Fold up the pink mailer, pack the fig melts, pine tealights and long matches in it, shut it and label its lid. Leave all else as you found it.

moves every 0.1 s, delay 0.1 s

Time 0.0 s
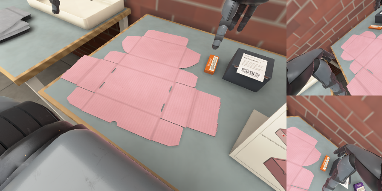C554 R553554338499600499556501583096t517487622i529606624m506607625r482607621e600522252 L447542364500600501444501417096t517513622i529394623m506393625r482393621e389556296

hold
R500499500 L500499500
R500495500e500495500 L500495500e500495500
R500490500e500490500 L500490500e500490500
R500486499e500486500 L500486499e500486500
R500482499e500483500 L500482499e500483500
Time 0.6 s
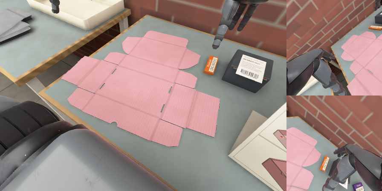C554 R553554338499600499556501583096t517487622i529606624m506607625r482607621e600521252 L447542364500600501444501417096t517513622i529394623m506393625r482393621e389555296

R500478500e500479500 L500478500e500479501
R500474500e499476500 L500474500e501476502
R500474500e499477500 L500474500e501476502
R500478500e500479500 L500478500e500478501
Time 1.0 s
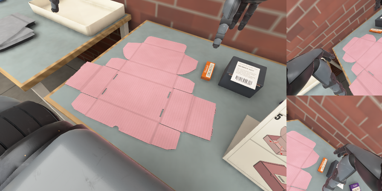C554 R553552338499600499556501583096t517487622i529606624m506607625r482607621e599520252 L447541364500600501444501417096t517513622i529394623m506393625r482393621e389554296

R500480500e500479500 L500479500e500479499
R500480500e500480500 L500480500e500479499
R500480500e500481500 L500481499e500481500
R500481500e500481500 L501481499e500481500
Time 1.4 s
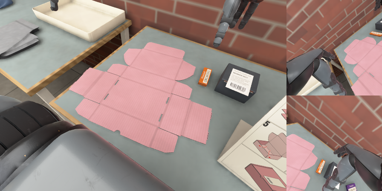C554 R553552338499600499556501583096t517487622i529606624m506607625r482607621e599521252 L447540364500600501444501417096t517513622i529394623m506393625r482393621e389555296

R500480499e500480500 L500480500e500480500
R500480499e500480500 L500480500e500480500
R500481500e500481500 L500481500e500481500
R500481500e500481500 L500481500e500481500
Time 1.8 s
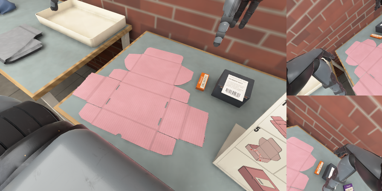C554 R553552338499600499556501583096t517487622i529606624m506607625r482607621e599520252 L447540364500600501444501417096t517513622i529394623m506393625r482393621e389554296

R500481500e500481500 L500481500e500481500
R500481500e500481500 L500481499e500481500
R500481500e500481500 L500481499e500481500
R500481500e500481500 L500481500e500481500
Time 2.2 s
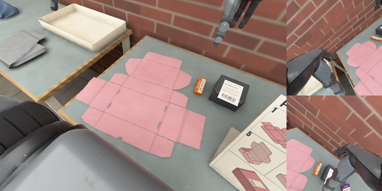C554 R553552338499600499556501583096t517487622i529606624m506607625r482607621e599520252 L447540363500600501444501417096t517513622i529394623m506393625r482393621e389554296

R500482500e501481500 L500482500e500481500
R500479500e500479500 L500479500e500479500
R500478499e500478500 L500478500e500478500
R500478499e500479500 L500478500e500478500
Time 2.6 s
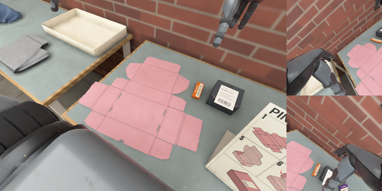C554 R553552338499600499556501583096t517487622i529606624m506607625r482607621e599520252 L447541364500600501444501417096t517513622i529394623m506393625r482393621e389554296

R501480500e500480500 L501480499e500480500
R500481500e500480500 L501480500e500481500
R500480500e500479500 L500480500e500480500
R500479500e500479500 L500479500e500479500
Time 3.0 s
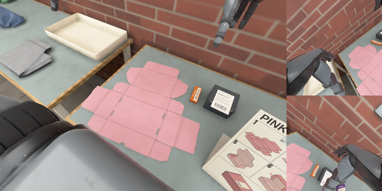C554 R553552338499600499556501583096t517487622i529606624m506607625r482607621e599520252 L447541364500600501444501417096t517513622i529394623m506393625r482393621e389554296

R500480500e500480500 L500480499e500480499
R500483499e501481500 L500483500e499482499
R500487499e501484500 L500487500e499485498
R500492500e501490500 L500491500e499490498
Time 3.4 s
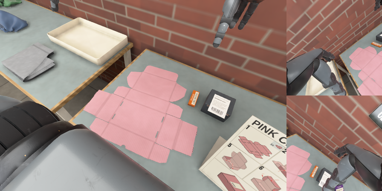C554 R553553338499600499556501583096t517487622i529606623m506607625r482607621e600521253 L447542364500600501444501417096t517513622i529394623m506393625r482393621e389555296

R500496500
hold
hold
hold
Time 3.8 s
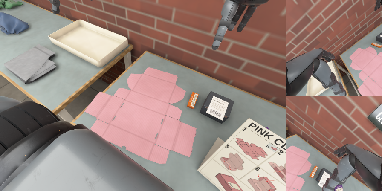C554 R553554338499600499556501583096t517487622i529606624m506607625r482607621e600522253 L447542364500600501444501417096t517513622i529394623m506393625r482393621e389556296

hold
B500500498
B500500492
B500500481
R501500500 B500500470
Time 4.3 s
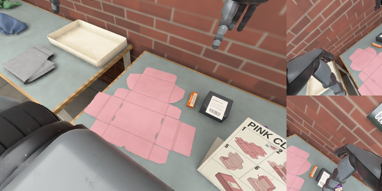C554 R553554338500600499556501583096t517487622i529606624m506607625r482607621e600522252 L447542364500600501444501417096t517513622i529394623m506393625r482393621e389556296

R503500500 L503499500 B500500460
B500500452
R502500499 B500500444
B500500437
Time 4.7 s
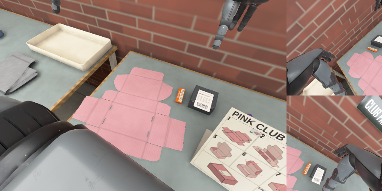C554 R553554338500600499556501583096t517487622i529606623m506607625r482607621e599522255 L447542364500600501444501417096t517513622i529394623m506393625r482393621e387556294

B500500430
R501499499 L501500499 B500500425
B500500422
B500500419
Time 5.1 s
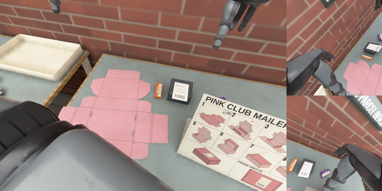C554 R554554338499600499556501583096t517487622i529606623m506607625r482607621e600522252 L448542364500600500444501417096t517513622i529394623m506393625r482393621e389556296

B500500417
L500499500 B500500418
B500500420
B500500423
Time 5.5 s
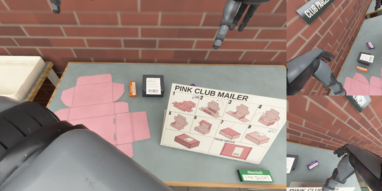C554 R554554338499600499556501583096t517487622i529606624m506607625r482607621e600522252 L448542364500600500444500417096t517513622i529394623m506393625r482393621e389556296

B500500428
B500500432
B500500439
B500500447
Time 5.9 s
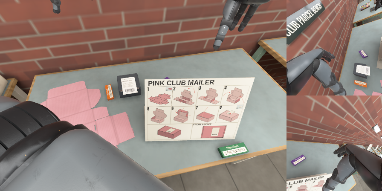C554 R554554338499600499556501583096t517487622i529606624m506607625r482607621e600522252 L448542364500600500444500417096t517513622i529394623m506393625r482393621e389556296

R499500500 L499500499 B500500457
B500500466
B500500476
R498499500 L498500500 B500500486
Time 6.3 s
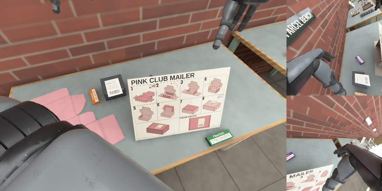C554 R554554338499600499556501583096t517487622i529606624m506607625r482607621e600522252 L447542364500600501444500417096t517513622i529394623m506393625r482393621e388556296

R498499500 L498500499
B495500500
R499500500 L499500500 B487500501
B479500500
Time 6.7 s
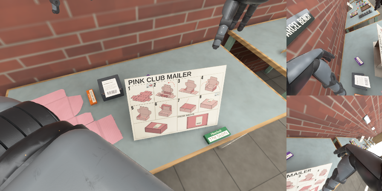C555 R553554338499600499556501583096t517487622i529606623m506607625r482607621e599522251 L447543363500600500444500417096t517513622i529394623m506393625r482393621e388556294

B472500500
B465500500
B458500500
B451500499
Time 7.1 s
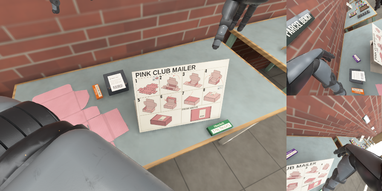C555 R553554338499600499556501583096t517487622i529606623m506607625r482607621e599522252 L447542364500600500444500417096t517513622i529394623m506393625r482393621e388556295

B446500499
B442500499
B437500499
L499499498 B433500499
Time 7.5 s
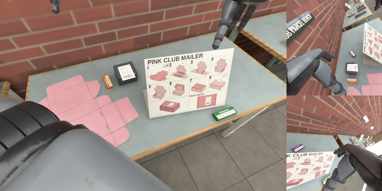C554 R553554338499600499556501583096t517487622i529606623m506607625r482607621e599522252 L447542364500600500444500417096t517513622i529394623m506393625r482393621e389556295

B430500499
R499499499 B429500500
B428500500
B427500499
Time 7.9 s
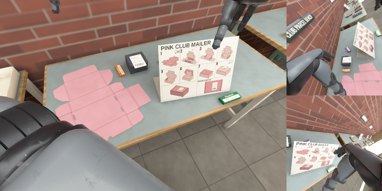C554 R553554338499600499556501583096t517487622i529606623m506607625r482607621e600522252 L447542364500600501444501417096t517513622i529394623m506393625r482393621e389556296

B429500499
B431500499
B434500499
B436500499
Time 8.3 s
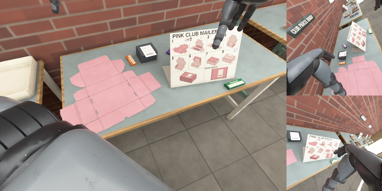C554 R553554338500600499556501583096t517487622i529606623m506607625r482607621e600522253 L447542364500600501444501417096t517513622i529394623m506393625r482393621e389556296

B441500500
B446500500
B451500500
B458500499
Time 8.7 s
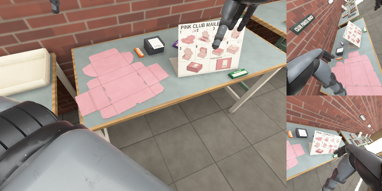C554 R553553338500600500556501583096t517487622i529606623m506607625r482607621e600522253 L447542364500600501444501417096t517513622i529394623m506393625r482393621e389556296

B465500500
B472500500
B479500500
B487500500
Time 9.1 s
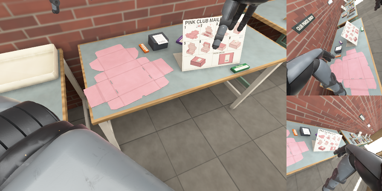C554 R553554338500600500556501583096t517487622i529606623m506607625r482607621e600522253 L447542364500600501444501417096t517513622i529394623m506393625r482393621e389556296

hold
B501500505
B505500515
B508500527
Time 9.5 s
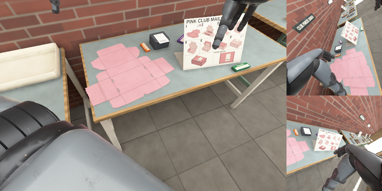C554 R553554338499600499556501583096t517487622i529606623m506607625r482607621e599522253 L447542364500600501444501417096t517513622i529394623m506393625r482393621e388556296

R498500501 L498500500 B511500538
B513501547
B516501556
R499500501 B518501563
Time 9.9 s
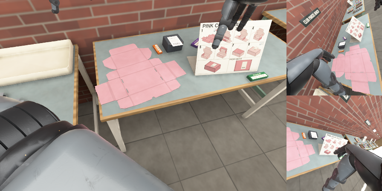C554 R553554338499600499556501583096t517487622i529606623m506607625r482607621e600522253 L447542364500600501444501417096t517513622i529394623m506393625r482393621e389556296

L500500501 B520501568
L499500500 B521502574
R499500500 B522502578
B523502580
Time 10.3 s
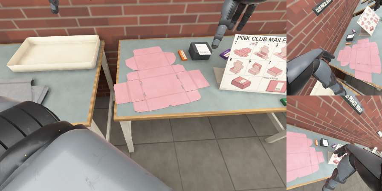C554 R553554338499600499556501583096t517487622i529606623m506607625r482607621e599522253 L446542363500600501444501417096t517513622i529394623m506393625r482393621e388556296

B524502579
B524502580
B522502577
B521502572
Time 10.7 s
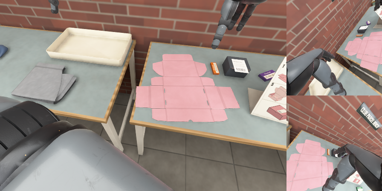C555 R553554338499600499556501583096t517487622i529606623m506607625r482607621e599522252 L446542363500600500444500417096t517513622i529394623m506393625r482393621e388556295

B520502568
B519501562
B516501554
L501500500 B513501545
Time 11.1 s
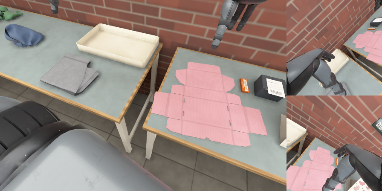C555 R553554338500600499556501583096t517487622i529606623m506607625r482607621e599522253 L447542363500600500444501417096t517513622i529394623m506393625r482393621e389556295

L502499499 B511501538
R501499498 B508501527
R501499498 B505501516
R502500498 L501500499 B502500506
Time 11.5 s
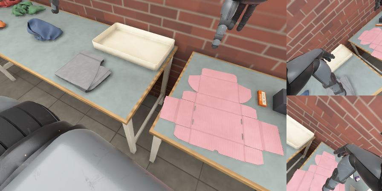C555 R553554338500600499556501583096t517487622i529606623m506607625r482607621e600522252 L447542363500600500444501417096t517513622i529394623m506393625r482393621e389556295

L502500499
hold
hold
hold
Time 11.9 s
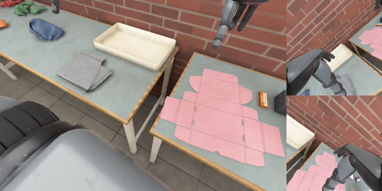C554 R553554338499600499556501583096t517487622i529606623m506607625r482607621e599522253 L447542364500600501444501417096t517513622i529394623m506393625r482393621e388556296

hold
Lm500502500
Lm500519499r501511501
Lm500544486r504542495
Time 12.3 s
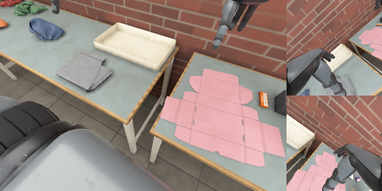C554 R553554338499600499556501583096t517487622i529606623m506607625r482607621e600522252 L447542364500600501444501417096t517513622i529394623m506398625r482395621e389556296

Li500501500m500556464r505563468
Lm500543457r504553450
Lm500520468r501526456
hold
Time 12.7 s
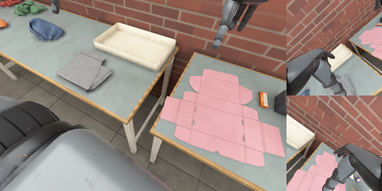C554 R553554338499600499556501583096t517487622i529606623m506607625r482607621e600522252 L447542364500600501444501417071t517513622i529395624m506455583r487460577e389556296

Lm500502493r500501493
Lm500500495r500500495
Rm500498500 Lr500499496
Rm500481499r501490501 Lr500499497
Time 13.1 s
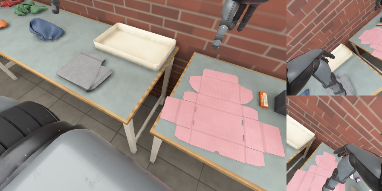C554 R553554338499600499556501583096t517487622i529606623m506607625r482607621e600522252 L447542364500600501444501417071t517513622i529395624m506456575r487460568e389556296

Rm500456486r504458495
Ri500499500m500444464r505437468
Rm500457457r504447448
Rm500480468r501475453
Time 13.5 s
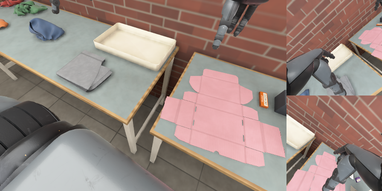C554 R553554338499600499556501583073t517487622i529605624m506549593r487544593e600522252 L447542364500600501444501417071t517513622i529395624m506456575r487460567e389556296

hold
Rm500498493r500500492
Rm500500495r500500497
R500501500500500501500
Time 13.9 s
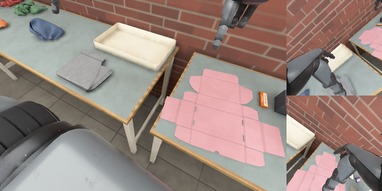C554 R553554338499600499556501583071t517487622i529605624m506543578r487540568e600522252 L447542364500600501444501417071t517513622i529395624m506456575r487460567e389556296

R498503499500500504500
R494507498500501508500
R490512498499502514500e507511497
R486515497498503521500e509515496
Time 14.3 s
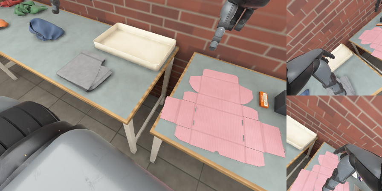C554 R550557338488599499556508582071t517487622i529605624m506544575r487540567e601525252 L447542364500600501444501417071t517513622i529395624m506456575r487460567e389556296

R482516495498505527500e512519493
R479515494497508532500e514523491
R477511493495511538500e515527489
R478505493493514544500e517531484
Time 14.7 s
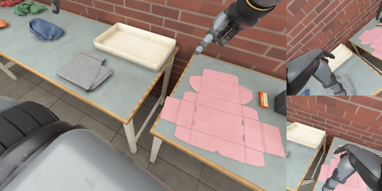C554 R540562335444583499555538575071t517487622i529605624m506544575r487540567e607534248 L447542364500600501444501417071t517513622i529395624m506456575r487460567e389556296

R481499495491518549500e517536481
R489491498488522552500e516537478
R500484501484526556500e515537474
R514480506480529559500e513540470
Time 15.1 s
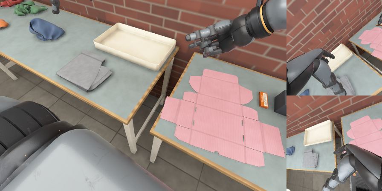C554 R533558335406532512534577554071t517487622i529605624m506544575r487540567e612545242 L447542364500600501444501417071t517513622i529395624m506456575r487460567e389556296

R532481511476532562500e511542465
R550487515472534564500e508539463
R569499516469535565500e506537458
R584514514467536566500e503533456
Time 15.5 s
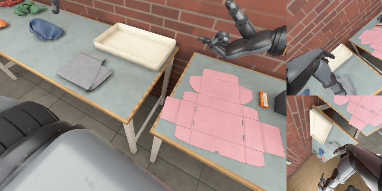C554 R554549343437458565457589515071t517487622i529605624m506544575r487540567e617565224 L447542364500600500444501417071t517513622i529395624m506456575r487460567e389556296

R594534509465537566500e500530454
R599554500464537566500e496529454
R596573488465537565500e494524454
R590588474466538564500
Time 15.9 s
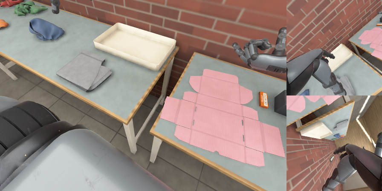C554 R598571344519483597406524523071t517487622i529605624m506544575r487540567e616575204 L447542364500600501444501417071t517513622i529395624m506456575r487460567e389556296

R577596460467537561500
R564597448469536557500
R549588441473535552500
R536579438475534547500e491500465
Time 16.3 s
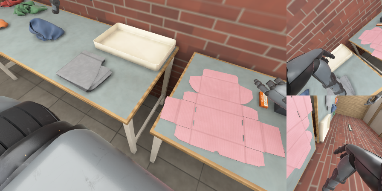C554 R628614322548556568435471570071t517487622i529605624m506544575r487540567e613578187 L447542364500600501444501417071t517513622i529395624m506456575r487460567e389556296

R523570437477531542500e491498470
R514558441480528537500
R510542449484525531500
R507528457488522525500
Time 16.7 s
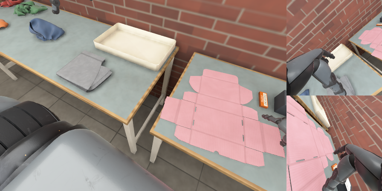C554 R634640296525592530488473595071t517487622i529605624m506544575r487540567e610576176 L447542364500600501444501417071t517513622i529395624m506456575r487460567e389556296

R503520465490518520500e496494485
R501515472492514516500
R500510480494511512500
R500506488496507507500
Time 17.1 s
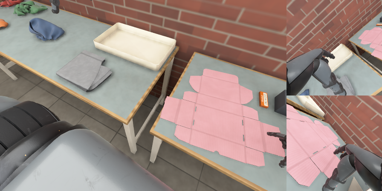C554 R634647283505599515515484598071t517487622i529605624m506544575r487540567e608573170 L447542364500600501444501417071t517513622i529395624m506456575r487460567e389556296

R500503495498503504500
R500501498
hold
hold
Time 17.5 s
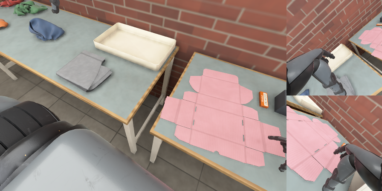C554 R634648282502599513518486597071t517487622i529605624m506544575r487540567e609572170 L447542364500600501444501417071t517513622i529395624m506456575r487460567e389556296

L500500500
L501502501500501499500
L502505504
L504509507499502498500e502507503
L506512510499504496500e503511504
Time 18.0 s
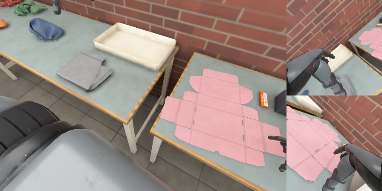C554 R634648282502599513518486597071t517487622i529605624m506544575r487540567e609572170 L448544365502600500442501418071t517513622i529395624m506456575r487460567e389557296

L509516513500505495500e505514506
L512520515500506494500e507515508
L517523517499508493500e509519510
L522526518500509493500e510520510
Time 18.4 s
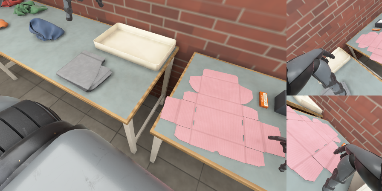C554 R634648282502599513518486597071t517487622i529605624m506544575r487540567e609572170 L454552371510599498435505424071t517513622i529395623m506456575r487460567e392564300

L528529519500510493500e513521513
L535532518501511492500e516524514
L543533517501512491500e520526516
L551534515502514491500e523524518
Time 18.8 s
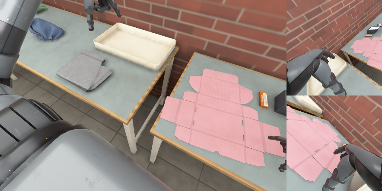C554 R634648282502599513518486597071t517487622i529605624m506544575r487540567e609572170 L469566379521598495424513436071t517513622i529395623m506456575r487460567e399573306

L559534512503515491500e526522519
L567533508503515492500e530522520
L572532502503516492500
L577532496504517493500
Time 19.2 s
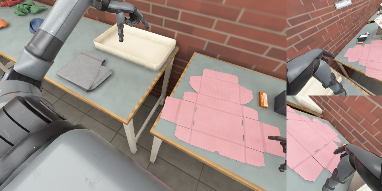C554 R634648282502599513518486597071t517487622i529605624m506544575r487540567e609572170 L493578382530595493415523453071t517513622i529395623m506456575r487460567e408580313

L579533489505517495500
L580535483504517497500e539512518
L577538478503516499500e539509516
L571542473503515501500e539508514
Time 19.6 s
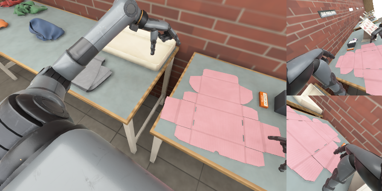C554 R634648282502599513518486597071t517487622i529605624m506544575r487540567e608572170 L531595375532594489406529480071t517513622i529395623m506456575r487460567e429587323

L565545468503515504500e539508511
L559546465503514506500e539506509
L552544464504514507500e538503507
L544542464505513508500e535502505
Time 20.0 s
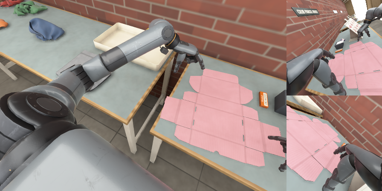C554 R634648282502599513518486597071t517487622i529605624m506544575r487540567e608572170 L556614361521597487402521503071t517513622i529395623m506456575r487460567e446589328

L537540465506513508500e533501503
L530535468506512507500e529499502
L524529471506511507500e525498501
L519525476506509506500e522498501
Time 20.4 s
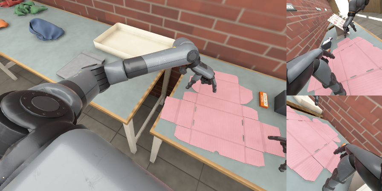C554 R634648282502599513518486597071t517487622i529605624m506544575r487540567e608572170 L570630347507599493403509522071t517513622i529395623m506456575r487460567e459589329

L514520481505508505500e518498500
L510516485504506504500e514498500
L507511489504504503500e510498500
L504506494503503501500
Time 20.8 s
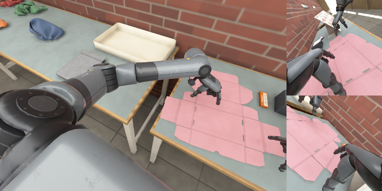C554 R634648282502599513518486597071t517487622i529605624m506544575r487540567e608572170 L574637341500600499405500531071t517513622i529395623m506456575r487460567e466588329

hold
L500501499
hold
hold
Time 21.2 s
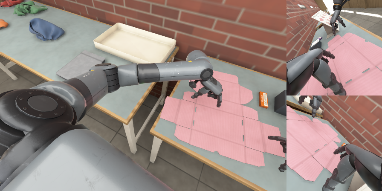C554 R634648282502599513518486597071t517487622i529605624m506544575r487540567e609572170 L575638340500600500405500533071t517513622i529395623m506456575r487460567e466588328

R500502500t500502500i500496501
R500505500t500507502i499488502
R500506501t500512502i499484499
R500506501t500514501i499486496
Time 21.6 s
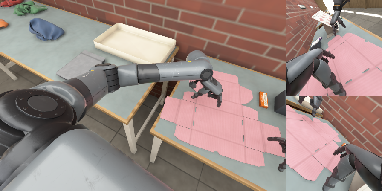C554 R634650282502599513518486597060t517493623i528594625m506544575r487540567e608574171 L575638340500600500405500533071t517513622i529395623m506456575r487460567e466588329

R500505500i499489490
R500505500t500505499i499489486
R500506500t500503496i499489489
R500506501t500507491i499490494
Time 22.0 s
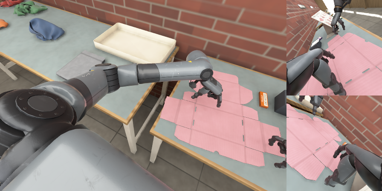C554 R634652282502599513518486597041t517503623i527577611m506544575r487540567e608575171 L575638340500600500405500533071t517513622i529395623m506456575r487460567e466588329

R500506501t500511484i499495498
R500505501t500510486i500496499
R500505500501500499500t500509492i500497500
R500506500t500504500i500499500
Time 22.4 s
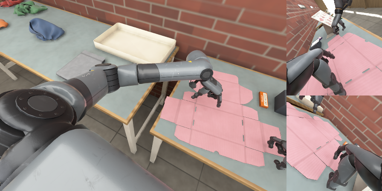C554 R634654282502599514518486597026t517515609i526572609m506544575r487540567e608577172 L575638340500600500405500533071t517513622i529395623m506456575r487460567e466588328

R500506501500500500500t500504499i499494498m500500499r500500499
R500505501t500501499i500499500m500499500r500499500
R500506501t500503498r500499500
R500506500t500505498i500497499m500500499r500500499
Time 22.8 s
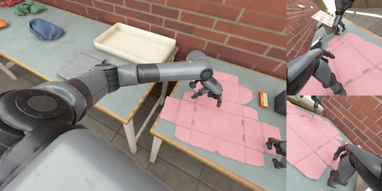C554 R634657282503599514518486597020t517520607i526569609m506543575r487540567e607579172 L575638340500600500405500533071t517513622i529395623m506456575r487460567e466588328

R500505500t500501500i500501500m500501500r500501500
R500506500t500501500i500499499
R500506501t500500501i500503501m500500501r500500501
R500506501
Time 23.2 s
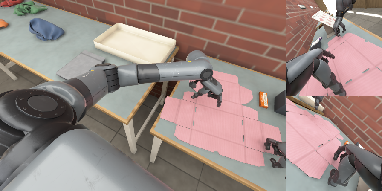C554 R634660283503599514518486597018t517522607i526568608m506544575r487541566e606581173 L575638340500600500405500533071t517513622i529395623m506456575r487460567e466588329

R500505500
R500505500
hold
hold
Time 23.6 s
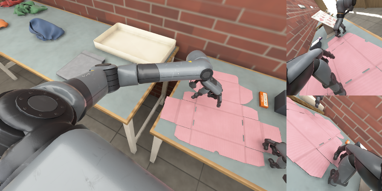C554 R634662283503599514518486597018t518523608i526570609m506544575r487540567e606582174 L575638340500600500405500533071t517513622i529395623m506456575r487460567e466588328

hold
R500500500
hold
R499502500
R499504500
R499506500
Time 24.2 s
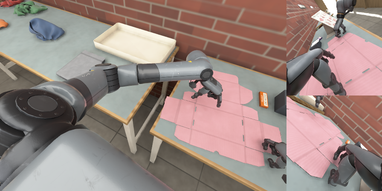C554 R634663283503599514518486597018t518523608i526570609m506544575r487540567e606583174 L575638340500600500405500533071t517513622i529395623m506456575r487460567e466588328

R499506500
R499506500
R500500500
hold
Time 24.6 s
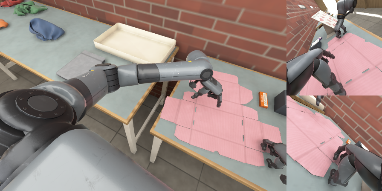C554 R634664283503599514518486597017t517523607i526570609m506544575r487540567e606584175 L575638340500600500405500533071t517513622i529395623m506456575r487460567e467588329

hold
R500500500
hold
hold
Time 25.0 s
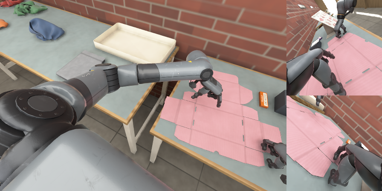C554 R634664283503599514518486597017t517523607i526570609m506544575r487540567e606584174 L575638340500600500405500533071t517513622i529395623m506456575r487460567e466588329

R494500501
R488500502500501500500
R483500500500502500500
R481500497500503500500
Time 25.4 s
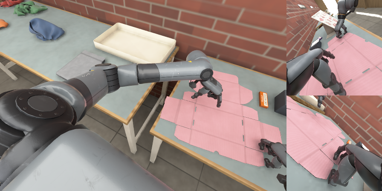C554 R630664283503599514519486597018t517523607i526570609m506544575r487540567e603587173 L575638340500600500405500533071t517513622i529395623m506456575r487460567e466588328

R480500496500503500500
R481500497500503500500
R481500497500503499500
R480500498500503500500
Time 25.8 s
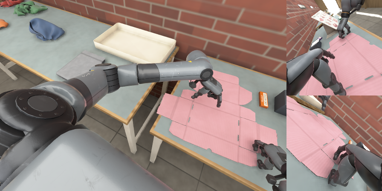C554 R621664282504599513524486596018t517523608i526570609m506544575r487540567e596593169 L575638340500600500405500533071t517513622i529395623m506456575r487460567e466588328

R480500498500503500500
R481500498501503500500
R481500499501503500500
R481500500500503500500
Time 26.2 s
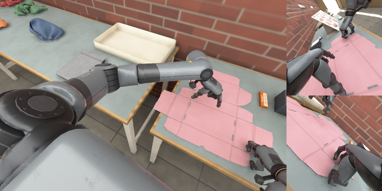C554 R613664281504599514528485595018t517523608i526570609m506544575r487540567e589598166 L575638340500600500405500533071t517513622i529395623m506456575r487460567e466588329

R480500500500503500500
R480500500500503500500
R480500501500503500500
R482500501500502500500
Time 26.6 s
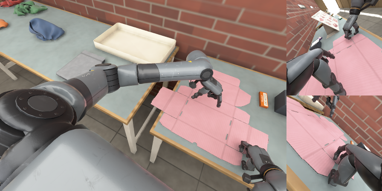C554 R605664281505599514533486593018t517523608i526570609m506544575r487540567e582603165 L575638340500600500405500533071t517513622i529395623m506456575r487460567e466588328

R488500501500501500500
R496500500
hold
hold
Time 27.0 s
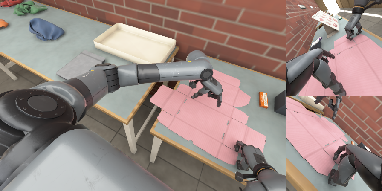C554 R602664281505599513533486593018t517523608i526570609m506544575r487540567e579605165 L575638340500600500405500533071t517513622i529395623m506456575r487460567e466588328

R500486498 L499505500t500497501i499508502
R496473498500501500500 L497510501t500492502i499513502
R480474504500505500500 L497513501t500488502i499516499
R464483513500508500500 L497513502t500490501i499512495
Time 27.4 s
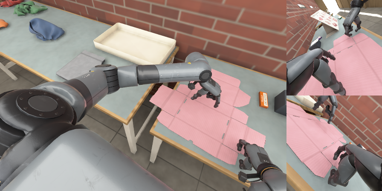C554 R599656281505599513536486592018t517523608i526570609m506544575r487540567e578604164 L574642340500600500405500533057t517506624i528408625m506456575r487460567e466589328

R453491519500509500500 L497513502500501500500t500490498i500503499
R450496522500510500500e466528525 L497512502t500493497i500501500
R449498522500510500500 L497513502t500493501i499509498m500500499r500500499
R449498522500510500500 L497513501t500501500i500502497m500501500r500500499
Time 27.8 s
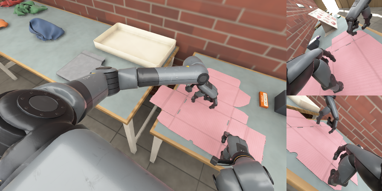C554 R578653290507599512549486586018t517523608i526570609m506544575r487540567e564616173 L573647341500600500406500534043t517495622i527415623m506456575r487460567e466591327

R448498522500510500500 L497513501t500498497i500499498r500500499
R450499521500510500500 L497513502t500492498i500502501m500500499r500500499
R454504520500509500500e475509529 L497513502t500500497i500498499m500499500r500500501
R462511518500507500500e494506527 L497513501500501500500t500499500i500502499r500500501
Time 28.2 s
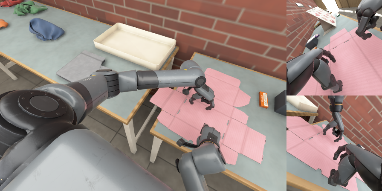C554 R557653299509599511562486578018t517523608i526570609m506544575r487540567e549622187 L572653342500600500406500533037t517490621i527418621m506456574r487460566e466592325

R479521512e505503517 L498512501t500496500i500505498m500500498r500500498
R494527506500501501500e504501506 L499511501t500502498i500498500m500500501r500500501
R500519501e502500500 L499507500r500500501
Lt500504498
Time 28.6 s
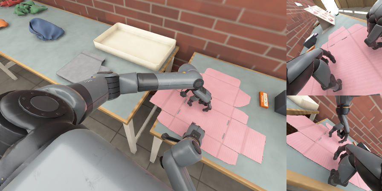C554 R551662303509599510564486575018t517523608i526570609m506544575r487540567e550623191 L571657342500600500406500534040t517492619i527416620m506456575r487460567e466593324

hold
R500500500
hold
L500503500
L500505500
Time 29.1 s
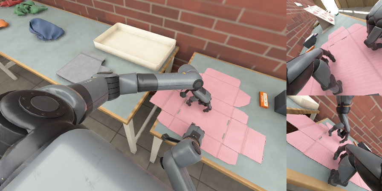C554 R551662303509599511564486575018t517523608i526570609m506544575r487540567e550623191 L571657342500600500406500534042t517493619i527414620m506456575r487460567e466594324

L500507500
L500507500
L500507500
L499509500i500499500
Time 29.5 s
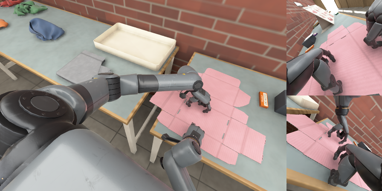C554 R551662303509599511564486575018t517523608i526570609m506544575r487540567e551623191 L571659343501600500406500534042t517494619i527415620m506456575r487460567e467594324

L499512500
L500514500
R501501501
L499514500
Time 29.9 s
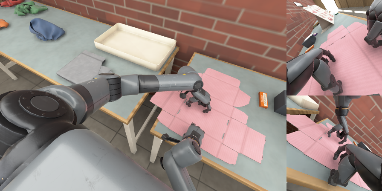C554 R552662303509599511564486575018t517523608i526570609m506544575r487540567e551623192 L572660343501600501406500534042t517494618i527415620m506456575r487460567e468594325

Li500498501
hold
Lt499500501
R502503501 L499516500
R503505501 L499517500i500497501
R503507501
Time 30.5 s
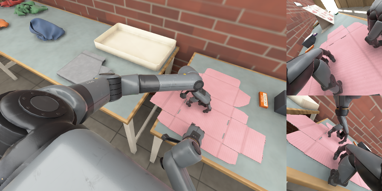C554 R552663303509599511564486575018t517523608i526570609m506544575r487540567e551623192 L572660343500600501406500534042t517494619i527415620m506456575r487460567e469594325

R503507501 L498517501t499499500
R504507501 Li500496501
R502502502
Li500496501
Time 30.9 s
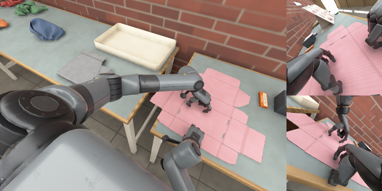C554 R552664303509599511564486575017t518523607i526570609m506544575r487540567e552623192 L572660343500600501406500534042t517494619i527415620m506456575r487460567e469594325

Li500496501
R502501502 Li500495501
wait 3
R503502504
R505502506 Li501494501
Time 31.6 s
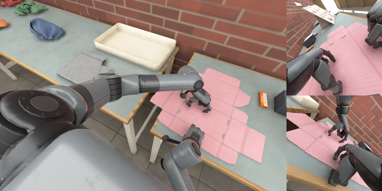C554 R552664303509599511564486575018t518523607i526570609m506544575r487540567e552623192 L572660343501600500406500534042t517494618i527415620m506456575r487460567e469594325

R505502507 Lt499499501
R505502507
R505502507
R502502502
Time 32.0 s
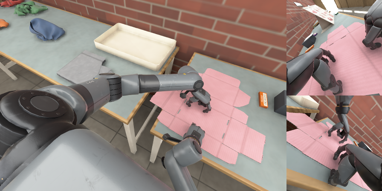C554 R553664305509599511564486575018t517523608i526570609m506544575r487540567e552623193 L572659343500600501406500534042t517493619i527414620m506456575r487460567e469594325

Rt500501500
Lt499501500
hold
hold
Lt498501500
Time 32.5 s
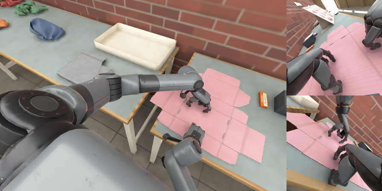C554 R553664305509599511564486575018t517523608i526570609m506544575r487540567e552623193 L572660343501600500406501534042t517494618i527414620m506456575r487460567e469594325

hold
R503502502 Li500493501
R503501502
R504501504
R505502506 Lt498500501
R505502507 Li501493500
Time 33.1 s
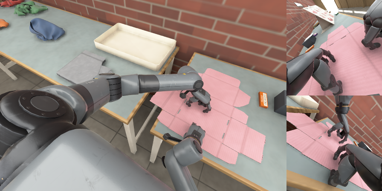C554 R554664305509599511564486576019t517521608i526570609m506544575r487540567e552623194 L572660344501600500406501534042t517494618i527414620m506456575r487460567e469594325

R502502501t500502499
Rt501503498 L500518500i501493500
hold
Rt500501500 Lt498501501
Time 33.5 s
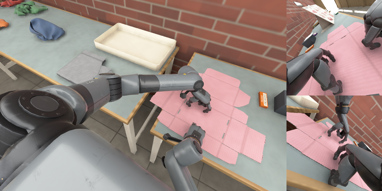C554 R554664305509599511564486575018t517522607i526570609m506544575r487540567e552623193 L572660343500600501406500534042t517493619i527414620m506456575r487460567e469594325

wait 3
R502502503
R503502505t501502500
R504502506
R502502502 Lt498502500
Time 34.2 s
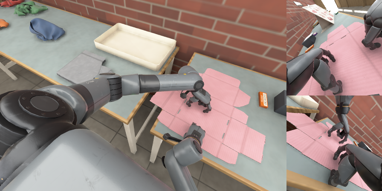C554 R554664305509599511564486575019t516522608i526570609m506544575r487540567e552623194 L572660344500600501406500534042t517493619i527414620m506456575r487460567e469594325

Li501493501
Rt501503499
hold
Rt501503499 Li501492501
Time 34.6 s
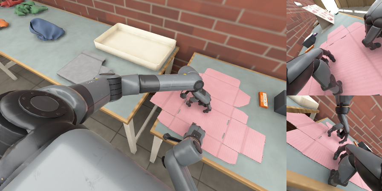C554 R554664305509599511564486575018t517522608i526570609m506544575r487540567e552623193 L572660343501600501406500534043t517494618i527415620m506456575r487460567e469594325

hold
Rt501503499
R504502506e505500504 Lt499500501i501491501
R506502508e509500507
R506502508t501504498e507500506
hold
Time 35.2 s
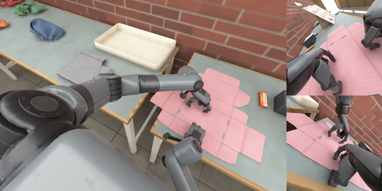C554 R554664305509599511564486575020t517521608i526570609m506544575r487540567e554623194 L572660344501600501406501534042t517493619i527414620m506456575r487460567e469594325

R505501506
R504497506 Li500498500
R504494506t501506497e505500504 L498519500i500499500
R504492506e509500505 Li500500501
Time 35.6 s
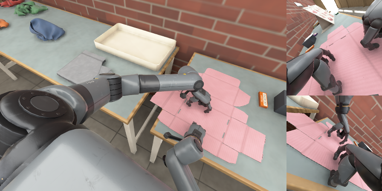C554 R554663306509599510564486575020t517521608i526570609m506544575r487540567e555623195 L572660344501600501406500534045t516493619i528409620m506456575r487460567e469594325

R505492507t502507497e507500505 Li500501500
R506491508 Lt501501500i500502500
R506488509 Li500503500
R507487510t502508496
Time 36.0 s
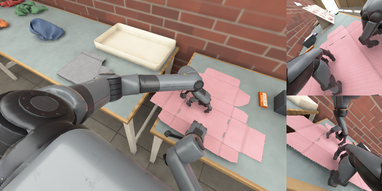C554 R555659306509599511564486576020t517521608i526570609m506544575r487540567e556623196 L572660344501600501406500534045t516494618i528409620m506456575r487460567e469594325

R509486512 Li499504501
R510485515t502509496 Li500505501
R512487517 Lt502500501i500506501
R513489518t502509497e511499518 L497519500i499507501
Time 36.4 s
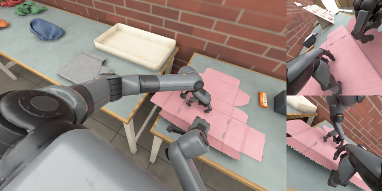C554 R557652309509599511564486576019t517522607i526570609m506544575r487540567e557624200 L573660344501600501406501534046t516495618i528409620m506456575r487460567e469594325

R510495514e512499514 L497520500t502499501i499508501
Re506499507
Rt502506500 Lt502498501i499508500
R503505505t502505501 Lt503498501i499509500
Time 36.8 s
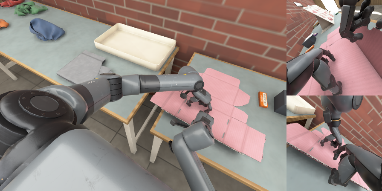C554 R559649312509599511564486576015t518526604i526570609m506544575r487540567e560623203 L573660344501600501406500534046t516495619i528410620m506456575r487460567e469594325

R503505503t501501502i500503500 Lt503498500i499510500
R502508491501497498500t501494504i501508500
R502511476503493496500t501491505 Li499508500
R509515468503493497500t500490503
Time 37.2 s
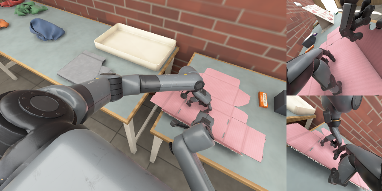C554 R559650309510599513561483577019t518524607i527575609m506544575r487540567e562622195 L573659343500600501406500535044t516495619i527413620m506456575r487460567e470594325

R517520467502496499500t499493500 L496519500t503498500i499508500
R525523474 L496518500t503497500
R530523482e516487474
R533517495
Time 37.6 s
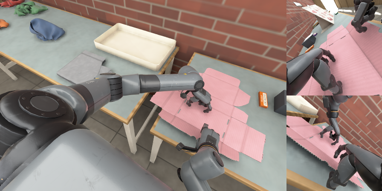C554 R566658296512598517557479580029t518515608i527578609m506544575r487540567e567617179 L572660344500600501406500535043t517495619i527414620m506456575r487460567e469594325

R534508506500500500500 Lt503497500
R528494513 Li499507501
R520482516
R516477519
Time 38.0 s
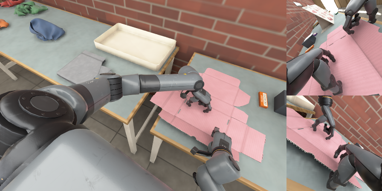C554 R578658297512598517556479580030t518514608i527578609m506544575r487540567e573616182 L572660344500600501406500535043t517494619i527414620m506456575r487460567e469594325

R516478522
R519483526t499501500e514501525 L497519499
R521489529e514500527
R521497530t499502499e511500527
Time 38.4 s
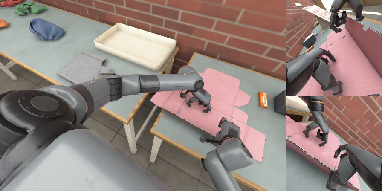C554 R585650306512598517556479580031t518513609i527578609m506544575r487540567e578616191 L573659344501600501406500535042t517494619i527414620m506456575r487460567e469594325

R521504530 Li499506500
R519510527t499503498
R517513523
R511510515
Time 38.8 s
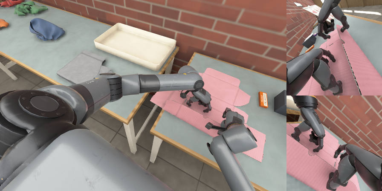C554 R592651316512598517556480580031t517514608i527578609m506544575r487540567e581616199 L572659344501600501406500535042t517494619i527414620m506456575r487460567e469594325

hold
R501502501
R499501498
R498499496
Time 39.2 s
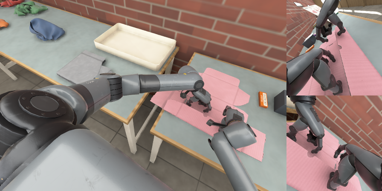C554 R593652318512598517556480580029t517515608i527578609m506544575r487540567e581616201 L573659344501600501406500534042t517494619i527414620m506456575r487460567e469594325

R497498495
R497498495 Li500505501
R497498495t500499500
R497499496
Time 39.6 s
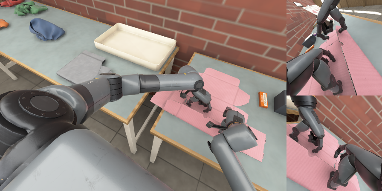C554 R592650315512598517556479580028t517516607i527578609m506544575r487540567e580616199 L572659344501600501406500534042t517494619i527414620m506456575r487460567e469594325

R497500497t501498500
R497501496
R497501496
R498501496
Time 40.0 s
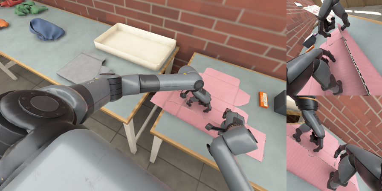C554 R589649312512598517556479580029t517515608i527578609m506544575r487540567e579616195 L572659344501600501406501534042t517493619i527414620m506456575r487460567e469594325

R498501497t500499500
R498501497
R498501497 Li500504500
R498502497e502498496
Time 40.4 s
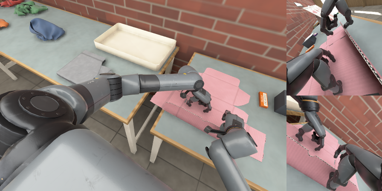C554 R588648310512598517556479580030t518514608i527578609m506544575r487540567e579616194 L572659344501600501406501534042t517493619i527414620m506456575r487460567e469594325

R499503498
R499503498
R499503498 Lt502499500
R499502498
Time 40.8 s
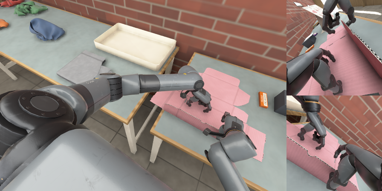C554 R586648308512598517556479580030t517514608i527578609m506544575r487540567e579616191 L572660344501600501406500534042t517493618i527414620m506456575r487460567e469594325

R499502498
R499503498
R499503499t500501500
R499503499 Lt502498501
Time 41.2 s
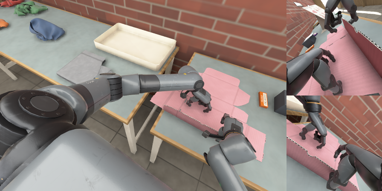C554 R585649306512598517556479580030t517514608i527578609m506544575r487540567e578616190 L572660344501600501406500534042t517494618i527414620m506456575r487460567e469594325

R499503498 Li500504501
R499503498
R499504498
R499504499 Lt502499500i500503501
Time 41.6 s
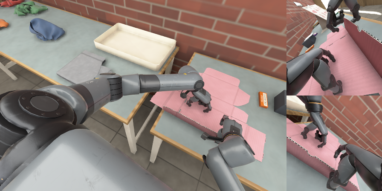C554 R584649305512598517556479580029t517515608i527578609m506544575r487540567e577616188 L572659344500600501406500534042t517493619i527414620m506456575r487460567e469594325

R499504499t500498502i500502502
R499504496500500500500t499492509i500508510
R501505493501500499500t500489514i501512516
R505505489502500498500t500484513i501512513
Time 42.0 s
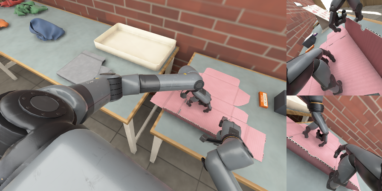C554 R583650302512598517556479580037t517511614i527583616m506544575r487540567e576616185 L572659344501600501406500534042t517494619i527414620m506456575r487460567e469594325

R509505486504500498500
R511505485504500497500i501505501
R511504486505500497500t500501500i500500499
R512504488505500497500t500497500i501505500 Li500502501
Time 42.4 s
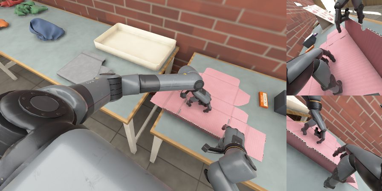C554 R586651297516596522556473579055t517497624i528593625m506544575r487540567e575614178 L572659344501600501406500534042t517494619i527414620m506456575r487460567e469594325

R514504490505500497500t500491498i501509499
R515503493504500497500t500489498i501511499
R516503496504500497500e502494490
R516502499504500497500
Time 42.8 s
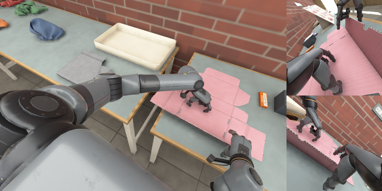C554 R592652291521593530554463576069t517489622i529604624m506544575r487540567e574610169 L572659344501600501406501534042t517494619i527414620m506456575r487460567e469594325

R516502500503500498500
R516502501503500498500
R516502502504500498500
R516502502504500498500
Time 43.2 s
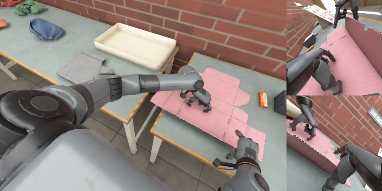C554 R598652291525590535552457574071t517487622i529605624m506544575r487540567e574609167 L572659344501600501406501534042t517494619i527414620m506456575r487460567e469594325

R516501501503500497500 Li500501501
R515501501503500497500
R513501501503500498500
R509502502 Lt501500500
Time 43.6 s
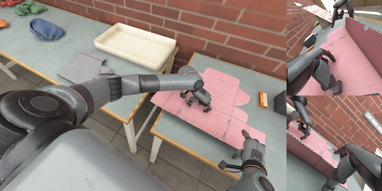C554 R604652291528587540550451571071t517487622i529605624m506544575r487540567e573609166 L572659344501600501406501534042t517493619i527414620m506456575r487460567e469594325

hold
R502502502
hold
Lt501499501
hold
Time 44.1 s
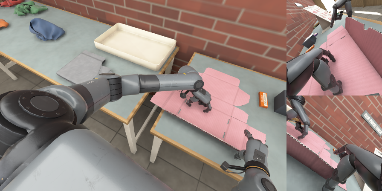C554 R605652291529587540550450571071t517487622i529605624m506544575r487540567e573609166 L572659344501600501406501534042t517494619i527414620m506456575r487460567e469594325

hold
R503503504 Li500500501
R503504504 Li500500501
Li500499500
Li500499500
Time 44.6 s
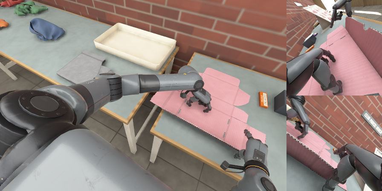C554 R606652291529587540550450571071t517487622i529605624m506544575r487540567e573609167 L572659344501600501406501534042t517493619i527414620m506456575r487460567e469594325

hold
R502501503
R508500511
R514499521500499501500 Li500500501
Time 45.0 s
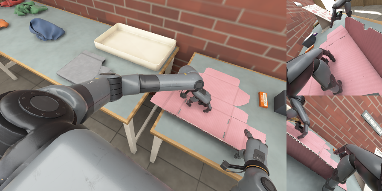C554 R607652292529587541550450571071t517487622i529605624m506544575r487540567e574610168 L572659344500600501406500534042t517493619i527414620m506456575r487460567e469594325

R516496526e519501521
R514492527499500501500e521499522
R510491528e518501524
R505491529498500501500
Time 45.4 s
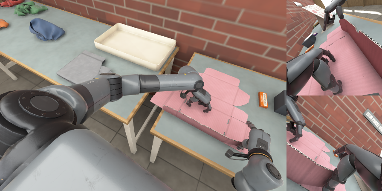C554 R612649302528587541550451571072t517486622i529605624m506544575r487540567e580610175 L572660344500600501406500534042t517493619i527414620m506456575r487460567e469594325

R499492529497500502500
R494494529496500503500
R490499528493500505500 Lt502499500
R487503527489500507500t500501500
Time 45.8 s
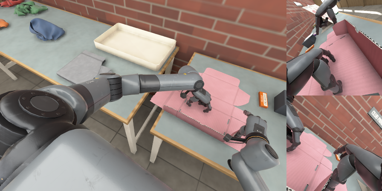C554 R609646314523591535552458574072t517486622i529605624m506544575r487540567e587611190 L572659344500600501406500534042t517493619i527414620m506456575r487460567e469594325

R482506523488500508500
R479508519489500507500
R476509513492500505500t501501501
R475510508495501503500e494504514
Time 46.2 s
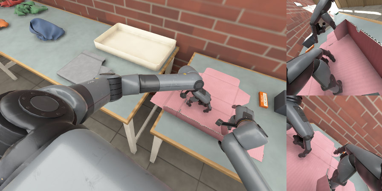C554 R600648321514597521555474580071t516488622i529605624m506544575r487540567e588612202 L572660344501600501406500534042t517493618i527414620m506456575r487460567e469594325

R477510503497501502500e493505506
R482509499
R490507499t502499500
Rt502498499
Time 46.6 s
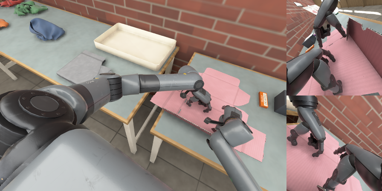C554 R591651321513597519556477580069t517489622i529605624m506544575r487540567e585614203 L572659344501600501406500534042t517493618i527414620m506456575r487460567e469594325

R508500503
R517497504
R521495504500500500500
R520496502501500499500t500499500 Lt501499501
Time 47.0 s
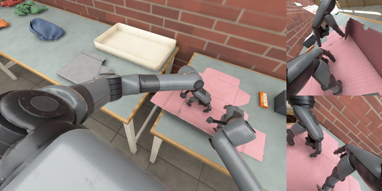C554 R596650322513597519556477580071t518487622i529605624m506544575r487540567e587613204 L572659344501600501406500534042t517493618i527414620m506456575r487460567e469594325

R519497500502500498500t499499500
R518497498503500498500
R516498497503500498500 Li500501501
R514499496504500498500 Lt501499500
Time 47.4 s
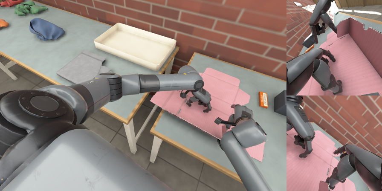C554 R603647320516596523555472579072t517487622i529605624m506544575r487540567e589611201 L572659344500600501406500534042t517493619i527414620m506456575r487460567e469594325

R512498495505500497500
R511499494505500497500
R510499493505500497500t500501500 Lt502498500
R508498492505500497500t500506502i500498501
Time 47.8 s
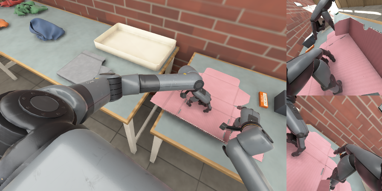C554 R607646317520593530553464576072t517486622i529605624m506544575r487540567e588611194 L572659344501600501406500534042t517493619i527414620m506456575r487460567e469594325

R508496491505500497500t499509502i499493501e499497484
R508494491503500498500i499491501
R510483495497500502500
R511472500491500506500t500504501i500497501
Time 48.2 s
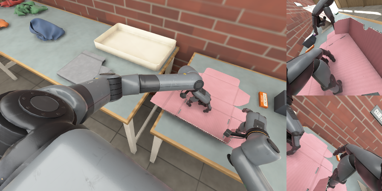C554 R611641313522592533553460575058t516495624i528596625m506544575r487540567e590609189 L572660344501600501406500534042t517493619i527413620m506456575r487460567e469594325

R512472505488497507500t500515502i499487502m500500498r500500498
R513480507488493506500t500503500i499495500m500500499r500500499 Lt502498500
R515494509492489504500t500505497i499493494m500500501r500500501
R516506511495485502500t501503492i500496491m500500501r500500501 Li500502501
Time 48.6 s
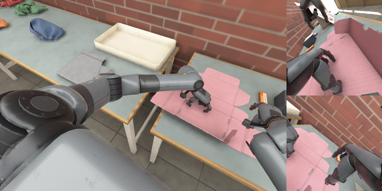C554 R615632314512597521547476585047t516503624i527588625m506544574r487540566e601600194 L572660344501600501406500534042t517493619i527413620m506456575r487460567e469594325

R516513511497484501500t501508488i500491485 Lt502497500
R516514512498484501500t500511486i499490488
R516515512498484501500t500510489i499490492
R517514511498484501500t500511494i499491497
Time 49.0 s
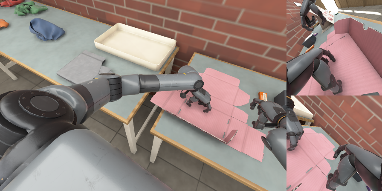C554 R620637319507598519526480594028t517515610i527576610m506544575r487540567e608592197 L572660344501600501406500534041t517492619i527413620m506456575r487460567e469594325

R517514511498484501500t500508498i500497499
R517514511498484501500i500497500
R517514512498484501500t500501500i500499500 Li500503501
R517514511498484500500t500504498i499492497m500500498r500500498e512477523
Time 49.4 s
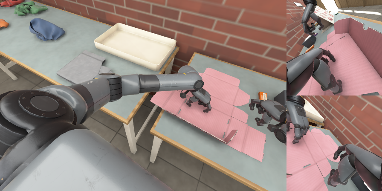C554 R627642323502598518502482598018t517523608i526571609m506544575r487540567e614583204 L572660344501600501406500534041t517492619i527413620m506456575r487460567e469594325

R517514511498485500500t500498500i500499500m500499500r500500501
R517514511498485501500t500501500i500498500m500499500r500500501
R516515512498484501500t500499501i500503502m500500501r500500501
R515517513498484501500 Lt501497500
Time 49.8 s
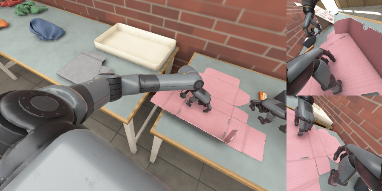C554 R633647327498599516480484597016t517523608i526568609m506543575r487540567e615579216 L572659344501600501406501534041t517492619i527413620m506456575r487460567e469594325

R511522511498487501500
R507529509499490500500i500501500
R503532506499495500500 L498518498i500504501
R501529504 Li500504500
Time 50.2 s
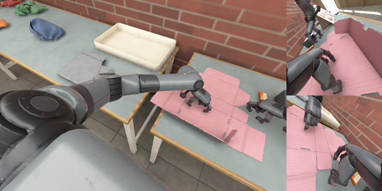C554 R635658330495599514466485593017t517523608i526570609m506544575r487540567e609583230 L572659344501600501406500534041t517492619i527413620m506456575r487460567e469594325

R502519502 Lt502496499
R502509501
Lt501496500
hold
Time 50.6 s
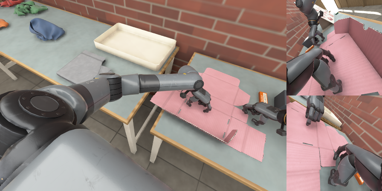C554 R635662330495599513466486593017t517523608i526570609m506544575r487540567e607585232 L572659344501600501406500534040t517491618i527413620m506456575r487460567e469594325

Lt501497500
Li499505501
R502503502
hold
hold
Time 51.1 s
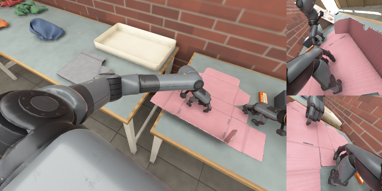C554 R635662330495599513466486593017t517523608i526570609m506544575r487540567e607585232 L572659344501600501406500534040t517491619i527413620m506456575r487460567e469594325

hold
R502504502
R502506501 Lt501496500
R501508501
R501509501
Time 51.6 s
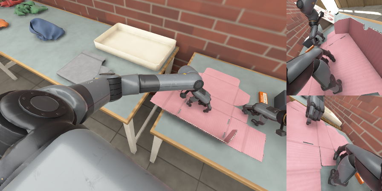C554 R635664330495599513466486593017t517523608i526570609m506544575r487540567e607585233 L572659344501600501406500534040t517491619i527413620m506456575r487460567e469594325

R502508502
R501502502 Li499505500
R501502502
hold
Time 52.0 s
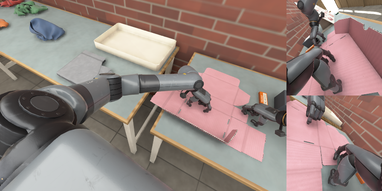C554 R635664330495599513466486593017t518523608i526570609m506544575r487540567e606586233 L572659344501600501406500534040t517491619i527413620m506456575r487460567e469594325

Li499506500
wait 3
R500503503t499499500
R498503505
R496503506 Lt502495500
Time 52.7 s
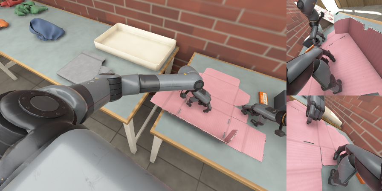C554 R635664330495599513466486593018t517523607i526570609m506544575r487540567e606586234 L572659344500600501406500534040t517491619i527413620m506456575r487460567e469594325

R496503505
R496503505
R497503505500500500500
R496503505 Li499506501
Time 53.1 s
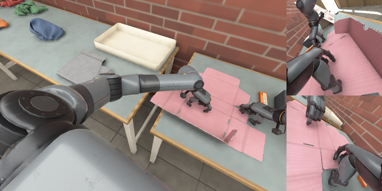C554 R632664332495599513466486593018t517522607i526570609m506544575r487540567e606586234 L572659344500600501406500534040t517491619i527413620m506456575r487460567e469594325

R497503505t501500500
R498504504
R502503502t502501500
hold
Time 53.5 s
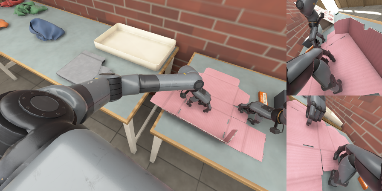C554 R632664332495599513466486593018t516522607i526570609m506544575r487540567e606586234 L572659344501600501406501534040t518491619i527415620m506456575r487460567e469594325

Lt501495500
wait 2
Rt502501500
R500503502 Lt501495500
R499503503t502502500
R498503504
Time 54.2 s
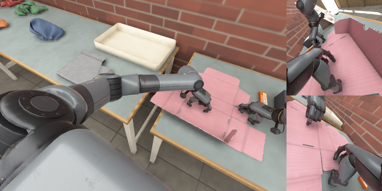C554 R632664332495599513466486593018t517522608i526570609m506544575r487540567e606586233 L572659344501600501406501534039t518491619i527414620m506456575r487460567e469594325

Li500504500
hold
R498500503
R498496504
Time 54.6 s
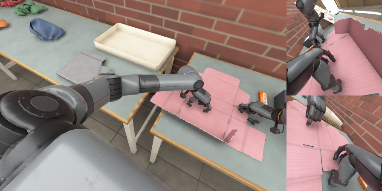C554 R632664332495599513466486593019t517522608i526570609m506544575r487540567e606586233 L572659344501600501406500534039t518491618i527414620m506456575r487460567e469594325

R498492504
R496487505t503503499
R493482507t503504499
R488478511 Li500504501
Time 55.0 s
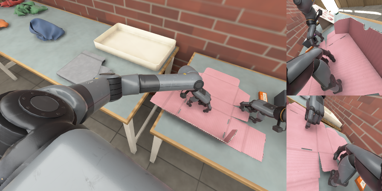C554 R631657333496599513466486593019t516521608i526570609m506544575r487540567e608584230 L572659344501600501406500534039t518491618i527414620m506456575r487460567e468594325

R482477515t503505498 Lt501494500
R475479519t504505498
R470486523 Li500503501
R467495526t503505500e497497511
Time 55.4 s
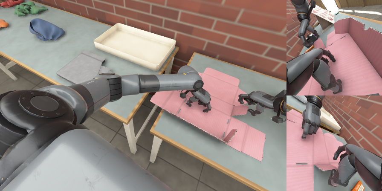C554 R622647339495599513466486593017t518524605i526570609m506544575r487540567e610581230 L572660344501600501406501534039t517491618i527414620m506456575r487460567e469594325

R467506526e493500515 L498519499
R469514524t500501502
R474520521t499498502
R480525517t498497502 L498519498
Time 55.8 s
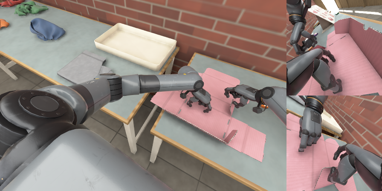C554 R610649347495599513466486593013t520528606i526570609m506544575r487540567e608582235 L573660344501600501406501534039t518490618i527414620m506456575r487460567e469594325

R487527513t498496502
R491525510t498496502
R496515506t498497501
R503504502
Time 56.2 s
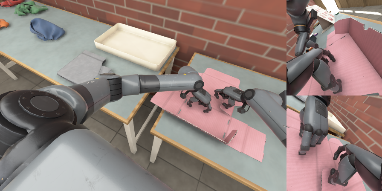C554 R603659352495599513466486593017t518523608i526570609m506544575r487540567e601586241 L573660343501600501406501534039t518490618i527414620m506456575r487460567e469594324

R511494496t499498500 Lt501494501
R515489493
R516488492499500500500
R515489493 L497519499
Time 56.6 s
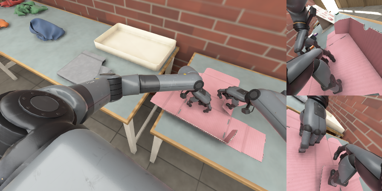C554 R608654349496599513466486593019t517522608i526570609m506544575r487540567e605585238 L573660344501600501406501534040t517491618i527415620m506456575r487460567e469594325

R515492493t500500499 Li500502501
R515494493t500501499
R515497493
R515498494
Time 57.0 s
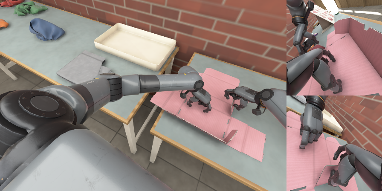C554 R614650345496599513466486593018t517522607i526570609m506544575r487540567e608583234 L572660344501600501406501534039t518491618i527415620m506456575r487460567e469594325

R514500494
R514500494
R514500493e506495494 Li500502500
R513494493
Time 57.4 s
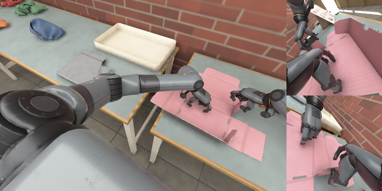C554 R618649341496599513466486593018t517522607i526570609m506544575r487540567e609582232 L572660344501600501406501534039t518491618i527414620m506456575r487460567e469594325

R511482493 Lt500493500
R511476488 Li500502501
R519483475
R526495463
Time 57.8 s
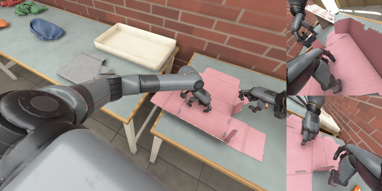C554 R624640333496599513466486593018t517522607i526570609m506544575r487540567e615577222 L573660344501600501406501534039t518490618i527413620m506456575r487460567e469594325

R527504458
R524511457
R520516457e504496466
R517520457e502496468
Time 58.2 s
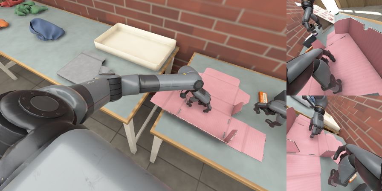C554 R634642314496599513466486593018t517522607i526570609m506544575r487540567e617576207 L572659344501600501406501534039t517490618i527414620m506456575r487460567e469594325

R516522458
R514525463
R510529473
R506532484
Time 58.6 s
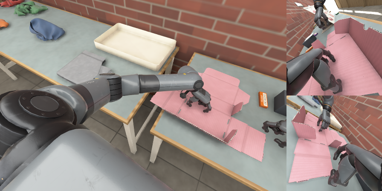C554 R639652298496599513466486593018t517522607i526570609m506544575r487540567e616577196 L572660344501600501406501534039t517490618i527414620m506456575r487460567e469594325

R503534494499500501500
R500529501
R500517503
hold
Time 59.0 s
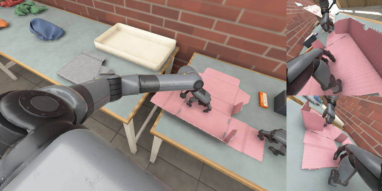C554 R638663296495599513466486593018t517522607i526570609m506544575r487540567e614582198 L572660344501600500406501534039t517490618i527414620m506456575r487460567e469594325

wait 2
R502502502 Lt501493501
R502503502
R503505502
R503507502
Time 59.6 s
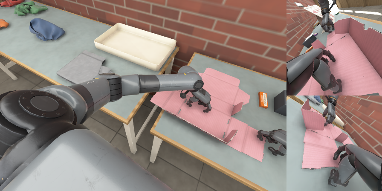C554 R639663296495599513466486593018t517522607i526570609m506544575r487540567e614583198 L572660344501600501406501534039t518490618i527414620m506456575r487460567e469594325

R503508502
R503508502
R501502502 Lt500493501
Rt500500501
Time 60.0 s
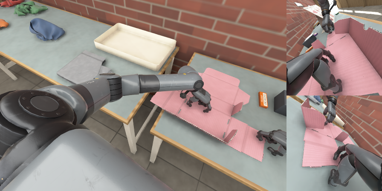C554 R639664296496599513466487593017t517523607i526570609m506544575r487540567e614583199 L573660344501600501406501534039t517490618i527414620m506456575r487460567e469594325

hold
hold
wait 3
R500503503
R497503504
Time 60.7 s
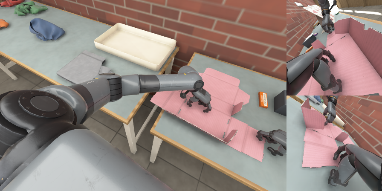C554 R639664296495599513466486593018t517523608i526570609m506544575r487540567e613583199 L572660344501600501406501534039t517491618i527414620m506456575r487460567e469594325

R496503505 Li500501501
R497503506
R497503506
R497503506
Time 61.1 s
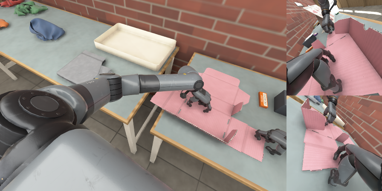C554 R637664297495599513466487593017t517523607i526570609m506544575r487540567e613583199 L572660344501600501406501534039t517490618i527414620m506456575r487460567e469594325

R497503505
R502503502 Lt501492501
hold
hold
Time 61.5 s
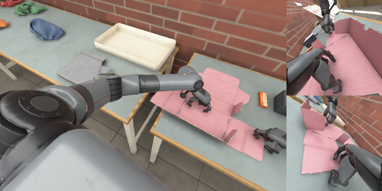C554 R636664298495599513466487593018t517523608i526570609m506544575r487540567e613583199 L572660344501600501406501534039t517491618i527414620m506456575r487460567e469594325

hold
hold
hold
R499503504
R497503505
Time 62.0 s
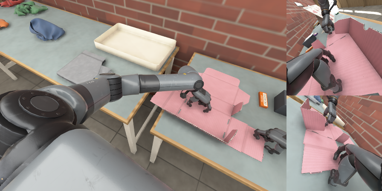C554 R636664298496599513466487593018t517523608i526570609m506544575r487540567e613583199 L572660344501600501406501534039t517490619i527414620m506456575r487460567e469594325

R497503505
R498503505
R498501505
R498498505t502502500
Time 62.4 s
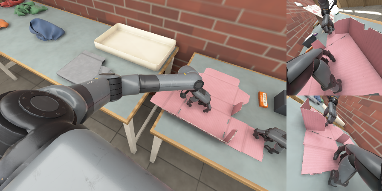C554 R636664298496599513466487593019t516522608i526570609m506544575r487540567e613583199 L572660344501600501406500534039t518490619i527414620m506456575r487460567e469594325

R498494504t502502499
R498492505t503503499 Lt500492500i500500501
R497490505t503504498 L497518499
R495487507
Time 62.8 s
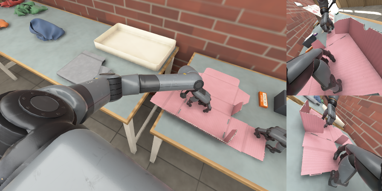C554 R635660298496599513466487593020t516521609i526570609m506544575r487540567e614581197 L572659344501600501406500534039t518490619i527414620m506456575r487460567e469594325

R492484508t504505498
R488481511t504505498
R484481514 Li500500501
R482484515t505506498 Li500500501
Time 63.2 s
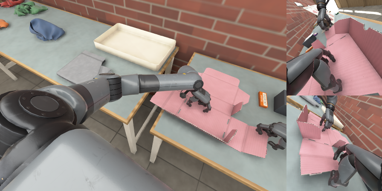C554 R632651301496599513466487593020t516521608i526570609m506544575r487540567e615577196 L572660344501600501406501534039t517490619i527414620m506456575r487460567e468594325

R487493512 Li500501500
R494502507500500501500 Li500501500
Rt503505499 Li500501500
Rt502504501
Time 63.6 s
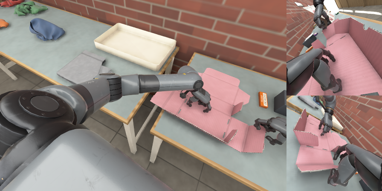C554 R629648303496599513466487593017t519524605i526570609m506544575r487540567e616576196 L572660344501600501406500534038t517489618i527413620m506456575r487460567e469594325

hold
R504507500t501502502
R515511493 Lt501493501
R524516487t500501503 L498518498i500502501
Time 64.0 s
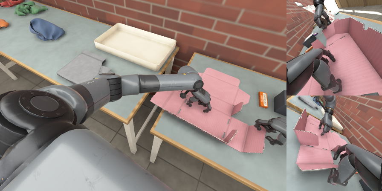C554 R631649301495599513466486593015t519525606i526570609m506544575r487540567e616577195 L572660344501600501406501534039t517489618i527413620m506456575r487460567e469594325

R527521485t499500502
R521525489t498497501e497508504
R507531497e496512508 L498518498
R494523507500500500500e497510508 Li500502501
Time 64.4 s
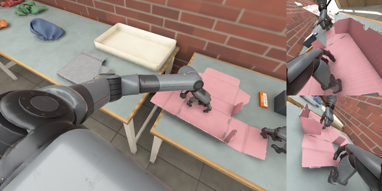C554 R638659296495599513466486593016t518524608i526570609m506544575r487540567e614581197 L572660344501600501406500534039t517490618i527413620m506456575r487460567e469594325

R484505514 Li500502501
R482486516
R482476514 Li500502501
R485471513t500500499 L497519499
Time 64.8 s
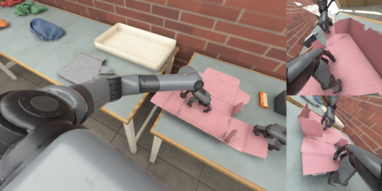C554 R631655301495599513466486593017t518523608i526570609m506544575r487540567e615579196 L572660344501600501406500534039t517490619i527414620m506456575r487460567e469594325

R486469513 Lt501493500
R485471514
R483474516 Lt501494500
R480477518t499500500
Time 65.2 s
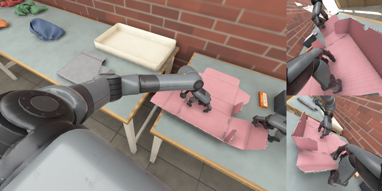C554 R624643305495599513466486593018t518523607i526570609m506544575r487540567e617574196 L572660344501600501406501534039t518490618i527414620m506456575r487460567e469594325

R478480519
R476483520e503494509
R474486521
R473490522t501502499 Lt501493501
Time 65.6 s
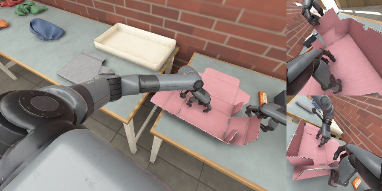C554 R613633314495599513465486593020t515521609i526570609m506545576r487540567e618571200 L572660344501600501406501534039t518490618i527414620m506456575r487460567e469594325

R472495524t502503499
R472500524t504504498
R472505523t504505497m500498499
R473507522
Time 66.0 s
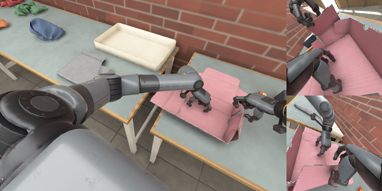C554 R600631322495599513465486593018t517523607i526570609m506544575r487540567e617575207 L572659344501600501406501534039t518490618i527414620m506456575r487460567e469594325

R475507521t502502499
R487506512
R510500497t501501500m500501500
R529495484
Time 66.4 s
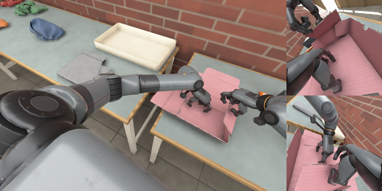C554 R595632326495599513465486593016t519525606i526570609m506543575r487540567e616578210 L573659343501600500406501534039t518490618i527413620m506456575r487460567e469594324

R537494479t499500501 Li500503500
R535499479t499499501
R532504482
R530508484t499498501
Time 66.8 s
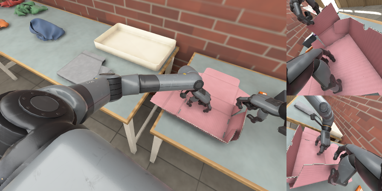C554 R608630317495599514465486593016t518524607i526570609m506544574r487540567e618572201 L572660344501600501406500534039t518490618i527414620m506456575r487460567e469594325

R528510485e501492488
R526512486m500499501e501493491 Li500503501
R523514488
R520509490
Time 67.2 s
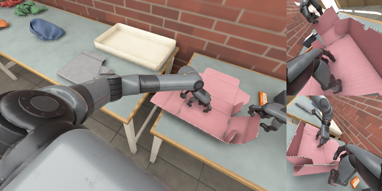C554 R619634309495599514466486593017t517523608i526570609m506543574r487540567e618569197 L572660344501600501406500534039t518490618i527414620m506456575r487460567e469594325

R517498492m500500501
R515484494
R511471496
R506472499
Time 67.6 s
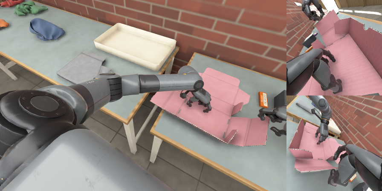C554 R624629306495599513466486593017t517523608i526570609m506543575r487540567e618567194 L572660344501600501406500534039t518491618i527414620m506456575r487460567e469594325

R504486501 Li500502501
hold
R502503503
hold
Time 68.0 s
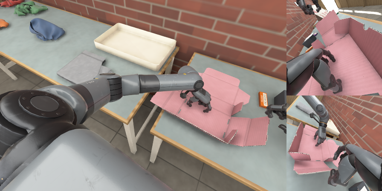C554 R625623305495599513465486593017t517523608i526570609m506543575r487540567e619564192 L572660344501600501406501534039t518490618i527414620m506456575r487460567e469594325

Lt500493500
R501502503t500498500i500502500 L497517499t500494503i500500504
R497500506499499500500t500492500i501508500 L495502498t500500507i500495506
R491498510497497499500t500487506i501513506 L492484498t500501507i500498505
R484495512496495498500t500487510i501514511 L491465498500498500500t501505505i501493503
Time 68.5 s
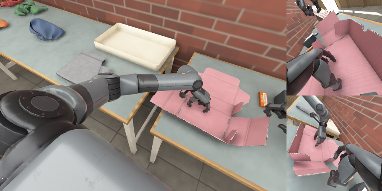C554 R622623306495599511464488592028t517516609i527577611m506543575r487540567e618564193 L570657342500600500406500534041t517490624i528410625m506456575r487460567e464594325

R479491512496494498500t500491509 L489451499500495499500t500515500i501490500
R476491512496494498500 L485458497501490498500t500519497i502486498
R477493514496494497500t500498502 L484472498501485497500t499518496i501490498
R478498515496494498500 L485485499501482497500
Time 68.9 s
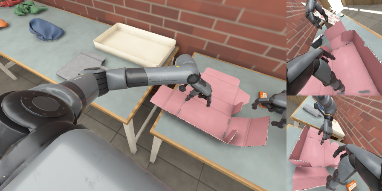C554 R613619312498600505455495589041t517507618i527586620m506543575r487540567e620565201 L564640342503600502402503520065t517507623i529397624m506456575r487460567e453591327

R478502516496494498500 L486490499501481497500
R479506515497494499500 L485492498501481496500
R480510514499494499500e498505520 L485492498501482496500
R481514513499495499500 L485492498501482497500
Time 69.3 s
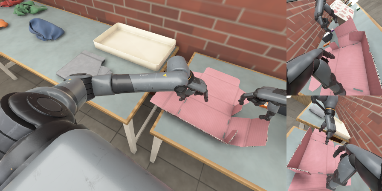C554 R604622318499600500447500585042t517507619i527586620m506543575r487540567e619567210 L558635341508600504401508492070t517512622i529395624m506456575r487460567e442595322

R483517512499495500500 L486493498501481497500
R485519511500495500500 L486493498502481497500
R486520511501496500500 L486492498502482497500
R487520510501496500500 L485492497501482497500
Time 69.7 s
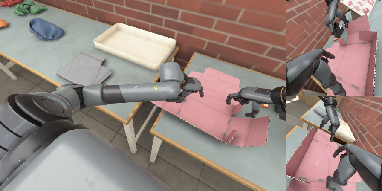C554 R598628323500600499442500581042t517507619i527586620m506543575r487540567e617570216 L552632341511599508406513468070t517512622i529395624m506456575r487460567e437600317

R488520509500496500500 L485492497501481497500
R490520508500497500500 L486493498502481497500
R491521507500497500500 L486492498502482497500
R493521505 L486492498502482497500
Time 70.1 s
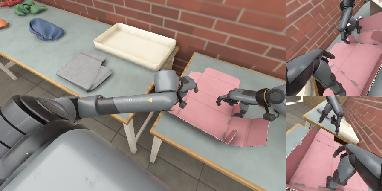C554 R593638327499600499437500578042t517507619i527586620m506543575r487540567e614576222 L545628340514598514421519441070t517512622i529395624m506456575r487460567e432607307

R494520504500498500500 L486492498502482497500
R495520503 L483496497502482496500
R497520503501499499500 L479501495504483495500
R498519501 L472515494508488493500
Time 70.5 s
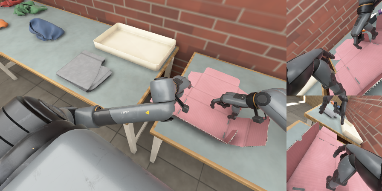C554 R590647329500600499435500576042t517507619i527586620m506543575r487540567e611580225 L538626339516596521441526423070t517512622i529395624m506456575r487460567e429611297

R499518500 L468528493512494491500
R499519500500500500500 L475538497511499492500e464494465
R499519500 L489541502509501495500e483498477
R501519500 L500542507507501496500e498504484
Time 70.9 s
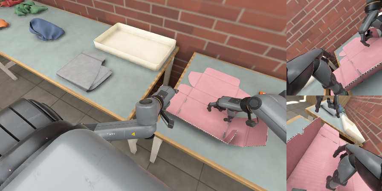C554 R590655329500600499435500576042t517507619i527586620m506543575r487540567e609584227 L529639339525590537449544426071t517512622i529395624m506456575r487460567e417611284

R502517500 L505539508505500497500e506507488
R501510500 L504524505503500498500
R499503500 L501508501
hold
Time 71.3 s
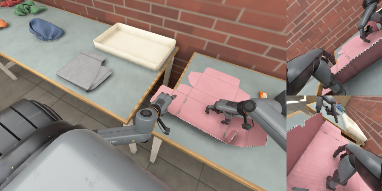C554 R590660329500600499435500576042t517507619i527586620m506543575r487540567e607586227 L530650341528587541451549428071t517512622i529395624m506456575r487460567e418613280

hold
hold
hold
hold
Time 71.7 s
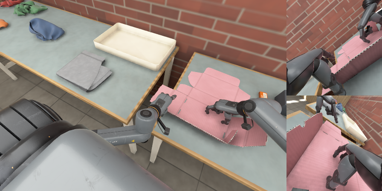C554 R590660329500600499435500576042t517507619i527586620m506543575r487540567e607586227 L530650341528587541451549428071t517512622i529395624m506456575r487460567e418613280

R499498498
hold
R500499499
hold
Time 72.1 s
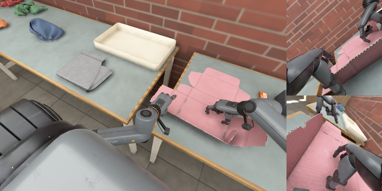C554 R590659328500600499435500576042t517507619i527586620m506543575r487540567e608586227 L530650341528587541451549428071t517512622i529395624m506456575r487460567e418613280

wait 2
R499502500
R500505500
R500507500
R500507500
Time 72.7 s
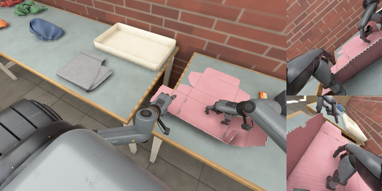C554 R590661328500600500435500576042t517507619i527586620m506543575r487540567e607586227 L530650341528587541451549428071t517512622i529395624m506456575r487460567e418613280

R500508499
R501511499
R501513499
R501515499i500502501
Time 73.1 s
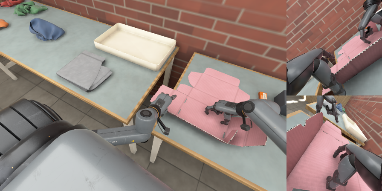C554 R590661329500600500435499576042t517506618i527585619m506543575r487540567e607587228 L530650342528587541451550428071t517512622i529395624m506456575r487460567e419613281

hold
Ri500503501
hold
Ri500503501
Ri500504501
R501517498
Rt499501501 L504502506
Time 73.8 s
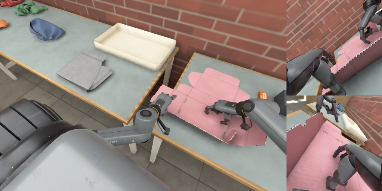C554 R590661330500600500435500576042t517506618i527585619m506543575r487540567e607587229 L530650342528587541451550428071t517512622i529395624m506456575r487460567e419613281

L509504515
R501517499i500504502 L513503522
L515498524499500500500
L517493523498500500500
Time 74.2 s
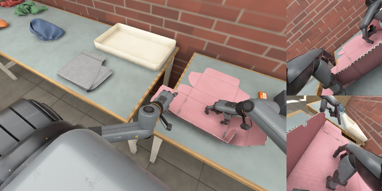C554 R591661330500600500435500576042t517506619i527585620m506543575r487540567e608587229 L535649349528587541451550428071t517513622i529395624m506456575r487460567e424614286

Ri500505501 L520492519498500501500
L523491515e519501519
Ri500506501 L526492511499500501500t501500500
L527494508497500502500
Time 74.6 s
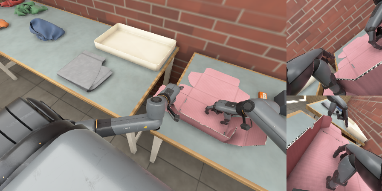C554 R591661330500600500435500576041t517506619i527585620m506543575r487540567e608587229 L543645354527588540450548428071t516513622i529395624m506456575r487460567e432615293

Ri501506501 L528497504494500504500
Ri501507501 L528501501492500506500
L528504498490500507500
Rt499500500 L527506493489500507500
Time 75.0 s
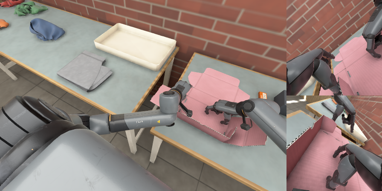C554 R591661330500600500435500576041t517507619i527585620m506543575r487540567e608587229 L554645354521593530447537423072t517514621i529395624m506456575r487460567e444616299

L524507489490500507500
Ri501508501 L520508486492500505500t501499501e522501504
L516509483495499503500e516502499
L512510481
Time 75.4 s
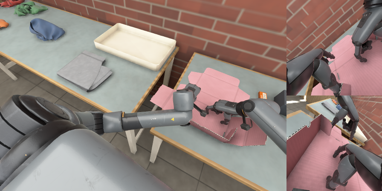C554 R591661330500600500435499576041t517507619i527585620m506543575r487540567e608587229 L562647346514597519445524420071t517513622i529395624m506456575r487460567e454616300

L508509483499500501500
L504509487
Rt498500500i501508501 L502506495t501500500
L501502503
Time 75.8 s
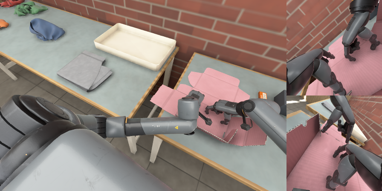C554 R591661330500600500435499576041t517507619i527585620m506543575r487540567e608587229 L564650340513597519445523420070t517512622i529395624m506456575r487460567e455617297

Ri501509501 L500498513t501501500
L498496520
Ri501509500 L496497521500500500500
L494497519501500499500t500502499
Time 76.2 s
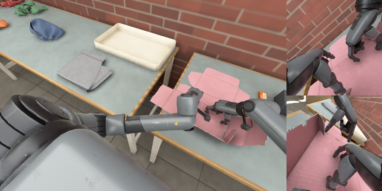C554 R591661330499600501435499576041t517507618i527586620m506543575r487540567e607587229 L562648345513597519445523420070t518512622i529395624m506456575r487460567e454616299

Rt498499500 L492497518502500498500
L491497516503500498500
Ri501509501 L491498513504500498500t499501500
L491499511504500497500
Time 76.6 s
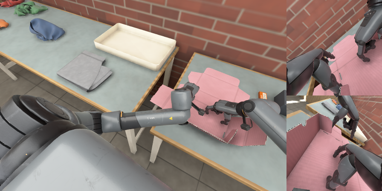C554 R591661330499600500435499576042t517506618i527586619m506543575r487540567e608587229 L558645351516596524446529421071t518513622i529395624m506456575r487460567e450616300

L491500510505500496500
Rt498499501 L491500508505500497500t500499500
L490499506505500497500e485499497
L489498505504500497500t500496501i500504501e484498497
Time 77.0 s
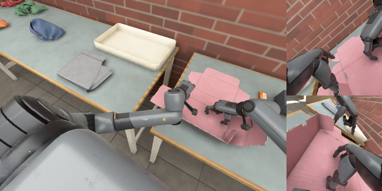C554 R591661330499600500435499576042t517507618i527586620m506543575r487540567e607587229 L554644354521593531447538424071t517513622i529395624m506456575r487460567e443615299

Ri501510501 L489496504504500497500t500491502e485499496
L490489506501499499500t500491502i500505501e489497501
L495478509494499504500i500506500e499492514
L499471512489501508500t500493501i500507501m500500499r500500499e507488525
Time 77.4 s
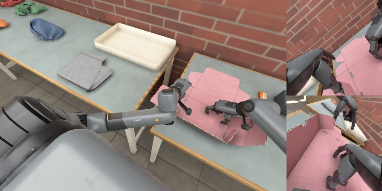C554 R591661330500600500435499576042t517507618i527586620m506543575r487540567e608587229 L549638356522592531448538423059t517504624i528402625m506456575r487460567e439614300

L502475514489505508500t500499500i500500499e508485528
L503486517491509507500t500495500i500503500e504484526
R500518499 L504500519494513505500t500493496i500508496
Rt497498501i501511501 L505510520497515503500t500489491i499512492
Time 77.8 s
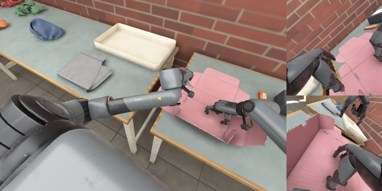C554 R591661330500600501435499576042t517507618i527586620m506543575r487540567e607587229 L549631360515597517435523427050t517498624i528408625m506456574r487460566e441607311

L505514520498516502500t500488486i499512487
L505514520499516501500t500489487i499511487
L505515519499516501500t500490492i499511492
L505515519499516501500t500492497i500506498
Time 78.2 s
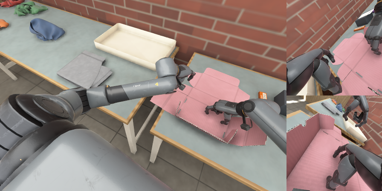C554 R591661330500600501435499576042t517507619i527585620m506543575r487540567e608587229 L551636367516598513419520444027t517483609i527424610m506456574r487460566e440601318

L505515520498516501500t500491497i499509497m500500499r500500499
Ri501512501 L505515520498516502500t500500499i500502499m500500501r500500501
L505515520499516502500t500500499i500502499m500500501r500500501
L505514520499515501500t500497499i499506498m500500499r500500499
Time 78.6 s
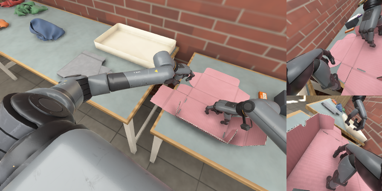C554 R591661330500600501435499576042t517506619i527585620m506543575r487540567e608587229 L553640373516598508409517463019t517478607i526430608m506456575r487460566e441595324

Ri501513500 L506514520498515501500t500499501i500501501m500501500r500500501
L506515520498516502500t500497500i500503500m500500499r500500499
L506516520498516502500t500501501i500497502m500500501r500500501
Rt498498501i501512500 L506519517499515501500
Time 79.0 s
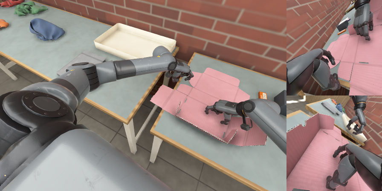C554 R591661330500600500435499576043t517506619i527587620m506543575r487540567e608587229 L555647382514599502402514487015t517476607i526433609m506456574r487460566e452586331

L506525512499511501500
L505531508499507501500i500499500
L504532504
Ri501509500 L503526502500501500500
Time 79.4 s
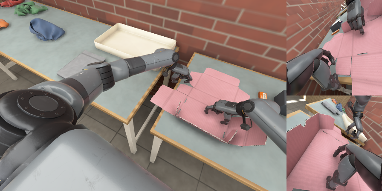C554 R591661330500600500435500576043t517506619i527588620m506543575r487540567e608587229 L556658384514599500401514499017t517477608i526431609m506456575r487460567e464588330

L502515502
Ri501508500
L501503502
Rt498497500i501507500
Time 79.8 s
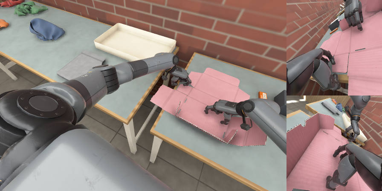C554 R591661330500600500435500576043t517506619i527588620m506543575r487540567e608587229 L556661384514599500401514499017t517477608i526431609m506456575r487460567e465589329

hold
Rt497497500
Rt497498500i500507500
L502504504
Ri501506501 L503505505
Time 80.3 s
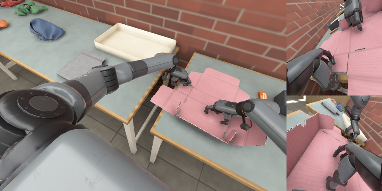C554 R590661330500600500435499576044t517505618i527588619m506543575r487540567e608587229 L556661385514599500401514499017t517477608i526431609m506456575r487460567e466589329

Rt498499501
hold
L502503502
Rt497500501i500505501
hold
L501504502
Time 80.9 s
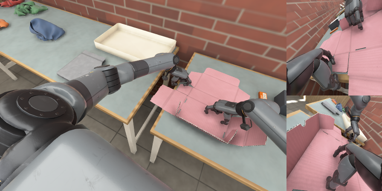C554 R590661330500600500435500576044t517506619i527588620m506543575r487540567e608587229 L557661385514599500401514499017t517477608i526431609m506456575r487460567e467589329

L501507502
Ri500504502 L501508501
L501508501
Ri500503501 L502503502
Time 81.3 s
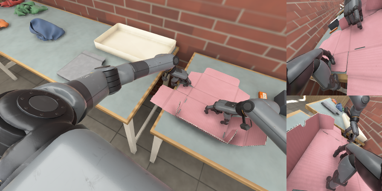C554 R590661330500600501436499576043t517506619i527587621m506543575r487540567e608587229 L557663385514599500401514499017t517477607i526431609m506456575r487460567e467590329

L502502503
Rt498500500
L501503503
Rt498501500
Ri500503501
hold
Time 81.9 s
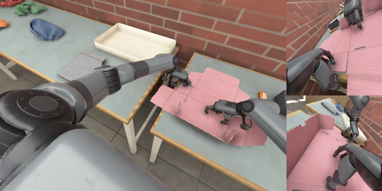C554 R590661330500600500436499576043t517506619i527588620m506543575r487540567e608587229 L557662385514599500401514499017t517477608i526431609m506456575r487460567e467589329

Ri500502501 L503503501
L505503500
Ri500501501 L506503499
L507503499
Rt498501500 L507503499
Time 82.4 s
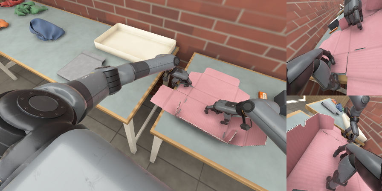C554 R590661330500600500436499576043t517506619i527588620m506543575r487540567e608587229 L558662384514599500401514499017t517477608i526431609m506456575r487460567e468590328

L507503500
Ri500500501 L507504499
L501503502
Rt498502500
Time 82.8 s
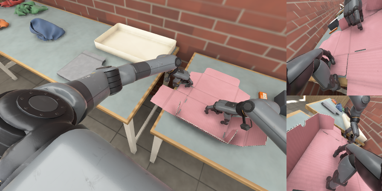C554 R591661330500600501436499576044t517505619i527587620m506543575r487540567e608587229 L559662383514599500401514499019t517478608i526431609m506456575r487460567e468590328

Lt501499499
L502503503
Rt498502500
Ri500499500
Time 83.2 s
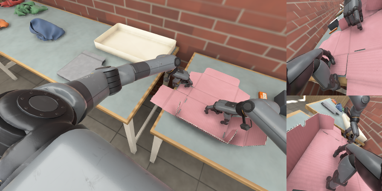C554 R591661330500600500436499576043t517506619i527587620m506543575r487540567e608587229 L559662383514599500401514499018t517477608i526431609m506456575r487460567e468590328

L503503502
Rt498502500 L504504501
L505504500
Ri500498501 L505504500t500499500
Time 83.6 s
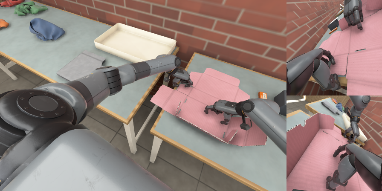C554 R591661330500600500436500576043t517506619i527588619m506543575r487540567e608587229 L559663383514599500401514499018t517478607i526431609m506456575r487460567e468590328

Rt499503500 L505503500
L505501500
Ri500497502 L505498501
L505493501
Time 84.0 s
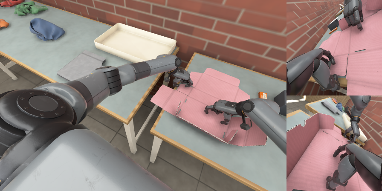C554 R591661330500600500436500576043t517506619i527587620m506543575r487540567e608587229 L559662383514599500401514499019t516478608i526431609m506456575r487460567e468590328

L506488500t502497499
L509483497
Ri500497501 L514480495t502497498
Rt499503499 L520478491t502496498
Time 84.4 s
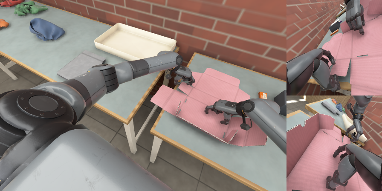C554 R591661330500600501435499576042t517506619i527586620m506543575r487540567e608587229 L561654382514599500401514499019t516479608i526431609m506456575r487460567e465588330

L526479486
L532485482t502496499
L535494480t502496500
R502519498 L536504479t502497500
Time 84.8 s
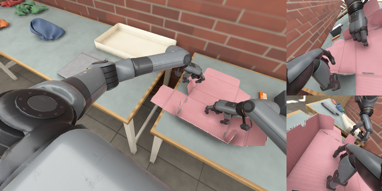C554 R591661330499600501435499576041t516508618i527586620m506543575r487540567e608587229 L572645374514599500401514499016t518476605i526431609m506456575r487460567e468586331

L535513480t501498502
Rt499500500 L531521483t500501502
R502519497 L526525487t499502502e524503491
R501519498t500500501 L519528491t498503502
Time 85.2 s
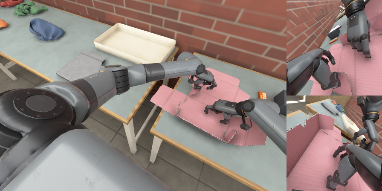C554 R590661330499600501435498576041t516508618i527587620m506543575r487540567e607587229 L584651366514599500401514499015t519474607i526431609m506456575r487460567e478588327

Rt500500501 L513526494
Rt500500501i500497500 L507517497t498502501
R502519497i500498500 L502506502t499502500
L496495507500500501500t499502500
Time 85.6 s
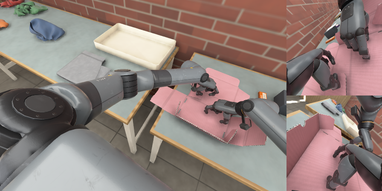C554 R590661330500600501435499576041t517507618i527586620m506543575r487540567e607587230 L587657363514599500401514499017t517476608i526431609m506456575r487460567e482589324

Rt500499501 L490488510
R502519496 L489486511
Ri500498501 L488488512t500501500
L488491512
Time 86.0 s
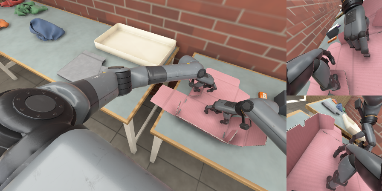C554 R590661330500600500435500576041t517507619i527586619m506543575r487540567e608587229 L582651367514599500401514499018t517478608i526431609m506456575r487460567e476588327

L487494512t501500500
L488497511t501499500
Ri500499501 L489499511
Rt501499500 L489501511
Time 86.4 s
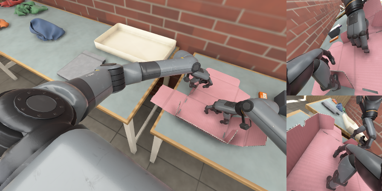C554 R590661330500600500435500576041t517507619i527585619m506543575r487540567e607587229 L576648371514599500401514499018t517478608i526431609m506456575r487460567e471587329

L490500511
Ri500500502 L491492509
L490484509500500499500
Rt501499501 L482481513500500496500
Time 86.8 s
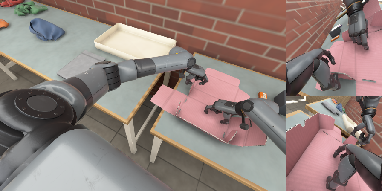C554 R590661330499600501435499576042t517506618i527585620m506543575r487540567e607587229 L571643374514599501401514499018t518477608i526431609m506456575r487460567e465586331

R503519496 L471484519499500493500
L462494525499500489500
Ri500500501 L458508528500500487500
Rt501498501 L460524527500500485500
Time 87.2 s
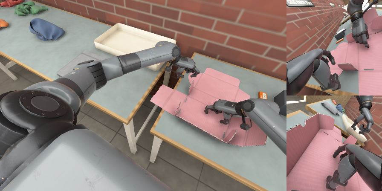C554 R590661330499600501435499576041t517507618i527586620m506543575r487540567e607587229 L558639382527596501404527499018t518477608i526430609m506456575r487460567e455586331

L464535525499500485500
Ri500501501 L471540520499500487500
L479537515500500489500
L490523509500500494500
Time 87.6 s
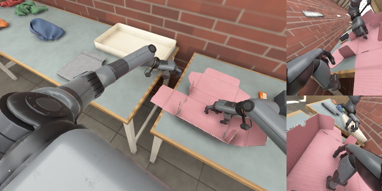C554 R590661330499600501435499576041t517507619i527585620m506543575r487540567e608587229 L543653392548588501412548499018t518477608i526430609m506456575r487460567e453595325

Rt501498501 L498510504
Ri500502501
hold
L502505502500500500500
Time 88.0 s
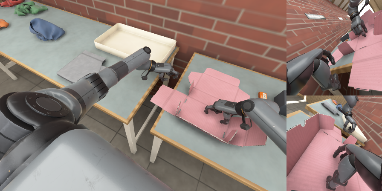C554 R590661330500600501435499576041t517507619i527586620m506543575r487540567e607587229 L542655392550587501413550499018t518477608i526430609m506456575r487460567e454596325

L501516503
Ri500502501 L500526502
Rt501497501 L498526497
Ri500503501 L495519492
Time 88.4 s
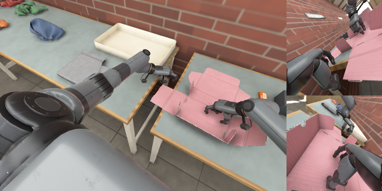C554 R590661330499600501435499576041t517507619i527586620m506543575r487540567e607587229 L541663391550587501413550499018t518477608i526430609m506456575r487460567e459596324

L491511487e476510492
L488505483
L488502482
L491499483500501501500
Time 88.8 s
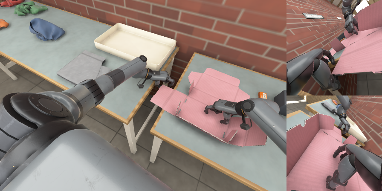C554 R590661330500600501435499576041t517507619i527585620m506543575r487540567e608587229 L536665385550587501413550499018t518477608i526430609m506456575r487460567e451600321

Ri500503500 L496491489500501503500
R503519497 L502485492499501507500
L508480494499501512500i500501499
Ri500504501 L512478493499501516500
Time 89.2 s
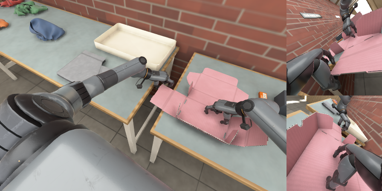C554 R590661330500600500435500576042t517506619i527586619m506543575r487540567e608587229 L535659379541591501409541500018t517477608i526430609m506456575r487460567e438597320

L514476493499500517500e491470520
L514475490499500516500
L513474486499500513500t500499499
L513472482500500511500
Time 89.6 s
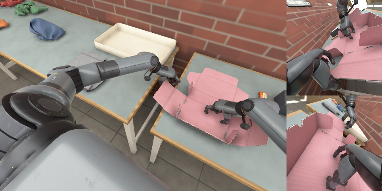C554 R590661330500600500435500576042t517506619i527586620m506543575r487540567e608587229 L539647374519598500402519500018t517478608i526431609m506456575r487460567e435585327

L514474478
L515477476
Rt500499501 L518481476
L521484477
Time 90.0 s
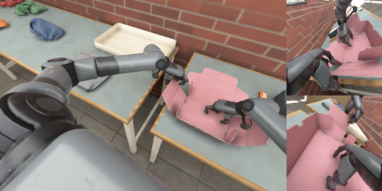C554 R590661330500600500435500576042t517506619i527586620m506543575r487540567e608587229 L544636363514599501401514500018t516477608i526431609m506456575r487460567e433582329

L527486479t502499499
L531489479
L533494478r500501500
L533499479t503499499
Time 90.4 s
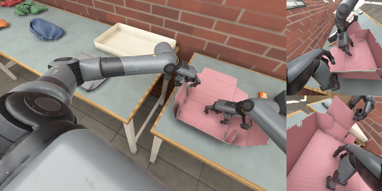C554 R590661330500600500435500576042t517506619i527587620m506543575r487540567e608587229 L555629354514599501401514500018t516477608i526431609m506455575r487459567e439583330

Rt500499500i500504502 L533503479
L532507480t504498499r500501500
L530509481499499500500m500502499
R503518497 L525509484t506497498
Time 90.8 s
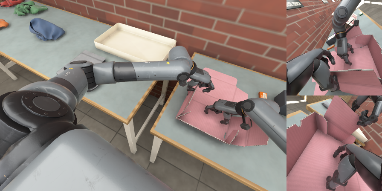C554 R590661330499600501435499576043t517506619i527586620m506543575r487540567e608587229 L567630346513599501401513501021t513479609i526431609m506454577r487460567e450587330

L504504498t508496498r500499500
L483500512t510494497
L471497521t510494496e472488502
Ri500503501 L469498523m500503497
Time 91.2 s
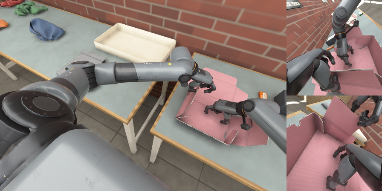C554 R590661330499600501435499576042t517506618i527587621m506543575r487540567e607587229 L564629348513599502401513501020t517479608i526431609m506454577r487460567e448586331

L472502522t505494497m500504496
L475506520
Ri500503500 L476508520t502495498m500503497
L477509520t500495499
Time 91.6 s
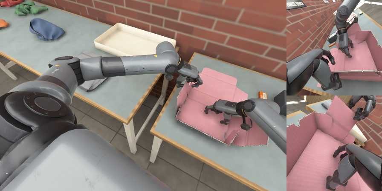C554 R590661330499600501435499576042t517506618i527587620m506543575r487540567e607587229 L550630357514599501401514500016t522477606i526431609m506457574r487459567e436581330

Rt500499501 L480510518
L483511516t498496499
L484510516t498497499
Ri500502501 L485505515t497498500m500500499
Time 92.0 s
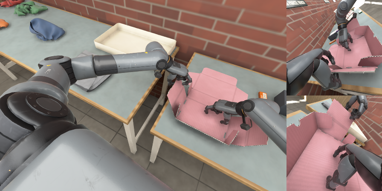C554 R590661330500600500435499576042t517507618i527587620m506543575r487540567e608587229 L543633362514599501401514500014t520475606i526431609m506458573r487459567e432580329

L491488511m500499500
L498474509500501501500t498503501i500498500m500498501
Ri500502501 L509477509502506502500t499505501m500498502
Ri500501501 L519489510504512502500
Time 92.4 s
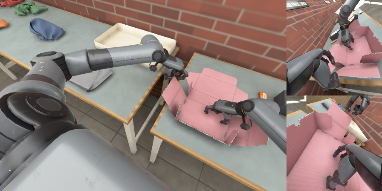C554 R591661330500600500435500576042t517507619i527587620m506543575r487540567e608587229 L539626366514599502401514502015t518475607i526430609m506457573r487459567e429577330

L527502511505515502500
L531510511506516502500m500500501
L531514510506516503500
L531514510506517503500
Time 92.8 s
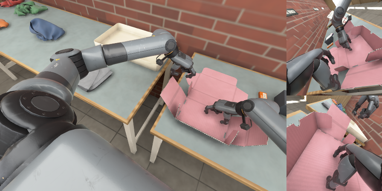C554 R590661330500600500435500576042t517507619i527587620m506543575r487540567e608587229 L551627370511599508404509528019t517478607i526429609m506457575r487459567e446577334

L530514510507516502500
L531514511507516502500
L530518511506515502500
L530523510505514502500
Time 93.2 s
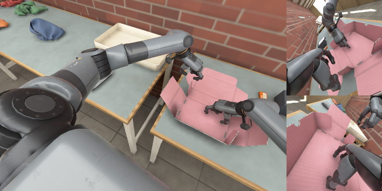C554 R590661330500600500435500576042t517506619i527587620m506543575r487540567e608587229 L564632374511598515414503550019t517478607i526429609m506457575r487459567e465578335

Rt500500501i500500501 L524529508504508501500
L517528506502503500500
L508519505
hold
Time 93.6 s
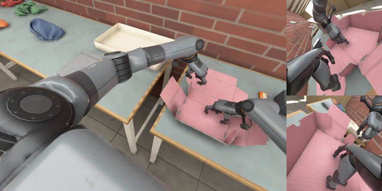C554 R590661330500600500435500576042t517507619i527587620m506543575r487540567e607587229 L571642375512598517418500557019t517478607i526429609m506457575r487459567e478579332

hold
hold
L500511503500498501500
Rt499500500i500499501 L498519504500497501500
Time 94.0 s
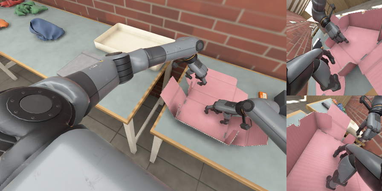C554 R590661330500600500435500576042t517507619i527587620m506543575r487540567e607587229 L570643376512598518417500556019t517478607i526429609m506457575r487459567e478579332

L496523504500497501500
Rt500501500 L497521504500497500500
L499514503
hold
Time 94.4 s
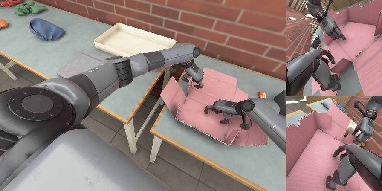C554 R590661330500600500435500576042t517507619i527587620m506543575r487540567e608587229 L568650376511598518415500553019t517478607i526429609m506457575r487459567e478582330

Rt500501500
Ri500498501 Lt500498500i500503500
L501503503t500495500i500505500
hold
Rt500502499 Li500505500
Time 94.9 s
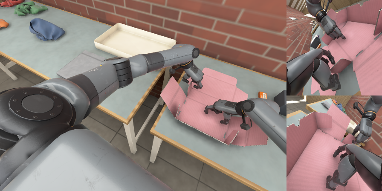C554 R590661330500600500435499576042t517507619i527587620m506543575r487540567e607587229 L568650376511598518415499553015t517476607i526432609m506457575r487459567e478582330

Li500505500
Rt500502500i500497501 Lt500499500i500505500
Lt500498500i500505500
Lt500497500i500505500
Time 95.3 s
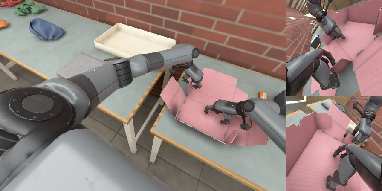C554 R590661330499600501435499576042t517507618i527587620m506543575r487540567e607587229 L568650376511598518415499553009t518473607i525438609m506457575r487459567e478582330

Lt500496500i500505500
Li500505500
Ri500496501 Lt500497500i500505500
Lt500497500i500505500
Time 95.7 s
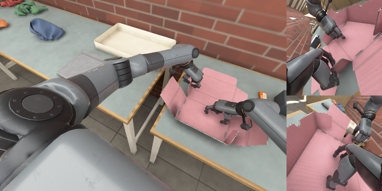C554 R590661330499600501435499576041t517508618i527587620m506543575r487540567e607587229 L568650376511598518415499553003t518469607i525444609m506457575r487459567e478582330

Lt500496500i500505500
Lt500496500
Ri500495501 Lt499500500i500501500
Lt500497498i500503497m500500499r500500499
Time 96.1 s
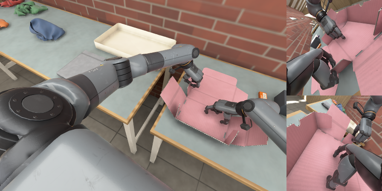C554 R590661330499600501435499576041t517508618i527587620m506543575r487540567e607587229 L568650376511598518415500553000t517467608i524448610m506457575r487459567e478582331

Lt501493496i500507495m500500497r500500497
Rt500502500 Lt501491495i499509494
Lm500500497r500500497
Lt501491496m500500497r500500497
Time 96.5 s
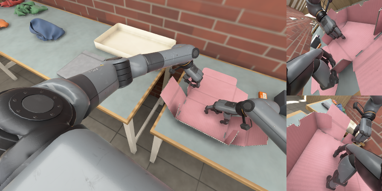C554 R590661330499600501435499576041t517508618i527587620m506543575r487540567e607587229 L568650376511598518415500553000t517466607i524448609m506457572r487459564e478582330

Lm500500497r500500497
Ri499494501 Lm500500497r500500497
Lm500500497r500500497
L501502502t501490496i499511493m500500497
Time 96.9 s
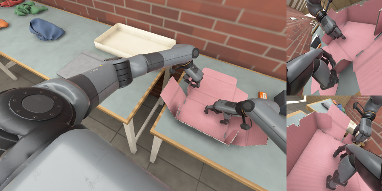C554 R590661330499600501435499576041t517508619i527587620m506543575r487540567e607587229 L568650376511598518415500553000t517465607i524448609m506456569r487459560e478582330

L500497496502500500500t502486494i499514491m500500497r500499497e484500505
L498493489503500499500t502486493i499515490m500500497e471501506
Rt500503500i499493500 L495492483504500498500t502486493i499516489m500499498
L494494481504500497500m500499498r500499499
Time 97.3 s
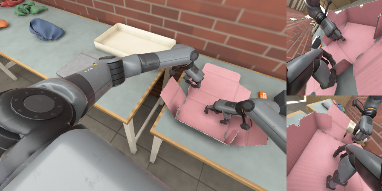C554 R590661330499600500435499576041t517507619i527587620m506543575r487540567e607587229 L567647372513596523415499552000t517463607i524448610m506456565r487458557e468583332

L494497479504501498500i499516488m500499499
L493499478504501498500
L492503477504501498500
L490506477504501498500
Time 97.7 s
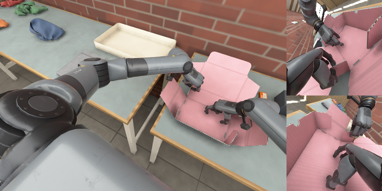C554 R590661330500600500435500576041t518508619i527586620m506543575r487540567e607587229 L564645364518594530414500552000t516463607i524448610m506455564r486458557e455585332

L490510478504501498500
L490513479504501498500
L491517481504501498500
Rt499504499 L492519482503502499500
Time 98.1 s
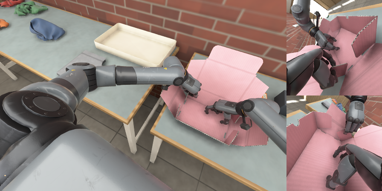C554 R591661330500600500435500576041t518508619i527586620m506543575r487540567e608587229 L560647356522590537414500552000t516464606i524449610m506455564r486458557e446588329

L494520486502502499500
Ri500495501 L497519491502501499500
Rt499503500 L499515495
R501519497
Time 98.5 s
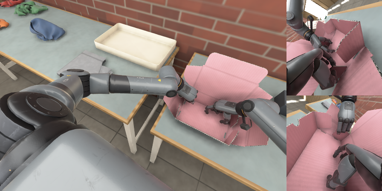C554 R591661330500600501435499576039t517509618i527585620m506543575r487540567e608587229 L557652352525588540415500552000t517464606i524449609m506455564r486458557e442592326

Lt503487495i499515488
hold
R502502502499500500500t499501503i500499505
R502496500t499493507i500506507
R502488498t500489506i501508506 L503506501
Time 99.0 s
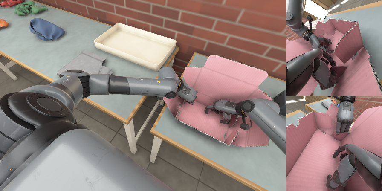C554 R590660330499600500436499576038t516510620i527584623m506543575r487540567e608586228 L557652351525588540415500552000t517465606i524450609m506455564r486458557e441591325

R501476496t501489502i501511502
R501463497499499499500t501495499i500504499
R504459493498497498500t501493499i501507498
R508460487497496497500t500489498i501511497
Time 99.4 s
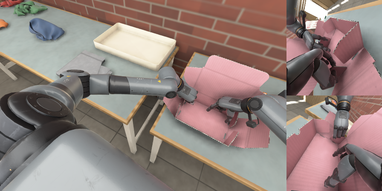C554 R590650328500600500435500576054t517499624i528594627m506543575r487540567e610583225 L557652351525588540415500552000t517464607i524450609m506455564r486458557e441591325

R513463480495494496500t500490498
R515466474494492495500 L499505499
R517466471493491494500e512473486
R517467470493491494500i500501500e511472486 L500505499
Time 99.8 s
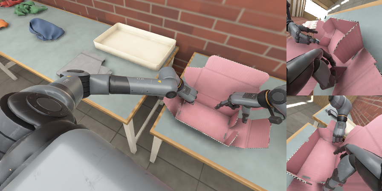C554 R596632318508599494428510569070t517488622i529604624m506543575r487540567e617571218 L557652351525588540415500552000t517464607i524450609m506455564r486458557e441591325

R516469472493491495500
R513474477494492496500
R509484487
R504495495
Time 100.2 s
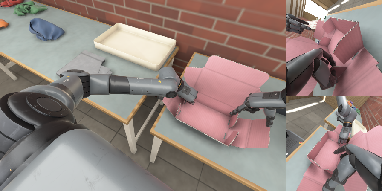C554 R602619307517598488422521559071t517488622i529605624m506543575r487540567e620563213 L557652351525588540415500552000t517464607i524450609m506455564r486458557e441591325

hold
R500501501499500500500
hold
hold
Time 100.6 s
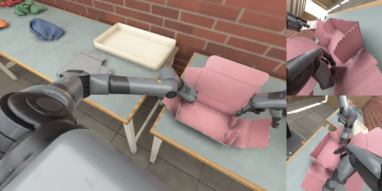C554 R603619306517598487421521558071t517488622i529605624m506543575r487540567e620563213 L557652351525588540415500552000t517464607i524450609m506455564r486458557e441591325

Rt504501501i500502499
Rt529518503i501506497m500502514r500499505
Rt555549492i503523487m500525542r500506529
Rt557578473i504532480m500575545r497545552
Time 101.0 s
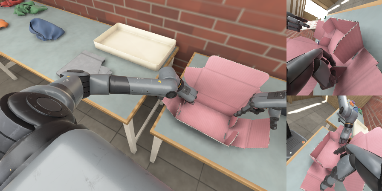C554 R603619306517598486422522558058t545503624i529610622m506545592r487539575e620563213 L557652351525588540415500552000t517464607i524450609m506455564r486458557e441591325

Rt526590456i504531477m500605512r493589536
Rt492572459i502517485m500586485r492593505
Rt479542476i501508492
Rt485516492i501505494m500506494
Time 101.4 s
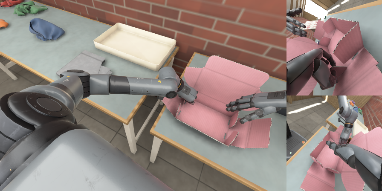C554 R603619306517598486422522558031t569596577i533637604m506650605r479634607e620563213 L557652351525588540415500552000t517464607i524450609m506455564r486458557e441591325

Rt492505498i499489505m500491506r499507494
Rt500499501i496465510m500468515r501487507
Rt501497502i495452506m500450509r504461511
Rt503497502i496457494m500450501r505449505
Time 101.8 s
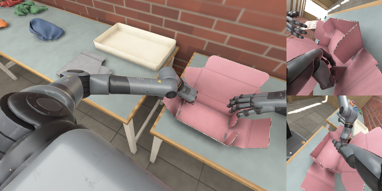C554 R603619306517598486421522558000t565598577i529605613m506619618r480623611e620563213 L557652351525588540415500552000t517464607i524450609m506455564r486458557e441591325

Rt502498502m500465492r504458496
Rm500484494r502478494
Rt501499501
Rt502498501r500496498
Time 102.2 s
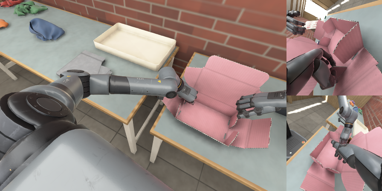C554 R603619306517598486421522558000t566597579i527581605m506585611r484582607e620563213 L557652351525588540415500552000t517464607i524450609m506455564r486458557e441591325

R500502499500499499500t502498501
R500504497502499497500t500499500
R500506495503499496500
R500507493503499496500
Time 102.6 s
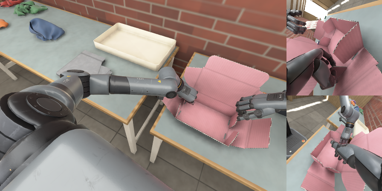C554 R603620305520597488422523558000t567595579i527581604m506585611r484579606e620563212 L557652351525588540415500552000t517464607i524450609m506455564r486458557e441591325

R501507493503499496500
R500506494503499496500
R500506494503499496500
R500506494503499496500
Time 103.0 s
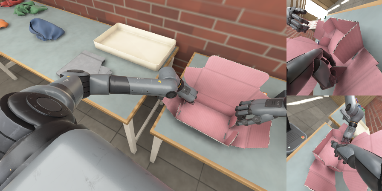C554 R603623302527596494422525558000t567595579i527581604m506585611r484579606e620562206 L557652351525588540415500552000t517464607i524450609m506455564r486458557e441591325

R500507494503499496500 Lt504487495i499515487
R500507493503499496500
R500507493503499496500
R500506494503499496500
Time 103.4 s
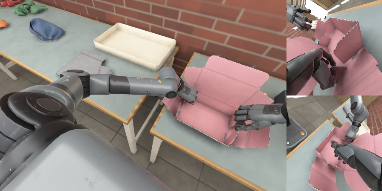C554 R603626299533594499423527558000t567595579i527581604m506585611r484579606e620562201 L557652351525588540415500552000t517465607i524450608m506455564r486458557e441591325

R500506494503499496500
R500507493504499496500
R501507493504500496500
R500507494503499496500
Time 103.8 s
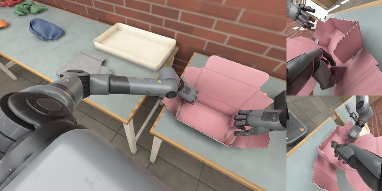C554 R603628296539592504425529559000t567595579i527581604m506585611r484579606e620562196 L557652351525588540415500552000t517465607i524450608m506455564r486458557e441591325

R500507494503499496500
R500507494503499496500
R500506494503499496500
R500506494503499496500
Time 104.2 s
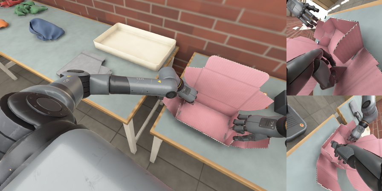C554 R603631294544589509426531559000t567595579i527581604m506585611r484579606e619561192 L557652351525588540415500552000t517465607i524450608m506455564r486458557e441591325

R500506495502499497500
R500503497501500498500
hold
hold
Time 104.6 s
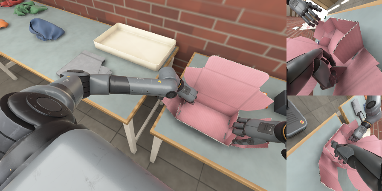C554 R603632292547588511426532560000t567595579i527581604m506585611r484579606e618561190 L557652351525588540415500552000t517465607i524450608m506455564r486458557e441591325

hold
hold
hold
R500501502
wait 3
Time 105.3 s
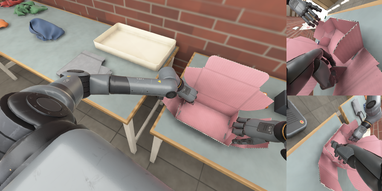C554 R603632292547588511426532560000t567595579i527581604m506585611r484579606e619562190 L557652351525588540415500552000t517465607i524450608m506455564r486458557e441591325

R499506502504500498500
R497512503508501495500
R496514504508502495500
R497513506506502497500
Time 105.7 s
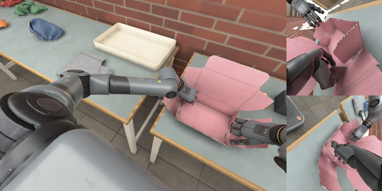C554 R602636294552584517429531563000t567595579i527581604m506585611r484579606e617566189 L557652351525588540415500552000t517465607i524450608m506455564r486458557e441591325

R502510507500501500500
R505507509495500503500
R507504510493500505500
R506503510492500505500
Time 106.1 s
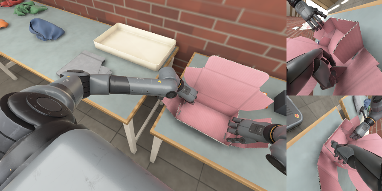C554 R604639297549586513429531563000t567595579i527581604m506585611r484579606e618568193 L557652351525588540415500552000t517465607i524450608m506455564r486458557e441591325

R507503509491500505500
R507503509491500506500
R506504509492500505500
R505504508493500505500
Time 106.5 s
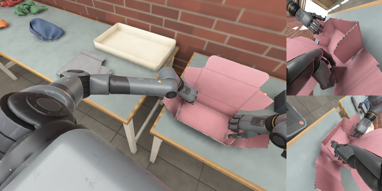C554 R606641300542591502426533559000t567595579i527581604m506585611r484579606e618569202 L557652351525588540415500552000t517465607i524450608m506455564r486458557e441591325

R505504507493500505500
R505503507493500504500e500499518
R505504507493500504500
R505504508494500504500
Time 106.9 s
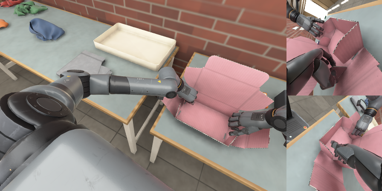C554 R608642303536593492424534555000t567595579i527581604m506585611r484579606e618569210 L557652351525588540415500552000t517465607i524450608m506455564r486458557e441591325

R505504506494500504500
R504504506495500503500
R504504506495500503500
R504504505495500503500
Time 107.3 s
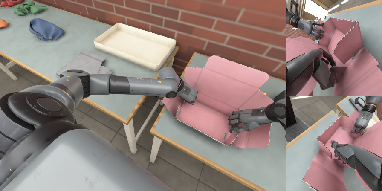C554 R609644305531594485422534552000t567595579i527581604m506585611r484579606e617571216 L557652351525588540415500552000t517465607i524450608m506455564r486458557e441591325

hold
R501501501
hold
hold
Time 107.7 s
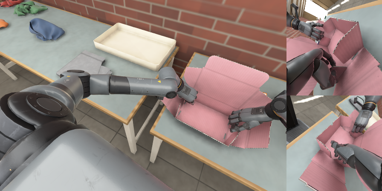C554 R610645305529594483421534551000t567595579i527581604m506585611r484579606e617571218 L557652351525588540415500552000t517465607i524450608m506455564r486458557e441592325

R500490498
R500480494501501499500
R498478486506501496500
R496482478510500494500
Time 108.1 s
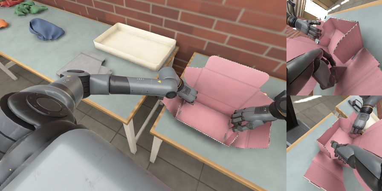C554 R610638302532594486422534553000t567595579i527581604m506585611r484579606e619568212 L557652351525588540415500552000t517465607i524450608m506455564r486458557e441591325

R494486475513500492500
R493491477514500491500
R491499481514500491500
R492504485513500492500
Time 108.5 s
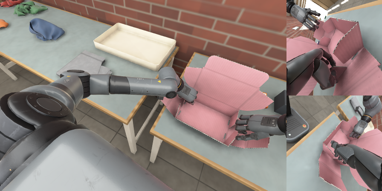C554 R607633294543590503426533559000t567595579i527581604m506585611r484579606e619563197 L557652351525588540415500552000t517465607i524450608m506455564r486458557e441592325

R494508490512499492500
R497510496510499493500
R500510502
R504509507501500500500
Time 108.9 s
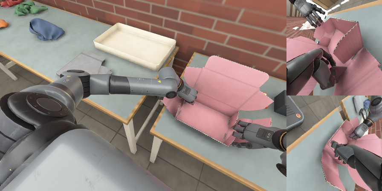C554 R606637291552584517430531564000t567595579i527581604m506585611r484579606e617563186 L557652352525588540415500552000t517465607i524450608m506455564r486458557e441592325

R506507509497500502500
R505505509495500503500
R503502506496500503500
hold
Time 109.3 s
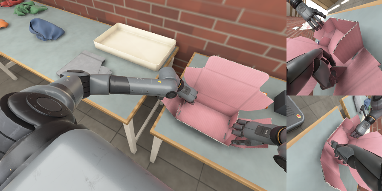C554 R607639294549586513429531563000t567595579i527581604m506585611r484579606e618565191 L557652351525588540415500552000t517465607i524450608m506455564r486458557e441591325

hold
hold
R503503506494501503500
R505505511489501506500e504501527
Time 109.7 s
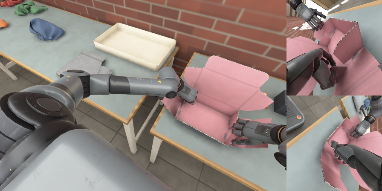C554 R608639295547588510428532562000t567595579i527581604m506585611r484579606e618565193 L557652352525588540415500552000t517465607i524450608m506455564r486458557e441592325

R505505514488500507500
R505506512489500507500i500501501
R505506511490500506500
R505506510491500505500
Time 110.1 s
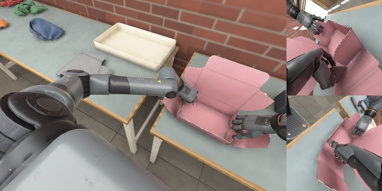C554 R610641299538592495425534557000t567595579i527580604m506585611r484579606e619567205 L557652351525588540415500552000t517465607i524450608m506455564r486458557e441591325

R505507509492500505500i500502501
R504507509493500504500
R504507508493500504500
R503506507494500503500i500502501
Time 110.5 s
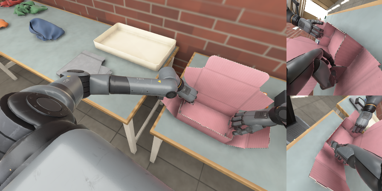C554 R611644303531594485422534553000t567595579i527580605m506585611r484579606e618569214 L557652351525588540415500552000t517465607i524450608m506455564r486458557e441591325

R502504504496500502500
hold
R501502500
hold
Ri500501500 L500501501500500500500
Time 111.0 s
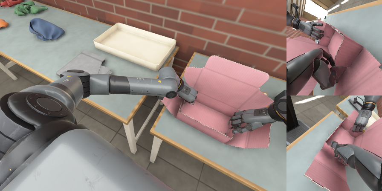C554 R611644304528594482421534552000t567595579i527581605m506585611r484579606e618570217 L557652351525588540415500552000t517465607i524450608m506455564r486458557e441591325

hold
L501501500
hold
L500500500500500500500
hold
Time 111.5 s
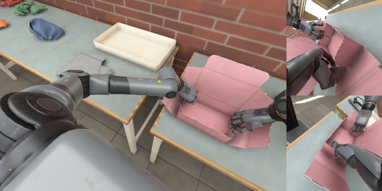C554 R611644304529594482421534552000t567595579i527582605m506585611r484579606e618570216 L557652351525588540415501552000t517464607i524450608m506455564r486458557e441592325

hold
Ri500500499
Lt504488496
R501503500 Lt502494498i500508494
R501504500 Lt500501500i500500501
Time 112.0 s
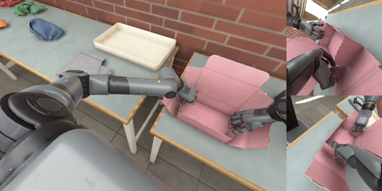C554 R611644304529594482421534552000t567595579i527582604m506585611r484579605e618570216 L557652351525588540415501552000t517464607i524450608m506455564r486458557e441592325

R501505500498501500500i500500501 Li500499500
L501501501t500502500i500498500
Ri500500501 Lt500502500i500497499
L501501501t500499500i500499500
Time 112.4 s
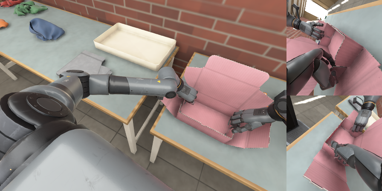C554 R611644304528594482421533552000t567595579i527581605m506585611r484578605e618570217 L557652352525588540415501552000t517466607i524448609m506455564r486458557e441592325

L500495499500501501500t500505500i500494500m500500501r500500501
Rr500502501 L499486497499501502500t500508500i501490500m500501505r500501505
L495474496t500506500i501492500m500501507
L489464496t500508500i501490500m500501507r500501505
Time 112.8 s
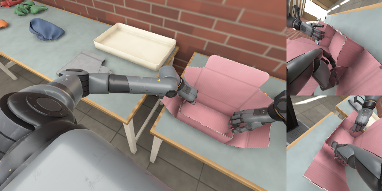C554 R611644304528594482421533552000t567595579i527581605m506585611r484578605e618570217 L556648350524589539415500553007t517472607i525441608m506456566r487458559e439589326

L483460496t500510501i501488500m500500506r500501505
Rr500502501 L479460496t500515506i501484501m500500504r500501505
L484471497t500517513i502482509
L493488499t500513512i501486510m500500502
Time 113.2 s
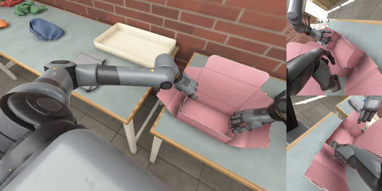C554 R611644304528594482421533552000t567595579i527581605m506585611r484578605e618570217 L548631348524589540415500553027t517484611i526426609m506457574r487460566e430581328

Rr500502501 Lt500506505
Lt500500499
hold
hold
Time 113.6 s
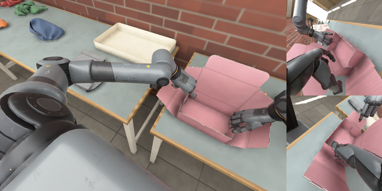C554 R611644304528594482421533552000t567595579i527581605m506585611r484579606e618570217 L547629348524589539415499553040t517492618i527414619m506457575r487460566e430580328

Rr500502501 L501500500
L501499499
hold
L500500500
Ri500501501
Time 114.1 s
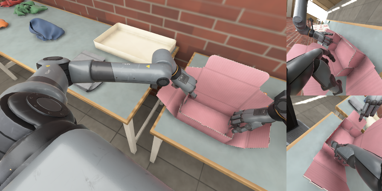C554 R611644304528594482421533552000t567595579i527581605m506585611r484579606e618570217 L547629348524589539415499553040t517492618i527414619m506457575r487460566e429580328

hold
hold
Ri500501500 Lt500501500i500499501m500500501
Lt500506503i501493504m500498514r500501508
Lt500513505i501486505m500481537r500497529
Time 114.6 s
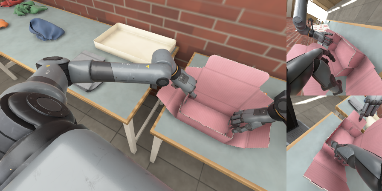C554 R611644304528594482421533552000t567595579i527581605m506585611r484579606e618570217 L547629348524589539415499553043t517494618i527412620m506457578r487460568e429580328

Lt500517504i502483503m500450546r498469551
Lt500514502i501490502m500441534r496442546
Lt500508500m500461515r495442526
L501500501i500498500m500481501r496460504
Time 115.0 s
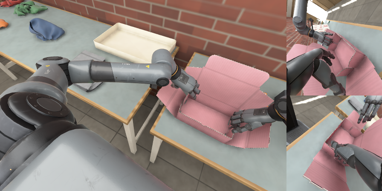C554 R611644304528594482421533552000t567595579i527581605m506585611r484579606e618570217 L547629348524589539415499553096t517512622i529396624m506402626r484412623e429580328

Lt500501500m500491499r499485498
Lt501500500i500503501m500498499r500497498
L494498504495498499500t500494501i499509501m500506499r501506499
L484494507489494497500t500488502i499511501m500511500r501512500
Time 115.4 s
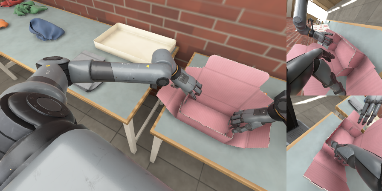C554 R611644304528594482421533552000t567595579i527581605m506585611r484579606e618570217 L547629348524589539415500553096t517512622i529396624m506396625r482398621e429580328

L478492509486492496500t500486502i499511500m500512500r501512500
Rr500501501 L477491510484493496500i499510499m500512500r501513500
L477491510484493496500t500494500i499510500m500512500r501512500
L478491510484492496500i499511500m500512500r501512500
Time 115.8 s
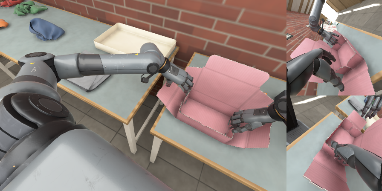C554 R611644304528594482421533552000t567595579i527581605m506585611r484579606e618570217 L536624351527594519410517540067t517497626i527413625m506413625r484415621e419573325

L477492510484492496500t500498498i499510500m500506500r500505500
L477492510484493495500t500493499i500505500m500505500r500504500
L475497512485493494500t500490500i500504500m500504500
L474503514487492492500t500489500
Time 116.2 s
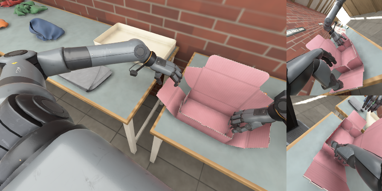C554 R611644304528595482421533552000t567595579i527581605m506585611r484579606e618570217 L526621355533594501408532524053t517491624i526422625m506421625r485422621e412570321

L473513516490491490500t500496500i500505500
Ri500500499 L473522518493492488500t500501500i500501500
L474527519496492487500t499500500
L477528517498492487500t500497500i500498500
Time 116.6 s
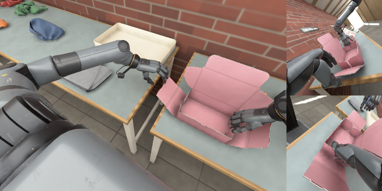C554 R611644304528594482421533552000t567595579i527581604m506585611r484578606e618570217 L515628362549587496414549509047t517487624i526424625m506423625r485423621e407579312

L485521512499495492500e499521485
Ri500500501 L495509505500498497500e501506497
hold
L501501500
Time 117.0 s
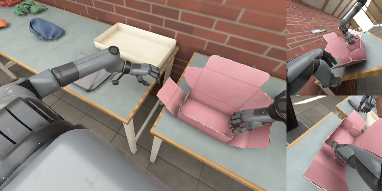C554 R611644304528594482421533552000t567595579i527581604m506585611r484578606e618570217 L511633365556583498417556504044t517484624i526423625m506423625r485423621e406584308

Rr500502500
hold
R502505500499500498500i500501501 L499505502499500499500
R502505500501500497500 L495518504499499495500
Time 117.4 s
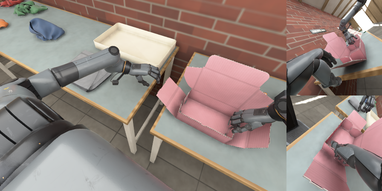C554 R611644304528594483421533552000t567595579i527580605m506585611r484579605e618570217 L511634365557582497418557504044t517484624i526423625m506423625r485423621e407585308

R502505499501501497500 L493529505499498492500
R502505499500501498500 L497533501499498491500
Rr500501501 L505529496499499493500
L514519491
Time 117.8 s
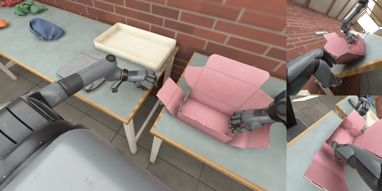C554 R611644304530594485422533553000t567595579i527581605m506585611r484579605e618570215 L510646365566575497425566502044t517484624i526423625m506423625r485423621e413597302

L521507488500501500500e505504500
Ri500502500 L522494488500502501500e501497505
Rr500501501 L520486489500504501500e499493507
L519484490500505502500
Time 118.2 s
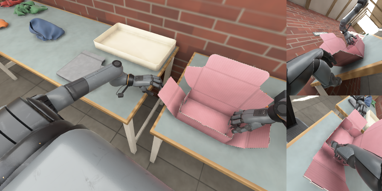C554 R611644304530594485422533553000t567595579i527581605m506585611r484579605e618570215 L519645360566575495425566504044t517484624i526423625m506423625r485423621e414597304

Ri500501500 L519484491501507503500
L521484491501511504500
Rr500501501 L522484492501514505500
L520487494501516506500
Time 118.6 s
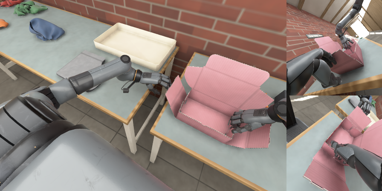C554 R611644304530594485422533553000t567595579i527582605m506585611r484579606e618570215 L526639356561578489423562514044t517484624i526423625m506423625r485423621e416594309

L518489495502516507500
Ri500500501 L519489494502515509500
L520488493503514510500e520484524
L521486492505511512500
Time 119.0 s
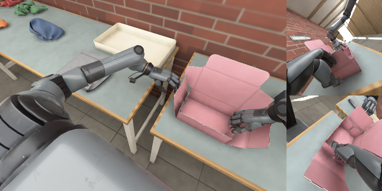C554 R611644304530594485422533553000t567595579i527581605m506585611r484579606e618570215 L534633352546586478422551537044t517484624i526423625m506424625r485423621e427589321

L521487491506509512500m500499500
L522490490506507511500
Ri500500499 L523494489506506510500
L523497488506505509500
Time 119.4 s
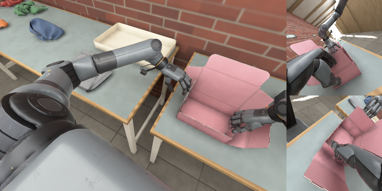C554 R611644304530594485422533553000t567595579i527581605m506585611r484579606e618570215 L543629347528594482420533549044t517484624i526423625m506424625r485423621e435583328

L523501487505503508500
Ri500501500 L523506487505502508500
Ri500501501 L520511489504501506500m500498500
L514517495500500500500
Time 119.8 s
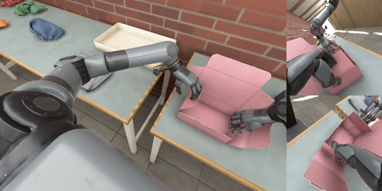C554 R611644304530594485422533553000t567595579i527581604m506585611r484578606e618570215 L551631342517598488418520554043t517484624i526425625m506424624r485423621e443582331

Rr500502501 L508522501497500495500m500498500
L505524505495500492500i500498500
L504524505496499493500m500501500
L504521503501499501500e507503499
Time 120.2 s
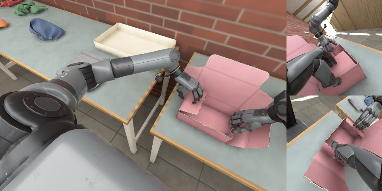C554 R611644304530594485422533553000t567595579i527581605m506585611r484579606e618570215 L554640343525595483421531553045t517483624i526423625m506422624r485423621e446589328

Rr500502500 L504518501506500509500
L505515500509500514500
L504515499509500515500
L503516499508500513500m500501501
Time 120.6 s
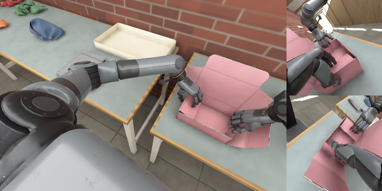C554 R611645304530594485422533553000t567595579i527581605m506585611r484579606e618570216 L555646343511599492418514555044t517483624i526423625m506423624r485423621e450587330

Rr500501501 L502516500507500510500
L501510500
Rr500500501 Li500501500
hold
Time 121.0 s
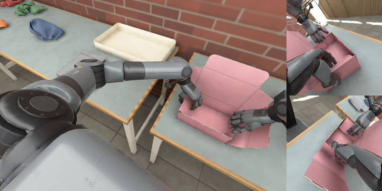C554 R611645304530594485422533553000t567595579i527581605m506585611r484579606e618570215 L555650342500600500417500555044t517483624i526423625m506423625r485423621e455585331

hold
L500502501
Lt500495500i500499500r500505500
L499503502i500499500
L498503502t500495500i500499500r500505500
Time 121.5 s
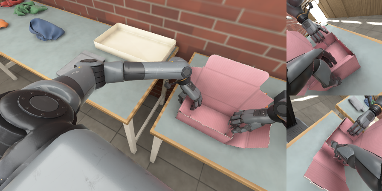C554 R611645304530594485422533553000t567595579i527581605m506585611r484578606e618570215 L555651342500600500417501555042t517482624i526423625m506423625r485425621e454585331

Ri500501500r500502501 L497503503t500496500r500505500
L497503503500500501500t500496500r500501500
L497503503t500496500r500500499
L497503503t500496500r500500499
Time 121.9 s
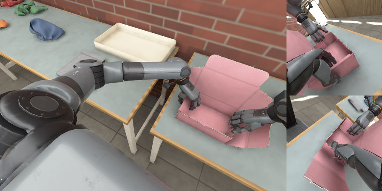C554 R611645304530594485422533553000t567595579i527581605m506585611r484578606e618570215 L554652343500600500417500555038t517477624i526422625m506423625r485427621e454585331

L497503503t500496500
L497503503t500496500r500500501
L498503503t500496500
L498503503
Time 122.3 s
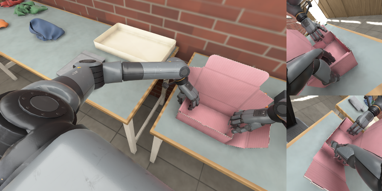C554 R611645304530594486422533553000t567595579i527581605m506585611r484578606e618570215 L553653344500600500417500555033t517472624i526422625m506423625r485425621e453586331

Rr500502500 L498502502t500496500m500501499
L497502503r500500499
Lt500496500
Rr500502501 L498501503t500496500m500501500
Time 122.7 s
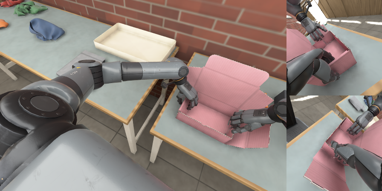C554 R611645304530594485422533553000t567595579i527581605m506585611r484579605e618570215 L552653345500600500417500555030t517468624i526422625m506422625r485424621e452586331

L497500503
Lt499496500m500501500r500500501
Ri500500501 L499500502t499496500r500500501
Lr500501500
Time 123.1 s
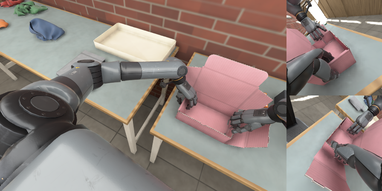C554 R611645304530594485422533553000t567595579i527581605m506585611r484579605e618570215 L551653345500600500417500555026t517464624i526421625m506422625r485423621e452585331

Lt500496500r500500499
Rr500501501 L500500501t501496498i500503499m500502499r500502499
Lt502485494i499510499m500506499r500503499
Lt504475487i499516497m500510497r500504500
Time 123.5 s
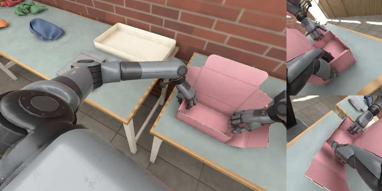C554 R611645304530594485422533553000t567595579i527581605m506585611r484579606e618570215 L551653345500600500417500555023t517461624i526422624m506422625r485423621e452585331

Lt504472486i499518497m500511498r500505499
Ri500501500r500501501
Lm500509498r500505499
hold
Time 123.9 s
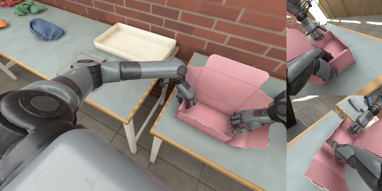C554 R611645304530594485422533553000t567595579i527581605m506585611r484579606e618570215 L551653345500600500417500555018t516459622i526425624m506424624r485425620e452585331

hold
Ri500501500
hold
hold
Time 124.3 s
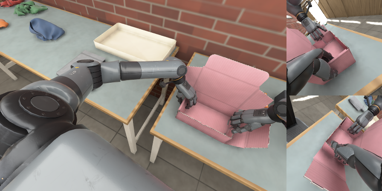C554 R611645304530594485422533553000t567595579i527581605m506585611r484579606e618570215 L551653345500600499417500555018t516459622i526425624m506424624r485425620e452585331

L502501499
Rr500501500
hold
hold
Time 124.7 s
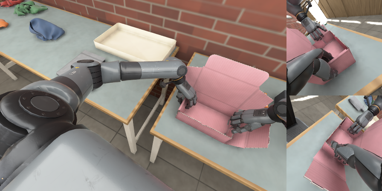C554 R611645304530594485422533553000t567595579i527581605m506585611r484579606e618570215 L551653345500600499417500555017t516459622i526426624m506425624r485426620e452586331

Ri500501500 L502503500
L501506500
L501507499
L501508499
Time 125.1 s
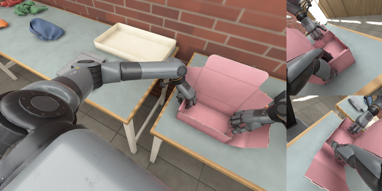C554 R611645304530594485422533553000t567595579i527581604m506585611r484579605e618570216 L551654346500600500417500555016t516459622i526426624m506426624r485427620e452586331

Rr500501501 L501509499
hold
hold
L501504499
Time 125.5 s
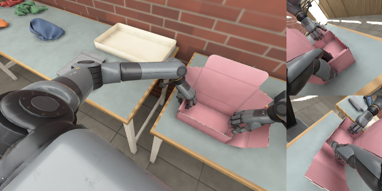C554 R612645304530594485422533553000t567595579i527581604m506585611r484579606e618570216 L551654346501600500417501555016t516459622i526427624m506426624r485427620e452586331

L501500499
hold
L502500499
Ri500501501
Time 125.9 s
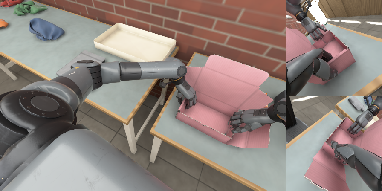C554 R611645304530594485422533553000t567595579i527581604m506585611r484579606e618570215 L551653345500600499417500555015t516458622i526427624m506426624r485427620e452586330

hold
Rr500501500
hold
hold
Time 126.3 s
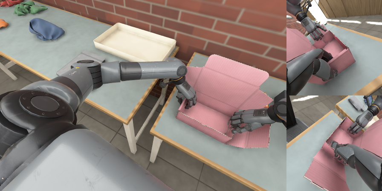C554 R611645304530594485422533553000t567595579i527581605m506585611r484579606e618570215 L551653345500600499417500555015t516458622i526427624m506427624r485427620e452586330

L502503499
L502506499
L501508499
L501510499
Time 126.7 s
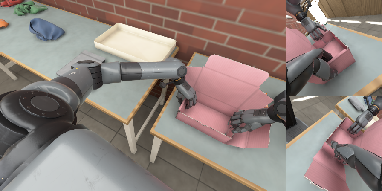C554 R612645304530594485422533553000t567595579i527581605m506585611r484579605e618570216 L551654346500600500417501555014t516458622i526427624m506427624r485427620e452586330

hold
hold
L501505500
L501500500
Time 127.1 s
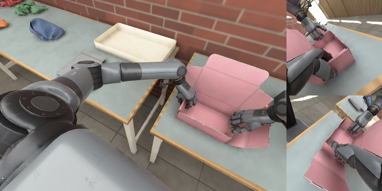C554 R611645304530594485422533553000t567595579i527581605m506585611r484579605e618570216 L551654346501600500417501555014t516458622i526427624m506427624r485428620e452586331

L501500499
hold
L502500499
hold
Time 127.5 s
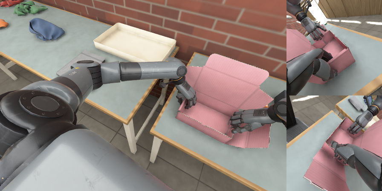C554 R611645304530594485422533553000t567595579i527581605m506585611r484579605e618570215 L551653345500600499417500555013t516457622i526428624m506427624r485428620e452586330

hold
Rr500501501
L502501499
L502504499r500503500
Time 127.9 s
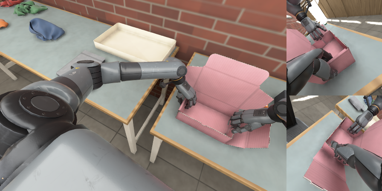C554 R611645304530594485422533553000t567595579i527581605m506585611r484579605e618570215 L551653345500600500417500555013t516457622i526428624m506427624r485428620e452586330

L502507499
L502509499
L501510500
Rr500500501
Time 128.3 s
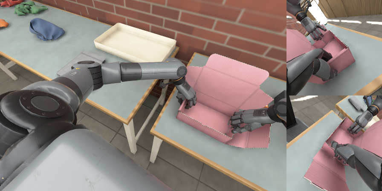C554 R612645304530594485422533553000t567595579i527581605m506585611r484579606e618570216 L551654346501600500417501555013t516457622i526428624m506428623r485428620e453586331

hold
hold
L501505500
Rr500501500 L501500500e500496503
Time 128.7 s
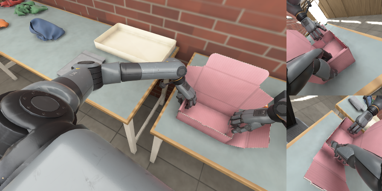C554 R612645304530594485422533553000t567595579i527581605m506585611r484578606e618570216 L551654346501600500417501555013t516457622i526428624m506428623r485428620e452586331

hold
Rr500501500 L502500499t505474487i499513497m500506499r500503500
hold
Rr500502500
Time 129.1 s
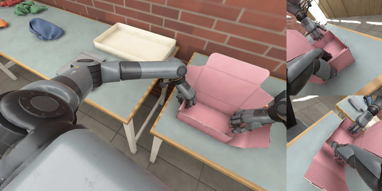C554 R611644304530594485422533553000t567595579i527581605m506585611r484578606e618570215 L551653345500600499417500555011t516456622i526429624m506428624r485429620e452585331

Lr500504499
hold
hold
L502503500
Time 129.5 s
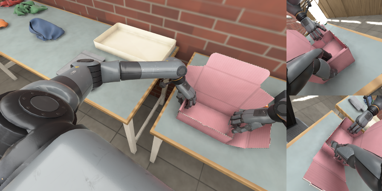C554 R611644304530594485422533553000t567595579i527581605m506585611r484579605e618570215 L551653345500600500417500555010t517455622i526429624m506429624r485430620e452585331

L502506500
L502508499
L501510499
Ri500502501 L501510500
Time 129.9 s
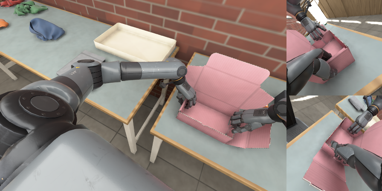C554 R612645304530594485422533553000t567595579i527581605m506585611r484579605e618570216 L551654346501600500417501555009t517455622i526430623m506429623r485430620e452586331

hold
hold
L501505500
Rr500500501 L501501500
L501501500
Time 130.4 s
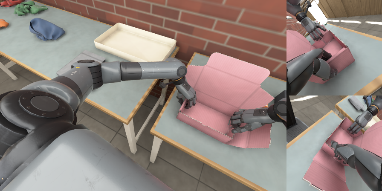C554 R611644304530594485422533553000t567595579i527581605m506585611r484579605e618570216 L551654346500600500417501555009t516455621i526430623m506429623r485430620e452585331

Ri500501500 Lt504475487i499512497m500505498
Rr500501500 L502501499i499512497
hold
Lt505479489i499512497m500505499r500503500
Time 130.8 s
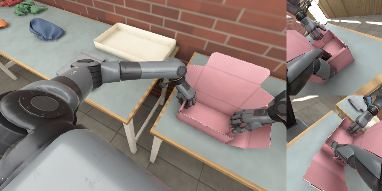C554 R611644304530594485422533553000t567595579i527581605m506585611r484578605e618570215 L551654345500600500417500555004t516451620i526431623m506431623r485431620e452585331

hold
Rr500501501
L502502500
L502504500
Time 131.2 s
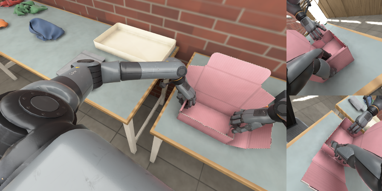C554 R611644304530594485422533553000t567595579i527581605m506585611r484578605e618570215 L551654345500600500417500555004t516451621i526431623m506431623r485431620e452585331

L502507499
Rr500501501 L501509499
L501511500r500504499
L501513500
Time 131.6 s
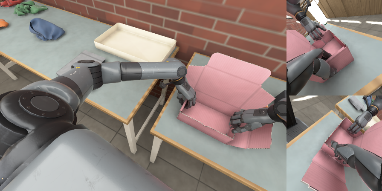C554 R612644304530594485422533553000t567595579i527581605m506585611r484579606e618570216 L551654346501600500417501555004t517451621i526431623m506431623r485431620e453586331

Rr500501500 L501515499
Rr500501500 L501517499
Ri500500501 L501518500
L501518499
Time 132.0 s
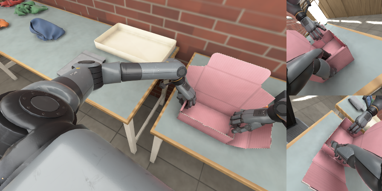C554 R612645305530594485422533553000t567595579i527581605m506585611r484579606e619570216 L552654346501600500417501556004t517451620i526432623m506431623r485432620e453586331

R503505500
hold
Ri500502500
R502504501
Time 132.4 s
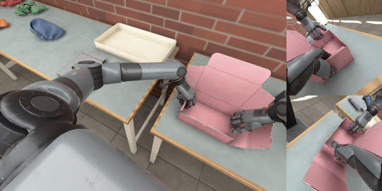C554 R612644304530594485422533553000t567595579i527580605m506585611r484579606e619570216 L552655346502600500417501556004t517451621i526432623m506431623r485432620e453586331

R503493501 L502515499
R503479501 L502513499
R502470502502502503500r500499499 L501511499
R500470499505505508500i500499500 L500509499
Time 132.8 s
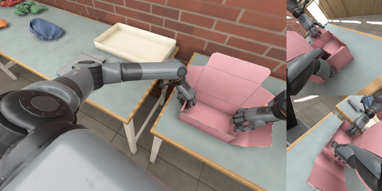C554 R611637304528595485422532554000t567595579i527582605m506585611r484580606e619567214 L551654346501600500417501555004t517451621i526431623m506431623r486432620e453586331

R499473496507507512500 L500507499
R499477495508507514500 L501505499
R499478496509507514500 L501505499
R499479496509507514500
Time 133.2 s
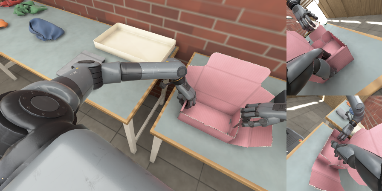C554 R609625302509599495424510564000t567595579i527581605m506585611r484579605e620563204 L551654345500600499417501555004t517452621i526431623m506431623r486432620e452586330

R499487496505505510500
R499495499 L499505500
hold
R501501501500500500500 L500505500
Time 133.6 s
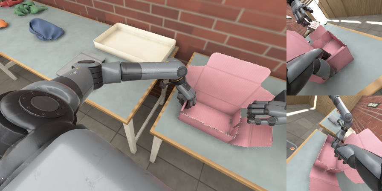C554 R608621301500600500427500568000t567595579i527581605m506585611r484579605e620562200 L551654345500600500417501555004t517451621i526431623m506431623r486432620e452586330

hold
hold
Rt505494504i500502504m500501500r500500501
Rt512470520i500508514m500504504r500502503
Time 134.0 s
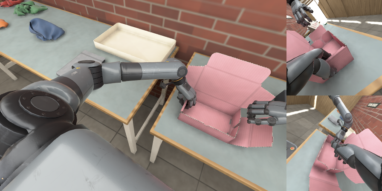C554 R609622301500600500427500568000t567594580i527581606m506585611r484579605e620562200 L551654345500600500417500555004t517451621i526431623m506431623r486432620e452586330

Rt501438538i501518519m500510509r499511511
Rt467414541i502520514m500517512r499517513
Rt445421526i501514505m500517509r498521511
Rt452452509r499517505
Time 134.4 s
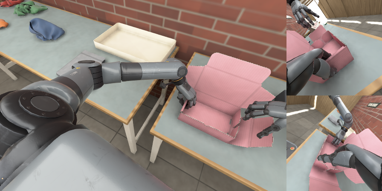C554 R609622301500600500427500568073t548514625i529604624m506602623r483596619e620562200 L551654345500600500417500555004t517451621i526431623m506431623r486432620e452586330

Rt474473497i500502499m500505501
Rt487488496
Rt493493498
R502501500501501501500t495507501i500499500m500497500r500496500
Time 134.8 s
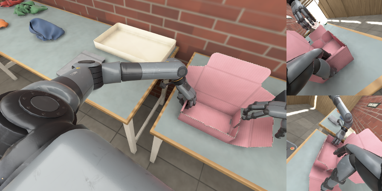C554 R609622301500600500427500568096t520488622i529603625m506607624r482606621e620562200 L551654345500600500417501555004t517451621i526431623m506431623r486432620e452586330

R511500493505504505500t498515502i499494500m500491500r501490500
R521499485509507509500t499518501i499490499m500488500r501487500e498492474
R526498481512509511500t500513500i499491499m500488500r501487500e496492469
R527499481513510511500t500511500i499492499m500488500r501487500
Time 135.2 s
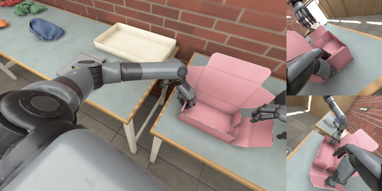C554 R615621296490599512434484573072t517505624i528592625m506595624r483593621e619560190 L551654345500600500417501555004t517451621i526431623m506431623r486432620e452586330

R527504481512510511500t500508500i499490500m500488500r501487500
R527510482512509511500t500509500i499487500m500488500r501487500
R529518483513509510500t500503500i500498500m500496500r500497500
R530525484513509509500t500511499i500498500r500499500
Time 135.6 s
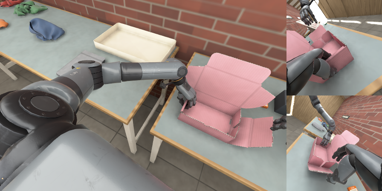C554 R627624289479592533449461577051t517514624i527580625m506582624r485579621e615564181 L551654345500600499417501555004t517451621i526431623m506431623r486432620e452586330

R529529485513508509500t499500500i500498500m500498500r500498500e488537494
R526528486511508508500t500501500i500495500m500495500e485542497
R515519491506505504500i500496500e489529499
R505508497502502501500t500503500m500499500e496511500
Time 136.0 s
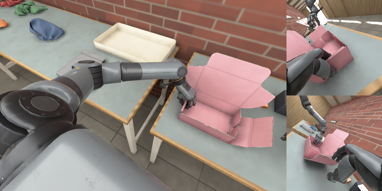C554 R637634283474583549462444574046t517517624i526578625m506579625r485578621e610579179 L551654345500600500417500555004t517451621i526431623m506431623r486432620e452586330

Rt501514498i500493499m500498499
Rt500502500i500498500m500499500
R502502501500500500500t500496500i500501500m500498500
R510513500504500502500
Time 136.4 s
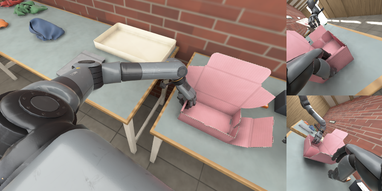C554 R637635283475583550463444574039t517521623i526575624m506578624r485577621e610579179 L551654345500600500417501555004t517451621i526431623m506431623r486432620e452586330

R516525501507500504500i500502500
R513531504508500504500
R506529507507500503500
R492520511504500502500
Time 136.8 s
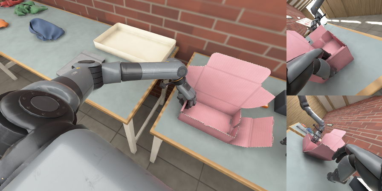C554 R642646285470575559466434567044t517516623i526577625m506577624r485577621e607590190 L551654345500600500417500555004t517451621i526431623m506431623r486432620e452586330

R482511513
R479499513499498500500e500498494
R480489513498497499500
R482484513498495499500
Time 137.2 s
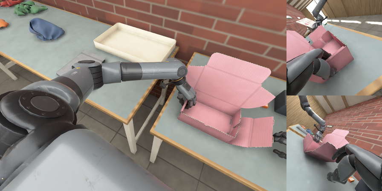C554 R634646290469575558464434566044t517516623i526577625m506577624r485577621e607590189 L551654345500600500417501555004t517451621i526431623m506431623r486432620e452586330

R483485513497493499500
R484485514496489498500
R484485515496487497500
R485487515495484496500
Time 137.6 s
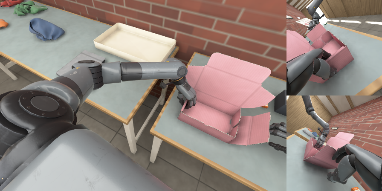C554 R626639296463579549453439563044t517516623i526577624m506577624r485577621e610587193 L551654345500600500417500555004t517451621i526431623m506431623r486432620e452586330

R487489514494483495500
R487489514494485494500
R486488514493487492500e508486519
R484487514492489490500e509483516
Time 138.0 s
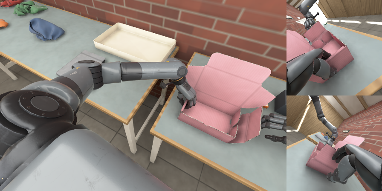C554 R620634301461586533434449555044t517516623i526577624m506576624r485577621e613583202 L551654345500600500417500555004t517451621i526431623m506431623r486432620e452586330

R484487514491491489500
R481490515492493490500
R480493515493494491500
R479497515494495491500
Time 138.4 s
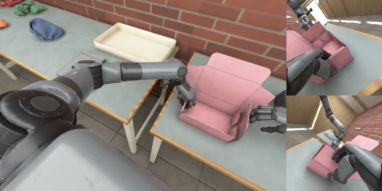C554 R612630307472594518421467552044t517516623i526577624m506576624r485577621e616578208 L551654345500600500417500555004t517451621i526431623m506431623r486432620e452586330

R479500515495497491500m500501500
R479505514495498492500m500501501
R481510513496499493500m500502501
R489516510500500499500
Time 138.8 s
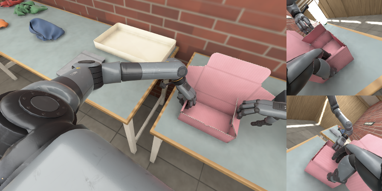C554 R604632312483598510416481551044t517516623i526576624m506577625r485577621e616577213 L551654345500600500417500555004t517451621i526431623m506431623r486432620e452586330

R497521507503500505500m500501500
R503523506505500509500
R504524506505500508500e492513510
R501522505500501500500
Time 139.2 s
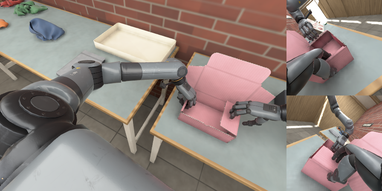C554 R603641315474595516418469549045t517516623i526577624m506578625r485577621e612583217 L551654345500600500417500555004t517451621i526431623m506431623r486432620e452586331

R499518505495501492500
R498515504492500486500m500499500
R498515502491500484500
R498515502492500486500
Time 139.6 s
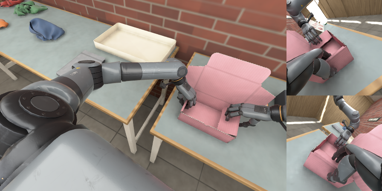C554 R602648316490599506415489552045t517516623i526577624m506578625r485577621e613581220 L551654345500600500417501555004t517451621i526431623m506431623r486432620e452586330

R499515501494500490500
R500510501497500494500m500499500
hold
Rm500499500
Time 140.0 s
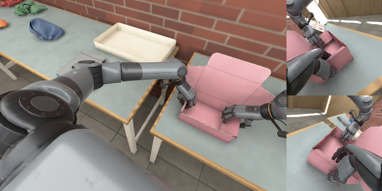C554 R602652316500600500414500552045t517516623i526577624m506577625r485577621e612581222 L551654345500600500417501555004t517451621i526431623m506431623r486432620e452586330

hold
Rt500503500r500498500
R499502499t500505500m500499500r500495500
R498503498499500500500m500500501
R499503497t500504500m500501500r500495500
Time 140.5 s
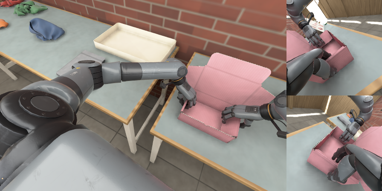C554 R602652316500600500415500552041t517520623i526577624m506577625r485574621e612581222 L551654345500600500417501555004t517451621i526431623m506431623r486432620e452586330

R502503498t500504500r500501500
R503503498i500497500m500497499r500499500
R503503499t500504499
R504503499t500504500i500496500m500496500r500499500
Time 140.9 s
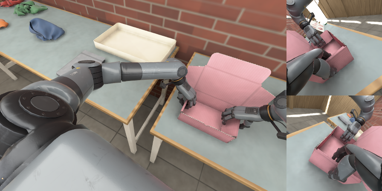C554 R602653315500600500414500552037t517523623i526577625m506577624r485574621e612581221 L551654345500600500417501555004t517451621i526431623m506431623r486432620e452586330

R504503499t500503500i500496500m500496500
R504502499t500503500i500496500
R503502499t500503499i500495499m500496499
Rt500503499m500496499
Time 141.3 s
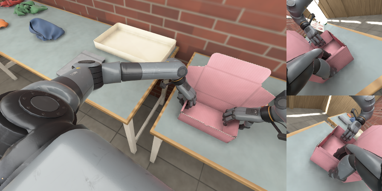C554 R603654314500600500414500552031t517528623i526574625m506575625r485573621e612582221 L551654345500600499417501555004t517451621i526431623m506431623r486432620e452586330

Ri500495499
R501500500 L501500500500500500500
hold
Rt500502500r500499500 L500501501
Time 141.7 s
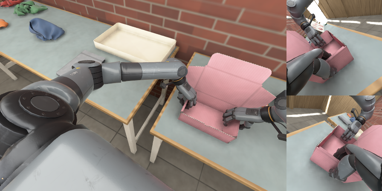C554 R603654314500600499415500552028t517528622i526573624m506573624r485573621e612582221 L551654345501600499417501556004t517451621i526431624m506431623r486432620e452586330

R500500500t501504500i500496500m500497500
Rt501505499
Rt501506498i500494499m500496499r500499500
Rt501508498i499493499m500495499 L498502501
R501500499t501509498r500499500 L497505501501499501500
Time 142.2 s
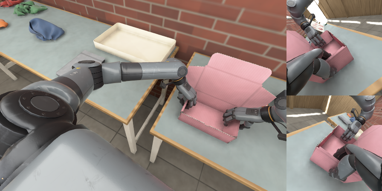C554 R603654314500600500415500552027t517529622i526572625m506572625r485572621e612582221 L551654345501600499417501556004t517451621i526430624m506431623r485432620e452586330

R502500499501500500500t501509498i499493499m500495499r500499500 L496505501
R503500499t501510498i499492499m500495499r500498500
R503501499t501510497i499490498m500493498 L497505501i499514496m500507498
R504501498t501510497i499489497
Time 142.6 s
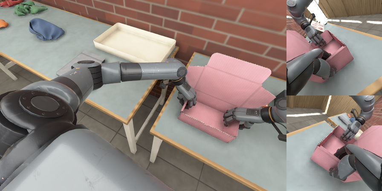C554 R604654314500600501414500552023t517532622i526572625m506572625r485571621e612582221 L551654345501600500417501555004t517450620i526430624m506430623r485431620e452586330

R505500498t501511497i499488497m500492498r500497499
R505500498t501511497i499488497m500491498
R505500498t501511497i499487497
Rt501511497i499486497m500490497
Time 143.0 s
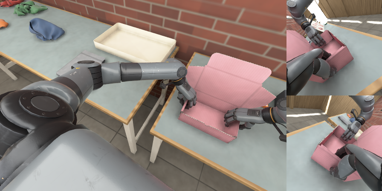C554 R604654313500600501414499552020t517535621i526571625m506571625r485570621e612582220 L551654345501600500417501555004t517450620i526430624m506430623r485431620e452586330

Rt501512496i499485496
R503499499t501512496i499485496m500489496r500497500
Rt502513495i499484495m500489496
Rt502514495i499484495m500489496
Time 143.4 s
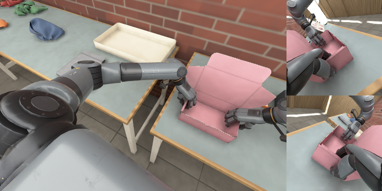C554 R605654313500600500414500552017t517536621i526570625m506570625r485570620e612582220 L551654345501600500417501555004t517450620i526430623m506430623r485431620e452586330

Rt502515495i499483495m500489496r500496499
hold
Rt502516494i499483495m500488496r500496499
hold
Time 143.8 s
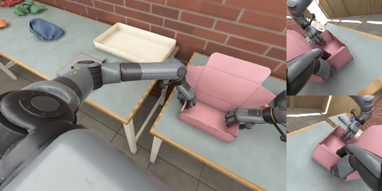C554 R605654313500600500414500552015t517537621i525568624m506569625r485569621e612582220 L551654345501600500417501555004t517450620i526430623m506430623r485431620e452586330

Rt503518493i499482495r500496499
hold
Rt503520492i499481494m500488495r500496499
hold
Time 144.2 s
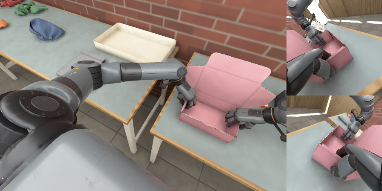C554 R605654313500600500414500552013t517538621i525567625m506568625r486568621e612581220 L551654345501600500417501555004t517450620i526430623m506430623r485431620e452586330

R502503500i498480493m500487495r500496499
R502506500
R502507500 Lt505481490
R501506500
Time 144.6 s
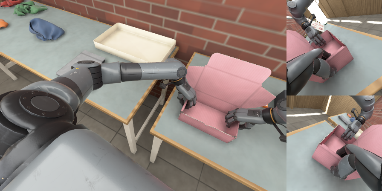C554 R605655313500600500414500552011t517539621i525566625m506567625r486567620e612582221 L551654345501600500417501555004t517450620i526430623m506430623r485431620e452586330

hold
hold
R500506500 L497505501
R500508500
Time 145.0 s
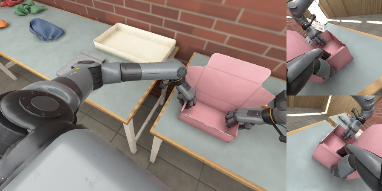C554 R605655313500600501414500552009t517540620i525565624m506566624r486566620e612582221 L551654345501600500416501555004t517450620i526430623m506430623r485431620e452586331

R500511500
R500512500
R500513500i499485495r500498500
hold
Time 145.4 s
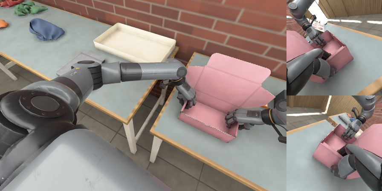C554 R605656314500600501414499552005t517541620i525562623m506562623r486564620e611583221 L551654346501600500416501555004t517450620i526430623m506430623r485431620e452586331

Rt503519492i499488496m500495499
hold
Rr500498500
hold
R500507500
R500505500
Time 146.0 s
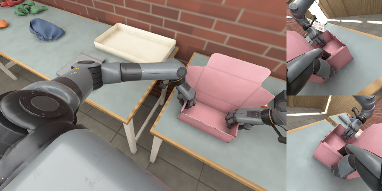C554 R606657314500600501415499552004t516541620i525561623m506562623r486563620e612583221 L551654346501600500416501555004t517450620i526430623m506430623r485431620e452586331

hold
R500508501
R499510501t504521491i499486495m500492498r500497499
R499511500499500500500
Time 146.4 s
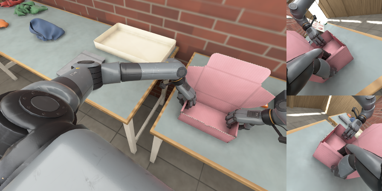C554 R606657314500600501414499552004t516541620i525561623m506562623r486563620e611583221 L551654346501600500416501555004t517450620i526430623m506430623r485431620e452586331

R500513500
R500514500
R500514500 L499505502
hold
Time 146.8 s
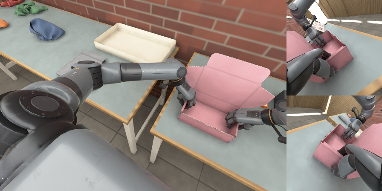C554 R606657314500600502414499552003t517541620i525560623m506561623r486562620e612583222 L551654346501600500416500555004t517450620i526430623m506430623r485431620e452586331

hold
R500515500
R500516500
R500517500
hold
R500518500 Lt504481490m500508497
R500519500
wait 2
R500516499 L503505500500498501500t503486493i499511497m500506498r500503499
R500514499 L507505498500496501500t501495498i500504499m500502499r500501500
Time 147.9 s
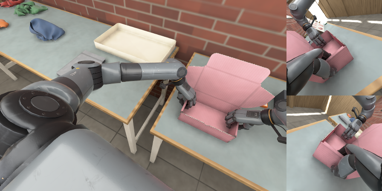C554 R606657314500600502414499552003t517541620i525560623m506561623r486562620e612584222 L552654346501600501416500555004t517451621i526430623m506431623r485431620e453586331

R500511500 L507504498t500500499i500499500m500499500r500499500
R500509500 L505503499499499501500t500500499i500497500m500498500r500498500
R500507500 L504501499t500500499i500496500m500497500r500497500
R500506500 L504498499t500500499i500496501m500497501r500497500
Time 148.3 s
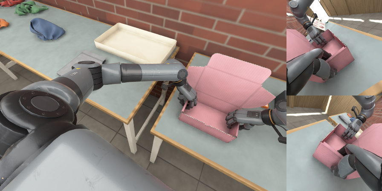C554 R606657313500600501414500552004t516540621i525560623m506561623r486562620e612583221 L552654345499600500414499551009t516455621i526429623m506430623r485430620e453586331

R500505499 L504488499t500506501i501494501m500494501r499494500
L504476499t501510501i500496501m500496501r500497500
R500506500 L502465499t501525501i501491501m500491501r499492501
L499459498t501531500i501489501m500489501r499491501
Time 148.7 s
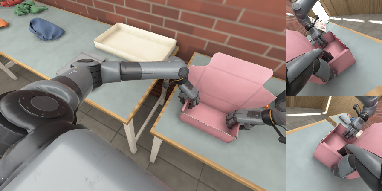C554 R605657313500600501414499552004t517541621i525560623m506561624r486562620e611583220 L553647344499600500414499552023t517463622i526423624m506424624r485425620e451583332

R500506500 L497457498500500500500t500520500i501492500m500492500r499493500
L497462498t500507501i500498500m500497500r500498500
L499478499i500502500m500502500r500502500
L500493500i500504500m500503500r500504500
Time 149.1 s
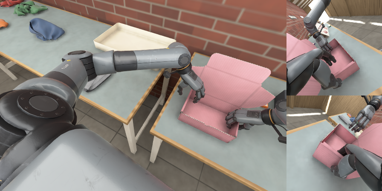C554 R606657313500600501414500552004t517541621i525560623m506561624r486562620e611583221 L552630343500600501414500551055t517486623i527415625m506416624r484418621e447578334

Li500504500m500504500
L501501501i500504500m500504500
Li500504500
Lm500502500
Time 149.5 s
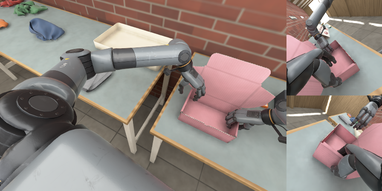C554 R605657313500600501414500552004t517541621i525560623m506561624r486562620e611583221 L551629342500600500414499551049t517485624i527420625m506420624r485421621e447578334

hold
hold
L501502502
hold
L501501501
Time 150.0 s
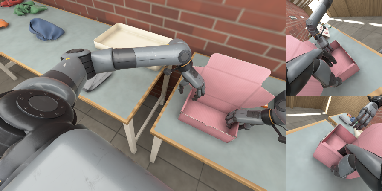C554 R605657313500600501414500552004t517541621i525560623m506561624r486562620e611583221 L551630343500600500414500551047t517485624i526422625m506421624r485421621e447578334

hold
Lt504498500i500496500m500499500
Lt528485499i502481499m500488502r500495501
Lt549462487i504460491m500462500r498481501
Lt549442469i506447478m500441488r496458494
Lt523432456i505456474m500442477r495446480
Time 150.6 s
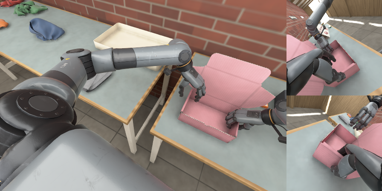C554 R605657313500600501414500552004t517541621i525560623m506561624r486562620e611583221 L552629343500600500414500551052t556464620i529394621m506397627r484410622e447578334

Lt495445462i503476482m500463477r496456477
Lt484468478i501490491m500484486
Lt490490493i500500499m500496496
Lt496498499i498516510m500508507r500502501
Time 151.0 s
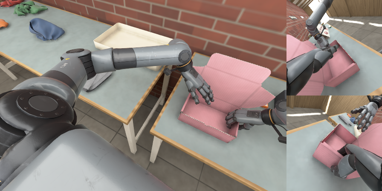C554 R605657313500600501414500552004t517541621i525560623m506561624r486562620e611583221 L551629343500600500414500551030t564401576i533359599m506349603r478358600e447578334

Lt501501501i496540514m500533516r502520512
Lt503502502i495549506m500555512r504544513
Lt502502502i496541496m500550501r505554504
Li498521494m500532495r504541494
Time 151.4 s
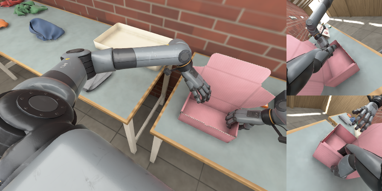C554 R605657313500600501414500552004t517541621i525560623m506561624r486562620e611583221 L551630343500600500414499551000t565402577i528404611m506392619r482390613e447578334

Lt501502502r502521492
Lt501502501i500503498m500507497
hold
L505500492501499501500e502496502
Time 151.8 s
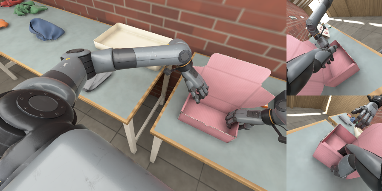C554 R605657313500600501414500552004t517541621i525560623m506561624r486562620e611583221 L551630343500600500414500552000t566404579i527418606m506414612r484421605e447578334

L514499476503496503500
L522497463505494505500
L526497456506494506500
L527497455506494507500
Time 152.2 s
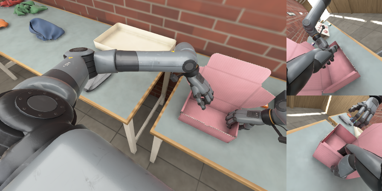C554 R606657313500600501414500552004t517541621i525560623m506561624r486562620e611583221 L558629331494600505411492546000t566405579i527419605m506415611r484421605e453577335

L527497454506494507500
L528499457505494505500
L527503462504494504500
L527508469502495502500
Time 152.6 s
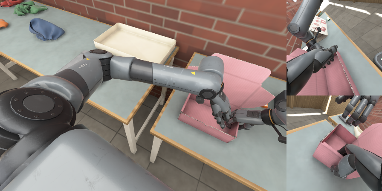C554 R605657313500600501414500552004t517541621i525560623m506561624r486562620e611583221 L568628312484598512409481536000t567405579i527419605m506415611r484421605e469580333

L526513477501497499500
L524516483500498498500
L524517487499498497500
L519514491
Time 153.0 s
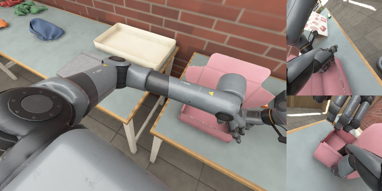C554 R605657313500600501414500552004t517541621i525560623m506561624r486562620e611583221 L579633302484598513407481532000t567405579i527419605m506415611r484421605e479584328

hold
L502502500500500499500
hold
hold
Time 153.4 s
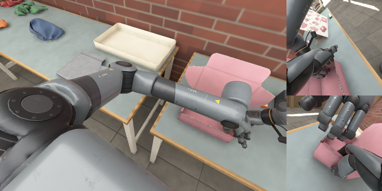C554 R605657313500600501414500552004t517541621i525560623m506561624r486562620e611583221 L583636300485598512407482531000t567405579i527419605m506415611r484421605e481585327

Rt503517493i499489496m500494497r500499500 L502508501
Rt502513495i499491497m500495498 L504514501500499500500
Rt502510496i499493498m500496498 L503515501
Rt502509497i499494498m500497499r500499500 L501512501
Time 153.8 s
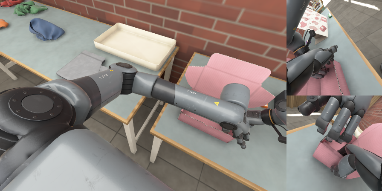C554 R605657313500600501414500552004t516540621i525560623m506561623r486562620e611583221 L583639300485598512406482530000t567405579i527419605m506415611r484421605e481586326

Rt502507498 L500511501
Ri500495499 L499511501
Rt501506498m500498499 L497515502
Ri500496499 L497517502m500498501
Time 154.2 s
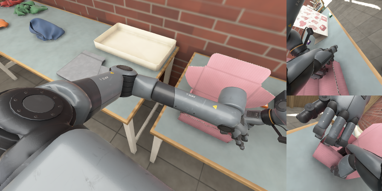C554 R606657313500600501414500552005t517539621i525560623m506561623r486562620e612583221 L584642300488599512406485530000t567405579i527419605m506417610r484421605e481588325

Rm500497499 L497517502
Lm500497503
Lm500497504
hold
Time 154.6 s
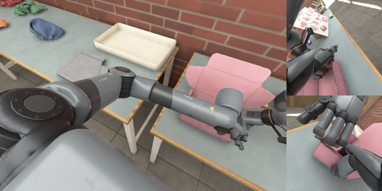C554 R606657313500600501415500552006t516539621i525561624m506561624r486562620e612583221 L584643301491599512406487530000t567405579i527419605m506417608r484421605e480589325

Lm500496505
hold
Lm500496505
L497507502m500496505
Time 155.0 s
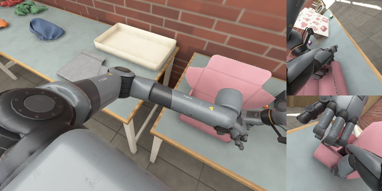C554 R606657313500600501415500552006t516539621i525561624m506561624r486562620e612583221 L584643301491599512406488530000t567405579i527419605m506417610r484421605e480589325

L497497503
L496485505499499505500m500497503
L494474508499498502500
L487469515498495499500m500502498
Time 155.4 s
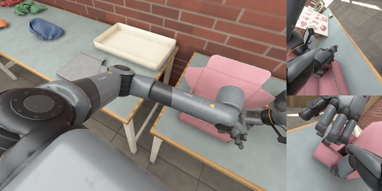C554 R605657313500600500414499552005t517539621i525561623m506561624r486562620e611583221 L582638302487599511406485529000t567405579i527419605m506413614r484421605e477586327

L479472524497493496500m500502497e469490514
L473474530496491494500m500502497
L472475532495491494500
Rt501506499m500498500 L473477530495491495500
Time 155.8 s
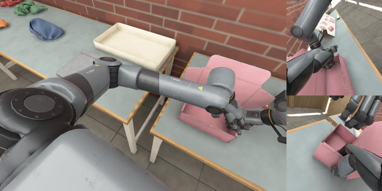C554 R605657313500600500414500552005t517539621i525561623m506561624r486562620e611583221 L573625312494600505402493519000t567405579i527419605m506415611r484421605e462583332

L476479528496492495500
L483486520497494496500
hold
Rt501507498i500495499m500497499 L499500502
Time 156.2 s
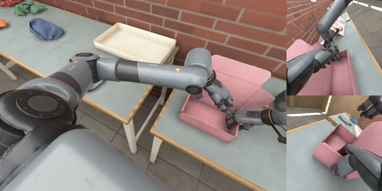C554 R605657313500600500414500552006t517539622i525561623m506561624r486562620e611583221 L564618322501600500400501509000t567405579i527419605m506415611r484421605e451581333

hold
hold
Lt503504502i500499503
Lt512525516i500494512m500497503r500499503
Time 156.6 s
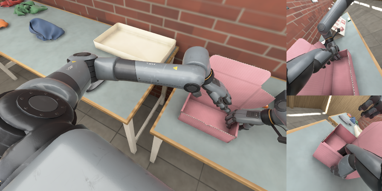C554 R605657313500600501414500552005t517539622i525561624m506561624r486562620e611583221 L564618322501600500400501510000t567405579i527419605m506415611r484421605e451580333

Lt505556535i501482518m500490509r499492509
Lt475582542i502477514m500482512r499482514
Lt443582530i501484507m500483510r498477512
Lt447558511r498481506
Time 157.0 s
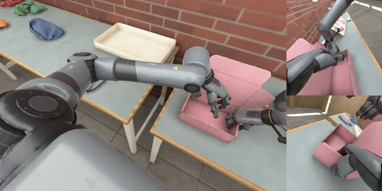C554 R605657313500600501414500552005t517539622i525561624m506561624r486562620e611583221 L564618322501600500400501510054t564469619i529396623m506401622r483407617e451581333

Lt471530499i500499500m500495501
Lt487513496m500498500
Lt493501499i500501500m500501500r500501500
R500502500t501504499i500498500m500499500 L496494506499501500500t495494501i499507501m500507500r501508500
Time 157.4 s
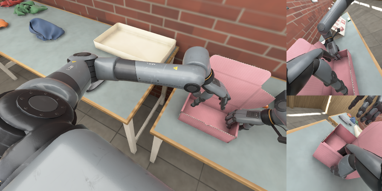C554 R605657313500600500414500552005t517539622i525561624m506561624r486562620e611583221 L564618322501600500400501510096t522511623i529394624m506393624r482393621e451580333

R498500501500499500500t500499500i500501500m500501500r500501500 L488484515498502499500i499511501m500512500r501513500
R498498502 L481476523498503498500i499507500m500511500
R498498502t500498500i500502500m500502500r500502500 L477472526497505497500i500505500m500505500
R498497501t500498500i500502500m500502500r500503500 L476469527496506497500m500503500
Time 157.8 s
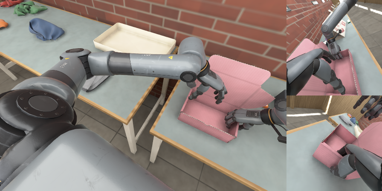C554 R605657313500600500414500551008t517537622i525562624m506562624r486563620e611583221 L559612327502600498401502512085t517505624i528404625m506404624r483405621e445576334

R499496500t500497500i500503500m500503500r500504500 L476468527496506496500t500502500m500501500
R500490499t500488500i501509500m500509500r499509500 L476468526496507496500t500496501i500505501m500503500
R500480500t500489501i501507500m500507500r499506501 L476468527496508496500t499501499i500501500m500501500
R499468500m500504500e509484495 L476468527496508497500t500498499
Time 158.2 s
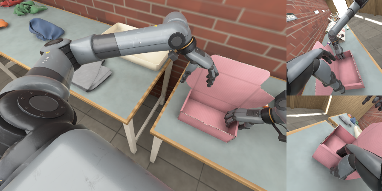C554 R604653313500600500414500551022t516530622i525568624m506568624r485569620e612581220 L548597339508599491403510523080t517504625i528408625m506407624r483406621e434568334

R498458497t500495501i500503501m500502501r500502500 L475468527496508497500t500499499m500499500
R495455494499501500500t500493500i501506500m500505500r500505500 L477471525496507498500t500497499i500499500
R490457492499504501500t500488500i501511500m500510500r499510500 L479473524497506500500t500494501i500504500m500502500
R483468491500510501500t500486500i501512500m500512500r499512500 L486482516498504501500t500498500i500499500m500499500
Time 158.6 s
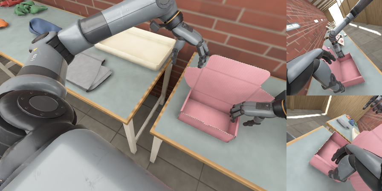C554 R603638312500600500414500552033t516523623i526573625m506572625r485573621e616575216 L539585349511598485406515532078t517502624i528407625m506407624r483406621e432564334

R475482489500515500500i501508500r499508500 L494492508i500499500
R472493487501517500500 Lm500499500
R474496487501518501500
R482497490501514501500 L500500499500500500500
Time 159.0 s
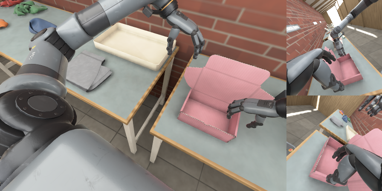C554 R593628307500600501428500570058t516510623i527584624m506584625r484584621e618570203 L535580354510598483408515535077t517500624i528407625m506406624r483406621e433563335

R492499496501506501500
hold
hold
R500500500
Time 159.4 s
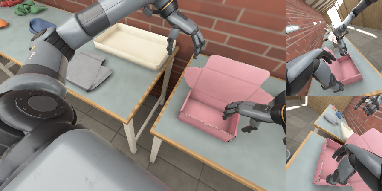C554 R589628306499600502435498576058t516509623i527584624m506584625r484584621e618570200 L535580353510598483408515535077t517500624i528407625m506406624r483406621e433563335

hold
hold
L499499499
hold
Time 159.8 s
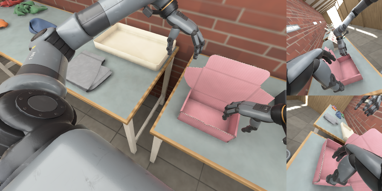C554 R589628306499600502435498576058t516509623i527584624m506584625r484584621e618570200 L535580354510598483408515535077t517500624i528407625m506406624r483406621e433563335

hold
hold
B500500498
B499500493
B497500484
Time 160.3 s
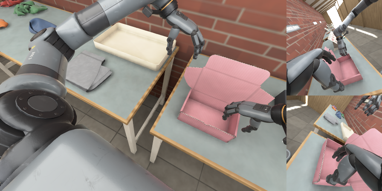C554 R589628306499600502435498576058t516509623i527584624m506584625r484584621e618570200 L535580353510598483408515535077t517500624i528407625m506406624r483406621e433562335

B496500473
R501500498 L501499498 B495500464
B494500457
R501500499 B493500451
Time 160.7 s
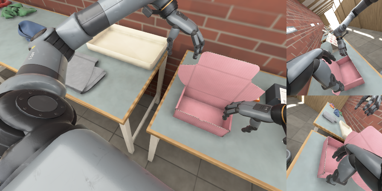C554 R589628305499600501435498576058t516509623i527584624m506584625r484584621e618570198 L535580353510598483408515535077t517500624i528407625m506406624r483406621e435562335

B492500444
R500499499 L500500499 B491501438
L501499499 B490501432
B489501427
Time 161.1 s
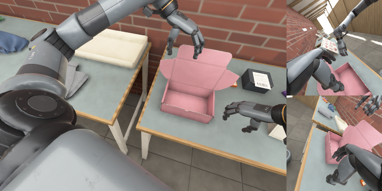C555 R590628305499600501435498576058t516509623i527584624m506584625r484584621e617569196 L535580353510598483408515535077t517500624i528407625m506406624r483406621e436563335

B488501424
R500500499 L500500499 B488501420
B488501417
B488501416
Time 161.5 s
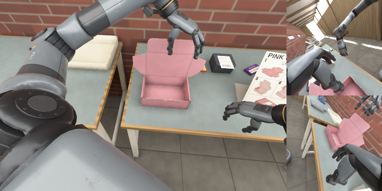C554 R590628305499600502435498576058t516509623i527584624m506584625r484584621e617569195 L535580353510598483408515535077t517500624i528407625m506406624r483406621e437563336

B487501416
B487501415
B488501417
B488501419
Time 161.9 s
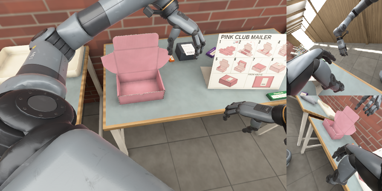C554 R589628305499600502435498576058t516509623i527584624m506584625r484584621e617569195 L535580353510598483408515535077t517500624i528407625m506406624r483406621e436563336

B489501424
B489501428
B490501432
B491501438
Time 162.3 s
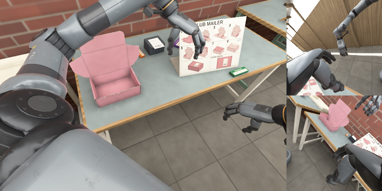C554 R589628305499600502435498576058t516509623i527584624m506584625r484584621e618569200 L535580353510598483408515535077t517500624i528407625m506406624r483406621e433563335

L499500500 B492501445
R499500501 B492501451
B493501459
B495500467
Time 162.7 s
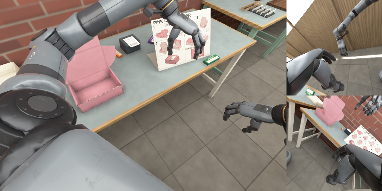C554 R589628305499600502435498576058t516509623i527584624m506584625r484584621e617570198 L535580353510598483408515535077t517500624i528407625m506406624r483406621e434563335

L498500501 B496500475
B498500482
R499500502 L499500501 B499500491
B502500498
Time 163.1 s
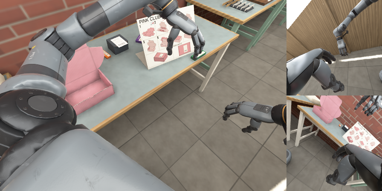C554 R589628305499600502435498576058t516509623i527584624m506584625r484584621e618570200 L535580353510598483408515535077t517500624i528407625m506406624r483406621e433563335

B508500503
B515500507
B523501510
B531501512
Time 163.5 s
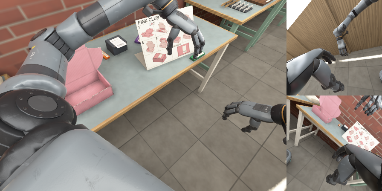C554 R589627306499600502435498576058t516509623i527584624m506584625r484584621e619570203 L535580353510598484408515535077t517500624i528407625m506406624r483406621e433563336

B538501513
B544501514
B550501518
B555501520
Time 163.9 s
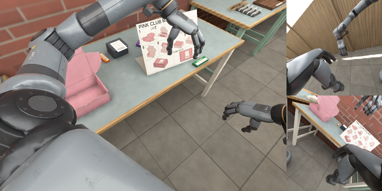C554 R589628306499600502435498576058t516509623i527584624m506584625r484584621e620570204 L535580353510598483408515535077t517500624i528407625m506406624r483406621e434563337

L499501501 B560501522
B564501524
L500501502 B566502526
B569502528
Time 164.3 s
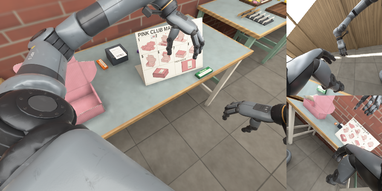C554 R589628306499600502435498576058t516509623i527584624m506584625r484584621e620570205 L535580353510598483408515535077t517500624i528407625m506406624r483406621e433563337

B570502527
B570502525
B568502526
B567502525
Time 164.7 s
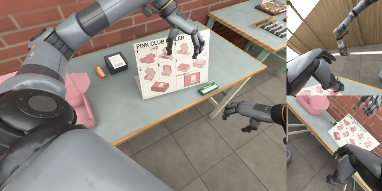C554 R589628306499600502435498576058t516509623i527584624m506584625r484584621e618570200 L535580353510598483408515535077t517500624i528407625m506406624r483406621e432562334

B565502524
B561501523
L499499499 B558501522
B553501520
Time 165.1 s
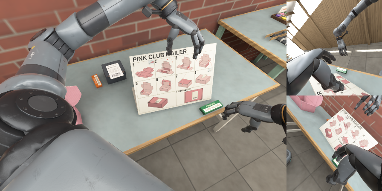C554 R589628305499600501435498576058t516509623i527584624m506584625r484584621e620570204 L535580353510598483408515535077t517500624i528407625m506406624r483406621e433562336

B548501519
B541501515
L499499498 B534501513
B526501510
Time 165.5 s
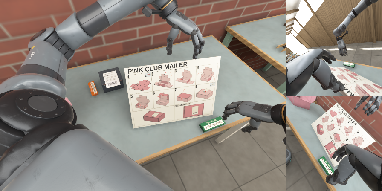C555 R589628305499600501435498576058t516509623i527584624m506584625r484584621e618570200 L535580353510598483408515535077t517500624i528407625m506406624r483406621e432562334

B520500506
B512500503
hold
hold
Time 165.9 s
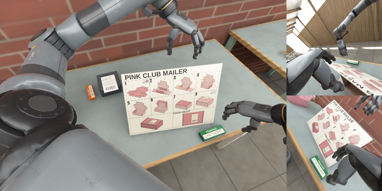C555 R589628305499600501435498576058t516509623i527584624m506584625r484584621e618570200 L535580353510598483408515535077t517500624i528407625m506406624r483406621e432562334

hold
hold
hold
hold
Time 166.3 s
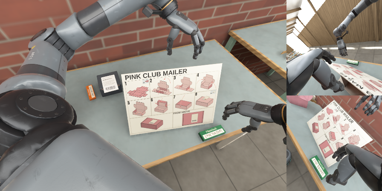C554 R589628306499600502435498576058t516509623i527584624m506584625r484584621e618570201 L535580353510598483408515535077t517500624i528407625m506406624r483406621e433563335

hold
hold
hold
hold
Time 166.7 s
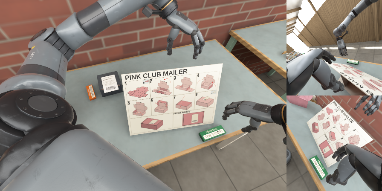C554 R589628306499600502435498576058t516509623i527584624m506584625r484584621e618570201 L535580353510598483408515535077t517500624i528407625m506406624r483406621e433563335

R498503500500503500500 L491509515500500497500
R496505500500506500500 L482519530501501495500
R494505500500508500500 L477526537502502494500
R493505500500508500500 L475529538504502494500
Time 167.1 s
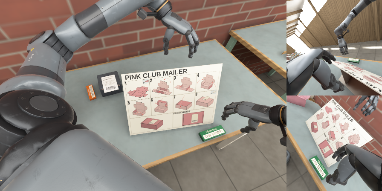C554 R588629306499600502439498579058t516509623i527584624m506584625r484584621e617571199 L530585362514598484409519536077t517500624i528407625m506406624r483406621e430566333

R494505499500507500500 L475533536506503495500
R495505499500507500500 L476536533507504497500
R496506499501508500500 L477538531508505498500
R496506499501508500500 L477540529509506499500
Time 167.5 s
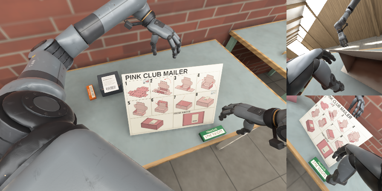C554 R586631305499600502449498586058t516509623i527584624m506584625r484584621e617573198 L520600377521597491412522543077t517500624i528407625m506406624r483406621e430571332

R495506499500507500500 L477540526511507501500e504505500
R495505500500507501500 L477542525512508501500
R495505500501507501500 L477542525512508502500
R495505499501507500500 L478542524512509502500
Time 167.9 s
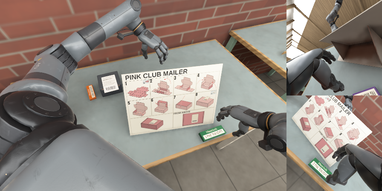C554 R584634305499600502459498591058t516509623i527584624m506584625r484584621e616575196 L510618390521598504418515555077t517500624i528407625m506406624r483406621e433575331

R495505499500508500500 L479538523512508503500
R496505499500507500500 L482532520510507502500
R497503500500504500500 L488519513506504501500
L496507504503501501500
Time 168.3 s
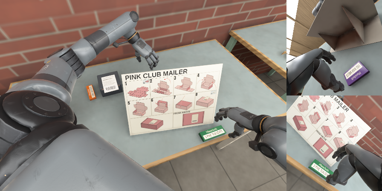C554 R582636305499600502468497595058t516509623i527584624m506584625r484584621e614579195 L502633399520597516424504565077t517500624i528407625m506407624r483406621e438577332

hold
hold
hold
hold
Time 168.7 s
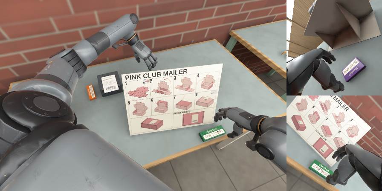C554 R582636305499600502469497595058t516509623i527584624m506584625r484584621e614579195 L502634400519596518424503565077t517500624i528407625m506407624r483406621e438577332

R500500499
hold
hold
hold
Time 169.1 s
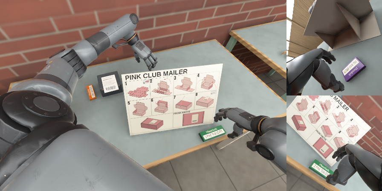C554 R582636305499600502469498595058t516509623i527584624m506584625r484584621e614579195 L502634400519596518424503565077t517500624i528407625m506407624r483406621e438577332

R497512501 L500513495
R494525502500501500500 L500526490
R492532503 L500533487500501500500
R492531503 L500532488500501500500
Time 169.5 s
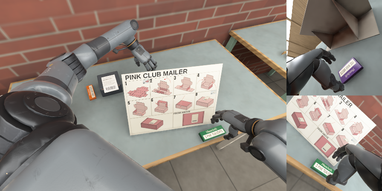C554 R580644306499600502470498595058t516509623i527584624m506584625r484584621e612584196 L502643396519597518425502566077t517500624i528407625m506407624r483406621e437581330

R494529501 L500531491e501509496
R497525501 L499526494
R499523500 L500523497
R500519500 L500520499
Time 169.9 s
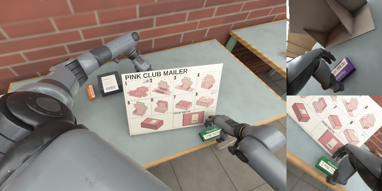C554 R578656306499600502470498595058t516509623i527584624m506584625r484584621e609590197 L502655394519597518425503566077t517500624i528407625m506407624r483406621e438585328

R500511500 L500512500
hold
hold
Rt500504500i500497500m500497500r500497500 Lt500497500i500502500m500503500r500504500
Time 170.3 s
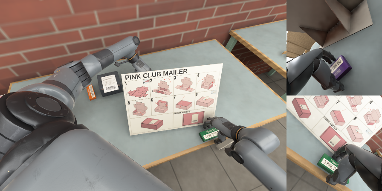C554 R578659306499600502470498595058t516509623i527584624m506584625r484584621e608591198 L502658394519597518425503566077t517500624i528407625m506407624r483406621e440586328

Rt500507500i499494500m500495500r500495500 Lt500495500i500505500m500505500r501506500
Rm500495500 Lm500505500
Rt500505500i500495500m500495500r500495500 Lt500495500i500505500m500505500r501506500
Rt500504500i500495500m500495500r500495500 Lt500495500i500505500m500505500r501505500
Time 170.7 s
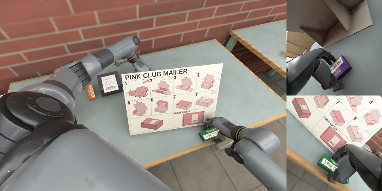C554 R578659306499600502470498595046t516516623i526578624m506579625r485579621e608591197 L502658394519597518425503566067t517495624i527412625m506412624r484412621e440586328

Rm500495500r500495500 Li500505500m500505500r501505500
Rt500503500i500496500m500495500r500495500 Lt500496500i500505500m500505500r500505500
Rt500504500i500496500m500495500r500495500 Lt500496500i500505500m500505500r500505500
Rt500499500i500496500m500499500r500495500 Lt500496500i500505500m500505500r500505500
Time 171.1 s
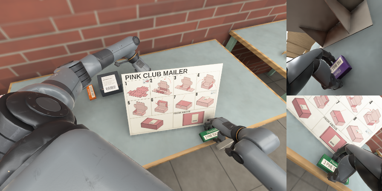C554 R578659306499600502470498595040t516517624i526574624m506574625r485574621e608591197 L502658394519597518425503566057t517491624i527417625m506417625r484418621e440586328

Rt501504499i500499500m500499499r500499500 Lt500496500i500505500m500505500r500505500
Rt501514498i500495499m500496499r500498499 Lt499500500i500501500m500501500r500505500
Rt502524495i499490498m500493498r500497499 Lt500491500i500504500m500502500
Rt502526494i499488497 Lt501481498i499509499m500504499
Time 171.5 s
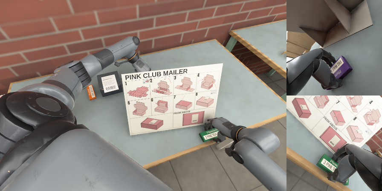C554 R578659306499600502470498595037t517519623i526573625m506573625r485572621e608591198 L502658394519597518425503566053t517489624i527420625m506420625r485424621e440586328

Rt502525494i499486497m500491498 Lt502473495i499513498m500506498
Rt501525494 Li499513498m500507498
Lt502475495i499516497m500510498r500503500
Lm500511498
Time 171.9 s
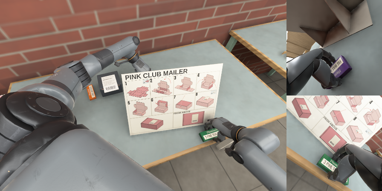C554 R578659306499600502470498595036t517520623i526572624m506572625r485572621e608591197 L502658394519597518425503566050t517486623i527420625m506419624r485424621e440586328

hold
Lr500504499
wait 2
R501482496e507488495 L500491500
R502463492e512478491 L500481500
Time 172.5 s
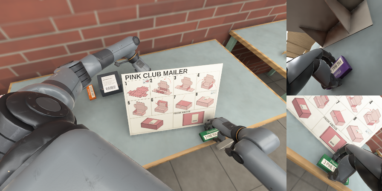C554 R578658306499600502470498595036t516520623i526572624m506572625r485572621e609590197 L502658394519597518425503566049t517487624i526421624m506421624r485425621e439585328

R501451493498502502500e514473494 L500473500
R499447496495504505500 L500470500
R496446502492506508500 L499470503
R492446507489509510500 L499471506500501501500
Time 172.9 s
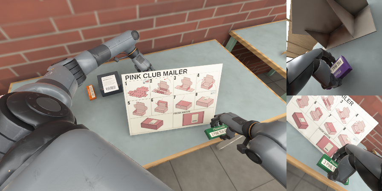C554 R578637304494600498474500596036t516520623i526572624m506572625r485572621e614579197 L502646394519597518425502566049t517487624i526421624m506421624r485425621e435582329

R488447509488512509500 L498473511501503503500t503474495i499515498m500509498
R484448510488513507500 L497473516502504505500
R479450509488514505500 L497476518502504505500
R474452509489516503500 L497477519503505506500
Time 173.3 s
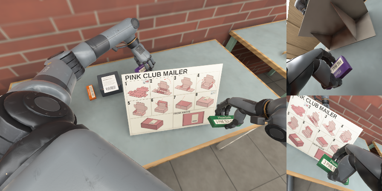C554 R572615307480597484490515598036t516520623i526572624m506572625r485572621e617573208 L500635399515597519428497569049t517487624i526421625m506421624r485426621e439576333

R470455509490517501500 L497478520504505507500
R467456508492517499500 L498477520505505507500
R464460506494517497500e494482545 L498478519505504507500
R461462505495518496500e490479548 L497477519506503508500
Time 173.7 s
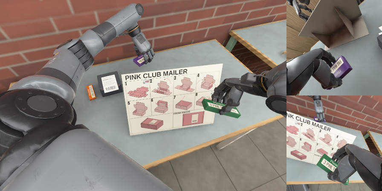C554 R559596310474594476514528595036t516520623i526572624m506572625r485572621e616567226 L499625408507597524434486574049t517487624i526421625m506421624r485426621e448569337

R461467504496517496500 L497479517505502507500
R464472503497515496500 L498483514504502506500
R478484502499509498500 L499490508
hold
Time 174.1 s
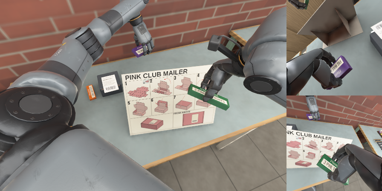C554 R543583312475594477537532587036t516520623i526572624m506572625r485572621e610560243 L498617415499595531438476575049t517487624i526421625m506421624r485426621e456563339

R501500499500500500500
hold
hold
hold
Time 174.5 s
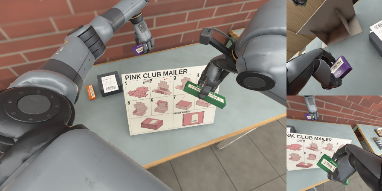C554 R542582312474594477538532587036t516520623i526572624m506572625r485572621e610560243 L498617415499595531438475574049t517487624i526421625m506421624r485426621e455563339

hold
L500500501
R500499499
hold
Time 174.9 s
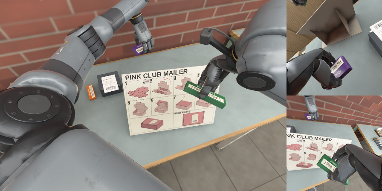C554 R542582312474594477538532587036t516520623i526572624m506572625r485572621e610560243 L498617415499595531438475574049t517487624i526421625m506421624r485426621e457562339

hold
hold
B500500502
B500500507
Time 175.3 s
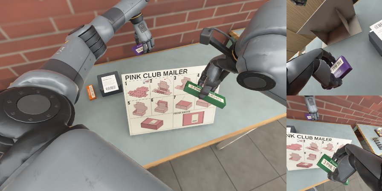C554 R542582312474594477538532587036t516520623i526572624m506572625r485572621e610560243 L498617415499595531438475574049t517487624i526421625m506421624r485426621e456562339

B500500515
B500500524
L498500500 B500500531
R498500501 B500500538
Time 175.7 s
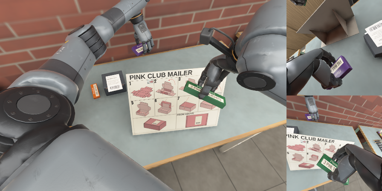C554 R542582312474594477538532587036t516520623i526572624m506572625r485572621e610560243 L498617415499595531438475574049t517487624i526421625m506421624r485426621e456562339

B500500545
L499499499 B500500551
B500500557
L498499500 B500500562
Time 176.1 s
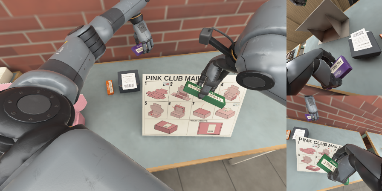C554 R542582312474594477538532587036t516520623i526572624m506572625r485572621e610560243 L497617415499595531438475574049t517487624i526421625m506421624r485426621e455563339

B500500567
B500500572
R499499500 B500500577
B500500579
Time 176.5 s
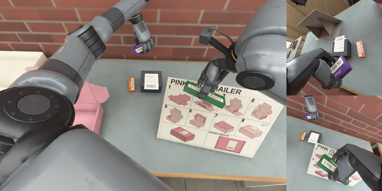C554 R542582312474594477538532587036t516520623i526572624m506572625r485572621e610560240 L497617415499595531438475574049t517487624i526421625m506421624r485426621e459562340

L499499499 B500500582
R499500499 B500500583
L499499499 B500500585
B500500585
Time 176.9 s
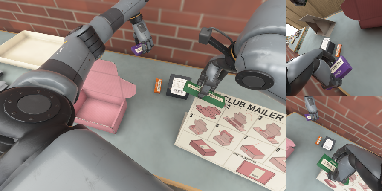C554 R542582312474594477538532587036t516520623i526572624m506572625r485572621e610560244 L497617415499595531438475574049t517487624i526421625m506421624r485426621e455563339

B500500585
B500500584
B500500582
B500500580
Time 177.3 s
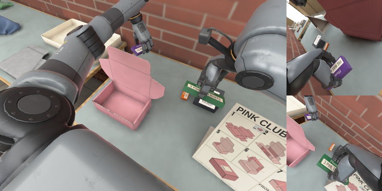C554 R542582312474594477538532587036t516520623i526572624m506572625r485572621e610560244 L497617415499595531438475574049t517487624i526421625m506421624r485426621e455563339

B500500576
B500500573
B500500568
L501499499 B500500563
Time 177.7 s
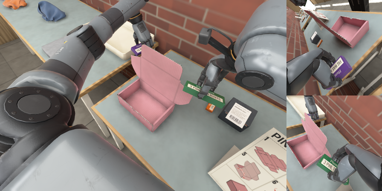C554 R542582312474594477538532587036t516520623i526572624m506572625r485572621e610560244 L497617415499595531438476574049t517487624i526421625m506421624r485426621e455563339

B500500557
B500500551
R501499499 L501500500 B500500545
L502499500 B500500538
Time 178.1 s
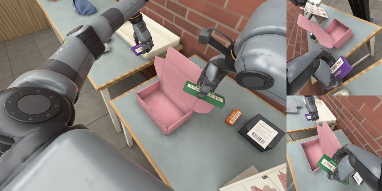C554 R542582312475594477538532587036t516520623i526572624m506572625r485572621e610560244 L497617415499595531438476574049t517487624i526421625m506421624r485426621e456563339

B500500531
R501500499 L501499499 B500500523
B500500516
R501500499 L501499499 B500500508
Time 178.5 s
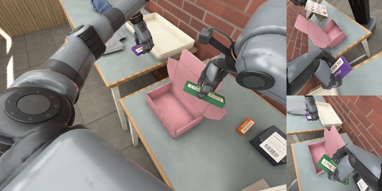C554 R542582312475594477538532587036t516520623i526572624m506572625r485572621e610560243 L498617415499595531438475574049t517487624i526421625m506421624r485426621e456562339

hold
hold
L501500500
L500500500
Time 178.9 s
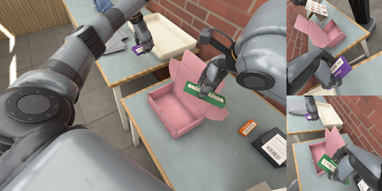C554 R542582312474594477538532587036t516520623i526572624m506572625r485572621e610560243 L498617415499595531438475574049t517487624i526421625m506421624r485426621e456563339

hold
hold
L501500497
L505502483496502499500
L510504467492503497500
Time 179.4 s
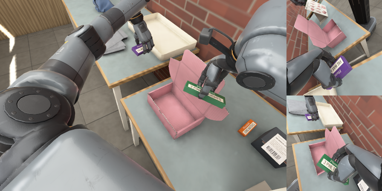C554 R542582312474594477538532587036t516520623i526572624m506572625r485572621e610560243 L498617414499595530438476575049t517487624i526421625m506421624r485426621e453564339

L513505455491504496500
L513504449491504496500
L513503448493503496500
L514503448494503496500
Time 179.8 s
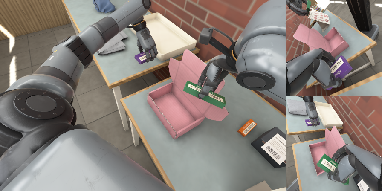C554 R542582312474594477538532587036t516520623i526572624m506572625r485572621e610560243 L504620394505598518442488580049t517487624i526421625m506421624r485426621e439572334

L516504447495503496500e472508488
L518505447496502496500e475507488
L520505449498502496500
L522506450499503496500
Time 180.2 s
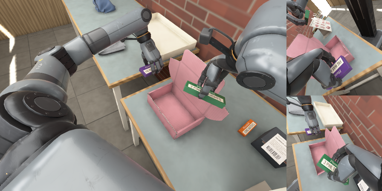C554 R542582312474594477538532587036t516520623i526572624m506572625r485572621e610560243 L510621375510599513444495582049t517487624i526421625m506421624r485426621e430574330

L524507451499503495500
L526508452499503495500
L528509455499503496500
L529510457499504496500
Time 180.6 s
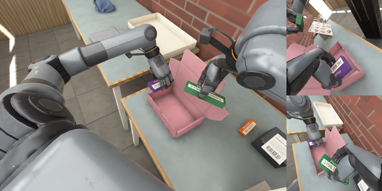C554 R542582312474594477538532587036t516520623i526572624m506572625r485572621e610560243 L521625351518598512447499585049t517487624i526421625m506421624r485426621e426581326

L529511460500504495500
L526509466500503496500
L516505479
hold
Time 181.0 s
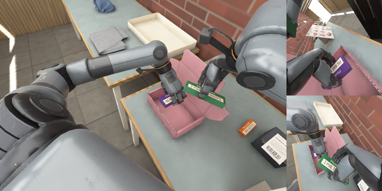C554 R542582312474594477538532587036t516520623i526572624m506572625r485572621e610560243 L533629335523597510452502588049t517487624i526421625m506421624r485426621e430586324

L500500500500500499500
hold
Rt503525494m500491497 L500502501
L504516502
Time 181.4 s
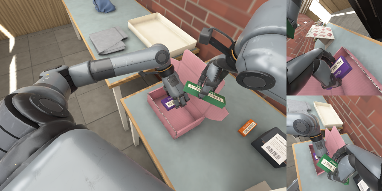C554 R542582312474594477538532587036t516520623i526572624m506572625r485572621e610560243 L533629335524597511452502588049t517487624i526421625m506421624r485426621e430587324

L507532504500501500500
L507541504
L505541503
L502537501
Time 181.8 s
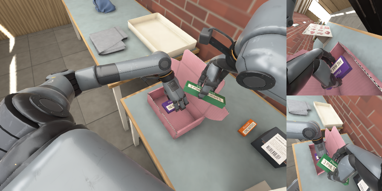C554 R542582312474594477538532587036t517519624i526572624m506572625r485572621e610560243 L536643336524597510452503588049t517487624i526421625m506421624r485426621e434592322

L500532499t501474495i499515498
L500524499
L500517500t501480497i500511499m500506499r500502500
L500509501t500493500i500504500m500502500r500501500
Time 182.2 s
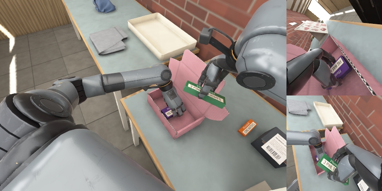C554 R542582312474594477538532587036t517519624i526572624m506572625r485572621e610560243 L536656337524597510452503588049t517487624i526421625m506421624r485426621e437596320

L499503500t500501500i500499500m500499500r500499500
Li500499500m500499500
Lt501501500i500498500m500498500r500497500
Lt501502500i500498500m500498500r500497500
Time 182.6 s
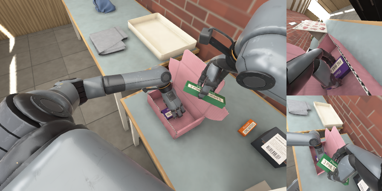C554 R542582312474594477538532587036t517519624i526572624m506572625r485572621e610560244 L536657337524596510452502588053t517489624i527419625m506419625r485425621e437596320

Lt501506500i501494500m500494500r499492500
Lt500509500i501490500m500490500r499485500
Li501493500m500492500r499485500
Lt499504500m500496500r499492500
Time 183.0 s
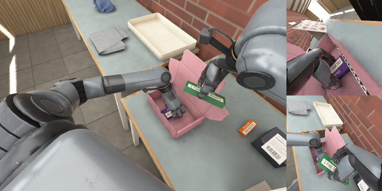C554 R542582312474594477538532587036t517519624i526572624m506572625r485572621e610560243 L536658337524597510452502588068t517495624i527411625m506411625r484414621e437596320

hold
Lr500501500
hold
Lt500499500
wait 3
L499484499
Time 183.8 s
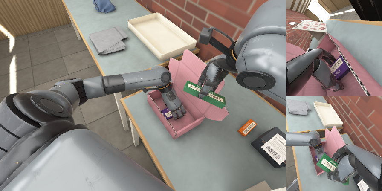C554 R542582312474594477538532587036t517519624i526572624m506572625r485572621e610560243 L536658337524597510452502588071t517497624i528410625m506409625r483409621e437596320

L497466498e490486507
L493455496
L488454495499500499500
L480456497497498497500
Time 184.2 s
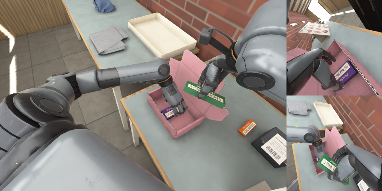C554 R542582312474594477538532587036t517519624i526572624m506572625r485572621e610560243 L533641335524596510452503588071t517497624i528410625m506409625r483409621e430590322

L471460500496497495500
L463466503494495492500
L459471505492493489500
L459470507492491488500
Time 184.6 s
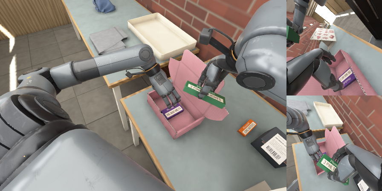C554 R542582312474594477538532587036t517519624i526572624m506572625r485572621e610560243 L519625336535594505447515583071t517497624i528410625m506409625r483409621e413582316

Rt501525493r500497500 L461467508492489489500
L469462509494487491500
L478458511496485493500
L490455514498484497500
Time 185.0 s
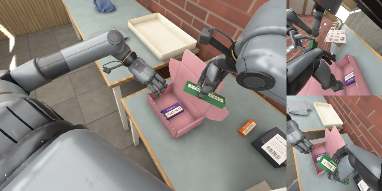C554 R542582312474594477538532587036t516520623i526572624m506572625r485572621e610560243 L506609340547588505435530570071t517497624i528410625m506409625r483409621e399575305

L500454517500484501500e491475500
L509454519502484504500e497467510
R499501502500501500500 L515456520503485506500e504463517
R492509511500506498500 L519457521505485508500e508457520
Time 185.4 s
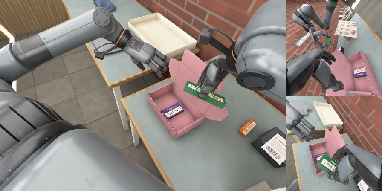C554 R542582312474594477539532587036t516520623i526572624m506572625r485572621e610560244 L508590348539590517419525554071t517497624i528410625m506409625r483409621e397562308

R485518521501511496500 L521459521506486509500e515453524
R481526527502514495500 L520463521506488509500
R481531530503515494500 L518468520505490508500
R484535530504515493500 L511480512503494505500
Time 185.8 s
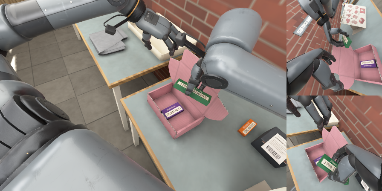C554 R536591321477596482554528579036t516520623i526572624m506572625r485572622e604561252 L515575356524592530409511541071t517497624i528410625m506409625r483409621e403547316

R488539528504516493500 L504493504
R492542524505515492500
R495543520506514491500 L499500499501500499500
R498545517506514490500e476510514
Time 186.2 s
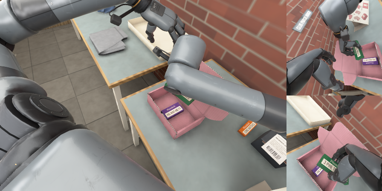C554 R532611334487599493575515565036t516520623i526572624m506572625r485572622e591566263 L517572358520592532408507537071t517497624i528410625m506409625r483409621e406545319

R500546514506514490500
R502544510505512490500
R503539506504510491500t503525494i500487497r500496499
R502522503503506494500 L500500500
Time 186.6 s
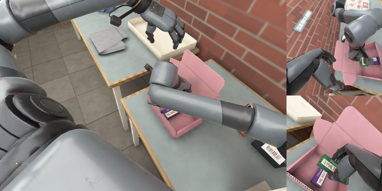C554 R533629339501600500586499550036t516520623i526572624m506572625r485572621e580572267 L517572358521592532408507537071t517497624i528410625m506409625r483409621e406545319

R501508500
hold
hold
hold
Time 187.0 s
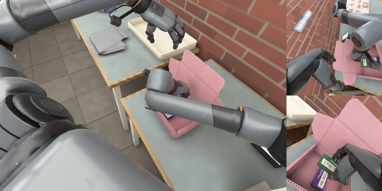C554 R533631339503600501587497549036t517520623i526572624m506572625r485572621e579573268 L517572358521592532408507538071t517497624i528410625m506409625r483409621e406545319

hold
R502514501
R506528502e498508498
R507535502e497510497
R506535502e495511497
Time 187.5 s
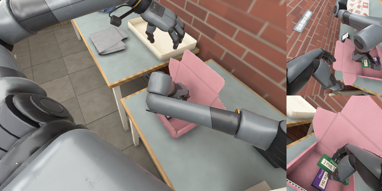C554 R535639340503600501587497549036t517520623i526572624m506572625r485572621e578576267 L517572358521592532408508538071t517497624i528410625m506409625r483409621e406545319

R503531501e494511497
R501524500e494509498
R500518499
R500514499t501519496i500490498m500493498r500497499
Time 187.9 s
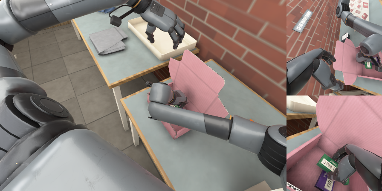C554 R536652340503600501587497549036t517520623i526572624m506572625r485572621e576580266 L517572358521592532408508538071t517497624i528410625m506409625r483409621e406546319

R500508500t500506499i500497499m500498499r500499500
Rt500499500i500501500m500501500r500501500
Rt500499500i500501500m500501500r500501500
Rt500499500i500502500m500502500r500502500
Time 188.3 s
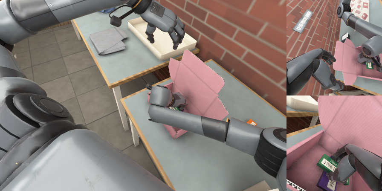C554 R536654340503600501587497549039t516518623i526573624m506573625r485573621e575581266 L517572358521592533408507538071t517497624i528410625m506409625r483409621e406546319

Rt500498500i500502500m500502500r500503500
Rt500495500i501506500m500506500r499507500
Rt501490500i501510500m500510500r499510500
Rt501489500i501508500
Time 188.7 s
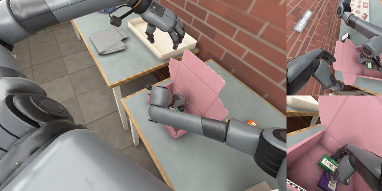C554 R536655340503600501587497549046t516515623i526577624m506577625r485578621e575581266 L517572358521592532408508538071t517497624i528410625m506409625r483409621e406546319

Rt501491500
hold
hold
Rt500499500
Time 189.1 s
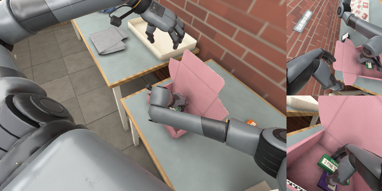C554 R536655340503600501587497549063t517505623i527584624m506584625r484584621e575581266 L517572358521592532408508538071t517497624i528410625m506409625r483409621e406546319

Rt500501500
Rt500502500
Rt499503500
Rt499503500
R500497499t499503500
R500483496t500503500
R499467493t500504500i500497500m500497500r500497500
R494456492500499501500i500498500m500499500e515483501
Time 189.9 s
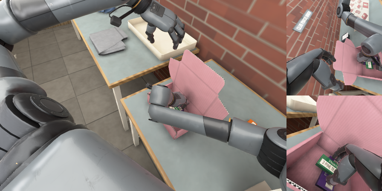C554 R536650339503600501587497549059t516509623i527584624m506584625r484584621e576580265 L517572358521592532408508538071t517497624i528410625m506409625r483409621e406546319

R489451491501496503500t501510500i500494500m500497500e515480502
R488450491502490505500t500502500i500499500m500499500
R489452491502486507500t500508500i500496500m500497500
R492453491502484508500t500497500i500501500m500499500
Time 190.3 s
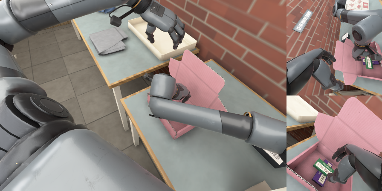C554 R531627335495600504580501560049t517515623i527580624m506581625r484581621e587572264 L517572358521592532408508538071t517497624i528410625m506409625r483409621e406546319

R496453491503484508500i500501500e528481487
R504452490503486510500
R511451490501487511500
R515451489500489511500
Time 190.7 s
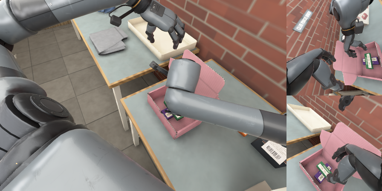C554 R531606331480598506565508576052t517513623i527580624m506581625r484581621e599564256 L517572358521592532408508538071t517497624i528410625m506409625r483409621e406545319

R516451486498490512500e526485474
R515453483496492511500e521485477
R513455480493494510500e516484482
R509460477490497509500
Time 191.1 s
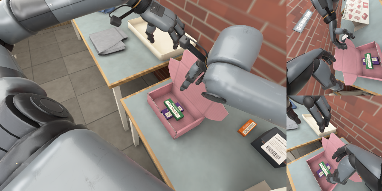C554 R536588325466594500554520582052t517512623i527580624m506581625r484581621e607560248 L517572358521592532408508538071t517497624i528410625m506409625r483409621e406546319

R505467477489499507500
R502480486493499504500
R501493495
hold
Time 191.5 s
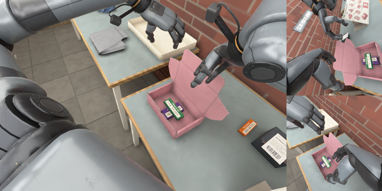C554 R538575317458590489549533581052t517512623i527580624m506581625r484581621e611555244 L517571358521592532408508538071t517497624i528410625m506409625r483409621e406545319

hold
hold
hold
B500500498
B500500492
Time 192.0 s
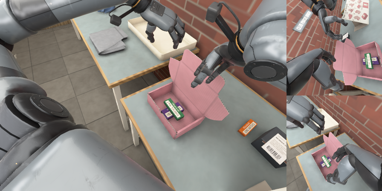C554 R538575317458590489549533580052t517512623i527580624m506581625r484581621e611555243 L517572358521592532408508538071t517497624i528410625m506409625r483409621e406545319

B500500483
B500500472
L502500499 B500500463
B500500455
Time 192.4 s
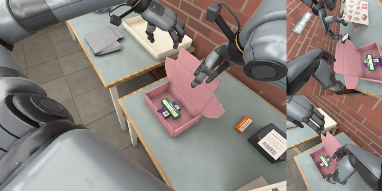C554 R538575317458590489549533580052t517512623i527580624m506581625r484581621e611555242 L517572358521592532408508538071t517497624i528410625m506409625r483409621e408545320

L502499499 B500500448
R501500499 B500500442
B500500436
R501500499500501500500 B500500431
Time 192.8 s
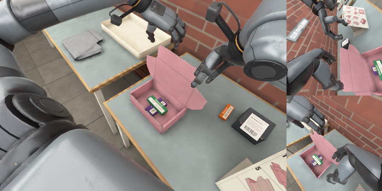C554 R538576317458590489549533580052t517512623i527580624m506581625r484581621e612555240 L518571358521592532408508538071t517497624i528410625m506409625r483409621e409546321

L501500499 B500500425
B500500421
B500500419
B500500418
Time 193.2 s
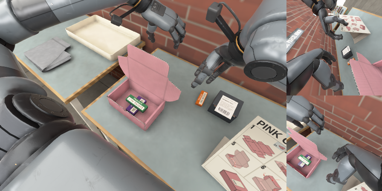C554 R538576317458590489550533580052t517512623i527580624m506581625r484581621e611555240 L518572358521592532408508538071t517497624i528410625m506409625r483409621e410546322

B500500416
B500500417
B500500419
B500500421
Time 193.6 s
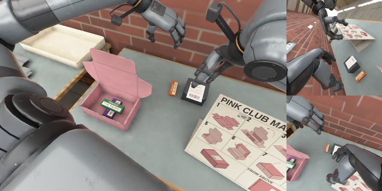C554 R538576317458590489550533580052t517512623i527580624m506581625r484581621e611555240 L518572358521592532408507538071t517497624i528410625m506409625r483409621e409546322

B500500424
B500500429
B500500436
B500500442
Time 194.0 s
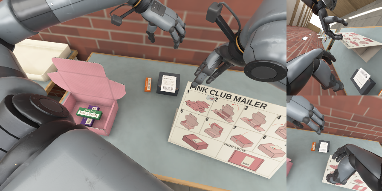C554 R538576317458590489550533580052t517512623i527580624m506581625r484581621e611555243 L518571358521592532408507538071t517497624i528410625m506409625r483409621e406546320

L499500500 B500500448
B500500456
B500500464
R499500500 L499500500 B500500473
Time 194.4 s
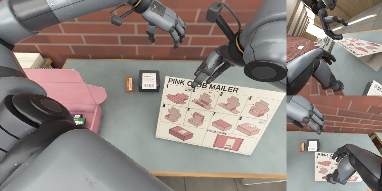C554 R538576317458590489550533580052t517512623i527580624m506581625r484581621e611555242 L518572358521592532408507538071t517497624i528410625m506409625r483409621e408546321

B500500482
L498500500 B500500491
R498499501500499500500
hold
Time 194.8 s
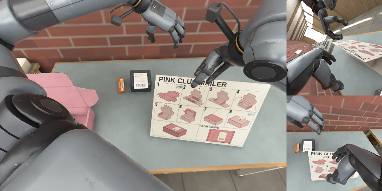C554 R538576317458590489550533580052t517512623i527580624m506581625r484581621e611555244 L517572358521592532408507538071t517497624i528410625m506409625r483409621e406546319

hold
hold
L500502501500499501500r500501500
L497513510501495503500t500495500i500505500m500505500r500505500
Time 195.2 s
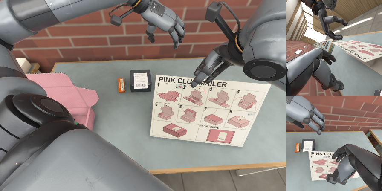C554 R538575317458590489549533580052t517512623i527580624m506581625r484581621e611555244 L517572358521592532408507537071t517497624i528410625m506409625r483409621e406546319

L492525520502491506500i499509500
L483532524503487506500i500504500m500505500r500505500
L474533523503484504500t500496500i500504500m500505500r500505500
L466531518502484501500t500496500i500503500m500505500r500505500
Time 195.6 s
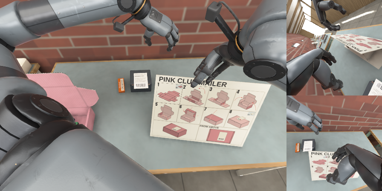C555 R538575317458590489549533580052t517512623i527580624m506581625r484581621e610555243 L512583366508592537403500523061t517493624i527416625m506414625r484415621e404544317

L462526513502485498500t500496500i500503500
L462524509501487497500t500498500i500501500m500501500e507418468
L464522506499489496500t500492500i500504500m500502500
L461519510498489495500t500499500i500501500m500501500
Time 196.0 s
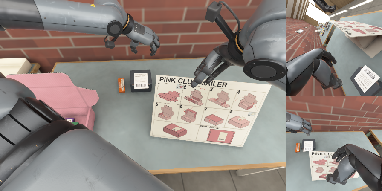C554 R538575317458590489549533580052t517512623i527580624m506581625r484581621e611555244 L496594372503592539400502502054t517489624i527419625m506418625r484419621e405516305

L458523510497489494500t500494500i500504500m500502500
R499500501 L455526510495490494500t500502500i500498500m500499500
L453529510493492495500t500502500m500499500
L460531510491495496500m500499500
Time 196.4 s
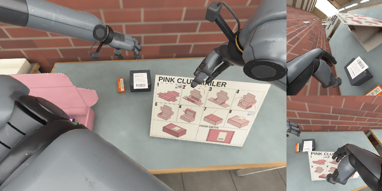C554 R538575317458590489549533580052t517512623i527580624m506581625r484581621e611555244 L478605376506594534402511486048t517485624i526421625m506419625r484419621e402516301

R500500500 L466535511489497497500
L472539514487499499500
L478542518485502502500
R500500500 L486543519485504504500
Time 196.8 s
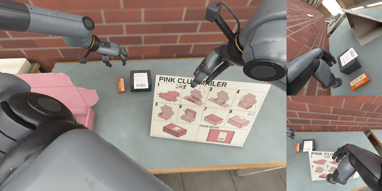C554 R538575317458590489549533580052t517512623i527580624m506581625r484581621e610555244 L464620382508598518403511481052t517487624i527419625m506419625r484419621e401529309

R500500500 L493539519486505505500
L497527513491503504500
L499511505496501502500
L499501500
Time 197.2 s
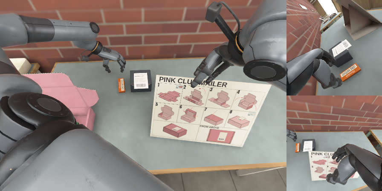C555 R538576317458590489549533580052t517512623i527580624m506581625r484581621e611555243 L461635387503600500401503485052t517487624i527419625m506419625r484419621e405543317

hold
L500499500
hold
hold
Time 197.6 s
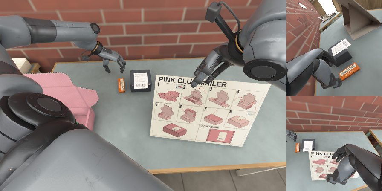C554 R538575317458590489549533580052t517512623i527580624m506581625r484581621e611555244 L461634388503600500401503485052t517487624i527419625m506419625r484419621e405543318

R500500500 L502499501
hold
hold
hold
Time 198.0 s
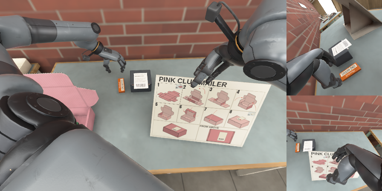C554 R538575317458590489549533580052t517512623i527580624m506581625r484581621e611555244 L461634388503600500401503485052t517487624i527419625m506419625r484419621e405543318

L500503499
L503513496
L507525492
L508532490501499501500
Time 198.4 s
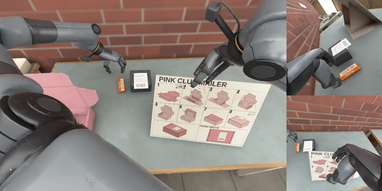C554 R538575317458590489549533580052t517512623i527580624m506581625r484581621e611555244 L462637388503600500401503485052t517487624i527419625m506419625r484419621e405544318

L507533491
L505529493
L503526496
L501522498
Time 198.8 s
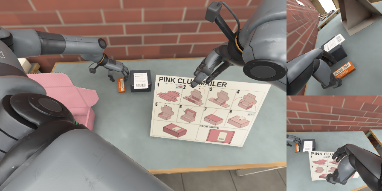C554 R538575317458590489549533580052t517512623i527580624m506581625r484581621e611555244 L465652384502600501401502484052t517487624i527419625m506419625r484419621e407552320

L500520499
L500512499
L500504500
L500500500500500500500
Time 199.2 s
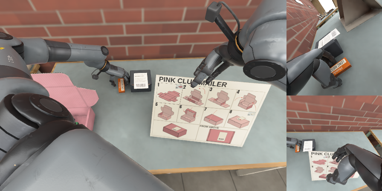C554 R538575317458590489549533580052t517512623i527580624m506581625r484581621e611555244 L465658383502600501401502484052t517487624i527419625m506419625r484419621e408556321

Lt500497500i500503500m500503500r500503500
Lt500495500i500505500m500505500r500505500
Lt500495500m500505500
Lt500496500i499506500m500505500r500505500
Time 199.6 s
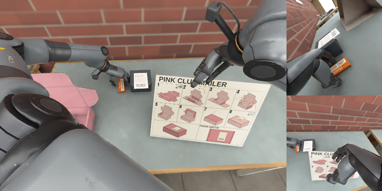C554 R538575317458590489549533580052t517512623i527580624m506581625r484581621e611555244 L465658383502600501401502484045t517484624i526422625m506422625r485422621e408556321

Lt500496500i499506500m500505500r500505500
Lt500496500i499506500m500505500r500505500
Lt500496500i499506500m500505500r500505500
Lt500496500i499506500m500505500r500505500
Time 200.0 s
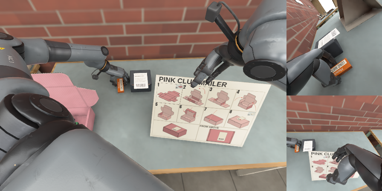C554 R538575317458590489549533580052t517512623i527580624m506581625r484581621e611555244 L465658383502600501401502484035t517480624i526429625m506428625r485428621e408556321

Lt500501500i500501500m500505500r500505500
Lt500494499i500504499m500501499r501507500
Lt501484496i499509497m500502498r500501500
Lt502474493i499513496m500504498r500502499
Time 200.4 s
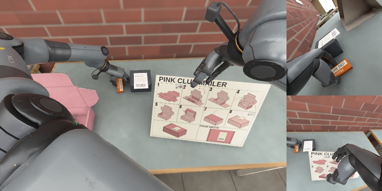C554 R538575317458590489549533580052t517512623i527580624m506581625r484581621e611555244 L465658383502600501401502484033t517481624i525432625m506431625r486433621e408556321

Lt502473492i499514496m500506498r500504499
Lt502474493i499515496r500504499
Lt502475493m500507498
hold
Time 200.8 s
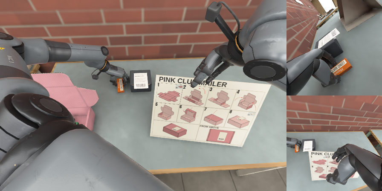C554 R538575317458590489549533580052t517512623i527580624m506581625r484581621e611555244 L465658383502600501401502484030t517478623i525432625m506431624r486432621e408556321

hold
hold
hold
L500499499
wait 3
L498482500
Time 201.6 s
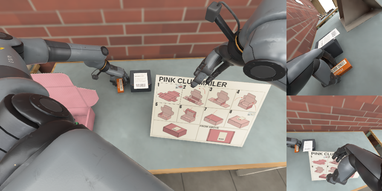C554 R538575317458590489549533580052t517512623i527580624m506581625r484581621e611555244 L465658383502600501401502484030t517478623i525432625m506431624r486432621e408556321

L497464500
L496452499
L500450496500501500500
L510452493499504502500
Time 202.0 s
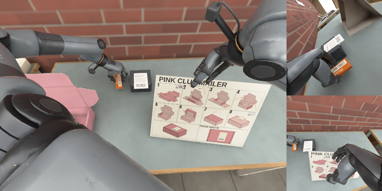C554 R538575317458590489549533580052t517512623i527580624m506581625r484581621e611555244 L464643383502600501401502484030t517478623i525432625m506431624r486432621e404544317

L521456489499507504500
L529458487499509505500
R501500500 L531459486498510505500
L531459485498510505500
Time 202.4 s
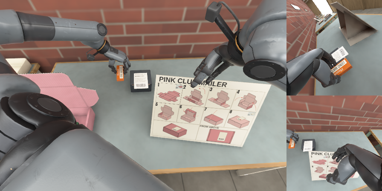C554 R538575317458590489549533580052t517512623i527580624m506581625r484581621e611555244 L473624378496600500400496495030t517478623i525432625m506431624r486432621e404536315

L530459485498510506500
L530460486497510506500e509498509
L531460486497510506500e512501513
L532461485497510506500e514504515
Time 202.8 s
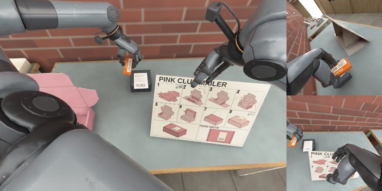C554 R538575317458590489549533580052t517512623i527580624m506581625r484581621e611554244 L486606371487599498401488510030t517478623i525432625m506431624r486432621e407535318

L532462485497510506500e517505517
L534462484498510506500
L534464482499509506500
L535466480500507505500
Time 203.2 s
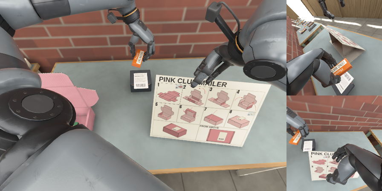C554 R538575317458590489549533580052t517512623i527580624m506581625r484581621e611555244 L499590364478597498406479525030t517478623i525432625m506431624r486432621e415537326

L536468480501506505500
L535472479502505504500
L530478481503504503500
L518488488
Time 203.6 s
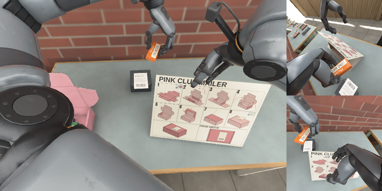C554 R538575317458590489549533580052t517512623i527580624m506581625r484581621e611555244 L513577356471596503410472532030t517478623i525432625m506431624r486432621e426538333

L506496495
Lm500506499r500505498
hold
hold
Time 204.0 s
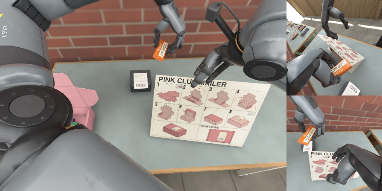C554 R538575317458590489549533580052t517512623i527580624m506581625r484581621e611555244 L516575354470595504410471533030t517478623i525432625m506431624r486432621e428538333

Lr500503499
B498500498
B492500492
B483500484
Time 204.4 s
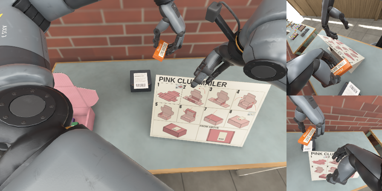C555 R538576317458590489549533580052t517512623i527580624m506581625r484581621e610555242 L516575353470595504410471533030t517478623i525432625m506431625r486432621e427538332

L499498498 B473501475
L500497495501500500500 B465501467
B457502460
R500499497 B449502455
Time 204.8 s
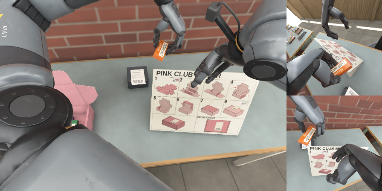C555 R538576317458590488549534580052t517512623i527580624m506581625r484581621e609555239 L517575353470595504410471533030t517478623i525432625m506431625r486432621e428538332

B443503450
B439503446
B435503442
L500499499 B432504441
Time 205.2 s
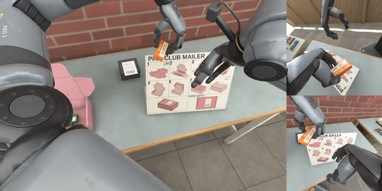C554 R538576317458590489549533580052t517512623i527580624m506581625r484581621e609555238 L517575353470595504410471533030t517478623i525432625m506431625r486432621e428538332

B430504437
B430504437
B430504439
B434504442
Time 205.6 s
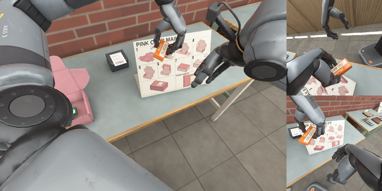C554 R538575317458590489549533580052t517512623i527580624m506581625r484581621e609555238 L517575354470595505410470533030t517478623i525432625m506431625r486432621e428538332

B436504444
B442503450
B447503455
L499501502 B454502461
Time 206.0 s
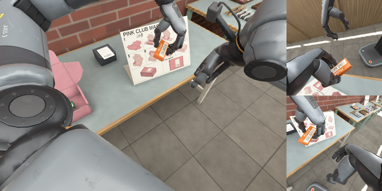C554 R538575317458590489549533580052t517512623i527580624m506581625r484581621e611555244 L517575354470595505410470533030t517478623i525432625m506431625r486432621e428538334

B462502467
B470501474
B478501481
R500501503 L500501503 B488501490
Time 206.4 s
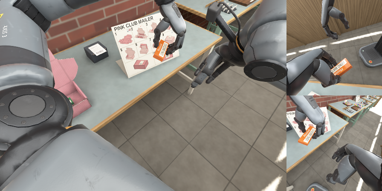C554 R538575317458590489549533580052t517512623i527580624m506581625r484581621e611555243 L517575354470595505410471533030t517478623i525432625m506431625r486432621e428538334

B496501497
B500501504
B501501511
B502501518
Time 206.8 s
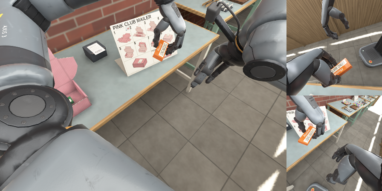C554 R538576317458590489549533580052t517512623i527580624m506581625r484581621e610555244 L516575354470595505410471533030t517478623i525432625m506431625r486432621e427538333

L499499498 B503501525
R498499499 L498499499 B503501532
B503501539
B503501545
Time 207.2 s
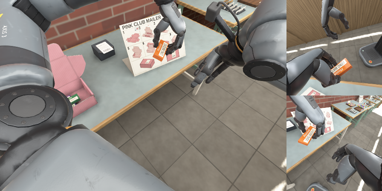C554 R538575317458590489549533580052t517512623i527580624m506581625r484581621e610555246 L516575354470595505410471533030t517478623i525432625m506431625r486432621e426538333

L499500500 B504501550
B504501556
R499500500 B504501561
L499500500 B505501566
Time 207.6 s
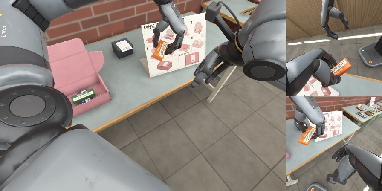C554 R538575317458590489549533580052t517512623i527580624m506581625r484581621e610555247 L516575354470595505410471533030t517478623i525432625m506431625r486432621e425538332

B505501570
B505501573
R499499500 B506501577
L499499499 B506501580
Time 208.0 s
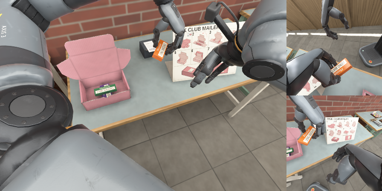C554 R538576317458590489549533580052t517512623i527580624m506581625r484581621e610555248 L516575354470595504410471533030t517478623i525432625m506431625r486432621e424538331

B506501581
B506501583
B506501585
B506501585
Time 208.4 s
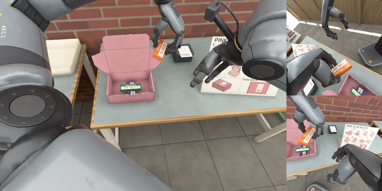C554 R537575317458590489549533580052t517512623i527580624m506581625r484581621e610554248 L516575354470595504410471533030t517478623i525432625m506431625r486432621e424538331

B506502584
B505502583
B505502581
B505502579
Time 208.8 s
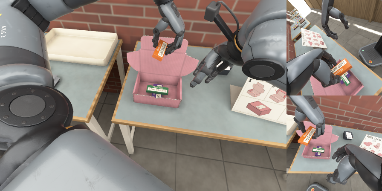C555 R537575317458590489549533580052t517512623i527580624m506581625r484581621e610554248 L516575354470595504410471533030t517478623i525432625m506431625r486432621e424538331

R500500499 B505502577
B505502574
B505502570
B504502565
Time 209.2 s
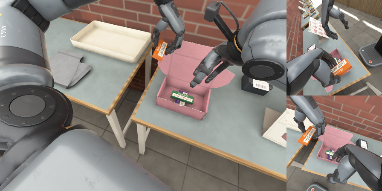C554 R538575317458590489549533580052t517512623i527580624m506581625r484581621e610555247 L516575354470595504410471533030t517478623i525432625m506431625r486432621e425538332

B504502560
B503502556
B503502552
L501500499 B502502546
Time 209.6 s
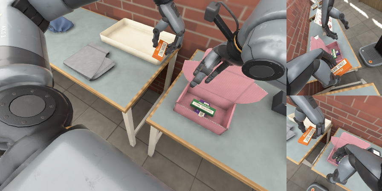C554 R537576317458590489549533580052t517512623i527580624m506581625r484581621e610555246 L516575354471595504410471533030t517478623i525432625m506431625r486432621e425538332

R501500499 B502502540
B502502533
B502502527
B501502519
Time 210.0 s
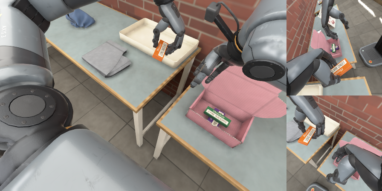C554 R538576317458590489549533580052t517512623i527580624m506581625r484581621e611555245 L516575354471595504410471533030t517478623i525432625m506431625r486432621e427538333

B500502513
R501499499 L502499499
hold
hold
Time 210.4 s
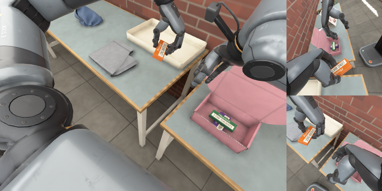C554 R538575317458590489549533580052t517512623i527580624m506581625r484581621e611555244 L517575354471595504410471533030t517478623i525432625m506431625r486432621e428538333

L500500500
Lt503475493m500507497r500503499
hold
hold
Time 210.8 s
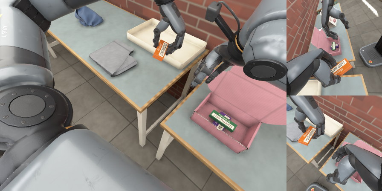C554 R538575317458590489549533580052t517512623i527580624m506581625r484581621e611555244 L516575354470595505410471533030t517478623i525432625m506431625r486432621e428538333

hold
R520504499502500504500t500502500i500498500m500498500r500498500 B500500500
R540507498504500508500t500505500i500495500m500495500r500495500 L502501499500499500500
R553509495505501510500m500495500 L515510493501494499500
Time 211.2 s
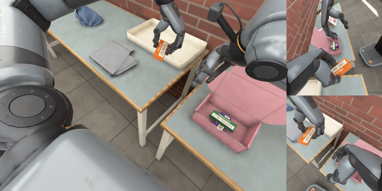C554 R541576317456589490549533581052t517513623i527580624m506581625r484581621e613556240 L516575354471595504410471533030t517478623i525432625m506432624r486432620e428538333

R556510493505502510500t500505500i500495500m500495500r500495500 L530519486502489497500
R555511491506503509500t499500500i500500501m500499500 L537525483502485496500
R554510489507505508500t500505500i500497500m500498500 L538528482503483496500
R553510486507506507500t500501500i500499500r500499500 L539530482503483495500
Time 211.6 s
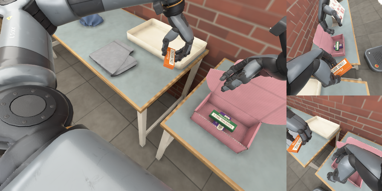C554 R566580314442582500546533582042t517517623i526576625m506575625r485575621e619563211 L528583348474596502405474516030t517478623i525432625m506432624r486432620e432543336

R553510483507507506500t500504500i500496500 L540530481503483494500
R552511481508509504500t500501500i500499500 L540529481503483495500
R551511479509510503500 L541529481503483495500
R550512479510510502500t500499500i500501500 L541529480502483494500e528520505
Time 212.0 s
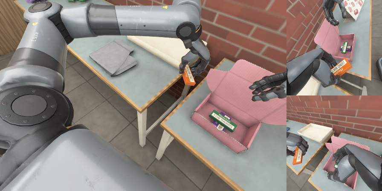C554 R589585307437576517554527580036t517520623i526573625m506574625r485574621e618562188 L546596340480598499403480490030t517478623i525432625m506432624r486432620e443551339

R549513479510511500500 L540529480502483494500e532522503
R549514479511512499500 L540529481503483494500e535524501
R548516480512513498500 L540530482503482494500e537526498
R548518483512513497500 L540530481503482494500
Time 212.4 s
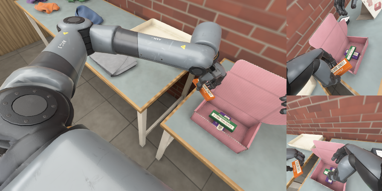C554 R608589300441572536565516574038t517520624i526573625m506574625r485574621e613559173 L561607333487599498406487469030t517478623i525432625m506432624r486432620e454558340

R549520486513513496500 L541530481503483494500
R549522491514512496500 L540530481503483494500
R548524495514512495500 L540530481503483494500
R545525500513510495500 L537528482503484495500e541522480
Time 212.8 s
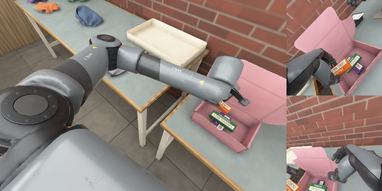C554 R633598294456564563579496561038t517519623i526573625m506574625r485574621e605569163 L581621323496600499418497443030t517478623i525432625m506432624r486432620e476573334

R538523503511508495500 L532524484503485495500e537516480
R522514504507505497500 L520514491502491497500
hold
hold
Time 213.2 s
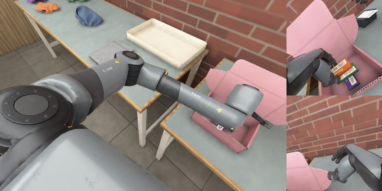C554 R646606295466557574584484551038t517519623i526573625m506574625r485574621e602579166 L592629318501600502429502430030t517478623i525432625m506432624r486432620e486577328

L498499500500500499500
R499500500
hold
R501501500
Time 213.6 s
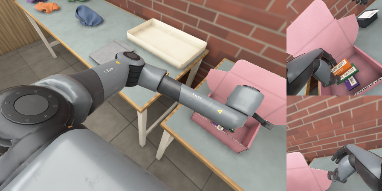C554 R646605295466557575585484551038t517519623i526573625m506574625r485574621e603580166 L592629318502600502429502430030t517478623i525432625m506432624r486432620e487577328

R501500500
L499500501
hold
hold
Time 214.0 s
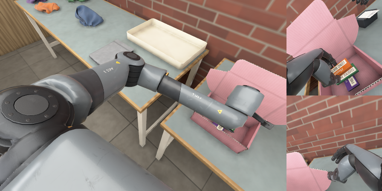C554 R646606295466557575585484551038t517519623i526573625m506574625r485574621e603579166 L592629318502600502429502430030t517478623i525432625m506432624r486432620e486577328

hold
L503512502
L505524504
L506530505
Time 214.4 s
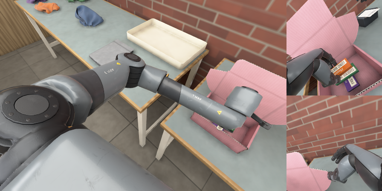C554 R646606295466557575585484551038t517519623i526573625m506574625r485574621e603579166 L594634319502600502429502430030t517478623i525432625m506432624r486432620e487579327

L506530505
L504525503
L501519501
L500515500
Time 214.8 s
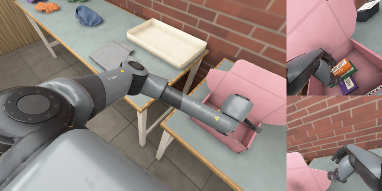C554 R646606295466557575585484551038t517519623i526573625m506574625r485574621e603579166 L595645320501600502429502430030t517478623i525432625m506432624r486432620e489583323

L500512500t501481496i499511498m500505499r500502500e502502498
L500507500t500494499i500504499m500502499r500501500
Lt500501500i500499500m500499500r500499500
Lt500501500
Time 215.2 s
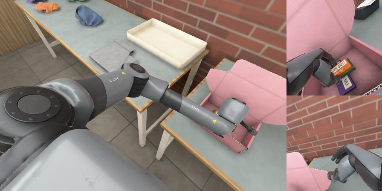C554 R646606295466557575585484551038t517519623i526573625m506574625r485574621e603579166 L596648321502600502429503430032t517480624i525431625m506431624r486432621e489584323

Lt500501500i500498500m500498500r500498500
Lt500501500i500498500m500497500r500497500
Lt500505500i501493500m500494500r499494500
Lt500510499i501488499m500489500r499488500
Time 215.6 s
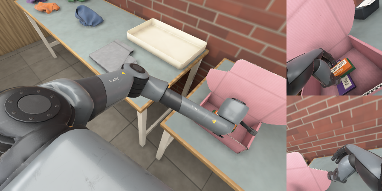C554 R646606295466557575585484551038t517519623i526573625m506574625r485574621e603579166 L595649320502600502429502430038t517482624i526428625m506427624r485428621e489584323

Lt500508500i501490500
Lt500504500
hold
Lm500499500
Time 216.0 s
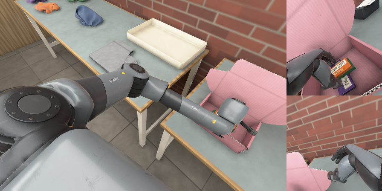C554 R646606295466557575585484551038t517519623i526573625m506574625r485574621e603579166 L595649320502600502429502430055t517489623i527418625m506418624r484418621e489584323

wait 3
L497484498500499500500
L495467496t500497500i500502500m500503500r500503500
L493457494501499500500t500495500i499508500m500508500r500505500
L492453492t500495500i499510500m500505500e494483512
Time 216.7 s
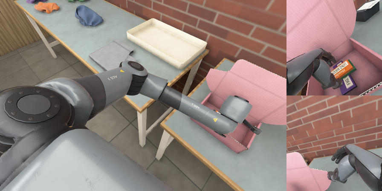C554 R646606295466557575585484551038t517519623i526573625m506574625r485574621e603579166 L594640319502600502430503429053t517488624i527419625m506419624r484419621e487581326

L496451498502500499500t500495500i500505499m500505500r500505500e497479512
L502451505502500498500t500496500i500504499m500504500r500505500e500478510
L505451508502500498500t500496500
L506450509503500498500t500496500
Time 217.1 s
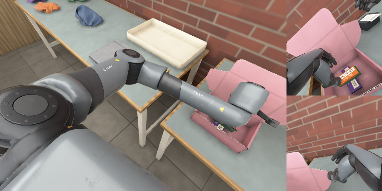C554 R646606295466557575585484551038t517519623i526573625m506574625r485574621e603579166 L593619319505600505430507429039t517482624i526427624m506426624r485426621e487572330

L506450509503500498500
L506450510502500498500t500492499i500504500m500502500
L507451511503500497500t500499500i500499500m500500501e504478504
L508452512504500496500t500495499i500502500m500502500e504475504
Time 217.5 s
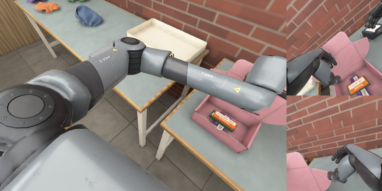C554 R646606295466557575585484551038t517519623i526573625m506574625r485574621e603579166 L596597323508599508430512429031t517477623i526429624m506428624r485427621e489564332

L510454515505500496500t500503500i500498500m500499500
L512458519505500495500
L515473525507500493500
L516489527508500492500
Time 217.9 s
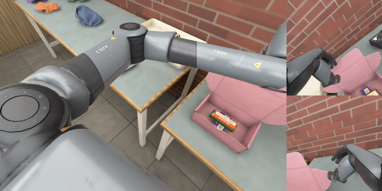C554 R646606295466557575585484551038t517519623i526573625m506574625r485574621e603579166 L601578331515598516431522431034t517478623i526428624m506428625r485427621e490556332

L511497518
L504500507502500498500
hold
hold
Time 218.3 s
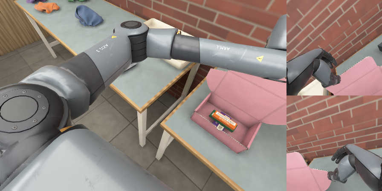C554 R646606295466557574585484551038t517519623i526573625m506574625r485574621e603579166 L605577337521595522433530432035t517479623i526428624m506428625r485427621e491556332

hold
hold
hold
L499501500
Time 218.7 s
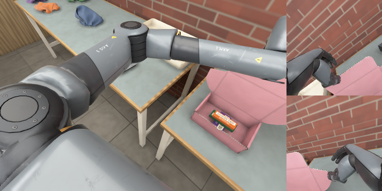C554 R646606295466557575585484551038t517519623i526573625m506574625r485574621e603579166 L605577337521595522433530432035t517479623i526428624m506428625r485427621e491556332

hold
hold
hold
L500511500497500503500t500498500i500501500m500503500r500502500
L501523501494500505500t500496500i500504500m500505500r500504500
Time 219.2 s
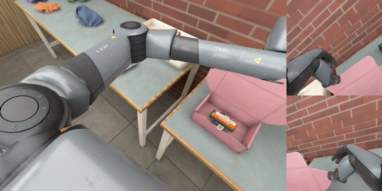C554 R646606295466557575585484551038t517519623i526573625m506574625r485574621e603579166 L605577337521595522433531432035t517479623i526428624m506428625r485427621e491557332

L502529501493500506500r500504500e504505497
L501527501494500506500r500504500
L500517501t500498500i500500501
L500506500499500501500t500493499i500503500m500502500
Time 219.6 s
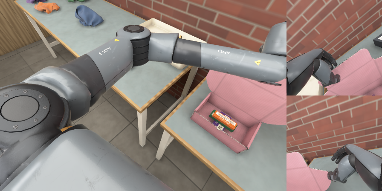C554 R646606295466557575585484551038t517519623i526573625m506574625r485574621e603579166 L605589337512598513431518430027t517475623i525431624m506432625r486432621e492559331

Lt500501500i500499500m500501500
Lt500495499i500504499m500503499r501506500
Lt500502501i500502500m500502500r500501500
Lt500498501i500504500m500505500r500504500
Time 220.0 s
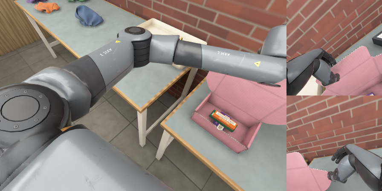C554 R646605295466557575585484551038t517519623i526573625m506574625r485574621e603579166 L605589337512598512431517430021t517472623i525433624m506434624r486435621e493559331

Lt500499501i500503501r500504500
Lt500496500i500504500m500505500
Lt500495500i500505500m500505500r500504500
Lt500495500i499506500m500505500r500504500
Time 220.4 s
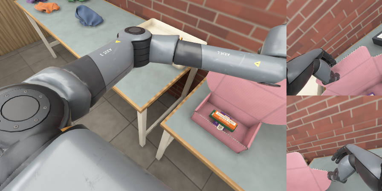C554 R646605295466557575585484551038t517519623i526573625m506574625r485574621e603579166 L605589337512598512431517430015t517470624i525437625m506440624r486439621e493559331

Lt500496500m500505500r500504500
Lt500496500i500505500m500505500r500504500
Lt500496500i499506500m500505500r500504500
Lt500496500i499506500m500504500r500504500
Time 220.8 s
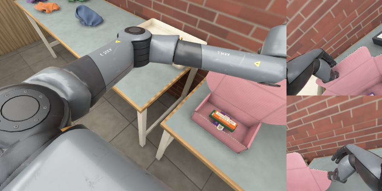C554 R646606295466557575585484551038t517519623i526573625m506574625r485574621e603579166 L605589337512598512431517430004t517464624i524443625m506445625r487444621e493559331

Lt500498500m500501500r500505500
Lt501489496i500506497m500503498r501506500
Lt502478491i499510494m500506496r500503499
Lt504472487i499513493m500508496r500505498
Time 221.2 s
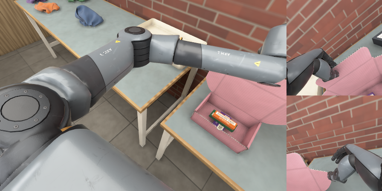C554 R646605295466557575585484551038t517519623i526573625m506574625r485574621e603579166 L605589337512598512431517430000t517463624i524448625m506447625r487447622e493559331

Lr500506497
Li499514494m500508496r500505498
hold
hold
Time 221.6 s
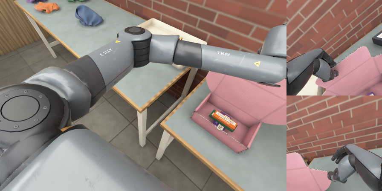C554 R646605295466557575585484551038t517519623i526573625m506574625r485574621e603579166 L605590337512598512430517430000t517461623i524448624m506447624r487447621e493559331

Lr500506497
hold
L500499499
hold
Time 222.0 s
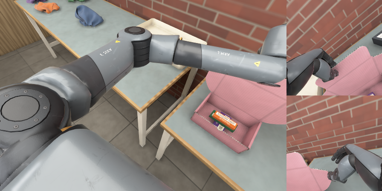C554 R646606295466557575585484551038t517519623i526573625m506574625r485574621e603579166 L605590337512598512430517430000t517461623i524448624m506447624r487447621e493559331

hold
L497499497506500494500
L494500495512500489500
L493501494514500487500
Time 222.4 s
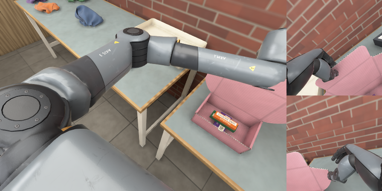C554 R646606295466557575585484551038t517519623i526573625m506574625r485574621e603579166 L604589337520596521432529432000t517461623i524447624m506448624r487448621e489562332

L493502494514500486500
L493504492514500486500
L493505492514500486500e488513501
L492506491514500486500
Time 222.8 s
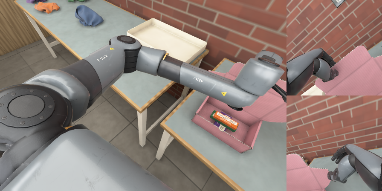C554 R646605295466557574585484551038t517519623i526573625m506574625r485574621e603579166 L602590335537585537440552440000t517461623i524447625m506447624r487448621e485567333

L490509490514500486500
L489513490514499486500
L490519490513499487500
L491526492513500487500e496518494
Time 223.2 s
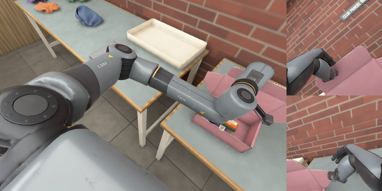C554 R647605295466557575585484551038t517519623i526573625m506574625r485574621e603579166 L598592330554564555455577455000t517460622i524446625m506447625r487447621e480575332

L492533494513500488500t503482493i499513495m500507497r500504498e499518492
L494533496509500492500t501495498i500505498m500503499r500502499e500516492
L496526498504500496500t500501500i500499500m500499500r500499500e500512494
L496519499t500501500i500498500r500498501e499509496
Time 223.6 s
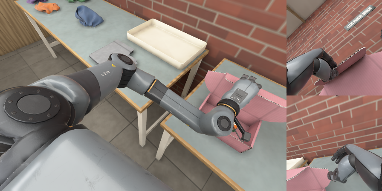C554 R646606295466557575585484551038t517519623i526573625m506574625r485574621e603579166 L595601326563547562466588467000t517463623i524446625m506446624r487447621e479581329

L495514498499499501500t500501499i500497500m500498500r500497501e499505498
L496512499497499502500t500501500i500498500m500499500r500497500
L497512500496499504500t500501499m500499499r500497500
R500501501 L498515501494499506500t500508500i501492499m500492499r499492499
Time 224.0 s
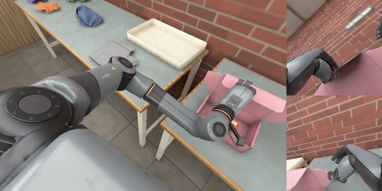C554 R646605295466557575585484551038t517519623i526573625m506574625r485574621e603579166 L593605325562549561465587465009t517465623i525441625m506440626r487443621e478583329

L498517502492500508500t500515500i501485499m500490499r499488499
L500520504489500511500t500522500i502483498m500484498r499486500
L502520505488499512500t500514501i501485499m500486498
L502516504491499509500t500505500i500495500m500491497r499492500
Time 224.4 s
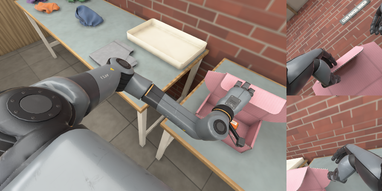C554 R646606295466557575585484551038t517519623i526573625m506574625r485574621e603579166 L593612325554564554454577455046t517484623i526423624m506421624r485428621e477584329

L500506503i500500501m500496499r500495500
L497493499497500503500t500497500i500503501m500499500r500497500e498493504
L494482496496500503500m500505501r500499500e497490506
L493476495497499503500i500505500m500507502e497491506
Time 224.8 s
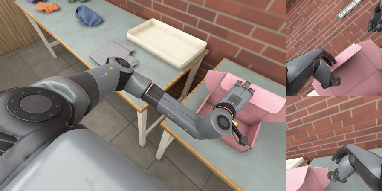C554 R646606295466557575585484551038t517519623i526573625m506574625r485574621e603580166 L592610323551570550451572451047t517483623i526421625m506418623r485423621e476582330

L492474494i500505499r500501500e497492505
L491476492i500504500e497493504
L490479490500500500500i500503500e497495503
L493488493i500501500e498497502
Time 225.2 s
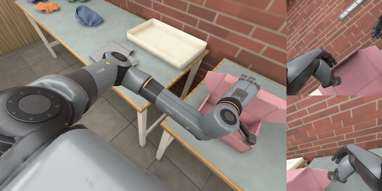C554 R646606295466557575585484551038t517519623i526573625m506574625r485574621e603580166 L588600320550571550450570450041t517482624i526426625m506424625r485424621e474579331

L497495497i500499500
Li500498500
hold
hold
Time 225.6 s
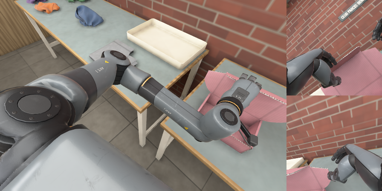C554 R646606295466557575585484551038t517519623i526573625m506574625r485574621e603580166 L587599319550571550450570450041t517482624i526425625m506424625r485424621e474579332

hold
L495484497498501499500t500498500i500501500m500501500r500502500
L489467495495501498500t500494499i500504499m500502499
L485456494493501498500t500498500i500501500m500501500e490487508
L484453495492502497500t500495500i500503500m500502500e488485509
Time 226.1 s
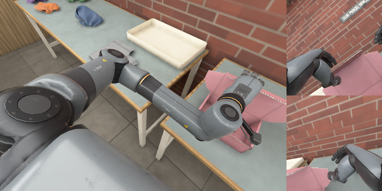C554 R646606295466557575585484551038t517519623i526573625m506574625r485574621e603580166 L584590318551573546450569447037t517479623i526427624m506425624r485425621e471576334

L484452502490502496500t500502500i500499500m500501500e483485509
L484455510487503496500e476486508
L486461522485503495500i500499500e469487507
L488469532484503494500
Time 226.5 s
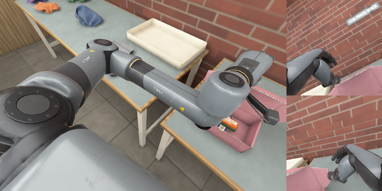C554 R646606295466557575585484551038t517519623i526573625m506574625r485574621e603579166 L577570319557576531451562438037t517480623i526427624m506426624r485426621e461569337

L490476539484504494500
L492482543484504494500
L494487546484504494500
L495491548484503494500e475493498
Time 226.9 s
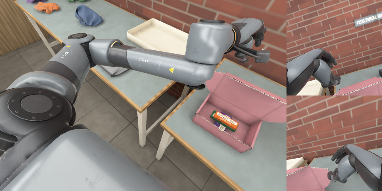C554 R646606295466557575585484551038t517519623i526573625m506574625r485574621e603579166 L574560335564576508452549427038t517480623i526426624m506426624r485426621e447567337

L495496548483503494500e479493498
L495501547484504494500e485494498
L495510547484504494500
L496520544485503494500
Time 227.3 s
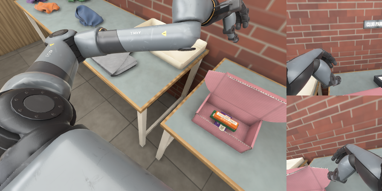C554 R646606295466557575585484551038t517519623i526573625m506574625r485574621e603579166 L573559355570570486450534420038t517480623i526426624m506426624r485426621e440564337

L496533536487502495500
L497542526490502496500
L498548516493501497500
L498551509495500499500
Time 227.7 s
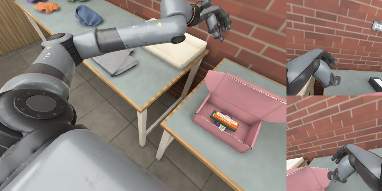C554 R646606295466557574585484551038t517519623i526573625m506574625r485574621e603579166 L572573369574561471449522417038t517480623i526426624m506426624r485426621e438569335

L499552504496500499500e500518494
L499551503497501499500e500518493
L499547502498501499500e504518494
L499540502498500500500
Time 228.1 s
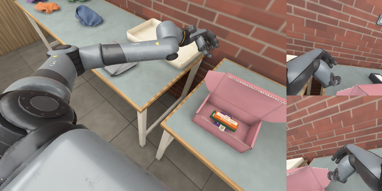C554 R646606295466557575585484551038t517519623i526573625m506574625r485574621e603579166 L571595371574558466448518416038t517480623i526426624m506426624r485426621e439577332

L499524501
hold
hold
hold
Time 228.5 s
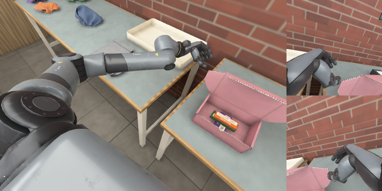C554 R646606295466557575585484551038t517519623i526573625m506574625r485574621e603580166 L571604371574558466448517416038t517480623i526427624m506426624r485426621e440580331

R499505510501496499500t500503500i500496500m500497500r500497500 L496503487500496500500
R498510519501493497500t500505500i500495500m500495500r500494500 L494508477501493499500t500498500i500502500m500502500r500503500
R494513519 L500513477501494499500t500496500i500504500m500504500r500505500
R489514516t500502500m500499500 L511515483500497500500i500504500m500504500
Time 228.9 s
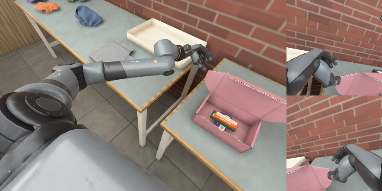C554 R646609300463558573581481556031t517523624i526570625m506570625r485571621e606579171 L570606365577557471454518413036t517480623i526427624m506427624r485427621e438592324

R486516515500500500500t501508499i500495499m500498500 L518517484500499500500t500496500i500503500m500503500r500503500
R487516515t500501500i500499500m500499500 L519517486t500498500i500501500m500500501
R491510509i500501500m500499500 L511511492t501492499i500504499m500502500
L504503497t500501500i500500501m500501500
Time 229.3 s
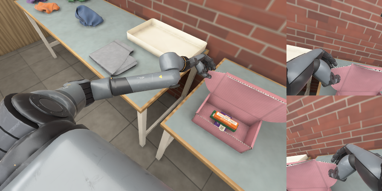C554 R640615307462558573581482556024t517527623i525567625m506568625r486568621e602589175 L576613359577557472455518412029t517476623i526431624m506430625r485431621e444600319

R499499500 Lt500495499i500503499m500503499
Rt500502500i500497500m500497500r500497500 Lt499501501i500500501m500502500r500502500
Rt500504500i500495500m500495500r501494500 Lt500498501i500505500m500505500r500505500
Rt500504500i500495500m500495500 Lt500498501i500503501
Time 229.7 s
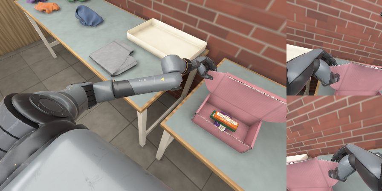C554 R640615307463558573581481556025t517526623i525567625m506567625r486567621e603589176 L577613359577557472455518412023t517472623i525433625m506433624r486432621e445600319

Rt500504500i499495500m500495500r501494500 Lt500496500i499505500m500505500r500505500
Rt500504500i499495500m500495500r501494500 L499500500t500495500i499506500m500505500r500505500
Rt500504500i499495500m500495500r501494500 Lt500496500i499506500m500505500r500505500
Rt500504500i499494500m500495500r501494500 Lt500496500i499506500m500505500r500505500
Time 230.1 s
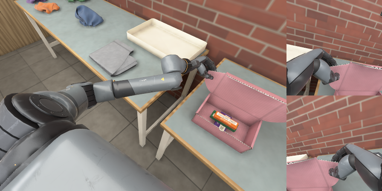C554 R640615307463558573581481556013t517531623i525561625m506561625r486559621e603589176 L577613359577557472455518412013t517469624i525439625m506439625r486438621e444600319

Rt500504500i499494500m500495500r501494500 Lt500496500i499507500m500505500r500505500
Rt500504500i499494500m500495500r500495499 Lt500496500i499507499m500505500r500505500
Rt500504500i499494500m500495500 Lt500496500m500505500r500506500
Rt500503499i500497499m500499499 Lt500495500i500502499m500505500r500505500
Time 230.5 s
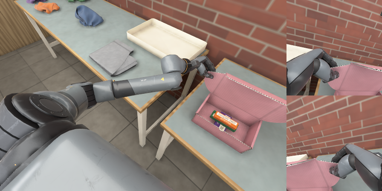C554 R640615307463558573581481556004t517535624i524554625m506555625r487554621e603589175 L577613359577557472455518412002t517464624i524446625m506445625r487444621e444600319

Rt501511496i500494497m500498498r500498499 Lt500497499i500503499m500501499r501506500
Rt502518493i499491494m500497497r500497499 Lt501489496i499507497m500502498r500502499
Rt502520492i499491494m500496498r500497499 Lt502482492i499512495m500504497r500504498
Rt502519493i499490495m500495498 Lt502479492i499512495r500504498
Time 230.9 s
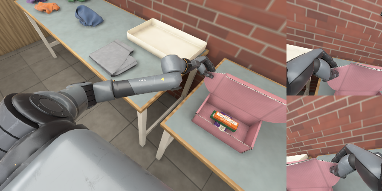C554 R640616307463558573581481556000t517537623i524552624m506553623r487553621e603589175 L577613359577557472455518412000t517463623i524447625m506447624r487448622e445600319

Rr500496498 Li499512495m500505498r500503499
hold
R500499499 Li499513495r500504498
hold
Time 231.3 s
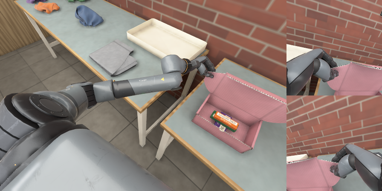C554 R639616307463558573581481556000t517538623i524552624m506553623r487553621e603589176 L577613359577557472455518412000t517462623i524447625m506447624r487448621e445600319

hold
R498499499498506503500 L499500498496493502500
R495499498496513507500 L499500495493487504500
R493499496495516508500 L498500492491484504500
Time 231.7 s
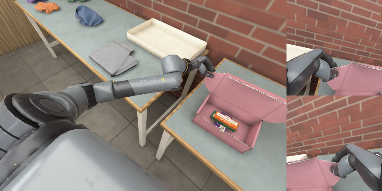C554 R639615307464558573582483554000t517538623i524552624m506553623r487553621e600592176 L577613359577558474458516411000t517462623i524448625m506447624r487448621e445601317

R491498496495517508500 L498500489491484504500
R489498497495517508500 L498500488492484504500e514515483
R487499498495516508500 L499500487492484504500
R487499499495516508500 L501500486491484504500
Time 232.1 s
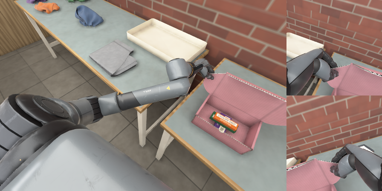C554 R636615305477561576595499530000t516538623i524552624m506553624r487554621e586609181 L575613356579561487483501402000t516462623i524448625m506447624r487447621e452611308

R486499501496516509500 L503500485490484503500
R486499502497516509500 L504500485490484503500
R487499502497516509500 L504500486490484503500
R487499503496516510500e491509522 L505500486490484502500t504480492i499511495m500504498r500503499
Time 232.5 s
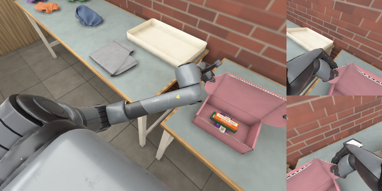C554 R632615304486563576599510510000t516538623i524552624m506552623r487553620e581614187 L575613352578563496504489401000t516462623i524449625m506447624r487448621e458614303

R487499504497516510500e494507523 L506501487490485502500e525501492
R487499505497515510500 L507501487489485502500e523497499
R487499505497515510500 L507501488489485502500e521494504
R487500505498515511500t504519493i499491497m500495498r500497499 L507502488489485501500e520493505
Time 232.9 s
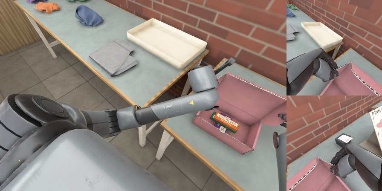C554 R628615305496566575595526482000t516537623i524552624m506553623r487553621e576618198 L577613347575565506530473409000t517463624i524449624m506447624r487447622e470613300

R488501505499515511500 L507503487489486500500e518493505
R487502505500514512500 L506504487488486499500e517493504
R486503505500514512500t505519493m500492496r500495498 L506505486488486498500i499510496r500506497e516494502
R485506503501514512500 L505508485488486498500e515498494
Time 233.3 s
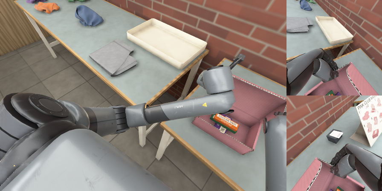C554 R624615305504566575585537463001t516536623i524552625m506555625r487555622e573619206 L578613344574566513548463420001t516464624i524449624m506445625r487446622e475611302

R484510501502513512500 L503511482488487497500e512503486
R483515496505510509500e485505496 L498516480492491494500t507477491i499508497
R483519493508505505500t507522493i499493497m500489495r501493497e484506479 L495520480497495492500
R484523491510500499500 L493523482502499491500
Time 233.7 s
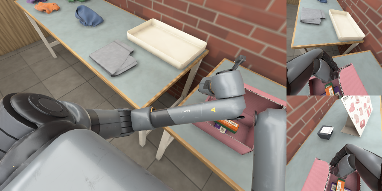C554 R619618304512563577571549448003t514534623i524551624m506557625r487555622e566621206 L577616338575563522560451436004t514467624i524449624m506443626r487445622e476614297

R487525491510497494500 L492524486507502490500t508475491i499507497m500509496r500506497
R489526492510495491500t509523492r500496498 L492525488511505491500
R491526493509493489500 L493525491513507492500e463510488
R494523494508492487500t508520492i499491496m500488493r500501501 L494523494513508494500t508476491r500503499e468509484
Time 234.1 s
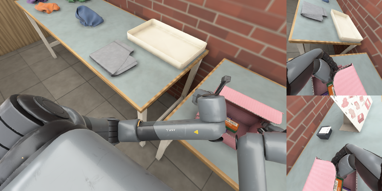C554 R614626299518549585578545457002t516536623i524553625m506557625r487549619e558622188 L572624333582549530553455428003t515465623i524449624m506443626r487449620e462619292

R495520494506492486500 L494521494514508496500e472507483
R497516494505492485500t506519494i499490496m500488494 L495517496515508497500e475504486
R498513496504492486500e491494479 L496514497514508498500t508478492i499509497m500511495r500501500e479502489
R498509499502494492500i499489496r500499500e492497489 L498510498508506499500e487501494
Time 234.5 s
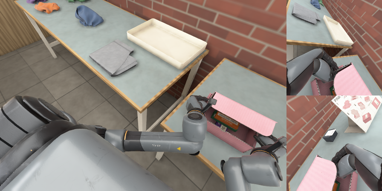C554 R613632295521539590589530466001t518537623i524554625m506555624r487551620e555620178 L569629331586538533545469416002t516464623i524448624m506443626r487449620e454621287

R498505501501496498500e497499496 L500507499e494500498
Rt504518493 L501504500e497500500
Le498500500
hold
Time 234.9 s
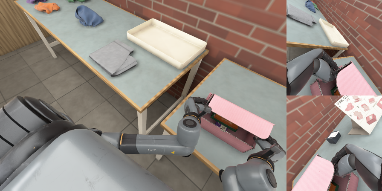C554 R613633294520535591593523470001t518537623i524554625m506555625r487549620e552619175 L568631331588535533542477412002t517464623i524447625m506444626r487451620e451621285

Rm500489494r500499499
Lt504483495i499508497m500507497
L501502500t501494499i500503499m500502499e499500497
L501500501t500501500i500499500m500499500r500499500e499501493
L500500501i500499500m500498500r500498500e499502491
L499499501t501501499i500498500m500497500r500497500e499503491
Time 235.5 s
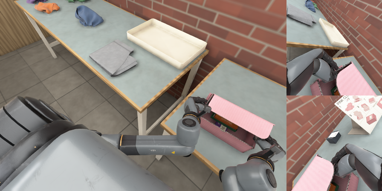C554 R613633294520535591593523471001t518537623i524554625m506555625r487549619e552619175 L568631331588535532541476412006t517467624i524446625m506443626r487450620e450622282

L499499501t501501499i500498500m500497500r500497500e499502491
L499500501500501500500t501505500i501491501m500493500r499492500e500502491
Rt503518494m500488494 L499500501t500512500i502484500m500490499r499486501
L498501501t500516500i502481499m500488499r498481501
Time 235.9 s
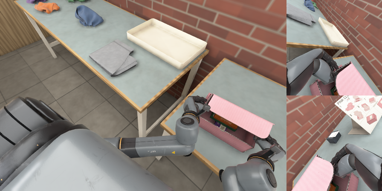C554 R613633295520535591593523471000t518537623i524553625m506555624r487549619e552619175 L568630331589535530540476412018t518472624i525438626m506436625r486442620e450623279

L498501502t499511500m500489499e499500496
L498501502t499504500i501493499r499490500e500501492
L498500501i500498500
L497501499m500498500r500497500
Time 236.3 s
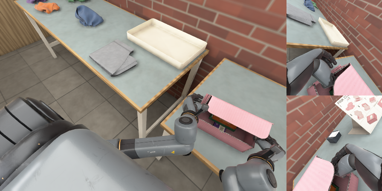C554 R613633295520535592593524471000t518537623i524553625m506555625r487549619e552619175 L567630332589535530540476412040t517482623i526425624m506425624r485426621e450623277

L493508495t500502500i500498500m500498500r500497500
L488514488t500502500m500498500e488501482
L481511481i500499500e483501471
Rt503518493i499491496m500488493 L476504479499500501500
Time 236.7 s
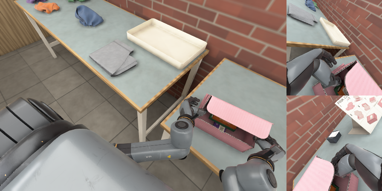C554 R613633294519535592593524471000t518537623i524553625m506555625r487549619e552619175 L563634328588535530540475412043t517483623i526423624m506424624r485424621e447623273

L468499491497500503500
L464494507495501505500t500503500i500497500m500497500r500497500
L467490515496503508500t500508500i501492500m500492500r499492500e475493507
L475487516499506511500t500513500i501487500m500487500r499486500e481493517
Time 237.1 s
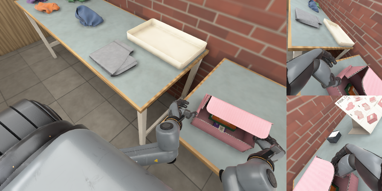C554 R613633295519535592593524471000t518537623i524553625m506555624r487549619e552619175 L547633327586543527540474412049t516486624i527420625m506420624r484420621e433621267

L490485512503509513500t500512500i501488500m500488500e490495523
L503486506506511513500
L508486504507512513500
L508486504508512513500
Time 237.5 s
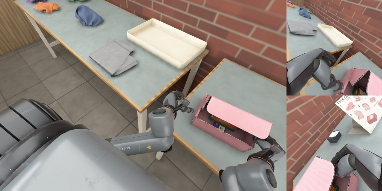C554 R613633295519535592593524471000t518537623i524553624m506555624r487549619e552619175 L546627330580558518530488405072t516497624i528409625m506409624r483409621e431619277

L508486505508512512500
L508486505508512512500
L509486504507512513500e507492530
L509487504507512513500e507491531
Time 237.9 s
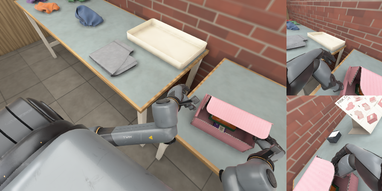C554 R613633295519535592593524471000t518537623i524553624m506555624r487549619e552619175 L549621332570570512513503401073t516498624i528409625m506408624r483409621e433617289

Rt502517493i499492497m500487492 L509486504508512513500
L508486504508512512500
L508485504507513512500
L508486503507513513500
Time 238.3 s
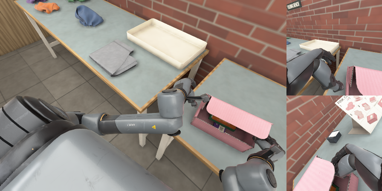C554 R613633295519535592593524471000t517537623i524553625m506554624r487549619e552619175 L552616333558581509493516401073t516498624i528409625m506408624r483409621e437613300

L509486503508512513500
L509486503508512512500
L508486504507512512500e512484526
L508486503507512513500e512483525
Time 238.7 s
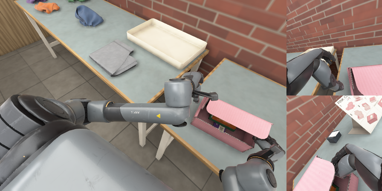C554 R613633295519535592593524471000t517537623i524552624m506554624r487549619e552619175 L555610335543590510472524407073t516498624i528409625m506408624r483409621e443607311

L509487503508512513500e513483522
L509487503508512512500e514483520
L509486503507512512500
L509487502506512513500t500502500i500498500m500498500r500497500
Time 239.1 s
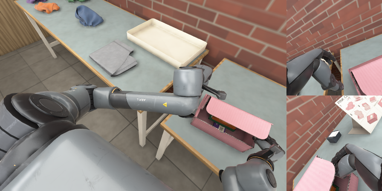C554 R613634295519535592593524471000t517537623i524552625m506554624r487549619e552619175 L558605336528595515451527417073t516498624i528409625m506408624r483409621e449599320

L516490496503511513500
L525494490499509514500
L535500482493506514500
L541505475488502513500
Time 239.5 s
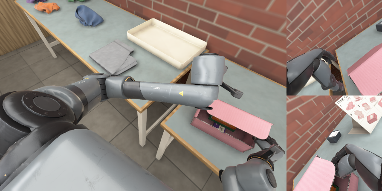C554 R613634295519535592593524471000t517537623i524552625m506554624r487549619e552619175 L568602332510599511436514425077t516500623i528407625m506407624r483406621e465594325

L544507471486500512500e560489493
L543507472485500511500e557486489
L540507473486500511500e551483487
L535507476488500510500e542477491
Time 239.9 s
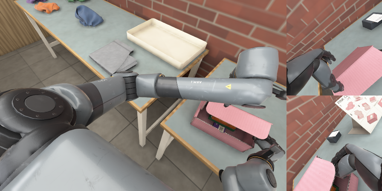C554 R612633295519535592593524471000t517537623i524552624m506554624r487549619e552619175 L585606319491599489436486425077t516500623i528407625m506407624r483406621e490588320

L521504486493500505500e523482497
hold
Rt502518494i500494498m500488493 L499500501
hold
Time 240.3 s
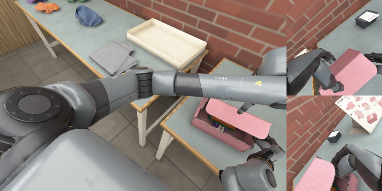C554 R612634295519535592593524472000t517537623i524552625m506554624r487549619e552619175 L591607315486598483436478426077t516500623i528407625m506407624r483406621e496583319

L500500501500500500500
hold
L499505500499498501500r500501500e499499502
L496514499497495502500e497498504
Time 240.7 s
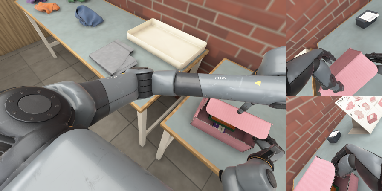C554 R612633295519535592593524472000t517537623i524552625m506554624r487549619e552619175 L590608315486597482437477425077t516500623i528407625m506407624r483406621e495583320

L494520499495493504500e497499502
L493522499495493504500e498504498
L495517498496494503500e499506497
L498509499
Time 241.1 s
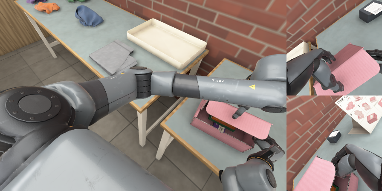C554 R612634295519535592593524472000t517537623i524553625m506554624r487549619e552619175 L588616314483595474446469421077t516500623i528407625m506407624r483407621e494584319

hold
hold
Lm500501500
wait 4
R500499500t502509498i500496499m500494497
R501498500t499500500i500499500m500499500
R501497500t500499500i500501500m500501500r500501500
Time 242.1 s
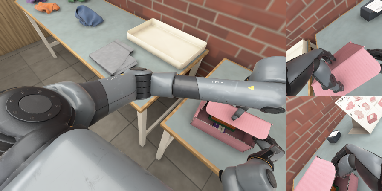C554 R612634295519536592593524472000t517537623i524553625m506555624r487549619e552619175 L588616314483595474447469421077t516500623i528407625m506407624r483407621e494584319

R501497500t500499500i500502500m500502500r500502500 L499501500m500501501
R502498499t501498500i500503500m500502500r500503500 Li500501500
Rt500497500i500503500m500503500r500504500
R501500498t500492500i501513500m500509500r499514501
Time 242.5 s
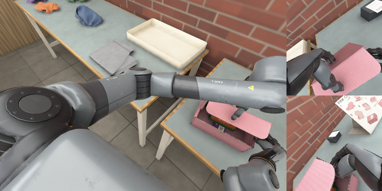C554 R613633294518535592593524472006t516534624i524555625m506557624r487551619e553618174 L588616314483595474447469421077t516500623i528407625m506407625r483407621e494584319

R501501498t500487500i502517500m500513500r498519501 L500501500499500501500
R501501498t500486500i501515500m500513500
R501500498t500491500i501510500m500510500r499511501
R502500498m500506500r499507501
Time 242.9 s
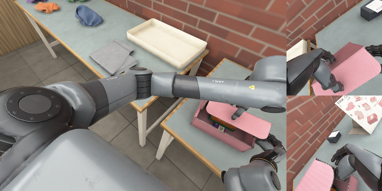C554 R614633293518536592593524472034t516521624i526572625m506570624r485569620e553618174 L588616314482595474447469421077t516500623i528407625m506407625r483407621e495584319

R501501498t500502500i500499499m500500501r500502501 Lm500501500
R497508492502500499500t501497500i500503499m500503500r500505500e484499495
R492513485504500497500i500503500m500503500e465498492
R486511476e456494487 L499501499
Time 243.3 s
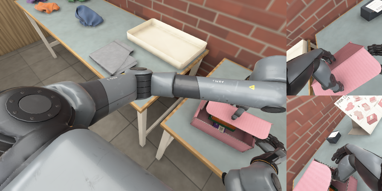C554 R613635291519534592593524472039t517519624i526574624m506574625r485575621e545618172 L588616314482595474447468421076t516500623i528408625m506407625r483407621e494584319

R485506470502500499500
R500499467499500501500e478487479 L499501499
R516495467495500503500t500498500i500502500m500502500r500502500e496488480 Lm500502499
R524493473492497502500t500493500i501507500m500508500r499508500
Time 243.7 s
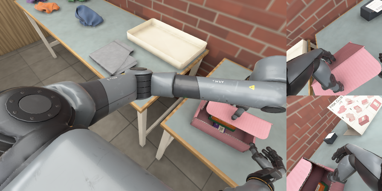C554 R610637280519533593593523472044t517517624i526577625m506577625r485577621e536614165 L588616314482595474447468421076t516500623i528408625m506407625r483407621e495584319

R524494482490493501500t500487500i501513500m500513500r499513500
R517494496489489498500t500487500i501512500m500512500r499512500 Lm500501500
R510496508490486496500m500508500
R507497512490485494500
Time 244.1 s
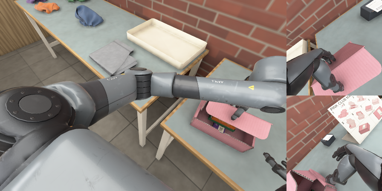C554 R618634272510545589596520479066t517506624i527588625m506588625r484589621e549608156 L588617314482595474447468421076t516500623i528408625m506408624r483407621e494584319

R507497513490485494500t500499500e551481496 Li500499500m500501501
R507497513490485494500
R507497513490485494500 Lm500500501
R506497513490485495500
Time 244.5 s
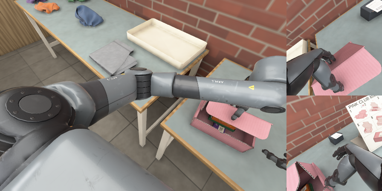C554 R621633277495557582599510499073t517502624i528591625m506591625r483591621e571601154 L588616314482595474447468421076t516500623i528407625m506408624r483407621e494584319

R506497513490485495500
R506497513491485494500
R506497514491485494500e540467513
R507497514490485494500e540464516
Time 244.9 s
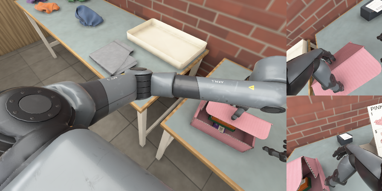C554 R624633284481570569597503523073t517502624i528591625m506592625r483591621e593586158 L588616314482595474447468421077t516500623i528407625m506407625r483407621e494584319

R507497513490485495500
R506497513490485495500
R506497514490485494500
R507497514490485494500
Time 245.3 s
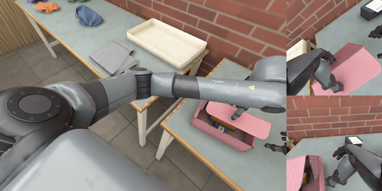C554 R626632289474581552590500545073t517502624i528591625m506592625r483591621e607572167 L588616314482595474447468421077t516500623i528407625m506407625r483407621e494584319

R506496513491485495500
R506496513491485495500
R506497514490485494500 Lm500500499
R506497514490484494500
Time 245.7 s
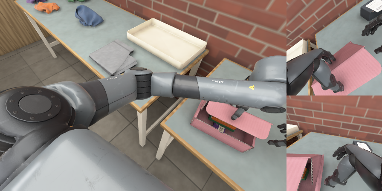C554 R628631295470589534577501564073t517502624i528591625m506592625r483591621e614563177 L588616314482595474447468421077t516500623i528407625m506407625r483407621e494584319

R504497513491485495500
R503498508494491496500 Li500501500m500501500
R500499503
hold
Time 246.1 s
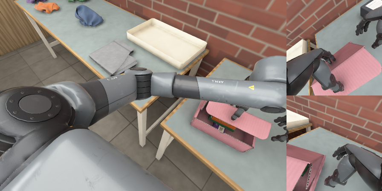C554 R630631298472594519565504576073t517502624i528591625m506592625r483591621e617561183 L588616314482595474447468421077t516500623i528407625m506407624r483407621e494584319

hold
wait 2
Lm500501501
R499499501
hold
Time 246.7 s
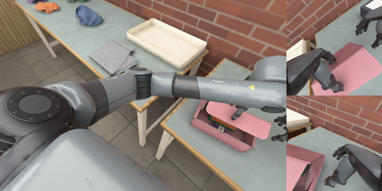C554 R630630299472594519565504575073t517502624i528591625m506592625r483591621e617561183 L588616314482595474447468421077t516500623i528407625m506407624r483407621e494584319

hold
hold
R492510507
R485520513500499500500
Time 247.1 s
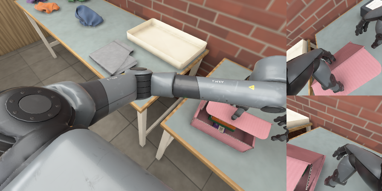C554 R629632300472594519565504575073t517502624i528591625m506592625r483591621e617563185 L588616314482595474447468421077t516500623i528407625m506407625r483407621e495584319

R484523513
R489519511 Lm500501500
R493515506501500500500
R496513502
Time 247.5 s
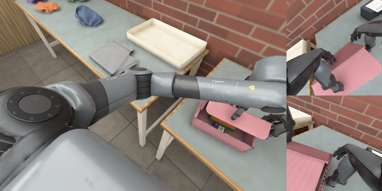C554 R624640305472594519565504576073t517502624i528591625m506592625r483591621e616572188 L588616314482595474447468421076t516500623i528407625m506407625r483407621e494584319

R499511500
R498514499
R498515499t499502500
R498515498499500500500
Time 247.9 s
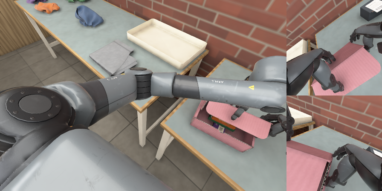C554 R624641306471594520564503576075t518500623i528591625m506592625r483591621e616572190 L588616314482595474447469421077t516500623i528407624m506406625r483407621e495584320

Rt498503500
Ri500501500 Lm500503499
Rt498504501 L501501501500500500500t501497500i500503500r500503500
L501502500503500498500m500501500
L501503500506500496500t501491501i500506501m500502501
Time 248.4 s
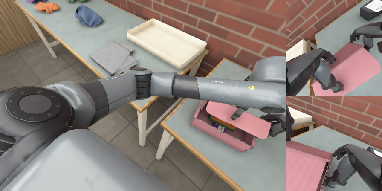C554 R624641306471594520564504576074t518501624i528591625m506592625r483591621e616572190 L588616314484596476447471421074t517498623i528408624m506407624r483409621e494585320

Rt497504500 L500503500507500495500t500485501i499509501m500504501
Rt497504500 L500503501508499495500t499500500i500501500m500503500
Rt497504500 L500504501508499495500t500504500m500501500
Rt497505500 L501504501507500495500t500506499m500501500r500502500
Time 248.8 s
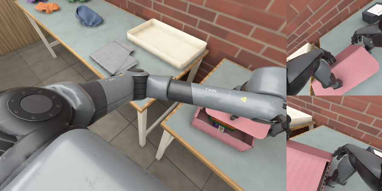C554 R624641306471594520564504576074t518501623i528592625m506592625r483591621e616572190 L588617314492599487446485418067t516494624i527411625m506410625r484410621e492586321

L501505500507500495500t500498500i500502500r501506500
Rt496505500 L500506500508500495500t501492500i500504501m500502500
L500507500508500495500i500504500
L500507500508500495500t500502500i500500499m500502500
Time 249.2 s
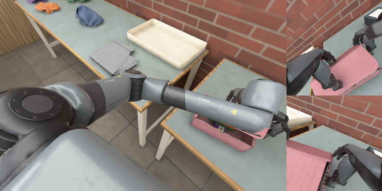C554 R624641306471594520565504576074t518501623i528592625m506592625r483591621e616572190 L588618314499600497445497417064t517492624i527412625m506411625r484415621e489588321

Rt496505501 L501507501508500496500t500498500i500501500r500501500
Ri500499500 L501507502508500496500t500495500i500502501m500502500
L501507502508500495500t500493500i500503501m500502500r500502500
L501507502508500495500i500503500r500502500
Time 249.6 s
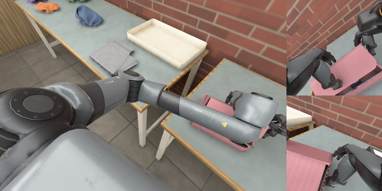C554 R624640306471594520565504576074t517501624i528592625m506592625r483591621e616572190 L588620313507599511445513418060t517489624i527414625m506413625r484416621e487590321

Rt496506500 L502508503508500495500t501495500i500503500m500502500r500503500e496500502
L502508504508500495500i500504500m500503500
L503507505508500495500t500495500r500503500
L503507505508500495500i500503499m500503499r500503500
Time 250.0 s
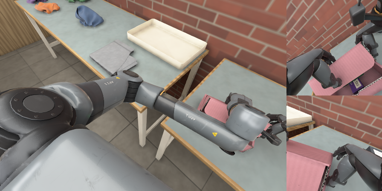C554 R624641306471594519565504576074t517502624i528592624m506592625r483591621e616572190 L588622314515596522446527420053t517486624i527417625m506416625r484419621e485590322

Ri500498500 L503507506508499495500t500495499i500503499m500503499r500503500
L503506506507499495500t501495499i500503499m500503499r500503500
Rt495506500 L503505505504500497500t501495499m500503500r500503500
L503504505i500502500
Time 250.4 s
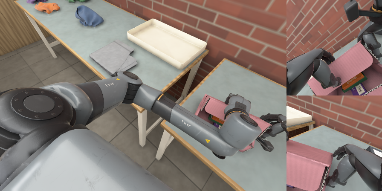C554 R624641306471594519565505576074t517502624i528592624m506592625r483591621e616572190 L589623315521593531449538423046t517483623i527421624m506420624r485423621e485591322

hold
Ri500497501
L502504503501500500500
L499510500504500498500
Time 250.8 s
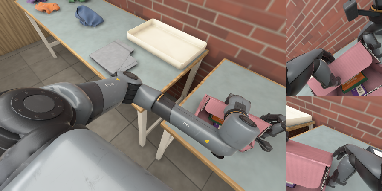C554 R624641306471594520565504576074t517502623i528592625m506592625r483591621e616572190 L589623315522592532449539423045t517482623i526421624m506421624r485423621e485591322

L497516497506499497500t500495500i500503500m500503500
L496519496506499497500
L496521496505500497500e497505497
Ri500497501 L496521496503500498500
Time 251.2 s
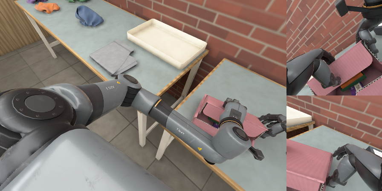C554 R624641306471594520565504576074t517502623i528592625m506592625r483591621e616573190 L587629312527588540451548427045t517483623i526422624m506422624r485423621e483594320

Rt495507501 L496520497t500495500i500502500m500501500
Ri500496500 L498515499494499504500t500498500i500501500
Rt495507500 L500507502487499508500t500499500i500501500m500501500
Rt497504500i500501500 L501503503484500511500i500501500m500501500
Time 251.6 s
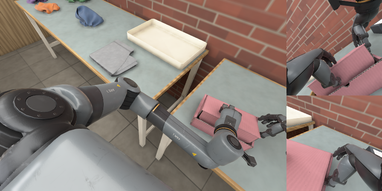C554 R624641306471594520565504576073t517502624i528591625m506592625r483591621e616572190 L585633310523591534450541424047t516485624i526422624m506421624r485424621e482595319

Rt499506500i500499500m500498500 L501503503483500511500t500499500i500499500m500501500r500499500e502496503
Rt500510501i500496501m500497500 L501502502483499511500t500499500i500498500m500499500r500497500
Rt500509501i500497501 L500502501483500511500t500501500i500497500m500499500
Rt500508500i500498500m500499500 L500502500483500511500i500499500m500499500
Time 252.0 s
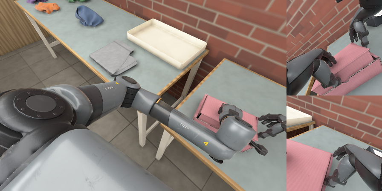C554 R624640306471594520565504576072t517502624i528591625m506590625r483591621e616572190 L584633309509599514446517418048t516484624i527421624m506419624r485422621e483594320

Rt500506500m500501500 L500502501483500511500t500502500r500498500
Rt500507500m500501500 L501503501483500511500r500499500
Rt499506500 L501506501484500511500i500499500m500501500r500499500
Rt499505501 L501508501484500511500m500501500
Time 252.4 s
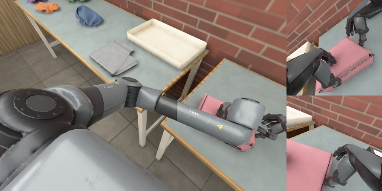C554 R624641306471594520564504577073t518501623i528591625m506590625r483591621e616572190 L583634308491599487445484418051t516486624i527419624m506417624r484421621e486594318

Rt499504501m500501500 L501510501485500510500
Rt499503501 L501508501491500506500i500501500m500501500
Rt499503500i500499500
hold
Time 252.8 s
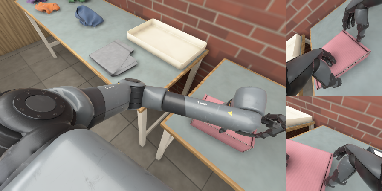C554 R624641306471594520564504577074t518501624i528591625m506590625r483591621e616572190 L583636307482595474447468421051t516486624i527418624m506418624r484420621e489593317

Li500501500
R499513498t499503500 L501499501t500502500i500499500m500499500r500498500
R502503497i500500501 L500485500t500509500i501493500m500493500r499491500e501493505
R506490494 L498469501500499499500t501504500i500498500m500498500r500497500
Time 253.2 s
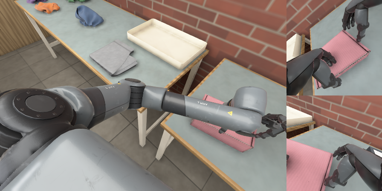C554 R624641305471594519564504576073t517502623i528592624m506590625r483591621e616572189 L582634306482595474447468421055t516488624i527417624m506417624r484418621e488592317

R516474489i500499500m500501500e504473489 L490465512501498496500t501507500i501494500m500494500r499493500
R523463484501501498500t500504500i500498500m500497500r500497500e504464485 L481470524501498493500t500510500i501491501m500491501r499491500
R527469484502504494500t500509500i499493499m500491500r501492500 L474480536502498490500t500515500i501485500m500485500r499488500
R528482487502508489500t500513500i499489500m500488500r501488500 L473489542503497489500t500517498i501484499m500483500r498483500
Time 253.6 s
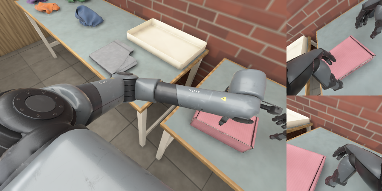C554 R633629299476595521567501575065t517506623i527589625m506588625r484588621e617560183 L576621316493597475447475419078t517500624i528406625m506406625r483407621e478591323

R528494490503510486500t500512500i499489500m500488500r501488500 L473494545503497489500t500513498i501489499m500487500r499489500
R527501492504510485500t500511500i499488500m500488500r501488500 L473495544502497489500i501494499m500492500
R525505493504510485500t500508500i499490500m500495500r500495500 L471495542502497488500r500496500
R524504493504511485500t500502500i500495500m500495500r500495500 L469494541503496487500i500499500e449500500
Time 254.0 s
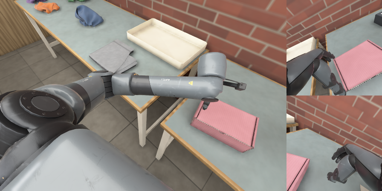C554 R646628295499596527575482564037t517520623i526574625m506573625r485574621e614564179 L564619335511597479447487416096t516513622i529395624m506393625r482395621e457593325

R523504493504511485500t500502500i500496500r500497500 L465494539503496487500
R524504494504511485500t500499500i500499500m500499500 L461493536503496487500
R524504494504510485500t501507499i500495499m500498499r500498500 L459494530503496486500
R525505493504510485500t500501500i500499500m500499500e493522503 L455494526504496486500
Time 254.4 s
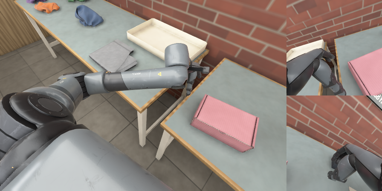C554 R656629292522593530578465551034t517521623i526571625m506572625r485572621e612572178 L552615349529594483450500413096t516513622i529395624m506393625r482393621e440593324

R525505493504511485500t500506499i500496499m500497499e493522506 L452493519504496486500
R524505494503511484500t499499500i500502500m500500501e493522508 L449493513503496486500
R524505494503511484500 L448494508503496486500
R524504494504510485500 L448495504503496486500
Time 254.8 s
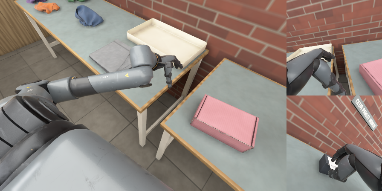C554 R669631289550582528574443535029t517525623i526570624m506570625r485571621e609584181 L529612357551586491458516411096t516513622i529395624m506393625r482393621e409589307

R525504494504510485500t500498501 L448495502503496486500
R523504495504510486500 L448495501502496486500
R513503497502506491500m500500499 L452496500502496488500
R505502499 L458497501502496489500
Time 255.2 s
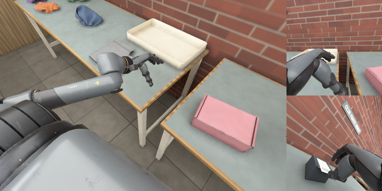C554 R678632287567570524566429523032t516523624i526571624m506571625r485571621e606590186 L510609358566575497466526410096t516513622i529395624m506393625r482393621e395585291

L474498501
L491500501500499498500
L500501501
hold
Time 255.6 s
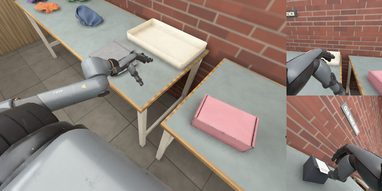C554 R678632287568570524566428523032t517522624i526571624m506571624r485571621e606591187 L501608358571570500470530410096t516513622i529395624m506393625r482393621e389581280

hold
R499499499
L499501499
hold
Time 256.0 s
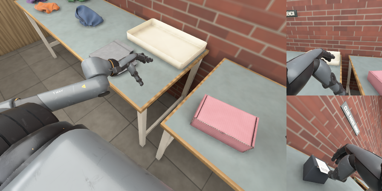C554 R678632287568570524566428523032t517522624i526571624m506571624r485571621e606591187 L501608358571570500470530409096t516513622i529395624m506393625r482393621e389581280

hold
hold
R506511502502500496500t500502499i500501500r500499500
R512521504503500493500t501506499i500499500m500499500
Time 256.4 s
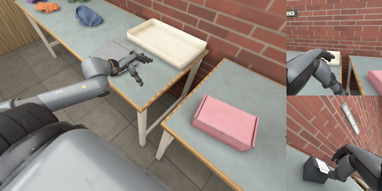C554 R679632287568569524565428523032t517523624i526571624m506571624r485571621e606591187 L501608358571570500470530409096t516513622i529395624m506393625r482393621e389581280

R514526506503499492500t500502500
R515524506503499492500t500502500i500499500m500500501r500499500
R514517506502499495500t500506499i500497500m500498500
R514509506t500501500i500501500m500501500
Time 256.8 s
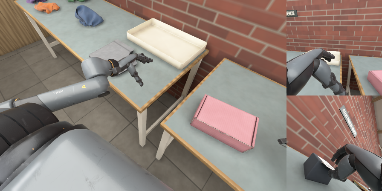C554 R686643289576559528556419520027t517527623i526570624m506570625r485569621e604596197 L501608358571570500470530409096t516513622i529395624m506393625r482393621e389581279

R515504505t500498501i500499501m500499500
R514502504500500500500t500495501
R508501503i500499500
hold
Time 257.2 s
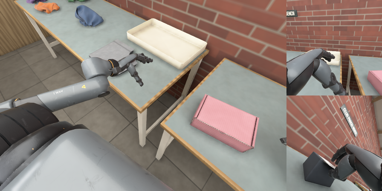C554 R691644291576559528555419520028t517525624i526569625m506569625r485569621e604596203 L501608358571570500470530409096t516513622i529395624m506393625r482393621e389581279

hold
Rt500504500i500497500m500497500r500497500
Rt500506500i500496500m500495500r500495500
Ri500496500m500495500
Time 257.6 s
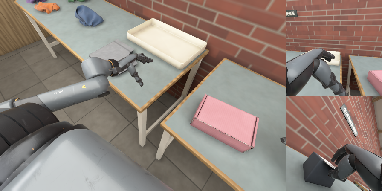C554 R691644291576559528555419520026t517526624i525568625m506568625r486568621e605596203 L501608358571570500470530409096t516513622i529395624m506393625r482393621e389581280

Rt500505500i500495500m500495500r500495500
Rt500505500i500496500m500495500r500495500
Rt500505500i500495500m500495500r500495500
Rt500505500i500495500m500494500r500495500
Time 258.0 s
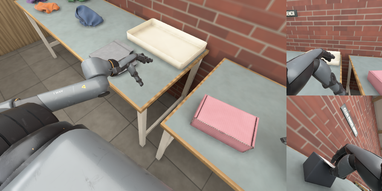C554 R691644291576559528555419520012t517533624i525561625m506561625r486561621e605596203 L501608358571570500470530409096t516513622i529395624m506393625r482393621e389581280

Rt500505500i500495500m500494500r500495500
Rt500505500i500495500m500494500r500495500
Rt500505500i500495500m500494500r500495500
Rt500502499i500499499m500499499r501494500
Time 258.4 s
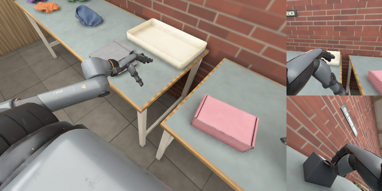C554 R691644291576559528555419520003t517537624i524557625m506556625r487556621e605596203 L501608358571570500470530409096t516513622i529395624m506393625r482393621e389581280

R501501500t501511496i500495498m500497498
Rt502519492i499491496m500495496
Rt503524490i499487495m500493497r500496498
Rm500493496
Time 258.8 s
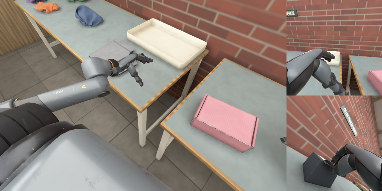C554 R692644291576558528555419520000t517540623i524556624m506555625r487552622e605596203 L501608358571570500470530409096t516513622i529395624m506393625r482393621e390581280

Rm500492496r500495498
Rt503519492i499488495m500491496
hold
hold
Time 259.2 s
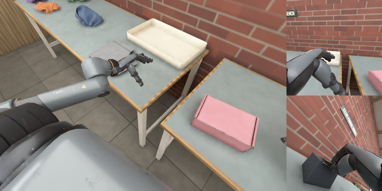C554 R692643291576558528555419520000t517541623i524556624m506555625r487552621e605596203 L501608358571570500470530409096t516513622i529395624m506393625r482393621e390581280

R500499501498499499500
R500494502495498498500
R499488501494498497500
R497482500493498496500
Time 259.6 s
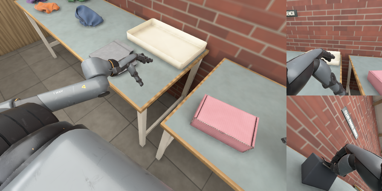C554 R691641292578557526552418526000t516544622i524555624m506553624r487548620e605595201 L501608358571570500470530409096t516513622i529395624m506393625r482393621e389581280

R496478498493497496500e508487486
R496476497493497496500t503512495m500496498e508485484
R495473496495498495500t503508497i499492497m500497499e507486483
R493469495497498495500
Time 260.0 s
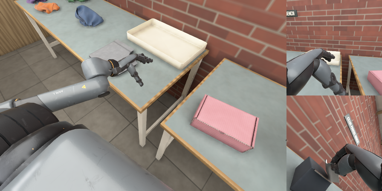C554 R690632291580555524546418535000t516544622i524554624m506552623r487548620e608591196 L501608358571570500470530409096t516513622i529395624m506393625r482393621e389581280

R492467494497499495500t503509497i499491497
R492469495497499496500t503512495i499490496m500496498
R495482497
R499494499t503514494i499490495
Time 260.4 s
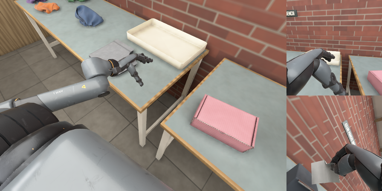C554 R687618288583551523540417539000t517544622i524554624m506552624r487548620e610584188 L501608358571570500470530409096t516513622i529395624m506393625r482393621e389581280

hold
Rt503515494i499489495
hold
Rm500495497
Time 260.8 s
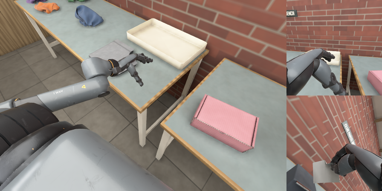C554 R687618288583551523540417539000t517544622i524554624m506552624r487548620e610584188 L501608358571570500470530409096t516513622i529395624m506393625r482393621e389581280

R493493503499498499500
R481481509497494497500i499488495
R469474513495491495500
R459475515493489494500e505482489
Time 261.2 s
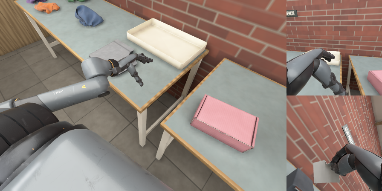C554 R679611292583549527533417546000t517544622i524554624m506552623r487548620e611581185 L501608358571570500470530409096t516513622i529395624m506393625r482393621e389581279

R453481516492487493500
R451490516492486493500
R449496516491486493500
R448498515491486492500
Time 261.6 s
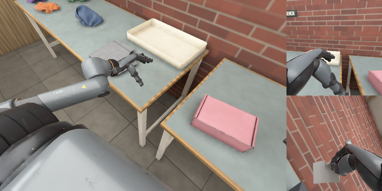C554 R658606299581544538514422560000t517544622i524554624m506552623r487548620e612576181 L501608358571570500470530409096t516513622i529395624m506393625r482393621e389581280

R447498515492486493500e502494499
R447500514492486493500e502495501
R447503513492487494500e501499502
R447506512493488494500e500504504
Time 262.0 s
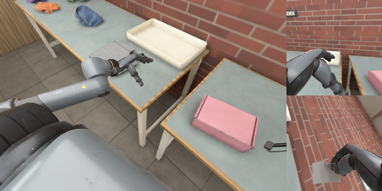C554 R635606306577541548493429571000t517544622i524554624m506552623r487548620e613575181 L501608358571570500470530409096t516513622i529395624m506393625r482393621e389581280

R448509510494489495500
R448512509494489495500
R447514508494490495500
R448515507495491496500
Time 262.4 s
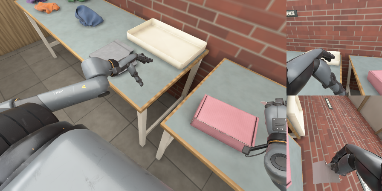C554 R612610311572540556476437574000t517544622i524554624m506552623r487548620e611580184 L501608358571570500470530409096t516513622i529395624m506393625r482393621e389581280

R450516506495492496500e495517511
R455515505496493496500e495515512
R467511504497494498500
R484505502
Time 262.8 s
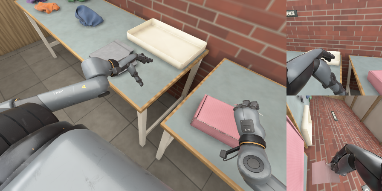C554 R595616313569539561466443575000t517544622i524554624m506552623r487548620e609586188 L501608358571570500470530409096t516513622i529395624m506393625r482393621e389581279

hold
hold
hold
hold
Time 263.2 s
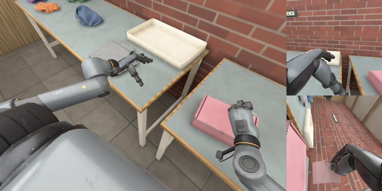C554 R592617313568540562465444575000t517544622i524554624m506552623r487548620e609587189 L501608358571570500470530409096t516513622i529395624m506393625r482393621e389581280

R501511501500498499500
R502522503501497498500
R501523502
R500518499501499500500
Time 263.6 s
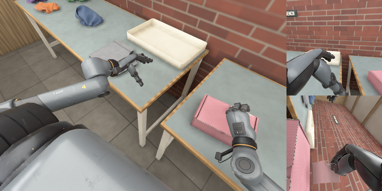C554 R593623314567538564462444573000t517544622i524554624m506552623r487548620e608588189 L501608358571570500470530409096t516513622i529395624m506393625r482393621e389581280

R497515495
R495515493501500500500t504514494i499487494m500496498
R495516492501500499500
R495517493501500499500
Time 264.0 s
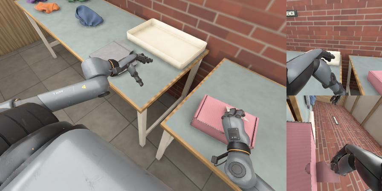C554 R591630312567537565461443572000t517544622i524554624m506552623r487548620e606592189 L501608358571570500470530409096t516513622i529395624m506393625r482393621e389581280

R496517493502500499500
R496515494503500498500
R497510496
hold
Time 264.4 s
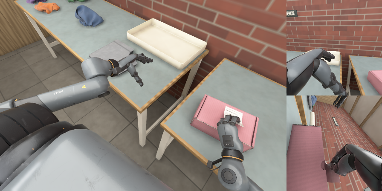C554 R590636309568533566460441571000t517544622i524554624m506552623r487548620e604594189 L501608358571570500470530409096t516513622i529395624m506393625r482393621e389581280

hold
hold
R500498503497503506500t502507497i499493497m500498499e501500501
R500495505494506512500t501500500i500499500m500499500
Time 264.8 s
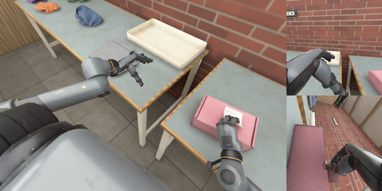C554 R590636310568536564463441572000t517544622i524554624m506552623r487548620e604594189 L501608358571570500470530409096t516513622i529395624m506393625r482393621e389581280

R499494506492507514500t500499500i500501500m500501500r500501500
R499494506492507514500
R500494505492507513500i500501500m500501500r500502500
R501495505493507513500t500499500i500502500m500502500r500502500
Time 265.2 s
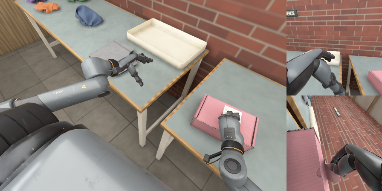C554 R590634312564557552483445582000t517542622i524555624m506553624r487548620e602597190 L501608358571570500470530409096t516513622i529395624m506393625r482393621e389581280

R502496506493507514500t500491500i501509500m500509500r499511501
R503497506492507514500t500481501i501515501m500513500r499516501
R503497506492507514500t500474500i501516500m500514500r498519501
R503497506493507514500t500487501i500500501m500503501r499506501e502500513
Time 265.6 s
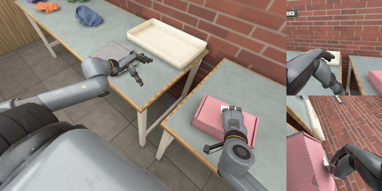C554 R590634313556573540501452588017t517531623i525566625m506563624r486561620e602598192 L501608358571570500470530409096t516513622i529395624m506393625r482393621e389581280

R504498505493507513500t500489500i500501500m500504501r500505500
R505498505492507513500t500489499i500504500m500507501r499508500
R505499505492507514500t501483498i501513500m500514500r499514500
R505500505492508514500t501481498i501514500m500515500r499515500
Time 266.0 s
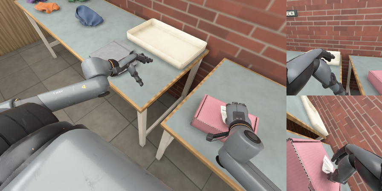C554 R592634316540588524521465591045t517512622i526573625m506573625r485574621e603598198 L501608358571570500470530409096t516513622i529395624m506393625r482393621e389581280

R505500504492508514500i501510500r499510500
R506500505492507513500t500491499i501506500m500506500r499506500
R506500504493507513500t499492499i501508500m500508500r499508500
R506500504493507514500t499493500i501508500m500508500r499508500
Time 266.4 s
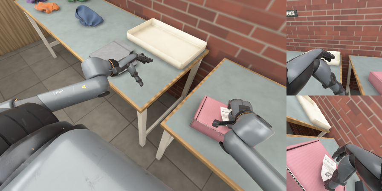C554 R593634317523597510537482591072t518497621i527585625m506585625r484585621e603598204 L501608358571570500470530409096t516513622i529395624m506393625r482393621e389581279

R506502504492507514500t499496501e503496513
R506502504492507514500t500500501e503495513
R506503503493507513500t500504501
R506503502493507513500t500505501
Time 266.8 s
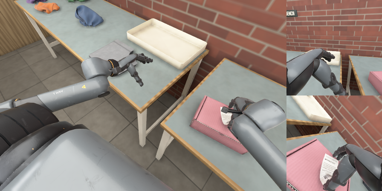C554 R595636318502600498548501588080t517494622i528591625m506591625r483591621e604597210 L501608358571570500470530409096t516513622i529395624m506393625r482393621e389581279

R506503502492507513500t500506501
R506503503493506513500t499505500
R504506502496504508500t499505500
R502507501t499504500
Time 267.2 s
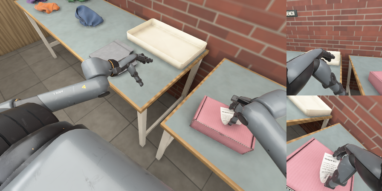C554 R597638319484598489553518583074t517500623i528591625m506591625r483591621e603597214 L501608358571570500470530409096t516513622i529395624m506393625r482393621e389581279

Rt500504500
R500504499t500504500m500501500
Rt500504500
hold
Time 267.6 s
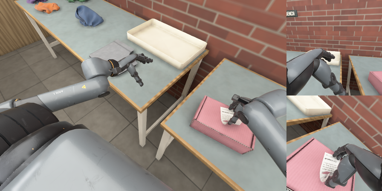C554 R597638319484598489554518583072t517503623i528591625m506591624r483591621e603597214 L501608358571570500470530409096t516513622i529395624m506393625r482393621e390581280

R500503500t499507501i500498500m500497501r500497500
R499499499501499498500t499508501i499492500m500492501r501492500
R498495498503497495500i499489500m500489500r501489500
R496494497505495490500i500495500m500495500r500495500
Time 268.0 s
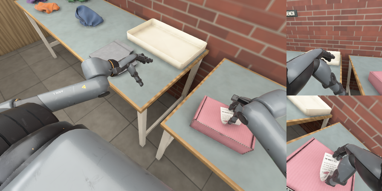C554 R596637319488599490553515584059t517509624i527584625m506584625r484584621e603597213 L501608358571570500470530409096t516513622i529395624m506393625r482393621e389581279

R494495495507494487500t500504500i500495500m500495500r500496500
R493496495508493486500t500503500r500498500
R492496495508492485500t500505500i500495500m500495500r500495500
R493497495508492485500t500510500i500495500m500494500r501490500
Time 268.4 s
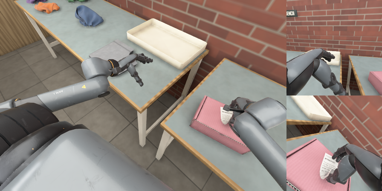C554 R594635317509600501545495589050t517513624i526579625m506579625r484580621e604597207 L501608358571570500470530409096t516513622i529395624m506393625r482393621e389581280

R493498495508492486500t500510500i500495500m500494500r500495500
R494499495508493486500t500504500i500495500m500494500r500495500
R494499495508493485500t500503500i500495500m500495500r500497500e501500487
R494499496508493485500t500504499i500496499m500497499
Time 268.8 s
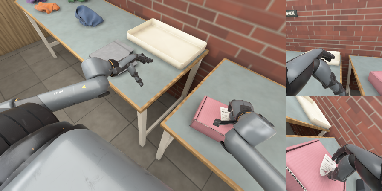C554 R592634315530594515531476592035t517521624i526573625m506572625r485572621e603598201 L501608358571570500470530409096t516513622i529395624m506393625r482393621e389581280

R495499496508492486500t501512498i499493499m500496499
R495500495508492486500t500501500i500499500m500499500
R495501495507493487500m500501500
R497501497505496492500t499494501
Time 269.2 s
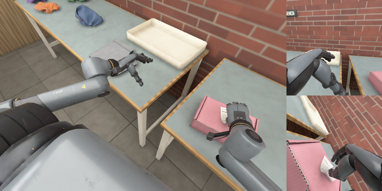C554 R591633314547584529515460591028t517526623i526570625m506570624r485571621e602598196 L501608358571570500470530409096t516513622i529395624m506393625r482393621e389581280

R499501499502498497500t500495500m500501500
hold
hold
hold
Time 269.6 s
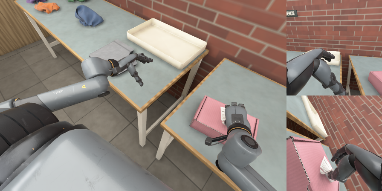C554 R590633314548582531512458590033t517521623i526570625m506571624r485571621e602598195 L501608358571570500470530409096t516513622i529395624m506393625r482393621e389581279

hold
R499501496i500495500m500495500r500495500 L510503495503505500500t500496502i499505501m500505500r500505500
R499503492 L520506490506510500500
R499505490i500495500m500495500r500495500 L524507489508512500500r500505500
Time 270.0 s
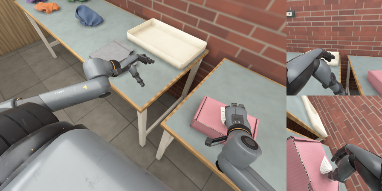C554 R590633312548582531512458590029t517522623i525567625m506567625r486567621e602598193 L505609356571570498464534413095t517510623i528401626m506396625r482397621e390582282

R499505490i500495500m500495500r500495500 L524507489508512500500t500494501i500501499m500504500r500505500
R499505493t500497501i500495500m500495500r500495500 L525506489507512500500t500492501i500499499m500504500r500505500
Ri500495500m500495500r500495500 L524506489507512500500i500498499m500505500r500505500
R501501500i499495500m500495500r500495500 L524507489507512500500t500495500i500497498m500505500r500505500
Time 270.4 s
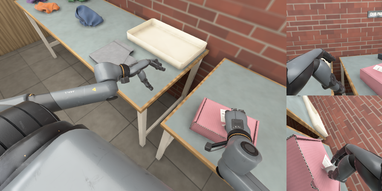C554 R590635310548582531512458590024t517521624i525561625m506562625r486562621e602598191 L516612351570571493449543425082t517502624i528406627m506401625r483403621e393582290

Ri499495500m500495500r500495500 L524507489507512500500t500497500i500496498m500505500r500505500
Ri499494500m500495500r500495500 L524506489507512500500t500497500i500496498m500505500r500505500
Ri499494500m500495500r500494500 L525506489507512500500t500496500i501491498m500505500r500505500
Ri499494500m500495500r500494500 L525507489508512500500m500505500r500505500
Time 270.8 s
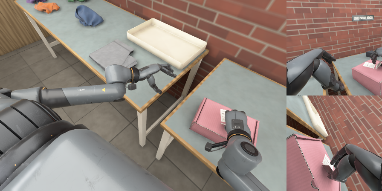C554 R590635310548582531512458590018t517521624i524555625m506556625r487556621e602598191 L526615346569572488437550441076t517498624i528405627m506407625r483409621e398581300

Rt500506499i500498499m500499499 L524507489508512500500t500496500m500505500r500505500
Rt501513498i500495498m500498499 L524506489507512500500t500496500m500505500r500505500
Rt500509500i500499500m500498500 L524506489507512500500m500505500r500505500
Rt500506501 L524506488507512500500t500497500m500505500r500505500
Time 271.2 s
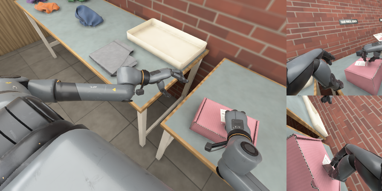C554 R590635310548582531512458590005t517530623i524550624m506553624r487551621e602598191 L537618341566573484428556459071t517494624i529399625m506413625r484415621e406579311

Rt499503501 L524506489507512500500t500497500m500505500r500505500
Rt500506500 L524506489507512500500t500497500m500505500r500505500
Rt500507500 L524506488507512500500t500497500m500505500r500505500
Rt500507500 L524506488507512500500t500497500m500505500r500505500
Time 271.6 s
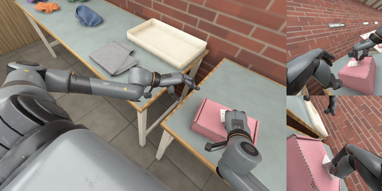C554 R590635310548582531512458590000t517535624i524551625m506551625r487551621e602598191 L547621335563575481423560479065t517491624i529399625m506419625r485421621e415577321

Rt500502500i500498500r500499500 L524506489508512500500t500497500m500505500r500505500
Rt501508497i499494498m500496498r500496500 L524507489508512500500t500497500m500505500r500505500
Rt502514494i499490496m500494497 L525507489507511501500t500497500m500505500r500505500
Rt502519493i499490496m500493497 L525506489507512501500t500497500m500505500r500505500
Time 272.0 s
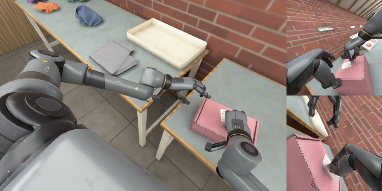C554 R590635309548582531512458590000t517537624i524549624m506552625r487548621e602598191 L558625330559578479421561500059t517487624i529399625m506425625r485427621e428574329

Rm500494497 L525506489508512500500t500497500m500505500r500505500
Rm500493497 L524506489507512500500t500497500m500505500r500505500
Ri499491496r500497498 L524506488507512500500t500496500m500505500r500505500
L524506489507511500500m500505500r500505500
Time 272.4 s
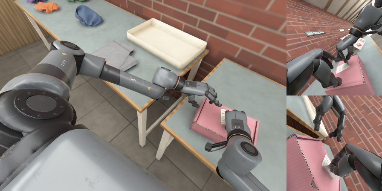C554 R590635309548582531512458590000t516538623i524548624m506551625r487548621e602598191 L567627326556580477422560518053t517484624i529399625m506431625r486432621e439572334

Rt503517493 L523506489507511500500t499496500m500505500r500505500
Rm500493496r500501500 L514503493505507500500t499496500m500506500r500505500
Lt500496500m500506500r500505500
Lt500496500m500506500r500505500
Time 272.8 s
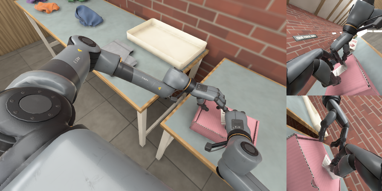C554 R590635310548582531512458590000t516538623i524548624m506551624r488546620e601598191 L574629322553582477425558533044t517479624i529399625m506438625r486439621e451570337

Lt500496500m500506500r500505500
Lt500495500m500506500r500505500
Lt500495500m500506500r500505500
L501500500t500495500m500505500r500505500
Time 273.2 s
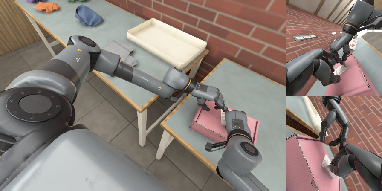C554 R590635310548582531512458590000t516538623i524548624m506551624r487546620e602598191 L574629322553582477425558533036t517474624i529399625m506445625r487445621e451570337

Rt504517494r500501501 Lt500495500
L501499500t500495500
Lt500495500
Lt500495500
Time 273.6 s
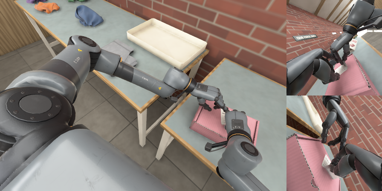C554 R590635310548582531512458590000t516538623i524548624m506551624r487547621e602598191 L574629322553582477425558533029t517469624i529399625m506449625r487448621e451570337

Lt500495500
Rr500498499 Lt500495500
Lt500495500
Lt500495500
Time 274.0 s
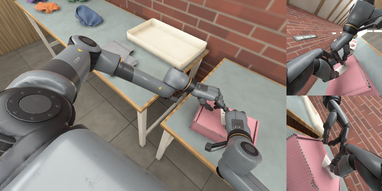C554 R590635310548582531512458590000t516538623i524548624m506551624r487546620e602598191 L574629322553582477425558533023t517463624i529399625m506449625r487448621e451570337

Lt500495500
Lt500496498i500501500m500501499r498482500
Lt500499500i500499500r499485500
Lt500499500i500503500r500503500
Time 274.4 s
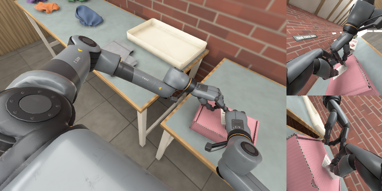C554 R590635310548582531512458590000t516538623i524548624m506551624r488546620e602598191 L574629322553582477425558533017t517459623i528402626m506449625r486436621e451570337

Li500501499r501506500
Li500501499
Rt505518494m500492496r500501500 Li500498498r500505499
Lr501506500
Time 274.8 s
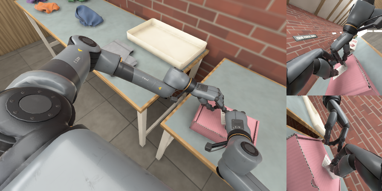C554 R590635310548582531512458590000t516538623i524548624m506551624r488546620e602598191 L574629322553582477425558533015t517459624i528405627m506449624r487443621e451570337

Lt500499499i500495498m500500501r500503500
Lt501491497i500498500m500502499r498483500
Lt500499500i500499500m500501500r499490500
Li500504499m500501499r500505500
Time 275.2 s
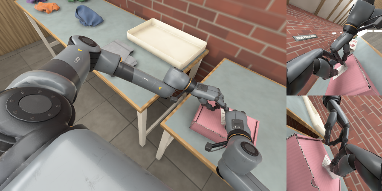C554 R590635310548582531512458590000t517538623i524548624m506551624r487547620e602598191 L574629322553582477425558533015t517456623i528402625m506448625r486436621e451570337

Li500503499r501506499
Li500503500r501507499
Li499506500r500505499
hold
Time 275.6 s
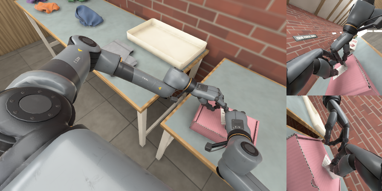C554 R590635310548582531512458590000t517538623i524548624m506551624r487547620e602598191 L574629322553582477425558533014t517458624i528406625m506449625r487445621e451570337

hold
Li500505500
Li499506500
hold
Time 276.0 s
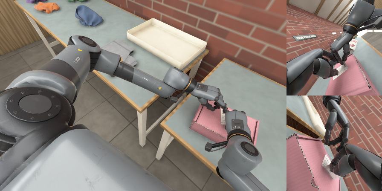C554 R590635310548582531512458590000t517538623i524548624m506551624r487547620e602598191 L574629322553582477425558533010t517458624i527414625m506449625r487449621e451570337

Li499505500
Li500505500
Ri499492497 Li500505500
Li500505500
Li500505500
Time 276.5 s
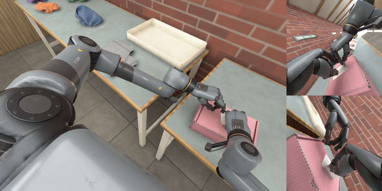C554 R590635310548582531512458590000t517539623i524548624m506551624r487547620e602598191 L574629322553582477425558533007t517458624i527421625m506449625r487449621e451570337

L499500500t500507500i499515501m500490501r499491500
L495501501t500513499i499512500m500490500r499490500
L491502502499499501500t500513500m500488500
L490505502r499492500
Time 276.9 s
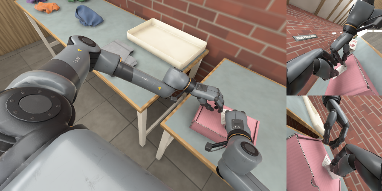C554 R590635310548582531512458590000t517539623i524548624m506550624r487547620e602598191 L573629323553582477425558533012t517465624i525434625m506440625r486441621e450569337

L493508502
L497511500t500502500m500498500
L500511499
L501507499
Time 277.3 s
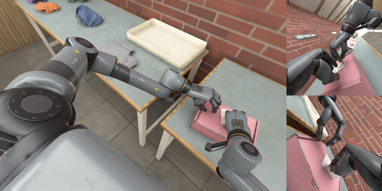C554 R590635310548582531512458590000t517539623i524548624m506550624r487547620e602598191 L571633323553582477425557532020t517472624i525435625m506435625r486435621e449572336

hold
hold
L505501498501501500500
L509502497501502500500
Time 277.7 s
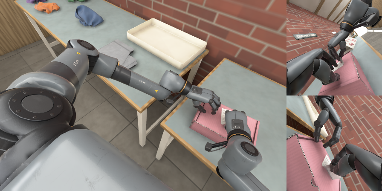C554 R590635310548582531512458590000t517539623i524548624m506550624r487547620e602598191 L571634323553582477425557532021t517472624i525435625m506435625r486435621e450572336

L509504497
L505505498
L502506498
L500505500
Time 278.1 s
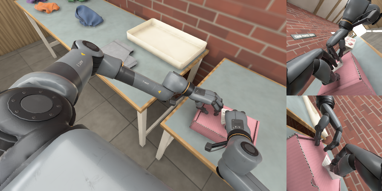C554 R590635310548582531512458590000t517539623i524548624m506550624r487547620e602598191 L574636322552582477425557534021t517472624i525435625m506435625r486435621e453574336

L499504501
L500503500
hold
Lt499503500
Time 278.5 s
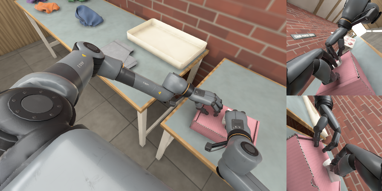C554 R590635310548582531512458590000t517539623i524549624m506548624r487547620e602598191 L574637322552582477425557534019t517470623i525435625m506435625r486435621e453574336

R500500500500500499500
R499499497503497494500 Lt499504501
R497499494507494488500e501496490
R497500493508493486500 Lt499505501
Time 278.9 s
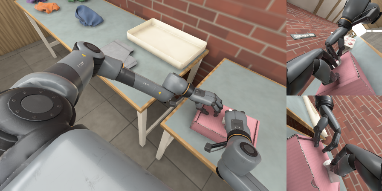C554 R590634309552578535507455589000t517539623i524549624m506548623r487547620e602597189 L574637322552582477425557534019t517470623i525435625m506435625r486435621e453574336

R497502493508493486500
R497503494508493485500 Lt499506501
R497503494508493485500
R498504494508492486500 Lt499506501
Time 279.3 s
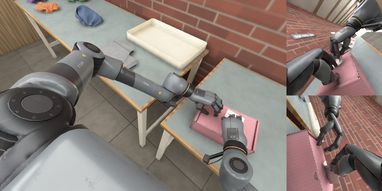C554 R588634307563559549487445583000t517539623i524549625m506547623r487547620e602596185 L574637322552582477425557534019t517470623i525435625m506435625r486435621e453574336

R498506494508492486500
R498507494507493486500 Lt499507501
R499508496507494487500
R500507498504496492500t503516493i499489495m500497498
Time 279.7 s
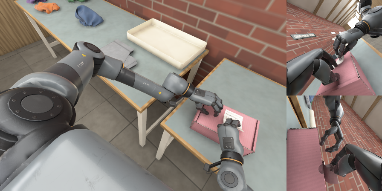C554 R587635305568538562466441573000t517540623i524550625m506547623r487547620e603595185 L574637322552582477425557534020t517471623i525435625m506435625r486435621e453574336

R501505500501498497500
Lt500507502
hold
L500501501t500508502i500499500m500499500r500499500
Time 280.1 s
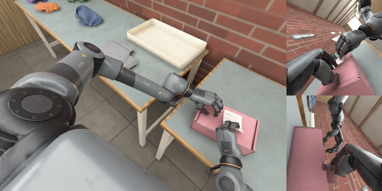C554 R587635304568532566461441570000t517540623i524551625m506547623r487547620e603594185 L574637322552582477425557534020t517471623i525435625m506435625r486435621e453574336

L502492500500500502500t500509501
L507482499501499504500
L518480499504501509500t500502500
Rt503515494i499487494 L527486498507503514500t500496499
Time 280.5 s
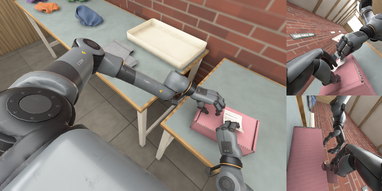C554 R587635304568532566461441570000t517541623i524551625m506547623r487547620e603594185 L576632321549584478423554534029t517479625i525434625m506434625r486434621e458566338

L532489499508503517500t500494499
L532491499508503517500
L531496499509503517500
L530503499509503517500
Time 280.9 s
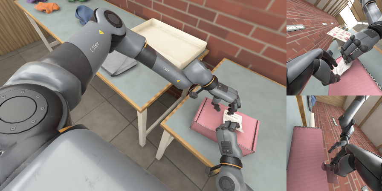C554 R587635304568533566461441570000t517541623i524551625m506548623r487547620e603594185 L588628321526596487415529543024t517474624i525434625m506434625r486434621e483545336

L530508499509503517500
L529509499508503516500
R501503501 L519506499505502510500
hold
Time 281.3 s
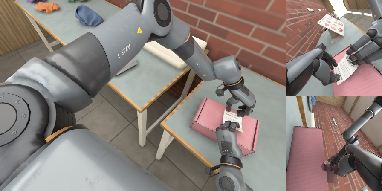C554 R587636304568533566461441570000t517541623i524551625m506548623r487547620e603594185 L599632320502600498413503549023t517474624i525434625m506434625r486434621e506538322

L499500501501500500500
hold
L500501500
R502502501499502500500 L502505499500502500500
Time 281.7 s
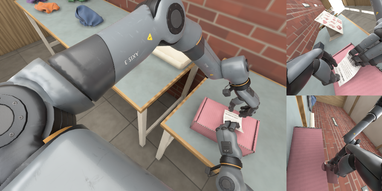C554 R587635304568533566461441570000t517541622i524551625m506548623r487547620e603594185 L600632320501600500413501549023t517474624i525434625m506434625r486434621e507538322

R501501501499504500500i499486494m500498499 L503508499501503501500
R500501501499504501500 L501509500
L500508500500501500500
R501501501 L500509500
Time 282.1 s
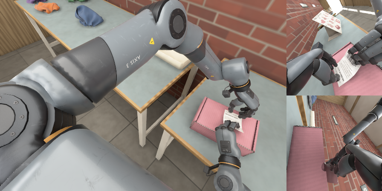C554 R587635304571533563464441572000t517541623i524551625m506548623r487547620e601596185 L600635320500600500414500552023t517474624i525434625m506434625r486434621e508541321

L500508500
L500507501
L500506501
L500506500
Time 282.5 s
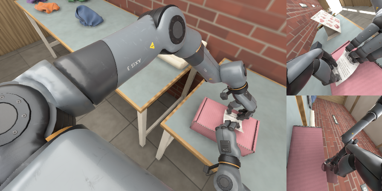C554 R587635304571533563464441572000t517541623i524551625m506548623r487547620e601596185 L600638320501600500415500552023t517474624i525434625m506434625r486434621e508544321

L500505500
L500504500
hold
Lt500499500
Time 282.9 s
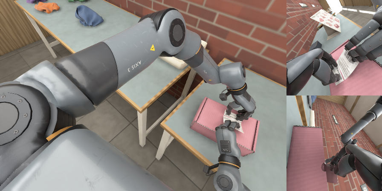C554 R587635304571533563464441572000t517541623i524551625m506548623r487547620e602596185 L601639320501600500414500552023t517473624i525434625m506434625r486434621e508544321

hold
Rt502511496i499489496m500498500
R499499502t501504499i500496499m500499500 L500505500
R498497503500500500500t500499500i500501500m500501500 L500506500
R498497503i500503500r500502500 L500507500e498509502
R498497503t500499500i501506501m500503500r500503500 L500508500e498509502
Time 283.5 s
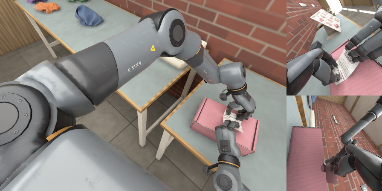C554 R587635305571533563463441572000t517538623i524551625m506548623r487547620e602596185 L601639320501600501414500552024t517474624i525434625m506434624r486434621e508545321

R498497503t500499499i500503500m500503500r500504500 Lt500498499m500499500e499507501
R499497504r500502500
R499498503t500495499i501507499m500510500r499510501
R498498501t501498500i500504500m500506501r499507501 L500508500i500499500
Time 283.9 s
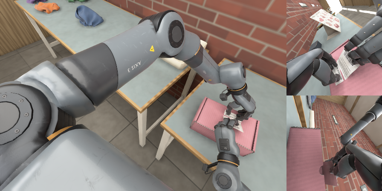C554 R586634306571533563463441572003t516534623i524555625m506551623r487550620e601597186 L601639320501600501414500552024t517474623i525434624m506434624r486434621e508545321

R497498500t501493500i501509500m500510501r499511501 Lt500497500
R496498498i500504500m500505501 Li500501500
R495498496t499490499i501508500m500510501r499509500 Lt500493499i500503499m500501500
R494498494t498489499i501508500m500510501r499510500 Lt500492498i500504499m500502500
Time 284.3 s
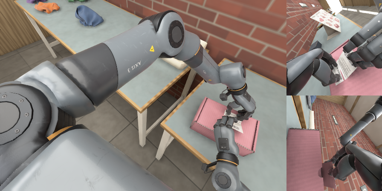C554 R585633306571533563463441572019t519527624i525562625m506561624r486561621e601597186 L601639320501600500414500552024t518474623i525434624m506434624r486434621e508545321

R496498494t497490499m500508500 Lt499493499
Rt497493499 Lt499498500
Lt499500500
Rt497499499 Li500499501m500499501
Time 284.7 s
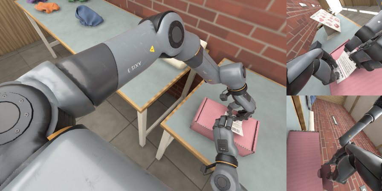C554 R584633304570533563463441572038t518516623i526570625m506571625r485571621e601597185 L601639320501600500414500552014t519467622i525437623m506436624r486434621e508546321

Rt497500500 Lt498503501i500498501
R500500500t497501500 Lt498504501
R501501501t497502500 Li500497501m500498501
R502501502t498502500 L499506500
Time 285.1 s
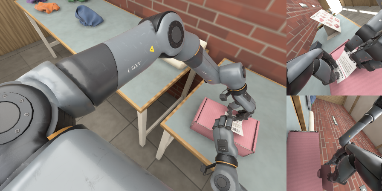C554 R583633305570533563463441572038t516516623i526570625m506571624r485571621e601597185 L601639320501600500414501552014t519467622i525438624m506436624r486434621e508546321

R502502502t499502500 L499504500i500496501
R502502502t500502500 L499501500
Rt500502501 L499498500t499504502
L500494500
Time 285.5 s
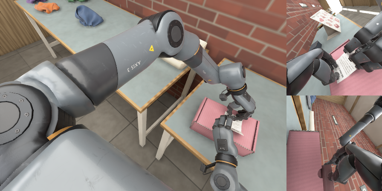C554 R584633305571533563464441572036t515519623i526570625m506571624r485571621e600597185 L600639320501600500414501552018t517470622i525436624m506435624r486434621e507545321

Rt501502501 L500492500
R501499501 Lt500501500i500499500m500499500
R502500503 L499498500
Rt502502500
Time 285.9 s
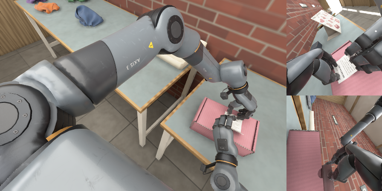C554 R584633305571533563464441572034t515520624i526570625m506571624r485571621e601597185 L600637320501600500415500552022t517472624i525434625m506434624r486434621e507543322

R500500501
hold
hold
R500500500
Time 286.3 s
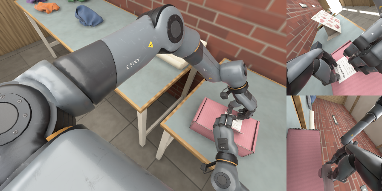C554 R584633306571533563464441572034t517520624i526570625m506571624r485571621e600597185 L600637320501600500415500552023t517473624i525433625m506434624r486434621e507543322

R501500501t500501499 L500500499
L500500499500500501500
Rt500500499
hold
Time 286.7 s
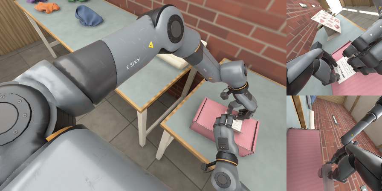C554 R585633306571533563464441572034t517521623i526570625m506571624r485571621e600597186 L600637319500600500415500552023t517473624i525433625m506434624r486434621e507543321

hold
hold
R499501499t501500501
R497503497
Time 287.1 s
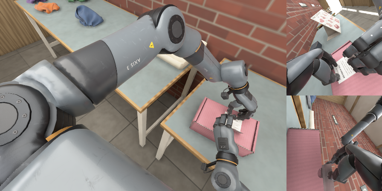C554 R585633306571533563464441572034t517520623i526570625m506571624r485571621e601597186 L600637320500600500415500552023t517473624i525433625m506434624r486434621e508543321

R497505496
R498506497
hold
R501503502
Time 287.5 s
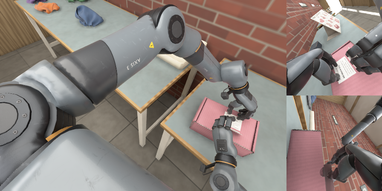C554 R584635305571533563464441572033t517521624i526570625m506571624r485571621e600598185 L600637320500600500415500552023t517473624i525433625m506434624r486434621e508543321

R502502504t501499500
R502501504
R502500503
R502500503
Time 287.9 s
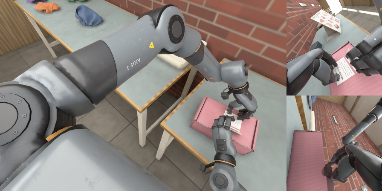C554 R584636305571533563464441572034t517520624i526570625m506571624r485571621e600598186 L600637320500600500415500552023t517473624i525433625m506434624r486434621e507543321

R502500502
hold
Rt500499500
hold
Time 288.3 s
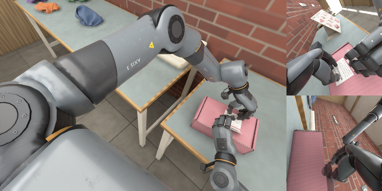C554 R585636306571533563464441572034t517521624i526570625m506571624r485571621e600598186 L600637320500600500415500552023t517473624i525433625m506434624r486434621e508543321

L499499501
L493498504
L486498508499499500500
Rt500501500 L477498513
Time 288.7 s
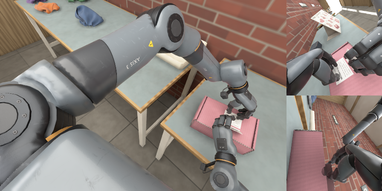C554 R585636306571533563464441572034t517520624i526570625m506571624r485571621e600598186 L598636321500600500414500552023t517473624i525433625m506433624r486434621e505541323

Rt500503500 L470499516
L470502516
L476505513
L486507507500500500500
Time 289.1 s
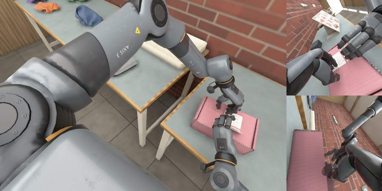C554 R585636306571533563464441572032t517522624i526570625m506571624r485571621e600598186 L587637327500600499414500551023t517473624i525433625m506433624r486434621e496539330

L495508503
L499508501
L500507500
R500500501
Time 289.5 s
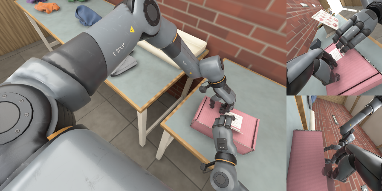C554 R585636306571533563464441572032t517523624i526570625m506571624r485571621e600598186 L584639329500600500414501551023t517473624i525433625m506433624r486434621e495541330

R502500503 L499505500
R503500505
R503500505
R503500504
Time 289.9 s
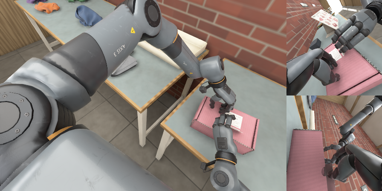C554 R586635307571533563464441572032t517523624i526570625m506571624r485571621e600598187 L585639329500600500414500551023t517473623i525433625m506434624r486434621e495541330

R503500504 Lt500501500
R502501503
hold
hold
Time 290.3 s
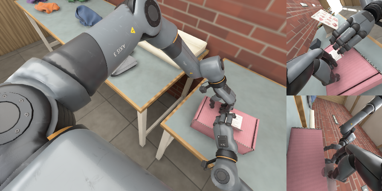C554 R586635309571533563464441572032t517523624i526570625m506571624r485571621e600599188 L585639329500600500414500551023t517473623i525433625m506434624r486434621e495540330

Lm500500501
L500504500
L501500501t501500501
L503495500m500499501
L511492497
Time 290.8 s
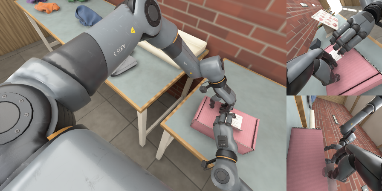C554 R586636309571533563464441572032t517523624i526570625m506571624r485571621e600599188 L585639329500600500414500551023t517473624i525433625m506434625r486434621e495540330

L520492493m500499500
L528495487t499500499m500500499
L533498483
L530501483500502500500
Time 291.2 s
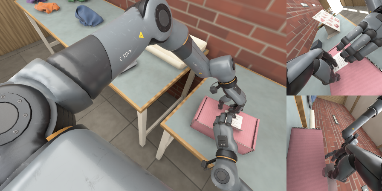C554 R586635309571533563464441572032t517523624i526570625m506571624r485571621e600599188 L594636325500600500414500551023t517473624i525433625m506433625r486434621e501541326

L522504487500504500500
L512507493
R498500499 L503508497e501513499
R494499492 L500507500e497511502
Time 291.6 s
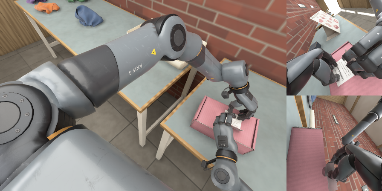C554 R586635308571533563464441572032t517523624i526570625m506571624r485571621e600599188 L602639320499600499416500554023t516473623i525433625m506434624r486434621e509548320

R490497484t500497500i500503500m500503500r500503500 L499506501e498509502
R493486480t500492500i501509500m500508500r499508500
R500475479500500501500t500498500i500503500m500502500r500502500 Lt500500501
R514469479500501505500t500494500i501506500m500506500r500505500 Lm500500501
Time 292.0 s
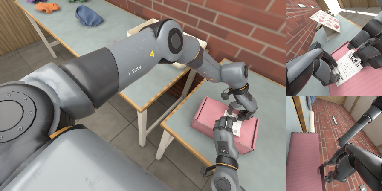C554 R584630301570534563464441572042t517518624i526576625m506576625r485576621e602594181 L602639320500600500416500554023t517473623i525433625m506434624r486434621e509550321

R527468478499501510500t500491500i501508500m500509500r499509500
R538472479498501514500t500485500i501514500m500515500r499514500
R545476480498502517500t500482500i502517500m500517500r498517500
R548478480499502519500t500483500i501515500m500518500r498517500e513430482 Lt499501500
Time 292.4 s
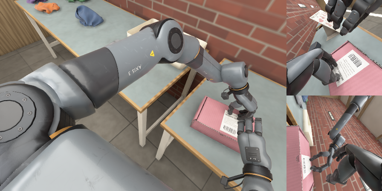C554 R598618291563548561477437574068t517505624i527589625m506589625r484589621e608573170 L602639320500600500416500554023t517473624i525433625m506434625r486434621e509549321

R548478480499502519500t500483498i502516498m500517500r499515500e508423488 Lm500499500
R548478479498502519500t500488498m500512500e500418495
R548478479498502519500i501507499r499507500
R545480481498502517500
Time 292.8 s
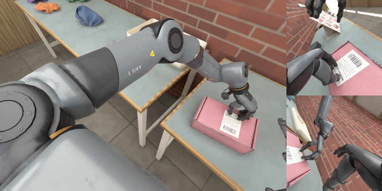C554 R618609281548566558498435576096t517487622i529605623m506606625r482604621e609537167 L602639320500600500416500554023t517473624i525433625m506434624r486434621e509549321

R539483484499502515500
R525489491499502510500
R510496497
hold
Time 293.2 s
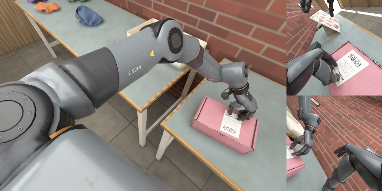C554 R628604276539573556509436577096t517487622i529606623m506607625r482607621e605522169 L602639320500600500416500554023t517473623i525433625m506434624r486434621e509549321

Lm500499501
hold
hold
R501502501
Lm500498501
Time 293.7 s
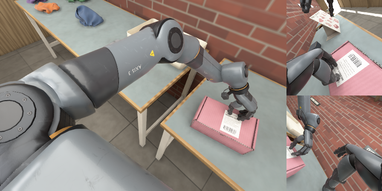C554 R628604276539573556509436577096t517487622i529606623m506607625r482607621e605522169 L602639320500600500416500554023t517473624i525433625m506434625r486434621e509549321

Lt499502501
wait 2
L498506499
L496506495t498502500
L494506492t499502500
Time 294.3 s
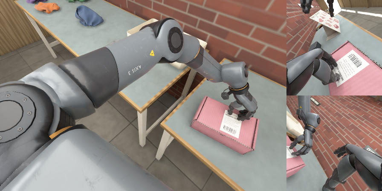C554 R628604276539573556509436577096t517487622i529606623m506607625r482607621e605523169 L602639320500600500416500554023t516472624i525433625m506433625r486434621e508549321

L492506488
L491506485t502502500
L490506484t503502500
L490506484t504501500
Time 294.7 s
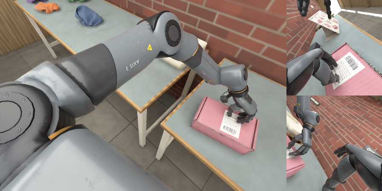C554 R628604276539573556509436577096t517487622i529606623m506607625r482607621e605523169 L600639315500600500416500554024t514474623i525433625m506433625r486434621e506545323

L490505484
L490505484t503500500
L490505484t503500500
L490505484t502499500
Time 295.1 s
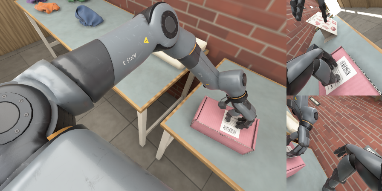C554 R628604276539573556509436577096t517487622i529606623m506607625r482607621e605522169 L596639309500600500416500554024t517474623i525433625m506434625r486434621e504542324

L490505485
L491505487
L492505487
L492505488t500500501
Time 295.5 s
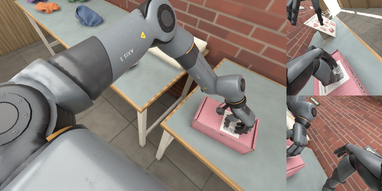C554 R628604276539573556509436577096t517487622i529606623m506607625r482607621e605522169 L593640305501600500416501554023t517473623i525434625m506434625r486434621e503541325

L493505490
L495505493
hold
Lt503500500m500498500
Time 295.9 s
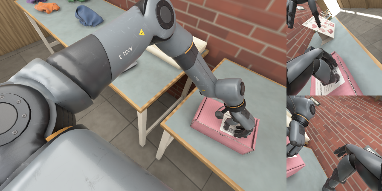C554 R628604276539573556509437577096t517487622i529606623m506607625r482607621e605523169 L591640301500600500416500554023t515473624i525434625m506433625r486434621e502539325

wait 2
L500505498
L504505498t504501501
L509505500m500499501
L512505504t503498500m500500501
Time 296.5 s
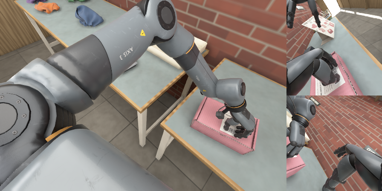C554 R628604276539573556509436577096t517487622i529606623m506607625r482607621e605522169 L592640301500600500416500554026t517475624i525434625m506432624r486434621e503540325

L513505509t501495499m500501500
L513505514t499494499
L511505518500500499500t498495499
L510505520t496496499
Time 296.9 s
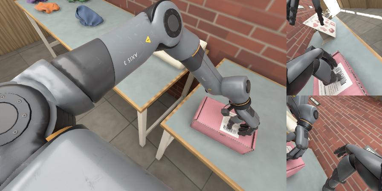C554 R628604276539573556509436577096t517487622i529606623m506607625r482607621e605523170 L598640305499600500416500554023t521473624i525434625m506434624r486434621e507543322

L510505520
L510505519t495500500
L510505519t496502500m500499501
L509505518t496503501
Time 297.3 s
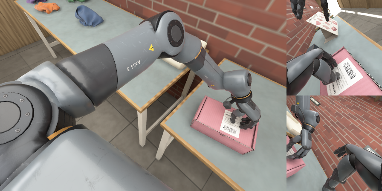C554 R628604276539573556509436577096t517487622i529606623m506607625r482607621e605522170 L602640313500600499416501554019t518469623i525434624m506434624r486434621e509548320

L506506514t497504501
Lt497505501
Lm500498501
Lt496506501
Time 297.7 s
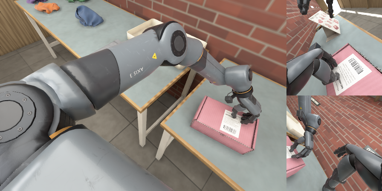C554 R628604277539573556509436577096t517487622i529606623m506607625r482607621e605523170 L605639316500600499416501554019t517469623i525434625m506434624r486434621e510550319

Lt496507501
L500496502t496513501i501494500m500491501r499494500
L499486503t496521501i501487500m500486501r499489500e493491506
L491477504t500508500i500495500m500494500r500495500
L477472504t502505500i501494500m500495500r499494500
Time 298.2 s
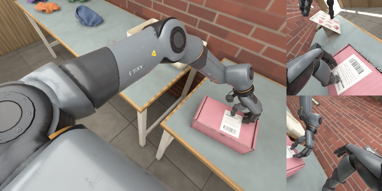C554 R628605276539573556509437577096t517487622i529606623m506607625r482607621e604523169 L604636317500600500416500554043t514484624i526425625m506424625r485426621e507546321

L466469504t503505499i501493500m500493499r499491500
L461471504t502511500i501486500m500487500r499486500
L460473505t501515500i502483500m500484500r499483500
L459474506t501516500i502482500m500483500r499485500
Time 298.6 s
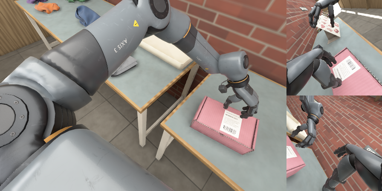C554 R628605276539573556509436577096t517487622i529606623m506607625r482607621e605523169 L592625319501600500416501554055t516489624i527418625m506417625r484418621e497534328

L458474506t501516499i502483499m500482500r498482500
L459474505t500514498i501488499m500486500r499489500
L460475505r499493500
L463477505t500504499m500497499r500496500
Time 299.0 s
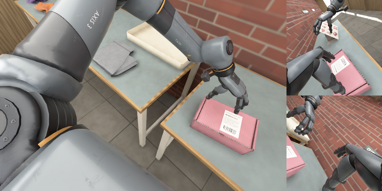C554 R628605276539573556509436577096t517487622i529606623m506607625r482607621e605523169 L572612321501600500416501554096t517511623i529395624m506395625r482396621e476518333

L473483504
L487492502
Li500498499
hold
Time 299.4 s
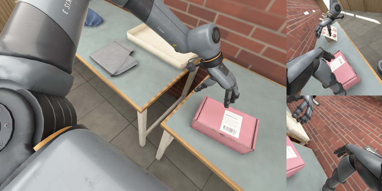C554 R628605276539573556509436577096t517487622i529606623m506607625r482607621e605523169 L563606322501600500416501554096t517513622i529396624m506393624r482393621e469514332

hold
hold
hold
hold
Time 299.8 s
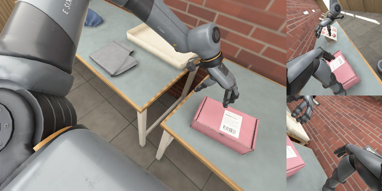C554 R628605276539573556509437577096t517487622i529606623m506607625r482607621e605523169 L563606322500600500416500554096t517513622i529398625m506393624r482393621e469514332

hold
hold
hold
hold
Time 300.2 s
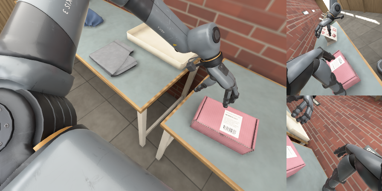C554 R628605276539573556509437577096t517487622i529606623m506607625r482607621e605523169 L563606322500600500416500554096t517513622i529398625m506393624r482393621e469514332

hold
hold
hold
hold
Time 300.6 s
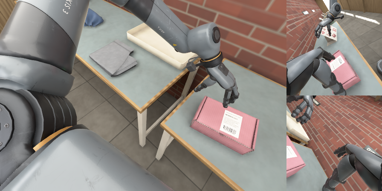C554 R628605276539573556509437577096t517487622i529606623m506607625r482607621e605523169 L563606322500600500416500554096t517513622i529398625m506393624r482393621e469514332

done
